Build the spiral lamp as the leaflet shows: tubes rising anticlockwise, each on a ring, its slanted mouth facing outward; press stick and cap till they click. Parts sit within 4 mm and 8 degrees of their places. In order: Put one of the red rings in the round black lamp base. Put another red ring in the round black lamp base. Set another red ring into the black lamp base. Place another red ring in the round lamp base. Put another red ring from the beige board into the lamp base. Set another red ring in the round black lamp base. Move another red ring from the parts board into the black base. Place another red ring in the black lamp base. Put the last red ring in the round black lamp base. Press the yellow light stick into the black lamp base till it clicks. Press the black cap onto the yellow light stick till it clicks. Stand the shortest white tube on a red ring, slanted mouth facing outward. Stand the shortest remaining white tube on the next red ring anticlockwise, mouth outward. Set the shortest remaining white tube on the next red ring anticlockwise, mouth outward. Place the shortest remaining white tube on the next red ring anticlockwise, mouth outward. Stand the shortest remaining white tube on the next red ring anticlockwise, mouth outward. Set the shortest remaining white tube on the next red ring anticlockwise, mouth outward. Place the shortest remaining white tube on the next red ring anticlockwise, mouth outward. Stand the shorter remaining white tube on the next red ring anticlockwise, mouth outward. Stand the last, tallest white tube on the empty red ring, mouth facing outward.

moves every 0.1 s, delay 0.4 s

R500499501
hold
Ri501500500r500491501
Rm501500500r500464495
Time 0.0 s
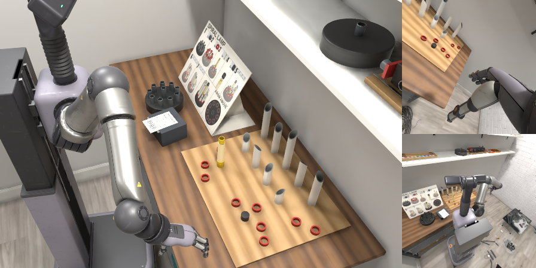C544 R488706371500600500599500516081t513490603i518589604m503590605r489590602e448630428

Ri502500500m502500500r502446473
Rr502455456
Rr502479460
Rr501496477
hold
Rr500500497
R500499500499500499500
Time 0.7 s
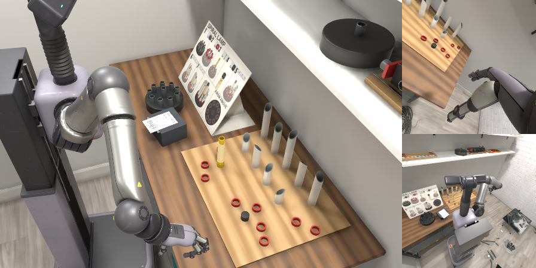C544 R488706371500600500599500516081t513490603i519589604m505590605r491537579e448630428

R505496498497500497500
R512492494493500493500
R522485489487501488500
R530478483482503483500
R535469477477506480500
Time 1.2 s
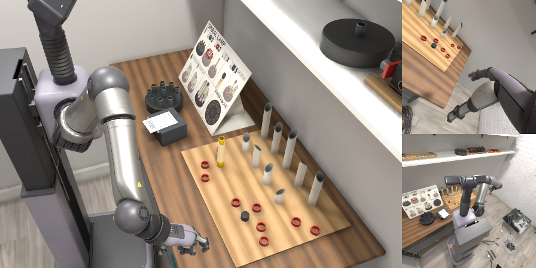C544 R489706371500600500599500516081t513489603i520589604m505590605r492534556e448630428

R535460472473509479500
R531452469470514479500e484489507
R523447468470519482500e481487508
R512447469473524486500e478487508
R499451473479527492500e478487508
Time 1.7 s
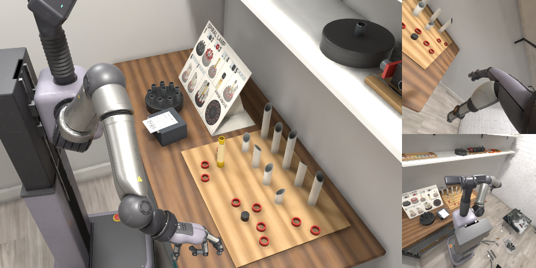C544 R497701366515598484598488515081t513489603i520589604m505590605r491534556e445628429

R485468475490532497500e482491506
R473488475504536497500e491495502
R467507477515538496500e499500499
R467519483522537495500e504502497
R471526493526534494500e506504496
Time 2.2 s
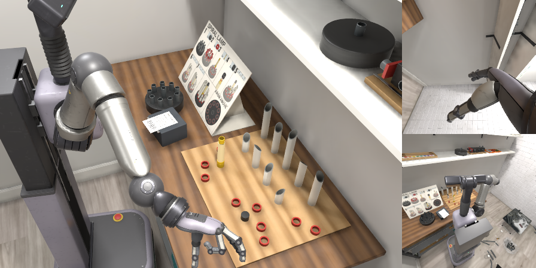C544 R508678350526575439594466498081t513489603i520589604m505590605r491534556e438623433

R475528503528530494500e505503496
R481527512529525494500e505503496
R487525517529521494500e504503496
R493522520527517494500e503503496
R497518520523513495500e503503496
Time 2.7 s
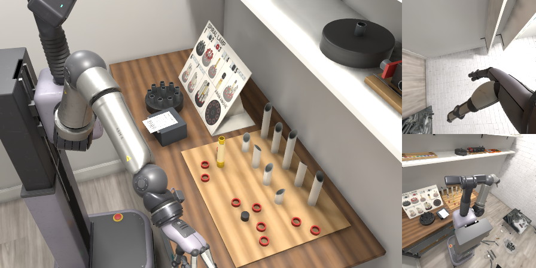C544 R494680341499585448577468446081t513489603i520589604m505590605r491534556e436622432

R500513518519509495500e502502497
R501508515514506496500e502501498
R501504511509503497500e501501498
R500502506505502499500
R500500503
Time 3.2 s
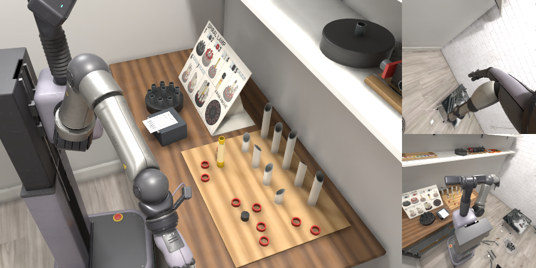C544 R489692348496599486554490416081t513489603i520589604m505590605r491534556e437623431

hold
hold
hold
hold
hold
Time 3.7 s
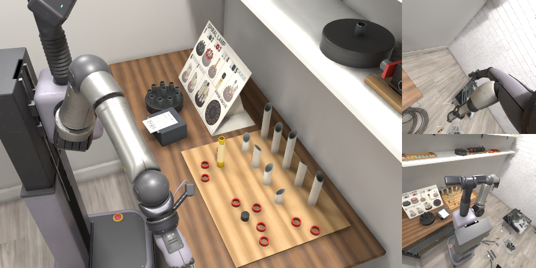C544 R489694353500600500549500413081t513489603i520589604m505590605r491534556e438624431

R499498502
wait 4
R490495506500503499500t500507501i500490501m500493500
R478491512500508499500t500512501i500485501m500488500
R463490519500513500500t500512501m500488500
R454492524500517500500t500512500i500489500m500488500
R451497526500518500500t500512500i500495500m500488500
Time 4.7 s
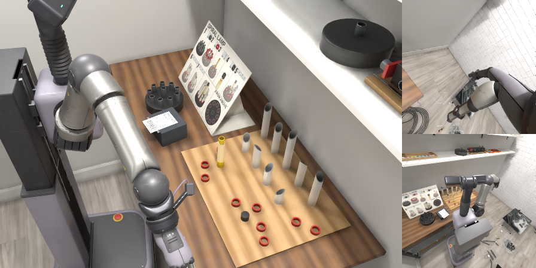C544 R489694353500600500549500413081t513489603i520589604m505590605r491534556e438624431

R453501524500518500500t500506500i500495500m500490500
R460506520500515500500t500506500i500496500m500495500
R468509516500512501500t500504500i500498500
R480507510t501517498i500492499m500494498r500500498
R491504506500504501500t500503500i500498500m500498500r501500500
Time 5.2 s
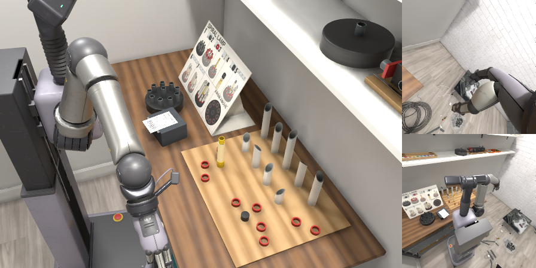C544 R477691359500600500535500406057t513504605i520572605m505575605r491534556e434620444

Rt501514498i499492499m500492499r500500498
Rt499493501i500502501m500502501r500500501
R500499501i500502500
hold
Rm500502500
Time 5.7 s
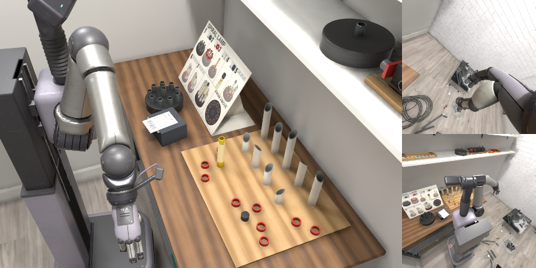C544 R463694366500600500517500401032t513519604i520564605m505564604r492534555e434619453

Ri500501500
B500500502
B499500507
B499500515
B498499524
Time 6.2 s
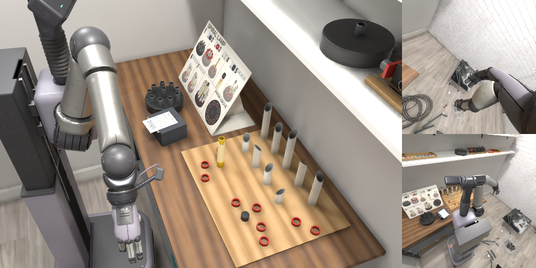C544 R463694367500600500516500401041t512513605i520566605m505566605r492534555e434619454

B497499532
B496499539
B496499546
B496498553
B495498559
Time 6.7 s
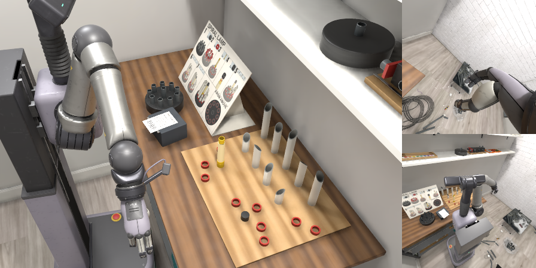C544 R469694371500600500522500402041t512512605i520566605m505566605r492534555e435619455

B494498564
B494498569
B494497574
B493497577
B493497580
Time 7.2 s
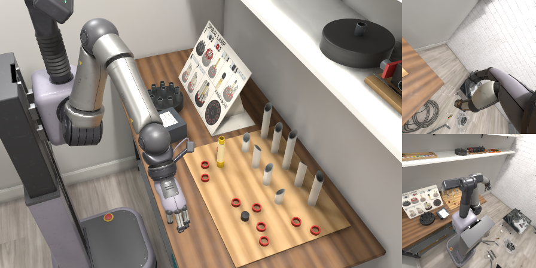C544 R486694385500600500538500408041t512512605i520566605m505566605r492534555e438619464

B493497582
B493497583
B493497582
B493497582
B493497581
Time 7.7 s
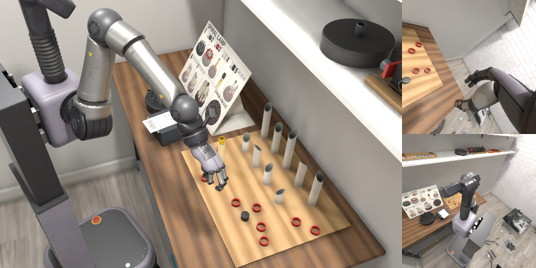C544 R509694418500600500565500424041t512512605i520566605m505566605r492534555e439619477

B494498579
B494498575
B494498571
B494498567
B495498562
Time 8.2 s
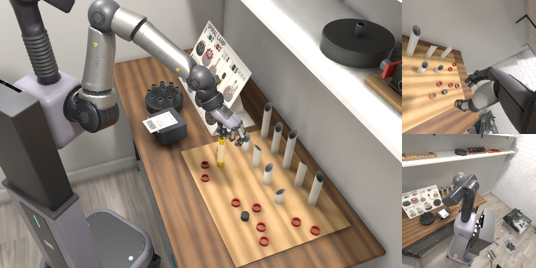C544 R520694457500600500585500447041t512512605i520566605m505566605r492534555e436619491

B495498556
B495498550
B496498543
B497499535
B498499527
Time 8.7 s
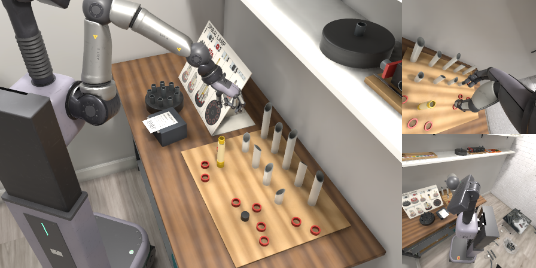C544 R520694490500600500596500471041t512512605i520566605m505566605r492534555e430619502

B498500520
B499500512
B499498504
B494492500
B487485500
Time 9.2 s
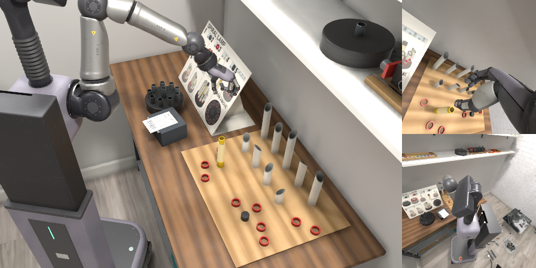C544 R517694507500600500599500484041t512512605i520566605m505566605r492534555e426619507

B486483500
R501500496501500500500 B492489500
hold
hold
hold
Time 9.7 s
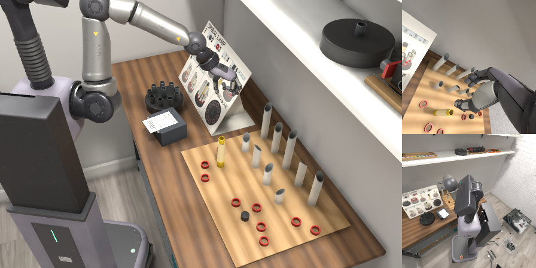C544 R520694506500600500599500486041t512512605i520566605m505566605r492534555e428619505

hold
hold
hold
hold
hold
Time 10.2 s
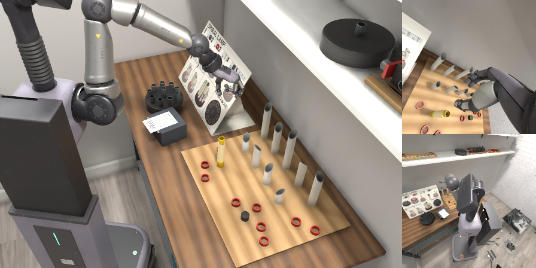C544 R521694504501600500599499486041t512512605i520566605m505566605r492534555e430619502

hold
hold
R492508495498511500500
R484517489497523501500
R477531484495534501500
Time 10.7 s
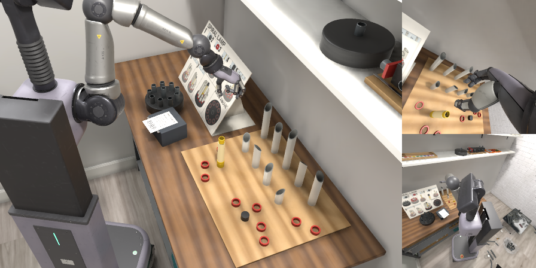C544 R522694504500600500599500486041t512512605i520566605m505566605r492534555e430619502

R473541482495539502500
R472549480495542503500
R472552479495543504500
R473556478495542504500
R475559480496538504500
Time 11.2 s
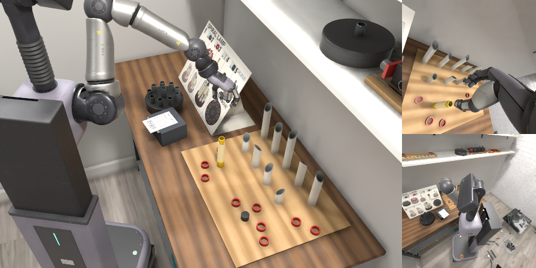C544 R517701500499600497592500460041t512512605i520566605m505566605r492534555e428624513

R481563484497530503500
R486565489498520502500
R492563493499512501500
R495559496
R497550498501503500500
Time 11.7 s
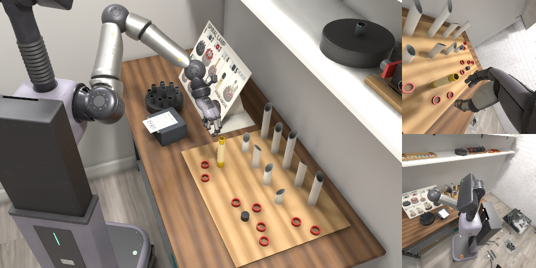C544 R505725492490599494553500415041t512512605i520566605m505566605r492534555e432645536

R498540499
R498525499
R498512500500500500500
R499503500
hold
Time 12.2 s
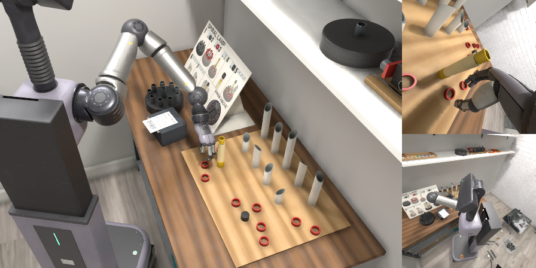C544 R503750489487599494540500408041t512512605i520566605m505566605r492534555e444660542

hold
R499510500t501504499i500499500m500499500
R499519500t501509499i500496500m500497500r500500499
R499520500t500505500i500495500m500495500r500500501
R500514499t500501500i500499500m500499500r500500501
R500507500t500506499i500496499m500496499r500500499
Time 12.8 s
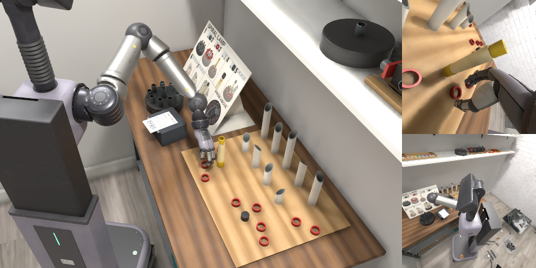C544 R503755489487599494540500408041t512512605i520566605m505566605r492534555e447664542

R499503499t500504500i500495500m500495500r500500499
Ri500496500m500495500
Rt500497501i500496501m500501501r500500501
R499500500i500496500m500502500
Rt500498500i500495500
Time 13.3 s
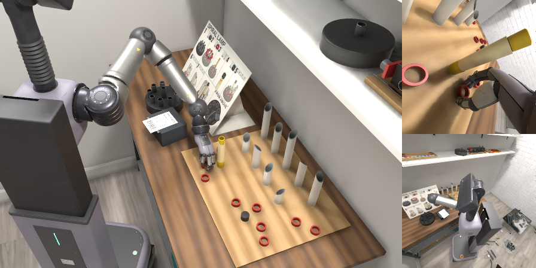C544 R503761489487599494540500408031t513519604i520562605m505563605r492534556e449668543

Ri500493500
hold
Rt500505499i500498499m500499500e503495498
Rt501512498i499496498m500495499r500500498e510489493
Rt502518496i499493497m500493498e515483489
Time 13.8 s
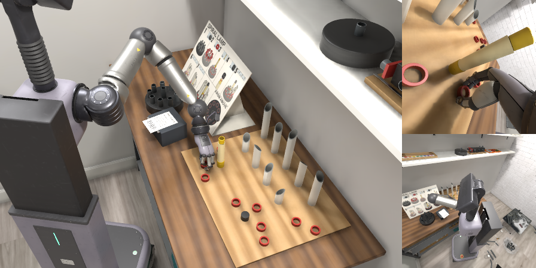C544 R503761489488599494540500408028t513518605i520557606m505561605r492534556e450669543

Rt502518495i499491497m500493497r500500497e516479487
Ri499489497m500493498e518481485
Rr500500498e517482485
Rr500500498e516484485
Rr500500498e515484485
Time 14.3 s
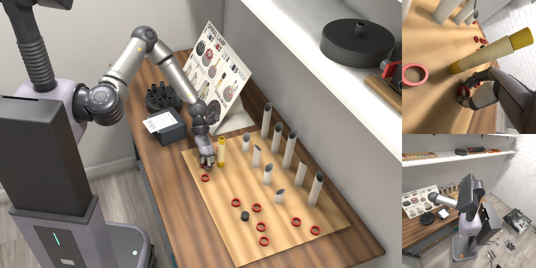C544 R503761489488599494540500408024t512521604i520556605m505559605r492534554e452666541

R499495500
R499486500i498489497r500500498e503481488
R491476505t502514496i498490497m499495498r500500498
R479469513500501500500t502511498i498492498m500496499
R465466523500502500500r500501498
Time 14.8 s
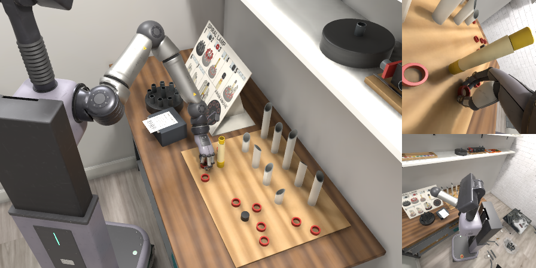C544 R503761489487599494540500408023t512522604i520555605m506559605r492534551e458658535

R456467531
R452468537500503500500t502514496i499491497
R451470541500504501500t502516495i499490497m499495498r500501499e447472490
R453471544500505501500t502517495i499489497m499494498e452475486
R455472548500505501500r500501499e457480485
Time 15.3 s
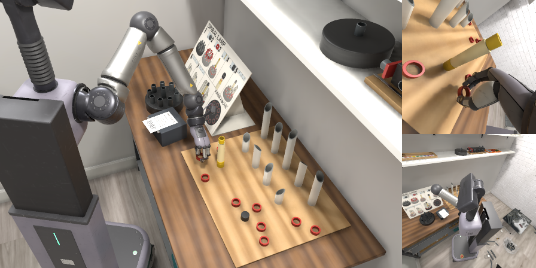C544 R497752493487599495539500408023t513521605i520555606m505558605r492534549e451648532

R458478552500505501500
R460487557501506501500e477495494
R463494561501507502500e490501500
R467498564501508502500e499506505
R471500566501508502500e509509510
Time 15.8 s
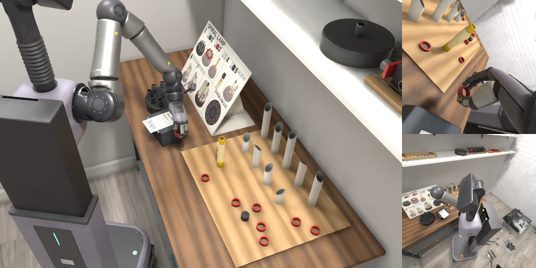C544 R478740511487599495534500406023t513522604i520555606m505558605r492536547e429637529

R475501567501509501500e512515514
R480503565501509501500e513520519
R485507561501509501500
R489512552501508502500
R493516541501506501500
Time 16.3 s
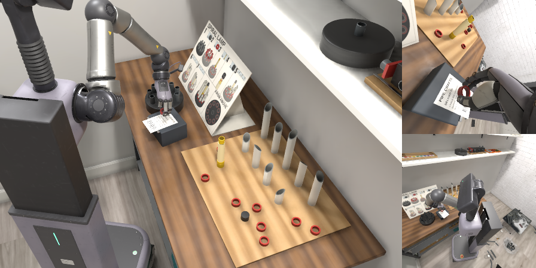C544 R464736536486599497525501403022t513522604i521555606m505558605r492536547e423637529

R495514526501504501500
R497508513
R498503504t502511497i498492497m501497499
hold
hold
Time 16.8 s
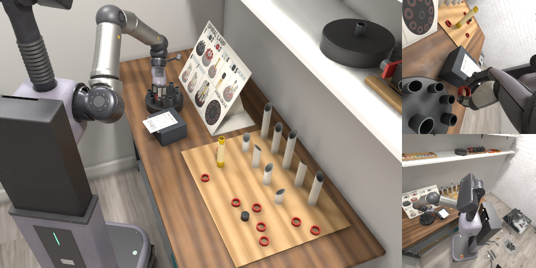C544 R458740561485599499513501401022t513522604i521555606m505558605r492536547e428647538

Ri499492498
R500499500500500499500
R500500500499500496500
R500503500498500494500
R500516499
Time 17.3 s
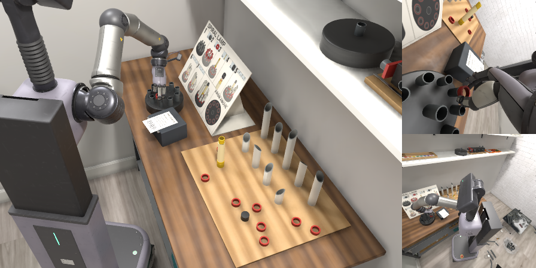C544 R457742564484599500511502401023t513521604i520555605m506558605r492536547e429650540

R500527499
R500529499
R500523500
hold
hold
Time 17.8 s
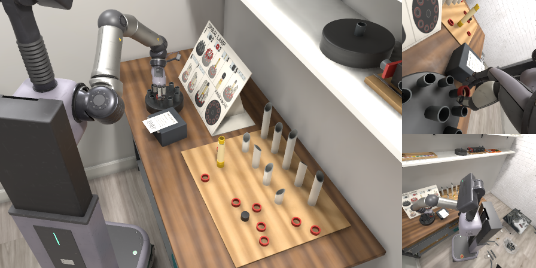C544 R458744564489599499511500401023t513521604i520555605m506558605r492536547e427652541

hold
R500500500
hold
Rm499495499
Rt501505499i499496499m500498499
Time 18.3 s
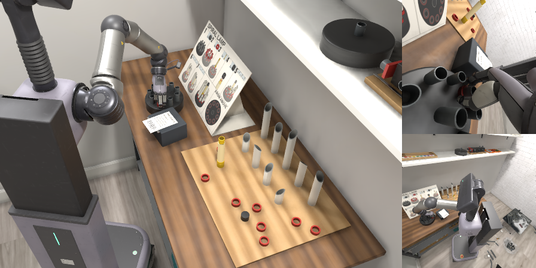C544 R458752564489599498511500401023t512521604i520555606m506559605r492536547e428658543

R499499500t500499500i500501500m501500500
R499498500t500498500i500502500m500502500
Rt500497500i500503500m500503500
R499491499t501496500i500504500m500504500
R499480499t501495500i500508500m500506500r500499502
R499471499t501495500m500504500r500498505
R499466499m499501500r500498506
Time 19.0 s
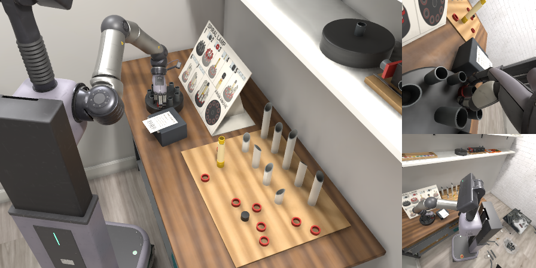C544 R458752564489599498511500401025t512520604i520556606m506560605r492536547e428658543

R503466487500501499500r500499505
R509468469500502499500r500500504
R515476451500504499500
R519485440500505499500r500500502e504469477
R522493435500505499500e508474479
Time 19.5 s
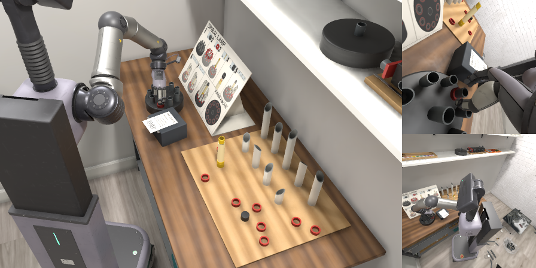C544 R458744564490599499511500401039t513514604i520565606m506566605r492534551e427653541

R523498433499505499500t500499500m500501500e511479481
R524500433499505499500i499501499
R525500434499505499500
R526501435500505499500i500501500
R527502435500506498500
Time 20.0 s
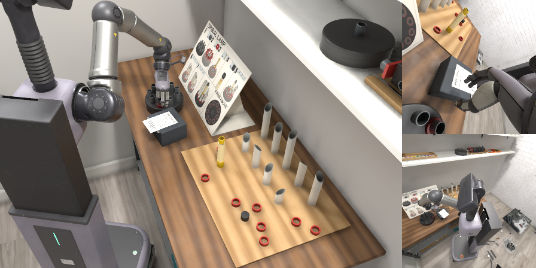C544 R464735545491600500506500400039t513514604i520565606m505565605r492534555e426640532

R528504436500506498500e527495491
R529506437499505498500e532498492
R531507437499505498500
R532507438499505498500
R533507438499505498500
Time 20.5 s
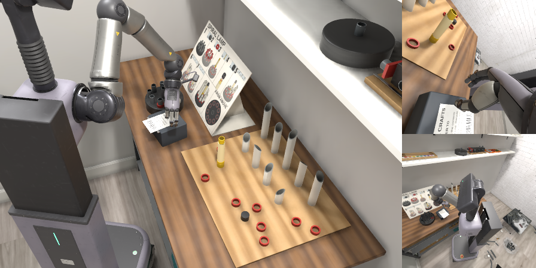C544 R475736517492600500499500400041t513513604i520567605m505566605r492534555e433634526

R534507439499505498500
R535506439499505498500
R537506440499506498500e547513478
R538506440499506498500
R539507441499505498500
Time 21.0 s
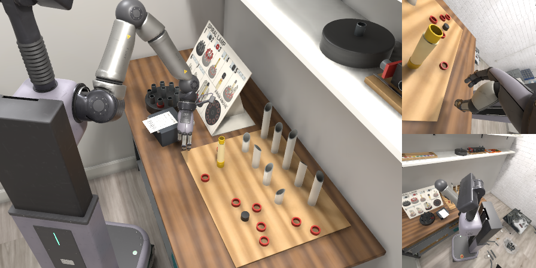C544 R487739493494600501491500400041t513513604i520567605m505566605r492534555e449634522

R541507442499505498500
R542507442499505498500
R543506443499505498500
R543506444499505498500
R544506445499505497500e533526458
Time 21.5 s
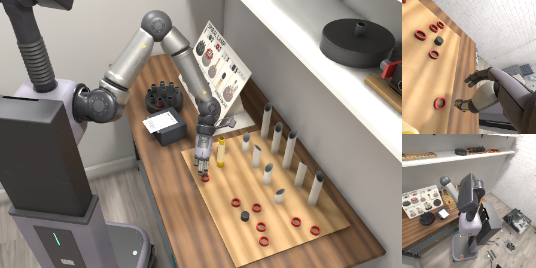C544 R503742465495600501482500402041t513513604i520567605m505566605r492534555e468640512

R545507446499505497500e530529456
R546507446499505498500
R547507447499505498500
R546508451499505498500e523548462
R542510456499505498500e519553465
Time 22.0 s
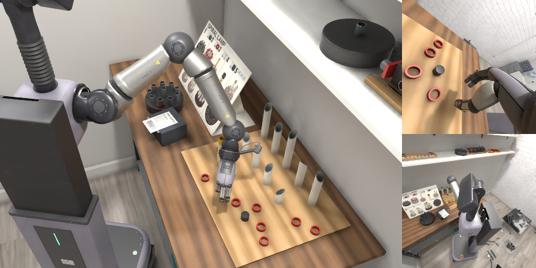C544 R521746441497600501475500403041t513513604i520567605m505566605r492534555e484649497

R536513465499504498500e513553470
R527517474e508548472
R517515483500501498500e505537479
R508509492e502520487
Re501508494
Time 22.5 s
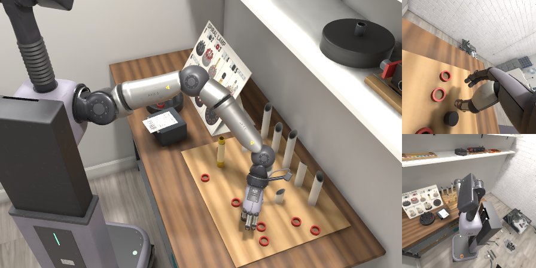C544 R540749419498600500467500406041t513513604i520567605m505566605r492534555e494666479

hold
R500499501
hold
hold
R499509500t500501500i500499500
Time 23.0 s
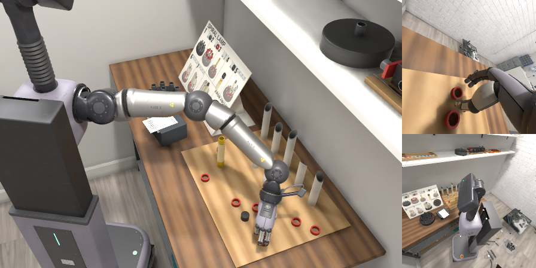C544 R547755411500600501465500406041t513513604i520567605m505566605r492534555e496679471

R499517500t500506500i499497500m500498500r500500499
R499519499t500503500i500497500m500497500r500500501
R500514500t500504500i500495500m500495500r500500501
R499507500t500504500i500495500m500496500
R499503501i500495500m500496500
Rt500503500i500494500m500496500r500500499
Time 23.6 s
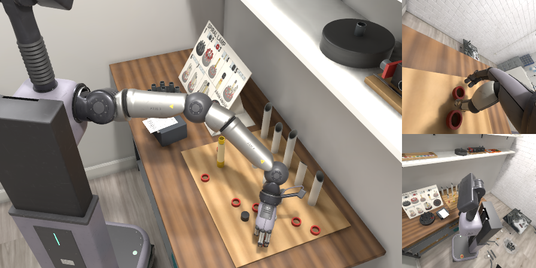C544 R547758411500600500465500406039t513514604i520566605m505566605r492534555e496681470

Rt500503500i500494500m500496500
Rt500503500i500494500m500498500
Rt500501500i500499500m501500500
Rt500507499i499497499m500497499r500500499
Rt501514497i499494498m500494498r500500497
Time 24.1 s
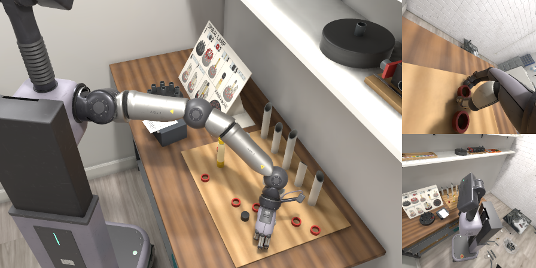C544 R548762411500600500465500406027t513519604i520558605m505560605r492534556e496684468

Rt501517495i499492497m499492497
R499498501
R499491501t501517495i499491497m500491497r500500498
R497482502r500500498
R490473511500498500500r500500498
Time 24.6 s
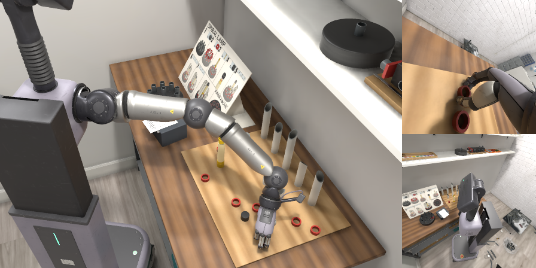C544 R548762411500600500465500406024t513521604i520555605m505558605r492534553e496684468

R481470523500495500500r500500498
R471472537500492500500
R464477547500489500500r500501498
R460483552500488501500
R459488555500488501500
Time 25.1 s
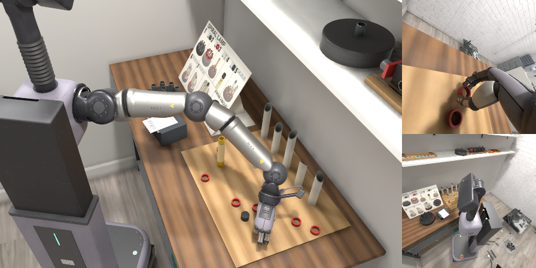C544 R546756413500600500466501406023t513521604i520555605m505558605r492534550e496680471

R459491556500488501500
R460492556500488501500r500501499e470470543
R461492556500488501500e467473541
R462493557500487501500
R463492557500487501500
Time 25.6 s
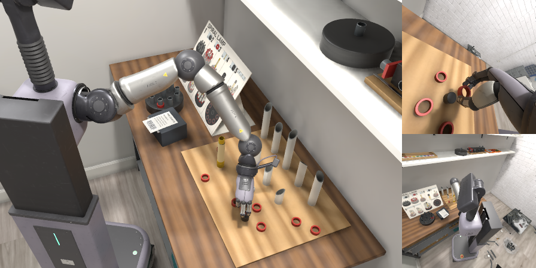C544 R532748433501600500482501402023t513521604i520555605m505558605r492535548e490658491

R464492557500487501500
R465492558501488500500
R466493558501488500500
R468492559501488500500
R469492559500487501500e451488523
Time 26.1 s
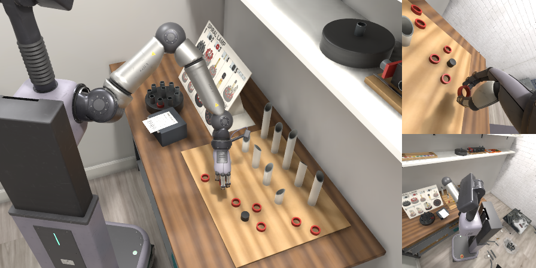C544 R516745457500600500500500400023t513521604i520555605m505558605r492536547e476647510

R470492560500487501500e450489518
R470492560500487501500e451490513
R471492561501488501500
R472492561501488501500
R474492562501488500500t502517495
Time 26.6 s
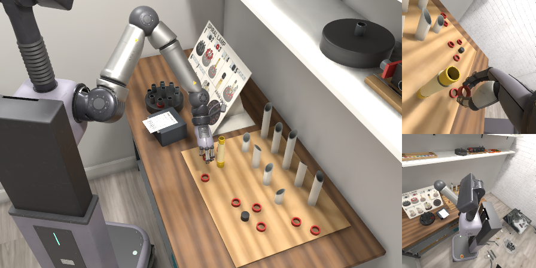C544 R503742483500600500519500402023t513521604i520555605m505558605r492536547e455641525

R475492562500487500500
R476493563500487500500
R476494563500487501500
R477496564501488501500e479503502
R478497564501488501500e489501501
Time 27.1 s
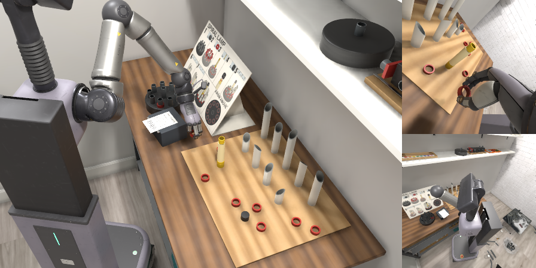C544 R493739506500600501535501406023t513521604i520555605m505558605r492536547e435638530

R479499564501488500500e496503502
R481500564501487500500e502505504
R482501565501487500500e503509508
R483501564501487500500e502514511
R484503560500488500500
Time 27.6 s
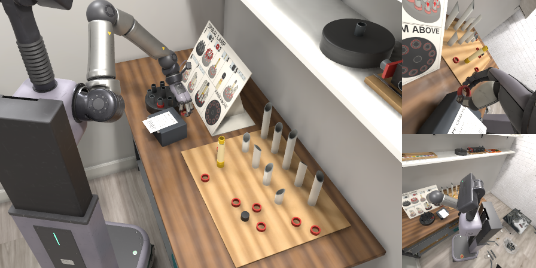C544 R484737533499600500552501414023t513521604i520555605m505558605r492536547e422640532

R486506553500490501500
R490510543500492501500
R492514532501494500500
R495511518501496500500
R497506508
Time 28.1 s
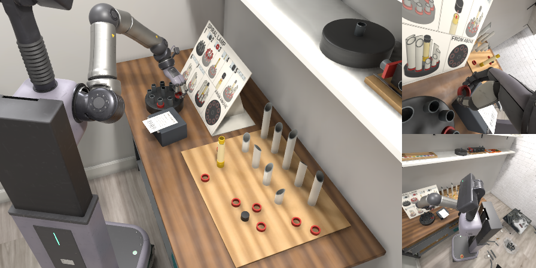C544 R477738561499600500567501425023t513521604i520555605m505558605r492536547e423644535

hold
hold
hold
hold
hold
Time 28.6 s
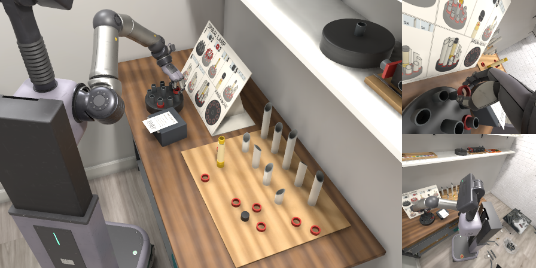C544 R474742574499600500573501431023t513521604i520555605m505558605r492536547e423651540

R500499499
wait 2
R499501499
R499506499501500501500
R499517499
R499527499
R499528499
R500522499
R500513499
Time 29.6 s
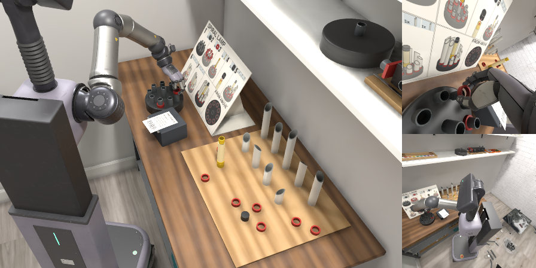C544 R474743574498600501573502431023t513521604i520555605m505558605r492536547e423652540

R500505499500500500500
hold
hold
Rt501513497i499494499m500494499
Rt500505499i500498499m500498499
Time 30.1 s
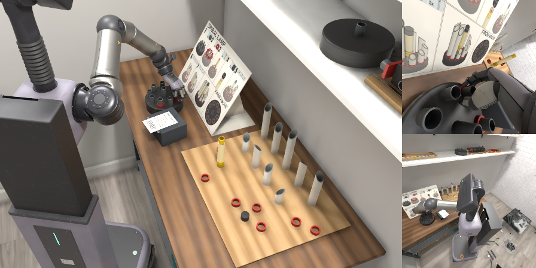C544 R474753573498600501573503431023t513521604i520555605m505557605r492536547e425658543

R500498499t500499500i500501500m500501500
R499496499t500498500i500502500m500502500
R499486500t500497500i500504500m500504500
R499475500
R499467499m500501500
R500464495i500503500m500501500r500499503
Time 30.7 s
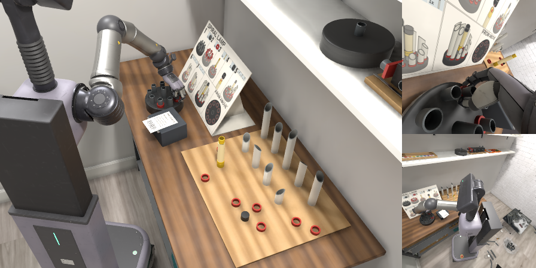C544 R474753573498600501573503431026t513519604i521556605m505558605r492536547e425658543

R503466479500503500500r500498505e498471483
R508469461500506500500r500498506e499467479
R512479444500508500500i499501500r500499505e500468478
R515488435499508499500t500496500i499505500m500504500e500473479
R516496432499508499500m500505500r500500502
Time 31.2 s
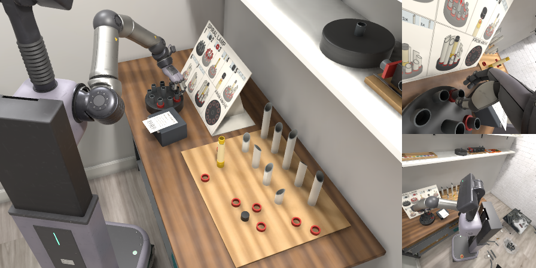C544 R474742573498600501573503431032t513517604i521560605m506561605r492535549e423652540

R518499431499509499500
R519500431499509500500
R521500432499508500500
R522501432499508500500
R523503433500508499500e521493493
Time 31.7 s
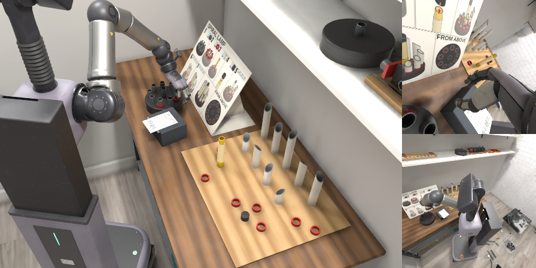C544 R480735549498600501565502424039t513514604i520565605m506566605r492534555e423639531

R524505434500508499500e526496495
R525506435499507499500e531499497
R526507435499506499500e535503498
R527507435499506499500e538506497
R529507436499506499500
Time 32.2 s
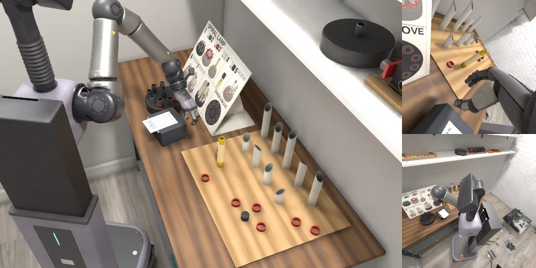C544 R489736520499600501555502416041t513513604i520566605m506567605r492534555e429634527

R531507436499506499500
R532507437499506499500
R534507438499505499500
R535507439499504499500
R536507439499504499500
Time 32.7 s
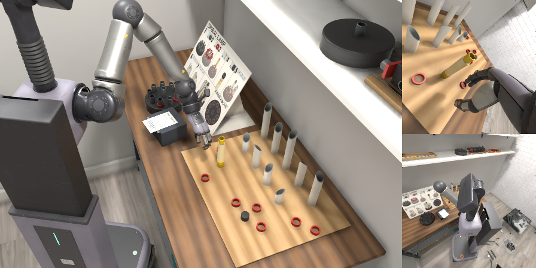C544 R501740492499600501547501412041t513513604i520566605m506567605r492534555e444635524

R538507439499504499500
R539507440499504499500
R540507441499504499500
R541507442
R542507443500503499500
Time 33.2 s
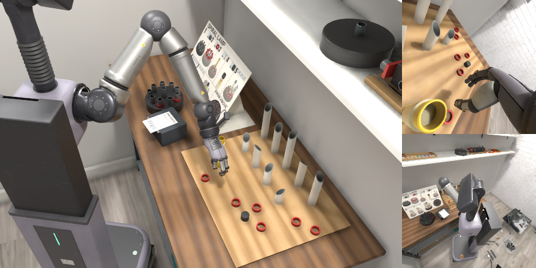C544 R514743469499600501541501409041t513513604i520566605m506567605r492534555e465640516

R543508445500503499500e529519444
R541510450
R537513456499502499500
R530517466e519533473
R522518476e516532484
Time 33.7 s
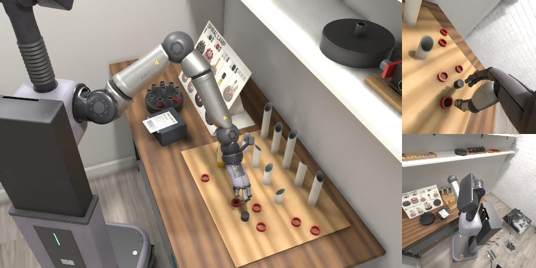C544 R530746443499600500536501407041t513513604i520566605m506567605r492534555e482646496

R514513487
hold
R502501499
hold
hold
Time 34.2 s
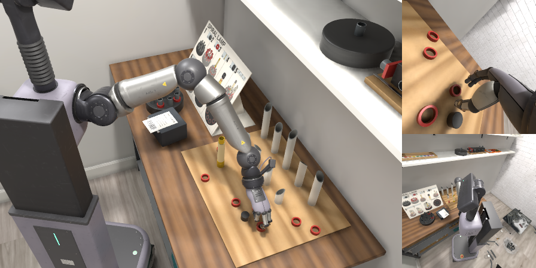C544 R545754425499600500533500406041t513513604i520566605m506567605r492534555e491658480

hold
hold
hold
R499499502
hold
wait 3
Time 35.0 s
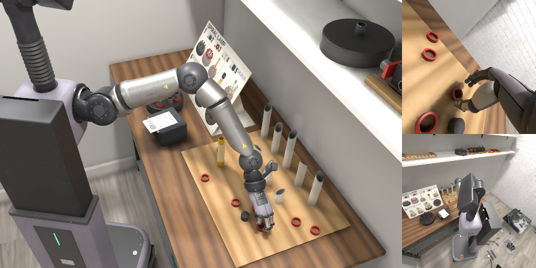C544 R546755424500600500533500406041t513513604i520566605m506567605r492534555e492660479

R499509500t500503500i500499500m500499500
R499519499t500508499i500497500m500497500r500500499
R499520499t500505500i500496500m500495500r500501500e506519502
R499514500t500504500i500495500
R499507500t500503500i500496500m500496500r500500501
R499503501i500496500m500496500
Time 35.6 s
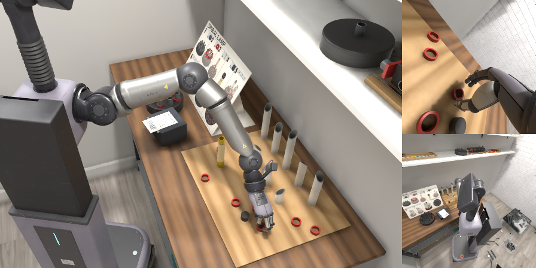C544 R546755424500600500533500406041t513513604i520566605m506567605r492534555e492661479

Rt500503500i500496500m500496500
Rt499500500i500496500m500496500
Ri500501500m499500500
Rt500507498i500498499m500498499r500500499
Rt501514497i500496499m500495498r500500497
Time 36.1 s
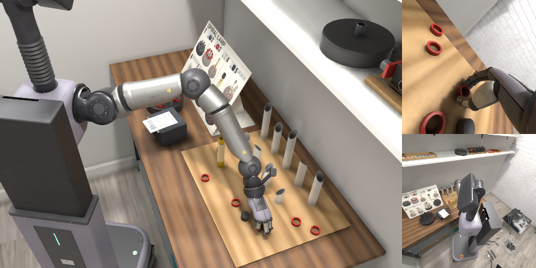C544 R546761424500600500533500406027t513520604i520560605m506560605r492534556e494666480

Rt502517496i499493499m500493498
Ri499493499
R499498500i499491498m500491497r500500498
R499491500r500500498
R499482503r500500498
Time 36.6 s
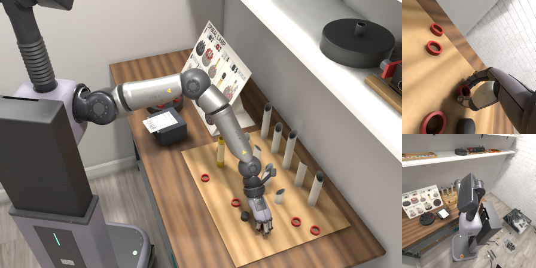C544 R546761424500600500533500406025t513521604i520558605m505559605r492534555e494666480

R496473515500499500500
R493468529t501515496m499492498r500500498
R490467544500497500500
R487468554500496500500
R485469560500495501500r500501498
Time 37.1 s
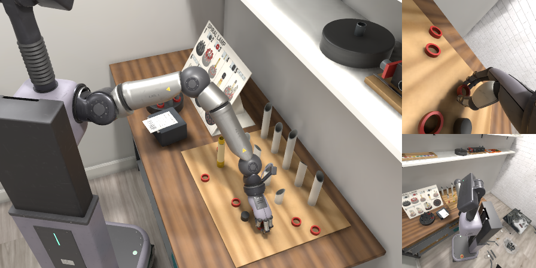C544 R546759424500600500533500406023t513522604i520558605m506559605r492534551e494664480

R484471562500495501500
R483471562500495501500
R482472561500494501500e466474533
R481472560500494500500r500501499e463475529
R480472560500493500500
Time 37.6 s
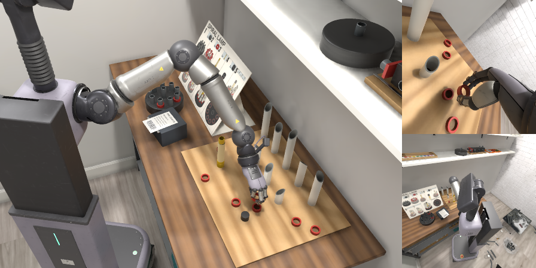C544 R543746441501600500537500407023t513522604i520557605m505558605r492534549e486651493

R479472560500492500500
R478471560500492501500
R477471559500492501500
R477474559500491501500
R475484560500490501500
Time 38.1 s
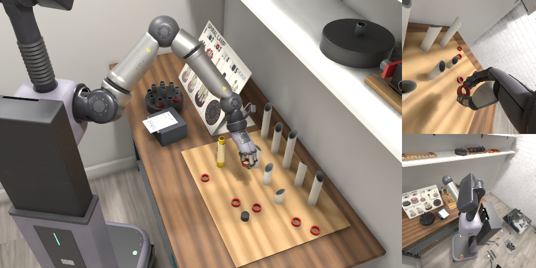C544 R536734467500600500545500411023t513522604i520557605m505558605r492536547e471641509

R473496561501489500500e467496516
R472505562501489500500e470500518
R471509561500488500500e472503518
R470510561500487501500e472506518
R468510561500487501500e472507516
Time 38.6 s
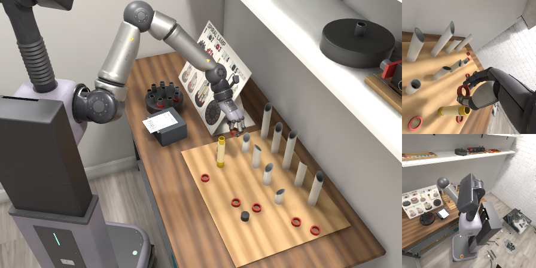C544 R526723496500600499557500418023t513522604i520557605m505558605r492536547e453634518

R467509560500486501500
R466509560500486500500
R465509559501485500500
R464510558501485500500
R463509557500484501500t500515496m501492497
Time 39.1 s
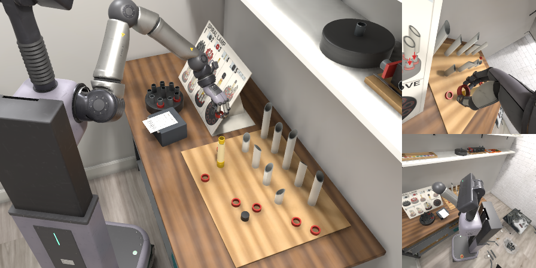C544 R515727519500600499570500429023t513522604i520557605m505558605r492536547e440635526

R463509556500483501500
R462509556500483501500
R461510556501482500500
R459509555500482500500e483510507
R459510554500482500500e491508505
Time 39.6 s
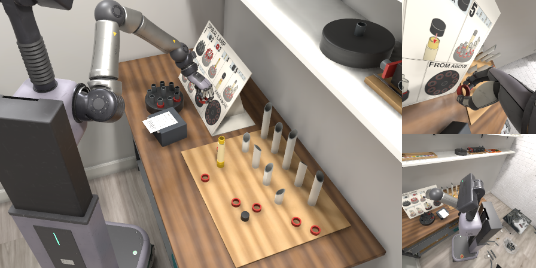C544 R500732547500600499585500447023t513522604i520557605m505558605r492536547e428639532

R461511549500483501500e499506504
R465513544501484501500e501508505
R471515534501487500500e502509507
R478516526501490500500e503510507
R486512515e503507505
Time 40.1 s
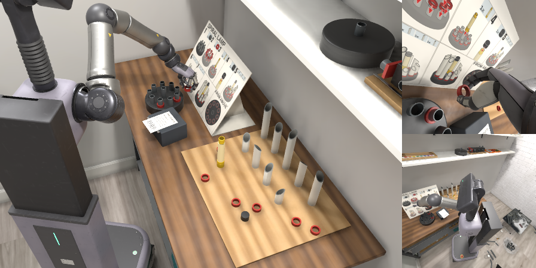C544 R483736571500600498596500471023t513522604i520557605m506558605r492536547e420644535

hold
R498501501500499500500
hold
hold
hold
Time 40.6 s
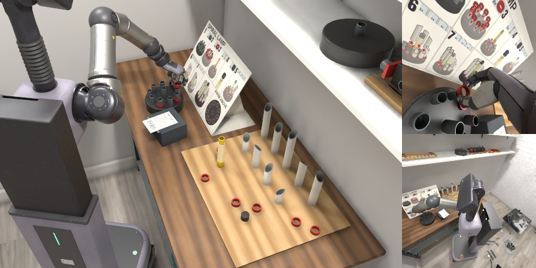C544 R474742584500600499599500486023t513522604i520557605m506558605r492536547e421648538

hold
hold
R499499498
hold
Rt502516496i498492498
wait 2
R499501499
R498505499501500499500
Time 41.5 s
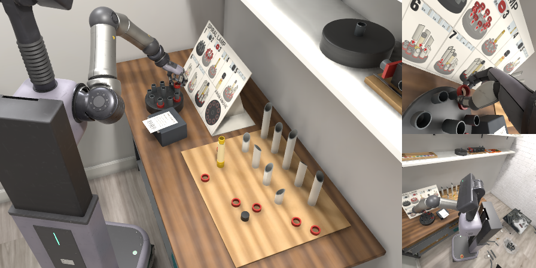C544 R474742583500600499599500487023t513522604i520557605m506558605r492536547e421648538

R498516499
R499526499
R499527499
R500522499
R499512499
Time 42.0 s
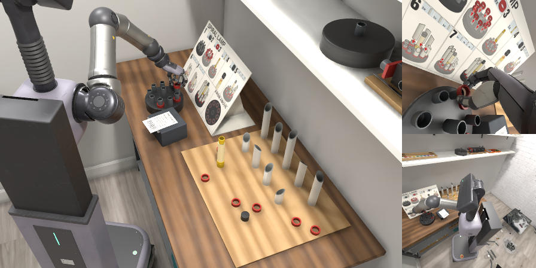C544 R473743583500600499599500487024t514522604i519557605m506558605r492536547e421649538

R499505499
hold
hold
Rt500512497i499494499m500495499
Rt500504499i500498500m500498500
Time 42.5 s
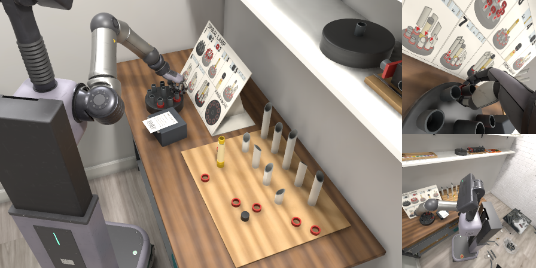C544 R473753583500600499599499487024t514522605i519557605m506558605r492536547e420655542

R500498500t500499500i500501500m500501500
R500496500t500498500i500502500m500502500
R500486500t500497500i500503500m500503500
R499475499t500496500i500504500m500504500
R499468499t500494500i500505500m500505500r500499504
R501465497m500503500
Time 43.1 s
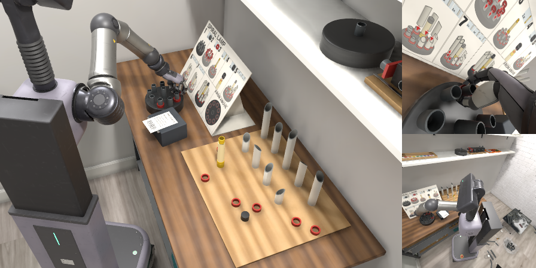C544 R473753583500600499599499487026t514521605i520558605m506559605r492536547e420655542

R512463487500502500500t499497500r500500505
R525463475500504500500r500499505
R537468464500506500500e519471480
R543475457500507500500r500499503
R545481453500508500500
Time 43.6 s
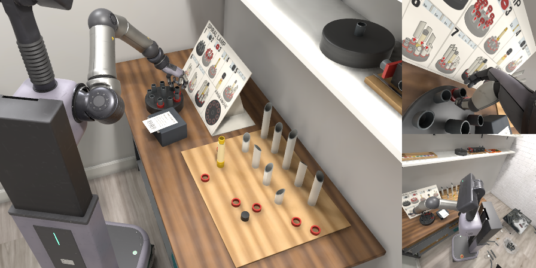C544 R473743583501600499599499487037t513514605i520564605m506564605r492535550e420649538

R545484452500508500500t500499500i500502500m499502500
R545485451500507500500
R544485450500507500500
R544485449500507500500
R543485449500507500500
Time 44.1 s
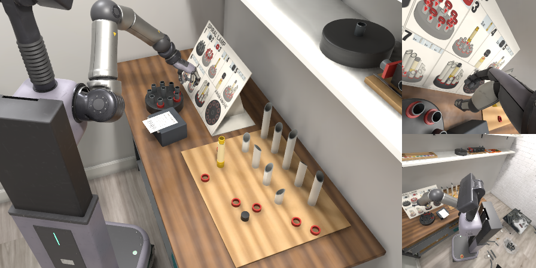C544 R486732571500600500598500480039t513513605i520564605m506565605r492534555e427638530

R542486448500507500500e527489480
R541489447499507499500e528491479
R541494446500506499500e529495481
R540499446500506499500
R539502445500506500500
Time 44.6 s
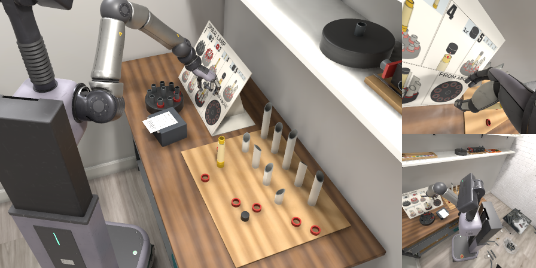C544 R507725548500600500595500469041t512512605i520566605m505566605r492534555e437632523

R539503445499506500500
R538504444500505500500
R537505443500505499500
R536504442500505499500
R535504442499505499500
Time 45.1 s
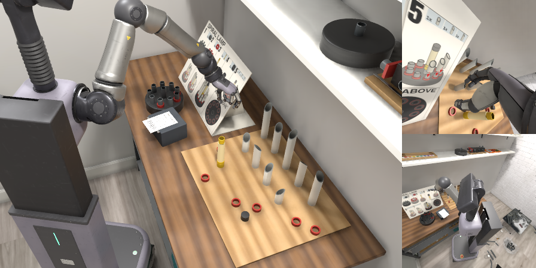C544 R525723525500600500592500460041t512512605i520566605m505566605r492534555e449630515

R535504442499505499500
R534504441500504500500e533509464
R533505440500504500500e532511460
R531507440500504500500e530514461
R530509440500504499500e528518468
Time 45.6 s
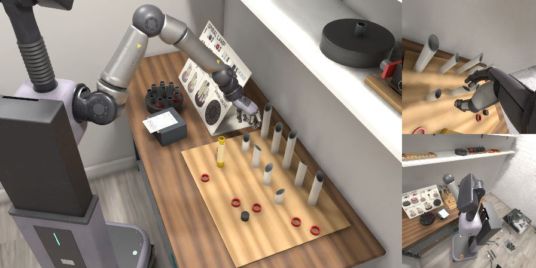C544 R541725501500600500589500454041t512512605i520566605m505566605r492534555e463632505

R530510440500503499500e527521471
R529512441499503499500e526525472
R528514440499503499500e525528471
R526517440e524532472
R525519441500502499500e524536476
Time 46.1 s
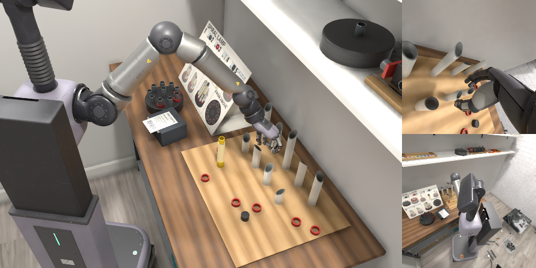C544 R553727478499600500586501449041t512512605i520566605m505566605r492534555e476636489

R523525444500502499500e525543480
R521530448e524549483
R517536456499501500500e521552485
R513539465e517552487
R509537475499501499500e512546489
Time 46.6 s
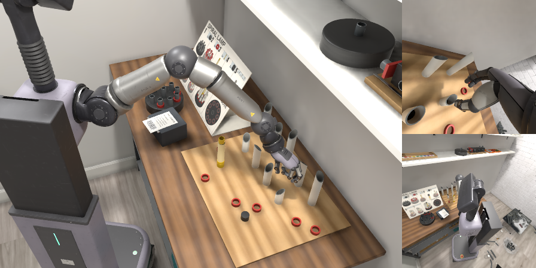C544 R566734449500600501583501445041t512512605i520566605m505566605r492534555e486648477

R506532483e508539492
R503520490
hold
R499502499
hold
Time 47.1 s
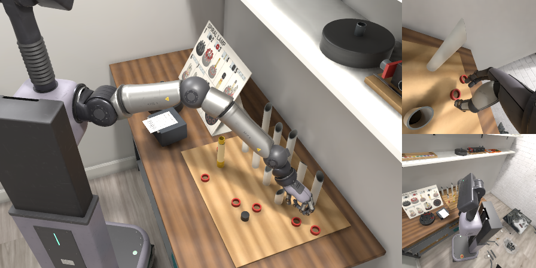C544 R574749431499600500583501444041t512512605i520566605m505566605r492534555e494668470

hold
hold
R499499501
R499499502
hold
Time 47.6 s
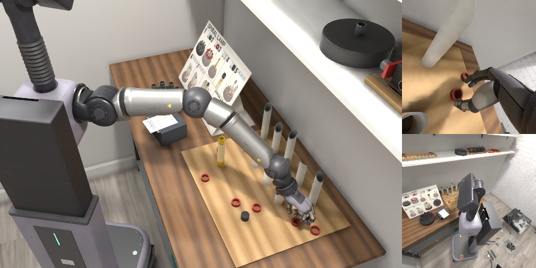C544 R575755428500600500582500443041t512512605i520566605m505566605r492534555e495675469

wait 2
R498509501t500501500
R498518500t500506500i500498500m500497500
R498520500t500504500i500497500
R498514500t500505500i500495500m500495500e502515502
R498507500t500505500i500495500m500495500
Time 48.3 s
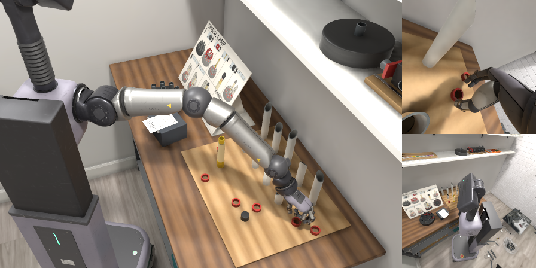C544 R575755429500600500582500443041t512512605i520566605m505566605r492534555e495674469

Ri500495500m500495500
R499500501t500504500i500495500m500495500
Rt500505500i500495500m500495500
Rt500500499i500494500m501500500
Rt500507498i500498499m500497498
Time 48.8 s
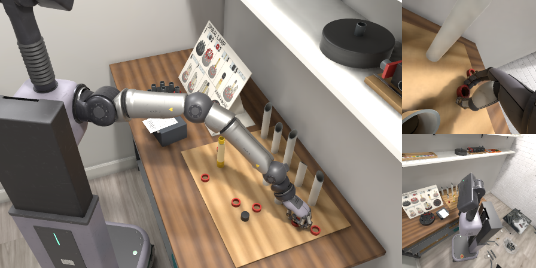C544 R574761429500600500582500443030t513519605i520561605m505561605r492534555e496679469

Rt501514496i499495498m500495497r500500498
Rt502517496i499495498m500493498
R499494500t502513497i499495499m500495499r500500497
R499486500
R496474506500498500500t501511498m500494498r500500498e499480511
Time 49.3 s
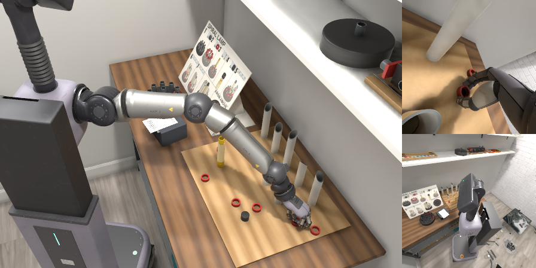C544 R574762429500600500582500443025t512520604i520557605m505558605r492534555e496680469

R490463515500496500500r500500498e496464519
R483455525500492500500e491451526
R476450533500490500500t501511497r500500498e484442527
R471452540500487501500t501513496i499494498m500493497r500500498e478441526
R467459547500485501500t501515496i499493498m499492498r500500498e473443523
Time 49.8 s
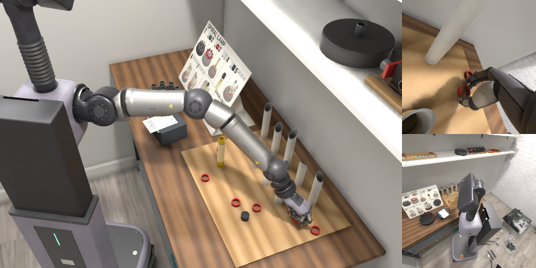C544 R574757429500600500583500444024t513522604i520558605m505559605r492534552e496677470

R463468552500483501500t501516495i499492498m499492497r500501498e470448518
R461475555500482501500e468452512
R460480556500482501500e467457505
R459484558500482501500r500501499e467461497
R461488555500482501500e470468495
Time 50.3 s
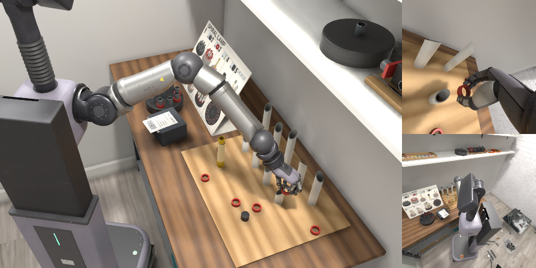C544 R564738445500600500591500459024t513522604i520557605m505558605r492534549e489653481

R464492550500484501500e475477505
R468495545500485501500e480487531
R467496546500485500500e479495554
R464497551500483500500e475496556
R461497556500482500500t500511498i500495499m501494499r500501500
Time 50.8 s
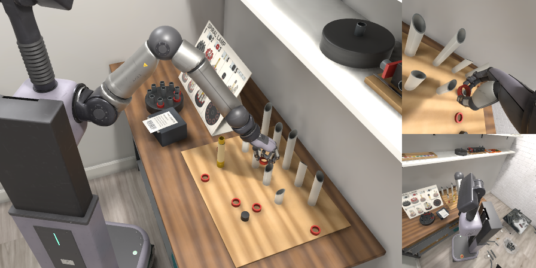C544 R550731466500600499598500481023t513522604i520557605m504558605r492535547e475634482

R459498557500481500500t501512497i500494499m500494498
R459500558501481501500t501514496i499493498m500493498
R459503558500481501500t501516495i499492498m500492497
R459504558500481501500e468500527
R459505558500481500500e467502525
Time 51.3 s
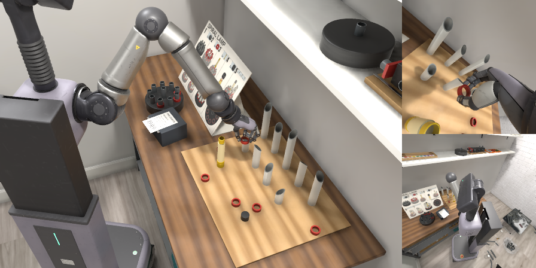C544 R536729487500600499600500505024t513522604i520558605m505558605r492536547e464630501

R459505558500481500500
R459505558500481500500
R459505558500481501500
R458505559501481501500
R458505558501481501500e472503511
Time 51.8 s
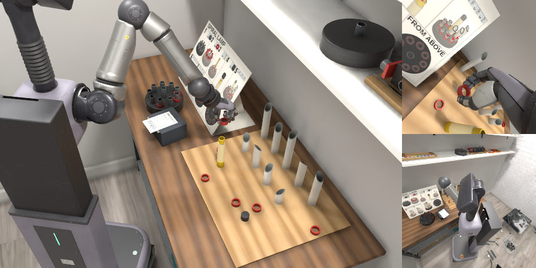C544 R519730512500600499595501532023t512522604i520557605m505558605r492537547e450630515

R459504558501481500500e474503509
R459504558500481500500
R459504558500481500500
R459505558500481500500
R459505558500481500500t503516495
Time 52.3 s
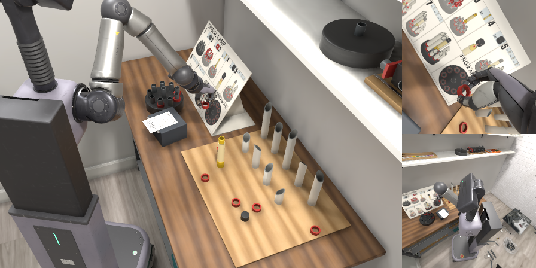C544 R501732540500600499581501559023t512522604i520557605m505558605r492537547e436632523

R459504558500481500500e493505505
R459504558500481501500t502514496i499493498e499504504
R461505555501482501500t502516496e503506506
R464508551501484500500t501514496e504510510
R469512543501486500500t501516495e503513513
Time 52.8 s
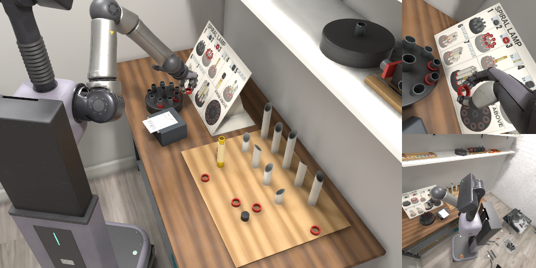C544 R484735565501600498561501579023t513522604i520557605m505558605r492537547e427635527

R476516533500489500500t501514497m499493498e500517515
R484514521500493500500t501515496m499492498e498515513
R492509510t501511497i499495499m500494498
R496503504
hold
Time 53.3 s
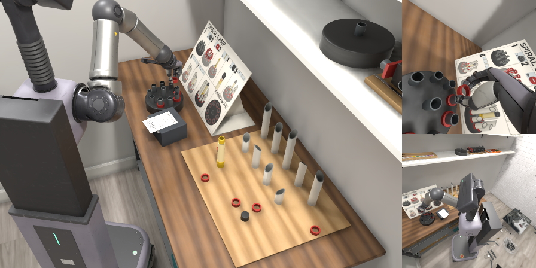C544 R469738587501600498541501591023t513522604i520557605m505558605r492537547e427638530

hold
hold
hold
hold
R500499498
hold
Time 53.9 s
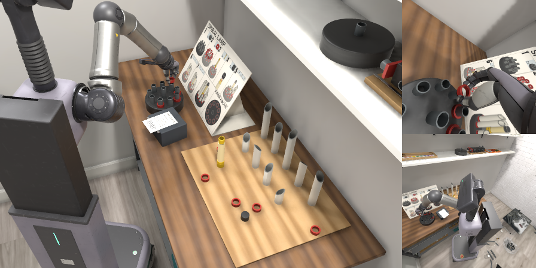C544 R466742591501600498536501593024t513521604i520557605m505558605r492537547e427642534

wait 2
R499499499
R499501499501500500500
R498505499
R498517498
R498527499
R499528499
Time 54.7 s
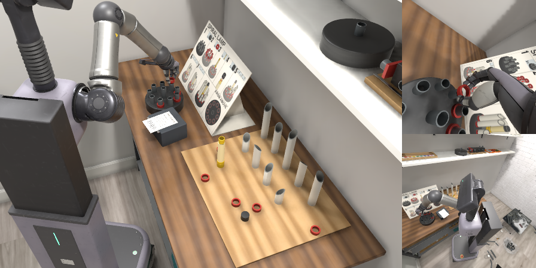C544 R467742591501600498536501593024t513521604i520557605m505558605r492537547e427642534

R499522499t500513497i499494498
R499512499m499493498
R499505499t500511498i499495499m500494499
Rm500494498
Rt501511497
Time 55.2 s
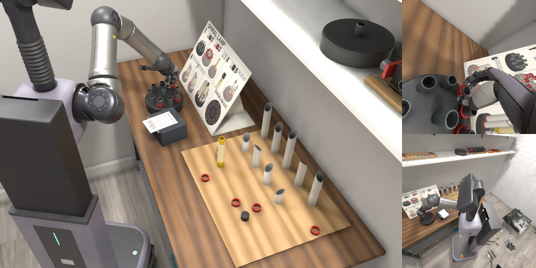C544 R466749591501600499536501593024t513522604i520558605m505558605r492537547e422649538

hold
hold
Rt501506499i500497499m500497499e504498499
R499498499t500500501i500499500m500499500
Rt500498500i500502500m500501500e508495498
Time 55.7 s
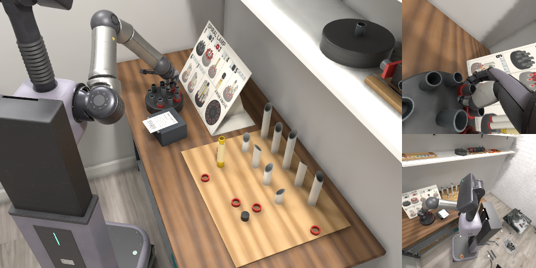C544 R466752591501600499536500593024t513522605i520558605m505558605r492537547e421652540

R499495499t500497500i500503500m500503500
R499486499t500497500i500504500m500504500e510485492
R499475499t500494500i500506500m500506500r500499502e512477486
R499468499i500504500m500504500r500499504e515471480
R502465497r500499504
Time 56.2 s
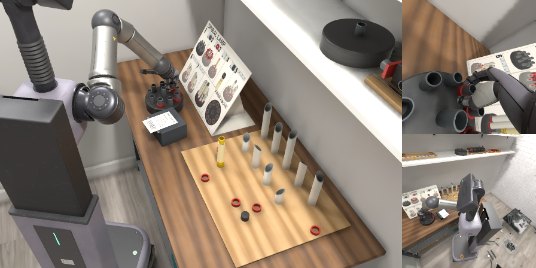C544 R466752591501600499536501593026t513520605i520558605m505559605r492537547e422651540

R513464486r500499505
R525465472500499500500r500499504e524469470
R536473459r500499504e524474472
R541481451r500499502e524480475
R542488448500499500500e526485477
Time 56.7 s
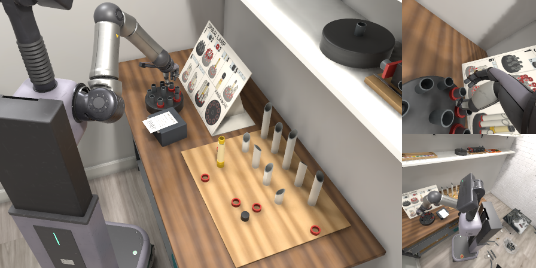C544 R466743590501600499536500593038t513514605i520564605m505565605r492535550e427642534

R542491446t500499500i500502500m500501500e528487477
R542492445500499500500e529489476
R541492444e529491475
R540492443500499500500t500499500e527493474
R538492442
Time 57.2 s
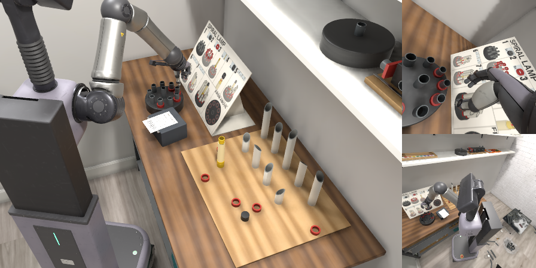C544 R481732574501600500535500594039t513514605i520565605m505565605r492534555e437632522

R537491442499499500500
R537492441e520500484
R536492441499499500500e518503492
R535492441500499500500e520505491
R533492440e522507493
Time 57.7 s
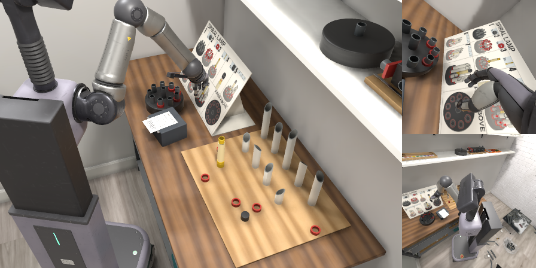C544 R498729551501600500534499594041t512512605i520566605m505566605r492534555e449628511

R532492439500499500500e523510493
R531491438e525511490
R530492438499499500500e528512485
R529496438e531517487
R527502438e534521484
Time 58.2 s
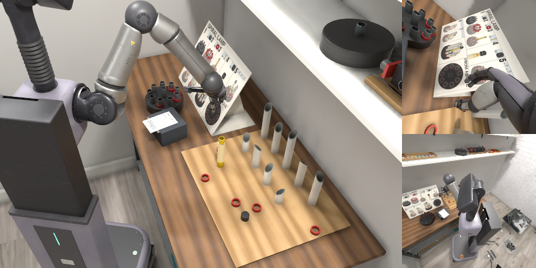C544 R512726528501600500533500595042t512512605i520566605m505566605r492534555e458628505

R525513439500499500500e538525480
R524521440500499500500e541533480
R522527440e541537476
R521529440e538539471
R520529441499499500500e535542469
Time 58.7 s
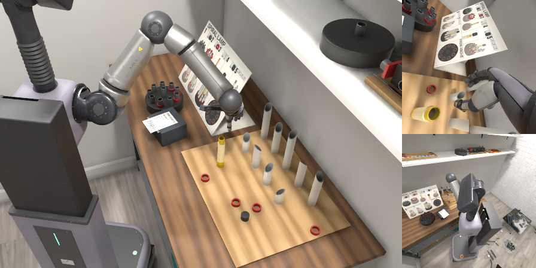C544 R525724501500600500531500595042t512512605i520566605m505566605r492534555e469634500

R519529441e532547469
R518529440e528550466
R517530441500499499500e524555464
R514531446e519556465
R512531452
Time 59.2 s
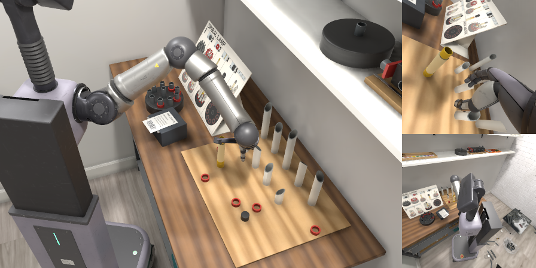C544 R536734473500600500530500595042t512512605i520566605m505566605r492534555e486649489

R508529464
R505526475
R502518486
hold
hold
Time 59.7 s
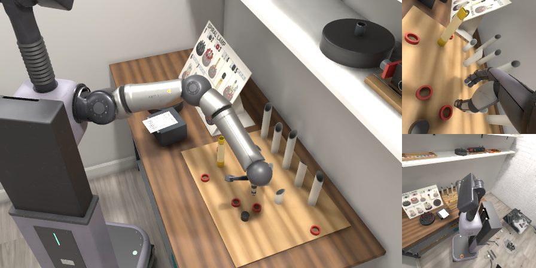C544 R543746451500600500529500596042t512512605i520566605m505566605r492534555e495671475

hold
R499499501500500500500
hold
hold
R499509500t500503500i500499500m500498500
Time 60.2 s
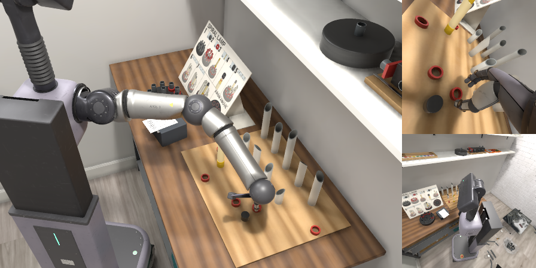C544 R545755442500600500529500596042t512512605i520566605m505566605r492534555e496681468

R498518500t501508499i499496500m500496499r500500499
R498520500t500505500i500495500m500495500r500500501
R499514501t500502500i500499500m500499500
R499507501t500506499i500497499m500496499r500500499
R499503501t500504500i500495500m500495500r499500500
Ri500496500r499500500
Rt500500501i500497501m500499501r500500501
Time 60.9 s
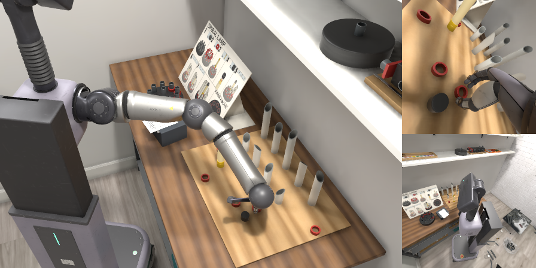C544 R544760442500600501529500596032t513518604i520563605m505562605r492534555e496683467

Rt500503500i499500500m500499500
Rt501510497i499497499m500497498r501500498
Rt501516495i499494498m500493497
Rt501516495i500493498
Ri499491498m500491498r500500498
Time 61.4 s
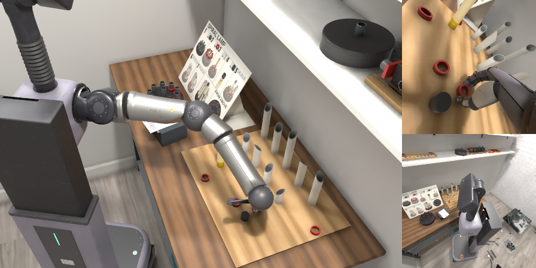C544 R544762442500600500529500596027t513520605i520559605m505559605r491534555e496685466

Rr500500498
R499499502r500500498
Rt501515496i499492498m499492497r500500498
hold
Rr500500498
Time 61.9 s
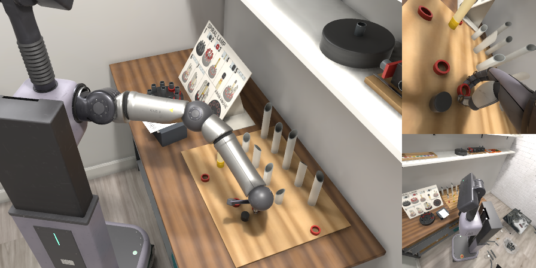C544 R544762442500600500529500596023t513523604i520559605m506558605r492534553e496685466

hold
Rr500500498
hold
R499495501
R499487501r500501499
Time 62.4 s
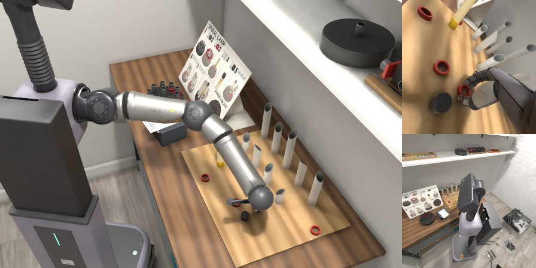C544 R544762442500600500529500596023t513522604i520558605m505558605r492534550e496684466

R497477508
R493468520
R489463534
R485461546500499500500r499501499
R481461554
R479462557
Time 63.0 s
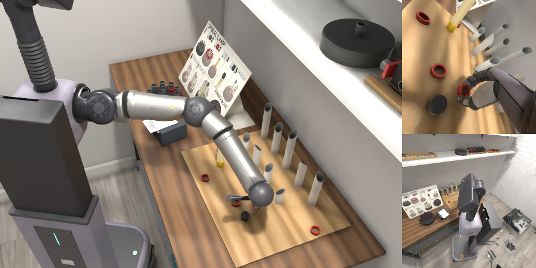C544 R544757443500600500529500596023t513522604i520558605m505558605r492535548e496682468

R478463557
R477464557500499501500
R476464557
R476463557
R475465556500499500500
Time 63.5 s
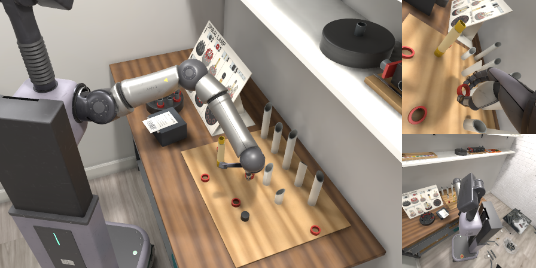C544 R538741463501600500528500596023t513522604i520558605m505557605r491536547e492661483

R474469557e459474538
R472478558e459481537
R470490560500499501500e460487535
R468500561e462490532
R466505561e462493530
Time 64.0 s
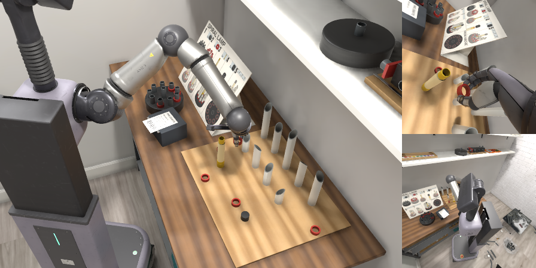C544 R529726487501600500527500596023t513522604i520558605m505557605r491536547e479643501

R465507560500499500500e461495528
R464507559e459497526
R463507559500499500500e458499523
R462507558500499500500e458501522
R461507558e457503519
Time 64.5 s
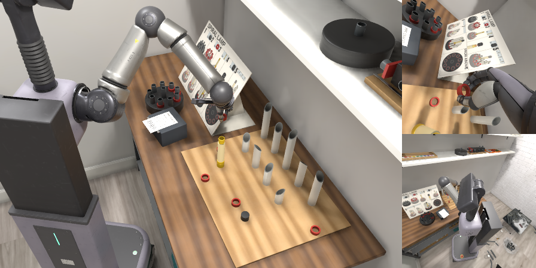C544 R518723510500600500527500596023t513522604i520558605m505558605r491536547e461637516

R460507557e457504517
R459507556500499500500e456506515
R458507555t500515496r500501500e457507513
R457508555e462503506
R456508554501499500500e474495497
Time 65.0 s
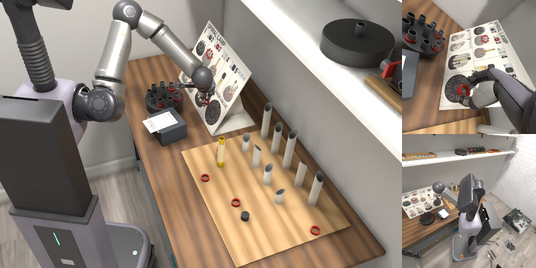C544 R501727538500600499525501597023t513522604i520558605m505558605r491536547e443637526

R455507553e486488489
R454506553e495486486
R453506552500499500500e498490490
R452506552e500495494
R454509548500499500500e496503502
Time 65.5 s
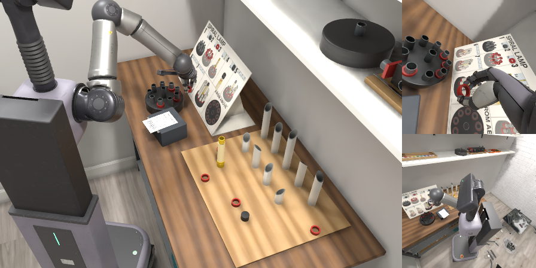C544 R484731562500600499524501597023t512522604i520558605m505558605r491537547e427638531

R458513543e494510509
R465518534e495514514
R474523525e495517516
R483521515e495516514
hold
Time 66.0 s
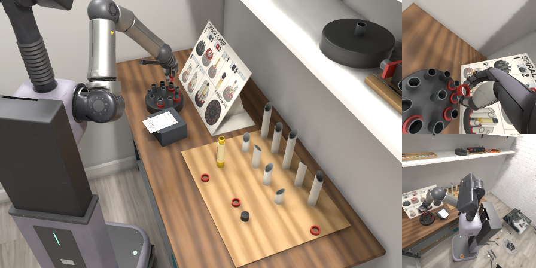C544 R467734582500600499523501597023t512522604i520558605m505558605r491537547e425635527

hold
R499500500
hold
hold
hold
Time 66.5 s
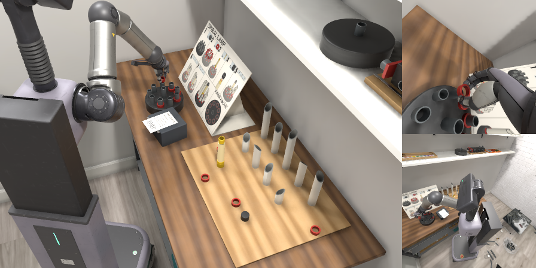C544 R456742592500600499523501597023t512522604i520558605m505558605r491537547e423641533

hold
R500499498
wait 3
R499501499501500499500
R499506499e497505504
R499517499e498513510
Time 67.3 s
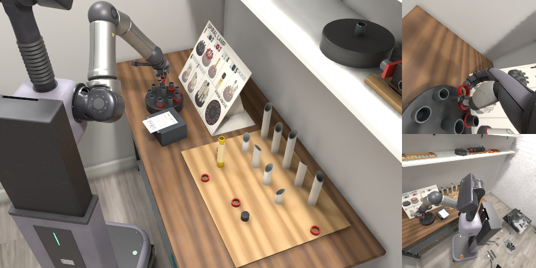C544 R457742592500600499523501597023t512522604i520558605m505558605r491537547e423641533

R500527500t502516496m501493498e497521515
R500528500e497523515
R499523499e498518511
R499512499501500500500
R499505499
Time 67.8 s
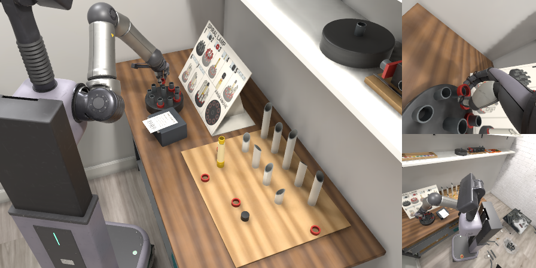C544 R457745592501600500523500597023t512522604i520558605m505558605r491537547e422643534

hold
hold
hold
hold
Rt502512497i499495499m500494498
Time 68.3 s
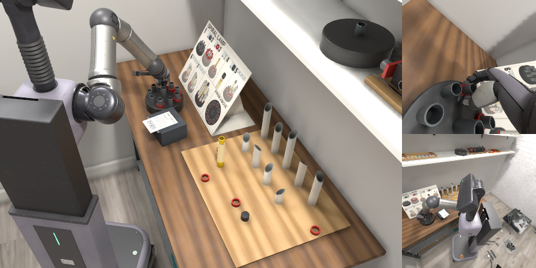C544 R457753592501600500523499597023t512522604i520558605m506558605r491537547e421650539

R499498499t500504499i500498500m500498499
Rt500499500i500501500m500501500
R499495499t500498500i500502500m500502500
R499484499t500497500i500503500m500503500
R499472500t500497500i500503500m500503500
R500463499
R499462499t500497500i500499500m500501500r500498503e520468476
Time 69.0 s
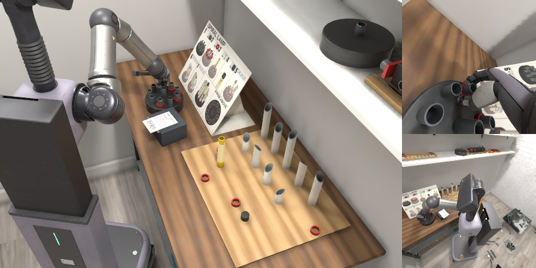C544 R457753592501600500523499597025t512521604i520559605m506559605r491537547e421650539

R499472499i500499500r500499504e518476481
R499485500r500499504e512487489
Rr500499505e505496496
Ri500501500
Rm499500500r501499504
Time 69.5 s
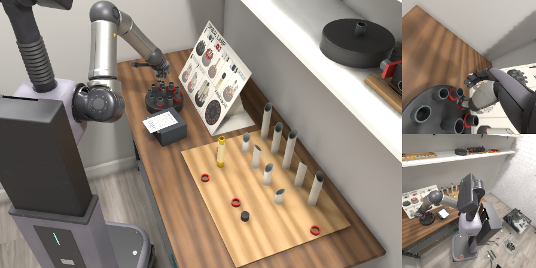C544 R457742592501600501523499597032t512518604i520562605m506563605r491536547e424641533

R499499499
hold
hold
hold
R499500499
hold
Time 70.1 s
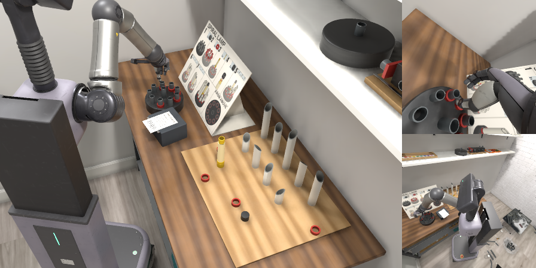C544 R457739592501600501523499597034t512516604i520562605m505563605r492534555e427638530

hold
R499499499
hold
hold
R499495499
R498493499
R499493499
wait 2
R499499500
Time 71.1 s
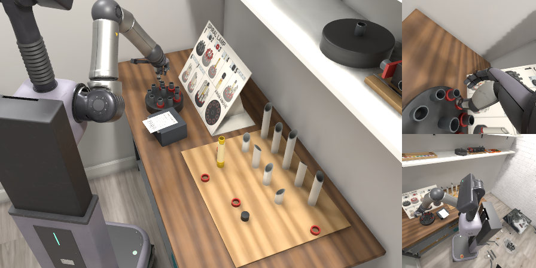C544 R457738592501600500523499597034t512516604i520562605m505563605r492534556e427637530

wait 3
B500500501
B499500511
B497499528
B496498545
B495497555
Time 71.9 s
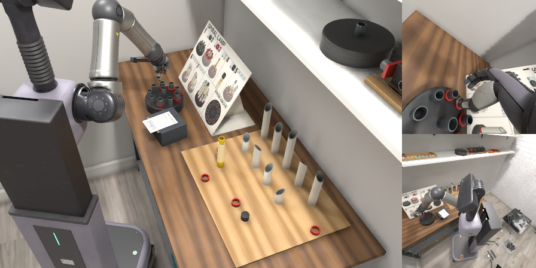C544 R456737592501600501523499597034t512516604i520562605m505563605r492534556e428636529

B494497557
B495497551
B496498537
B498499519
B497495513
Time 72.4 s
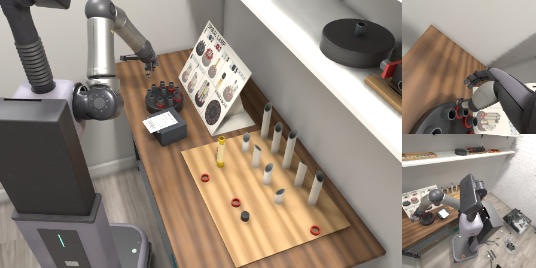C544 R441737598501600501511499599034t512516604i520562605m505563605r492534556e421636532

B491486524
B485477539
B483472547
B485474543
B490483529
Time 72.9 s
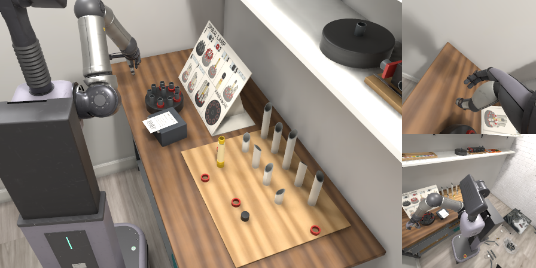C544 R426737602501600501499499600034t512516604i520562605m505563605r492534556e414636533

hold
hold
hold
hold
hold
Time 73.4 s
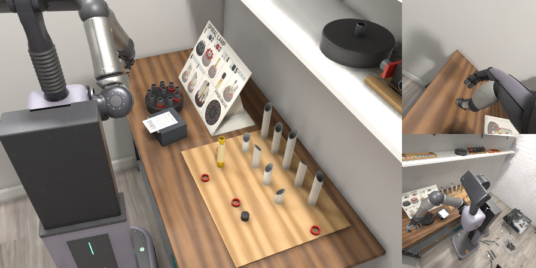C544 R420737600500600501485499599034t512516604i520562605m505563605r492534556e417636531

hold
hold
R510494494500503500500
R523490488500505499500
R539489480500509499500
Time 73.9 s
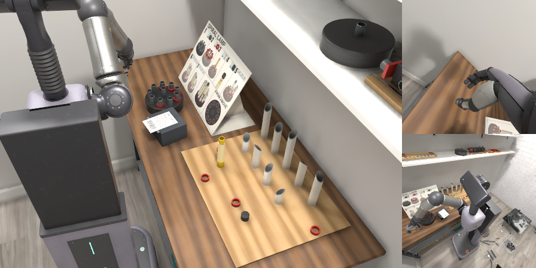C544 R419737600500600501484499599034t512516604i520562605m505563605r492534556e416636531

R549492474500511498500t501496500i500504500m500504500
R555496470500513498500e499493492
R558498467500514498500e501495494
R559499464500515498500t500498500e503496496
R560499461500516497500e505497498
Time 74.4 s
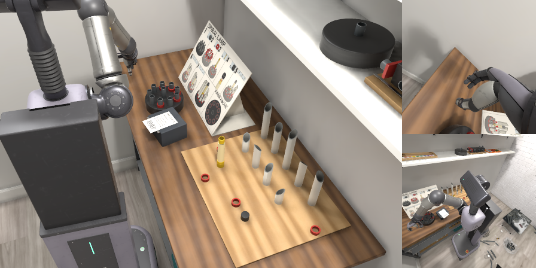C544 R425735597501600501489499599034t512516604i520562605m505563605r492534556e417634529

R558499459500516497500e507498501
R557500458499515497500e510500503
R555503457499515498500e512502507
R554506456499515498500e516505510
R552507454499515498500e519507513
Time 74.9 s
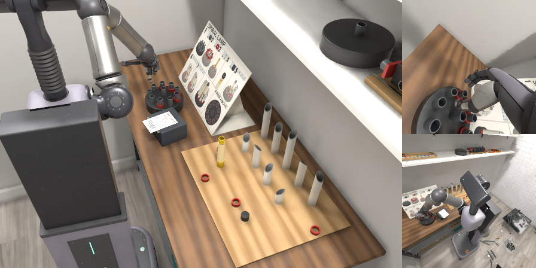C544 R450734583504600500510499600041t513512604i520566605m505567605r492534556e418632526

R551508452499515497500e523508514
R550507450499516497500
R548508449499516497500
R546507448499516498500e535510512
R545507447499515498500e540510510
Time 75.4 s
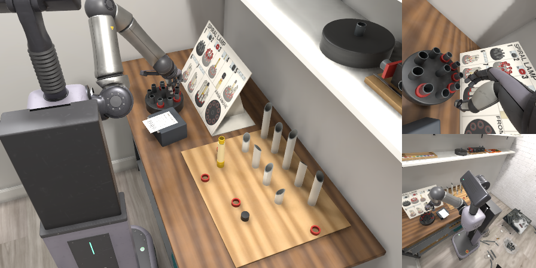C544 R474736565506600498532500595042t513512604i520566605m505567605r492534556e424633529

R544507445498515498500e543511507
R542509444498515498500e545514505
R539512444498514498500e548518504
R536517445498514498500e551523503
R532523449499513498500e551528502
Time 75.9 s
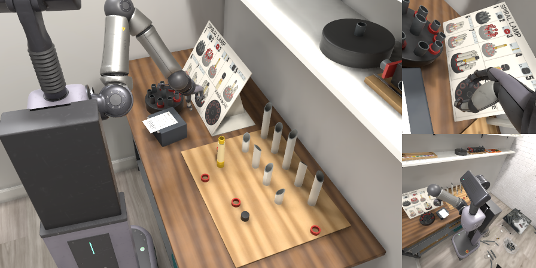C544 R494739543508600496552499585042t513512604i520566605m505567605r492534556e438636534

R527527456499511498500e549531499
R521527465499509499500
R515524473499506499500
R508516483499504499500
hold
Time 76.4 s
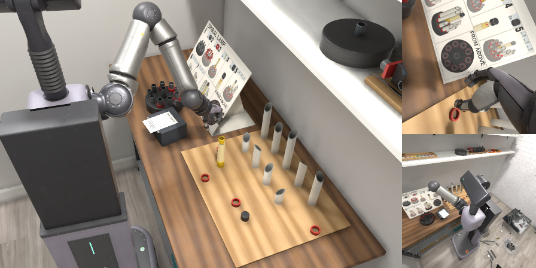C544 R511745520509599492569500573042t513512604i520566605m505567605r492534556e459644536

hold
hold
hold
hold
hold
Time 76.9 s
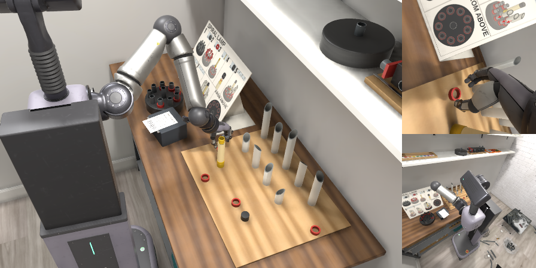C544 R517754509509599490575500566042t513512604i520566605m505567605r492534556e471654534

R499499502
hold
hold
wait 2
R498507499
R498514498t500501500
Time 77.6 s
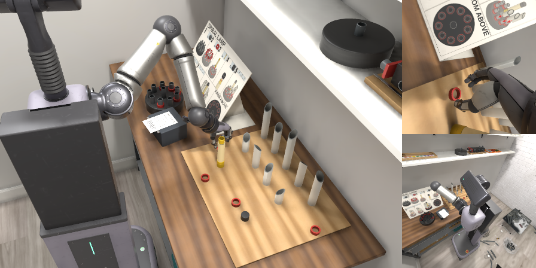C544 R517754509509599489575500566042t513512604i520566605m505567605r492534556e471654535

R498516497t500506499i499498500m500497499r500500499
R499513498t500504500i500497500m500497500r499500500
R499509499t500504500i500495500m500495500
R499507500i500499500m500499500
R499505500t500508499i499496500m500497499r500500499
R499503500t500504500i500496500m500495500r501500500
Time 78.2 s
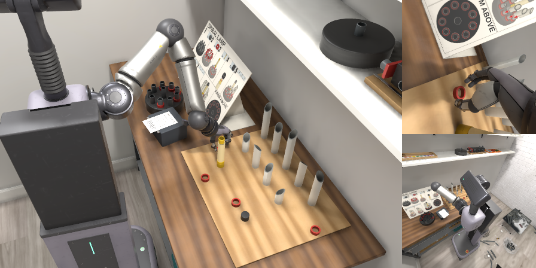C544 R517759508509599489575500566038t513515604i520565605m505565605r492534555e473656534

Rt500503500m500496500
R499500500t500497500i500496500m500499500
Rt500498500i500495500m500502500
hold
Rt500504500i500499500m500498500
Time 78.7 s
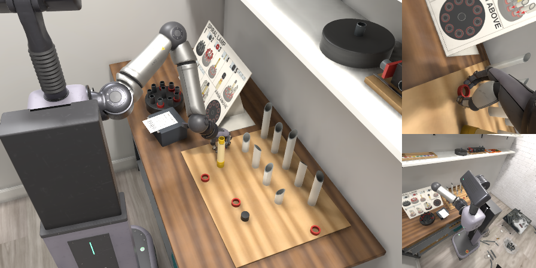C544 R517761508510599489575500566027t513521604i520560605m505560605r492534555e476659534

Rt501511498i499497499m500494499r499500498
R499495500t501518496i499494498m500491498
R499487500t501511498i499495499m500496499r500500497e495490498
R501474504t501510498i499494499m500494499
R502462512500501500500r500500498
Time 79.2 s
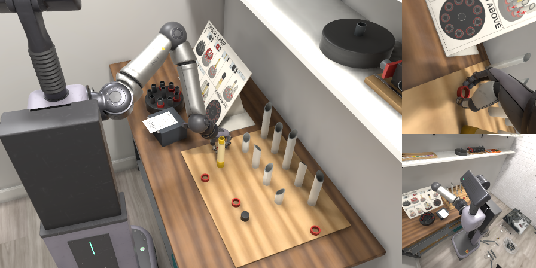C544 R517761508510599490575500566027t513519604i520557605m505560605r492534555e476659534

R504452521500502500500m500494498r500500498
R506445528500503500500r500500498
R506441532500503500500e452454487
R507440535500503500500t500511497r500500498e454453478
R506440536500504500500
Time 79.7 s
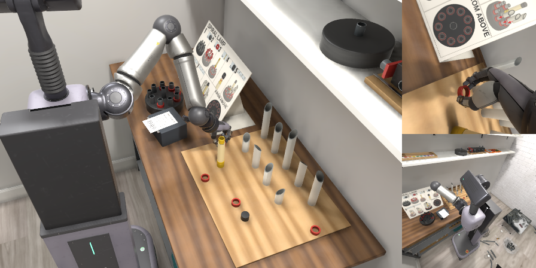C544 R518753511509599490575500566024t513521604i520556605m505558605r492534552e471653535

R506440536500505500500
R506441538500506499500r500501498e466469469
R506442541500506499500e464487490
R505447547500508499500e459510518
R501454553500510499500e458529538
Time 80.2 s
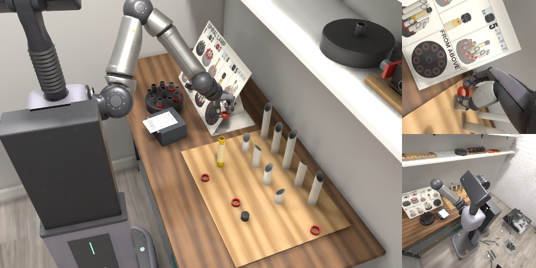C544 R520731523508599489578501563024t513521604i520556605m505558605r492534549e451635530

R496463558500513500500r500501499e460542545
R491471562500516500500e465549544
R486481562500519500500e470554540
R479493562500521500500t501513497i500493498m500493498e474557535
R473506557500523500500t501515496e477557529
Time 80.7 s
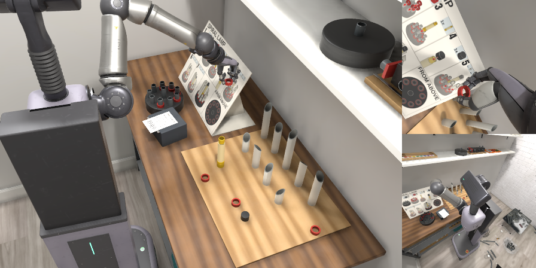C544 R523706544508599488585500553024t512521604i520556605m505558605r492535547e435631529

R468516550500524500500t501516496i499492498m500492498e478555522
R464523542501525500500t502517495m500491497e481550516
R461525535501525500500i498492498e482544510
R458526529501525500500e483539506
R456526524501525500500e484535503
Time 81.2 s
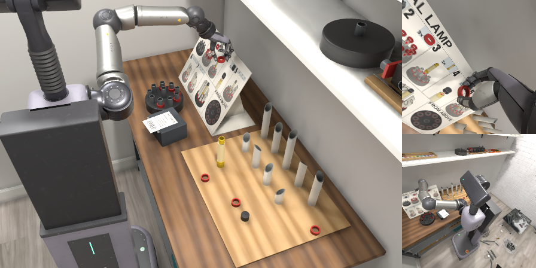C544 R516701570504599486596500527023t512521604i520555605m505558605r492536547e422654545

R454526519501525500500e487530502
R453526515500524500500e486527499
R452525511500524501500e488521498
R450525508500524501500e489519498
R449525505500525501500e487517495
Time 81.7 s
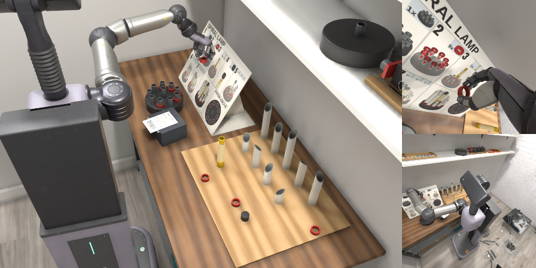C544 R499712584499599486600500491023t513522604i520556605m505558605r492536547e414672550

R447525503500525500500t501514496e487516495
R446525500500525500500t501516496
R445526498500524500500
R446526496500523500500
R449526495500522500500t501514496i499493498m500492497
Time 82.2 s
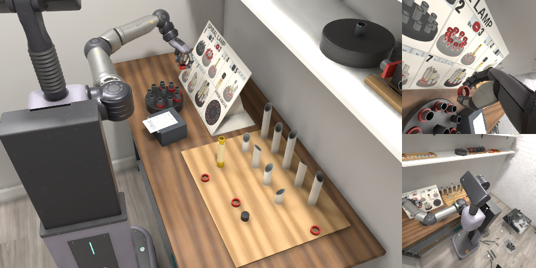C544 R478724589493599487590501457023t513522604i520556605m505558605r492536547e408682549

R456525495500519501500t501516496m500491497
R467525495500515501500t501517495i499492498
R478521496500510501500t501514496i499493498m500492497e496503497
R488513497t501511497i499495498m500493498e499500500
hold
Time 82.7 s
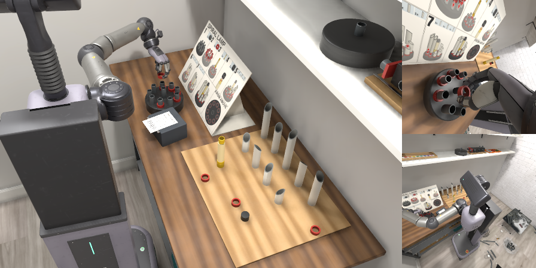C544 R456735589490599490571500429023t512522604i520555605m505558605r492536547e402687546

Ri499495499
hold
hold
hold
hold
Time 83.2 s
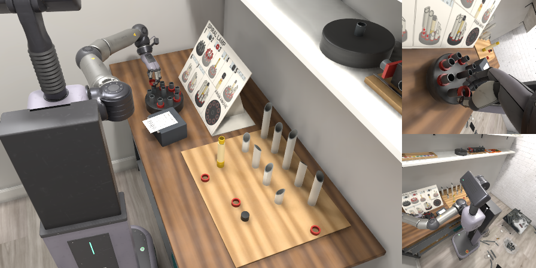C544 R448742588488599491562501421023t512521604i520555605m505558605r492536547e400689545

R500498498
hold
hold
R500499499
hold
hold
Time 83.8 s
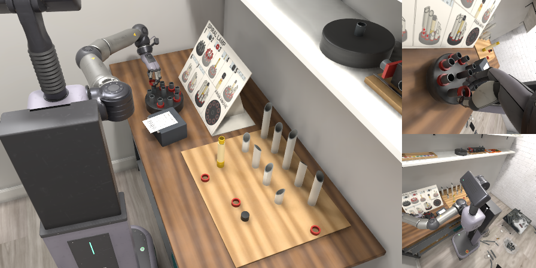C544 R448742588488599491562501421023t512521604i520555605m505558605r492536547e400688545

R500501499501500497500
R500505499502500494500
R500517499502500494500
R500527499
R499528499
R500522499
R499512499
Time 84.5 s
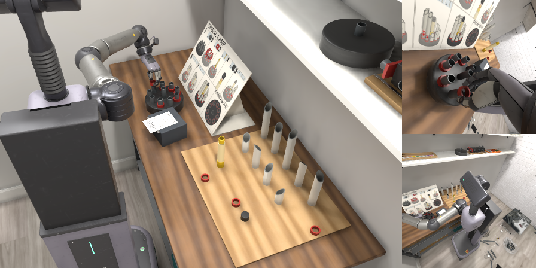C544 R449743588491599493562499421023t512521604i520555605m505558605r492536547e399689545

hold
hold
hold
hold
R500499499e501492501
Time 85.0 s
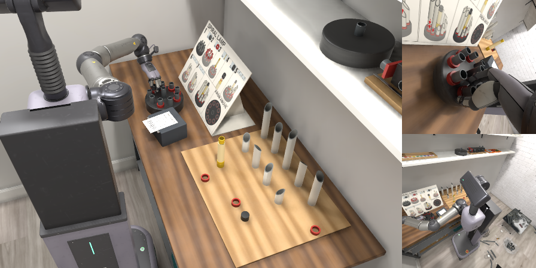C544 R449752588493600493562499421023t512521604i520555605m505558605r492536547e400693545

Re504481504
Re506472505
hold
hold
Rt502512497
hold
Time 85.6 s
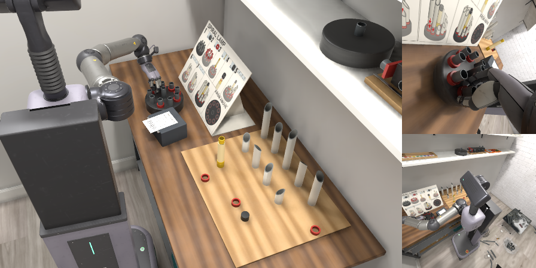C544 R449753588494600493562499421023t512521604i520555605m505558605r492536547e400691545

hold
hold
hold
Rt501510498i500496499m500494498
Rt500504499i500498499m500498499
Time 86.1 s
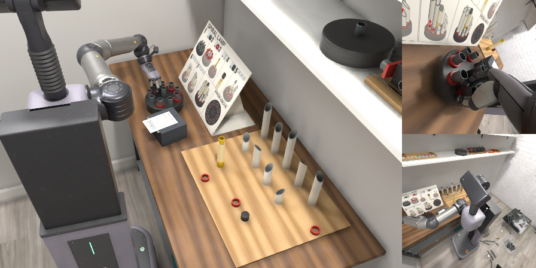C544 R449753588494600493562499421023t513521604i520555605m505558605r492536547e401686546

R499498499t500499500i500501500m500501500
R499496499t500498500i499502500m500502500
R499486499t500497500i499503500m500503500
R500475499t500496500i500504500m500504500
R500467499t500494500i500508500m500506500r500499503e527430503
R501464497t500496500m500504500r500498505e562400504
R504459488501500501500i500504500r500498506
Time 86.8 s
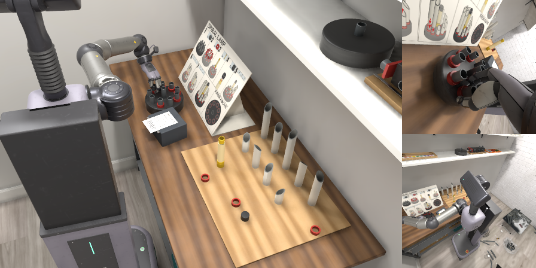C544 R449752588493600493562499421026t513520604i520556605m505559605r492536547e401686546

R506454480503498502500r500499505
R514461464502499501500r500500504
R524477450500502500500
R530489443499504501500r500500502
R534494441499505501500t500499500i500502500m500501500
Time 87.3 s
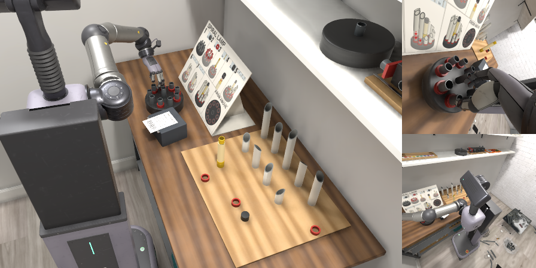C544 R452742586494599492559497419039t513514604i520565605m505565605r492534551e412664547

R534496440500505501500
R534496440500505500500i500501500
R533496440500505500500t500499500
R533496440499505500500e515483488
R533497441499505500500e518484489
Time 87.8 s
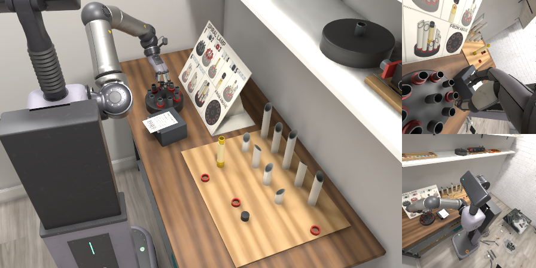C544 R461731567492599494557500418039t513513604i520565605m505565605r492534555e416643537

R533497441499505500500e520486490
R533497441499505500500e521488491
R533497441499504500500
R533497440499505500500
R533496441500505500500
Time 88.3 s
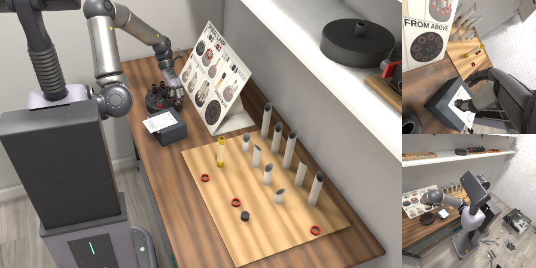C544 R475730542491599495551500414041t513512604i520566605m505566605r492534555e422635531

R533496441500505500500
R533496441499505500500e534496494
R533497441499504500500e538497493
R534497441499504500500e540499491
R534497441499505499500e542501489
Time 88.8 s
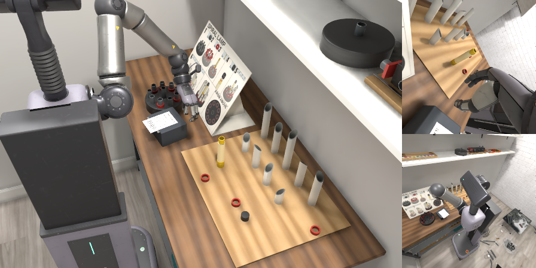C544 R490729516489599495545500411041t513512604i520566605m505566605r492534555e432631528

R534498441499505499500e544503487
R533504443499505499500
R533512444499504500500
R532522447499504500500
R531529449499504499500
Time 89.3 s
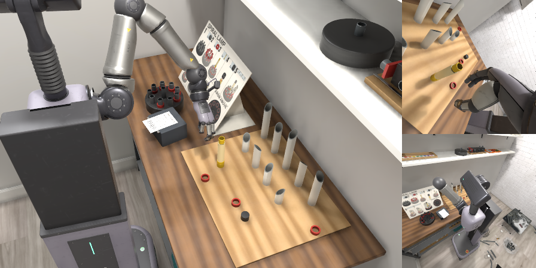C544 R504728491488599496539501408041t513512604i520566605m505566605r492534555e448629524

R529534450499504499500
R528536452500504499500
R525537457500503499500
R522536463499503499500e541539484
R517533472e532538491
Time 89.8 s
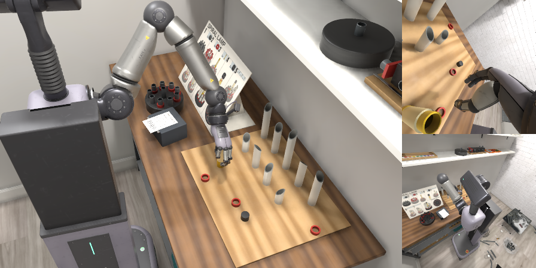C544 R517734468486599496532501405041t513512604i520566605m505566605r492534555e470635517

R512528480e523534496
R507518489e514523498
Re507513499
R500502499
R499500500500500500500
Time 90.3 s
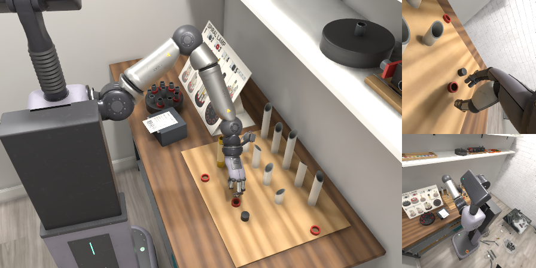C544 R527750451486599497527501404041t513512604i520566605m505566605r492534555e489650509

R499499500
hold
hold
R499509500t500503500i500499500m500499500
R498518499t500508499i500496499m500496499r500500499
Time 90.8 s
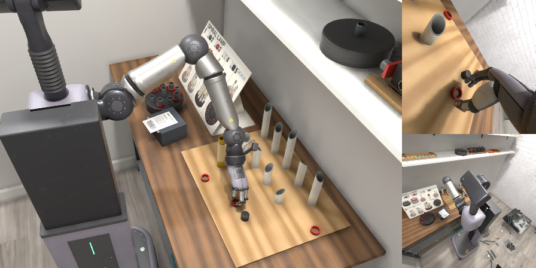C544 R528755448486599496527500404041t513512604i520566605m505566605r492534555e493655509

R498520498t500502500i500498500m500498500r499500500
R499514499t500505500i500497500m500497500r500500499
R499507500t500501500i500498500m500498500r500500501
R499503500t500503500i500495500m500495500
Rt500503500i500495500
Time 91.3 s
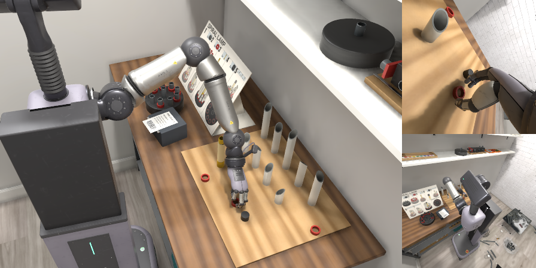C544 R528758447486599496527500404035t513516604i520564605m505564605r492534555e494658508

Rt500503500i500496500m500496500
R499500501t500503500i500495500m500495500
Rt500499500i500495500m501500500
Rm500501500
Rt500504499i500499499m500498499r500500499
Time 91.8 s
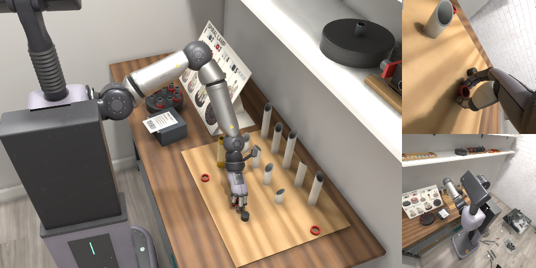C544 R528761447486599496527500404027t513519604i520559605m505559605r492534556e495661508

R499495501t501512498i499497499m500494499r500500498
R499487501t502518495i499494498m500491497r500500497
R495477506t502518495i499492498
R487469517500499500500m499491497r500500498
R479465530500498500500t501516496r500500498
R472464541500496500500t500513497i499493498m499492497r500500498
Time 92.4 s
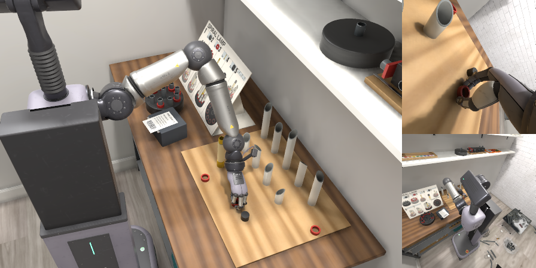C544 R528761447486599496527500404025t513520604i520557605m505558605r492534555e495661508

R468466548500495500500t501515496i499492498m500491497r500500498
R466467550500494500500t501516496r500500498
R465470551500494501500r500500498
R465474552500494501500r500501498
R464481554500493501500e441479519
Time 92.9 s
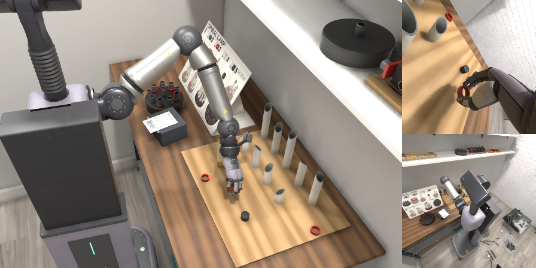C544 R523749455487599496529500404023t513521604i520556605m505558605r492534552e486650515

R463489556500492501500
R462494557501490501500r500501498
R462498557501490501500
R461499557501489501500
R461499557500489500500
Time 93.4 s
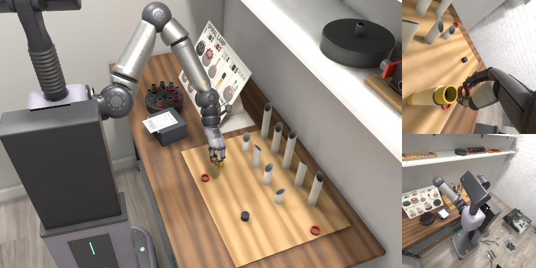C544 R511738475487599495537500407023t513521604i520556605m505557605r492534549e462638528

R461499558500488500500e450497500
R461499558501487501500e454498496
R462500558501486501500e459499493
R462500558501485501500e462501492
R462499559501484501500
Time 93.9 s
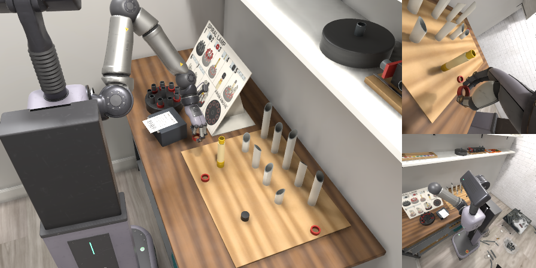C544 R494736502488599493551500414023t513521604i520556605m505557605r492536547e438636533

R461499559501484501500
R461499559501484501500
R461499559501483501500e477506496
R461499558500482501500e488503497
R461500558500481501500e497501500
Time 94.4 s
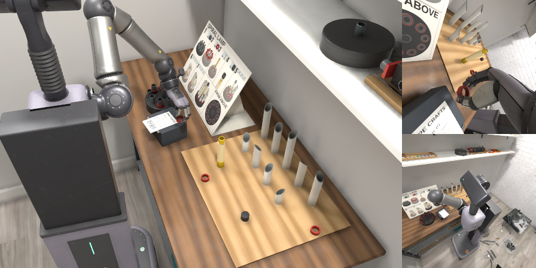C544 R478736526490599490568500427023t513521604i520556605m505557605r492536547e419636531

R461499558501480501500e500501502
R462499558501479501500e499505505
R463501555501480501500e501507508
R466504550500481501500e501511511
R471509541500484501500e500514512
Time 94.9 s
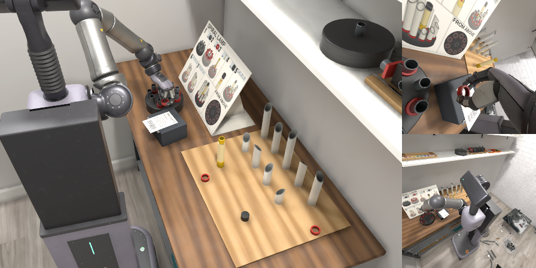C544 R464736548491599488583500444023t513521604i520556605m505557605r492536547e410638530

R478515531501487501500
R486515519501492500500
R493510510t500511497i499495499m500494498r500501500
hold
hold
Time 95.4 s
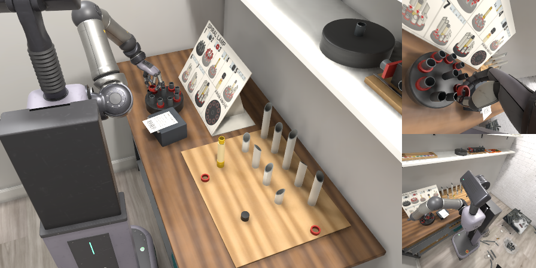C544 R448738574495599485596501473023t513521604i520556605m505557605r492536547e410642534

hold
R499502499502500501500
R498506499
R498517499502500500500
R499527499
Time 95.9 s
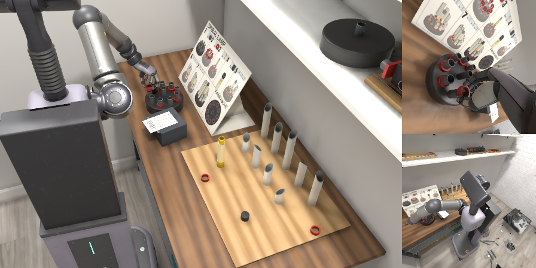C544 R445742579496599485598501479024t513521604i520556605m505557605r492536547e409646536

R500528499
R500522500
R499512500
R499505499
hold
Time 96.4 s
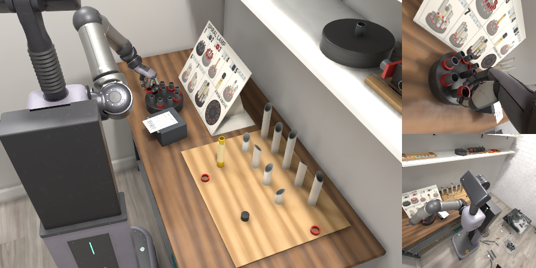C544 R445745579495599487598502479024t513521604i520556605m505557605r492536547e409649538

hold
hold
Rt501509498i500496499m500495498
R500498500t500503500i500499500m500498500
Rt500499500i500501500m500501500
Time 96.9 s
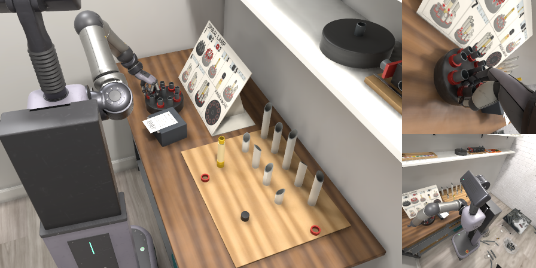C544 R445753579495599488598502479024t512521604i520556605m505558605r492536547e408653540

R500495500t500498500i500502500m500502500
R499486499t500497500i500504500m500503500
R499476499t500497500m500503500
R499468499i500503500r500500501
R501465496500502500500t501499500i500502500r500499504
R509465483500511500500r500497505e509475485
R518469467500523500500r500498506
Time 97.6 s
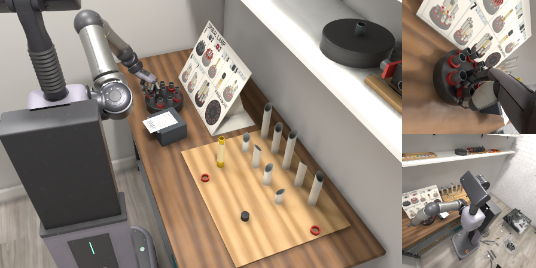C544 R445750579495599488598502479029t512518604i520559605m505561605r492536547e408652540

R526478453500534500500
R531488445500540500500t500496500i500504500m500504500r500500503
R532495442499542500500i500505500r500500502
R533499441499543500500t500496500i500504500
R533500441499543500500e530490500
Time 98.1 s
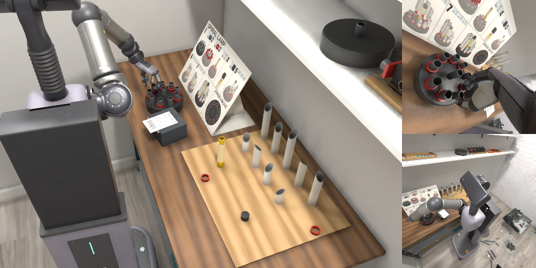C544 R448737573493599489593502464033t513517604i520562605m505562605r492534553e410642534

R532500441499543500500e534490500
R532500441499543500500e537491499
R532500440499543500500e539493499
R532501440499543500500e542495498
R532502440499543500500e545498498
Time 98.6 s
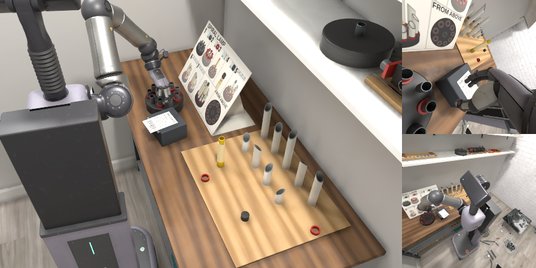C544 R462735549488599495555502416041t512513604i520566605m505566605r492534555e419636531

R531504441499543500500e550501497
R531506441499543499500e554504495
R531509441499543499500e558508492
R531510441499542500500e561512488
R531511441499542500500e562516484
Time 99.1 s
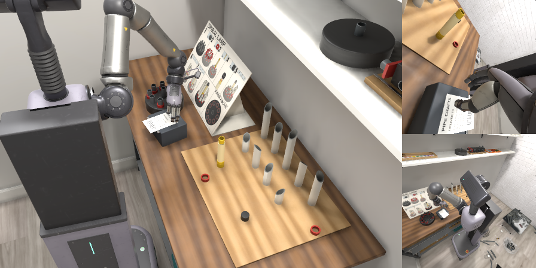C544 R474736526486599502501502400041t512512604i520566605m505566605r492534555e437633530

R531511441499542500500e562520479
R531512441499543500500e561525476
R530514442499542500500e557534480
R527520448499537500500e553539481
R523525457499530500500e546543484
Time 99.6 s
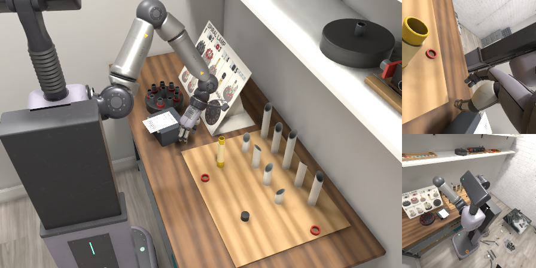C544 R489740499489599510436501423041t512512604i520566605m505566605r492534555e461636526

R516529470499521499500e536541488
R509528481500514499500
R504520491
hold
hold
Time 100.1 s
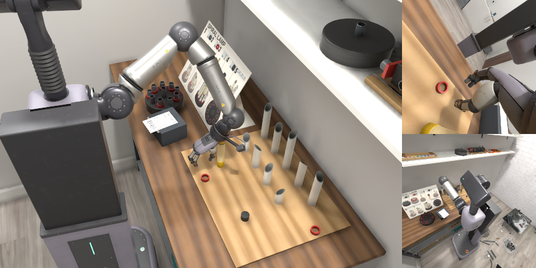C544 R501748477495599514405499468041t512512604i520566605m505566605r492534555e485650517

hold
hold
hold
hold
R498500501
hold
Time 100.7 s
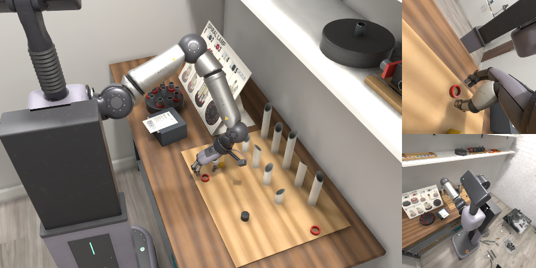C544 R503755474497599514403500477041t512512604i520566605m505566605r492534555e492658514

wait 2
R499509499t500502500m500499500
R499518498t500506500i500497500m500497500
R499519499t500504500m500496500
R499514500t500504500i500498500m500498500
R499507500t501509499i500495500m500495499r500500499
R498503500t500504500i500495500m500495500r500500501
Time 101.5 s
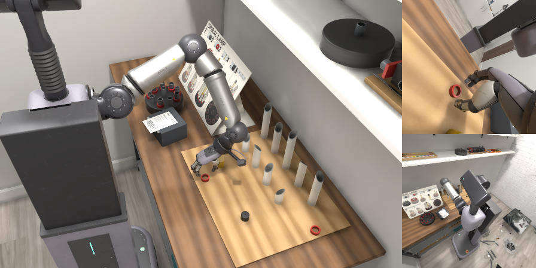C544 R503755474497599514403500476041t512513604i520566605m505566605r492534555e492658514

Rt500504500i500495500m500495500
Rt500498500m500501500r500500501
Rt500506499m500499499r500500499
Rt501513497i499495499m500496498r500500497
Rt501515496i499494498m500493498
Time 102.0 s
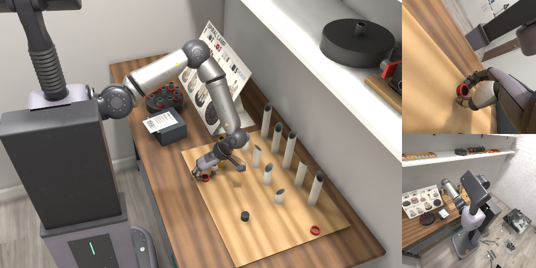C544 R503761473497599514403500476027t513521604i520561605m505560605r492534555e494662512

Rt501510498i499495499m500495499
R499495500t501511498i499493499m500494499r500500498
R499487500t501511497r500500498
R497474504500499500500r500500498
R493462511500497500500t501512497i499493498m500494498r500500498
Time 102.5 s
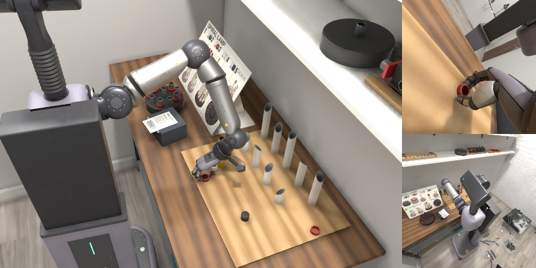C544 R503761473497599514403500476024t513523604i520559605m505559605r492534553e494662512

R486459523500494500500r500500498
R477464538500489500500t501513497r500500498
R470473549500486500500t502515496i499492498m500493498r500501498e454465525
R467480555500484500500t502516495m499492497r500501498e450468524
R465483557500483500500e449473521
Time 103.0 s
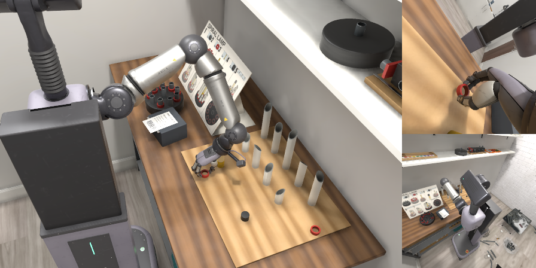C544 R502754475497599514403500475024t513523604i520559606m505559605r492534551e491657515

R465485558500483500500r500501499e448477520
R465485558500483500500m500493498r500501499e448481517
R464485558500483501500e448484513
R464487558500483501500
R464490559501483501500
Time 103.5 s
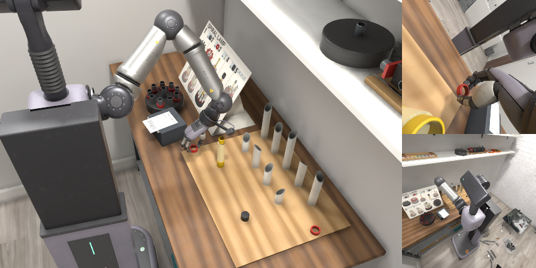C544 R493743492495599513409501459023t513523604i520559605m505558605r492535548e472643526

R465494559501483500500
R464497560501483500500
R464499560501483500500
R464499560501483501500
R464500560501483501500
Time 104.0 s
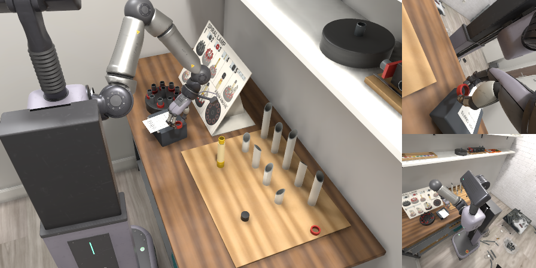C544 R477737519491599511423500436023t513523604i520559605m505558605r492536547e449637532

R464500560501483501500
R466502557501484501500
R468505552501486500500
R473510543501488500500
R479515533501490500500
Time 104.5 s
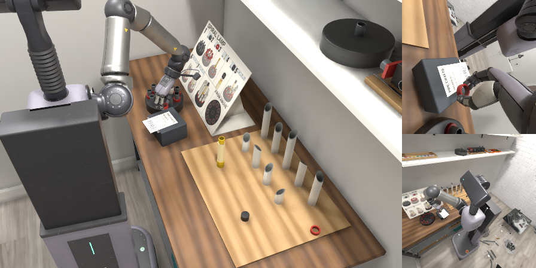C544 R464737542489599509440501420023t513523604i520559605m505558605r492536547e434639537

R486514522501493501500
R492509511
hold
R499500500501500500500
hold
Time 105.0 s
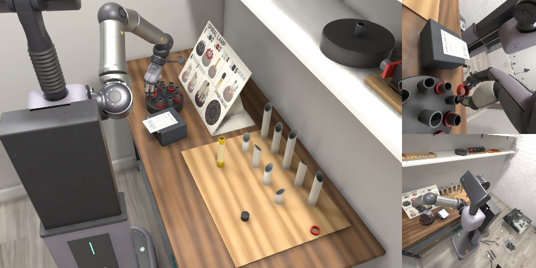C544 R450740566487599506460501408023t513523604i520559605m505558605r492536547e427648543

hold
Rt500515495i499491498
hold
R500499498
hold
hold
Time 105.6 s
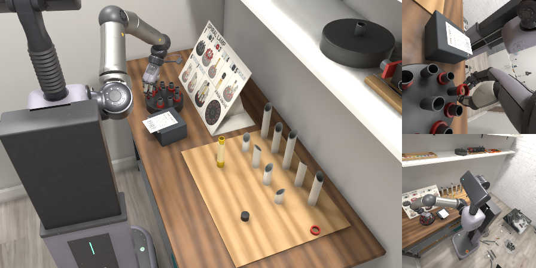C544 R448742569486599507463501407023t513523604i520559605m505558605r492536547e427650544

hold
R500501499498500500500
R500504499497500500500
R500516499
R500526499
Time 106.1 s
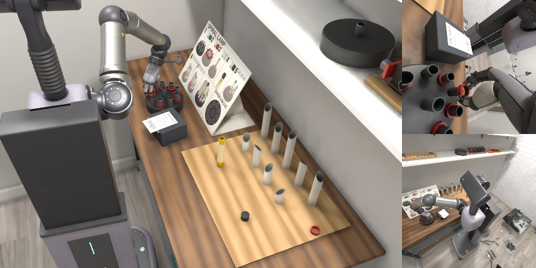C544 R448742569486599507463501407023t512523604i520558605m505558605r492536547e427650544

R500528499
R500522499
R499512499t503516495
R499505499
hold
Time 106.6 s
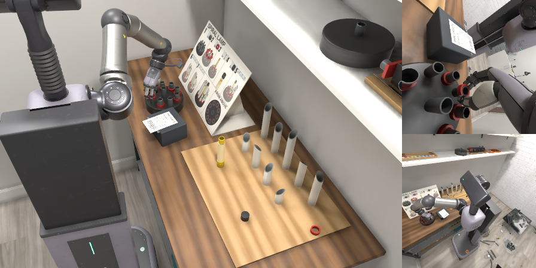C544 R449748569486599504463499407023t512523604i520558605m505558605r492536547e428654546

hold
hold
R500498499t502512497i499493498m500494498
Rt500504499i500498499m500498499
R500497499t500499500i500501500m500501500
R499495499t500498500i500502500m500502500
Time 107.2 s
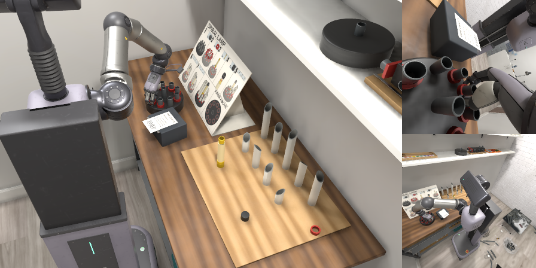C544 R449753569486599504463499407023t513523604i520559605m505558605r492536547e429658548

R499486499t500497500i500503500m500503500
R499476499t500496500i500504500m500504500
R499468499t500494500i500504500m500505500r500499504
R502466497m500503500r500498505
R515466489499497499500t500496500r500498506
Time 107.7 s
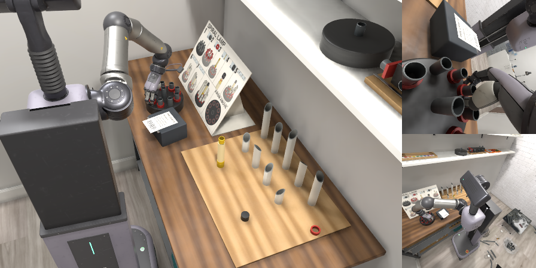C544 R449752569486599504463499407027t512521604i520560605m505560605r492536547e429657548

R530468479499493498500m501500500r500499505
R544475469498491498500e513481489
R551484463498489498500r500500502e517484491
R554491460498489498500e519488493
R554494459499488497500t501498500i500502500m500502500r500500501e518491494
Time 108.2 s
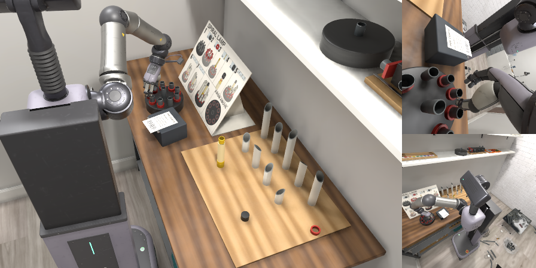C544 R450740568487599504464499407037t512515604i520565605m505565605r492534552e428650544

R554494458499488497500e518493494
R553494457499488497500m500501500e518494494
R553495456499488497500e519495494
R553495456499488496500e520495494
R552495455499488496500
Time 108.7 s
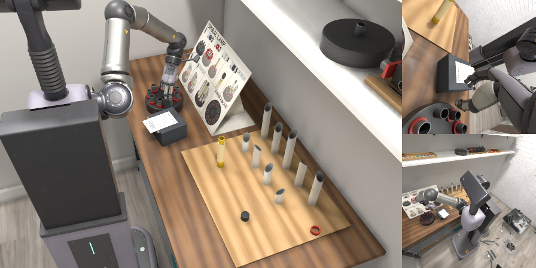C544 R471733553489599501478498403039t512514604i520565605m506565605r492534555e434643540

R552495455499488496500
R551495454499488497500
R550495453499487497500
R550495452499487496500
R549494452499488496500e528498489
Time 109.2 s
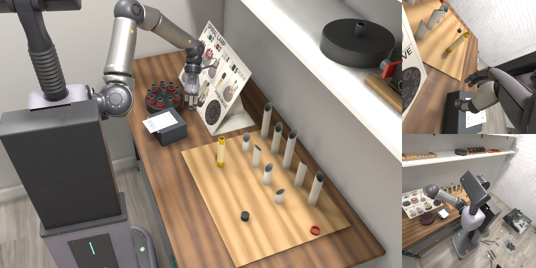C544 R494731535493600498495498400042t513512604i520566605m506566605r492534556e443640537

R549494452500488496500
R548495451500488496500
R548495450500488496500
R547495449500488496500
R546494449500487496500
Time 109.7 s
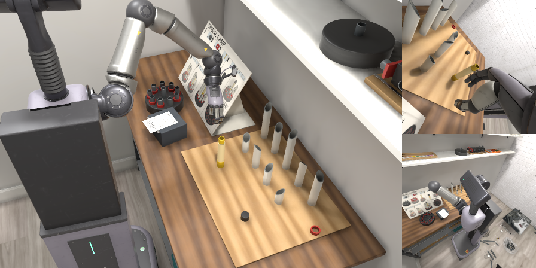C544 R515730515497600496513497401042t513512604i520567605m506566605r492534556e453640534

R546495448500487496500e534502474
R545496448500488496500e535503470
R545498447500488496500e536505467
R544502447500488496500e536510468
R543506446500488496500e536515469
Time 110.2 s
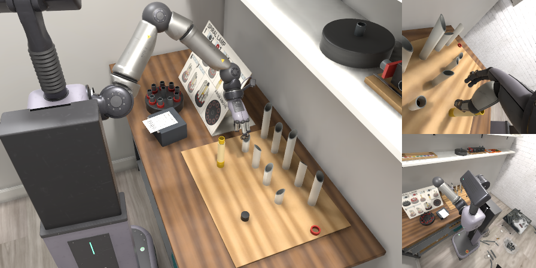C544 R533728496502600497528496404042t513512604i520567605m506566605r492534556e466639526

R542509446501488496500e536520469
R541511447501488496500e535523467
R536512452500489496500e531526471
R530514458500491497500e528531480
R527514463500492497500e525537489
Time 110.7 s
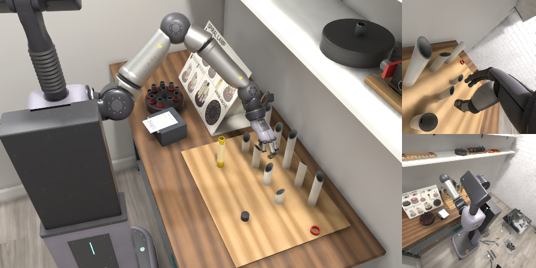C544 R554728471507600498545495411042t513512604i520567605m506566605r492534556e481642512

R526515464500493497500e524544493
R525516464500492497500e523550493
R525517464500492497500e522557491
R525517464500492497500e520567488
R526518467500491497500
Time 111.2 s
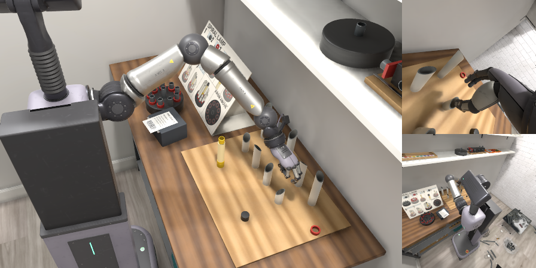C544 R568734451510600501558495418042t513512604i520567605m506566605r492534556e494653501

R526521468500491497500
R525526468501490497500
R521529466501492498500e497560442
R514529469502494498500e495537440
R509522476
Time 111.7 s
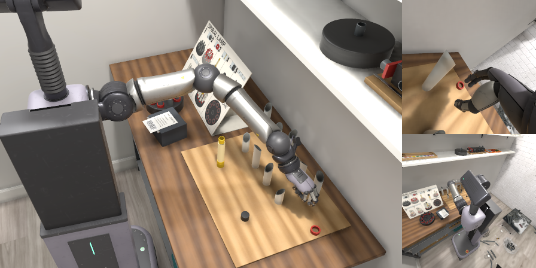C544 R579741435512599503565494425042t513512604i520567605m506566605r492534556e503678497

R504512487
R501505495
hold
hold
hold
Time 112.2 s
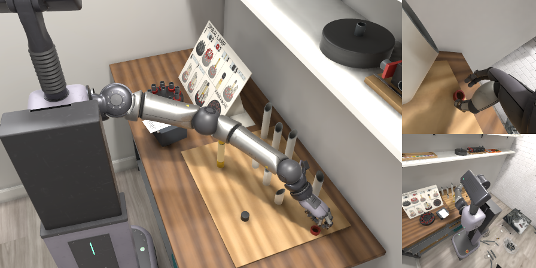C544 R588753423514599505573493432042t513512604i520567605m506566605r492534556e502701477

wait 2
R498498502
R497498502
hold
R497498502
hold
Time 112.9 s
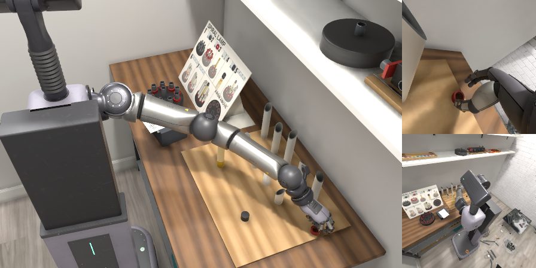C544 R589755421515599506573493432042t513512604i520567605m506566605r492534556e502702474

hold
hold
R498506499
R497513498t500501500
R497515498t500506500i499497500m500497500r500500499
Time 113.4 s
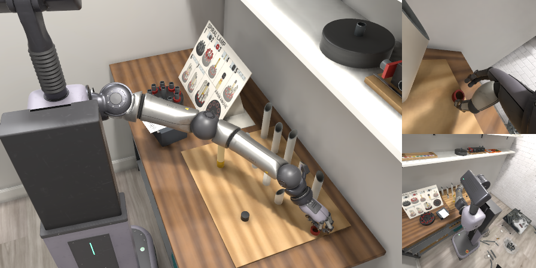C544 R588755421515599506573493432042t513512604i520567605m506566605r492534556e502702475

R498513499t500504500i500497500r501500500e499501491
R498509500t500504500i500495500m500495500r500500501
R499506501t500502500i500498500m500498500r499500500
R499504501t500508499i499496499m500496499r500500498
Rt499503500i500495500m500495500r500500499
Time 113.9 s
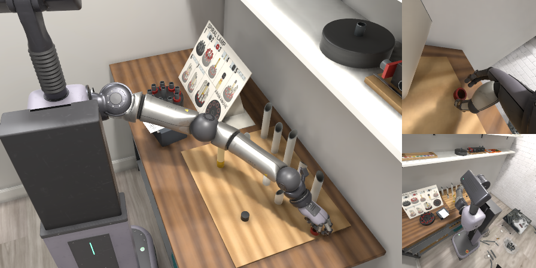C544 R588758421515599506573493432040t513514604i520566605m506566605r492534555e501703474

R498500501t499503500
Rt500497501m500501501r500500501
Ri500495500m500502500
Ri500495500
Rt500502500i500499500m500498500
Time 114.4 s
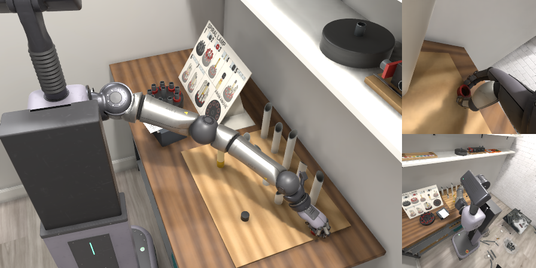C544 R588762421515599506573493432027t513521604i519560605m506560605r492534554e501704471

Rt501509498i499498499m500494499r500500499
Rt501516496i499495498m499491497r500500497
Rt501518495i499492498m499492497
Rt501516496i499492498
R498497500t501516496i499492498m500492498r500500498
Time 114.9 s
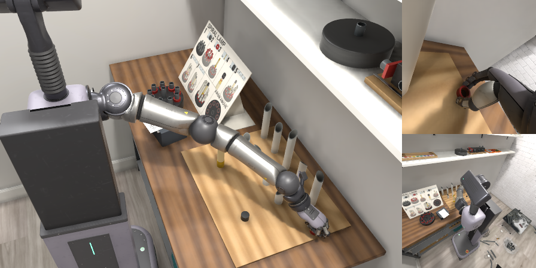C544 R588761421515599506573493432028t513518605i520556606m506561605r492534555e501704472

R498489501r500500498
R497479503r500500498e503494514
R490470513
R480464524m500492497r500500498
R470462535
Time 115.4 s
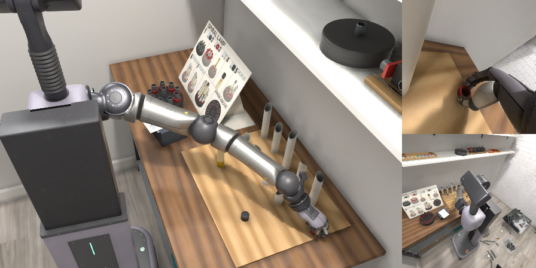C544 R588762421515599506573493432023t513521604i520556605m505558605r492534552e501704472

R462463540
R458466543r500501498
R456468546
R456473549500500502500
R455477551
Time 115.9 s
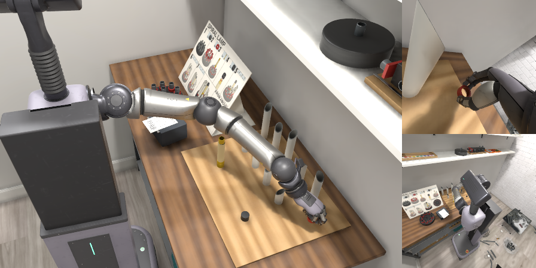C544 R583750427516599505573492432023t513521604i520556605m505558605r492534549e504694488

R455480552r500501499
R454481552
R454482552e457458531
R454484552
R454485552
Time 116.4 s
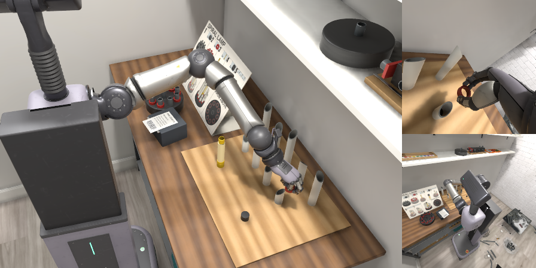C544 R567737446516599506573492432023t513521604i520556605m505558605r492535547e497665509

R455486551
R457487549
R459489546500500502500e454456488
R463489542500500501500e464443453
R468488538e472447444
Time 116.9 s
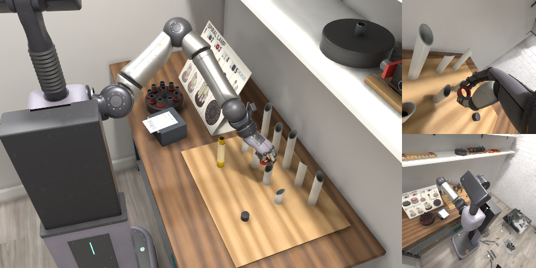C544 R548730468515599506573493432023t513521604i520556605m505558605r492536546e478647523

R469489533e474465461
R466493537e469483488
R461497544e465491502
R457502549e466495507
R455507550e471498508
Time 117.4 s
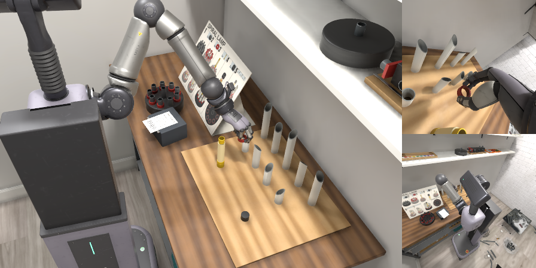C544 R532725488515599506573493432023t513521604i520556605m505558605r492536546e460629517

R455510550e476500508
R455512550500501501500e480502509
R456512551e483503509
R456512552e485505510
R455512552
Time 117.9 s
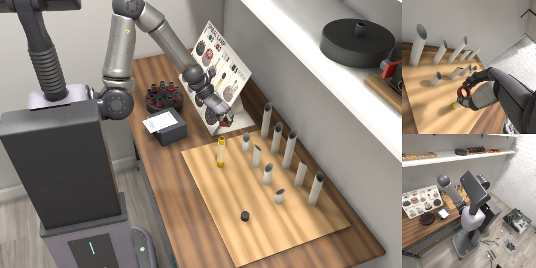C544 R517724506515599505573493432023t513521604i520556605m505558605r492536546e445624517

R455513552
R455513552
R455513552
R455512551
R455512551
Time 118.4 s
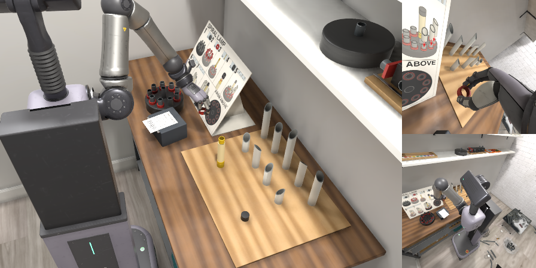C544 R498729528514599505572493431023t513521604i520556605m505558605r492536546e437626521

R458513548e498517521
R461514544e503518521
R468516535
R475517527
R484514517e503514513
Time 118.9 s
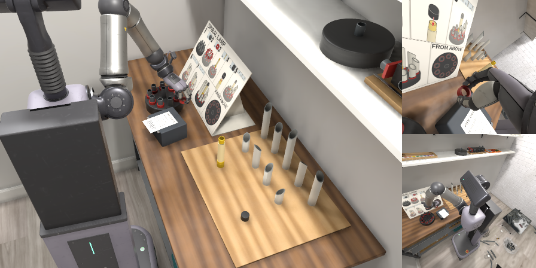C544 R480735550514599505572493431023t513521604i520556605m505558605r492536546e433631528

hold
hold
hold
hold
hold
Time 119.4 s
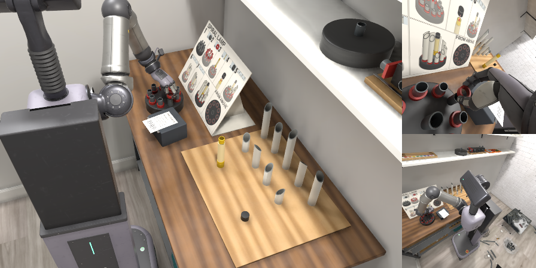C544 R467741565514599505572493431023t513521604i520556605m505558605r492536546e433639537

hold
R500500498
hold
hold
R500499499
hold
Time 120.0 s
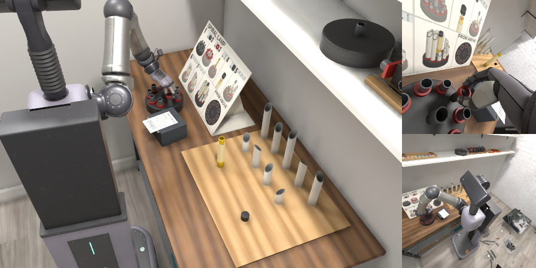C544 R467742566514599505572494431023t513521604i520556605m505558605r492536546e434639537

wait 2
R499501500
R499505500501500499500
R499516500
R499526500
R499528500
R499522499
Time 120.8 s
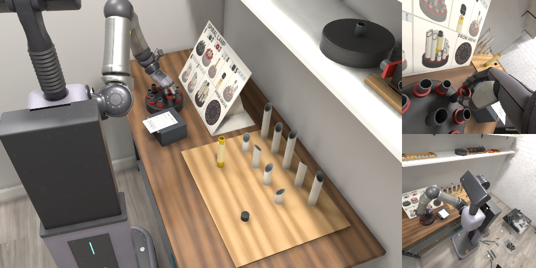C544 R467742566514599505572494431023t513521604i520556605m505558605r492536546e435640537

R499513499
hold
hold
hold
R499499499t501512497i499494498m500494498
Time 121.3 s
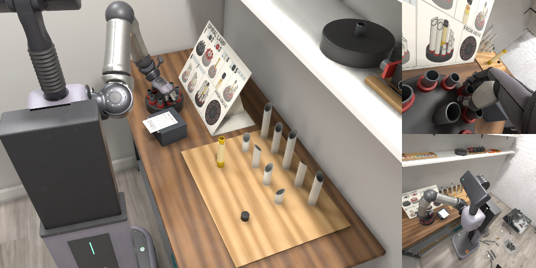C544 R467751566515599506572493431023t513521604i520556605m505557605r492536546e434646542

R499498499t500504499i500498499m500498499
Rt500499500i500501500m500501500
Rt500498500i500502500m500502500
R500498499t500497500i500504500m500503500
Rt500496500i500504500m500504500
Rt500495500i500507500m500505500r500499504
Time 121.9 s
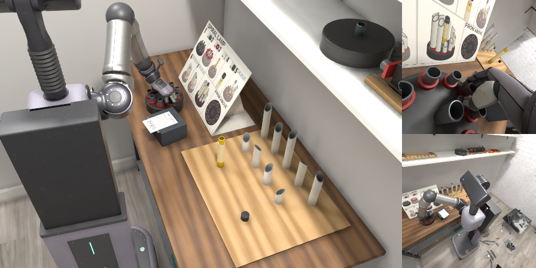C544 R467753566514599506572494431024t512521604i520556605m506558605r492536546e434647543

Rr500498506
R499499500r500498507
hold
R499497500r500500503
R499491499e496492500
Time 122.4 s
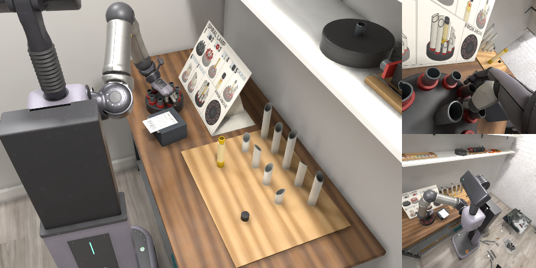C544 R467753566514599506572494431034t512516604i520561605m506563605r492535547e434647543

R499482499e496483500
R499473499r500500501e497475499
R499467499e500470497
R499469499e501471498
R499470499e501472499
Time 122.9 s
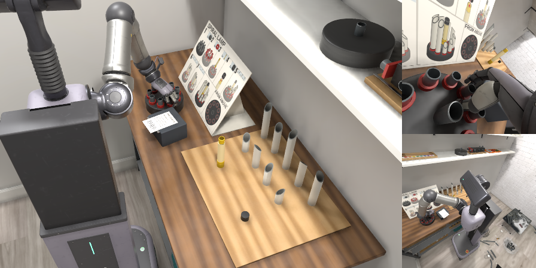C544 R467752566514599506572494431039t512514604i520565605m506565605r492534554e434646542

R499473499e500474500
R499474499e500475500
R500478499e500478502
R500485499e499485504
R499493500e499492503
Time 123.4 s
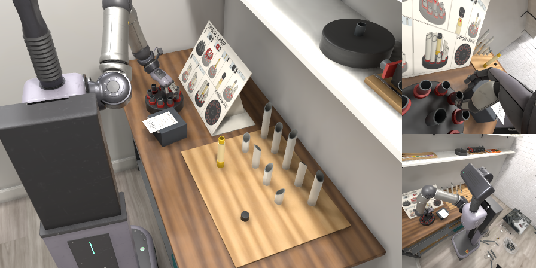C544 R467741566514599506572494431039t512514604i520565605m506565605r492534555e433634542

R499498500
hold
hold
hold
R506488500500491500500
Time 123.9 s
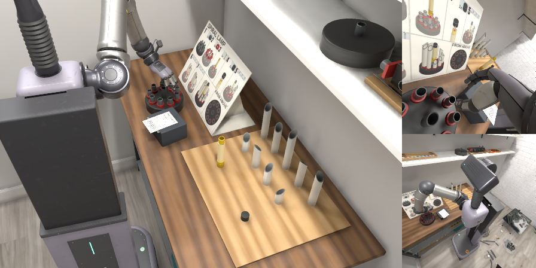C544 R467732566514599506572494431039t512514604i520565605m506565605r492534555e433626543

R514478501499481501500
R522472502499470502500
R527472501498464503500
R531474500498460502500e502474476
R532475499497459502500e500477477
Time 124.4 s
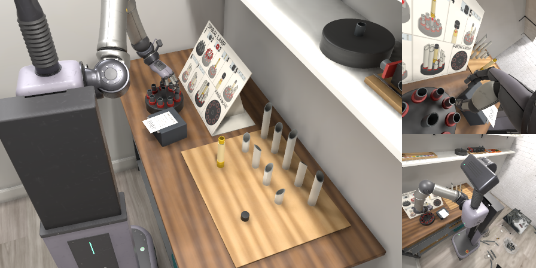C544 R468730566514599507576494435039t512514604i520565605m506565605r492534555e433626542

R532476498497458501500
R531477496497459501500
R528479493497463501500e494488486
R524481490497468501500e517484479
R522482489497470501500
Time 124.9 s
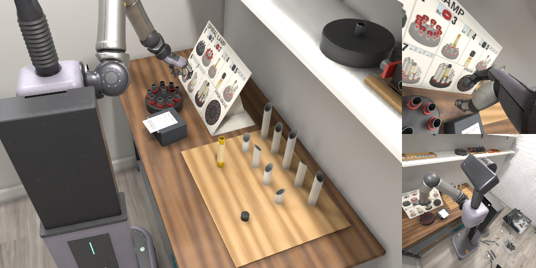C544 R481719567506599509599496484039t512514604i520565605m506565605r492534555e435614533

R526481486497467500500
R529481483497465499500
R524484483498470499500e549490451
R515489486498479499500e525495470
R509493490499486499500e508497486
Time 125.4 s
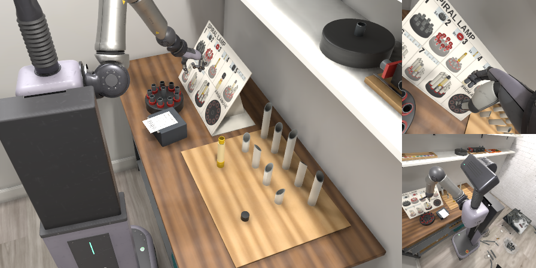C544 R492711564500600506594498535039t512514604i520565605m506565605r492534555e439607524

R507494491499490499500e500498494
R508495491499491499500e497498497
R508494490499491499500e497498498
R508494490499491499500e497498499
R507494490499491499500e496499501
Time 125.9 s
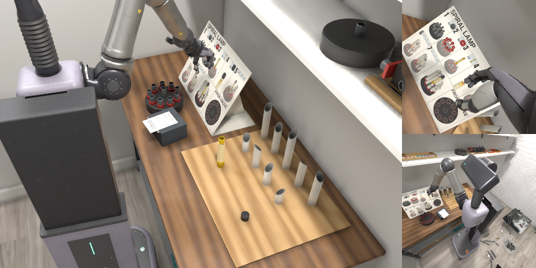C544 R501706558499600504576498565039t512514604i520565605m506565605r492534555e457602506

R507494488499490500500e496499502
R511493479498487500500e498499497
R515491469498483500500e501499494
R515494464498484500500e503500497
R511498467498487500500e503502503
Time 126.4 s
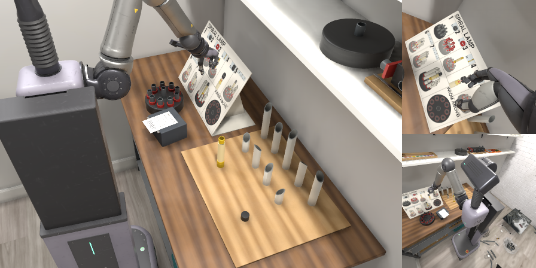C544 R505704553500600503567498574039t512514604i520565605m506565605r492534555e455601505

R506501478e502502506
hold
hold
hold
hold
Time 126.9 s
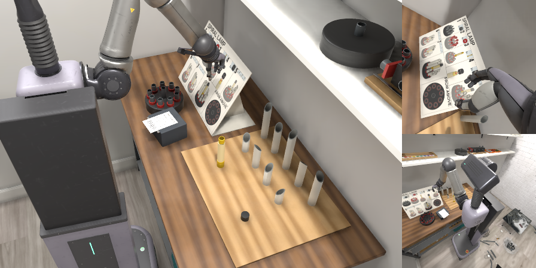C544 R510701541500600501550499586039t512514604i520565605m506565605r492534555e455601504

hold
R500499500
R503498499500502498500
R506498499501504497500
R510497498501506495500e498501504
R513497497500508494500
R516496495500510493500
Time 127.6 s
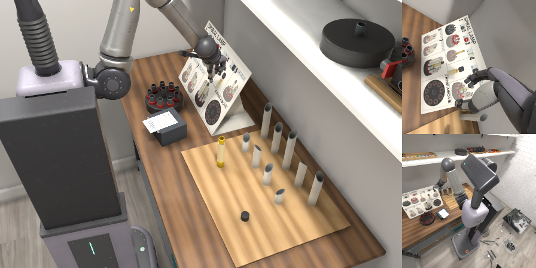C544 R511702540500600500549500587039t512514604i520565605m506565605r492534555e455601505

R518496493499512492500e496502508
R520496489498514491500e496502508
R521495486498515490500e496502508
R521495483497517490500e495502510
R520495479496519491500e494503512
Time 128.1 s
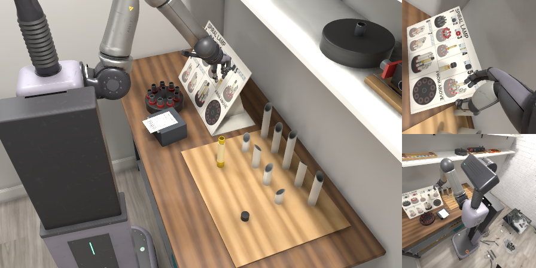C544 R516701539507600500556496582039t512514604i520565605m506565605r492534555e454602507

R519495476495520492500e493504513
R516496473494521493500e493504514
R512496472494522495500e493505514
R507498471494522497500e493505514
R503499471494522499500e492506514
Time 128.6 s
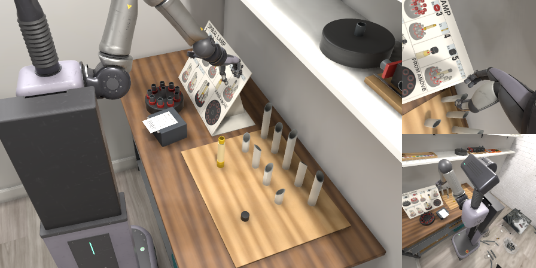C544 R526699531520598492575490566039t512514604i520565605m506565605r492534555e453603511

R499501472495522500500e493506515
R495502475497521502500e493507515
R492503479499520504500e493507515
R489504483501519505500e492507514
R488504487502517505500e493507514
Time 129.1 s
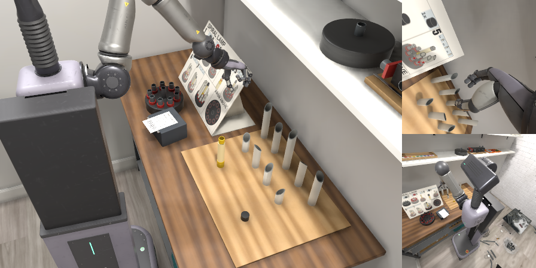C544 R531698519520595477591490540039t512514604i520565605m506565605r492534555e450604516

R487505492504516505500e493507513
R488505496506513505500e494508513
R489505501508511505500e494508512
R491504505509509504500e494508511
R493502508510507503500e495507511
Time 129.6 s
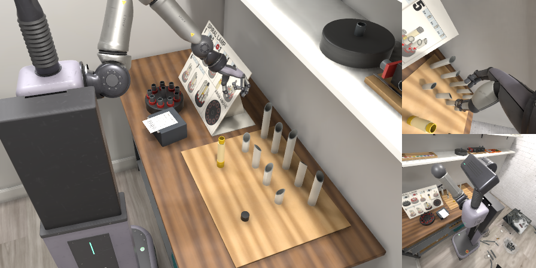C544 R527700511507596473599496513039t512514604i520565605m506565605r492534555e447607522

R495501509510506501500e495507510
R497500510510505500500e496506509
R498500510509504499500e496506507
R499499510508503499500e497505506
R500498509507502499500e498504505
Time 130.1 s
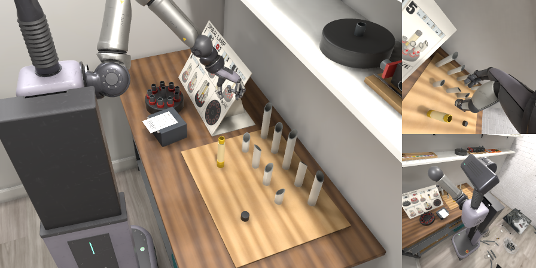C544 R523702512498599484600502498039t512514604i520565605m506565605r492534555e444610527

R501498507506501499500e499503504
R501498505505501499500e499502503
R500498503e499502502
R499498502502500499500e499501501
R499499501501500499500
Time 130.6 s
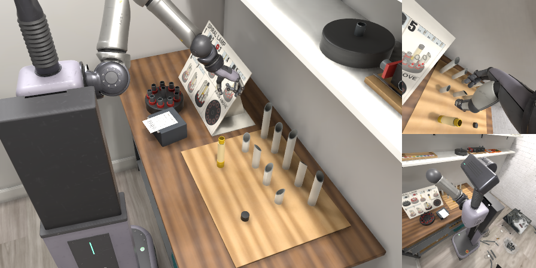C544 R522702517498600496600501494039t512514604i520565605m506565605r492534555e442612530

hold
hold
hold
R497501491500512500500t500503500i500497500m500498500e494512514
R495503481500525500500t501504500i500498500e487530530
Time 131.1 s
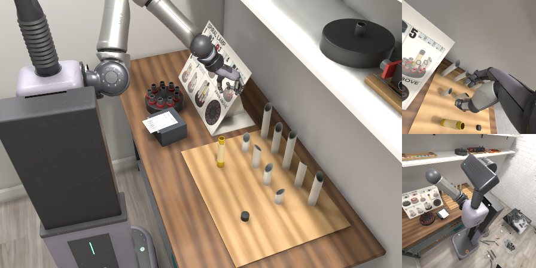C544 R523702518500600500600500493039t512514604i520565605m506565605r492534555e442613531

R493510474500535500500t500502500i500498500e486548542
R492516471500539500500t500505499i499498500m500497499e490560544
R493521470500541500500t500499500i500499500m500499500e497565540
R493522468500541499500t500499500e503565532
R493523468500541499500
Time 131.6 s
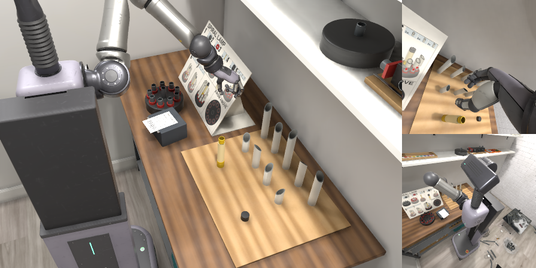C544 R522702516500600500598500482036t512515604i520563605m506563605r492534555e440616535

R493523468500541499500
R493524469500541500500
R493525470500540500500
R494526474500535500500
R495524479500527500500
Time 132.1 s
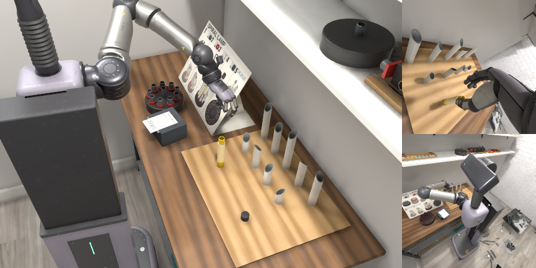C544 R519711503500600500572500431033t512516604i520562605m506562605r492534555e439642550

R496516487500517500500
R497508493
hold
hold
hold
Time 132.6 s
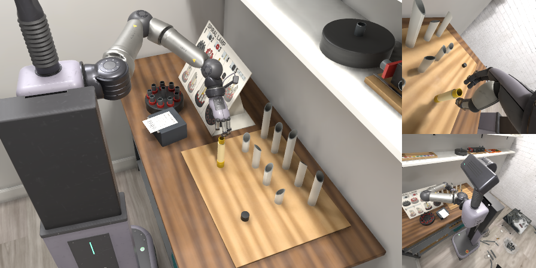C544 R517723491500600500524500403033t512516604i520562605m506562605r492534555e448658553

R500512499t500503500i500498500m500498500e501509501
R500523498t500504500
R500524498t500502500i500498500m500497500
R500517499t500504500i500496500m500495500
R499508500i500496500m500495500
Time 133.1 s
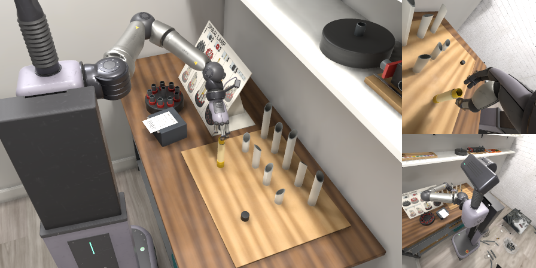C544 R516724490500600500519500402033t512516604i520562605m506562605r492534555e450660552

R499503500t500504500i500496500m500495500
Rt500503500i500496500m500495500
R499500499t500503500i500496500m500495500
Rt500504500i500496500m500495500
Rt500499500i500496500m499500500
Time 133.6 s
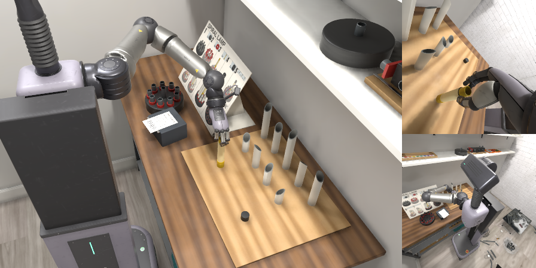C544 R517732490500600500520500402024t513521604i520558605m506557605r492534555e451664552

Ri500496500m500500499
Ri500495500
Ri500495500e503493499
Rt500503500i499500500e508476497
Rt501510498i499498499m500497499r500500499e514462493
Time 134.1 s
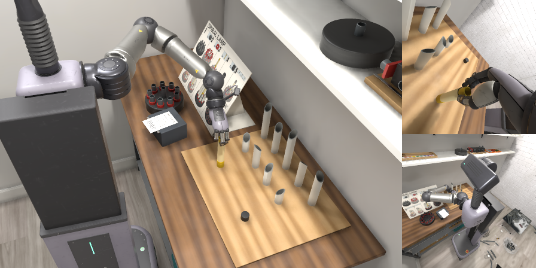C544 R517732490500600500519500402017t513522605i520552605m505553606r492534555e452664552

Rt501512497i499497498m499496498r500500497e518456489
Rt501508498m499497499e519458486
Rt501508498i499495498m500496499e518463485
Rt501509497i499494498m500495498r500500498e516467484
Rt501510497r500500498e516471483
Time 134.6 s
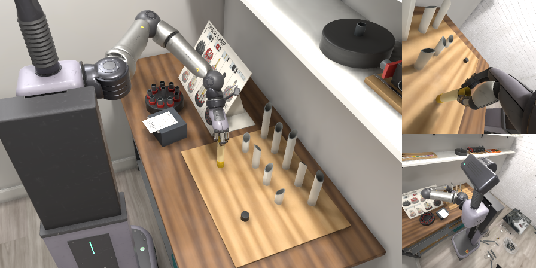C544 R517732490500600500519500402015t513523604i520550606m506552605r492534555e454658551

Rt501511497m500494498r500500498e515474483
Rr500500498e514477483
Rr500500498e514479483
Re513481483
R499496501r500501498e510482484
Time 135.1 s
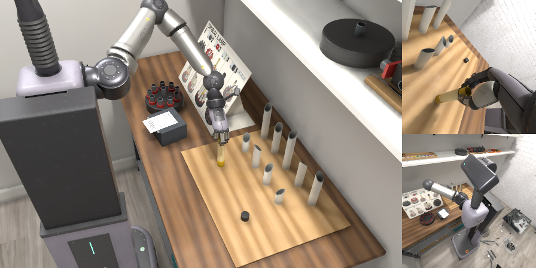C544 R517732490500600500519501402014t513524604i520549605m505552605r492534551e461642545

R499488500e502482488
R494479503e490480493
R483472510e474478499
R471470520r500501499e459476503
R460471529500501500500e447477504
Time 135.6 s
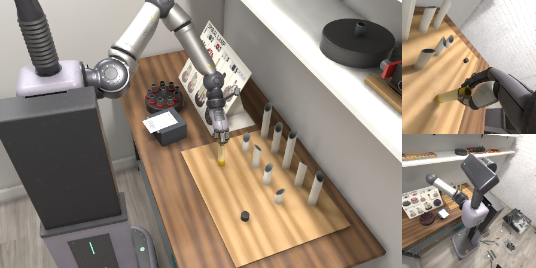C544 R517732490500600500519501402014t513524604i520549605m506551605r492534548e467633537

R454473535t501512497i498494498e441480503
R452475539500502500500t501513496i498493497m499493497r500501500e438482499
R453476541t501515496i498492497
R454476543500502500500t501516495m499492496
R456477545
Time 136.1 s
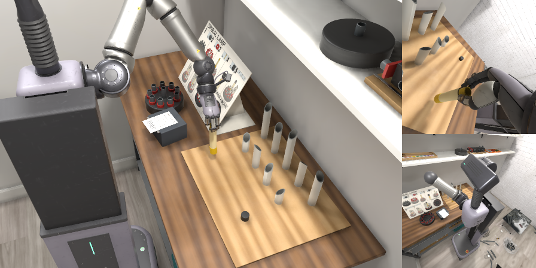C544 R507721497500600501519501402014t513524604i520549605m506551605r492536547e455623537

R457479547500502501500
R459483550
R460488553501502501500
R462492556e476505496
R464495558501502501500
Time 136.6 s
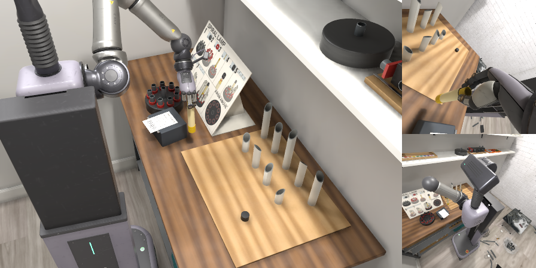C544 R488711515501600500517500401013t512524604i520549605m505551604r492536547e428617535

R467496559
R470497560500502501500
R472497562
R475497563
R478498561501501501500
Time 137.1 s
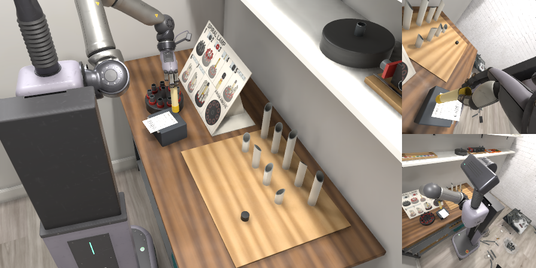C544 R473706538501600501514501401013t512524604i520549605m505551604r492536547e414619533

R482500557501502501500
R485504549
R489510539
R493512528
R496509515e503515509
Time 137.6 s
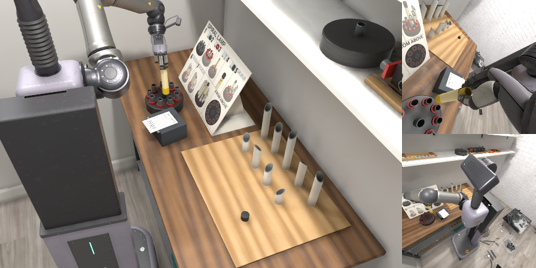C544 R463705564500600500513500401013t512524604i520549605m505551604r492536547e412626538

R498504506t500511497i499494498m500495498
Rt500510497
hold
hold
R500500499
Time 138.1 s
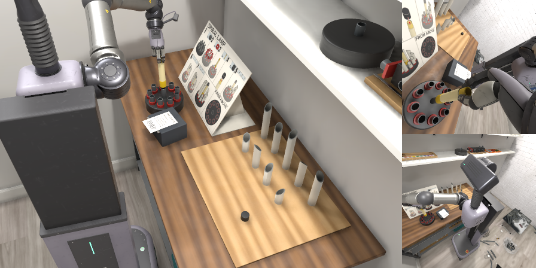C544 R460709578500600500511500401013t512524604i520549605m505551604r492536547e417634545

R501501499500500501500
R502502498499500502500
R501504498
R500505499
R499506499
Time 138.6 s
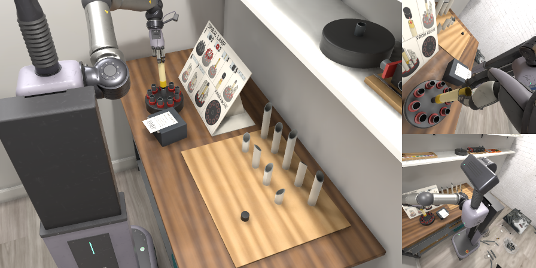C544 R460709578500600501511501401014t512524604i520549605m505551605r492536547e416635545

R499506499
R499506499
R499505499
hold
Rt501512497
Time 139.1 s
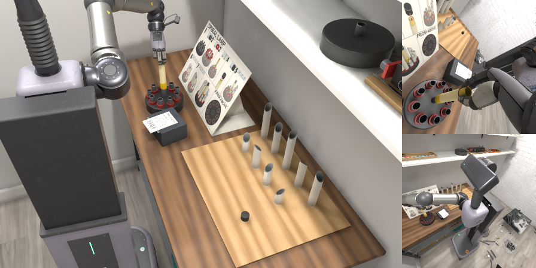C544 R460712578498600500511500401014t512524604i520549605m505551605r492536547e418636546

Rt501514497i499494498m500494498
Rt501515496i499493498m500493497
Rt501516495
Ri499492497
R499504499
R500508499
R499511499
R500512499
R499512499
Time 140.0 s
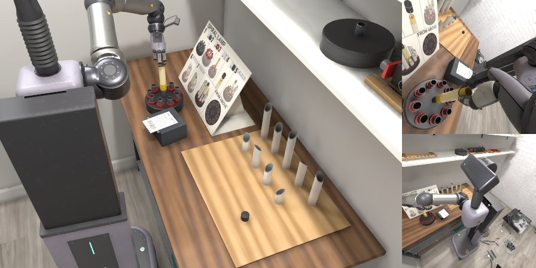C544 R460713578498600500511500401013t512524604i520549605m505551604r492536547e418637547

R499513500
R499512500
Rt503517495i498495498
hold
hold
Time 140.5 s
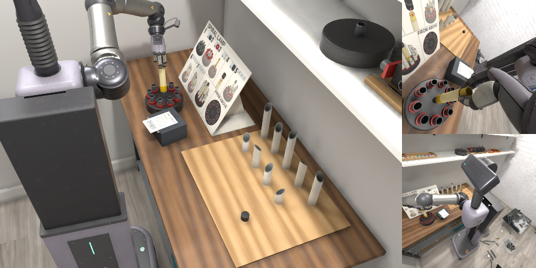C544 R460715578498600500511500401013t511524604i520548604m505551604r492536547e418639547

R499501501
R499495501
R499494501
R500494500
Rt502510497i499494498m500494498
Rt502512497i499493498m500493497
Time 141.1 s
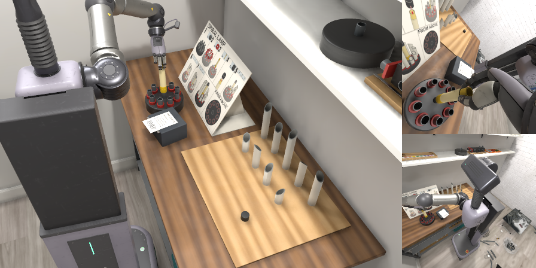C544 R460716578498600500512500401013t511524604i520548604m504550603r492536547e418639548

Rt502513496m500492497
Rt502515495i498492497m500491496
hold
hold
Rt501508498i500496499m500496498
R499496499t500499500i501500500m500500501
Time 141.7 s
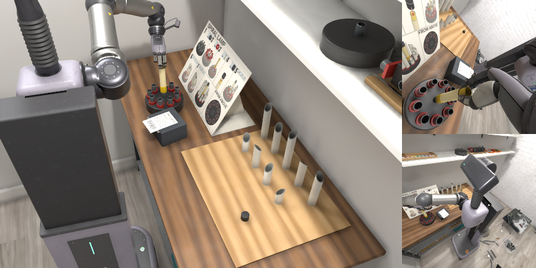C544 R460716578498600500512500401013t512524604i520549605m505551605r492536547e418639547

R499495499t500498500i500501500m500502500
R499493498t500497500i500503500m500503500
R499486498t500497500i500504500m500503499
R500477496t500494500i500510500m500506500r500499502
R506471485500501500500t501496500m500506500r500498505
R514472471500502500500r500498506
R522485456500503500500m501502500r500499505
R526500447500504500500r500499504
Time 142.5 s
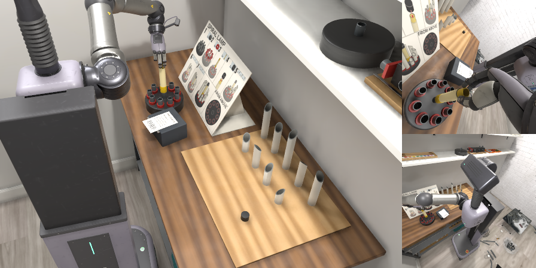C544 R460713578498600500512500401020t511521604i520552605m505555605r492536547e418637547

R528511443500504500500
R529516442500504500500t500496500i500504500m500505500
R529518442500504499500
R529518441500504499500m500504500
R529518442499503499500
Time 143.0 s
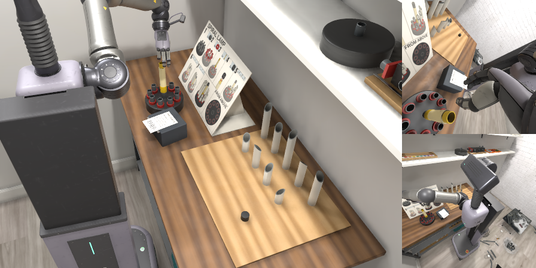C544 R467705566498600500508501400031t512517604i520561605m505560605r492534554e417629542

R529518442499503499500
R529518442499504499500
R529518442500504499500
R529518442500504499500
R529518442500503499500
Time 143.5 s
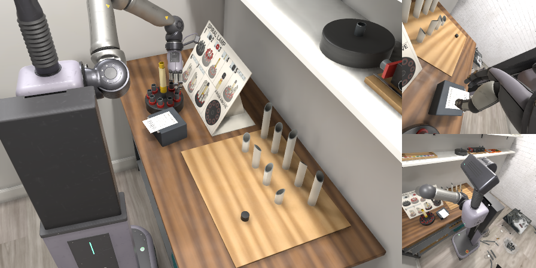C544 R479713542498600501503501400039t512514604i520565605m505565605r492533555e422625541

R529518442500504499500
R529518442
R529518442499504499500e555511495
R529518442499504499500
R529519443500504499500
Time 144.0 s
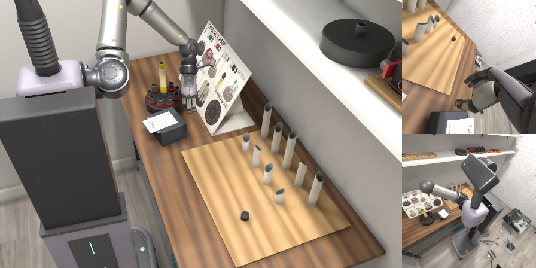C544 R492721517498600501497501400039t512514604i520565605m505565605r492533555e436627543

R529519443500503499500
R528518442500503499500
R529518442499504499500
R529518442499504499500
R529518443500504499500
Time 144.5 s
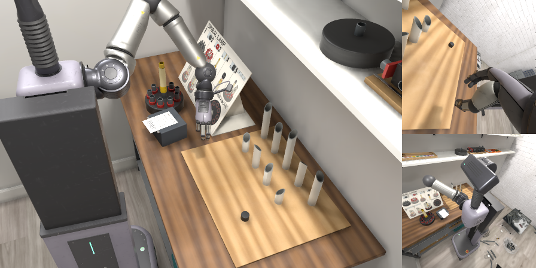C544 R504729493499600501491501400039t512514604i520565605m505565605r492533555e459631540

R529518443500503499500
R529518443500503499500
R529519443499504499500
R528519444499504499500
R526519448
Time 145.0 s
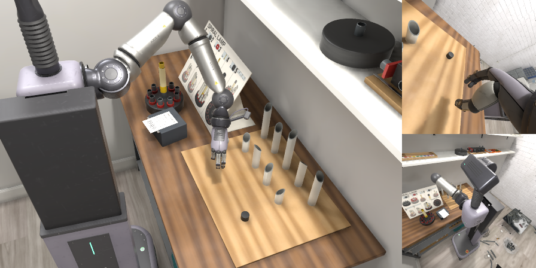C544 R517738468499600501486500401039t512514604i520565605m505565605r492533555e482640529

R522520454500503499500
R517520464
R512519474
R507513485
R503507494
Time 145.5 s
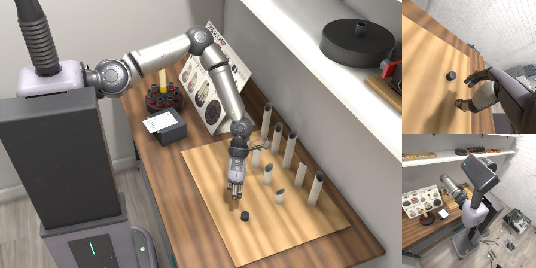C544 R529746444500600500481500402039t512514604i520565605m505565605r492533555e497653512

hold
hold
hold
hold
hold
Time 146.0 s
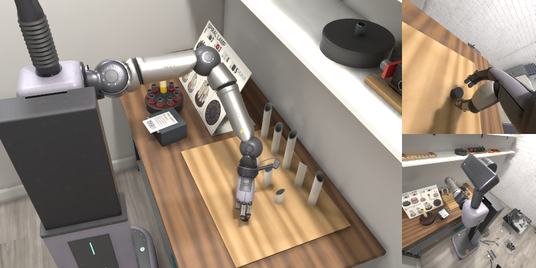C544 R535753433500600500479500402039t512514604i520565605m505565605r492533555e502662503

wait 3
R498510500t501503500i500499500m500499500
R497520499t501508499i499496499m500496499r500501499
R497521499500501500500t500505500i500495500m500495500r500501500
R498514500t500504500i500495500m500495500
R499507500t500502501m500496501r500500501
Rt500503500i500495500m500496500
R499501500t500503500i500495500m500495500
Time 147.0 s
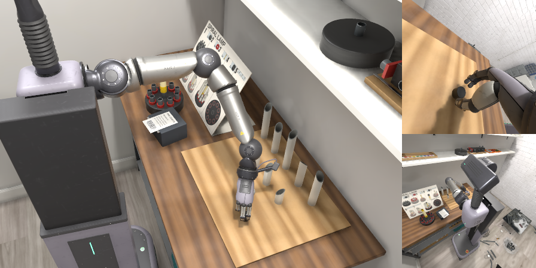C544 R534755433500600500479500402037t513515604i520564605m505565605r492533555e502664502

Rt500504500i500495500m500495500
Rt500499500i500499500m500499500
Rt500508498i499497499m500497498r500500499
Rt501516495i499494498m500494497r500500497
Rt502522493i499491497m499491496
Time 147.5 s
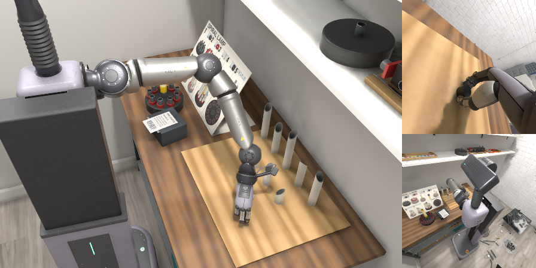C544 R534761433500600500478500402024t513521604i520557605m505557605r492534555e503666500

R499494501t502520494
R499486501t502520494i499490497m499490497r500500498
R495478507r500500498
R488472520i498490497r500500498e493473520
R480471535500499500500m500490496r500500498
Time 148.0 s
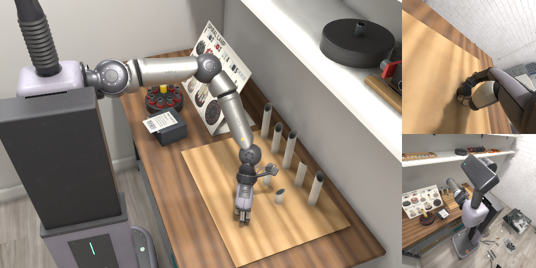C544 R534761433500600500478500402020t513523604i520555605m505556605r492534553e503667500

R474472547
R471475553r500500498
R469477556
R469478557
R468479557r500501498
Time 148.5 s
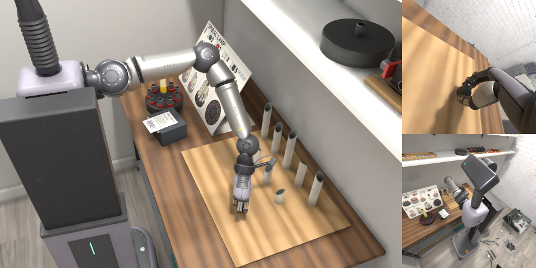C544 R532752438501600500478500402019t513523604i520555605m504555605r492534550e501658506

R468479557e459473537
R468479557500499501500e456475534
R468478557e453476531
R469478557e450478528
R469479557500499500500e448479524
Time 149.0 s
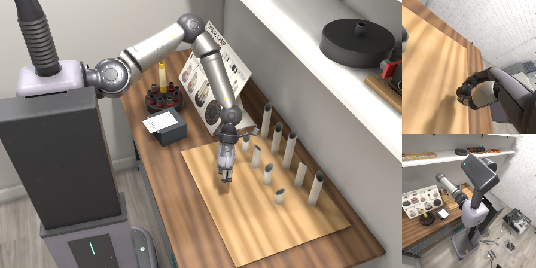C544 R520743462501600500479501402019t513523604i520555605m504555605r492534548e488644524

R469479557e447481519
R469479557e447482515
R468479557e448484510
R469479557e449486507
R469479557500500500500e452488503
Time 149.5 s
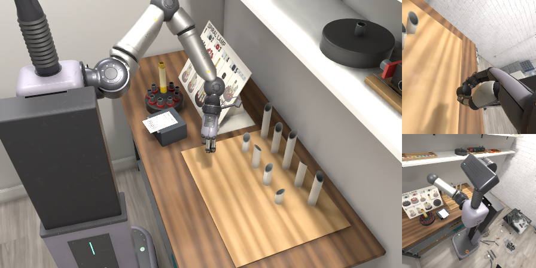C544 R508735484501600500480500402019t513523604i520555605m504555605r492535547e468634537

R469478557
R469478557
R469478557500499501500
R469479557
R469479557
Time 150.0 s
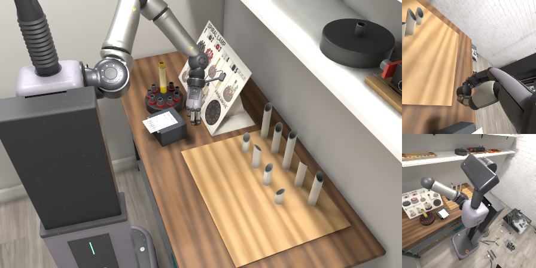C544 R494725511501600500481500402019t513523604i520555605m504555605r492535547e445627542

R469479557
R469479557
R469478556500499500500
R469479556
R469479556
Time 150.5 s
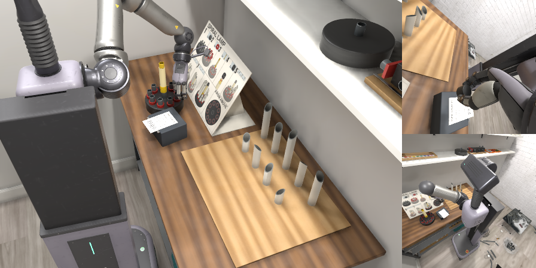C544 R482716535501600499482499402019t513523604i520555605m504555605r492535547e429625542

R470482554
R473488550
R476497542t501519493r499501500
R481507533
R487510522
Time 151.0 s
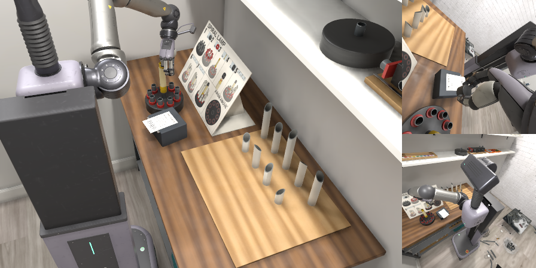C544 R470708557501600499483499402019t513523604i520555605m504555605r492535547e422627542

R493508511
Rt501513496i499493498m501493497
Rt501513497
R499499499
hold
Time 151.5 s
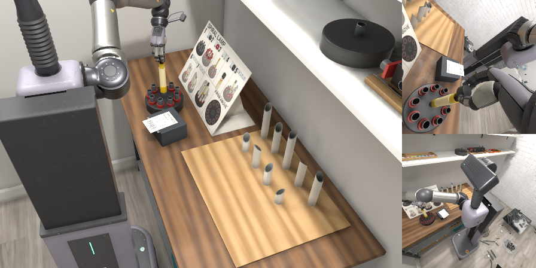C544 R461706577501600498483499402019t512523604i520555605m504555605r491536547e422634546

hold
R500500500500500499500
R500502500499499498500
R500504500
R499506500
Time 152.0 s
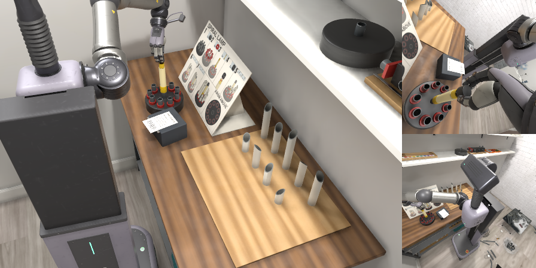C544 R459708579501600499483499402020t512522604i520554605m506556605r491536547e423635547

R499506499t502515495
R499506499
R499506498t502516495
R499506499t502517495i498492498m499492497
Rt502518494i498491497m499491497
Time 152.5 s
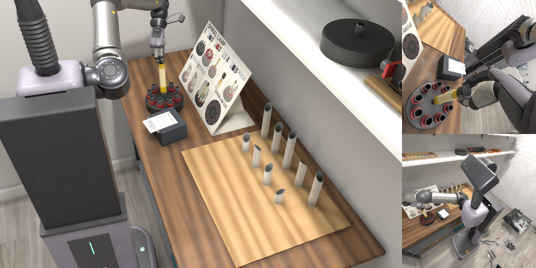C544 R460709579502600498484498401020t512522604i520554605m506556605r491536547e423637547

R500502500
Rt502518494
Rt502519494i499490497
R499499499m500490496
hold
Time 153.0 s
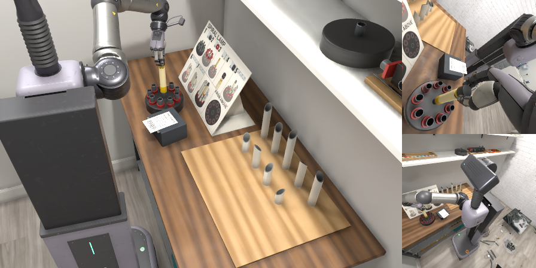C544 R460712579502600498483498401020t512523604i519555605m505556605r491536547e423638548

R499501499
R499503499
R499506498
R499506498
R499507498
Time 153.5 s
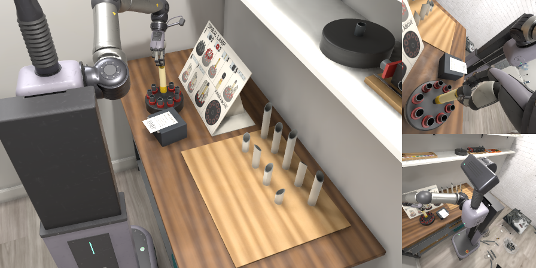C544 R460712579502600498483498401020t512523604i520555605m505556605r491536547e423638548

R499506498
R499506498
hold
hold
hold
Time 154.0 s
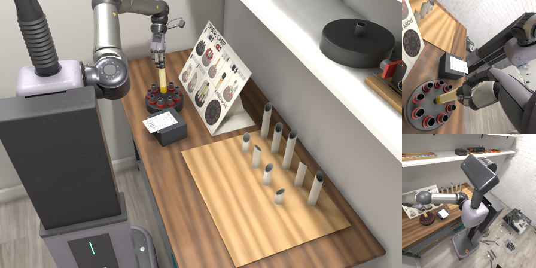C544 R460714579502600498484498401019t512523604i520555605m505556605r491536547e423639548

R500500500
R500496500
R500495500
hold
hold
hold
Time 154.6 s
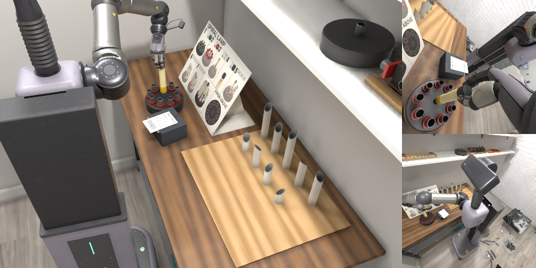C544 R460714578502600498483499401019t512523604i520554605m505556604r491536547e423639548

R499496499t501510498i499495499m500495499
Rt499500500i500499500m500499500
R499495499t500499500i500501500m500501500
R499494499t500497500i500502500m500502500
R499486498t500497499i500504499m500504499
R501479496t500494500i500506500m500506500r500499502
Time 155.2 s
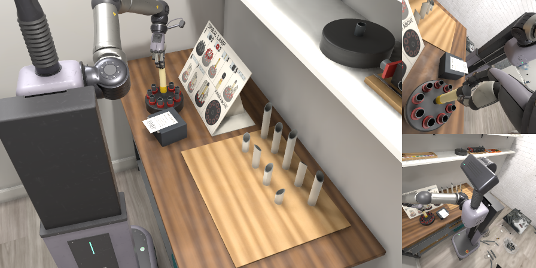C544 R460714579502600498483498401020t512523604i520555605m505556605r491536547e423639548

R509473487i500506500m500504500r501498505
R519474475r501498506
R530484462m500501500r501499505
R537497453t501500500r500500504
R540506449500499500500
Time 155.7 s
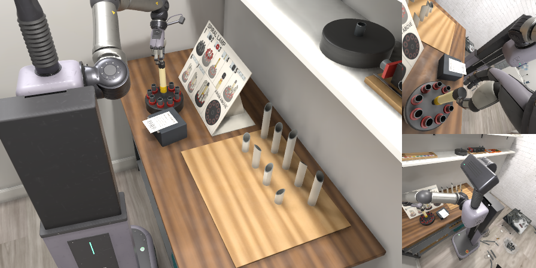C544 R460709578503600498484498401031t512518604i520561605m505562605r491536548e422637547

R541510448t501499500i500501500m500502500
R541511448500499500500
R542512447i500501500e523492497
R541512447500499500500t500499500i500501500e527494498
R541512447e530496498
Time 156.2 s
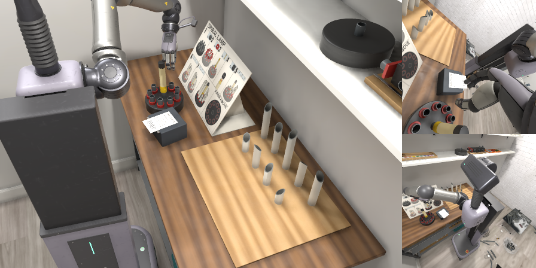C544 R474705561502600499484499401036t513515604i520563605m505563605r492534555e424628543

R542512448
R542512448500499500500
R541512448
R541512448
R541512448500499499500
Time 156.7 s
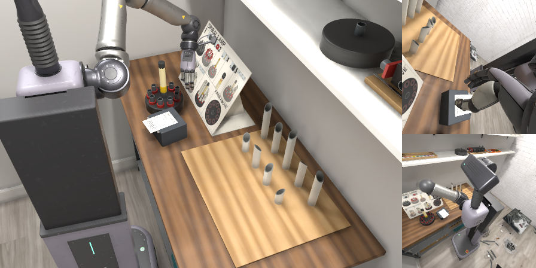C544 R492711539501600499485499401038t513514604i520565605m505565605r492534555e434625542

R542512448
R542512449500499500500
R542512449500499500500e548510486
R541512448
R541512448
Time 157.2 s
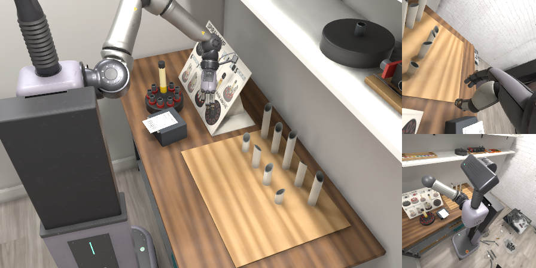C544 R509716517501600499486499401038t513514604i520565605m505565605r492534555e450626541

R541512448500499499500
R542512448
R542512448500499500500
R542512448500499500500
R541512449
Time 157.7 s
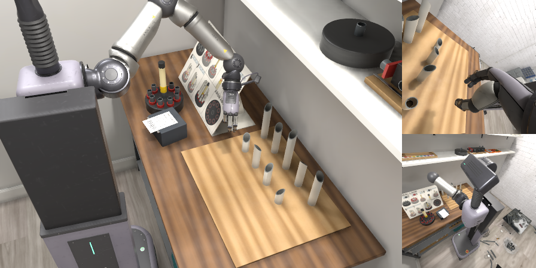C544 R527722495500600499487500401038t513514604i520565605m505565605r492534555e469631535

R541513449500499499500
R541514449
R540516451500499499500
R535521457
R529526464501499500500
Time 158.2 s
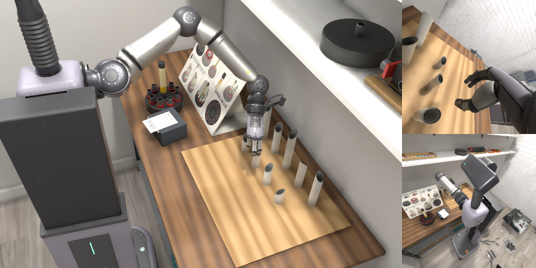C544 R545728473500600500488500401038t513514604i520565605m505565605r492534555e487640523

R521528473
R515526481
R508517490
R503508496
hold
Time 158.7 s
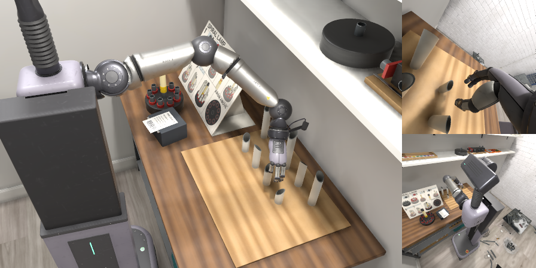C544 R561736454499600500489500401038t513514604i520565605m505565605r492534555e500656507

hold
hold
R499504499
R498511498
R498524498t500506500i500497500m500497500
R499532499t500503500
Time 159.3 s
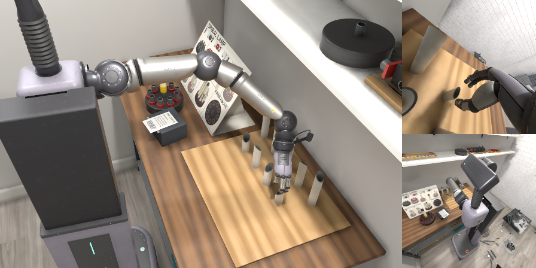C544 R564742450500600501489501401038t513514604i520565605m505565605r492534555e503664500

R499528500t500504500i500495500m500495500
R499518500t500503500i500498500m500498500
R499508501t500509498i499496499m500496498r500500499
R498503500t500504500i500495500m500495500r500500501
R499501501t500503500i500496500
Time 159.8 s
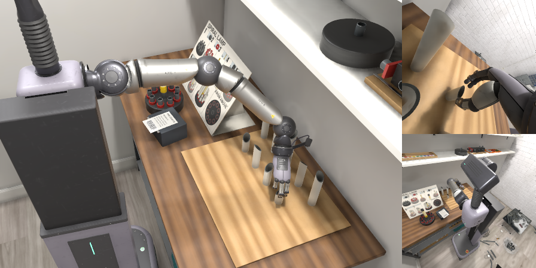C544 R564747450500600500489500401035t513516604i520564605m505564605r492534555e503669497

Rt500496501i500499501m500502501
Rt500506499i500500499m500499499r500500499
Rt501514496i499496498m500496497r500500497
Rt502521494i499491498m499490497
Rt501518495i499491498
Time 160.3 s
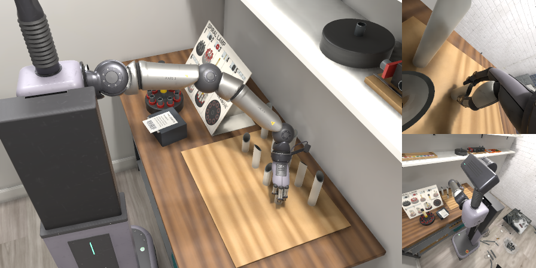C544 R564754449500600501489501401024t513522604i520557605m505558605r492534556e503672495

R498492500t501516495i499491498m500489497r500500498
R498480500r500500498
R493468504r500500498
R482460511499499500500r500500498e492458529
R469458519499498500500e487447537
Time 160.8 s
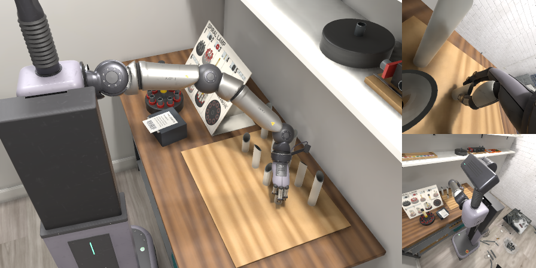C544 R564755450500600501489501401020t513525604i520556605m505559605r492534553e503672495

R458461525500496500500r500500498
R450469530500495500500
R445480534500495500500r500501498
R443489538499494501500
R442494539499493501500
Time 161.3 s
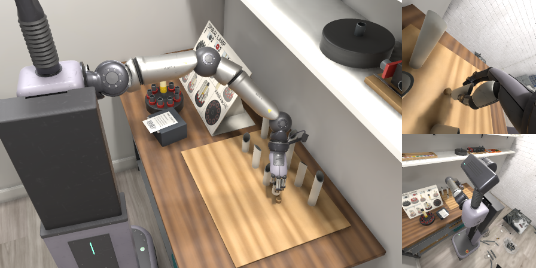C544 R561745452500600500490500400020t513525604i520556605m506558605r492534550e501660504

R443495541500492501500
R443495541500492501500r500501499
R445495542500491501500
R446495543499491500500
R447495544500490500500
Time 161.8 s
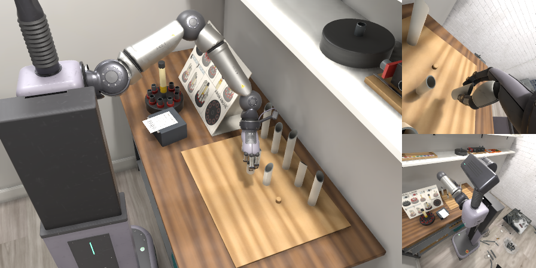C544 R540734465501600500498500400020t513525604i520556605m506558605r492535548e489640521

R447495544500489500500e445485524
R448495545500489501500e444486519
R449495546499488501500e441488515
R451495547499488501500e438490512
R452495548500487500500e436491507
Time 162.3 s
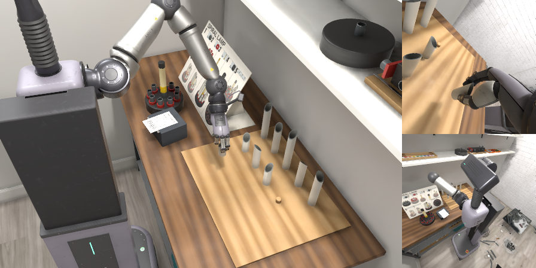C544 R515732485501600500512499401020t513525604i520556605m506558605r492536547e469632535

R452495548500486500500e437492501
R453495549500485500500
R454496550500484500500
R456497552500484500500
R456498553500483500500
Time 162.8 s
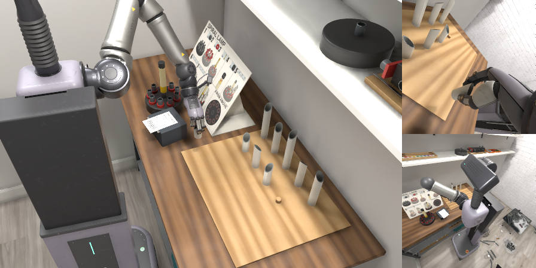C544 R494730506501600499530499404020t513525604i520556605m506558605r492536547e443627543

R457498554500483501500
R458499554500482501500e465502487
R459499555500482500500e478499489
R460500555500481500500e490497493
R461500556500480500500e499496497
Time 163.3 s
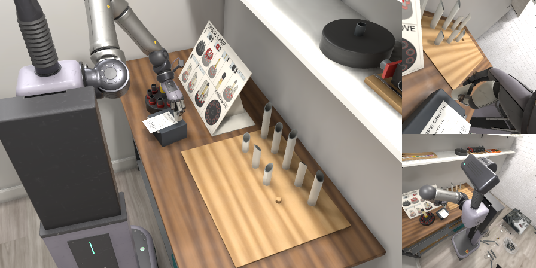C544 R476729527502600499551498414020t513525604i520555605m506558605r492536547e417626540

R464502554501481500500e499502501
R468507550501482500500e500508506
R474513541501485500500e500514509
R480518531500488500500e500517511
R487516520500492500500
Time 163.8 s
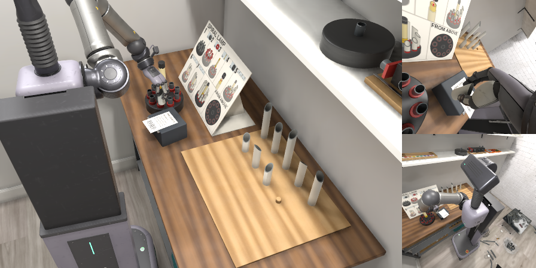C544 R459729551503600498572497431020t513525604i520555605m506558605r492536547e408626536

R493510510
hold
hold
hold
hold
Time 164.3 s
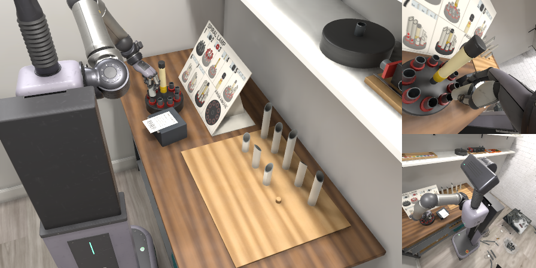C544 R449734568503600499585496448020t513525604i520555605m506558605r492536547e407631540

hold
R500499499
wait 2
R500500499500502501500
R500501500499504503500
R500502501498505504500
R500504501
R500506500
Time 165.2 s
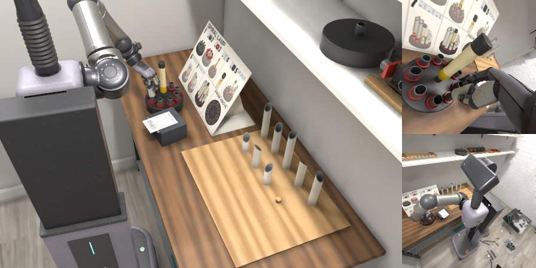C544 R448736569503600499586497449020t513525604i520555605m506558605r492536547e407632540

R499506499
R499506499
R499506499
R500507499
R500507499
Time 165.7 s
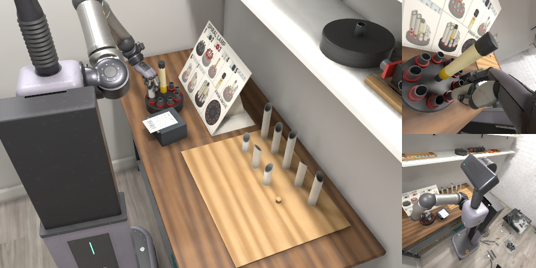C544 R448737569499600497583499445020t513525604i520555605m506558605r492536547e410633542

R499507499
R499506499
R499506499
R499506499t500516495i499493498m499489496
hold
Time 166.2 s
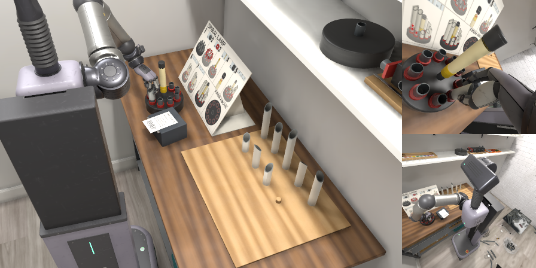C544 R448740569499600497583499445020t513525604i520555605m506558605r492536547e410635543

R500502499
hold
hold
Rt500509497i499496499m500494498
R499499499t500501500i500499500m500499500
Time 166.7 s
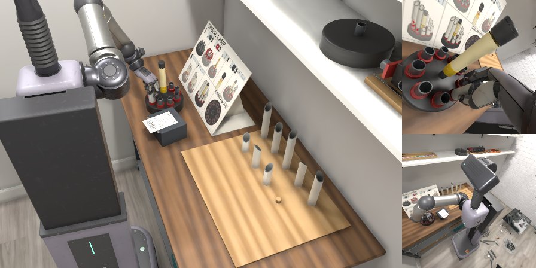C544 R448743569499600497583499445020t513525604i520555605m505558605r492536547e410638544

Rt500499500i500502500m500501500
R499496500t500498500i500503500m500503500
R499488500t500497500i500504500m500504500
R500477499t500494500i500505500m500505500r500499502
R500470499t500494500r500499504
R502467497i500503500m500501500r500498505
R514468490500498500500r500499505
R529471481500496500500m501499500r500499504e512471486
R543480472500494500500t500499500r500500503e516476489
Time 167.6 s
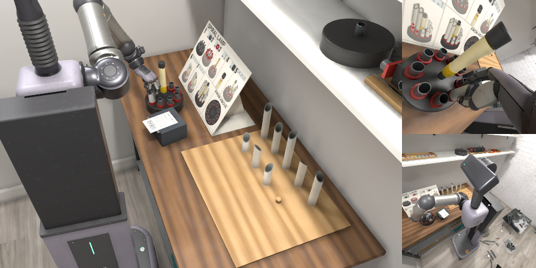C544 R448740569499600497583499445028t512520604i520560605m505562605r492536547e410635543

R550491467500493500500t500498500i500502500m500501500e518483494
R553500464500492500500r500500501e517491499
R554503464501491500500e518497504
R554504464501491499500m500501500e519500507
R554504464501491499500e520504509
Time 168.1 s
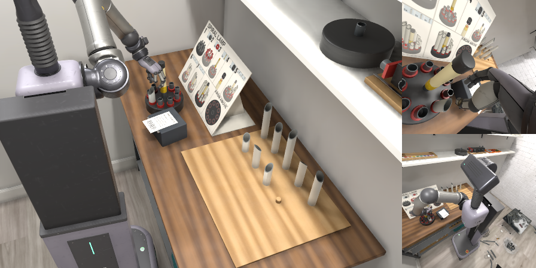C544 R454728566499600498585499447035t512516604i520563605m505563605r492534554e413624537

R554505464500492499500
R554505464500492499500
R554504464500492499500
R554504464501492499500
R554504464501492499500
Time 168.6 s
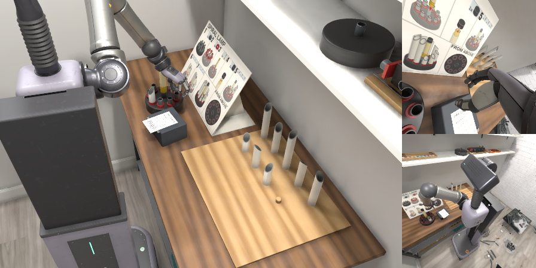C544 R479729549499600499591500459038t512514604i520564605m505565605r492534555e421622539

R554504464500492499500
R554504464500491499500
R554504464500491500500
R554504464501491500500e551526502
R554504464501492499500e552526497
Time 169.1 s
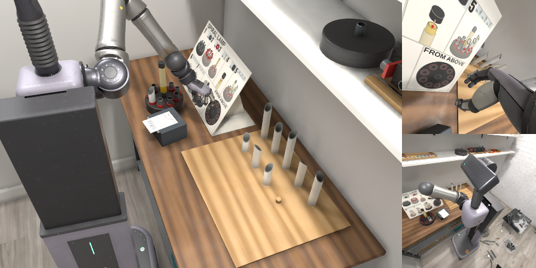C544 R502731534500600499595500470038t512514604i520564605m505565605r492534555e434629544

R549506467501493499500e548526494
R543508471500494499500
R534512477500495499500
R525514483500496499500
R515510489
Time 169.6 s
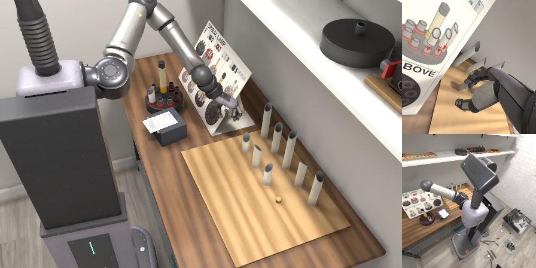C544 R526733519499600500598501483038t512514604i520564605m505565605r492534555e455638546

hold
hold
R499500500
hold
hold
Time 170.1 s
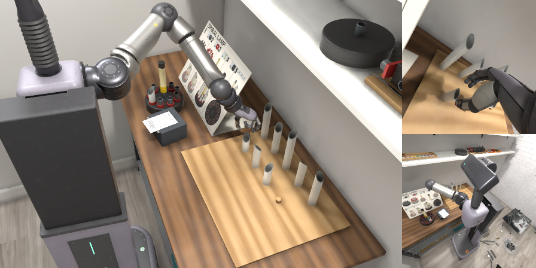C544 R539738510500600500599500490038t512514604i520564605m505565605r492534555e469647542

hold
hold
R498499500
R498500501
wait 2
R499499500
hold
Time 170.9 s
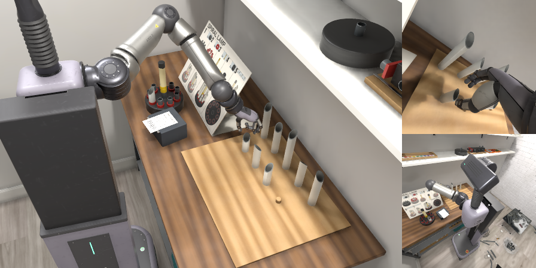C544 R541739509500600500599500490038t512514604i520564605m505565605r492534555e470648542

hold
R499507498
R499516497t500502500i500498500m500497500
R499525497t501505499
R499528498t500503500m500497500
R499522499t500500501i500501500m500499500
R499515499t500504500i500498500m500497499
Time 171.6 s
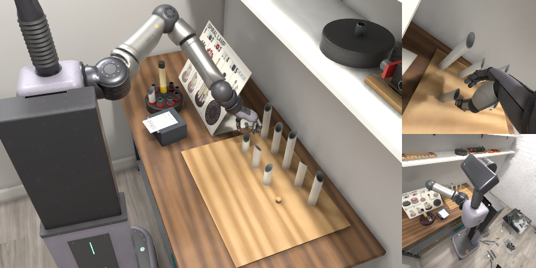C544 R540740510500600500599500490038t512514604i520564605m505565605r492534555e470649543

R499507500t500502500m500497500
R499503500t500505500i500496500m500495500
R499501500i500496500
Rt500503500m500495500
Rt500499500i500497500m501500500
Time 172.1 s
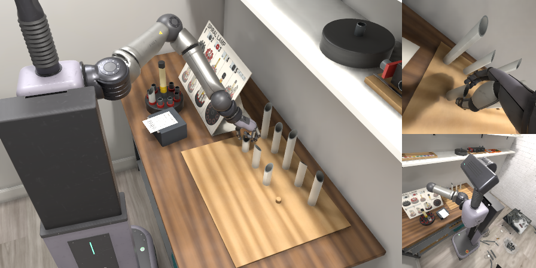C544 R540749509500600500599500490033t513517605i520563605m505562605r492534555e472657543

Ri500496501
Rm500501500
Ri500496500
R499493500t500503499i500498499m500498499
R499481500t501509499i499496499m500496499r500500499
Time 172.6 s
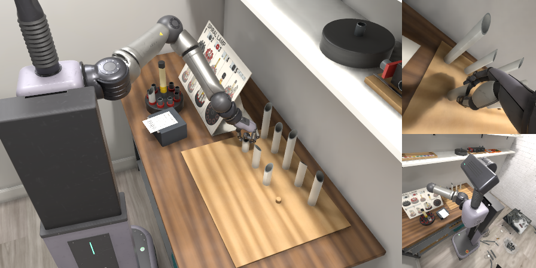C544 R540750509500600500599500490024t513521605i520558605m505557606r492534555e472658543

R492470504500499500500t501511498i499496499m500495499r500500497e488476503
R479465512t501509498e475472508
R464467521500499500500t501510497i499494498m500495498e460470513
R453473529500498500500t501512497i499493498m499494498r500500498e450471514
R448478533t501514496i499492497m499493497r500500498e443473512
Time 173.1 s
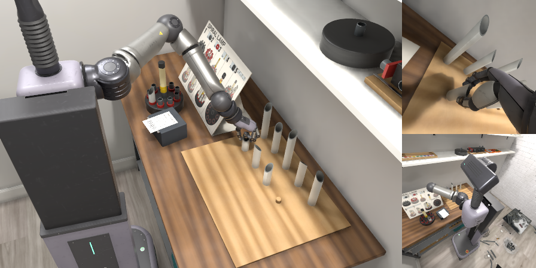C544 R540748509500600500599500490023t513520604i520555605m506557605r492534555e472656543

R445481534500498500500t501516495i499492497r500500498
R444483535500498500500t501518495i499491497m500492497r500500498
R443485534500498500500t502519494r500500498
R443487535500498501500r500501498
R443488535500497501500r500501498
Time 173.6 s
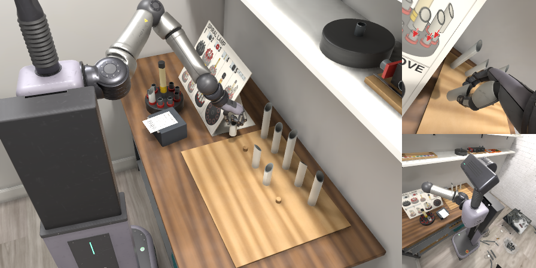C544 R526736518501600500600499492021t513522604i520554605m505556605r492534551e455644548

R443488535
R443488535500497500500t501515496i499492498m500493497r500501499
R443488535t501517495i499491498m500492497
R443489535499498500500t501515496i499492498
R443490535499498500500t501517495i498491497r500501499
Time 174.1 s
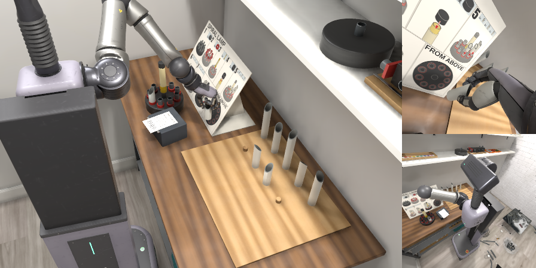C544 R503730534500600500600500495020t513522604i520554605m505556605r492535548e429633546

R443493535500498500500t502518494
R445499533500498501500e479492482
R449505531500498501500m500491496e484499490
R458512525500498501500e487506498
R468517520e488512503
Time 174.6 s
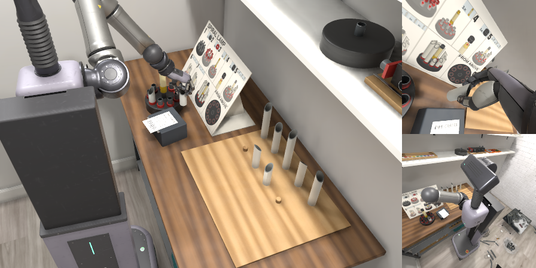C544 R479726549501600500600499498020t512522604i520554605m505556605r492536547e411624536

R478516512e492513505
R488510506500499500500
hold
hold
hold
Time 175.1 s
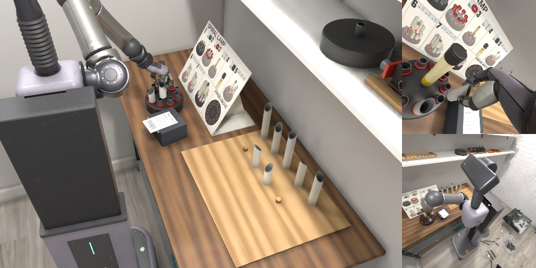C544 R460728562501600500600499501020t512522604i520554605m506556604r492536546e402624532

hold
hold
hold
R501499499
hold
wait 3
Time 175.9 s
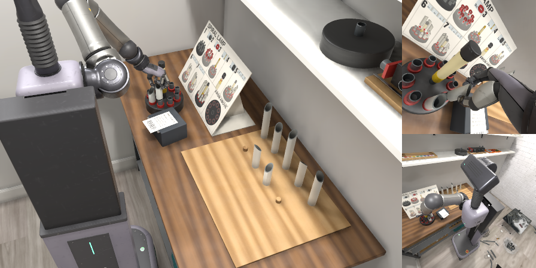C544 R457731563501600499600499502020t512522604i520554605m506556604r492536546e401626532

R499500500500502500500
R499502500499505500500
R499504501499506500500
R500505500499505500500
R500506500
R500506499
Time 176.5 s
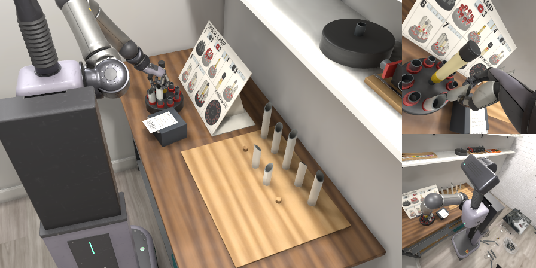C544 R457731563501600499600499501020t512522604i520554605m506556604r492536546e401626533

R499507499
R499507499
R499507499
R499506500
R499506500
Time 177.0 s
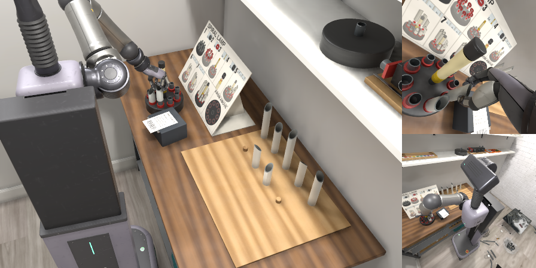C544 R457734564500600498600500495020t512522604i520554605m506556604r492536546e403628535

R499506499
R500507499
R500506499
R500505499
R499502499
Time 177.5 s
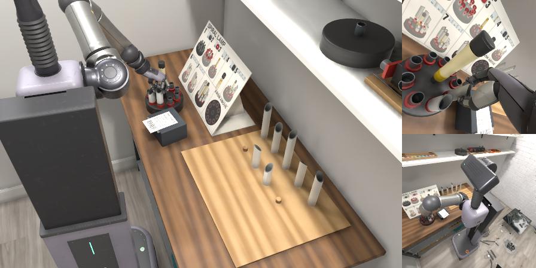C544 R457737564500600498600499495020t512522604i520554605m506556604r492536546e402631536

hold
hold
hold
Rt502515496i499493498m499493497
R500498500t501506499i500497499m500497499
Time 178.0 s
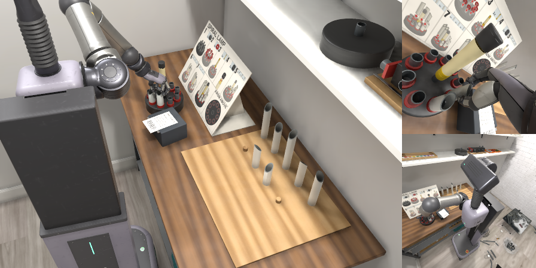C544 R457739564500600498600500495020t512522604i520554605m506556604r492536546e401633538

Rt500499500i500501500m500501500
R500496500t500498500i500502500m500502500
R499487499t500497500i500503500m500503500
R499477499i500503500m500503500
R499470498e508473486
R502467496500501500500i500503500r500498504e513470485
R514469486500509500500r500499504e520470487
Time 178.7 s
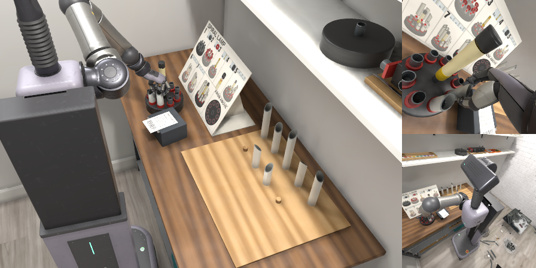C544 R457739564500600498600500495024t512520604i520556605m506557605r492536546e402633537

R528473474500518500500r500500505e526474491
R540483463501525501500r500499505
R545492457501529501500t500496500i500505500m500505500r500499504
R548499454501531501500r500499503
R548501454500532501500r500499502
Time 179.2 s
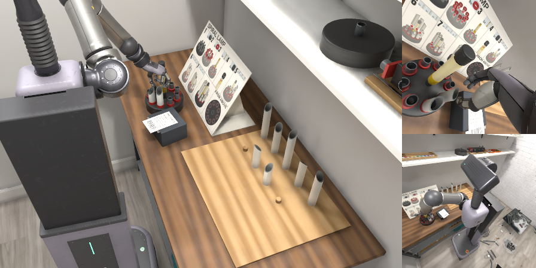C544 R458727563500600498600500493029t512518604i520560605m506560605r492535549e405622532

R548502453500532501500
R549503453501532501500e552500509
R549503453501531501500
R548503453501531501500
R548502453501531500500
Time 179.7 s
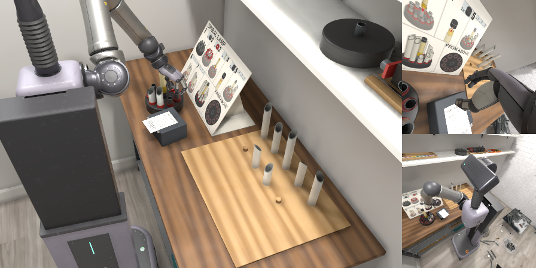C544 R477723545498600500589502453037t512515604i520565605m506565605r492534555e420617534

R548502453501531500500
R548502453501532500500
R548503453501532500500e560509484
R548503453501531500500
R548503453501531499500
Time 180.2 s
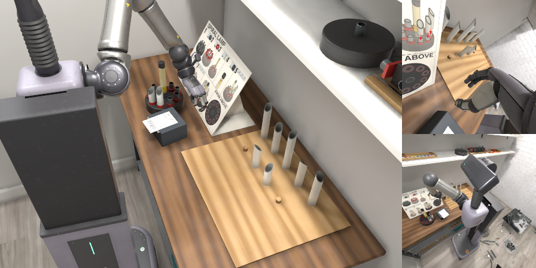C544 R497725526496600503558504419038t512514604i520565605m506565605r492533555e443618535

R548502453501531499500
R547502453501531499500
R547502453501531499500e549525471
R547503453502531499500
R547504454501531499500
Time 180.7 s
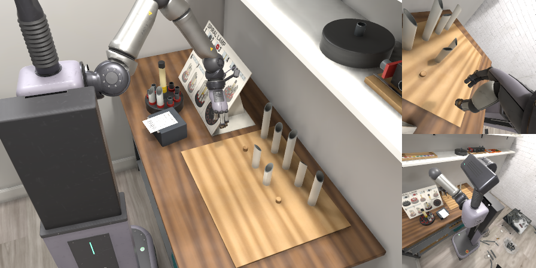C544 R518726506498600506515507401038t512514604i520565605m506565605r492533555e468622528

R547505455501531499500e540546474
R543508459501529499500e536552475
R539512464501525498500e531556475
R530516472501519498500e525552475
R522518479501514498500
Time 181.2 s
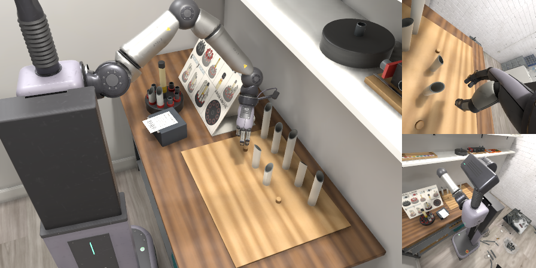C544 R539728486502600508469509405038t512514604i520565605m506565605r492533555e488633516

R512513488500508499500
hold
hold
R499499500
hold
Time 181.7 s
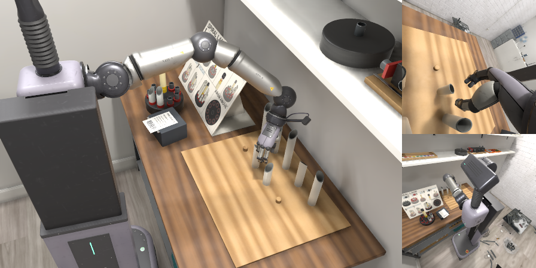C544 R554733472506600508440510421038t512514604i520565605m506565605r492533555e500654506

hold
hold
hold
R498499501
hold
R498499501
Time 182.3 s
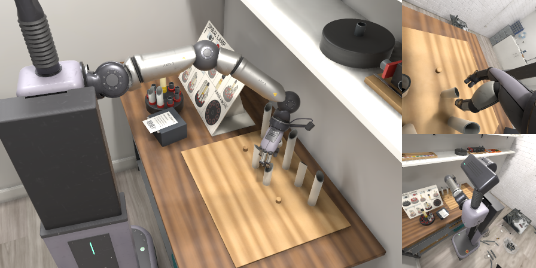C544 R556735470506599508436510424038t512514604i520565605m506565605r492533555e501658504

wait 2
R498508500
R498516499t500502500i500497500m500497500
R498522498t501505500i500498500m499498500
R499522499t500502500i500498500
R499522500t500506499i500497500m500498500
R499521500t500502500
R498517500t500503500i500499500m500499500
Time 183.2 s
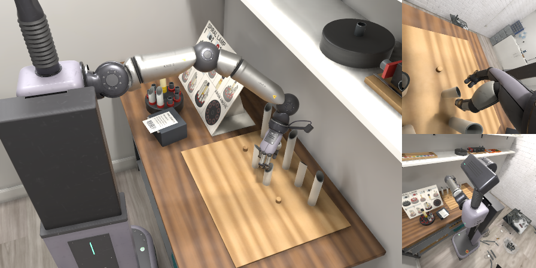C544 R556739469506599508436510424036t512515604i520564605m506564605r492533555e502659503

R498511501t501508499i499496500m500496500r500501498
R499506501t500503500i500496500r500501500
Rt500503500i500496500r500500501
Rt500497501i500501500m500499501
Rt500506499i500498500m500499500r500499500
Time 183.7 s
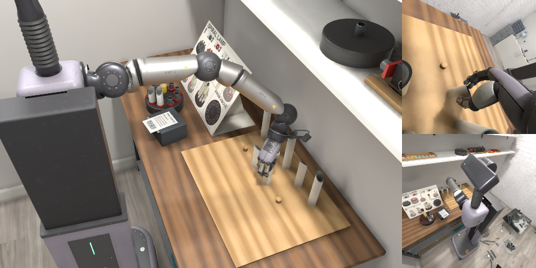C544 R556748469506599508436510424029t513520604i520561605m505562605r492533555e503665500

Rt501514496i499494498m500495498r500500497
Rt502519494i499490498m500492497
hold
Ri499489497m500491497r500500498
R499493500r500500498
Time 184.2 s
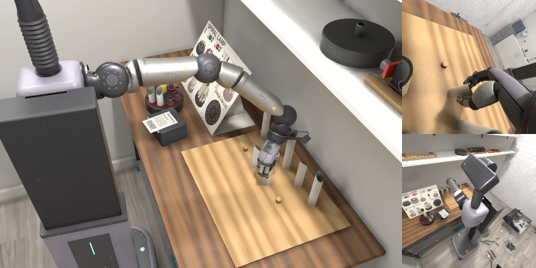C544 R556749469506599508436510424024t513522604i520559605m505558605r492533555e503666500

R499481500t501516495r500500498
R492469504500498500500r500500498
R478463511500493500500
R464464520500487500500r500500498
R453469527500483500500e470436536
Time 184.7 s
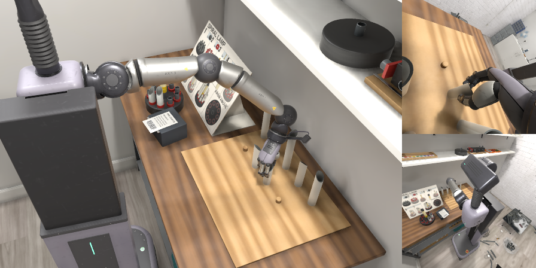C544 R556748469506599508436510424021t513524604i521557605m506557604r492534551e503666500

R446475532500480500500e464440534
R443483535500478501500r500501499e461449531
R443488537499477501500e458458530
R444490539499477501500e456465528
R445491541499477501500e454469527
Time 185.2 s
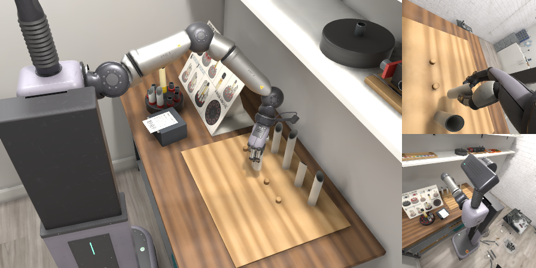C544 R545734476506599509448511415021t513524604i521557605m506557604r492534549e497647511

R446491542500477501500r500501499
R447491543500477501500
R449491544500477500500
R451491545500477500500
R452491547500477500500
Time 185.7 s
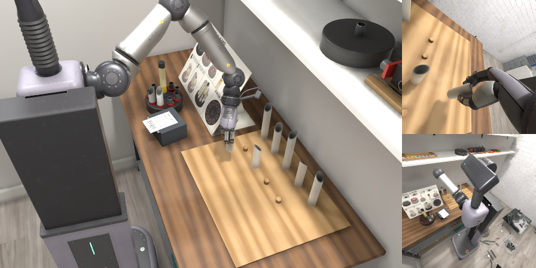C544 R522729493502599510479510403021t513524604i521557605m506557604r492535548e478628524

R454491548499477501500e447487508
R455491550499477501500
R457492551500477501500
R458493553500477500500
R460495554500477500500
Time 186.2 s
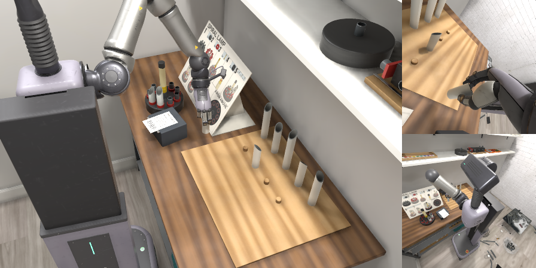C544 R501726512499600510513510401021t513524604i521557605m506557604r492536547e455620534

R461497555500477500500t502517495
R463499556500477501500e470503500
R465499557500477501500e475505501
R468502555500478500500e480509504
R471506551500480500500
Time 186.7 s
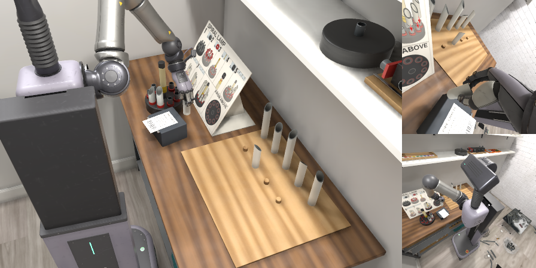C544 R484723535496600508546509411021t513524604i521557605m506557604r492536547e434617535

R476512543501484500500
R482517533501488500500
R489516521501492500500
R494510511
hold
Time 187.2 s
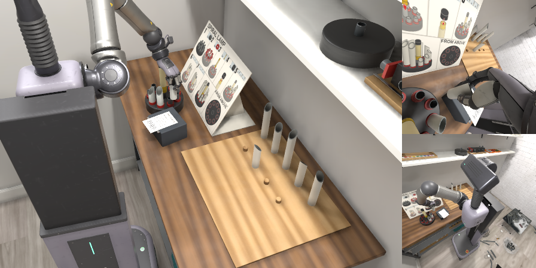C544 R471724556494600506569508428021t513524604i521557605m506557604r492536547e422620537

hold
hold
hold
hold
R500499498
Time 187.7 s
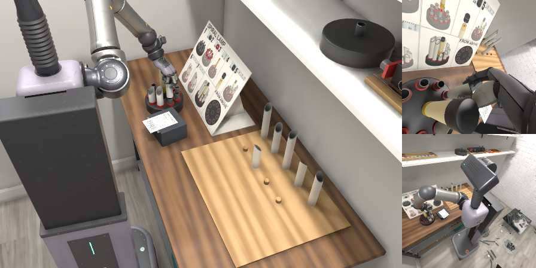C544 R467729566493600506577509437021t513524604i521557605m506557604r492536547e420626541

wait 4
R499500499500499500500
R499501498
R499503498499498499500
R499505498
R499506499
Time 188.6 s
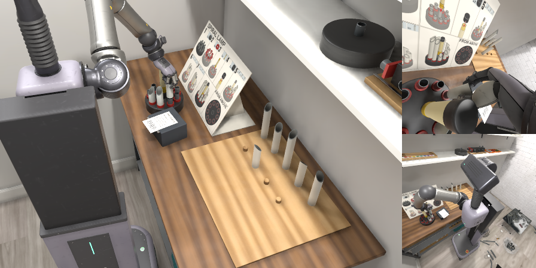C544 R467729566493600506577509437021t513524604i521557605m506557604r492536547e420626541

R499506499
R499506499
R499506499
R500507499
R500507499
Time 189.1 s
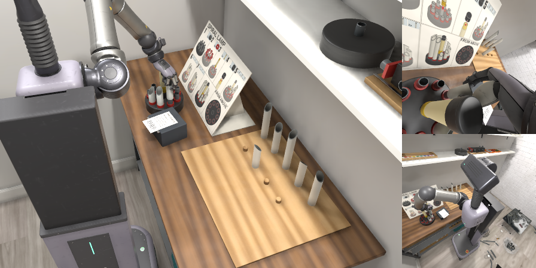C544 R467731565494600505579508439021t513524604i521557605m506557604r492536547e419627541

R500507499t502518494i498490497m499493498
R499506499
R499506499
R499506499
hold
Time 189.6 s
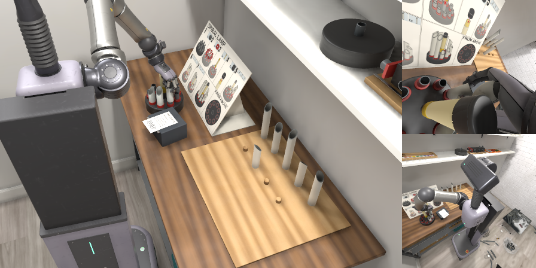C544 R467735565494600505579508439021t513524604i521557605m506557604r492536547e419629543

hold
hold
hold
Rt501510498i499494499m500496499
Rt500501500i500499500m500499500
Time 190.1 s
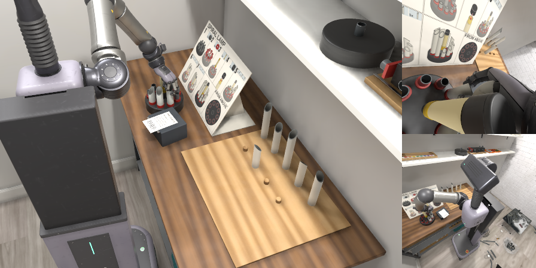C544 R467737565494600505579508439020t513524604i520557605m505557605r492536547e419632544

R499498500t500499500i500501500m500501500
R499495499t500498500i500503500m500503500
R499484499t500498500
R499472499
R499463499t500498500r500499502
R502460497t500498500r500499504
R514467486500501500500t500498500r500498505e508475483
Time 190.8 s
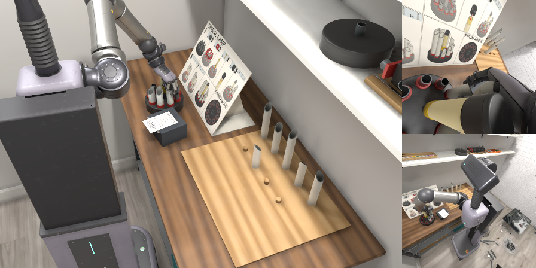C544 R467737566494600505579508439025t513522604i520559605m505559605r492536547e419631544

R529478472500502500500t500498500m501500500r500499505e516479487
R541490461499503499500r500499504e522486493
R546497457499503499500t500495500i500504500m500504500r500500503e523492498
R547502456499503499500m500505500e525497502
R546503456499503499500m500504500e528499503
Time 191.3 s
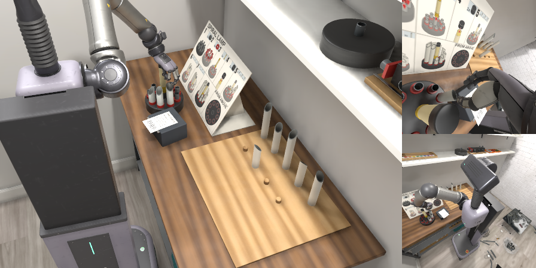C544 R469722563494600505578508438029t513519604i520561605m505560605r492534551e419622538

R546504455499503498500t500498500e530502504
R547504455499503498500
R547504455499503498500
R547504455499503498500
R546504455499503498500
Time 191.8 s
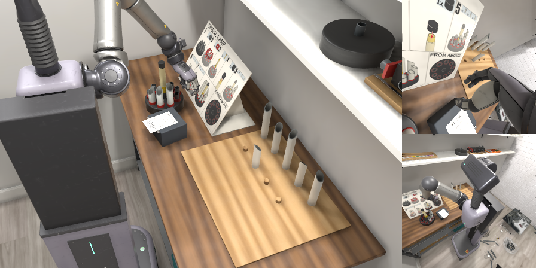C544 R489722545495600504576507435038t513515604i520564605m505565605r492534555e430618536

R546504455499503499500
R547504456499503499500
R547504456499503498500
R547505456499503498500
R547504456499503498500
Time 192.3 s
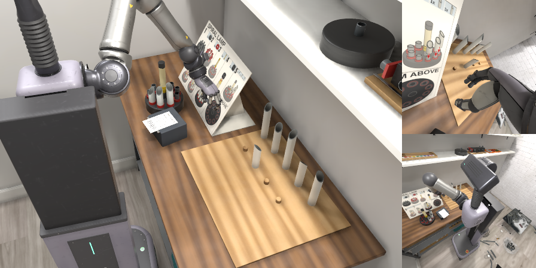C544 R509724526497600503573504432038t513514604i520565605m505565605r492534555e444620537

R547504456499503498500
R546504456499503498500
R542506459499503499500
R537507464499502499500
R530510472499502499500e530515481
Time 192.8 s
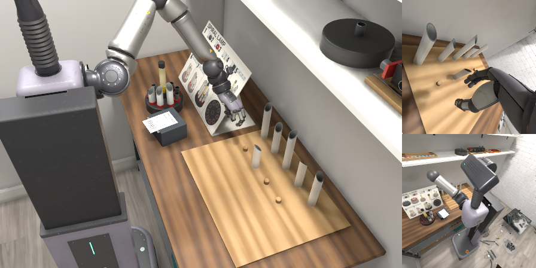C544 R529726508498600502570503428038t513514604i520565605m505565605r492534555e464624533

R522511479e524515486
R513509487e515511492
Re507507497
hold
hold
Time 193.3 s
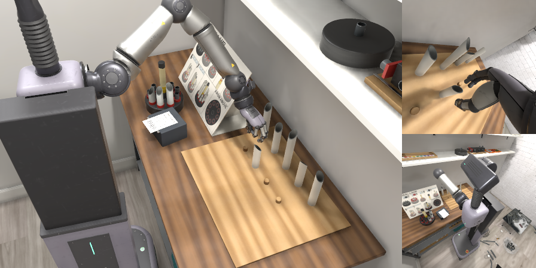C544 R546730492499600501567501426038t513514604i520565605m505565605r492534555e480629524

hold
hold
hold
hold
R499499501
hold
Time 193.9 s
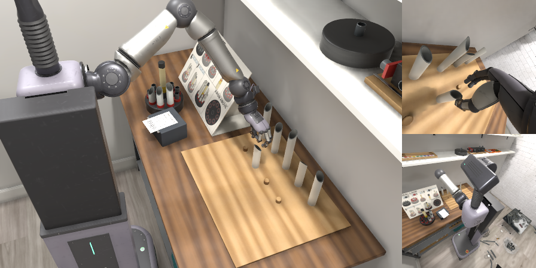C544 R548732489500600500567501426038t513514604i520565605m505565605r492534555e484632522

R499499501
R499499501
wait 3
R499508499
R498517498t500501500
R498529498t500506500i499497500m500498500
R499535498t500504500m500497500
R499529499t500504500i500495500m500495500
R499519499i500499500m500499500
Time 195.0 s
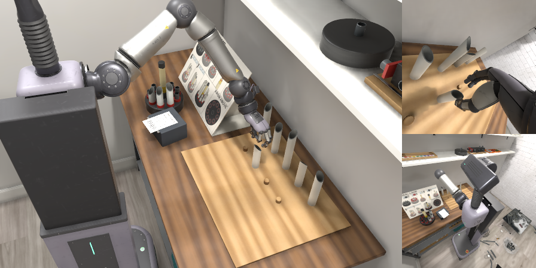C544 R548733490500600501567501426038t513514604i520565605m505565605r492534555e484633522

R499509500t500508498i500496499m500497499r500500499
Rt500504500i500495500m500495500r500500501
Rt500503500i500496500m500496500
Rt500497501i500497501m500501501r500500501
Ri500495500
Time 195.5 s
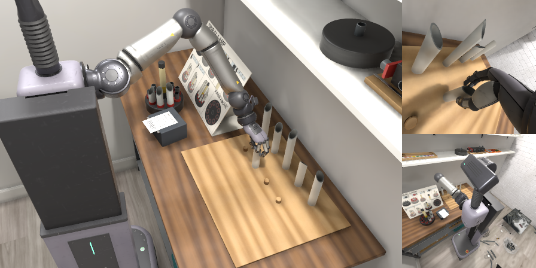C544 R548744489500600500567501426030t513519604i520561605m505561605r492534555e487643525

Rt500504499i500498499m500498499
Rt501512497i499496498m500493498r500500498
hold
R499492500t501509498m500496499r500500497
R499480500t501510498i499495499m500495499
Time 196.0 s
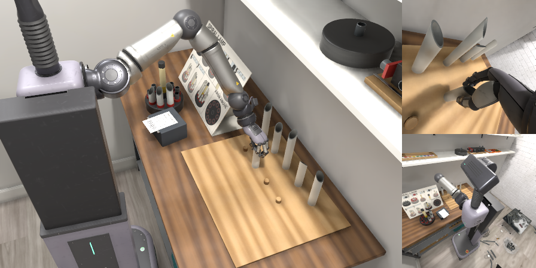C544 R548745489500600500567501426025t513520605i520556606m505560605r492534556e487644525

R493470507500501500500t501512497i499494499m500494498r500500498
R483466518500504500500r500500498
R471468531500506500500t501513496i499492498m500493497r500500498e469470514
R462474540500508500500t501514496m499492498r500500498e463474519
R458479545499508500500t501516495i499491497m499491497r500500498e460479521
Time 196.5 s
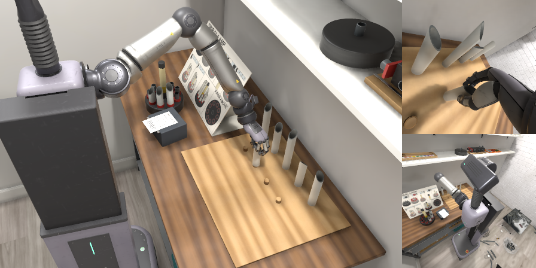C544 R548742489500600500567501426021t513523604i519556605m505557605r492534553e487642524

R456482547499509500500t501518494i499490497r500500498
R455483548500509500500r500500498
R455484549500509501500r500501498
R455484549500509501500
R455484548500509501500
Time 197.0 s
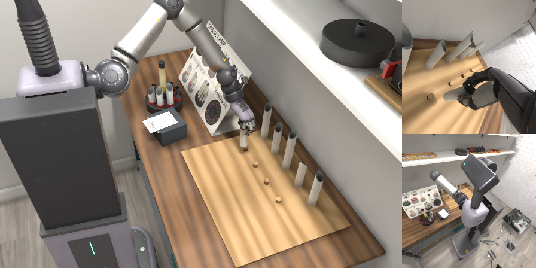C544 R535730504500600500559500420020t513523604i519555605m505557605r492534550e474630531

R455484548500510501500e465490505
R455484549500510501500m500491497r500501499e468491503
R455484549501509501500e471493502
R455484549501509500500e472496503
R455484548500509500500
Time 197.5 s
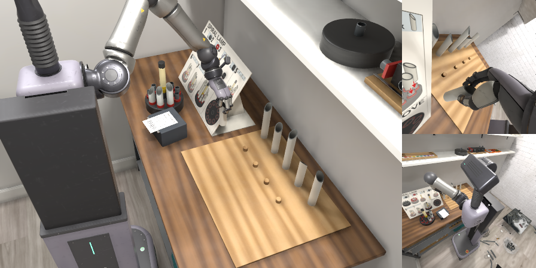C544 R517723525500600500548500412020t512523604i520555605m504557605r492535548e456625537

R455484548500509501500
R455485548500509501500
R455485548501509501500
R455486548501509500500
R455488548501509500500e487511508
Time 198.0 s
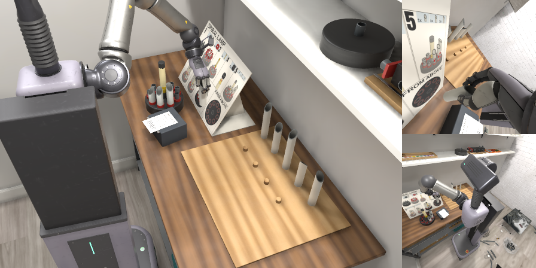C544 R499717546500600500536500407020t512523604i520555605m504557605r492536547e442622539

R460501542500508501500
R471520531500506501500
R482535518500504501500
R491541509
R495533504
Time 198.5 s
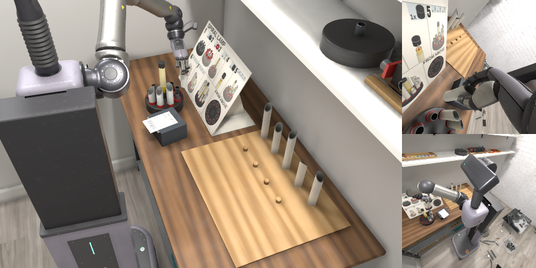C544 R480711567500600501523501403020t512523604i520555605m504557605r492536547e433625542

R497519501
hold
hold
hold
Rm500490496
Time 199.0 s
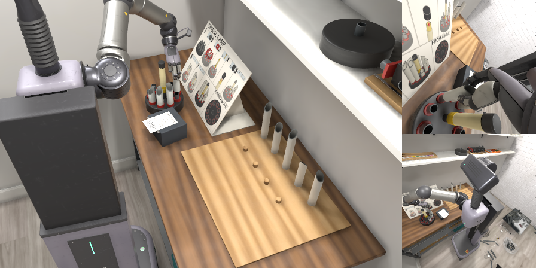C544 R474724574499600500518500402020t512523604i520555605m504557605r492536547e433636548

hold
R500499498
hold
hold
hold
hold
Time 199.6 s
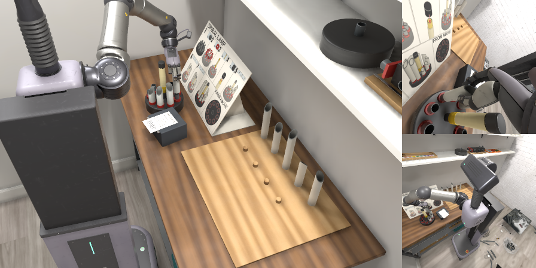C544 R474726574499600501518501402020t512523604i520555605m504557605r492536547e433637549

R499500499
R500502499499500501500
R500504499
R500505499499500501500
R499505499
R499506499
R499506499
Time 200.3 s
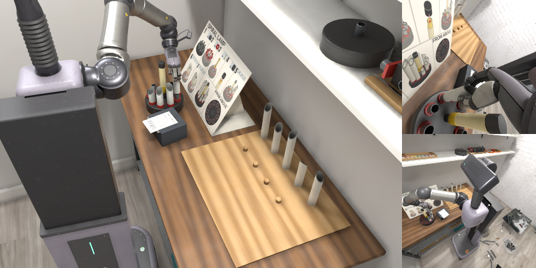C544 R474726573499600500518500402020t512523604i520555605m504557605r492536547e433637549

R499507499
R499506499
R499506499
R499506499
R500507498
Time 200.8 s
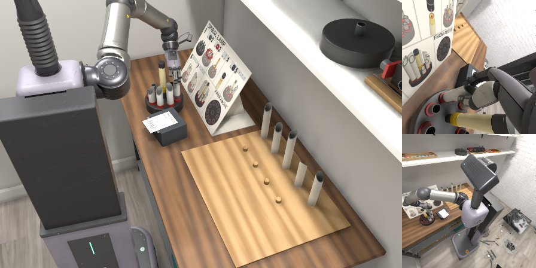C544 R474729574498600499519500402020t512523604i520555605m504557605r492536547e434639550

R500507498
R500506499
R499504500
hold
R499500499
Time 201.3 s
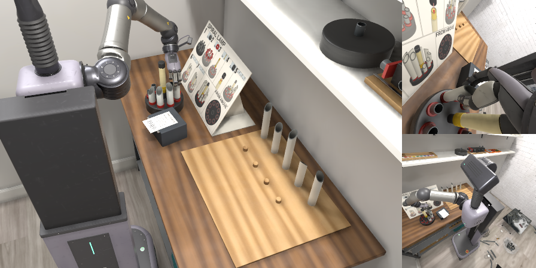C544 R474732573498600499518500402020t512523604i520555605m504557605r492536547e434641550

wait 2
Rt500510498i499495499m500494498
R499499499t500501500i500499500m500499500
R499498499t500499500i500501500m500501500
R499496500t500498500i500503500m500503500
R499486500t500497500i500504500m500504500
R499474499t500495500i500506500m500506500r500499502
R499465499t500495500i500505500m500504500r500499504
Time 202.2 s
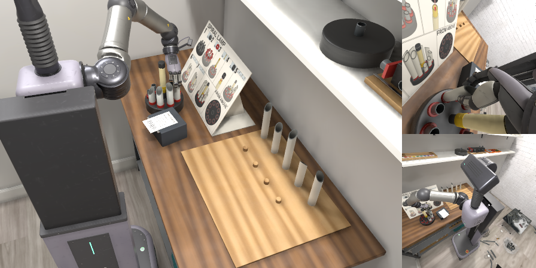C544 R474734573498600499518500402021t512522604i520555605m504557605r492536547e434642551

R502462496m501502500r500499504
R515467484500498500500i500502500r500499505
R531473470499496500500r500499505
R542482458499495500500e517475486
R548489453500494500500t501498500i500502500m500502500
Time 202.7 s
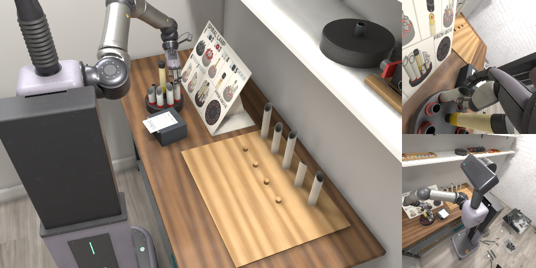C544 R474729574498600500518500402031t512518604i520560605m504562605r492535548e433638549

R549494451500492500500
R550495451500491500500r500500501
R550496451500490499500t500499500
R550496451500490499500
R550496451500489499500
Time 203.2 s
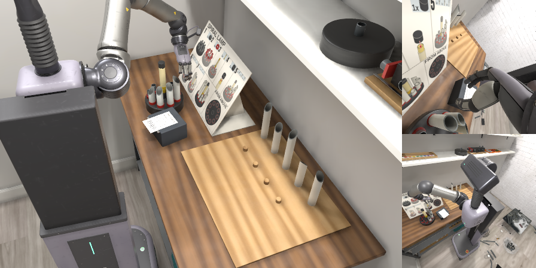C544 R484717564498600499523500403035t512516604i520563605m505563605r492534555e437627543

R550495451500488499500e528492486
R549495451500487499500e530492484
R549496451500486499500
R550496451500485499500
R550496451500484499500
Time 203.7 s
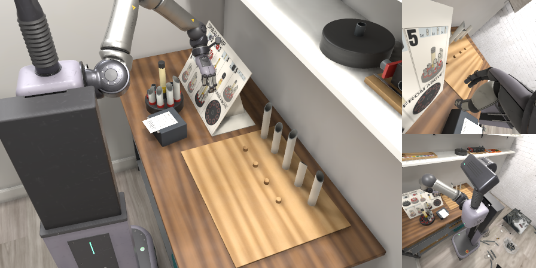C544 R506716543498600499535500407039t513514604i520565605m505565605r492534556e447622538

R550496452500484499500
R550496452500483499500
R550495452500482499500
R550495451500481499500e539499463
R551495452500480499500
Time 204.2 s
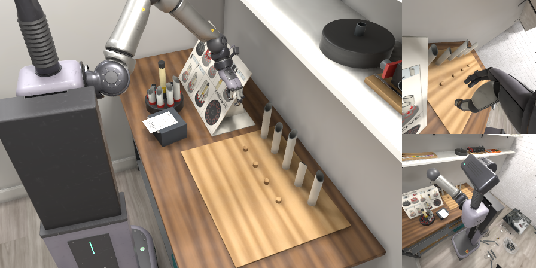C544 R529714520498600499555500417039t513514604i520565605m505565605r492534556e460619531

R550496453500479499500
R543497459500481498500e531506461
R534498466500484498500e524508469
R528499472500487499500e519511480
R526501475500488499500e517516488
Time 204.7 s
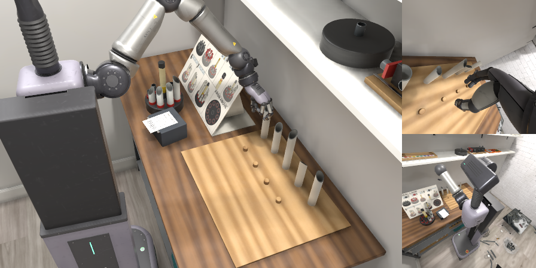C544 R550712500498600499575501434039t513514604i520565605m505565605r492534556e476619517

R525506477500489499500e518521494
R524511478500489499500e519525497
R522515479500489499500e520528498
R523518478500488499500e522534498
R526523475500486499500e524543495
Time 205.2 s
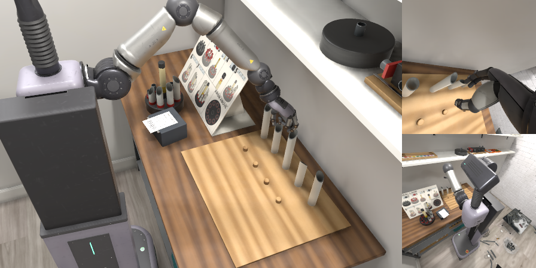C544 R564712485499600500588501452039t513514604i520565605m505565605r492534556e486622504

R527527475500485499500e525550492
R524528479500486499500e521550492
R517523485500490498500e515540493
R509514493500494498500
hold
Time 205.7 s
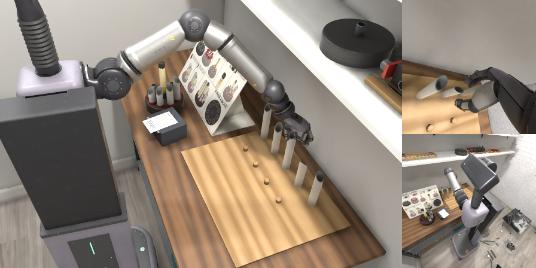C544 R576719474499600500595501468039t513514604i520565605m505565605r492534556e495635502

hold
hold
R499499500500500500500
hold
hold
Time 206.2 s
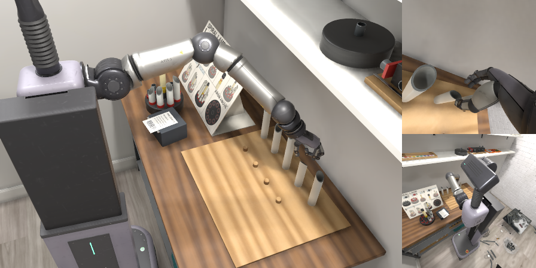C544 R583728468500600500598500482039t513514604i520565605m505565605r492534556e501649500

R497507500
R497516499t500503500i500497500m500497500e503516502
R497522499t500505500i500498500m500498500r500500499e504521502
R498523500t500502500i500498500m500498500r499500500e503521502
R499522501t500506500i500497500m500497500r500500499e504522500
R498521500t500502500r500500501e503521500
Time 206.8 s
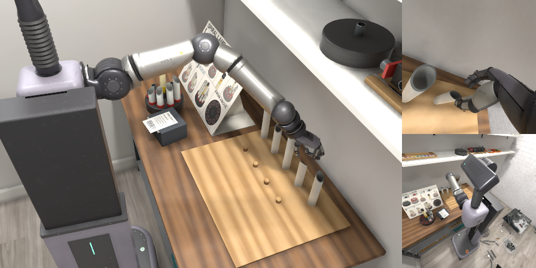C544 R583728468500600500598500482039t513514604i520565605m505565605r492534556e501650499

R498516500t500503500i500498500m500498500r500501500
R499511500t500509498i500495499m500496499r500501498
R499506500t500504500i500496500m500495500r500501500
R499503500i500496500r500499501
Rt500501500i499500500m500499500r500499501
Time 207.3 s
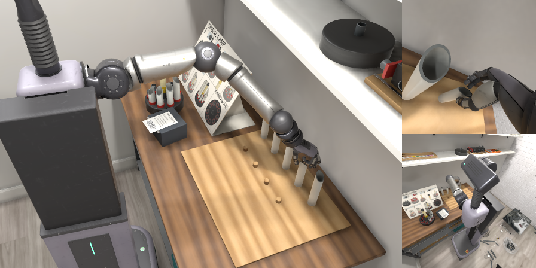C544 R583738468500600500598500482029t513519604i520561605m505561605r492534555e502658500

Rt501510497i499498499m500498498r500500498
Rt502518494i499495498m500494497
Rt501518494i499493498m500493497
Ri499491498m500491497r500500498
Rr500500498
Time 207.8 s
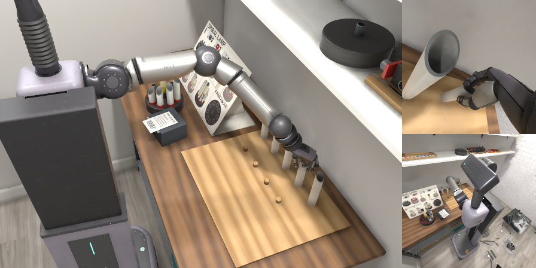C544 R583742468500600500598500482023t513521604i520557605m505557605r492534555e503661500

Rr500500498
Rt501516495r500500498
R498500502
Rr500500498
hold
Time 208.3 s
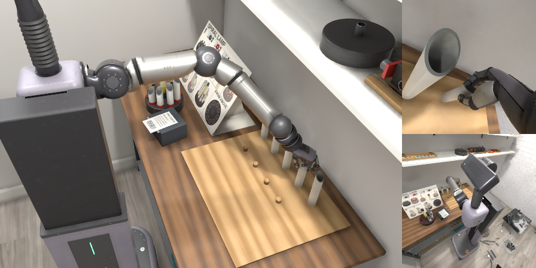C544 R583742468500600500598500482021t513525603i519557605m506558604r492534552e503661500

hold
Rr500501498
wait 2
R498487500e498496506
R497474501e496489511
R495458505
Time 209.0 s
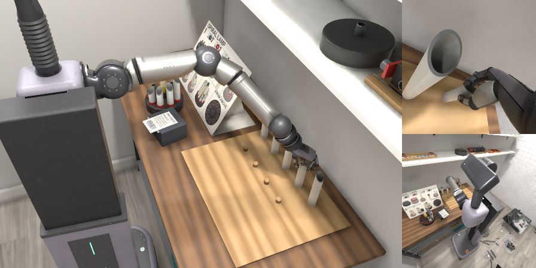C544 R583742468500600500598500482021t513524604i519557605m506558604r492535548e502660500

R490448510500501500500
R486440514
R483437516
R482436517500501500500
R481435517500502500500
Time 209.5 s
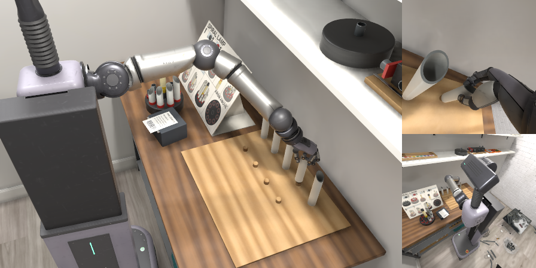C544 R582733468500600500598500482021t513524604i519557605m506558604r492535547e501657503

R481436518
R479438520500502501500e472469520
R473452527500502501500e468472523
R465468535500503501500e462477529
R458484542500503500500e457484535
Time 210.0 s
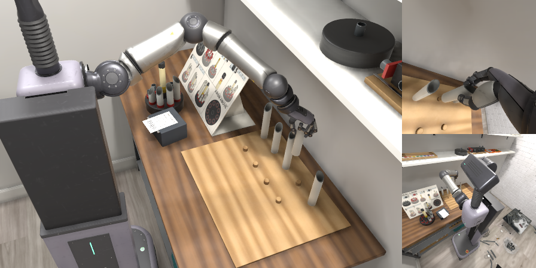C544 R576707475501600500598499480021t513524604i519557605m506558604r492535547e493641514

R454494547500504500500
R452500549500504500500
R451502549500504501500
R451503548500504501500
R451503548500504501500e443513532
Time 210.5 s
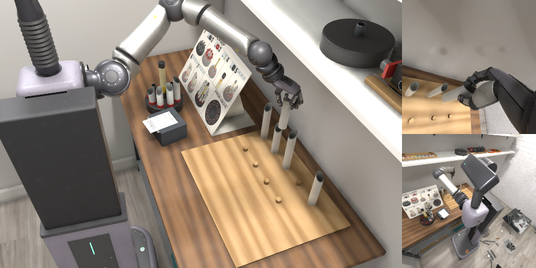C544 R563691489501600500597499476021t513524604i519557605m506558604r492535547e478629525

R451503548500504501500e441520530
R451503549500504500500e440524526
R451503549500504500500e441526520
R452502548500504500500e440528515
R452502547500504501500e442530510
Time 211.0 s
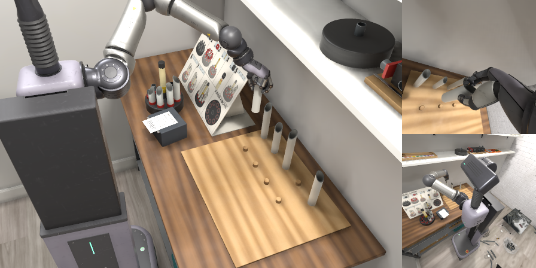C544 R543692510501600500595499470021t513524604i519557605m506558604r492535547e455629541

R452502548500504501500e444531505
R452502548500504501500e447530500
R452502548500504500500e450528495
R451502548501504500500e456527492
R451502548501504500500
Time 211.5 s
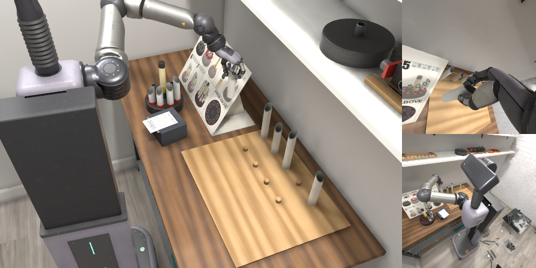C544 R523693531501600500594499465021t513524604i519557605m506558604r492535547e429640550

R451502548501504501500
R452502547500504501500
R452502547500504500500e477516490
R452502548500504500500e482517492
R452504548500504500500e486530494
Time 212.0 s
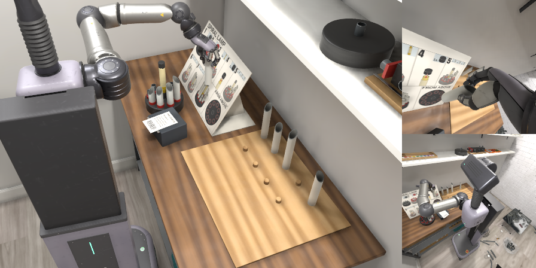C544 R505694550501600500592499460021t513524604i519557605m506558604r492535547e408652548

R453509546500504500500
R460524539
R469539530501502501500e502552497
R480550518e507564496
R490553509e509563493
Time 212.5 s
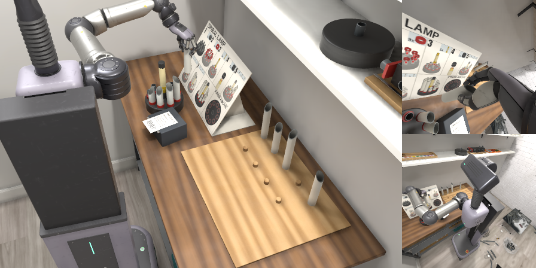C544 R483696573501600500589499454021t513524604i519557605m506558604r492535547e398660544

R495549503e508548491
R498542500500500500500e507537491
R499527499e506524494
R499514499
hold
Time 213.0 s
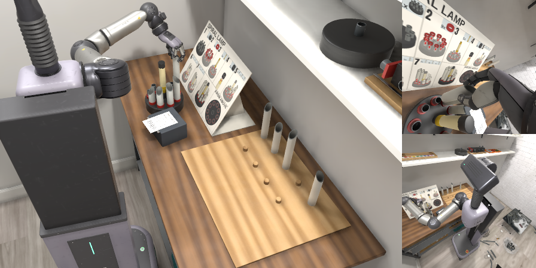C544 R473713584501600500587500451021t513524604i519557605m506558604r492535547e398681542

hold
Ri500493498m499492498r500501499
hold
hold
hold
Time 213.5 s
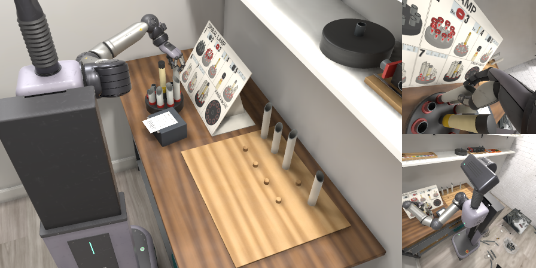C544 R473723584501600500587499451021t513524604i519557605m506558604r492535547e400691540

R500498498
hold
hold
hold
hold
R500500499498501500500
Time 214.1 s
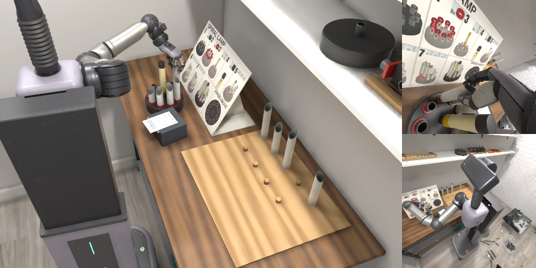C544 R473723584501600500587499451021t513525604i520557605m505558605r492536547e400691540

R499502499497501500500
R499504499497501500500
R499505499
R500506499
R500506499
R500506499
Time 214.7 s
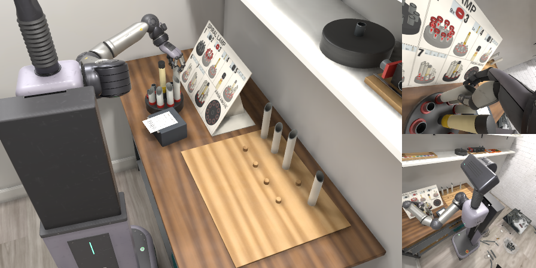C544 R473723584501600498587499451021t513525604i520557605m505558605r492536547e400691540

R499506498
R499507498
R499507499
R499506499
R499506499
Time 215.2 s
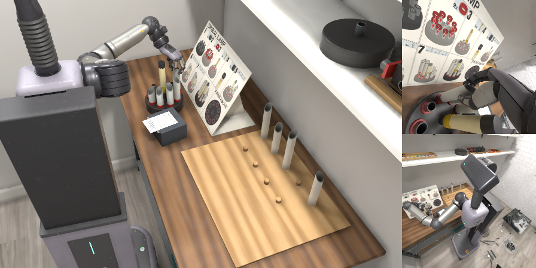C544 R473726584501600497587498450021t513525604i520557605m505558605r492536547e401691540

R500506499
R499505499
hold
R499501499
hold
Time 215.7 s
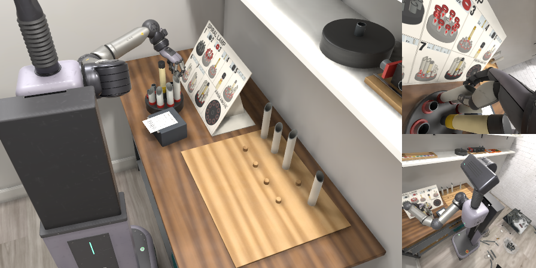C544 R473729583501600497587498450021t513525604i520557605m505558605r492536547e401692540

hold
R500499499t501509497i499496499m500495498
Rt500501500i500499500m500499500
R500498499t500499500i500501500m500501500e501503499
R499496499t500498500i500503500m500503500
R499485499t500497500i500504500m500504500
R499473500t500497500i500504500m500504500
R499464499t500495500i500502500m500502500r500499502
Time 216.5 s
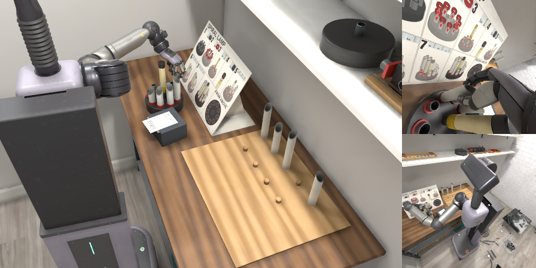C544 R473730583501600497587498450022t513523604i520557605m505558605r492536547e401693539

R501462496500499500500i500501500r500498505e498487505
R510467482500495500500t500496500i500501500r500498506e496496499
R522475466500490500500r500498505e498512493
R531486453500487500500r500500504e504527489
R536494448501484500500t500498500i500502500m500502500r500500503e506530488
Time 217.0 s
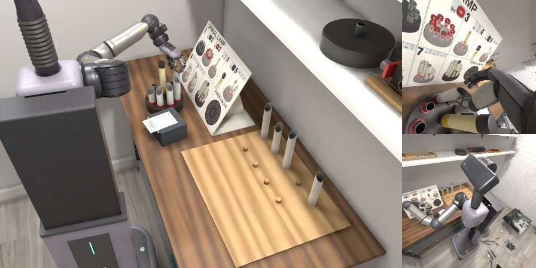C544 R473723583501600497587498450030t513520604i520562605m505563605r492536547e401690540

R539500448501483499500e508524491
R540502448500483499500e510517496
R542503449500483499500e516514501
R544503450500483500500e524513505
R546503452500483500500e533512508
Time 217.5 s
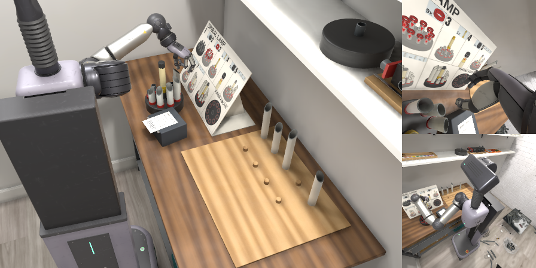C544 R484714568500600498594499465036t512515604i520563605m505564605r492534555e401695538

R547504453500483500500e541511510
R549504455500483499500e549511510
R550504457500483499500e556510509
R551503459500483499500e563508506
R552503461500482500500e568506502
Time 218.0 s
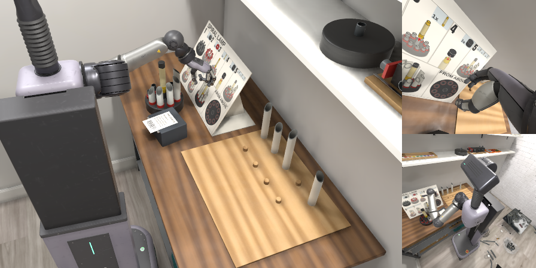C544 R502716547500600499599499490038t512515604i520564605m505565605r492534555e409702539

R553503463500482500500e571503496
R555503464501483500500e572500491
R556503466501483500500e571495487
R557503468501483500500e569481489
R558503471500483500500e567468491
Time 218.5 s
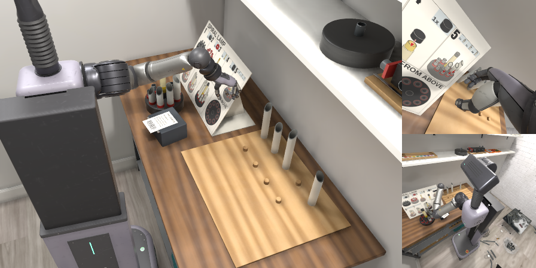C544 R524718529501600499599500515038t512515604i520564605m505565605r492534555e433705542

R557504473500484500500e564462488
R554505477500485500500e558464482
R548507480500487499500e550472476
R539509485500489499500e539477477
R530511489500492499500e529481481
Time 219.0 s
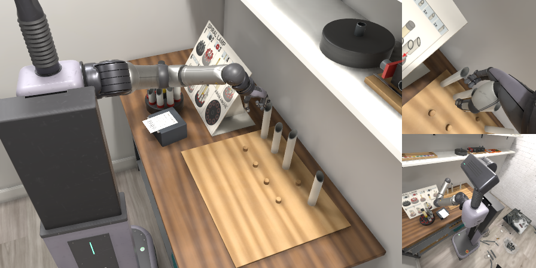C544 R548720516500600500592500539038t512514604i520564605m505565605r492534555e463701537

R518508495500495500500e517486489
R508504498
hold
hold
hold
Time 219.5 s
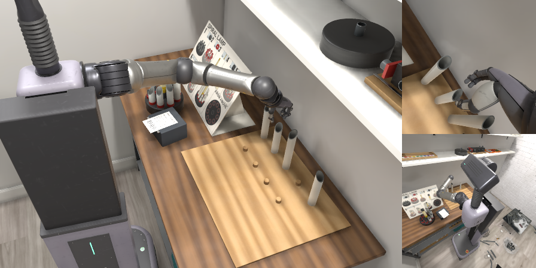C544 R567724508500600500584500554038t512514604i520564605m505565605r492534555e483688529

hold
hold
R498499501
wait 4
R499507499
R498515498t500502500i500498500m500498500
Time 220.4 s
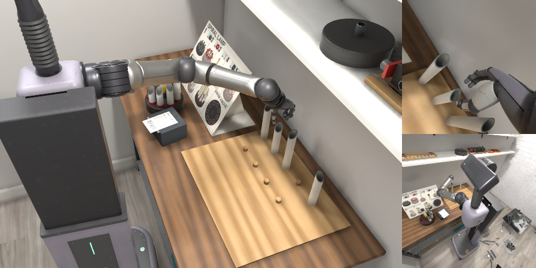C544 R568725508500600500583500555038t512514604i520564605m505565605r492534555e485687527

R498521498t501505500i499498500
R498523499t500502500m500498500
R498523500t500506500i499498500m500497500
R499522500t500501501i500498501
R499517500t500502500i500499500m500499500
R499512500t501507499i500496500m500496499r500500498
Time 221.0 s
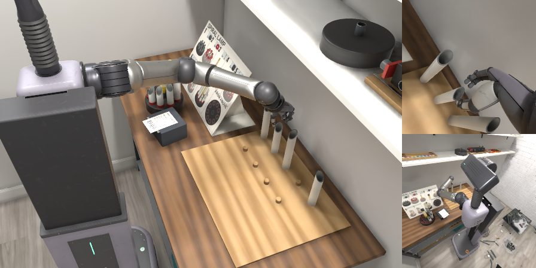C544 R568729507500600500583500555035t513516604i520563605m505564605r492534555e485687527

Rt500504500i500495500m500496500r500500501
R499503500r500500501
Rt499497501i501500500m500501501
Rt500506498i500498499m500499499r500500499
Rt501515496i499495499m500495498r500500497
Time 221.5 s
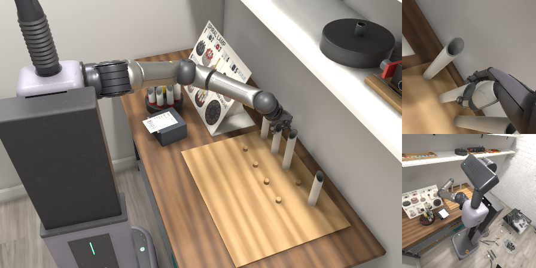C544 R568737507499600500583500556029t513520604i519561605m505561605r492534555e485689527

Rt502519494i499491498m500492497
Rt502516495m500492497
Rt501516495i499489497m500490497r500500498
R499492500r500500498
R499481500r500500498e500499500
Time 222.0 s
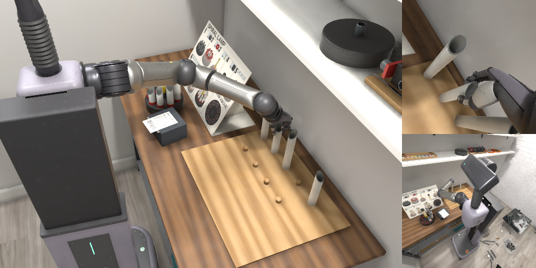C544 R568739507500600500583500555023t513523604i520558605m505559605r492534555e485689527

R492470500500494499500r500500498
R479464501500483499500e500491505
R467464503500471500500r500500498e501482508
R458468504500464500500e503473509
R454473504500460500500e502471509
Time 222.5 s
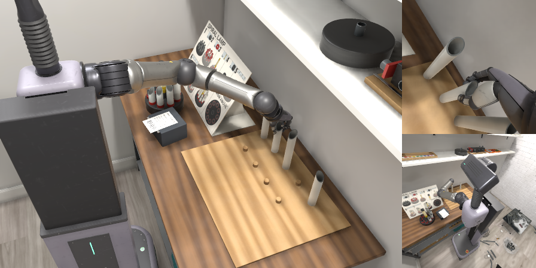C544 R568737507500600500583500556020t513524604i520556605m505557605r492534551e485689527

R452477505501458500500r500501498e500471509
R451478507501457501500e500471508
R451478508500456501500e497473509
R451478510500456501500e493465512
R451478512500456501500r500501500
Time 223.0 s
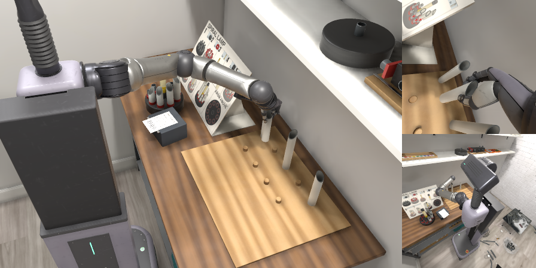C544 R557724508500600499561500579020t513524604i520556605m505557605r492534549e484681531

R451478515501457501500e484447514
R451477517501457501500e480447513
R450478519501457501500e475451513
R450478521500456501500e468453513
R452479523500457501500e464455511
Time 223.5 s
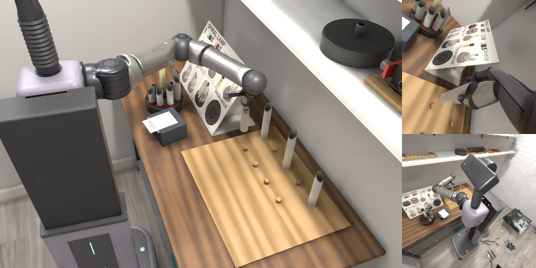C544 R535714513501600500497500600020t513524604i520556605m505557605r492535547e482668536

R454479525500460500500e462454507
R456480527500462501500e462441495
R454480531500461501500e461431483
R453479536500459500500e461432475
R453477541500459499500e463444474
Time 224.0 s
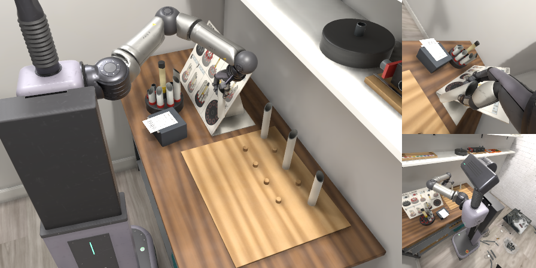C544 R515706521500600501439499579020t513524604i520556605m505557605r492536547e470648542

R455477545500461499500e469457475
R457478549500463500500e478468476
R460479552500466500500e488476478
R463479554500470500500e498484482
R466479555501473500500e507491488
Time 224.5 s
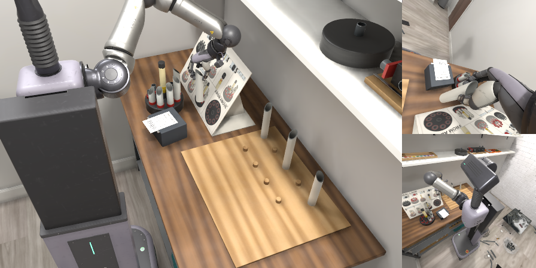C544 R496698535499600500406499533020t513524604i520556605m505557605r492536547e453622537

R468479557501476500500e511500497
R471480559501478501500e514509507
R474484560500481501500e517519515
R477493558500484501500e516529523
R482514550501488500500e511537529
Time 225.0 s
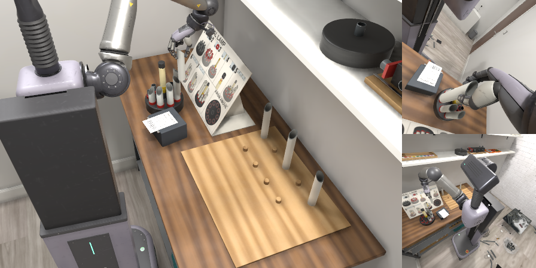C544 R479689557499600499401499485020t513524604i520556605m505557605r492536547e448612528

R487536539501491500500e506542531
R491553527e504542529
R494561518501497501500e503541525
R497563510
R498560504501499500500
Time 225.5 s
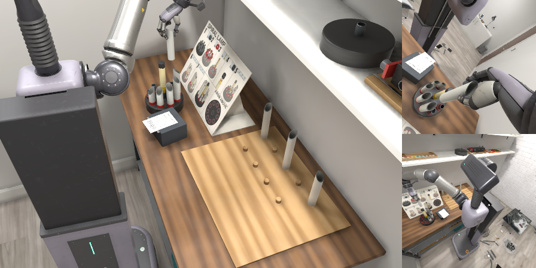C544 R469685582499600499409499458020t513524604i520556605m505557605r492536547e454621535

R499551501
R499539500
R499523499
R500510499
hold
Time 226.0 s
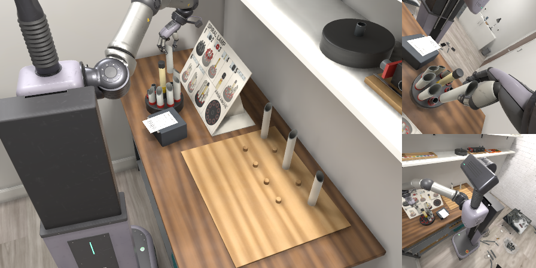C544 R467709591499600499412498453020t513524604i520556605m505557605r492536547e455637545

hold
R499499499
hold
hold
R499499498
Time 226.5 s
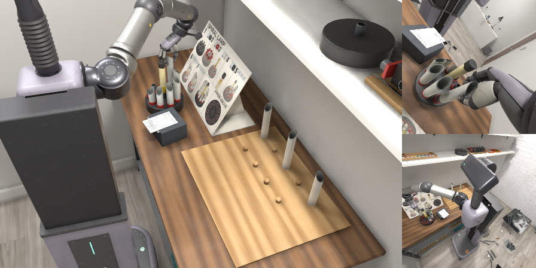C544 R467720591499600500412499453020t513524604i520556605m505557605r492536547e456643547

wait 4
R499499498499499500500
R499500498
R500503498499499500500
R500505499
R500506499
R499506499
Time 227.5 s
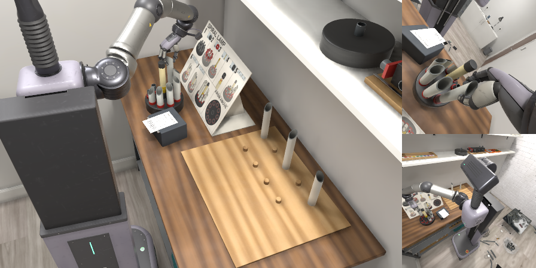C544 R467720591499600499412499452020t513524604i520556605m505557605r492536547e456643547

R499506498
R499506498
R499506498
R499507499t503516495
R499507499
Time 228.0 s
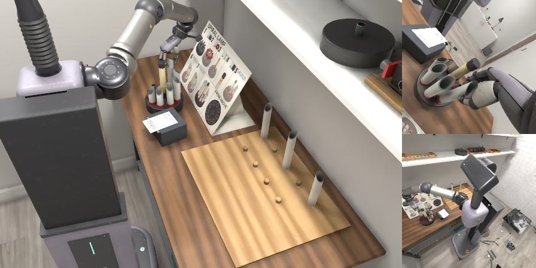C544 R467722591499600498412498452020t513524604i520556605m505557605r492536547e456645548

R499506499
R500506499
R500505499
hold
Rt500517495i498490497m500493498
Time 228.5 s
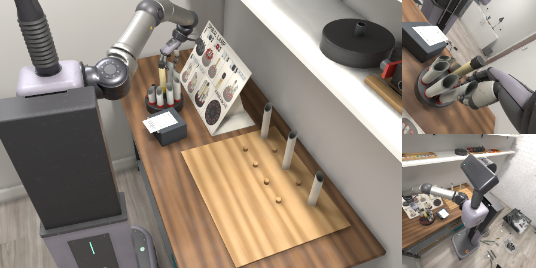C544 R467726591499600498412498452020t514524604i520556605m505557605r492536547e456647548

hold
hold
R499499499t500509498i499495499m500496499
Rt501500500i501500500m500499500
R499498500t501499500i500502500m500501500
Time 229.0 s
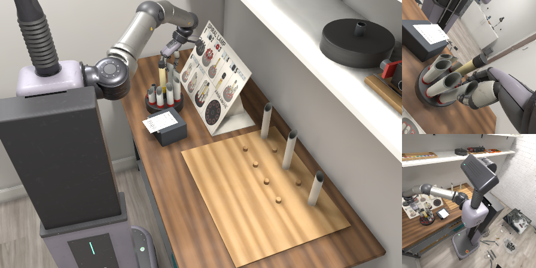C544 R467727591499600499412498452020t514524604i520556605m505557605r492536547e457648549

R499496500t501498500i500503500m500503500
R499485499t500497500i500504500m500504500
R499473499t500494500i500505500m500506500r500499502e496484497
R499464498t499494500m500503500r500499504
R501461497500502500500r500499504
R513461489499512500500r500499505
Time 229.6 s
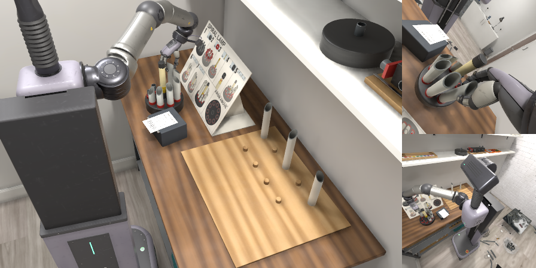C544 R467727591499600498412498452024t514522604i520559605m505559605r492536547e457648549

R528464479499524500500r500499504
R541472469499535500500r500499504e523465473
R547482464499541500500r500500502
R548489462498543499500
R547492461497544500500t499498500i500501500m500502500
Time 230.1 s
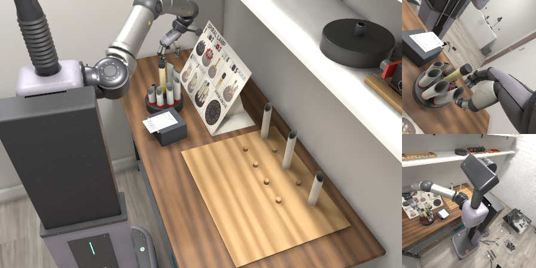C544 R468714590499600499411499455035t513516604i520563605m505563605r492534552e456639546

R547493461497544500500e520480471
R547493460498544500500e517483472
R547493459498544500500i500501500e514485474
R546493459498544501500e512487475
R545493458498544501500e510490479
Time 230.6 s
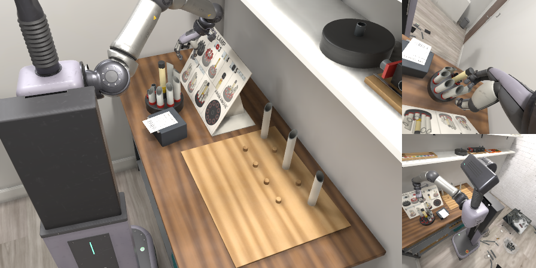C544 R487706576498600497401498511036t513515604i520564605m505563605r492534555e466626533

R544494458498544501500e505494488
R544493458499544501500e503496491
R544493458499544501500e503500497
R543493457499544501500e504502499
R543494456499544501500e505503498
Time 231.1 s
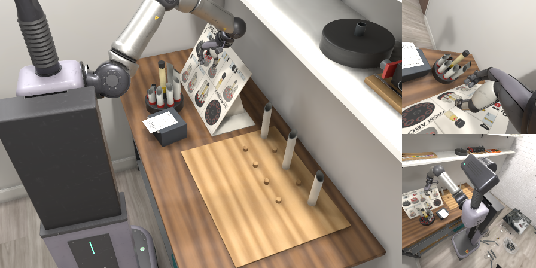C544 R507703559494600497428498569039t512514604i520565605m505565605r492534555e472619522

R542495455499544501500e508502494
R541498455499544501500e510504494
R540502454500544502500e511511501
R539507454500544501500e513515503
R539509454500544501500e515515500
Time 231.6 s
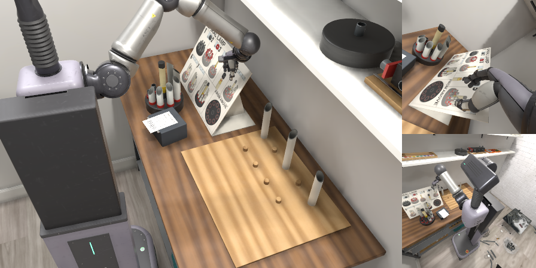C544 R526701540490600500485499599039t512514604i520565605m505565605r492534555e474619519

R538510453500544501500e516513496
R537510452501544501500e517513494
R536511451501544501500e516515494
R536511451501544500500e516516494
R535511451501544500500e517518494
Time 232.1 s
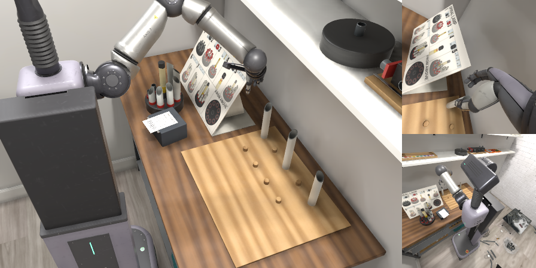C544 R543702521490599506548499588039t512514604i520565605m505565605r492534555e478622518

R535511451501544500500
R534511451502544500500
R533511450502544500500
R533510450501544499500
R532510450501544499500
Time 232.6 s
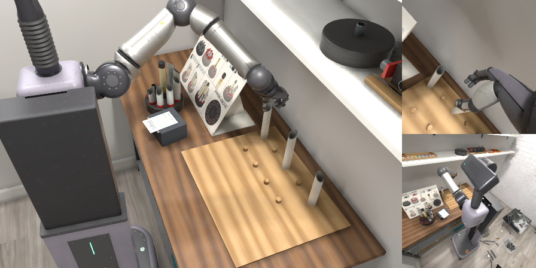C544 R559707500494599513591500541039t512514604i520565605m505565605r492534555e485629516

R531511449501544499500
R531511449501545498500
R531511449501544498500
R529511451501542498500
R526513454501539498500
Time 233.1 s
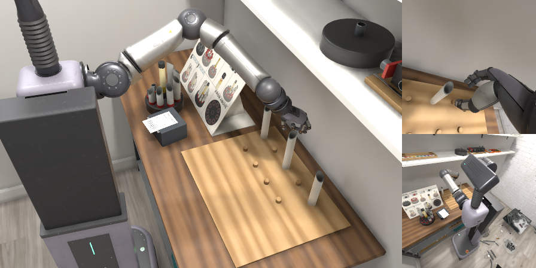C544 R574711479503598517597501477039t512514604i520565605m505565605r492534555e493638513

R521515461500533498500
R515516469500526498500
R508511481500516498500
hold
R500501498
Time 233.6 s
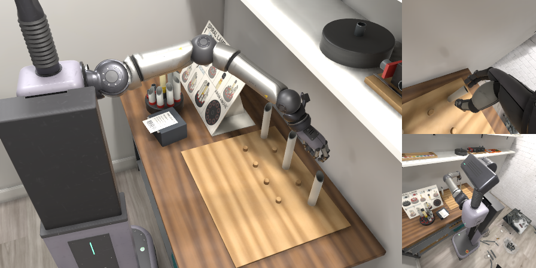C544 R587717457514598514566501425039t512514604i520565605m505565605r492534555e501657505

hold
hold
hold
hold
hold
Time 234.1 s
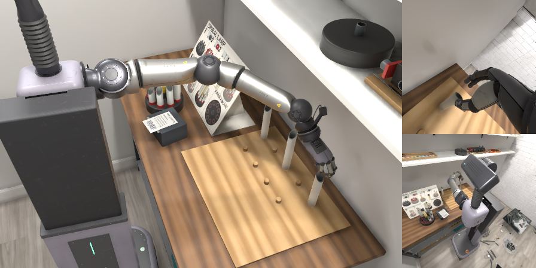C544 R591721449519598510546500411039t512514604i520565605m505565605r492534555e503665496

R498498503
hold
hold
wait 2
R497504499
R497510498t500503500i500497500m500497500
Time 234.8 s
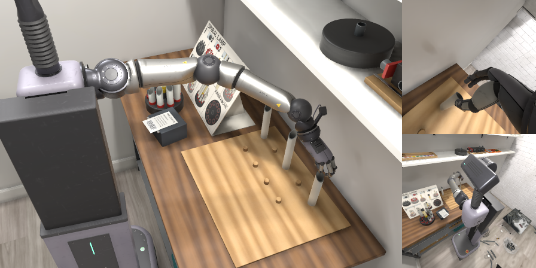C544 R591721449519598510546500411039t512514604i520565605m505565605r492534555e503665496

R497518498t501506500
R498524499t500502500i500498500
R498527500t500507499i499497500m500497499
R498527500t500502500i500497500m500497500
R498520500t500504500i500498500m500498500
R498513500t500501500i500497500m500498500
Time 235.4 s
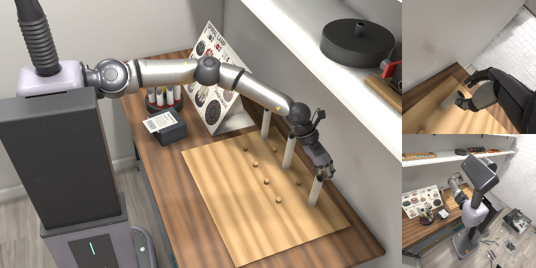C544 R591725448519598510546500411033t513517604i520562605m505563605r492534555e503666496

R498506501t500504500i500495500m500496500
R498503501m500496500
Ri500495500m500498500
Rt499500500i500499500m500499500
Rt500508498i499497499m500497499r500500499
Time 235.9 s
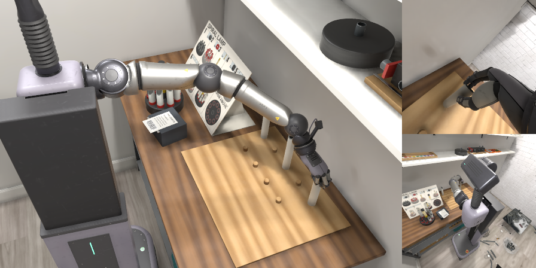C544 R591735448519598510546500411026t513521604i520559605m505560605r492534555e504670493

Rt501516496i499494498m500493498r500500497
Rt501514496m500494498
Rt501513496i499493498m500493497
R499492500r500500498
R499480501m500493498r500500498
R493469507500496500500r500500498
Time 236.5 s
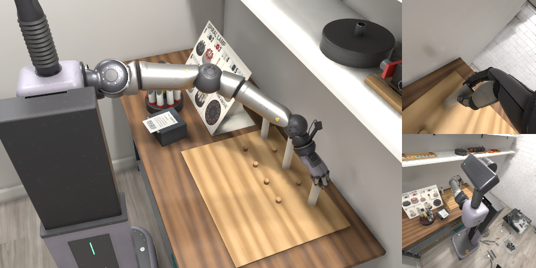C544 R591735448519598510546500411021t513523604i520555605m505558605r492534554e504670492

R482463519500490500500
R470465531500482500500r500500498
R461470541500477500500t502515496i499493498m499492497e480441543
R455476545499474501500t502517495i499492498m499491497r500501498e475434532
R453479545499473501500t502519494i499491497m499490496e472433520
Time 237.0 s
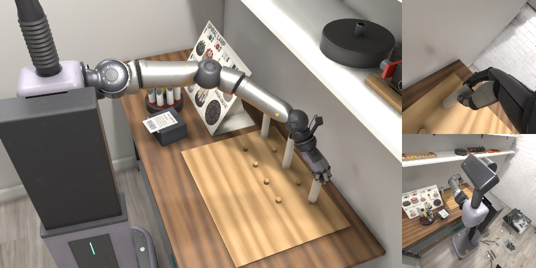C544 R590729449518598511548500412021t513523604i520555605m506557605r492534551e504668495

R452480544499472501500r500501499e470443517
R452481545500471501500r500501499e469453517
R452481547500471501500m500491497
R453482549499471501500
R453482549499471501500
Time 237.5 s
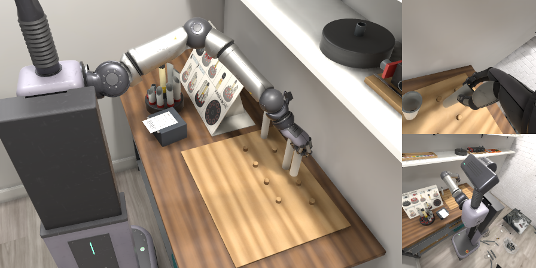C544 R574718467514598516575500434020t513524604i520555605m505557605r492535548e495643511

R454482549500470501500
R454481549500470501500
R454482549501471501500
R454482549500471501500
R454482549500471501500
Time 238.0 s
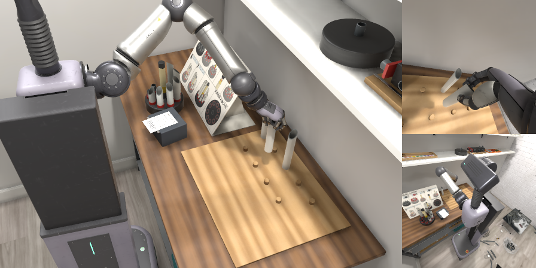C544 R554710487506598519595500469020t513523604i520555605m505557605r492536547e481626519

R453482549500470501500
R453481549500470501500
R454481549500470501500
R454481549500471501500
R454482549501471501500
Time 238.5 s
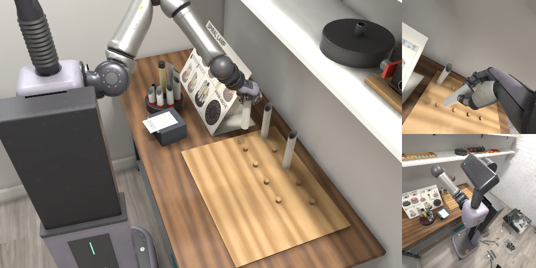C544 R537703506498598520600500507020t513523604i520555605m505557605r492536547e465616525

R453482549501471501500
R454481549500471501500e461495498
R454481549500471501500e462497499
R454481549500471501500e465499498
R453482549500471501500t500519494r500501499e468499496
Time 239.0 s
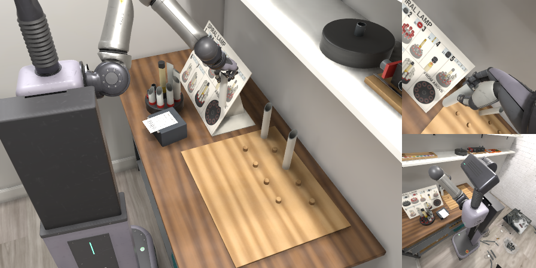C544 R516695529489598517586501551020t513523604i520555605m505557605r492536547e447610526

R453482548500471500500e471500496
R453481548500471500500e474500496
R454481548500472500500e481498493
R454481548500472501500
R454481548500472501500
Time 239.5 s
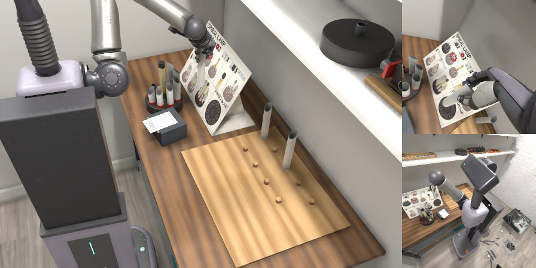C544 R497687550483598511558501582020t513523604i520555605m505557605r492536547e430608525

R453481548500472500500
R453485548501472500500e493506505
R453492548501472500500e497509511
R458509543500474501500e502512517
R465529536500478501500e506516522
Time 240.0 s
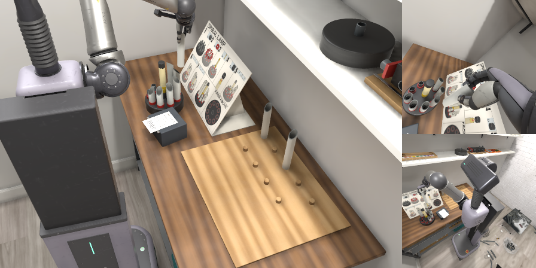C544 R478680571480598502519502598020t512523604i520555605m505557605r492537546e421608523

R474548526500484501500e509519525
R483559517501490500500e511521526
R490564509501495500500e512523526
R494565504501497500500e513524525
R496560501e513524523
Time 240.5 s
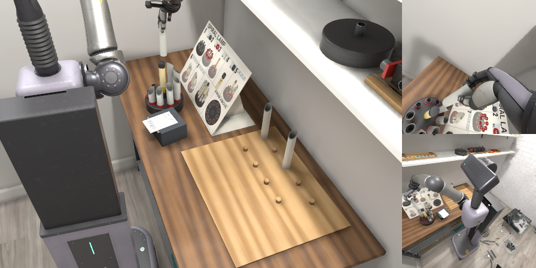C544 R461683589480598494482503598020t512523604i520555605m505557605r492537546e420612528

R498549500t503519494i499492498m500490496e512522519
R499534499
R499518499t502516495i499493498m500491497
Rt501513497i499494499m500493498
hold
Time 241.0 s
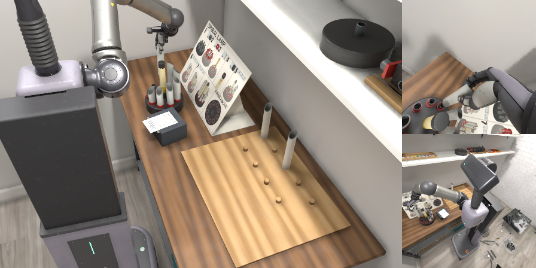C544 R457709593480598493474502597020t512523604i520555605m505557605r492537546e425622539

hold
Rt501513496
hold
hold
R499499498
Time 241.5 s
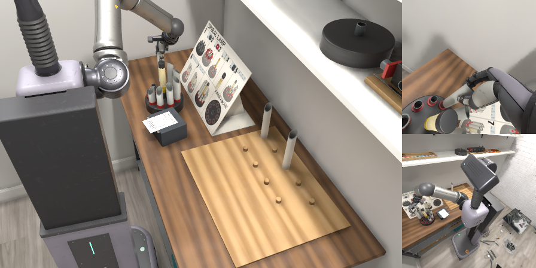C544 R457716593480598493474502597021t513523604i520555605m505557605r492537546e428626542

R500499497
hold
hold
hold
hold
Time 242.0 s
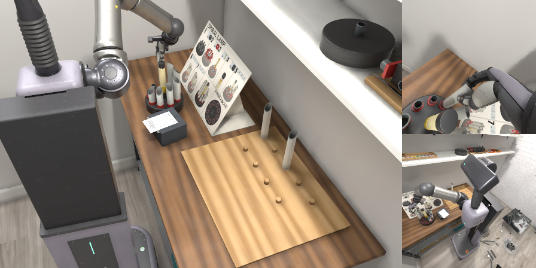C544 R457716593480598493475502597021t513523604i520555606m505557605r492537546e428626542

R498500499501499500500
R497501499502498500500
R497503499
R498504499
R499506498
R499506499
R499507499
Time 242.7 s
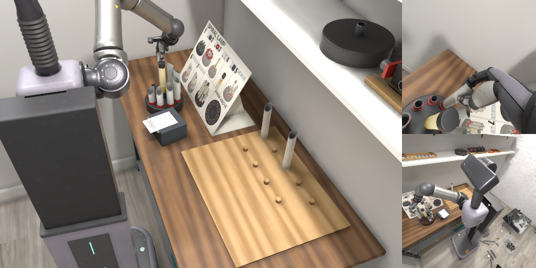C544 R457716593480598494474501596021t513523604i520555606m505557605r492537546e428626542

R499506499
R499506499
R499506499
R499506499
R499506499
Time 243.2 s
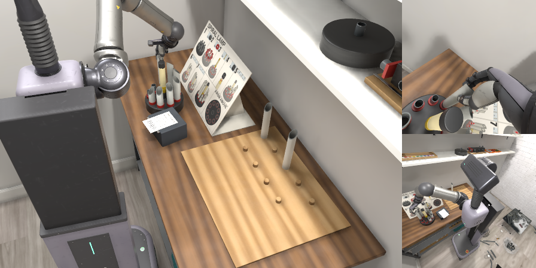C544 R457719593480598494473500596021t513523604i520555606m505557605r492537546e429627543

R499506499
R499506499
R499504499
R499502499
hold
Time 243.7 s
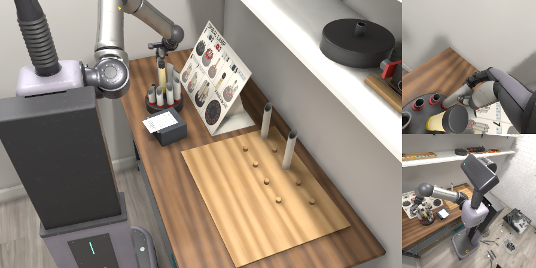C544 R457722592480598494473500596021t513523604i520555606m505557605r492537546e430628544

hold
Rt500507498i500496499m500496498
R500499500t500501500i500499500m500499500
Rt500499500i500502500m500501500
R499496499t500498500i500503500m500503500
R499484499t500497500i500504500m500504500
R499471499t500494500i500507500m500506500r500499502e492486490
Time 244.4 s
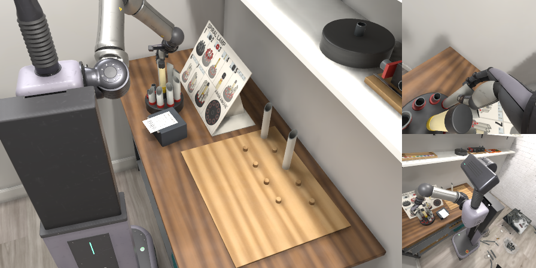C544 R456724592480598494473500596021t513523604i520555605m505557605r492537546e430629545

R499461499t500495500m500504500r500498505e490482487
R500459496501501500500m500502500r500498506e489480484
R506460482501505499500r500498505e489475479
R513464465500511499500r500499504e488472474
R520475449500516498500r500500503e490473474
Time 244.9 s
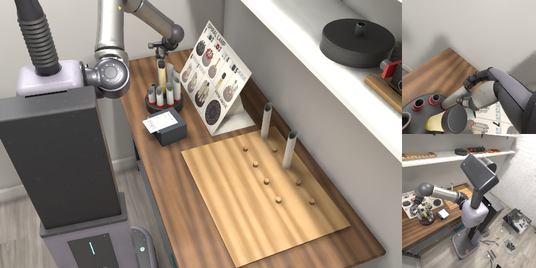C544 R457720593480598494473500596029t513519604i520560606m505562605r492536547e429627543

R525487441500519498500t500498500i500501500m500501500e495478477
R529497439500521497500r500500501e501483483
R532503440500522497500e506488488
R535505443499523497500e511491492
R538506445499523497500e516495496
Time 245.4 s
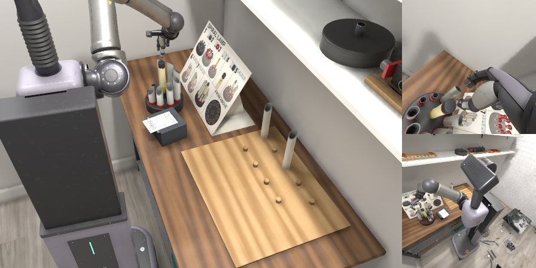C544 R460704583481598497483500599036t513516604i520564606m505564605r492534554e424617534

R540506448499523497500e521497500
R542506451499523497500
R545506456498524497500
R547506459498524497500
R550506464498524497500
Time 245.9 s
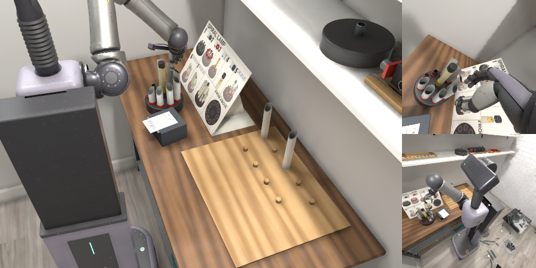C544 R474705559485599503515499599038t513514604i520565606m505565605r492534555e427611529

R552506467498523497500
R554506471498523497500
R556506475497524497500
R559506479497524497500
R561506483497524497500
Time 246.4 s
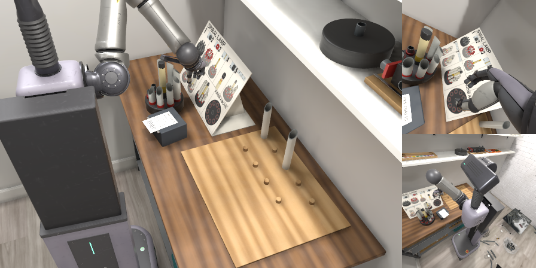C544 R494708540490599506548500588038t513514604i520565606m505565605r492534555e440612530

R563506487497523497500
R565505491498523497500
R566505495498523497500
R566505499498522498500
R561507502498520498500
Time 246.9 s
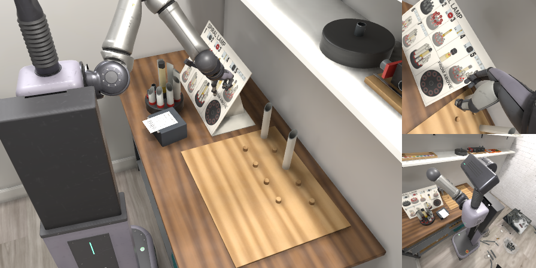C544 R518711529495600504575501566038t513514604i520565606m505565605r492534555e455617531

R555508504498518498500
R544510505498514498500
R534511505499511498500
R520508504
R509504502500503499500
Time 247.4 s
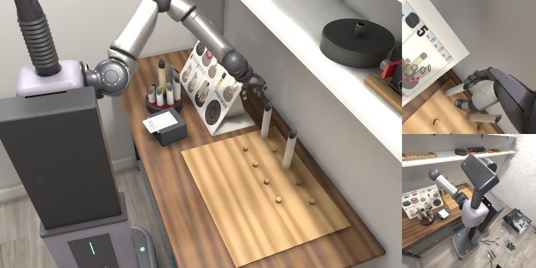C544 R546714527498600502592501539038t513514604i520565606m505565605r492534555e469626531

hold
hold
hold
hold
hold
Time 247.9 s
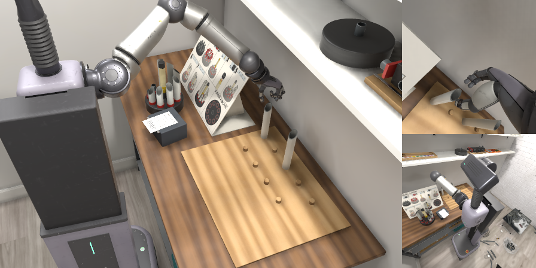C544 R560718528500600500597500525038t513514604i520565606m505565605r492534555e477633530

R499499501
hold
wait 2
R498508499
R498516498t500501500i500499500
R498522498t500506499i500496499m500497499
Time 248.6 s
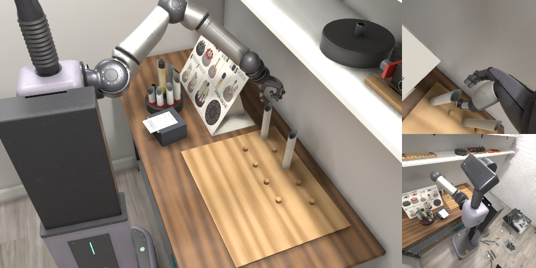C544 R560718528500600500597500525038t513514604i520565606m505565605r492534555e477633530

R499523499t500502500i500498500m500498500
R499523499t500507499i500496499m500496499
R498521499t500501500i500497500m500498500
R498517499t500502500i500498500m500499500
R498511500t501507499i499496500m500497500r500500498
R499506500t500503501i500496501m500496501r500500501
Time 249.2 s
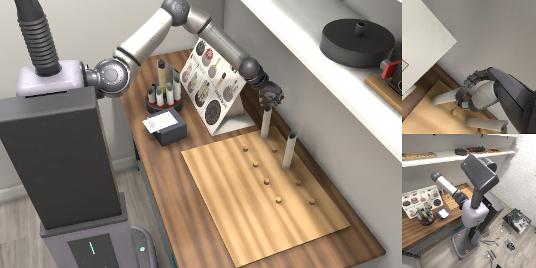C544 R560724528500600500597500525033t513517604i520562605m505563605r492534555e479636529

R499503500i500496500r500500501
Rt500498501i501500500m500501500
Rt501507498i500498499m500498499r500500499
Rt501516495i499495498m500495497r500500497
Rt501518494i498491497m500492497
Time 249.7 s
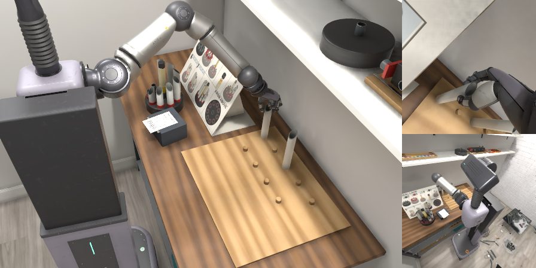C544 R560731528500600500597500525024t513522604i520558605m505559605r492534554e482639529

Rm500492497
Rt501516495i499490497m500490497r500500498
R499492500r500500498
R499481500r500500498
R495467501500501500500m500491497r500500498
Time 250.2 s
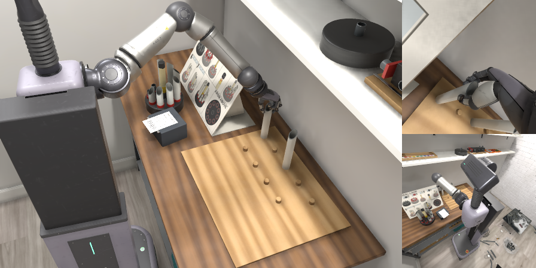C544 R560732528500600500597500525021t513524604i520556605m505558605r492534553e482640529

R487454502500504500500
R478445503500507500500i498491498r500500498e462471513
R471440504500509500500
R467439505500510500500
R465439506500511500500r500501499
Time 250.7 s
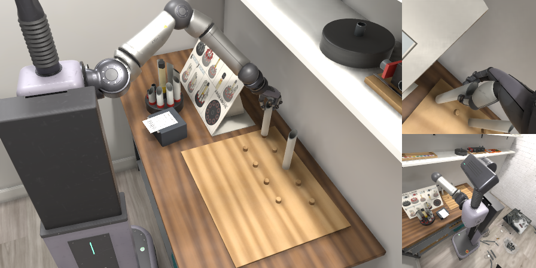C544 R560728528500600500597500525020t513524604i520555605m505557605r492534551e480637529

R465439506499512500500e441494521
R464439507499512500500e441502521
R462443508499513500500r500501499e442509520
R458448510500514500500e444513517
R452460513500516500500e443521517
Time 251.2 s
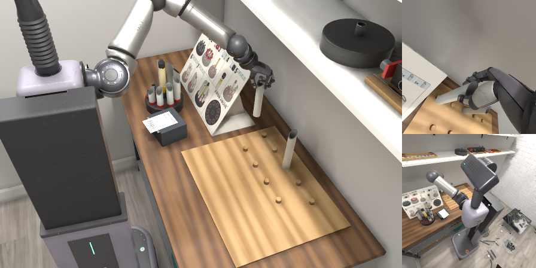C544 R550705530500600501599500514020t513524604i520556605m505557605r492534549e461625535

R444474517500519501500e439531516
R438486521499522501500e437540514
R434493524499524501500e438545509
R434495526499524500500e443545503
R435495527500524500500e450541497
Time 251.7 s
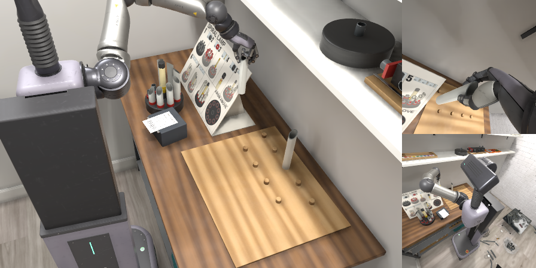C544 R535681533501600500600499496020t513524604i520556605m505557605r492535547e435627544

R436495529500524500500e458535493
R437495531500524501500e466531492
R438495534499524501500
R439495536499524501500
R440495538499524500500
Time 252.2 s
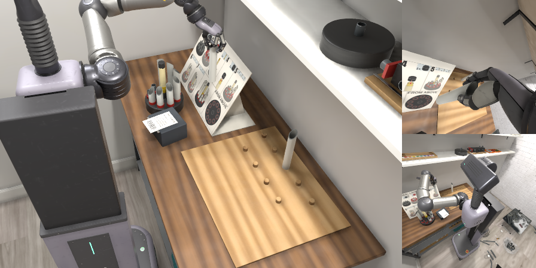C544 R507675544501600500592499461020t513524604i520556605m505557605r492535547e410645547

R441495539500524500500
R443495541500524500500e500506501
R444495543500524501500
R448499543499523501500e510486503
R454506541499521501500e513465500
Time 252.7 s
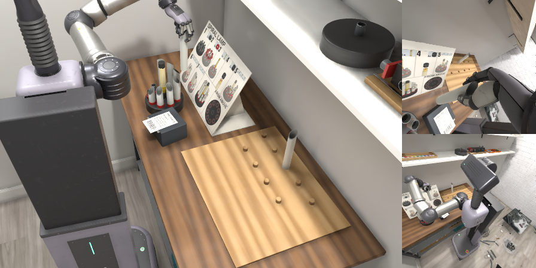C544 R481673559501600500573499432020t513524604i520556605m505557605r492535547e398655544

R459515537500519501500e515454496
R465531531501515501500e515465498
R472548523501511501500e513483501
R482560515e509497503
R489564509501503501500e508502505
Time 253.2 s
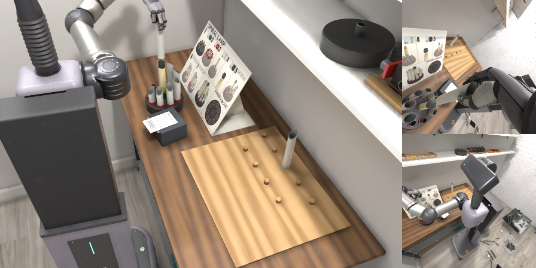C544 R459672577501600498546498411020t513524604i520555605m505557605r492535547e400652544

R494562504501502500500e508504506
R496556501e509504506
R497548500e508507506
R498537500
R498523499
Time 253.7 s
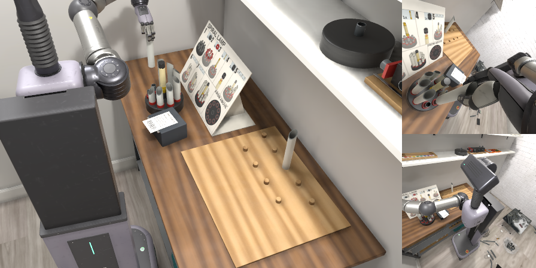C544 R449692587501600498532498405020t513524604i520556605m505557605r492535547e405644544

hold
hold
hold
hold
hold
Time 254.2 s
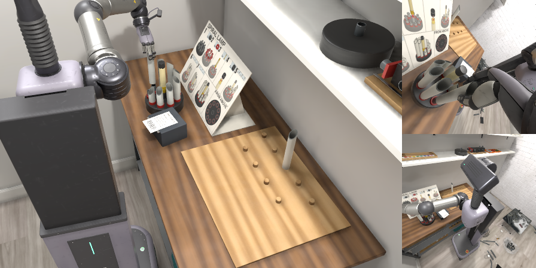C544 R448712588501600498531498405020t513524604i520556605m505557605r492535547e408647547

hold
R500498498
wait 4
R500499499500500499500
R501500499500499499500
R501502499
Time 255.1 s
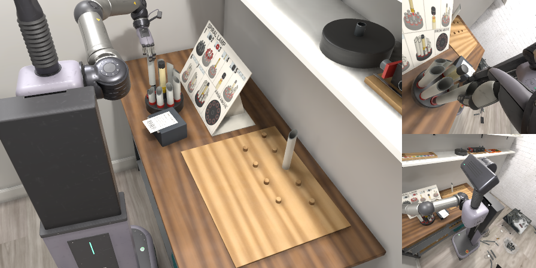C544 R448712588501600499531498405020t513524604i520556605m505557605r492535547e408647547

R500505499
R500506498
R499507499
R499506499
R499506499
R500506499
R500506498
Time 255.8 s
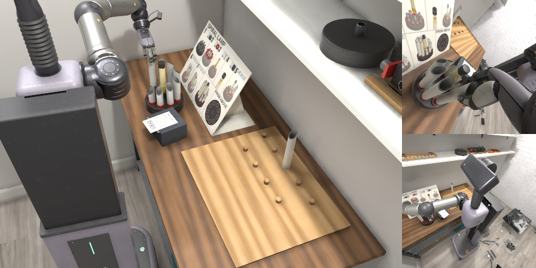C544 R449714588502600498532498405020t513524604i520556605m505557605r492535547e408648547

R499506498
R499506499
R499506499
R499506499
hold
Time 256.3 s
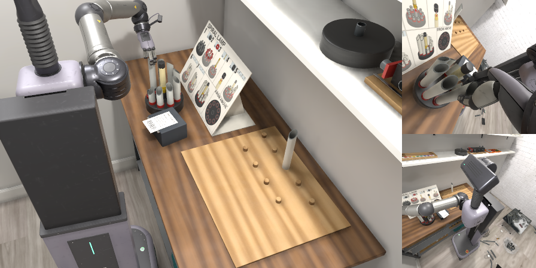C544 R449717588502600499532498405020t513524604i520556605m505557605r492535547e408649547

hold
hold
Rt502515495i499491497r499501499
Rt501507498i500496499m500496499r500501500
R500498499t500499500i500501500m500501500r500499500
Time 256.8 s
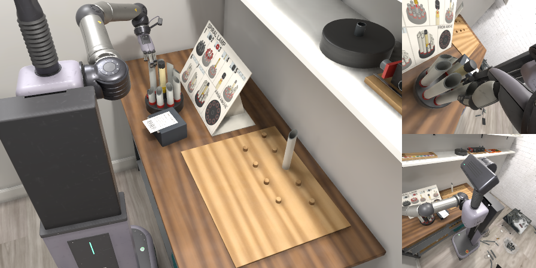C544 R449720588502600498532498405020t513524604i520556605m505557605r492535547e408651548

Rt500499500i500502500m500502500r501499501
R500495499t500498500i499503500m500503500
R499485499t500497500i500504500m500504500
R499473499t500494500i500506500m500505500r500500502
R499464499500500499500m500503500r499499505
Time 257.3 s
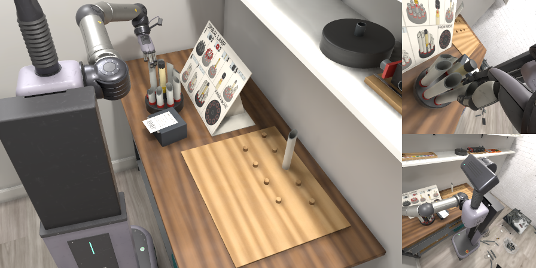C544 R449720588502600498532498405023t513522604i520556605m505558605r492536547e408651548

R503462498r499498505e505476495
R520465496500497499500r500499505
R539470493500493499500
R555477490500490499500r500500502
R563483488501489498500
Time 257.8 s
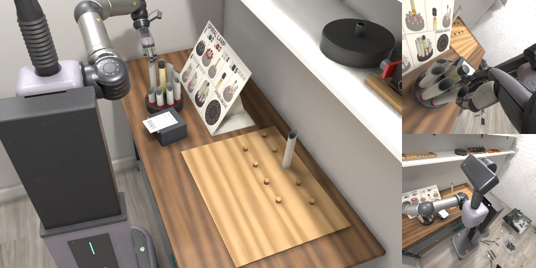C544 R449711588502600499532498405034t513517604i520563605m505564605r492534551e408647547

R565487485501489498500r500500501
R565489483501488498500t500498500i500501500m500501500
R564490480501488498500
R564490478502488498500
R563490476502488497500
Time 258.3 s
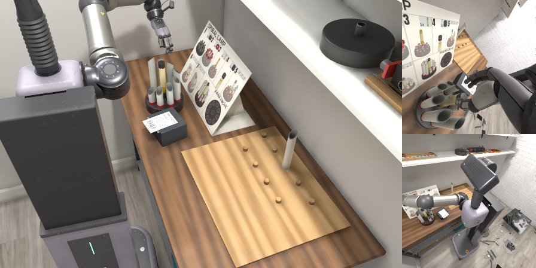C544 R468701585504600499542498409035t513516604i520564605m505564605r492534555e413639546

R562490473502487497500
R561489471502487497500
R560489468502487498500
R558490466502488498500
R557490463502488498500
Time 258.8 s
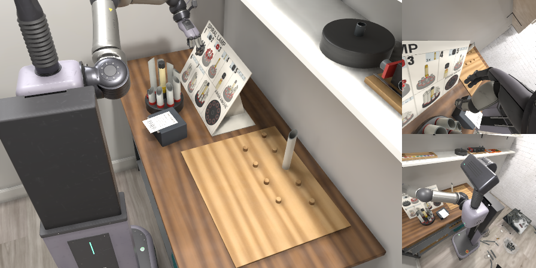C544 R495697576506600502557499418038t513514604i520564605m505565605r492534555e423633546

R555490461502487498500
R554490458502487498500
R552492456502487498500
R550494453502487498500
R547499452502487498500
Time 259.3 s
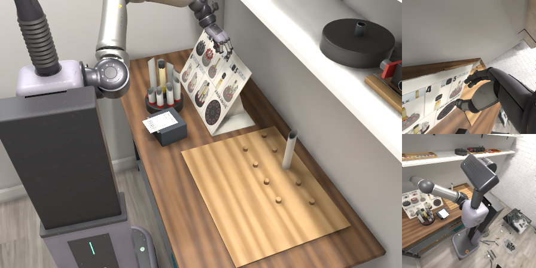C544 R521693563507600506571499430038t513514604i520564605m505565605r492534555e435626543

R545505450502488498500
R543511449502488498500
R541516448502488499500
R538520447502488499500
R536521446502489499500
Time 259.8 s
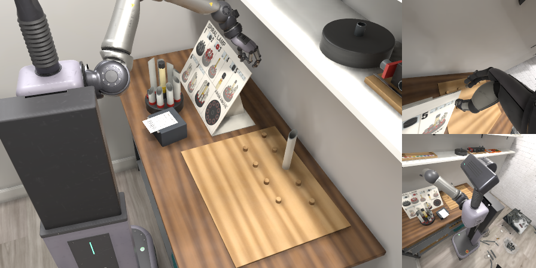C544 R542691544507599511584500445038t513514604i520564605m505565605r492534555e450618534

R532521446503489499500
R529521448502489499500
R523519455502491499500e532509464
R517515464501493499500e522512483
R513510472500495499500e515513496
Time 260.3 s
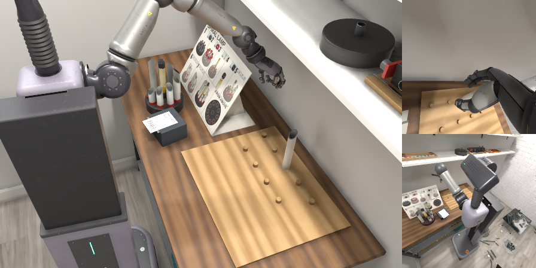C544 R558697524506599514591500459038t513514604i520564605m505565605r492534555e470615518

R511508476500495499500e512513499
R510508476500495499500e513514500
R513511470501495499500e516519499
R515515464501494499500e520524498
R515518465501493499500e522527496
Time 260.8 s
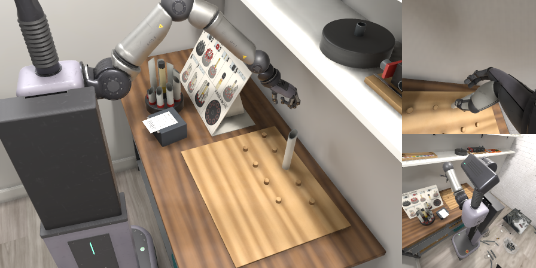C544 R568705504505598518596501471038t513514604i520564605m505565605r492534555e482618504

R512518471501494499500e520526496
R507513482e513518497
R502506491500498499500e507510499
R500501498
hold
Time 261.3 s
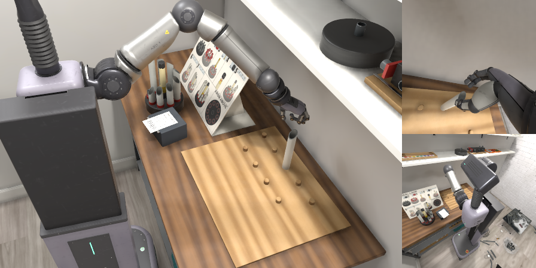C544 R574712491503598520598501479038t513514604i520564605m505565605r492534555e489626503

hold
hold
hold
R498500501
hold
hold
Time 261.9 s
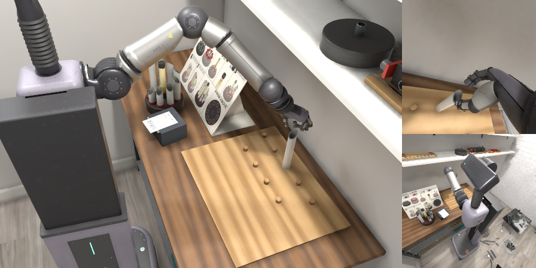C544 R575714488503598520598500482038t513514604i520564605m505565605r492534555e493630502

R498499501
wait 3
R498507500e503507503
R498516499t500502500i500498500m500498500e506514505
R498528499t500505500e509523508
R499534500t500503500i500497500m500497500e510528510
R499529500i500499500m500499500e508525509
R499518500t500507499i499496499m500497499r500500499e505518507
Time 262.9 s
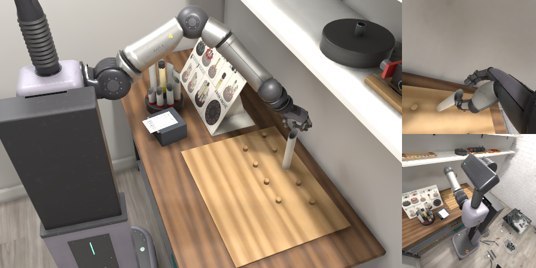C544 R575715488504598520598500482038t513514604i520564605m505565605r492534555e493630503

R498508500t500503500i500496500m500496500r499500500e502511506
R498503500t500503500e501508505
Rt500502501i500497501m500497501r500500501
Ri500496501m500496501
R499500501t500503500i500495500m500496500
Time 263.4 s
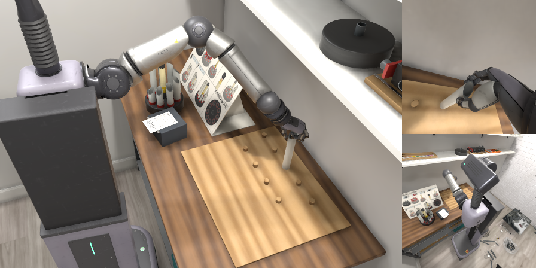C544 R575726488503598520598500482031t513518604i520561605m505562605r492534555e496640506

Rt500498500m500501500
Rt501508498m500497498r500500499
Rt501517496i499494498m500494498r500500497
R499493500t502520494i499493497m500492497
R499480500t501514496i499494498m500494498e495498511
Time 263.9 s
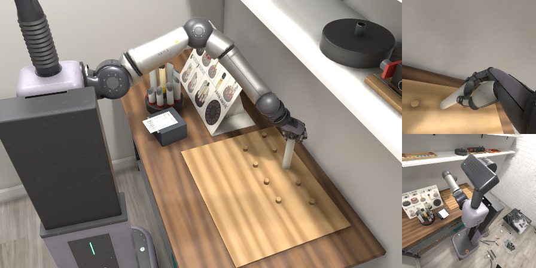C544 R575727487504598520598500482023t513521605i520556606m505557606r492534556e496641508

R490469503500502500500i499493498m500492497r500500498e486491523
R474464509500505500500t501513496i499492498r500500498e476479530
R457467516500508500500t501514496r500500498
R445473520500510500500t501516496m499491497r500500498
R439478523500512500500t502518495i498491498r500500498
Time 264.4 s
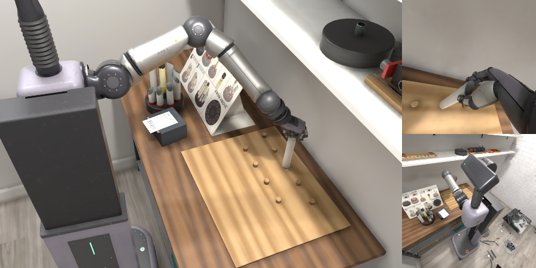C544 R575726487503598520598500482021t513523604i520556605m505557605r492534553e495641508

R436482525500512501500t502520494m499490497r500500498
R436483527500512501500i498490497r500501498
R435483528499511501500
R436483529499511501500
R436484530500511501500e439462490
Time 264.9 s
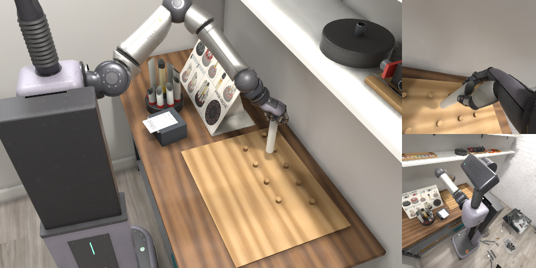C544 R557712495507598520595500469020t513523604i520555605m505557605r492534550e481628522

R438484531500510501500m500490496r500501499e449452462
R439483531500510500500e459449441
R441482532500509500500e465457439
R442481533500509500500e464471452
R441482535500509501500e460483468
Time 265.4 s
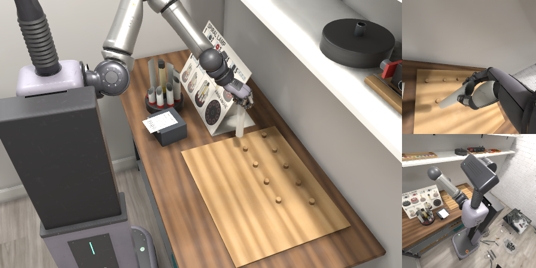C544 R530705508509598518589500453020t513523604i520555605m505556605r492535548e455615529

R441483537500509501500e460491478
R441483539500508502500e465494481
R442483540500507502500
R444483541500507502500
R445482543500507501500
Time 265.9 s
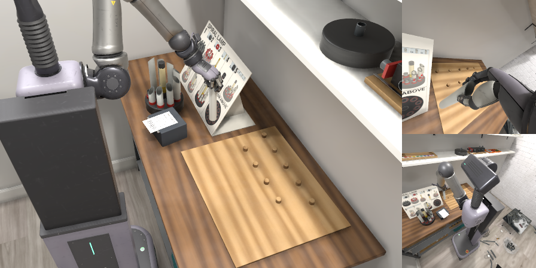C544 R506698522512598517581500442020t513523604i520555605m505556605r492536547e436600511

R446482544500506501500
R446482545500506501500e494502500
R446483546500505501500e505501505
R448483547501505501500e507503511
R449489548501505501500e511505520
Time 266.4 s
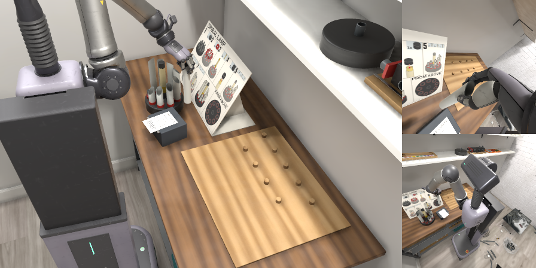C544 R486692538513598515575500434020t513523604i520555605m505556605r492536547e423599506

R450498549501504501500e516510530
R452511548500504501500e521516540
R456523546e523523547
R464534540501503501500e522528548
R473541530e520530544
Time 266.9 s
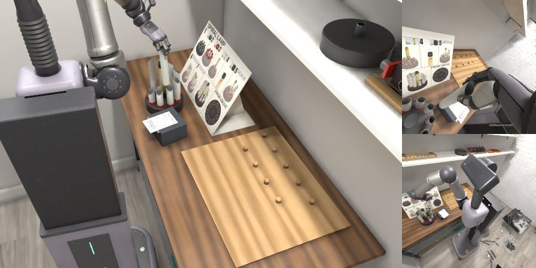C544 R462686559515598514569500428020t513523604i520555605m505556605r492536547e423600509

R483543519e515528536
R490539510
R495530504
R497517501
hold
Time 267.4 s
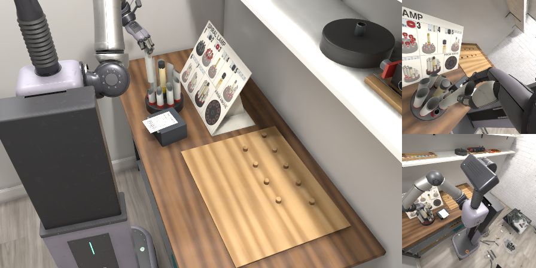C544 R448696576515598513567500425020t513523604i520555605m505556605r492536547e431610527

hold
hold
hold
hold
hold
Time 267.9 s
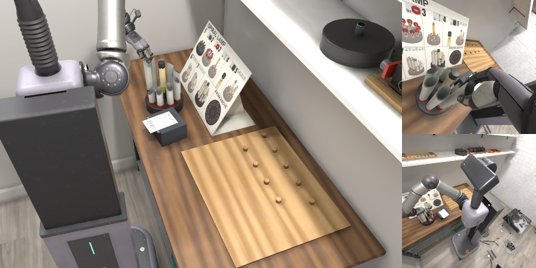C544 R445708579514598514566501425020t513523604i520555605m505556605r492536547e433616535

R500498498
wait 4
R498499499499501500500
R498500500498504501500e506505505
R498502500497504501500
R499504500e509507506
R499505500e507506505
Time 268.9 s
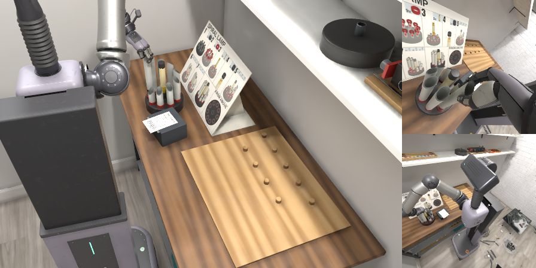C544 R445708578514598514566501425020t513523604i520555605m505556605r492536547e433616535

R499506499500501500500e506505504
R499506499
R499506499
R499506499
R499506499
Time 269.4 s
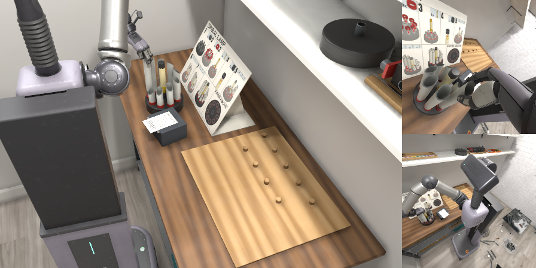C544 R445709579513599510564500423020t513523604i520555605m505556605r492536547e436618537

R499507499
R499507499
R499506499
R499506499
R499505499
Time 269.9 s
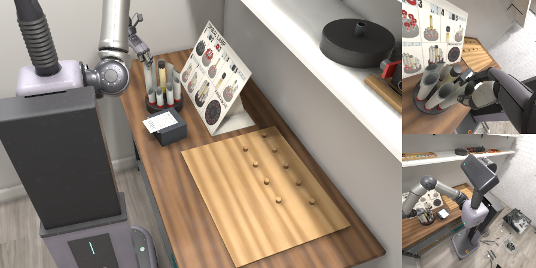C544 R445712579514599511563500422020t513523604i520555605m505556605r492536547e436620538

hold
hold
hold
Rt502516495i499493498m500492497
R499498499t501506499i500497499m500497499
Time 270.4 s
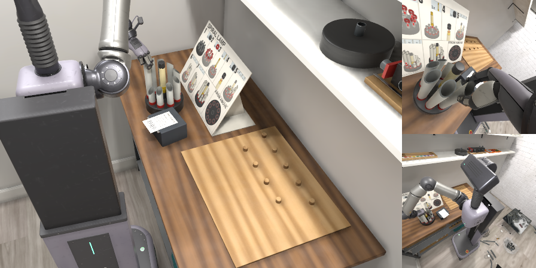C544 R445716579514599511563500422020t513523604i520555605m505556605r492536547e436622540

Rt500499500i500501500m500501500
R499495499t500498500i500502500m500502500
R499484499t500497500i500503500m500503500
R499472499t500496500i500504500m500504500
R499463499t500494500i500506500m500506500r500499503
R499460498t500496500m500504500r500499504
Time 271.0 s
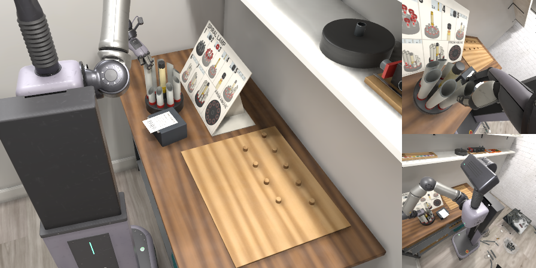C544 R445716579513599511563500422022t513522605i520556605m505557605r492536547e436622540

R499459498m500502500r500499505
R499459499r500499505
R499459499r500499504e501485484
R499461499e499487485
R499472499
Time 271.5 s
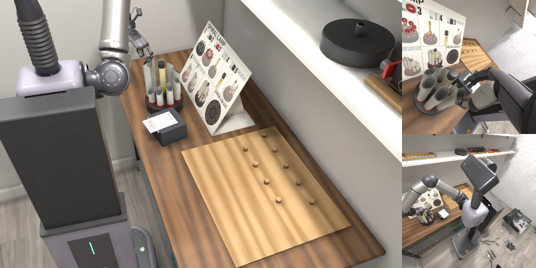C544 R445707579513598511563500422033t513517605i520561606m505563605r492535549e438617535

Rr500500501
hold
hold
hold
hold
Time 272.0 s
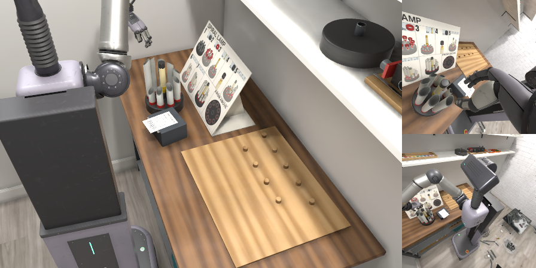C544 R445689578513599511563500422036t513515605i520563606m505564605r492534555e438611528

hold
hold
hold
hold
hold
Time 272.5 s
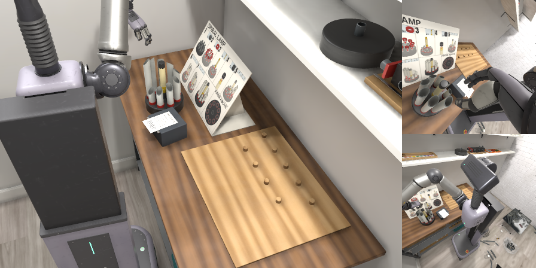C544 R445688579513599511563500422036t513515605i520563606m505564605r492534555e438610528

hold
hold
hold
hold
hold
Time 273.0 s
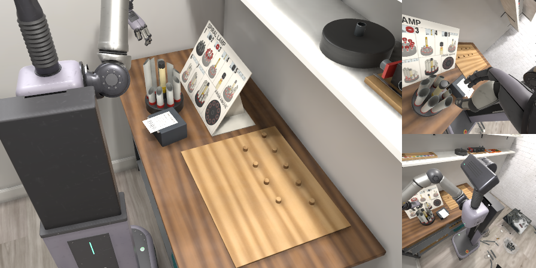C544 R445688579514599511563500422036t513515605i520563606m505564605r492534556e438610528

done
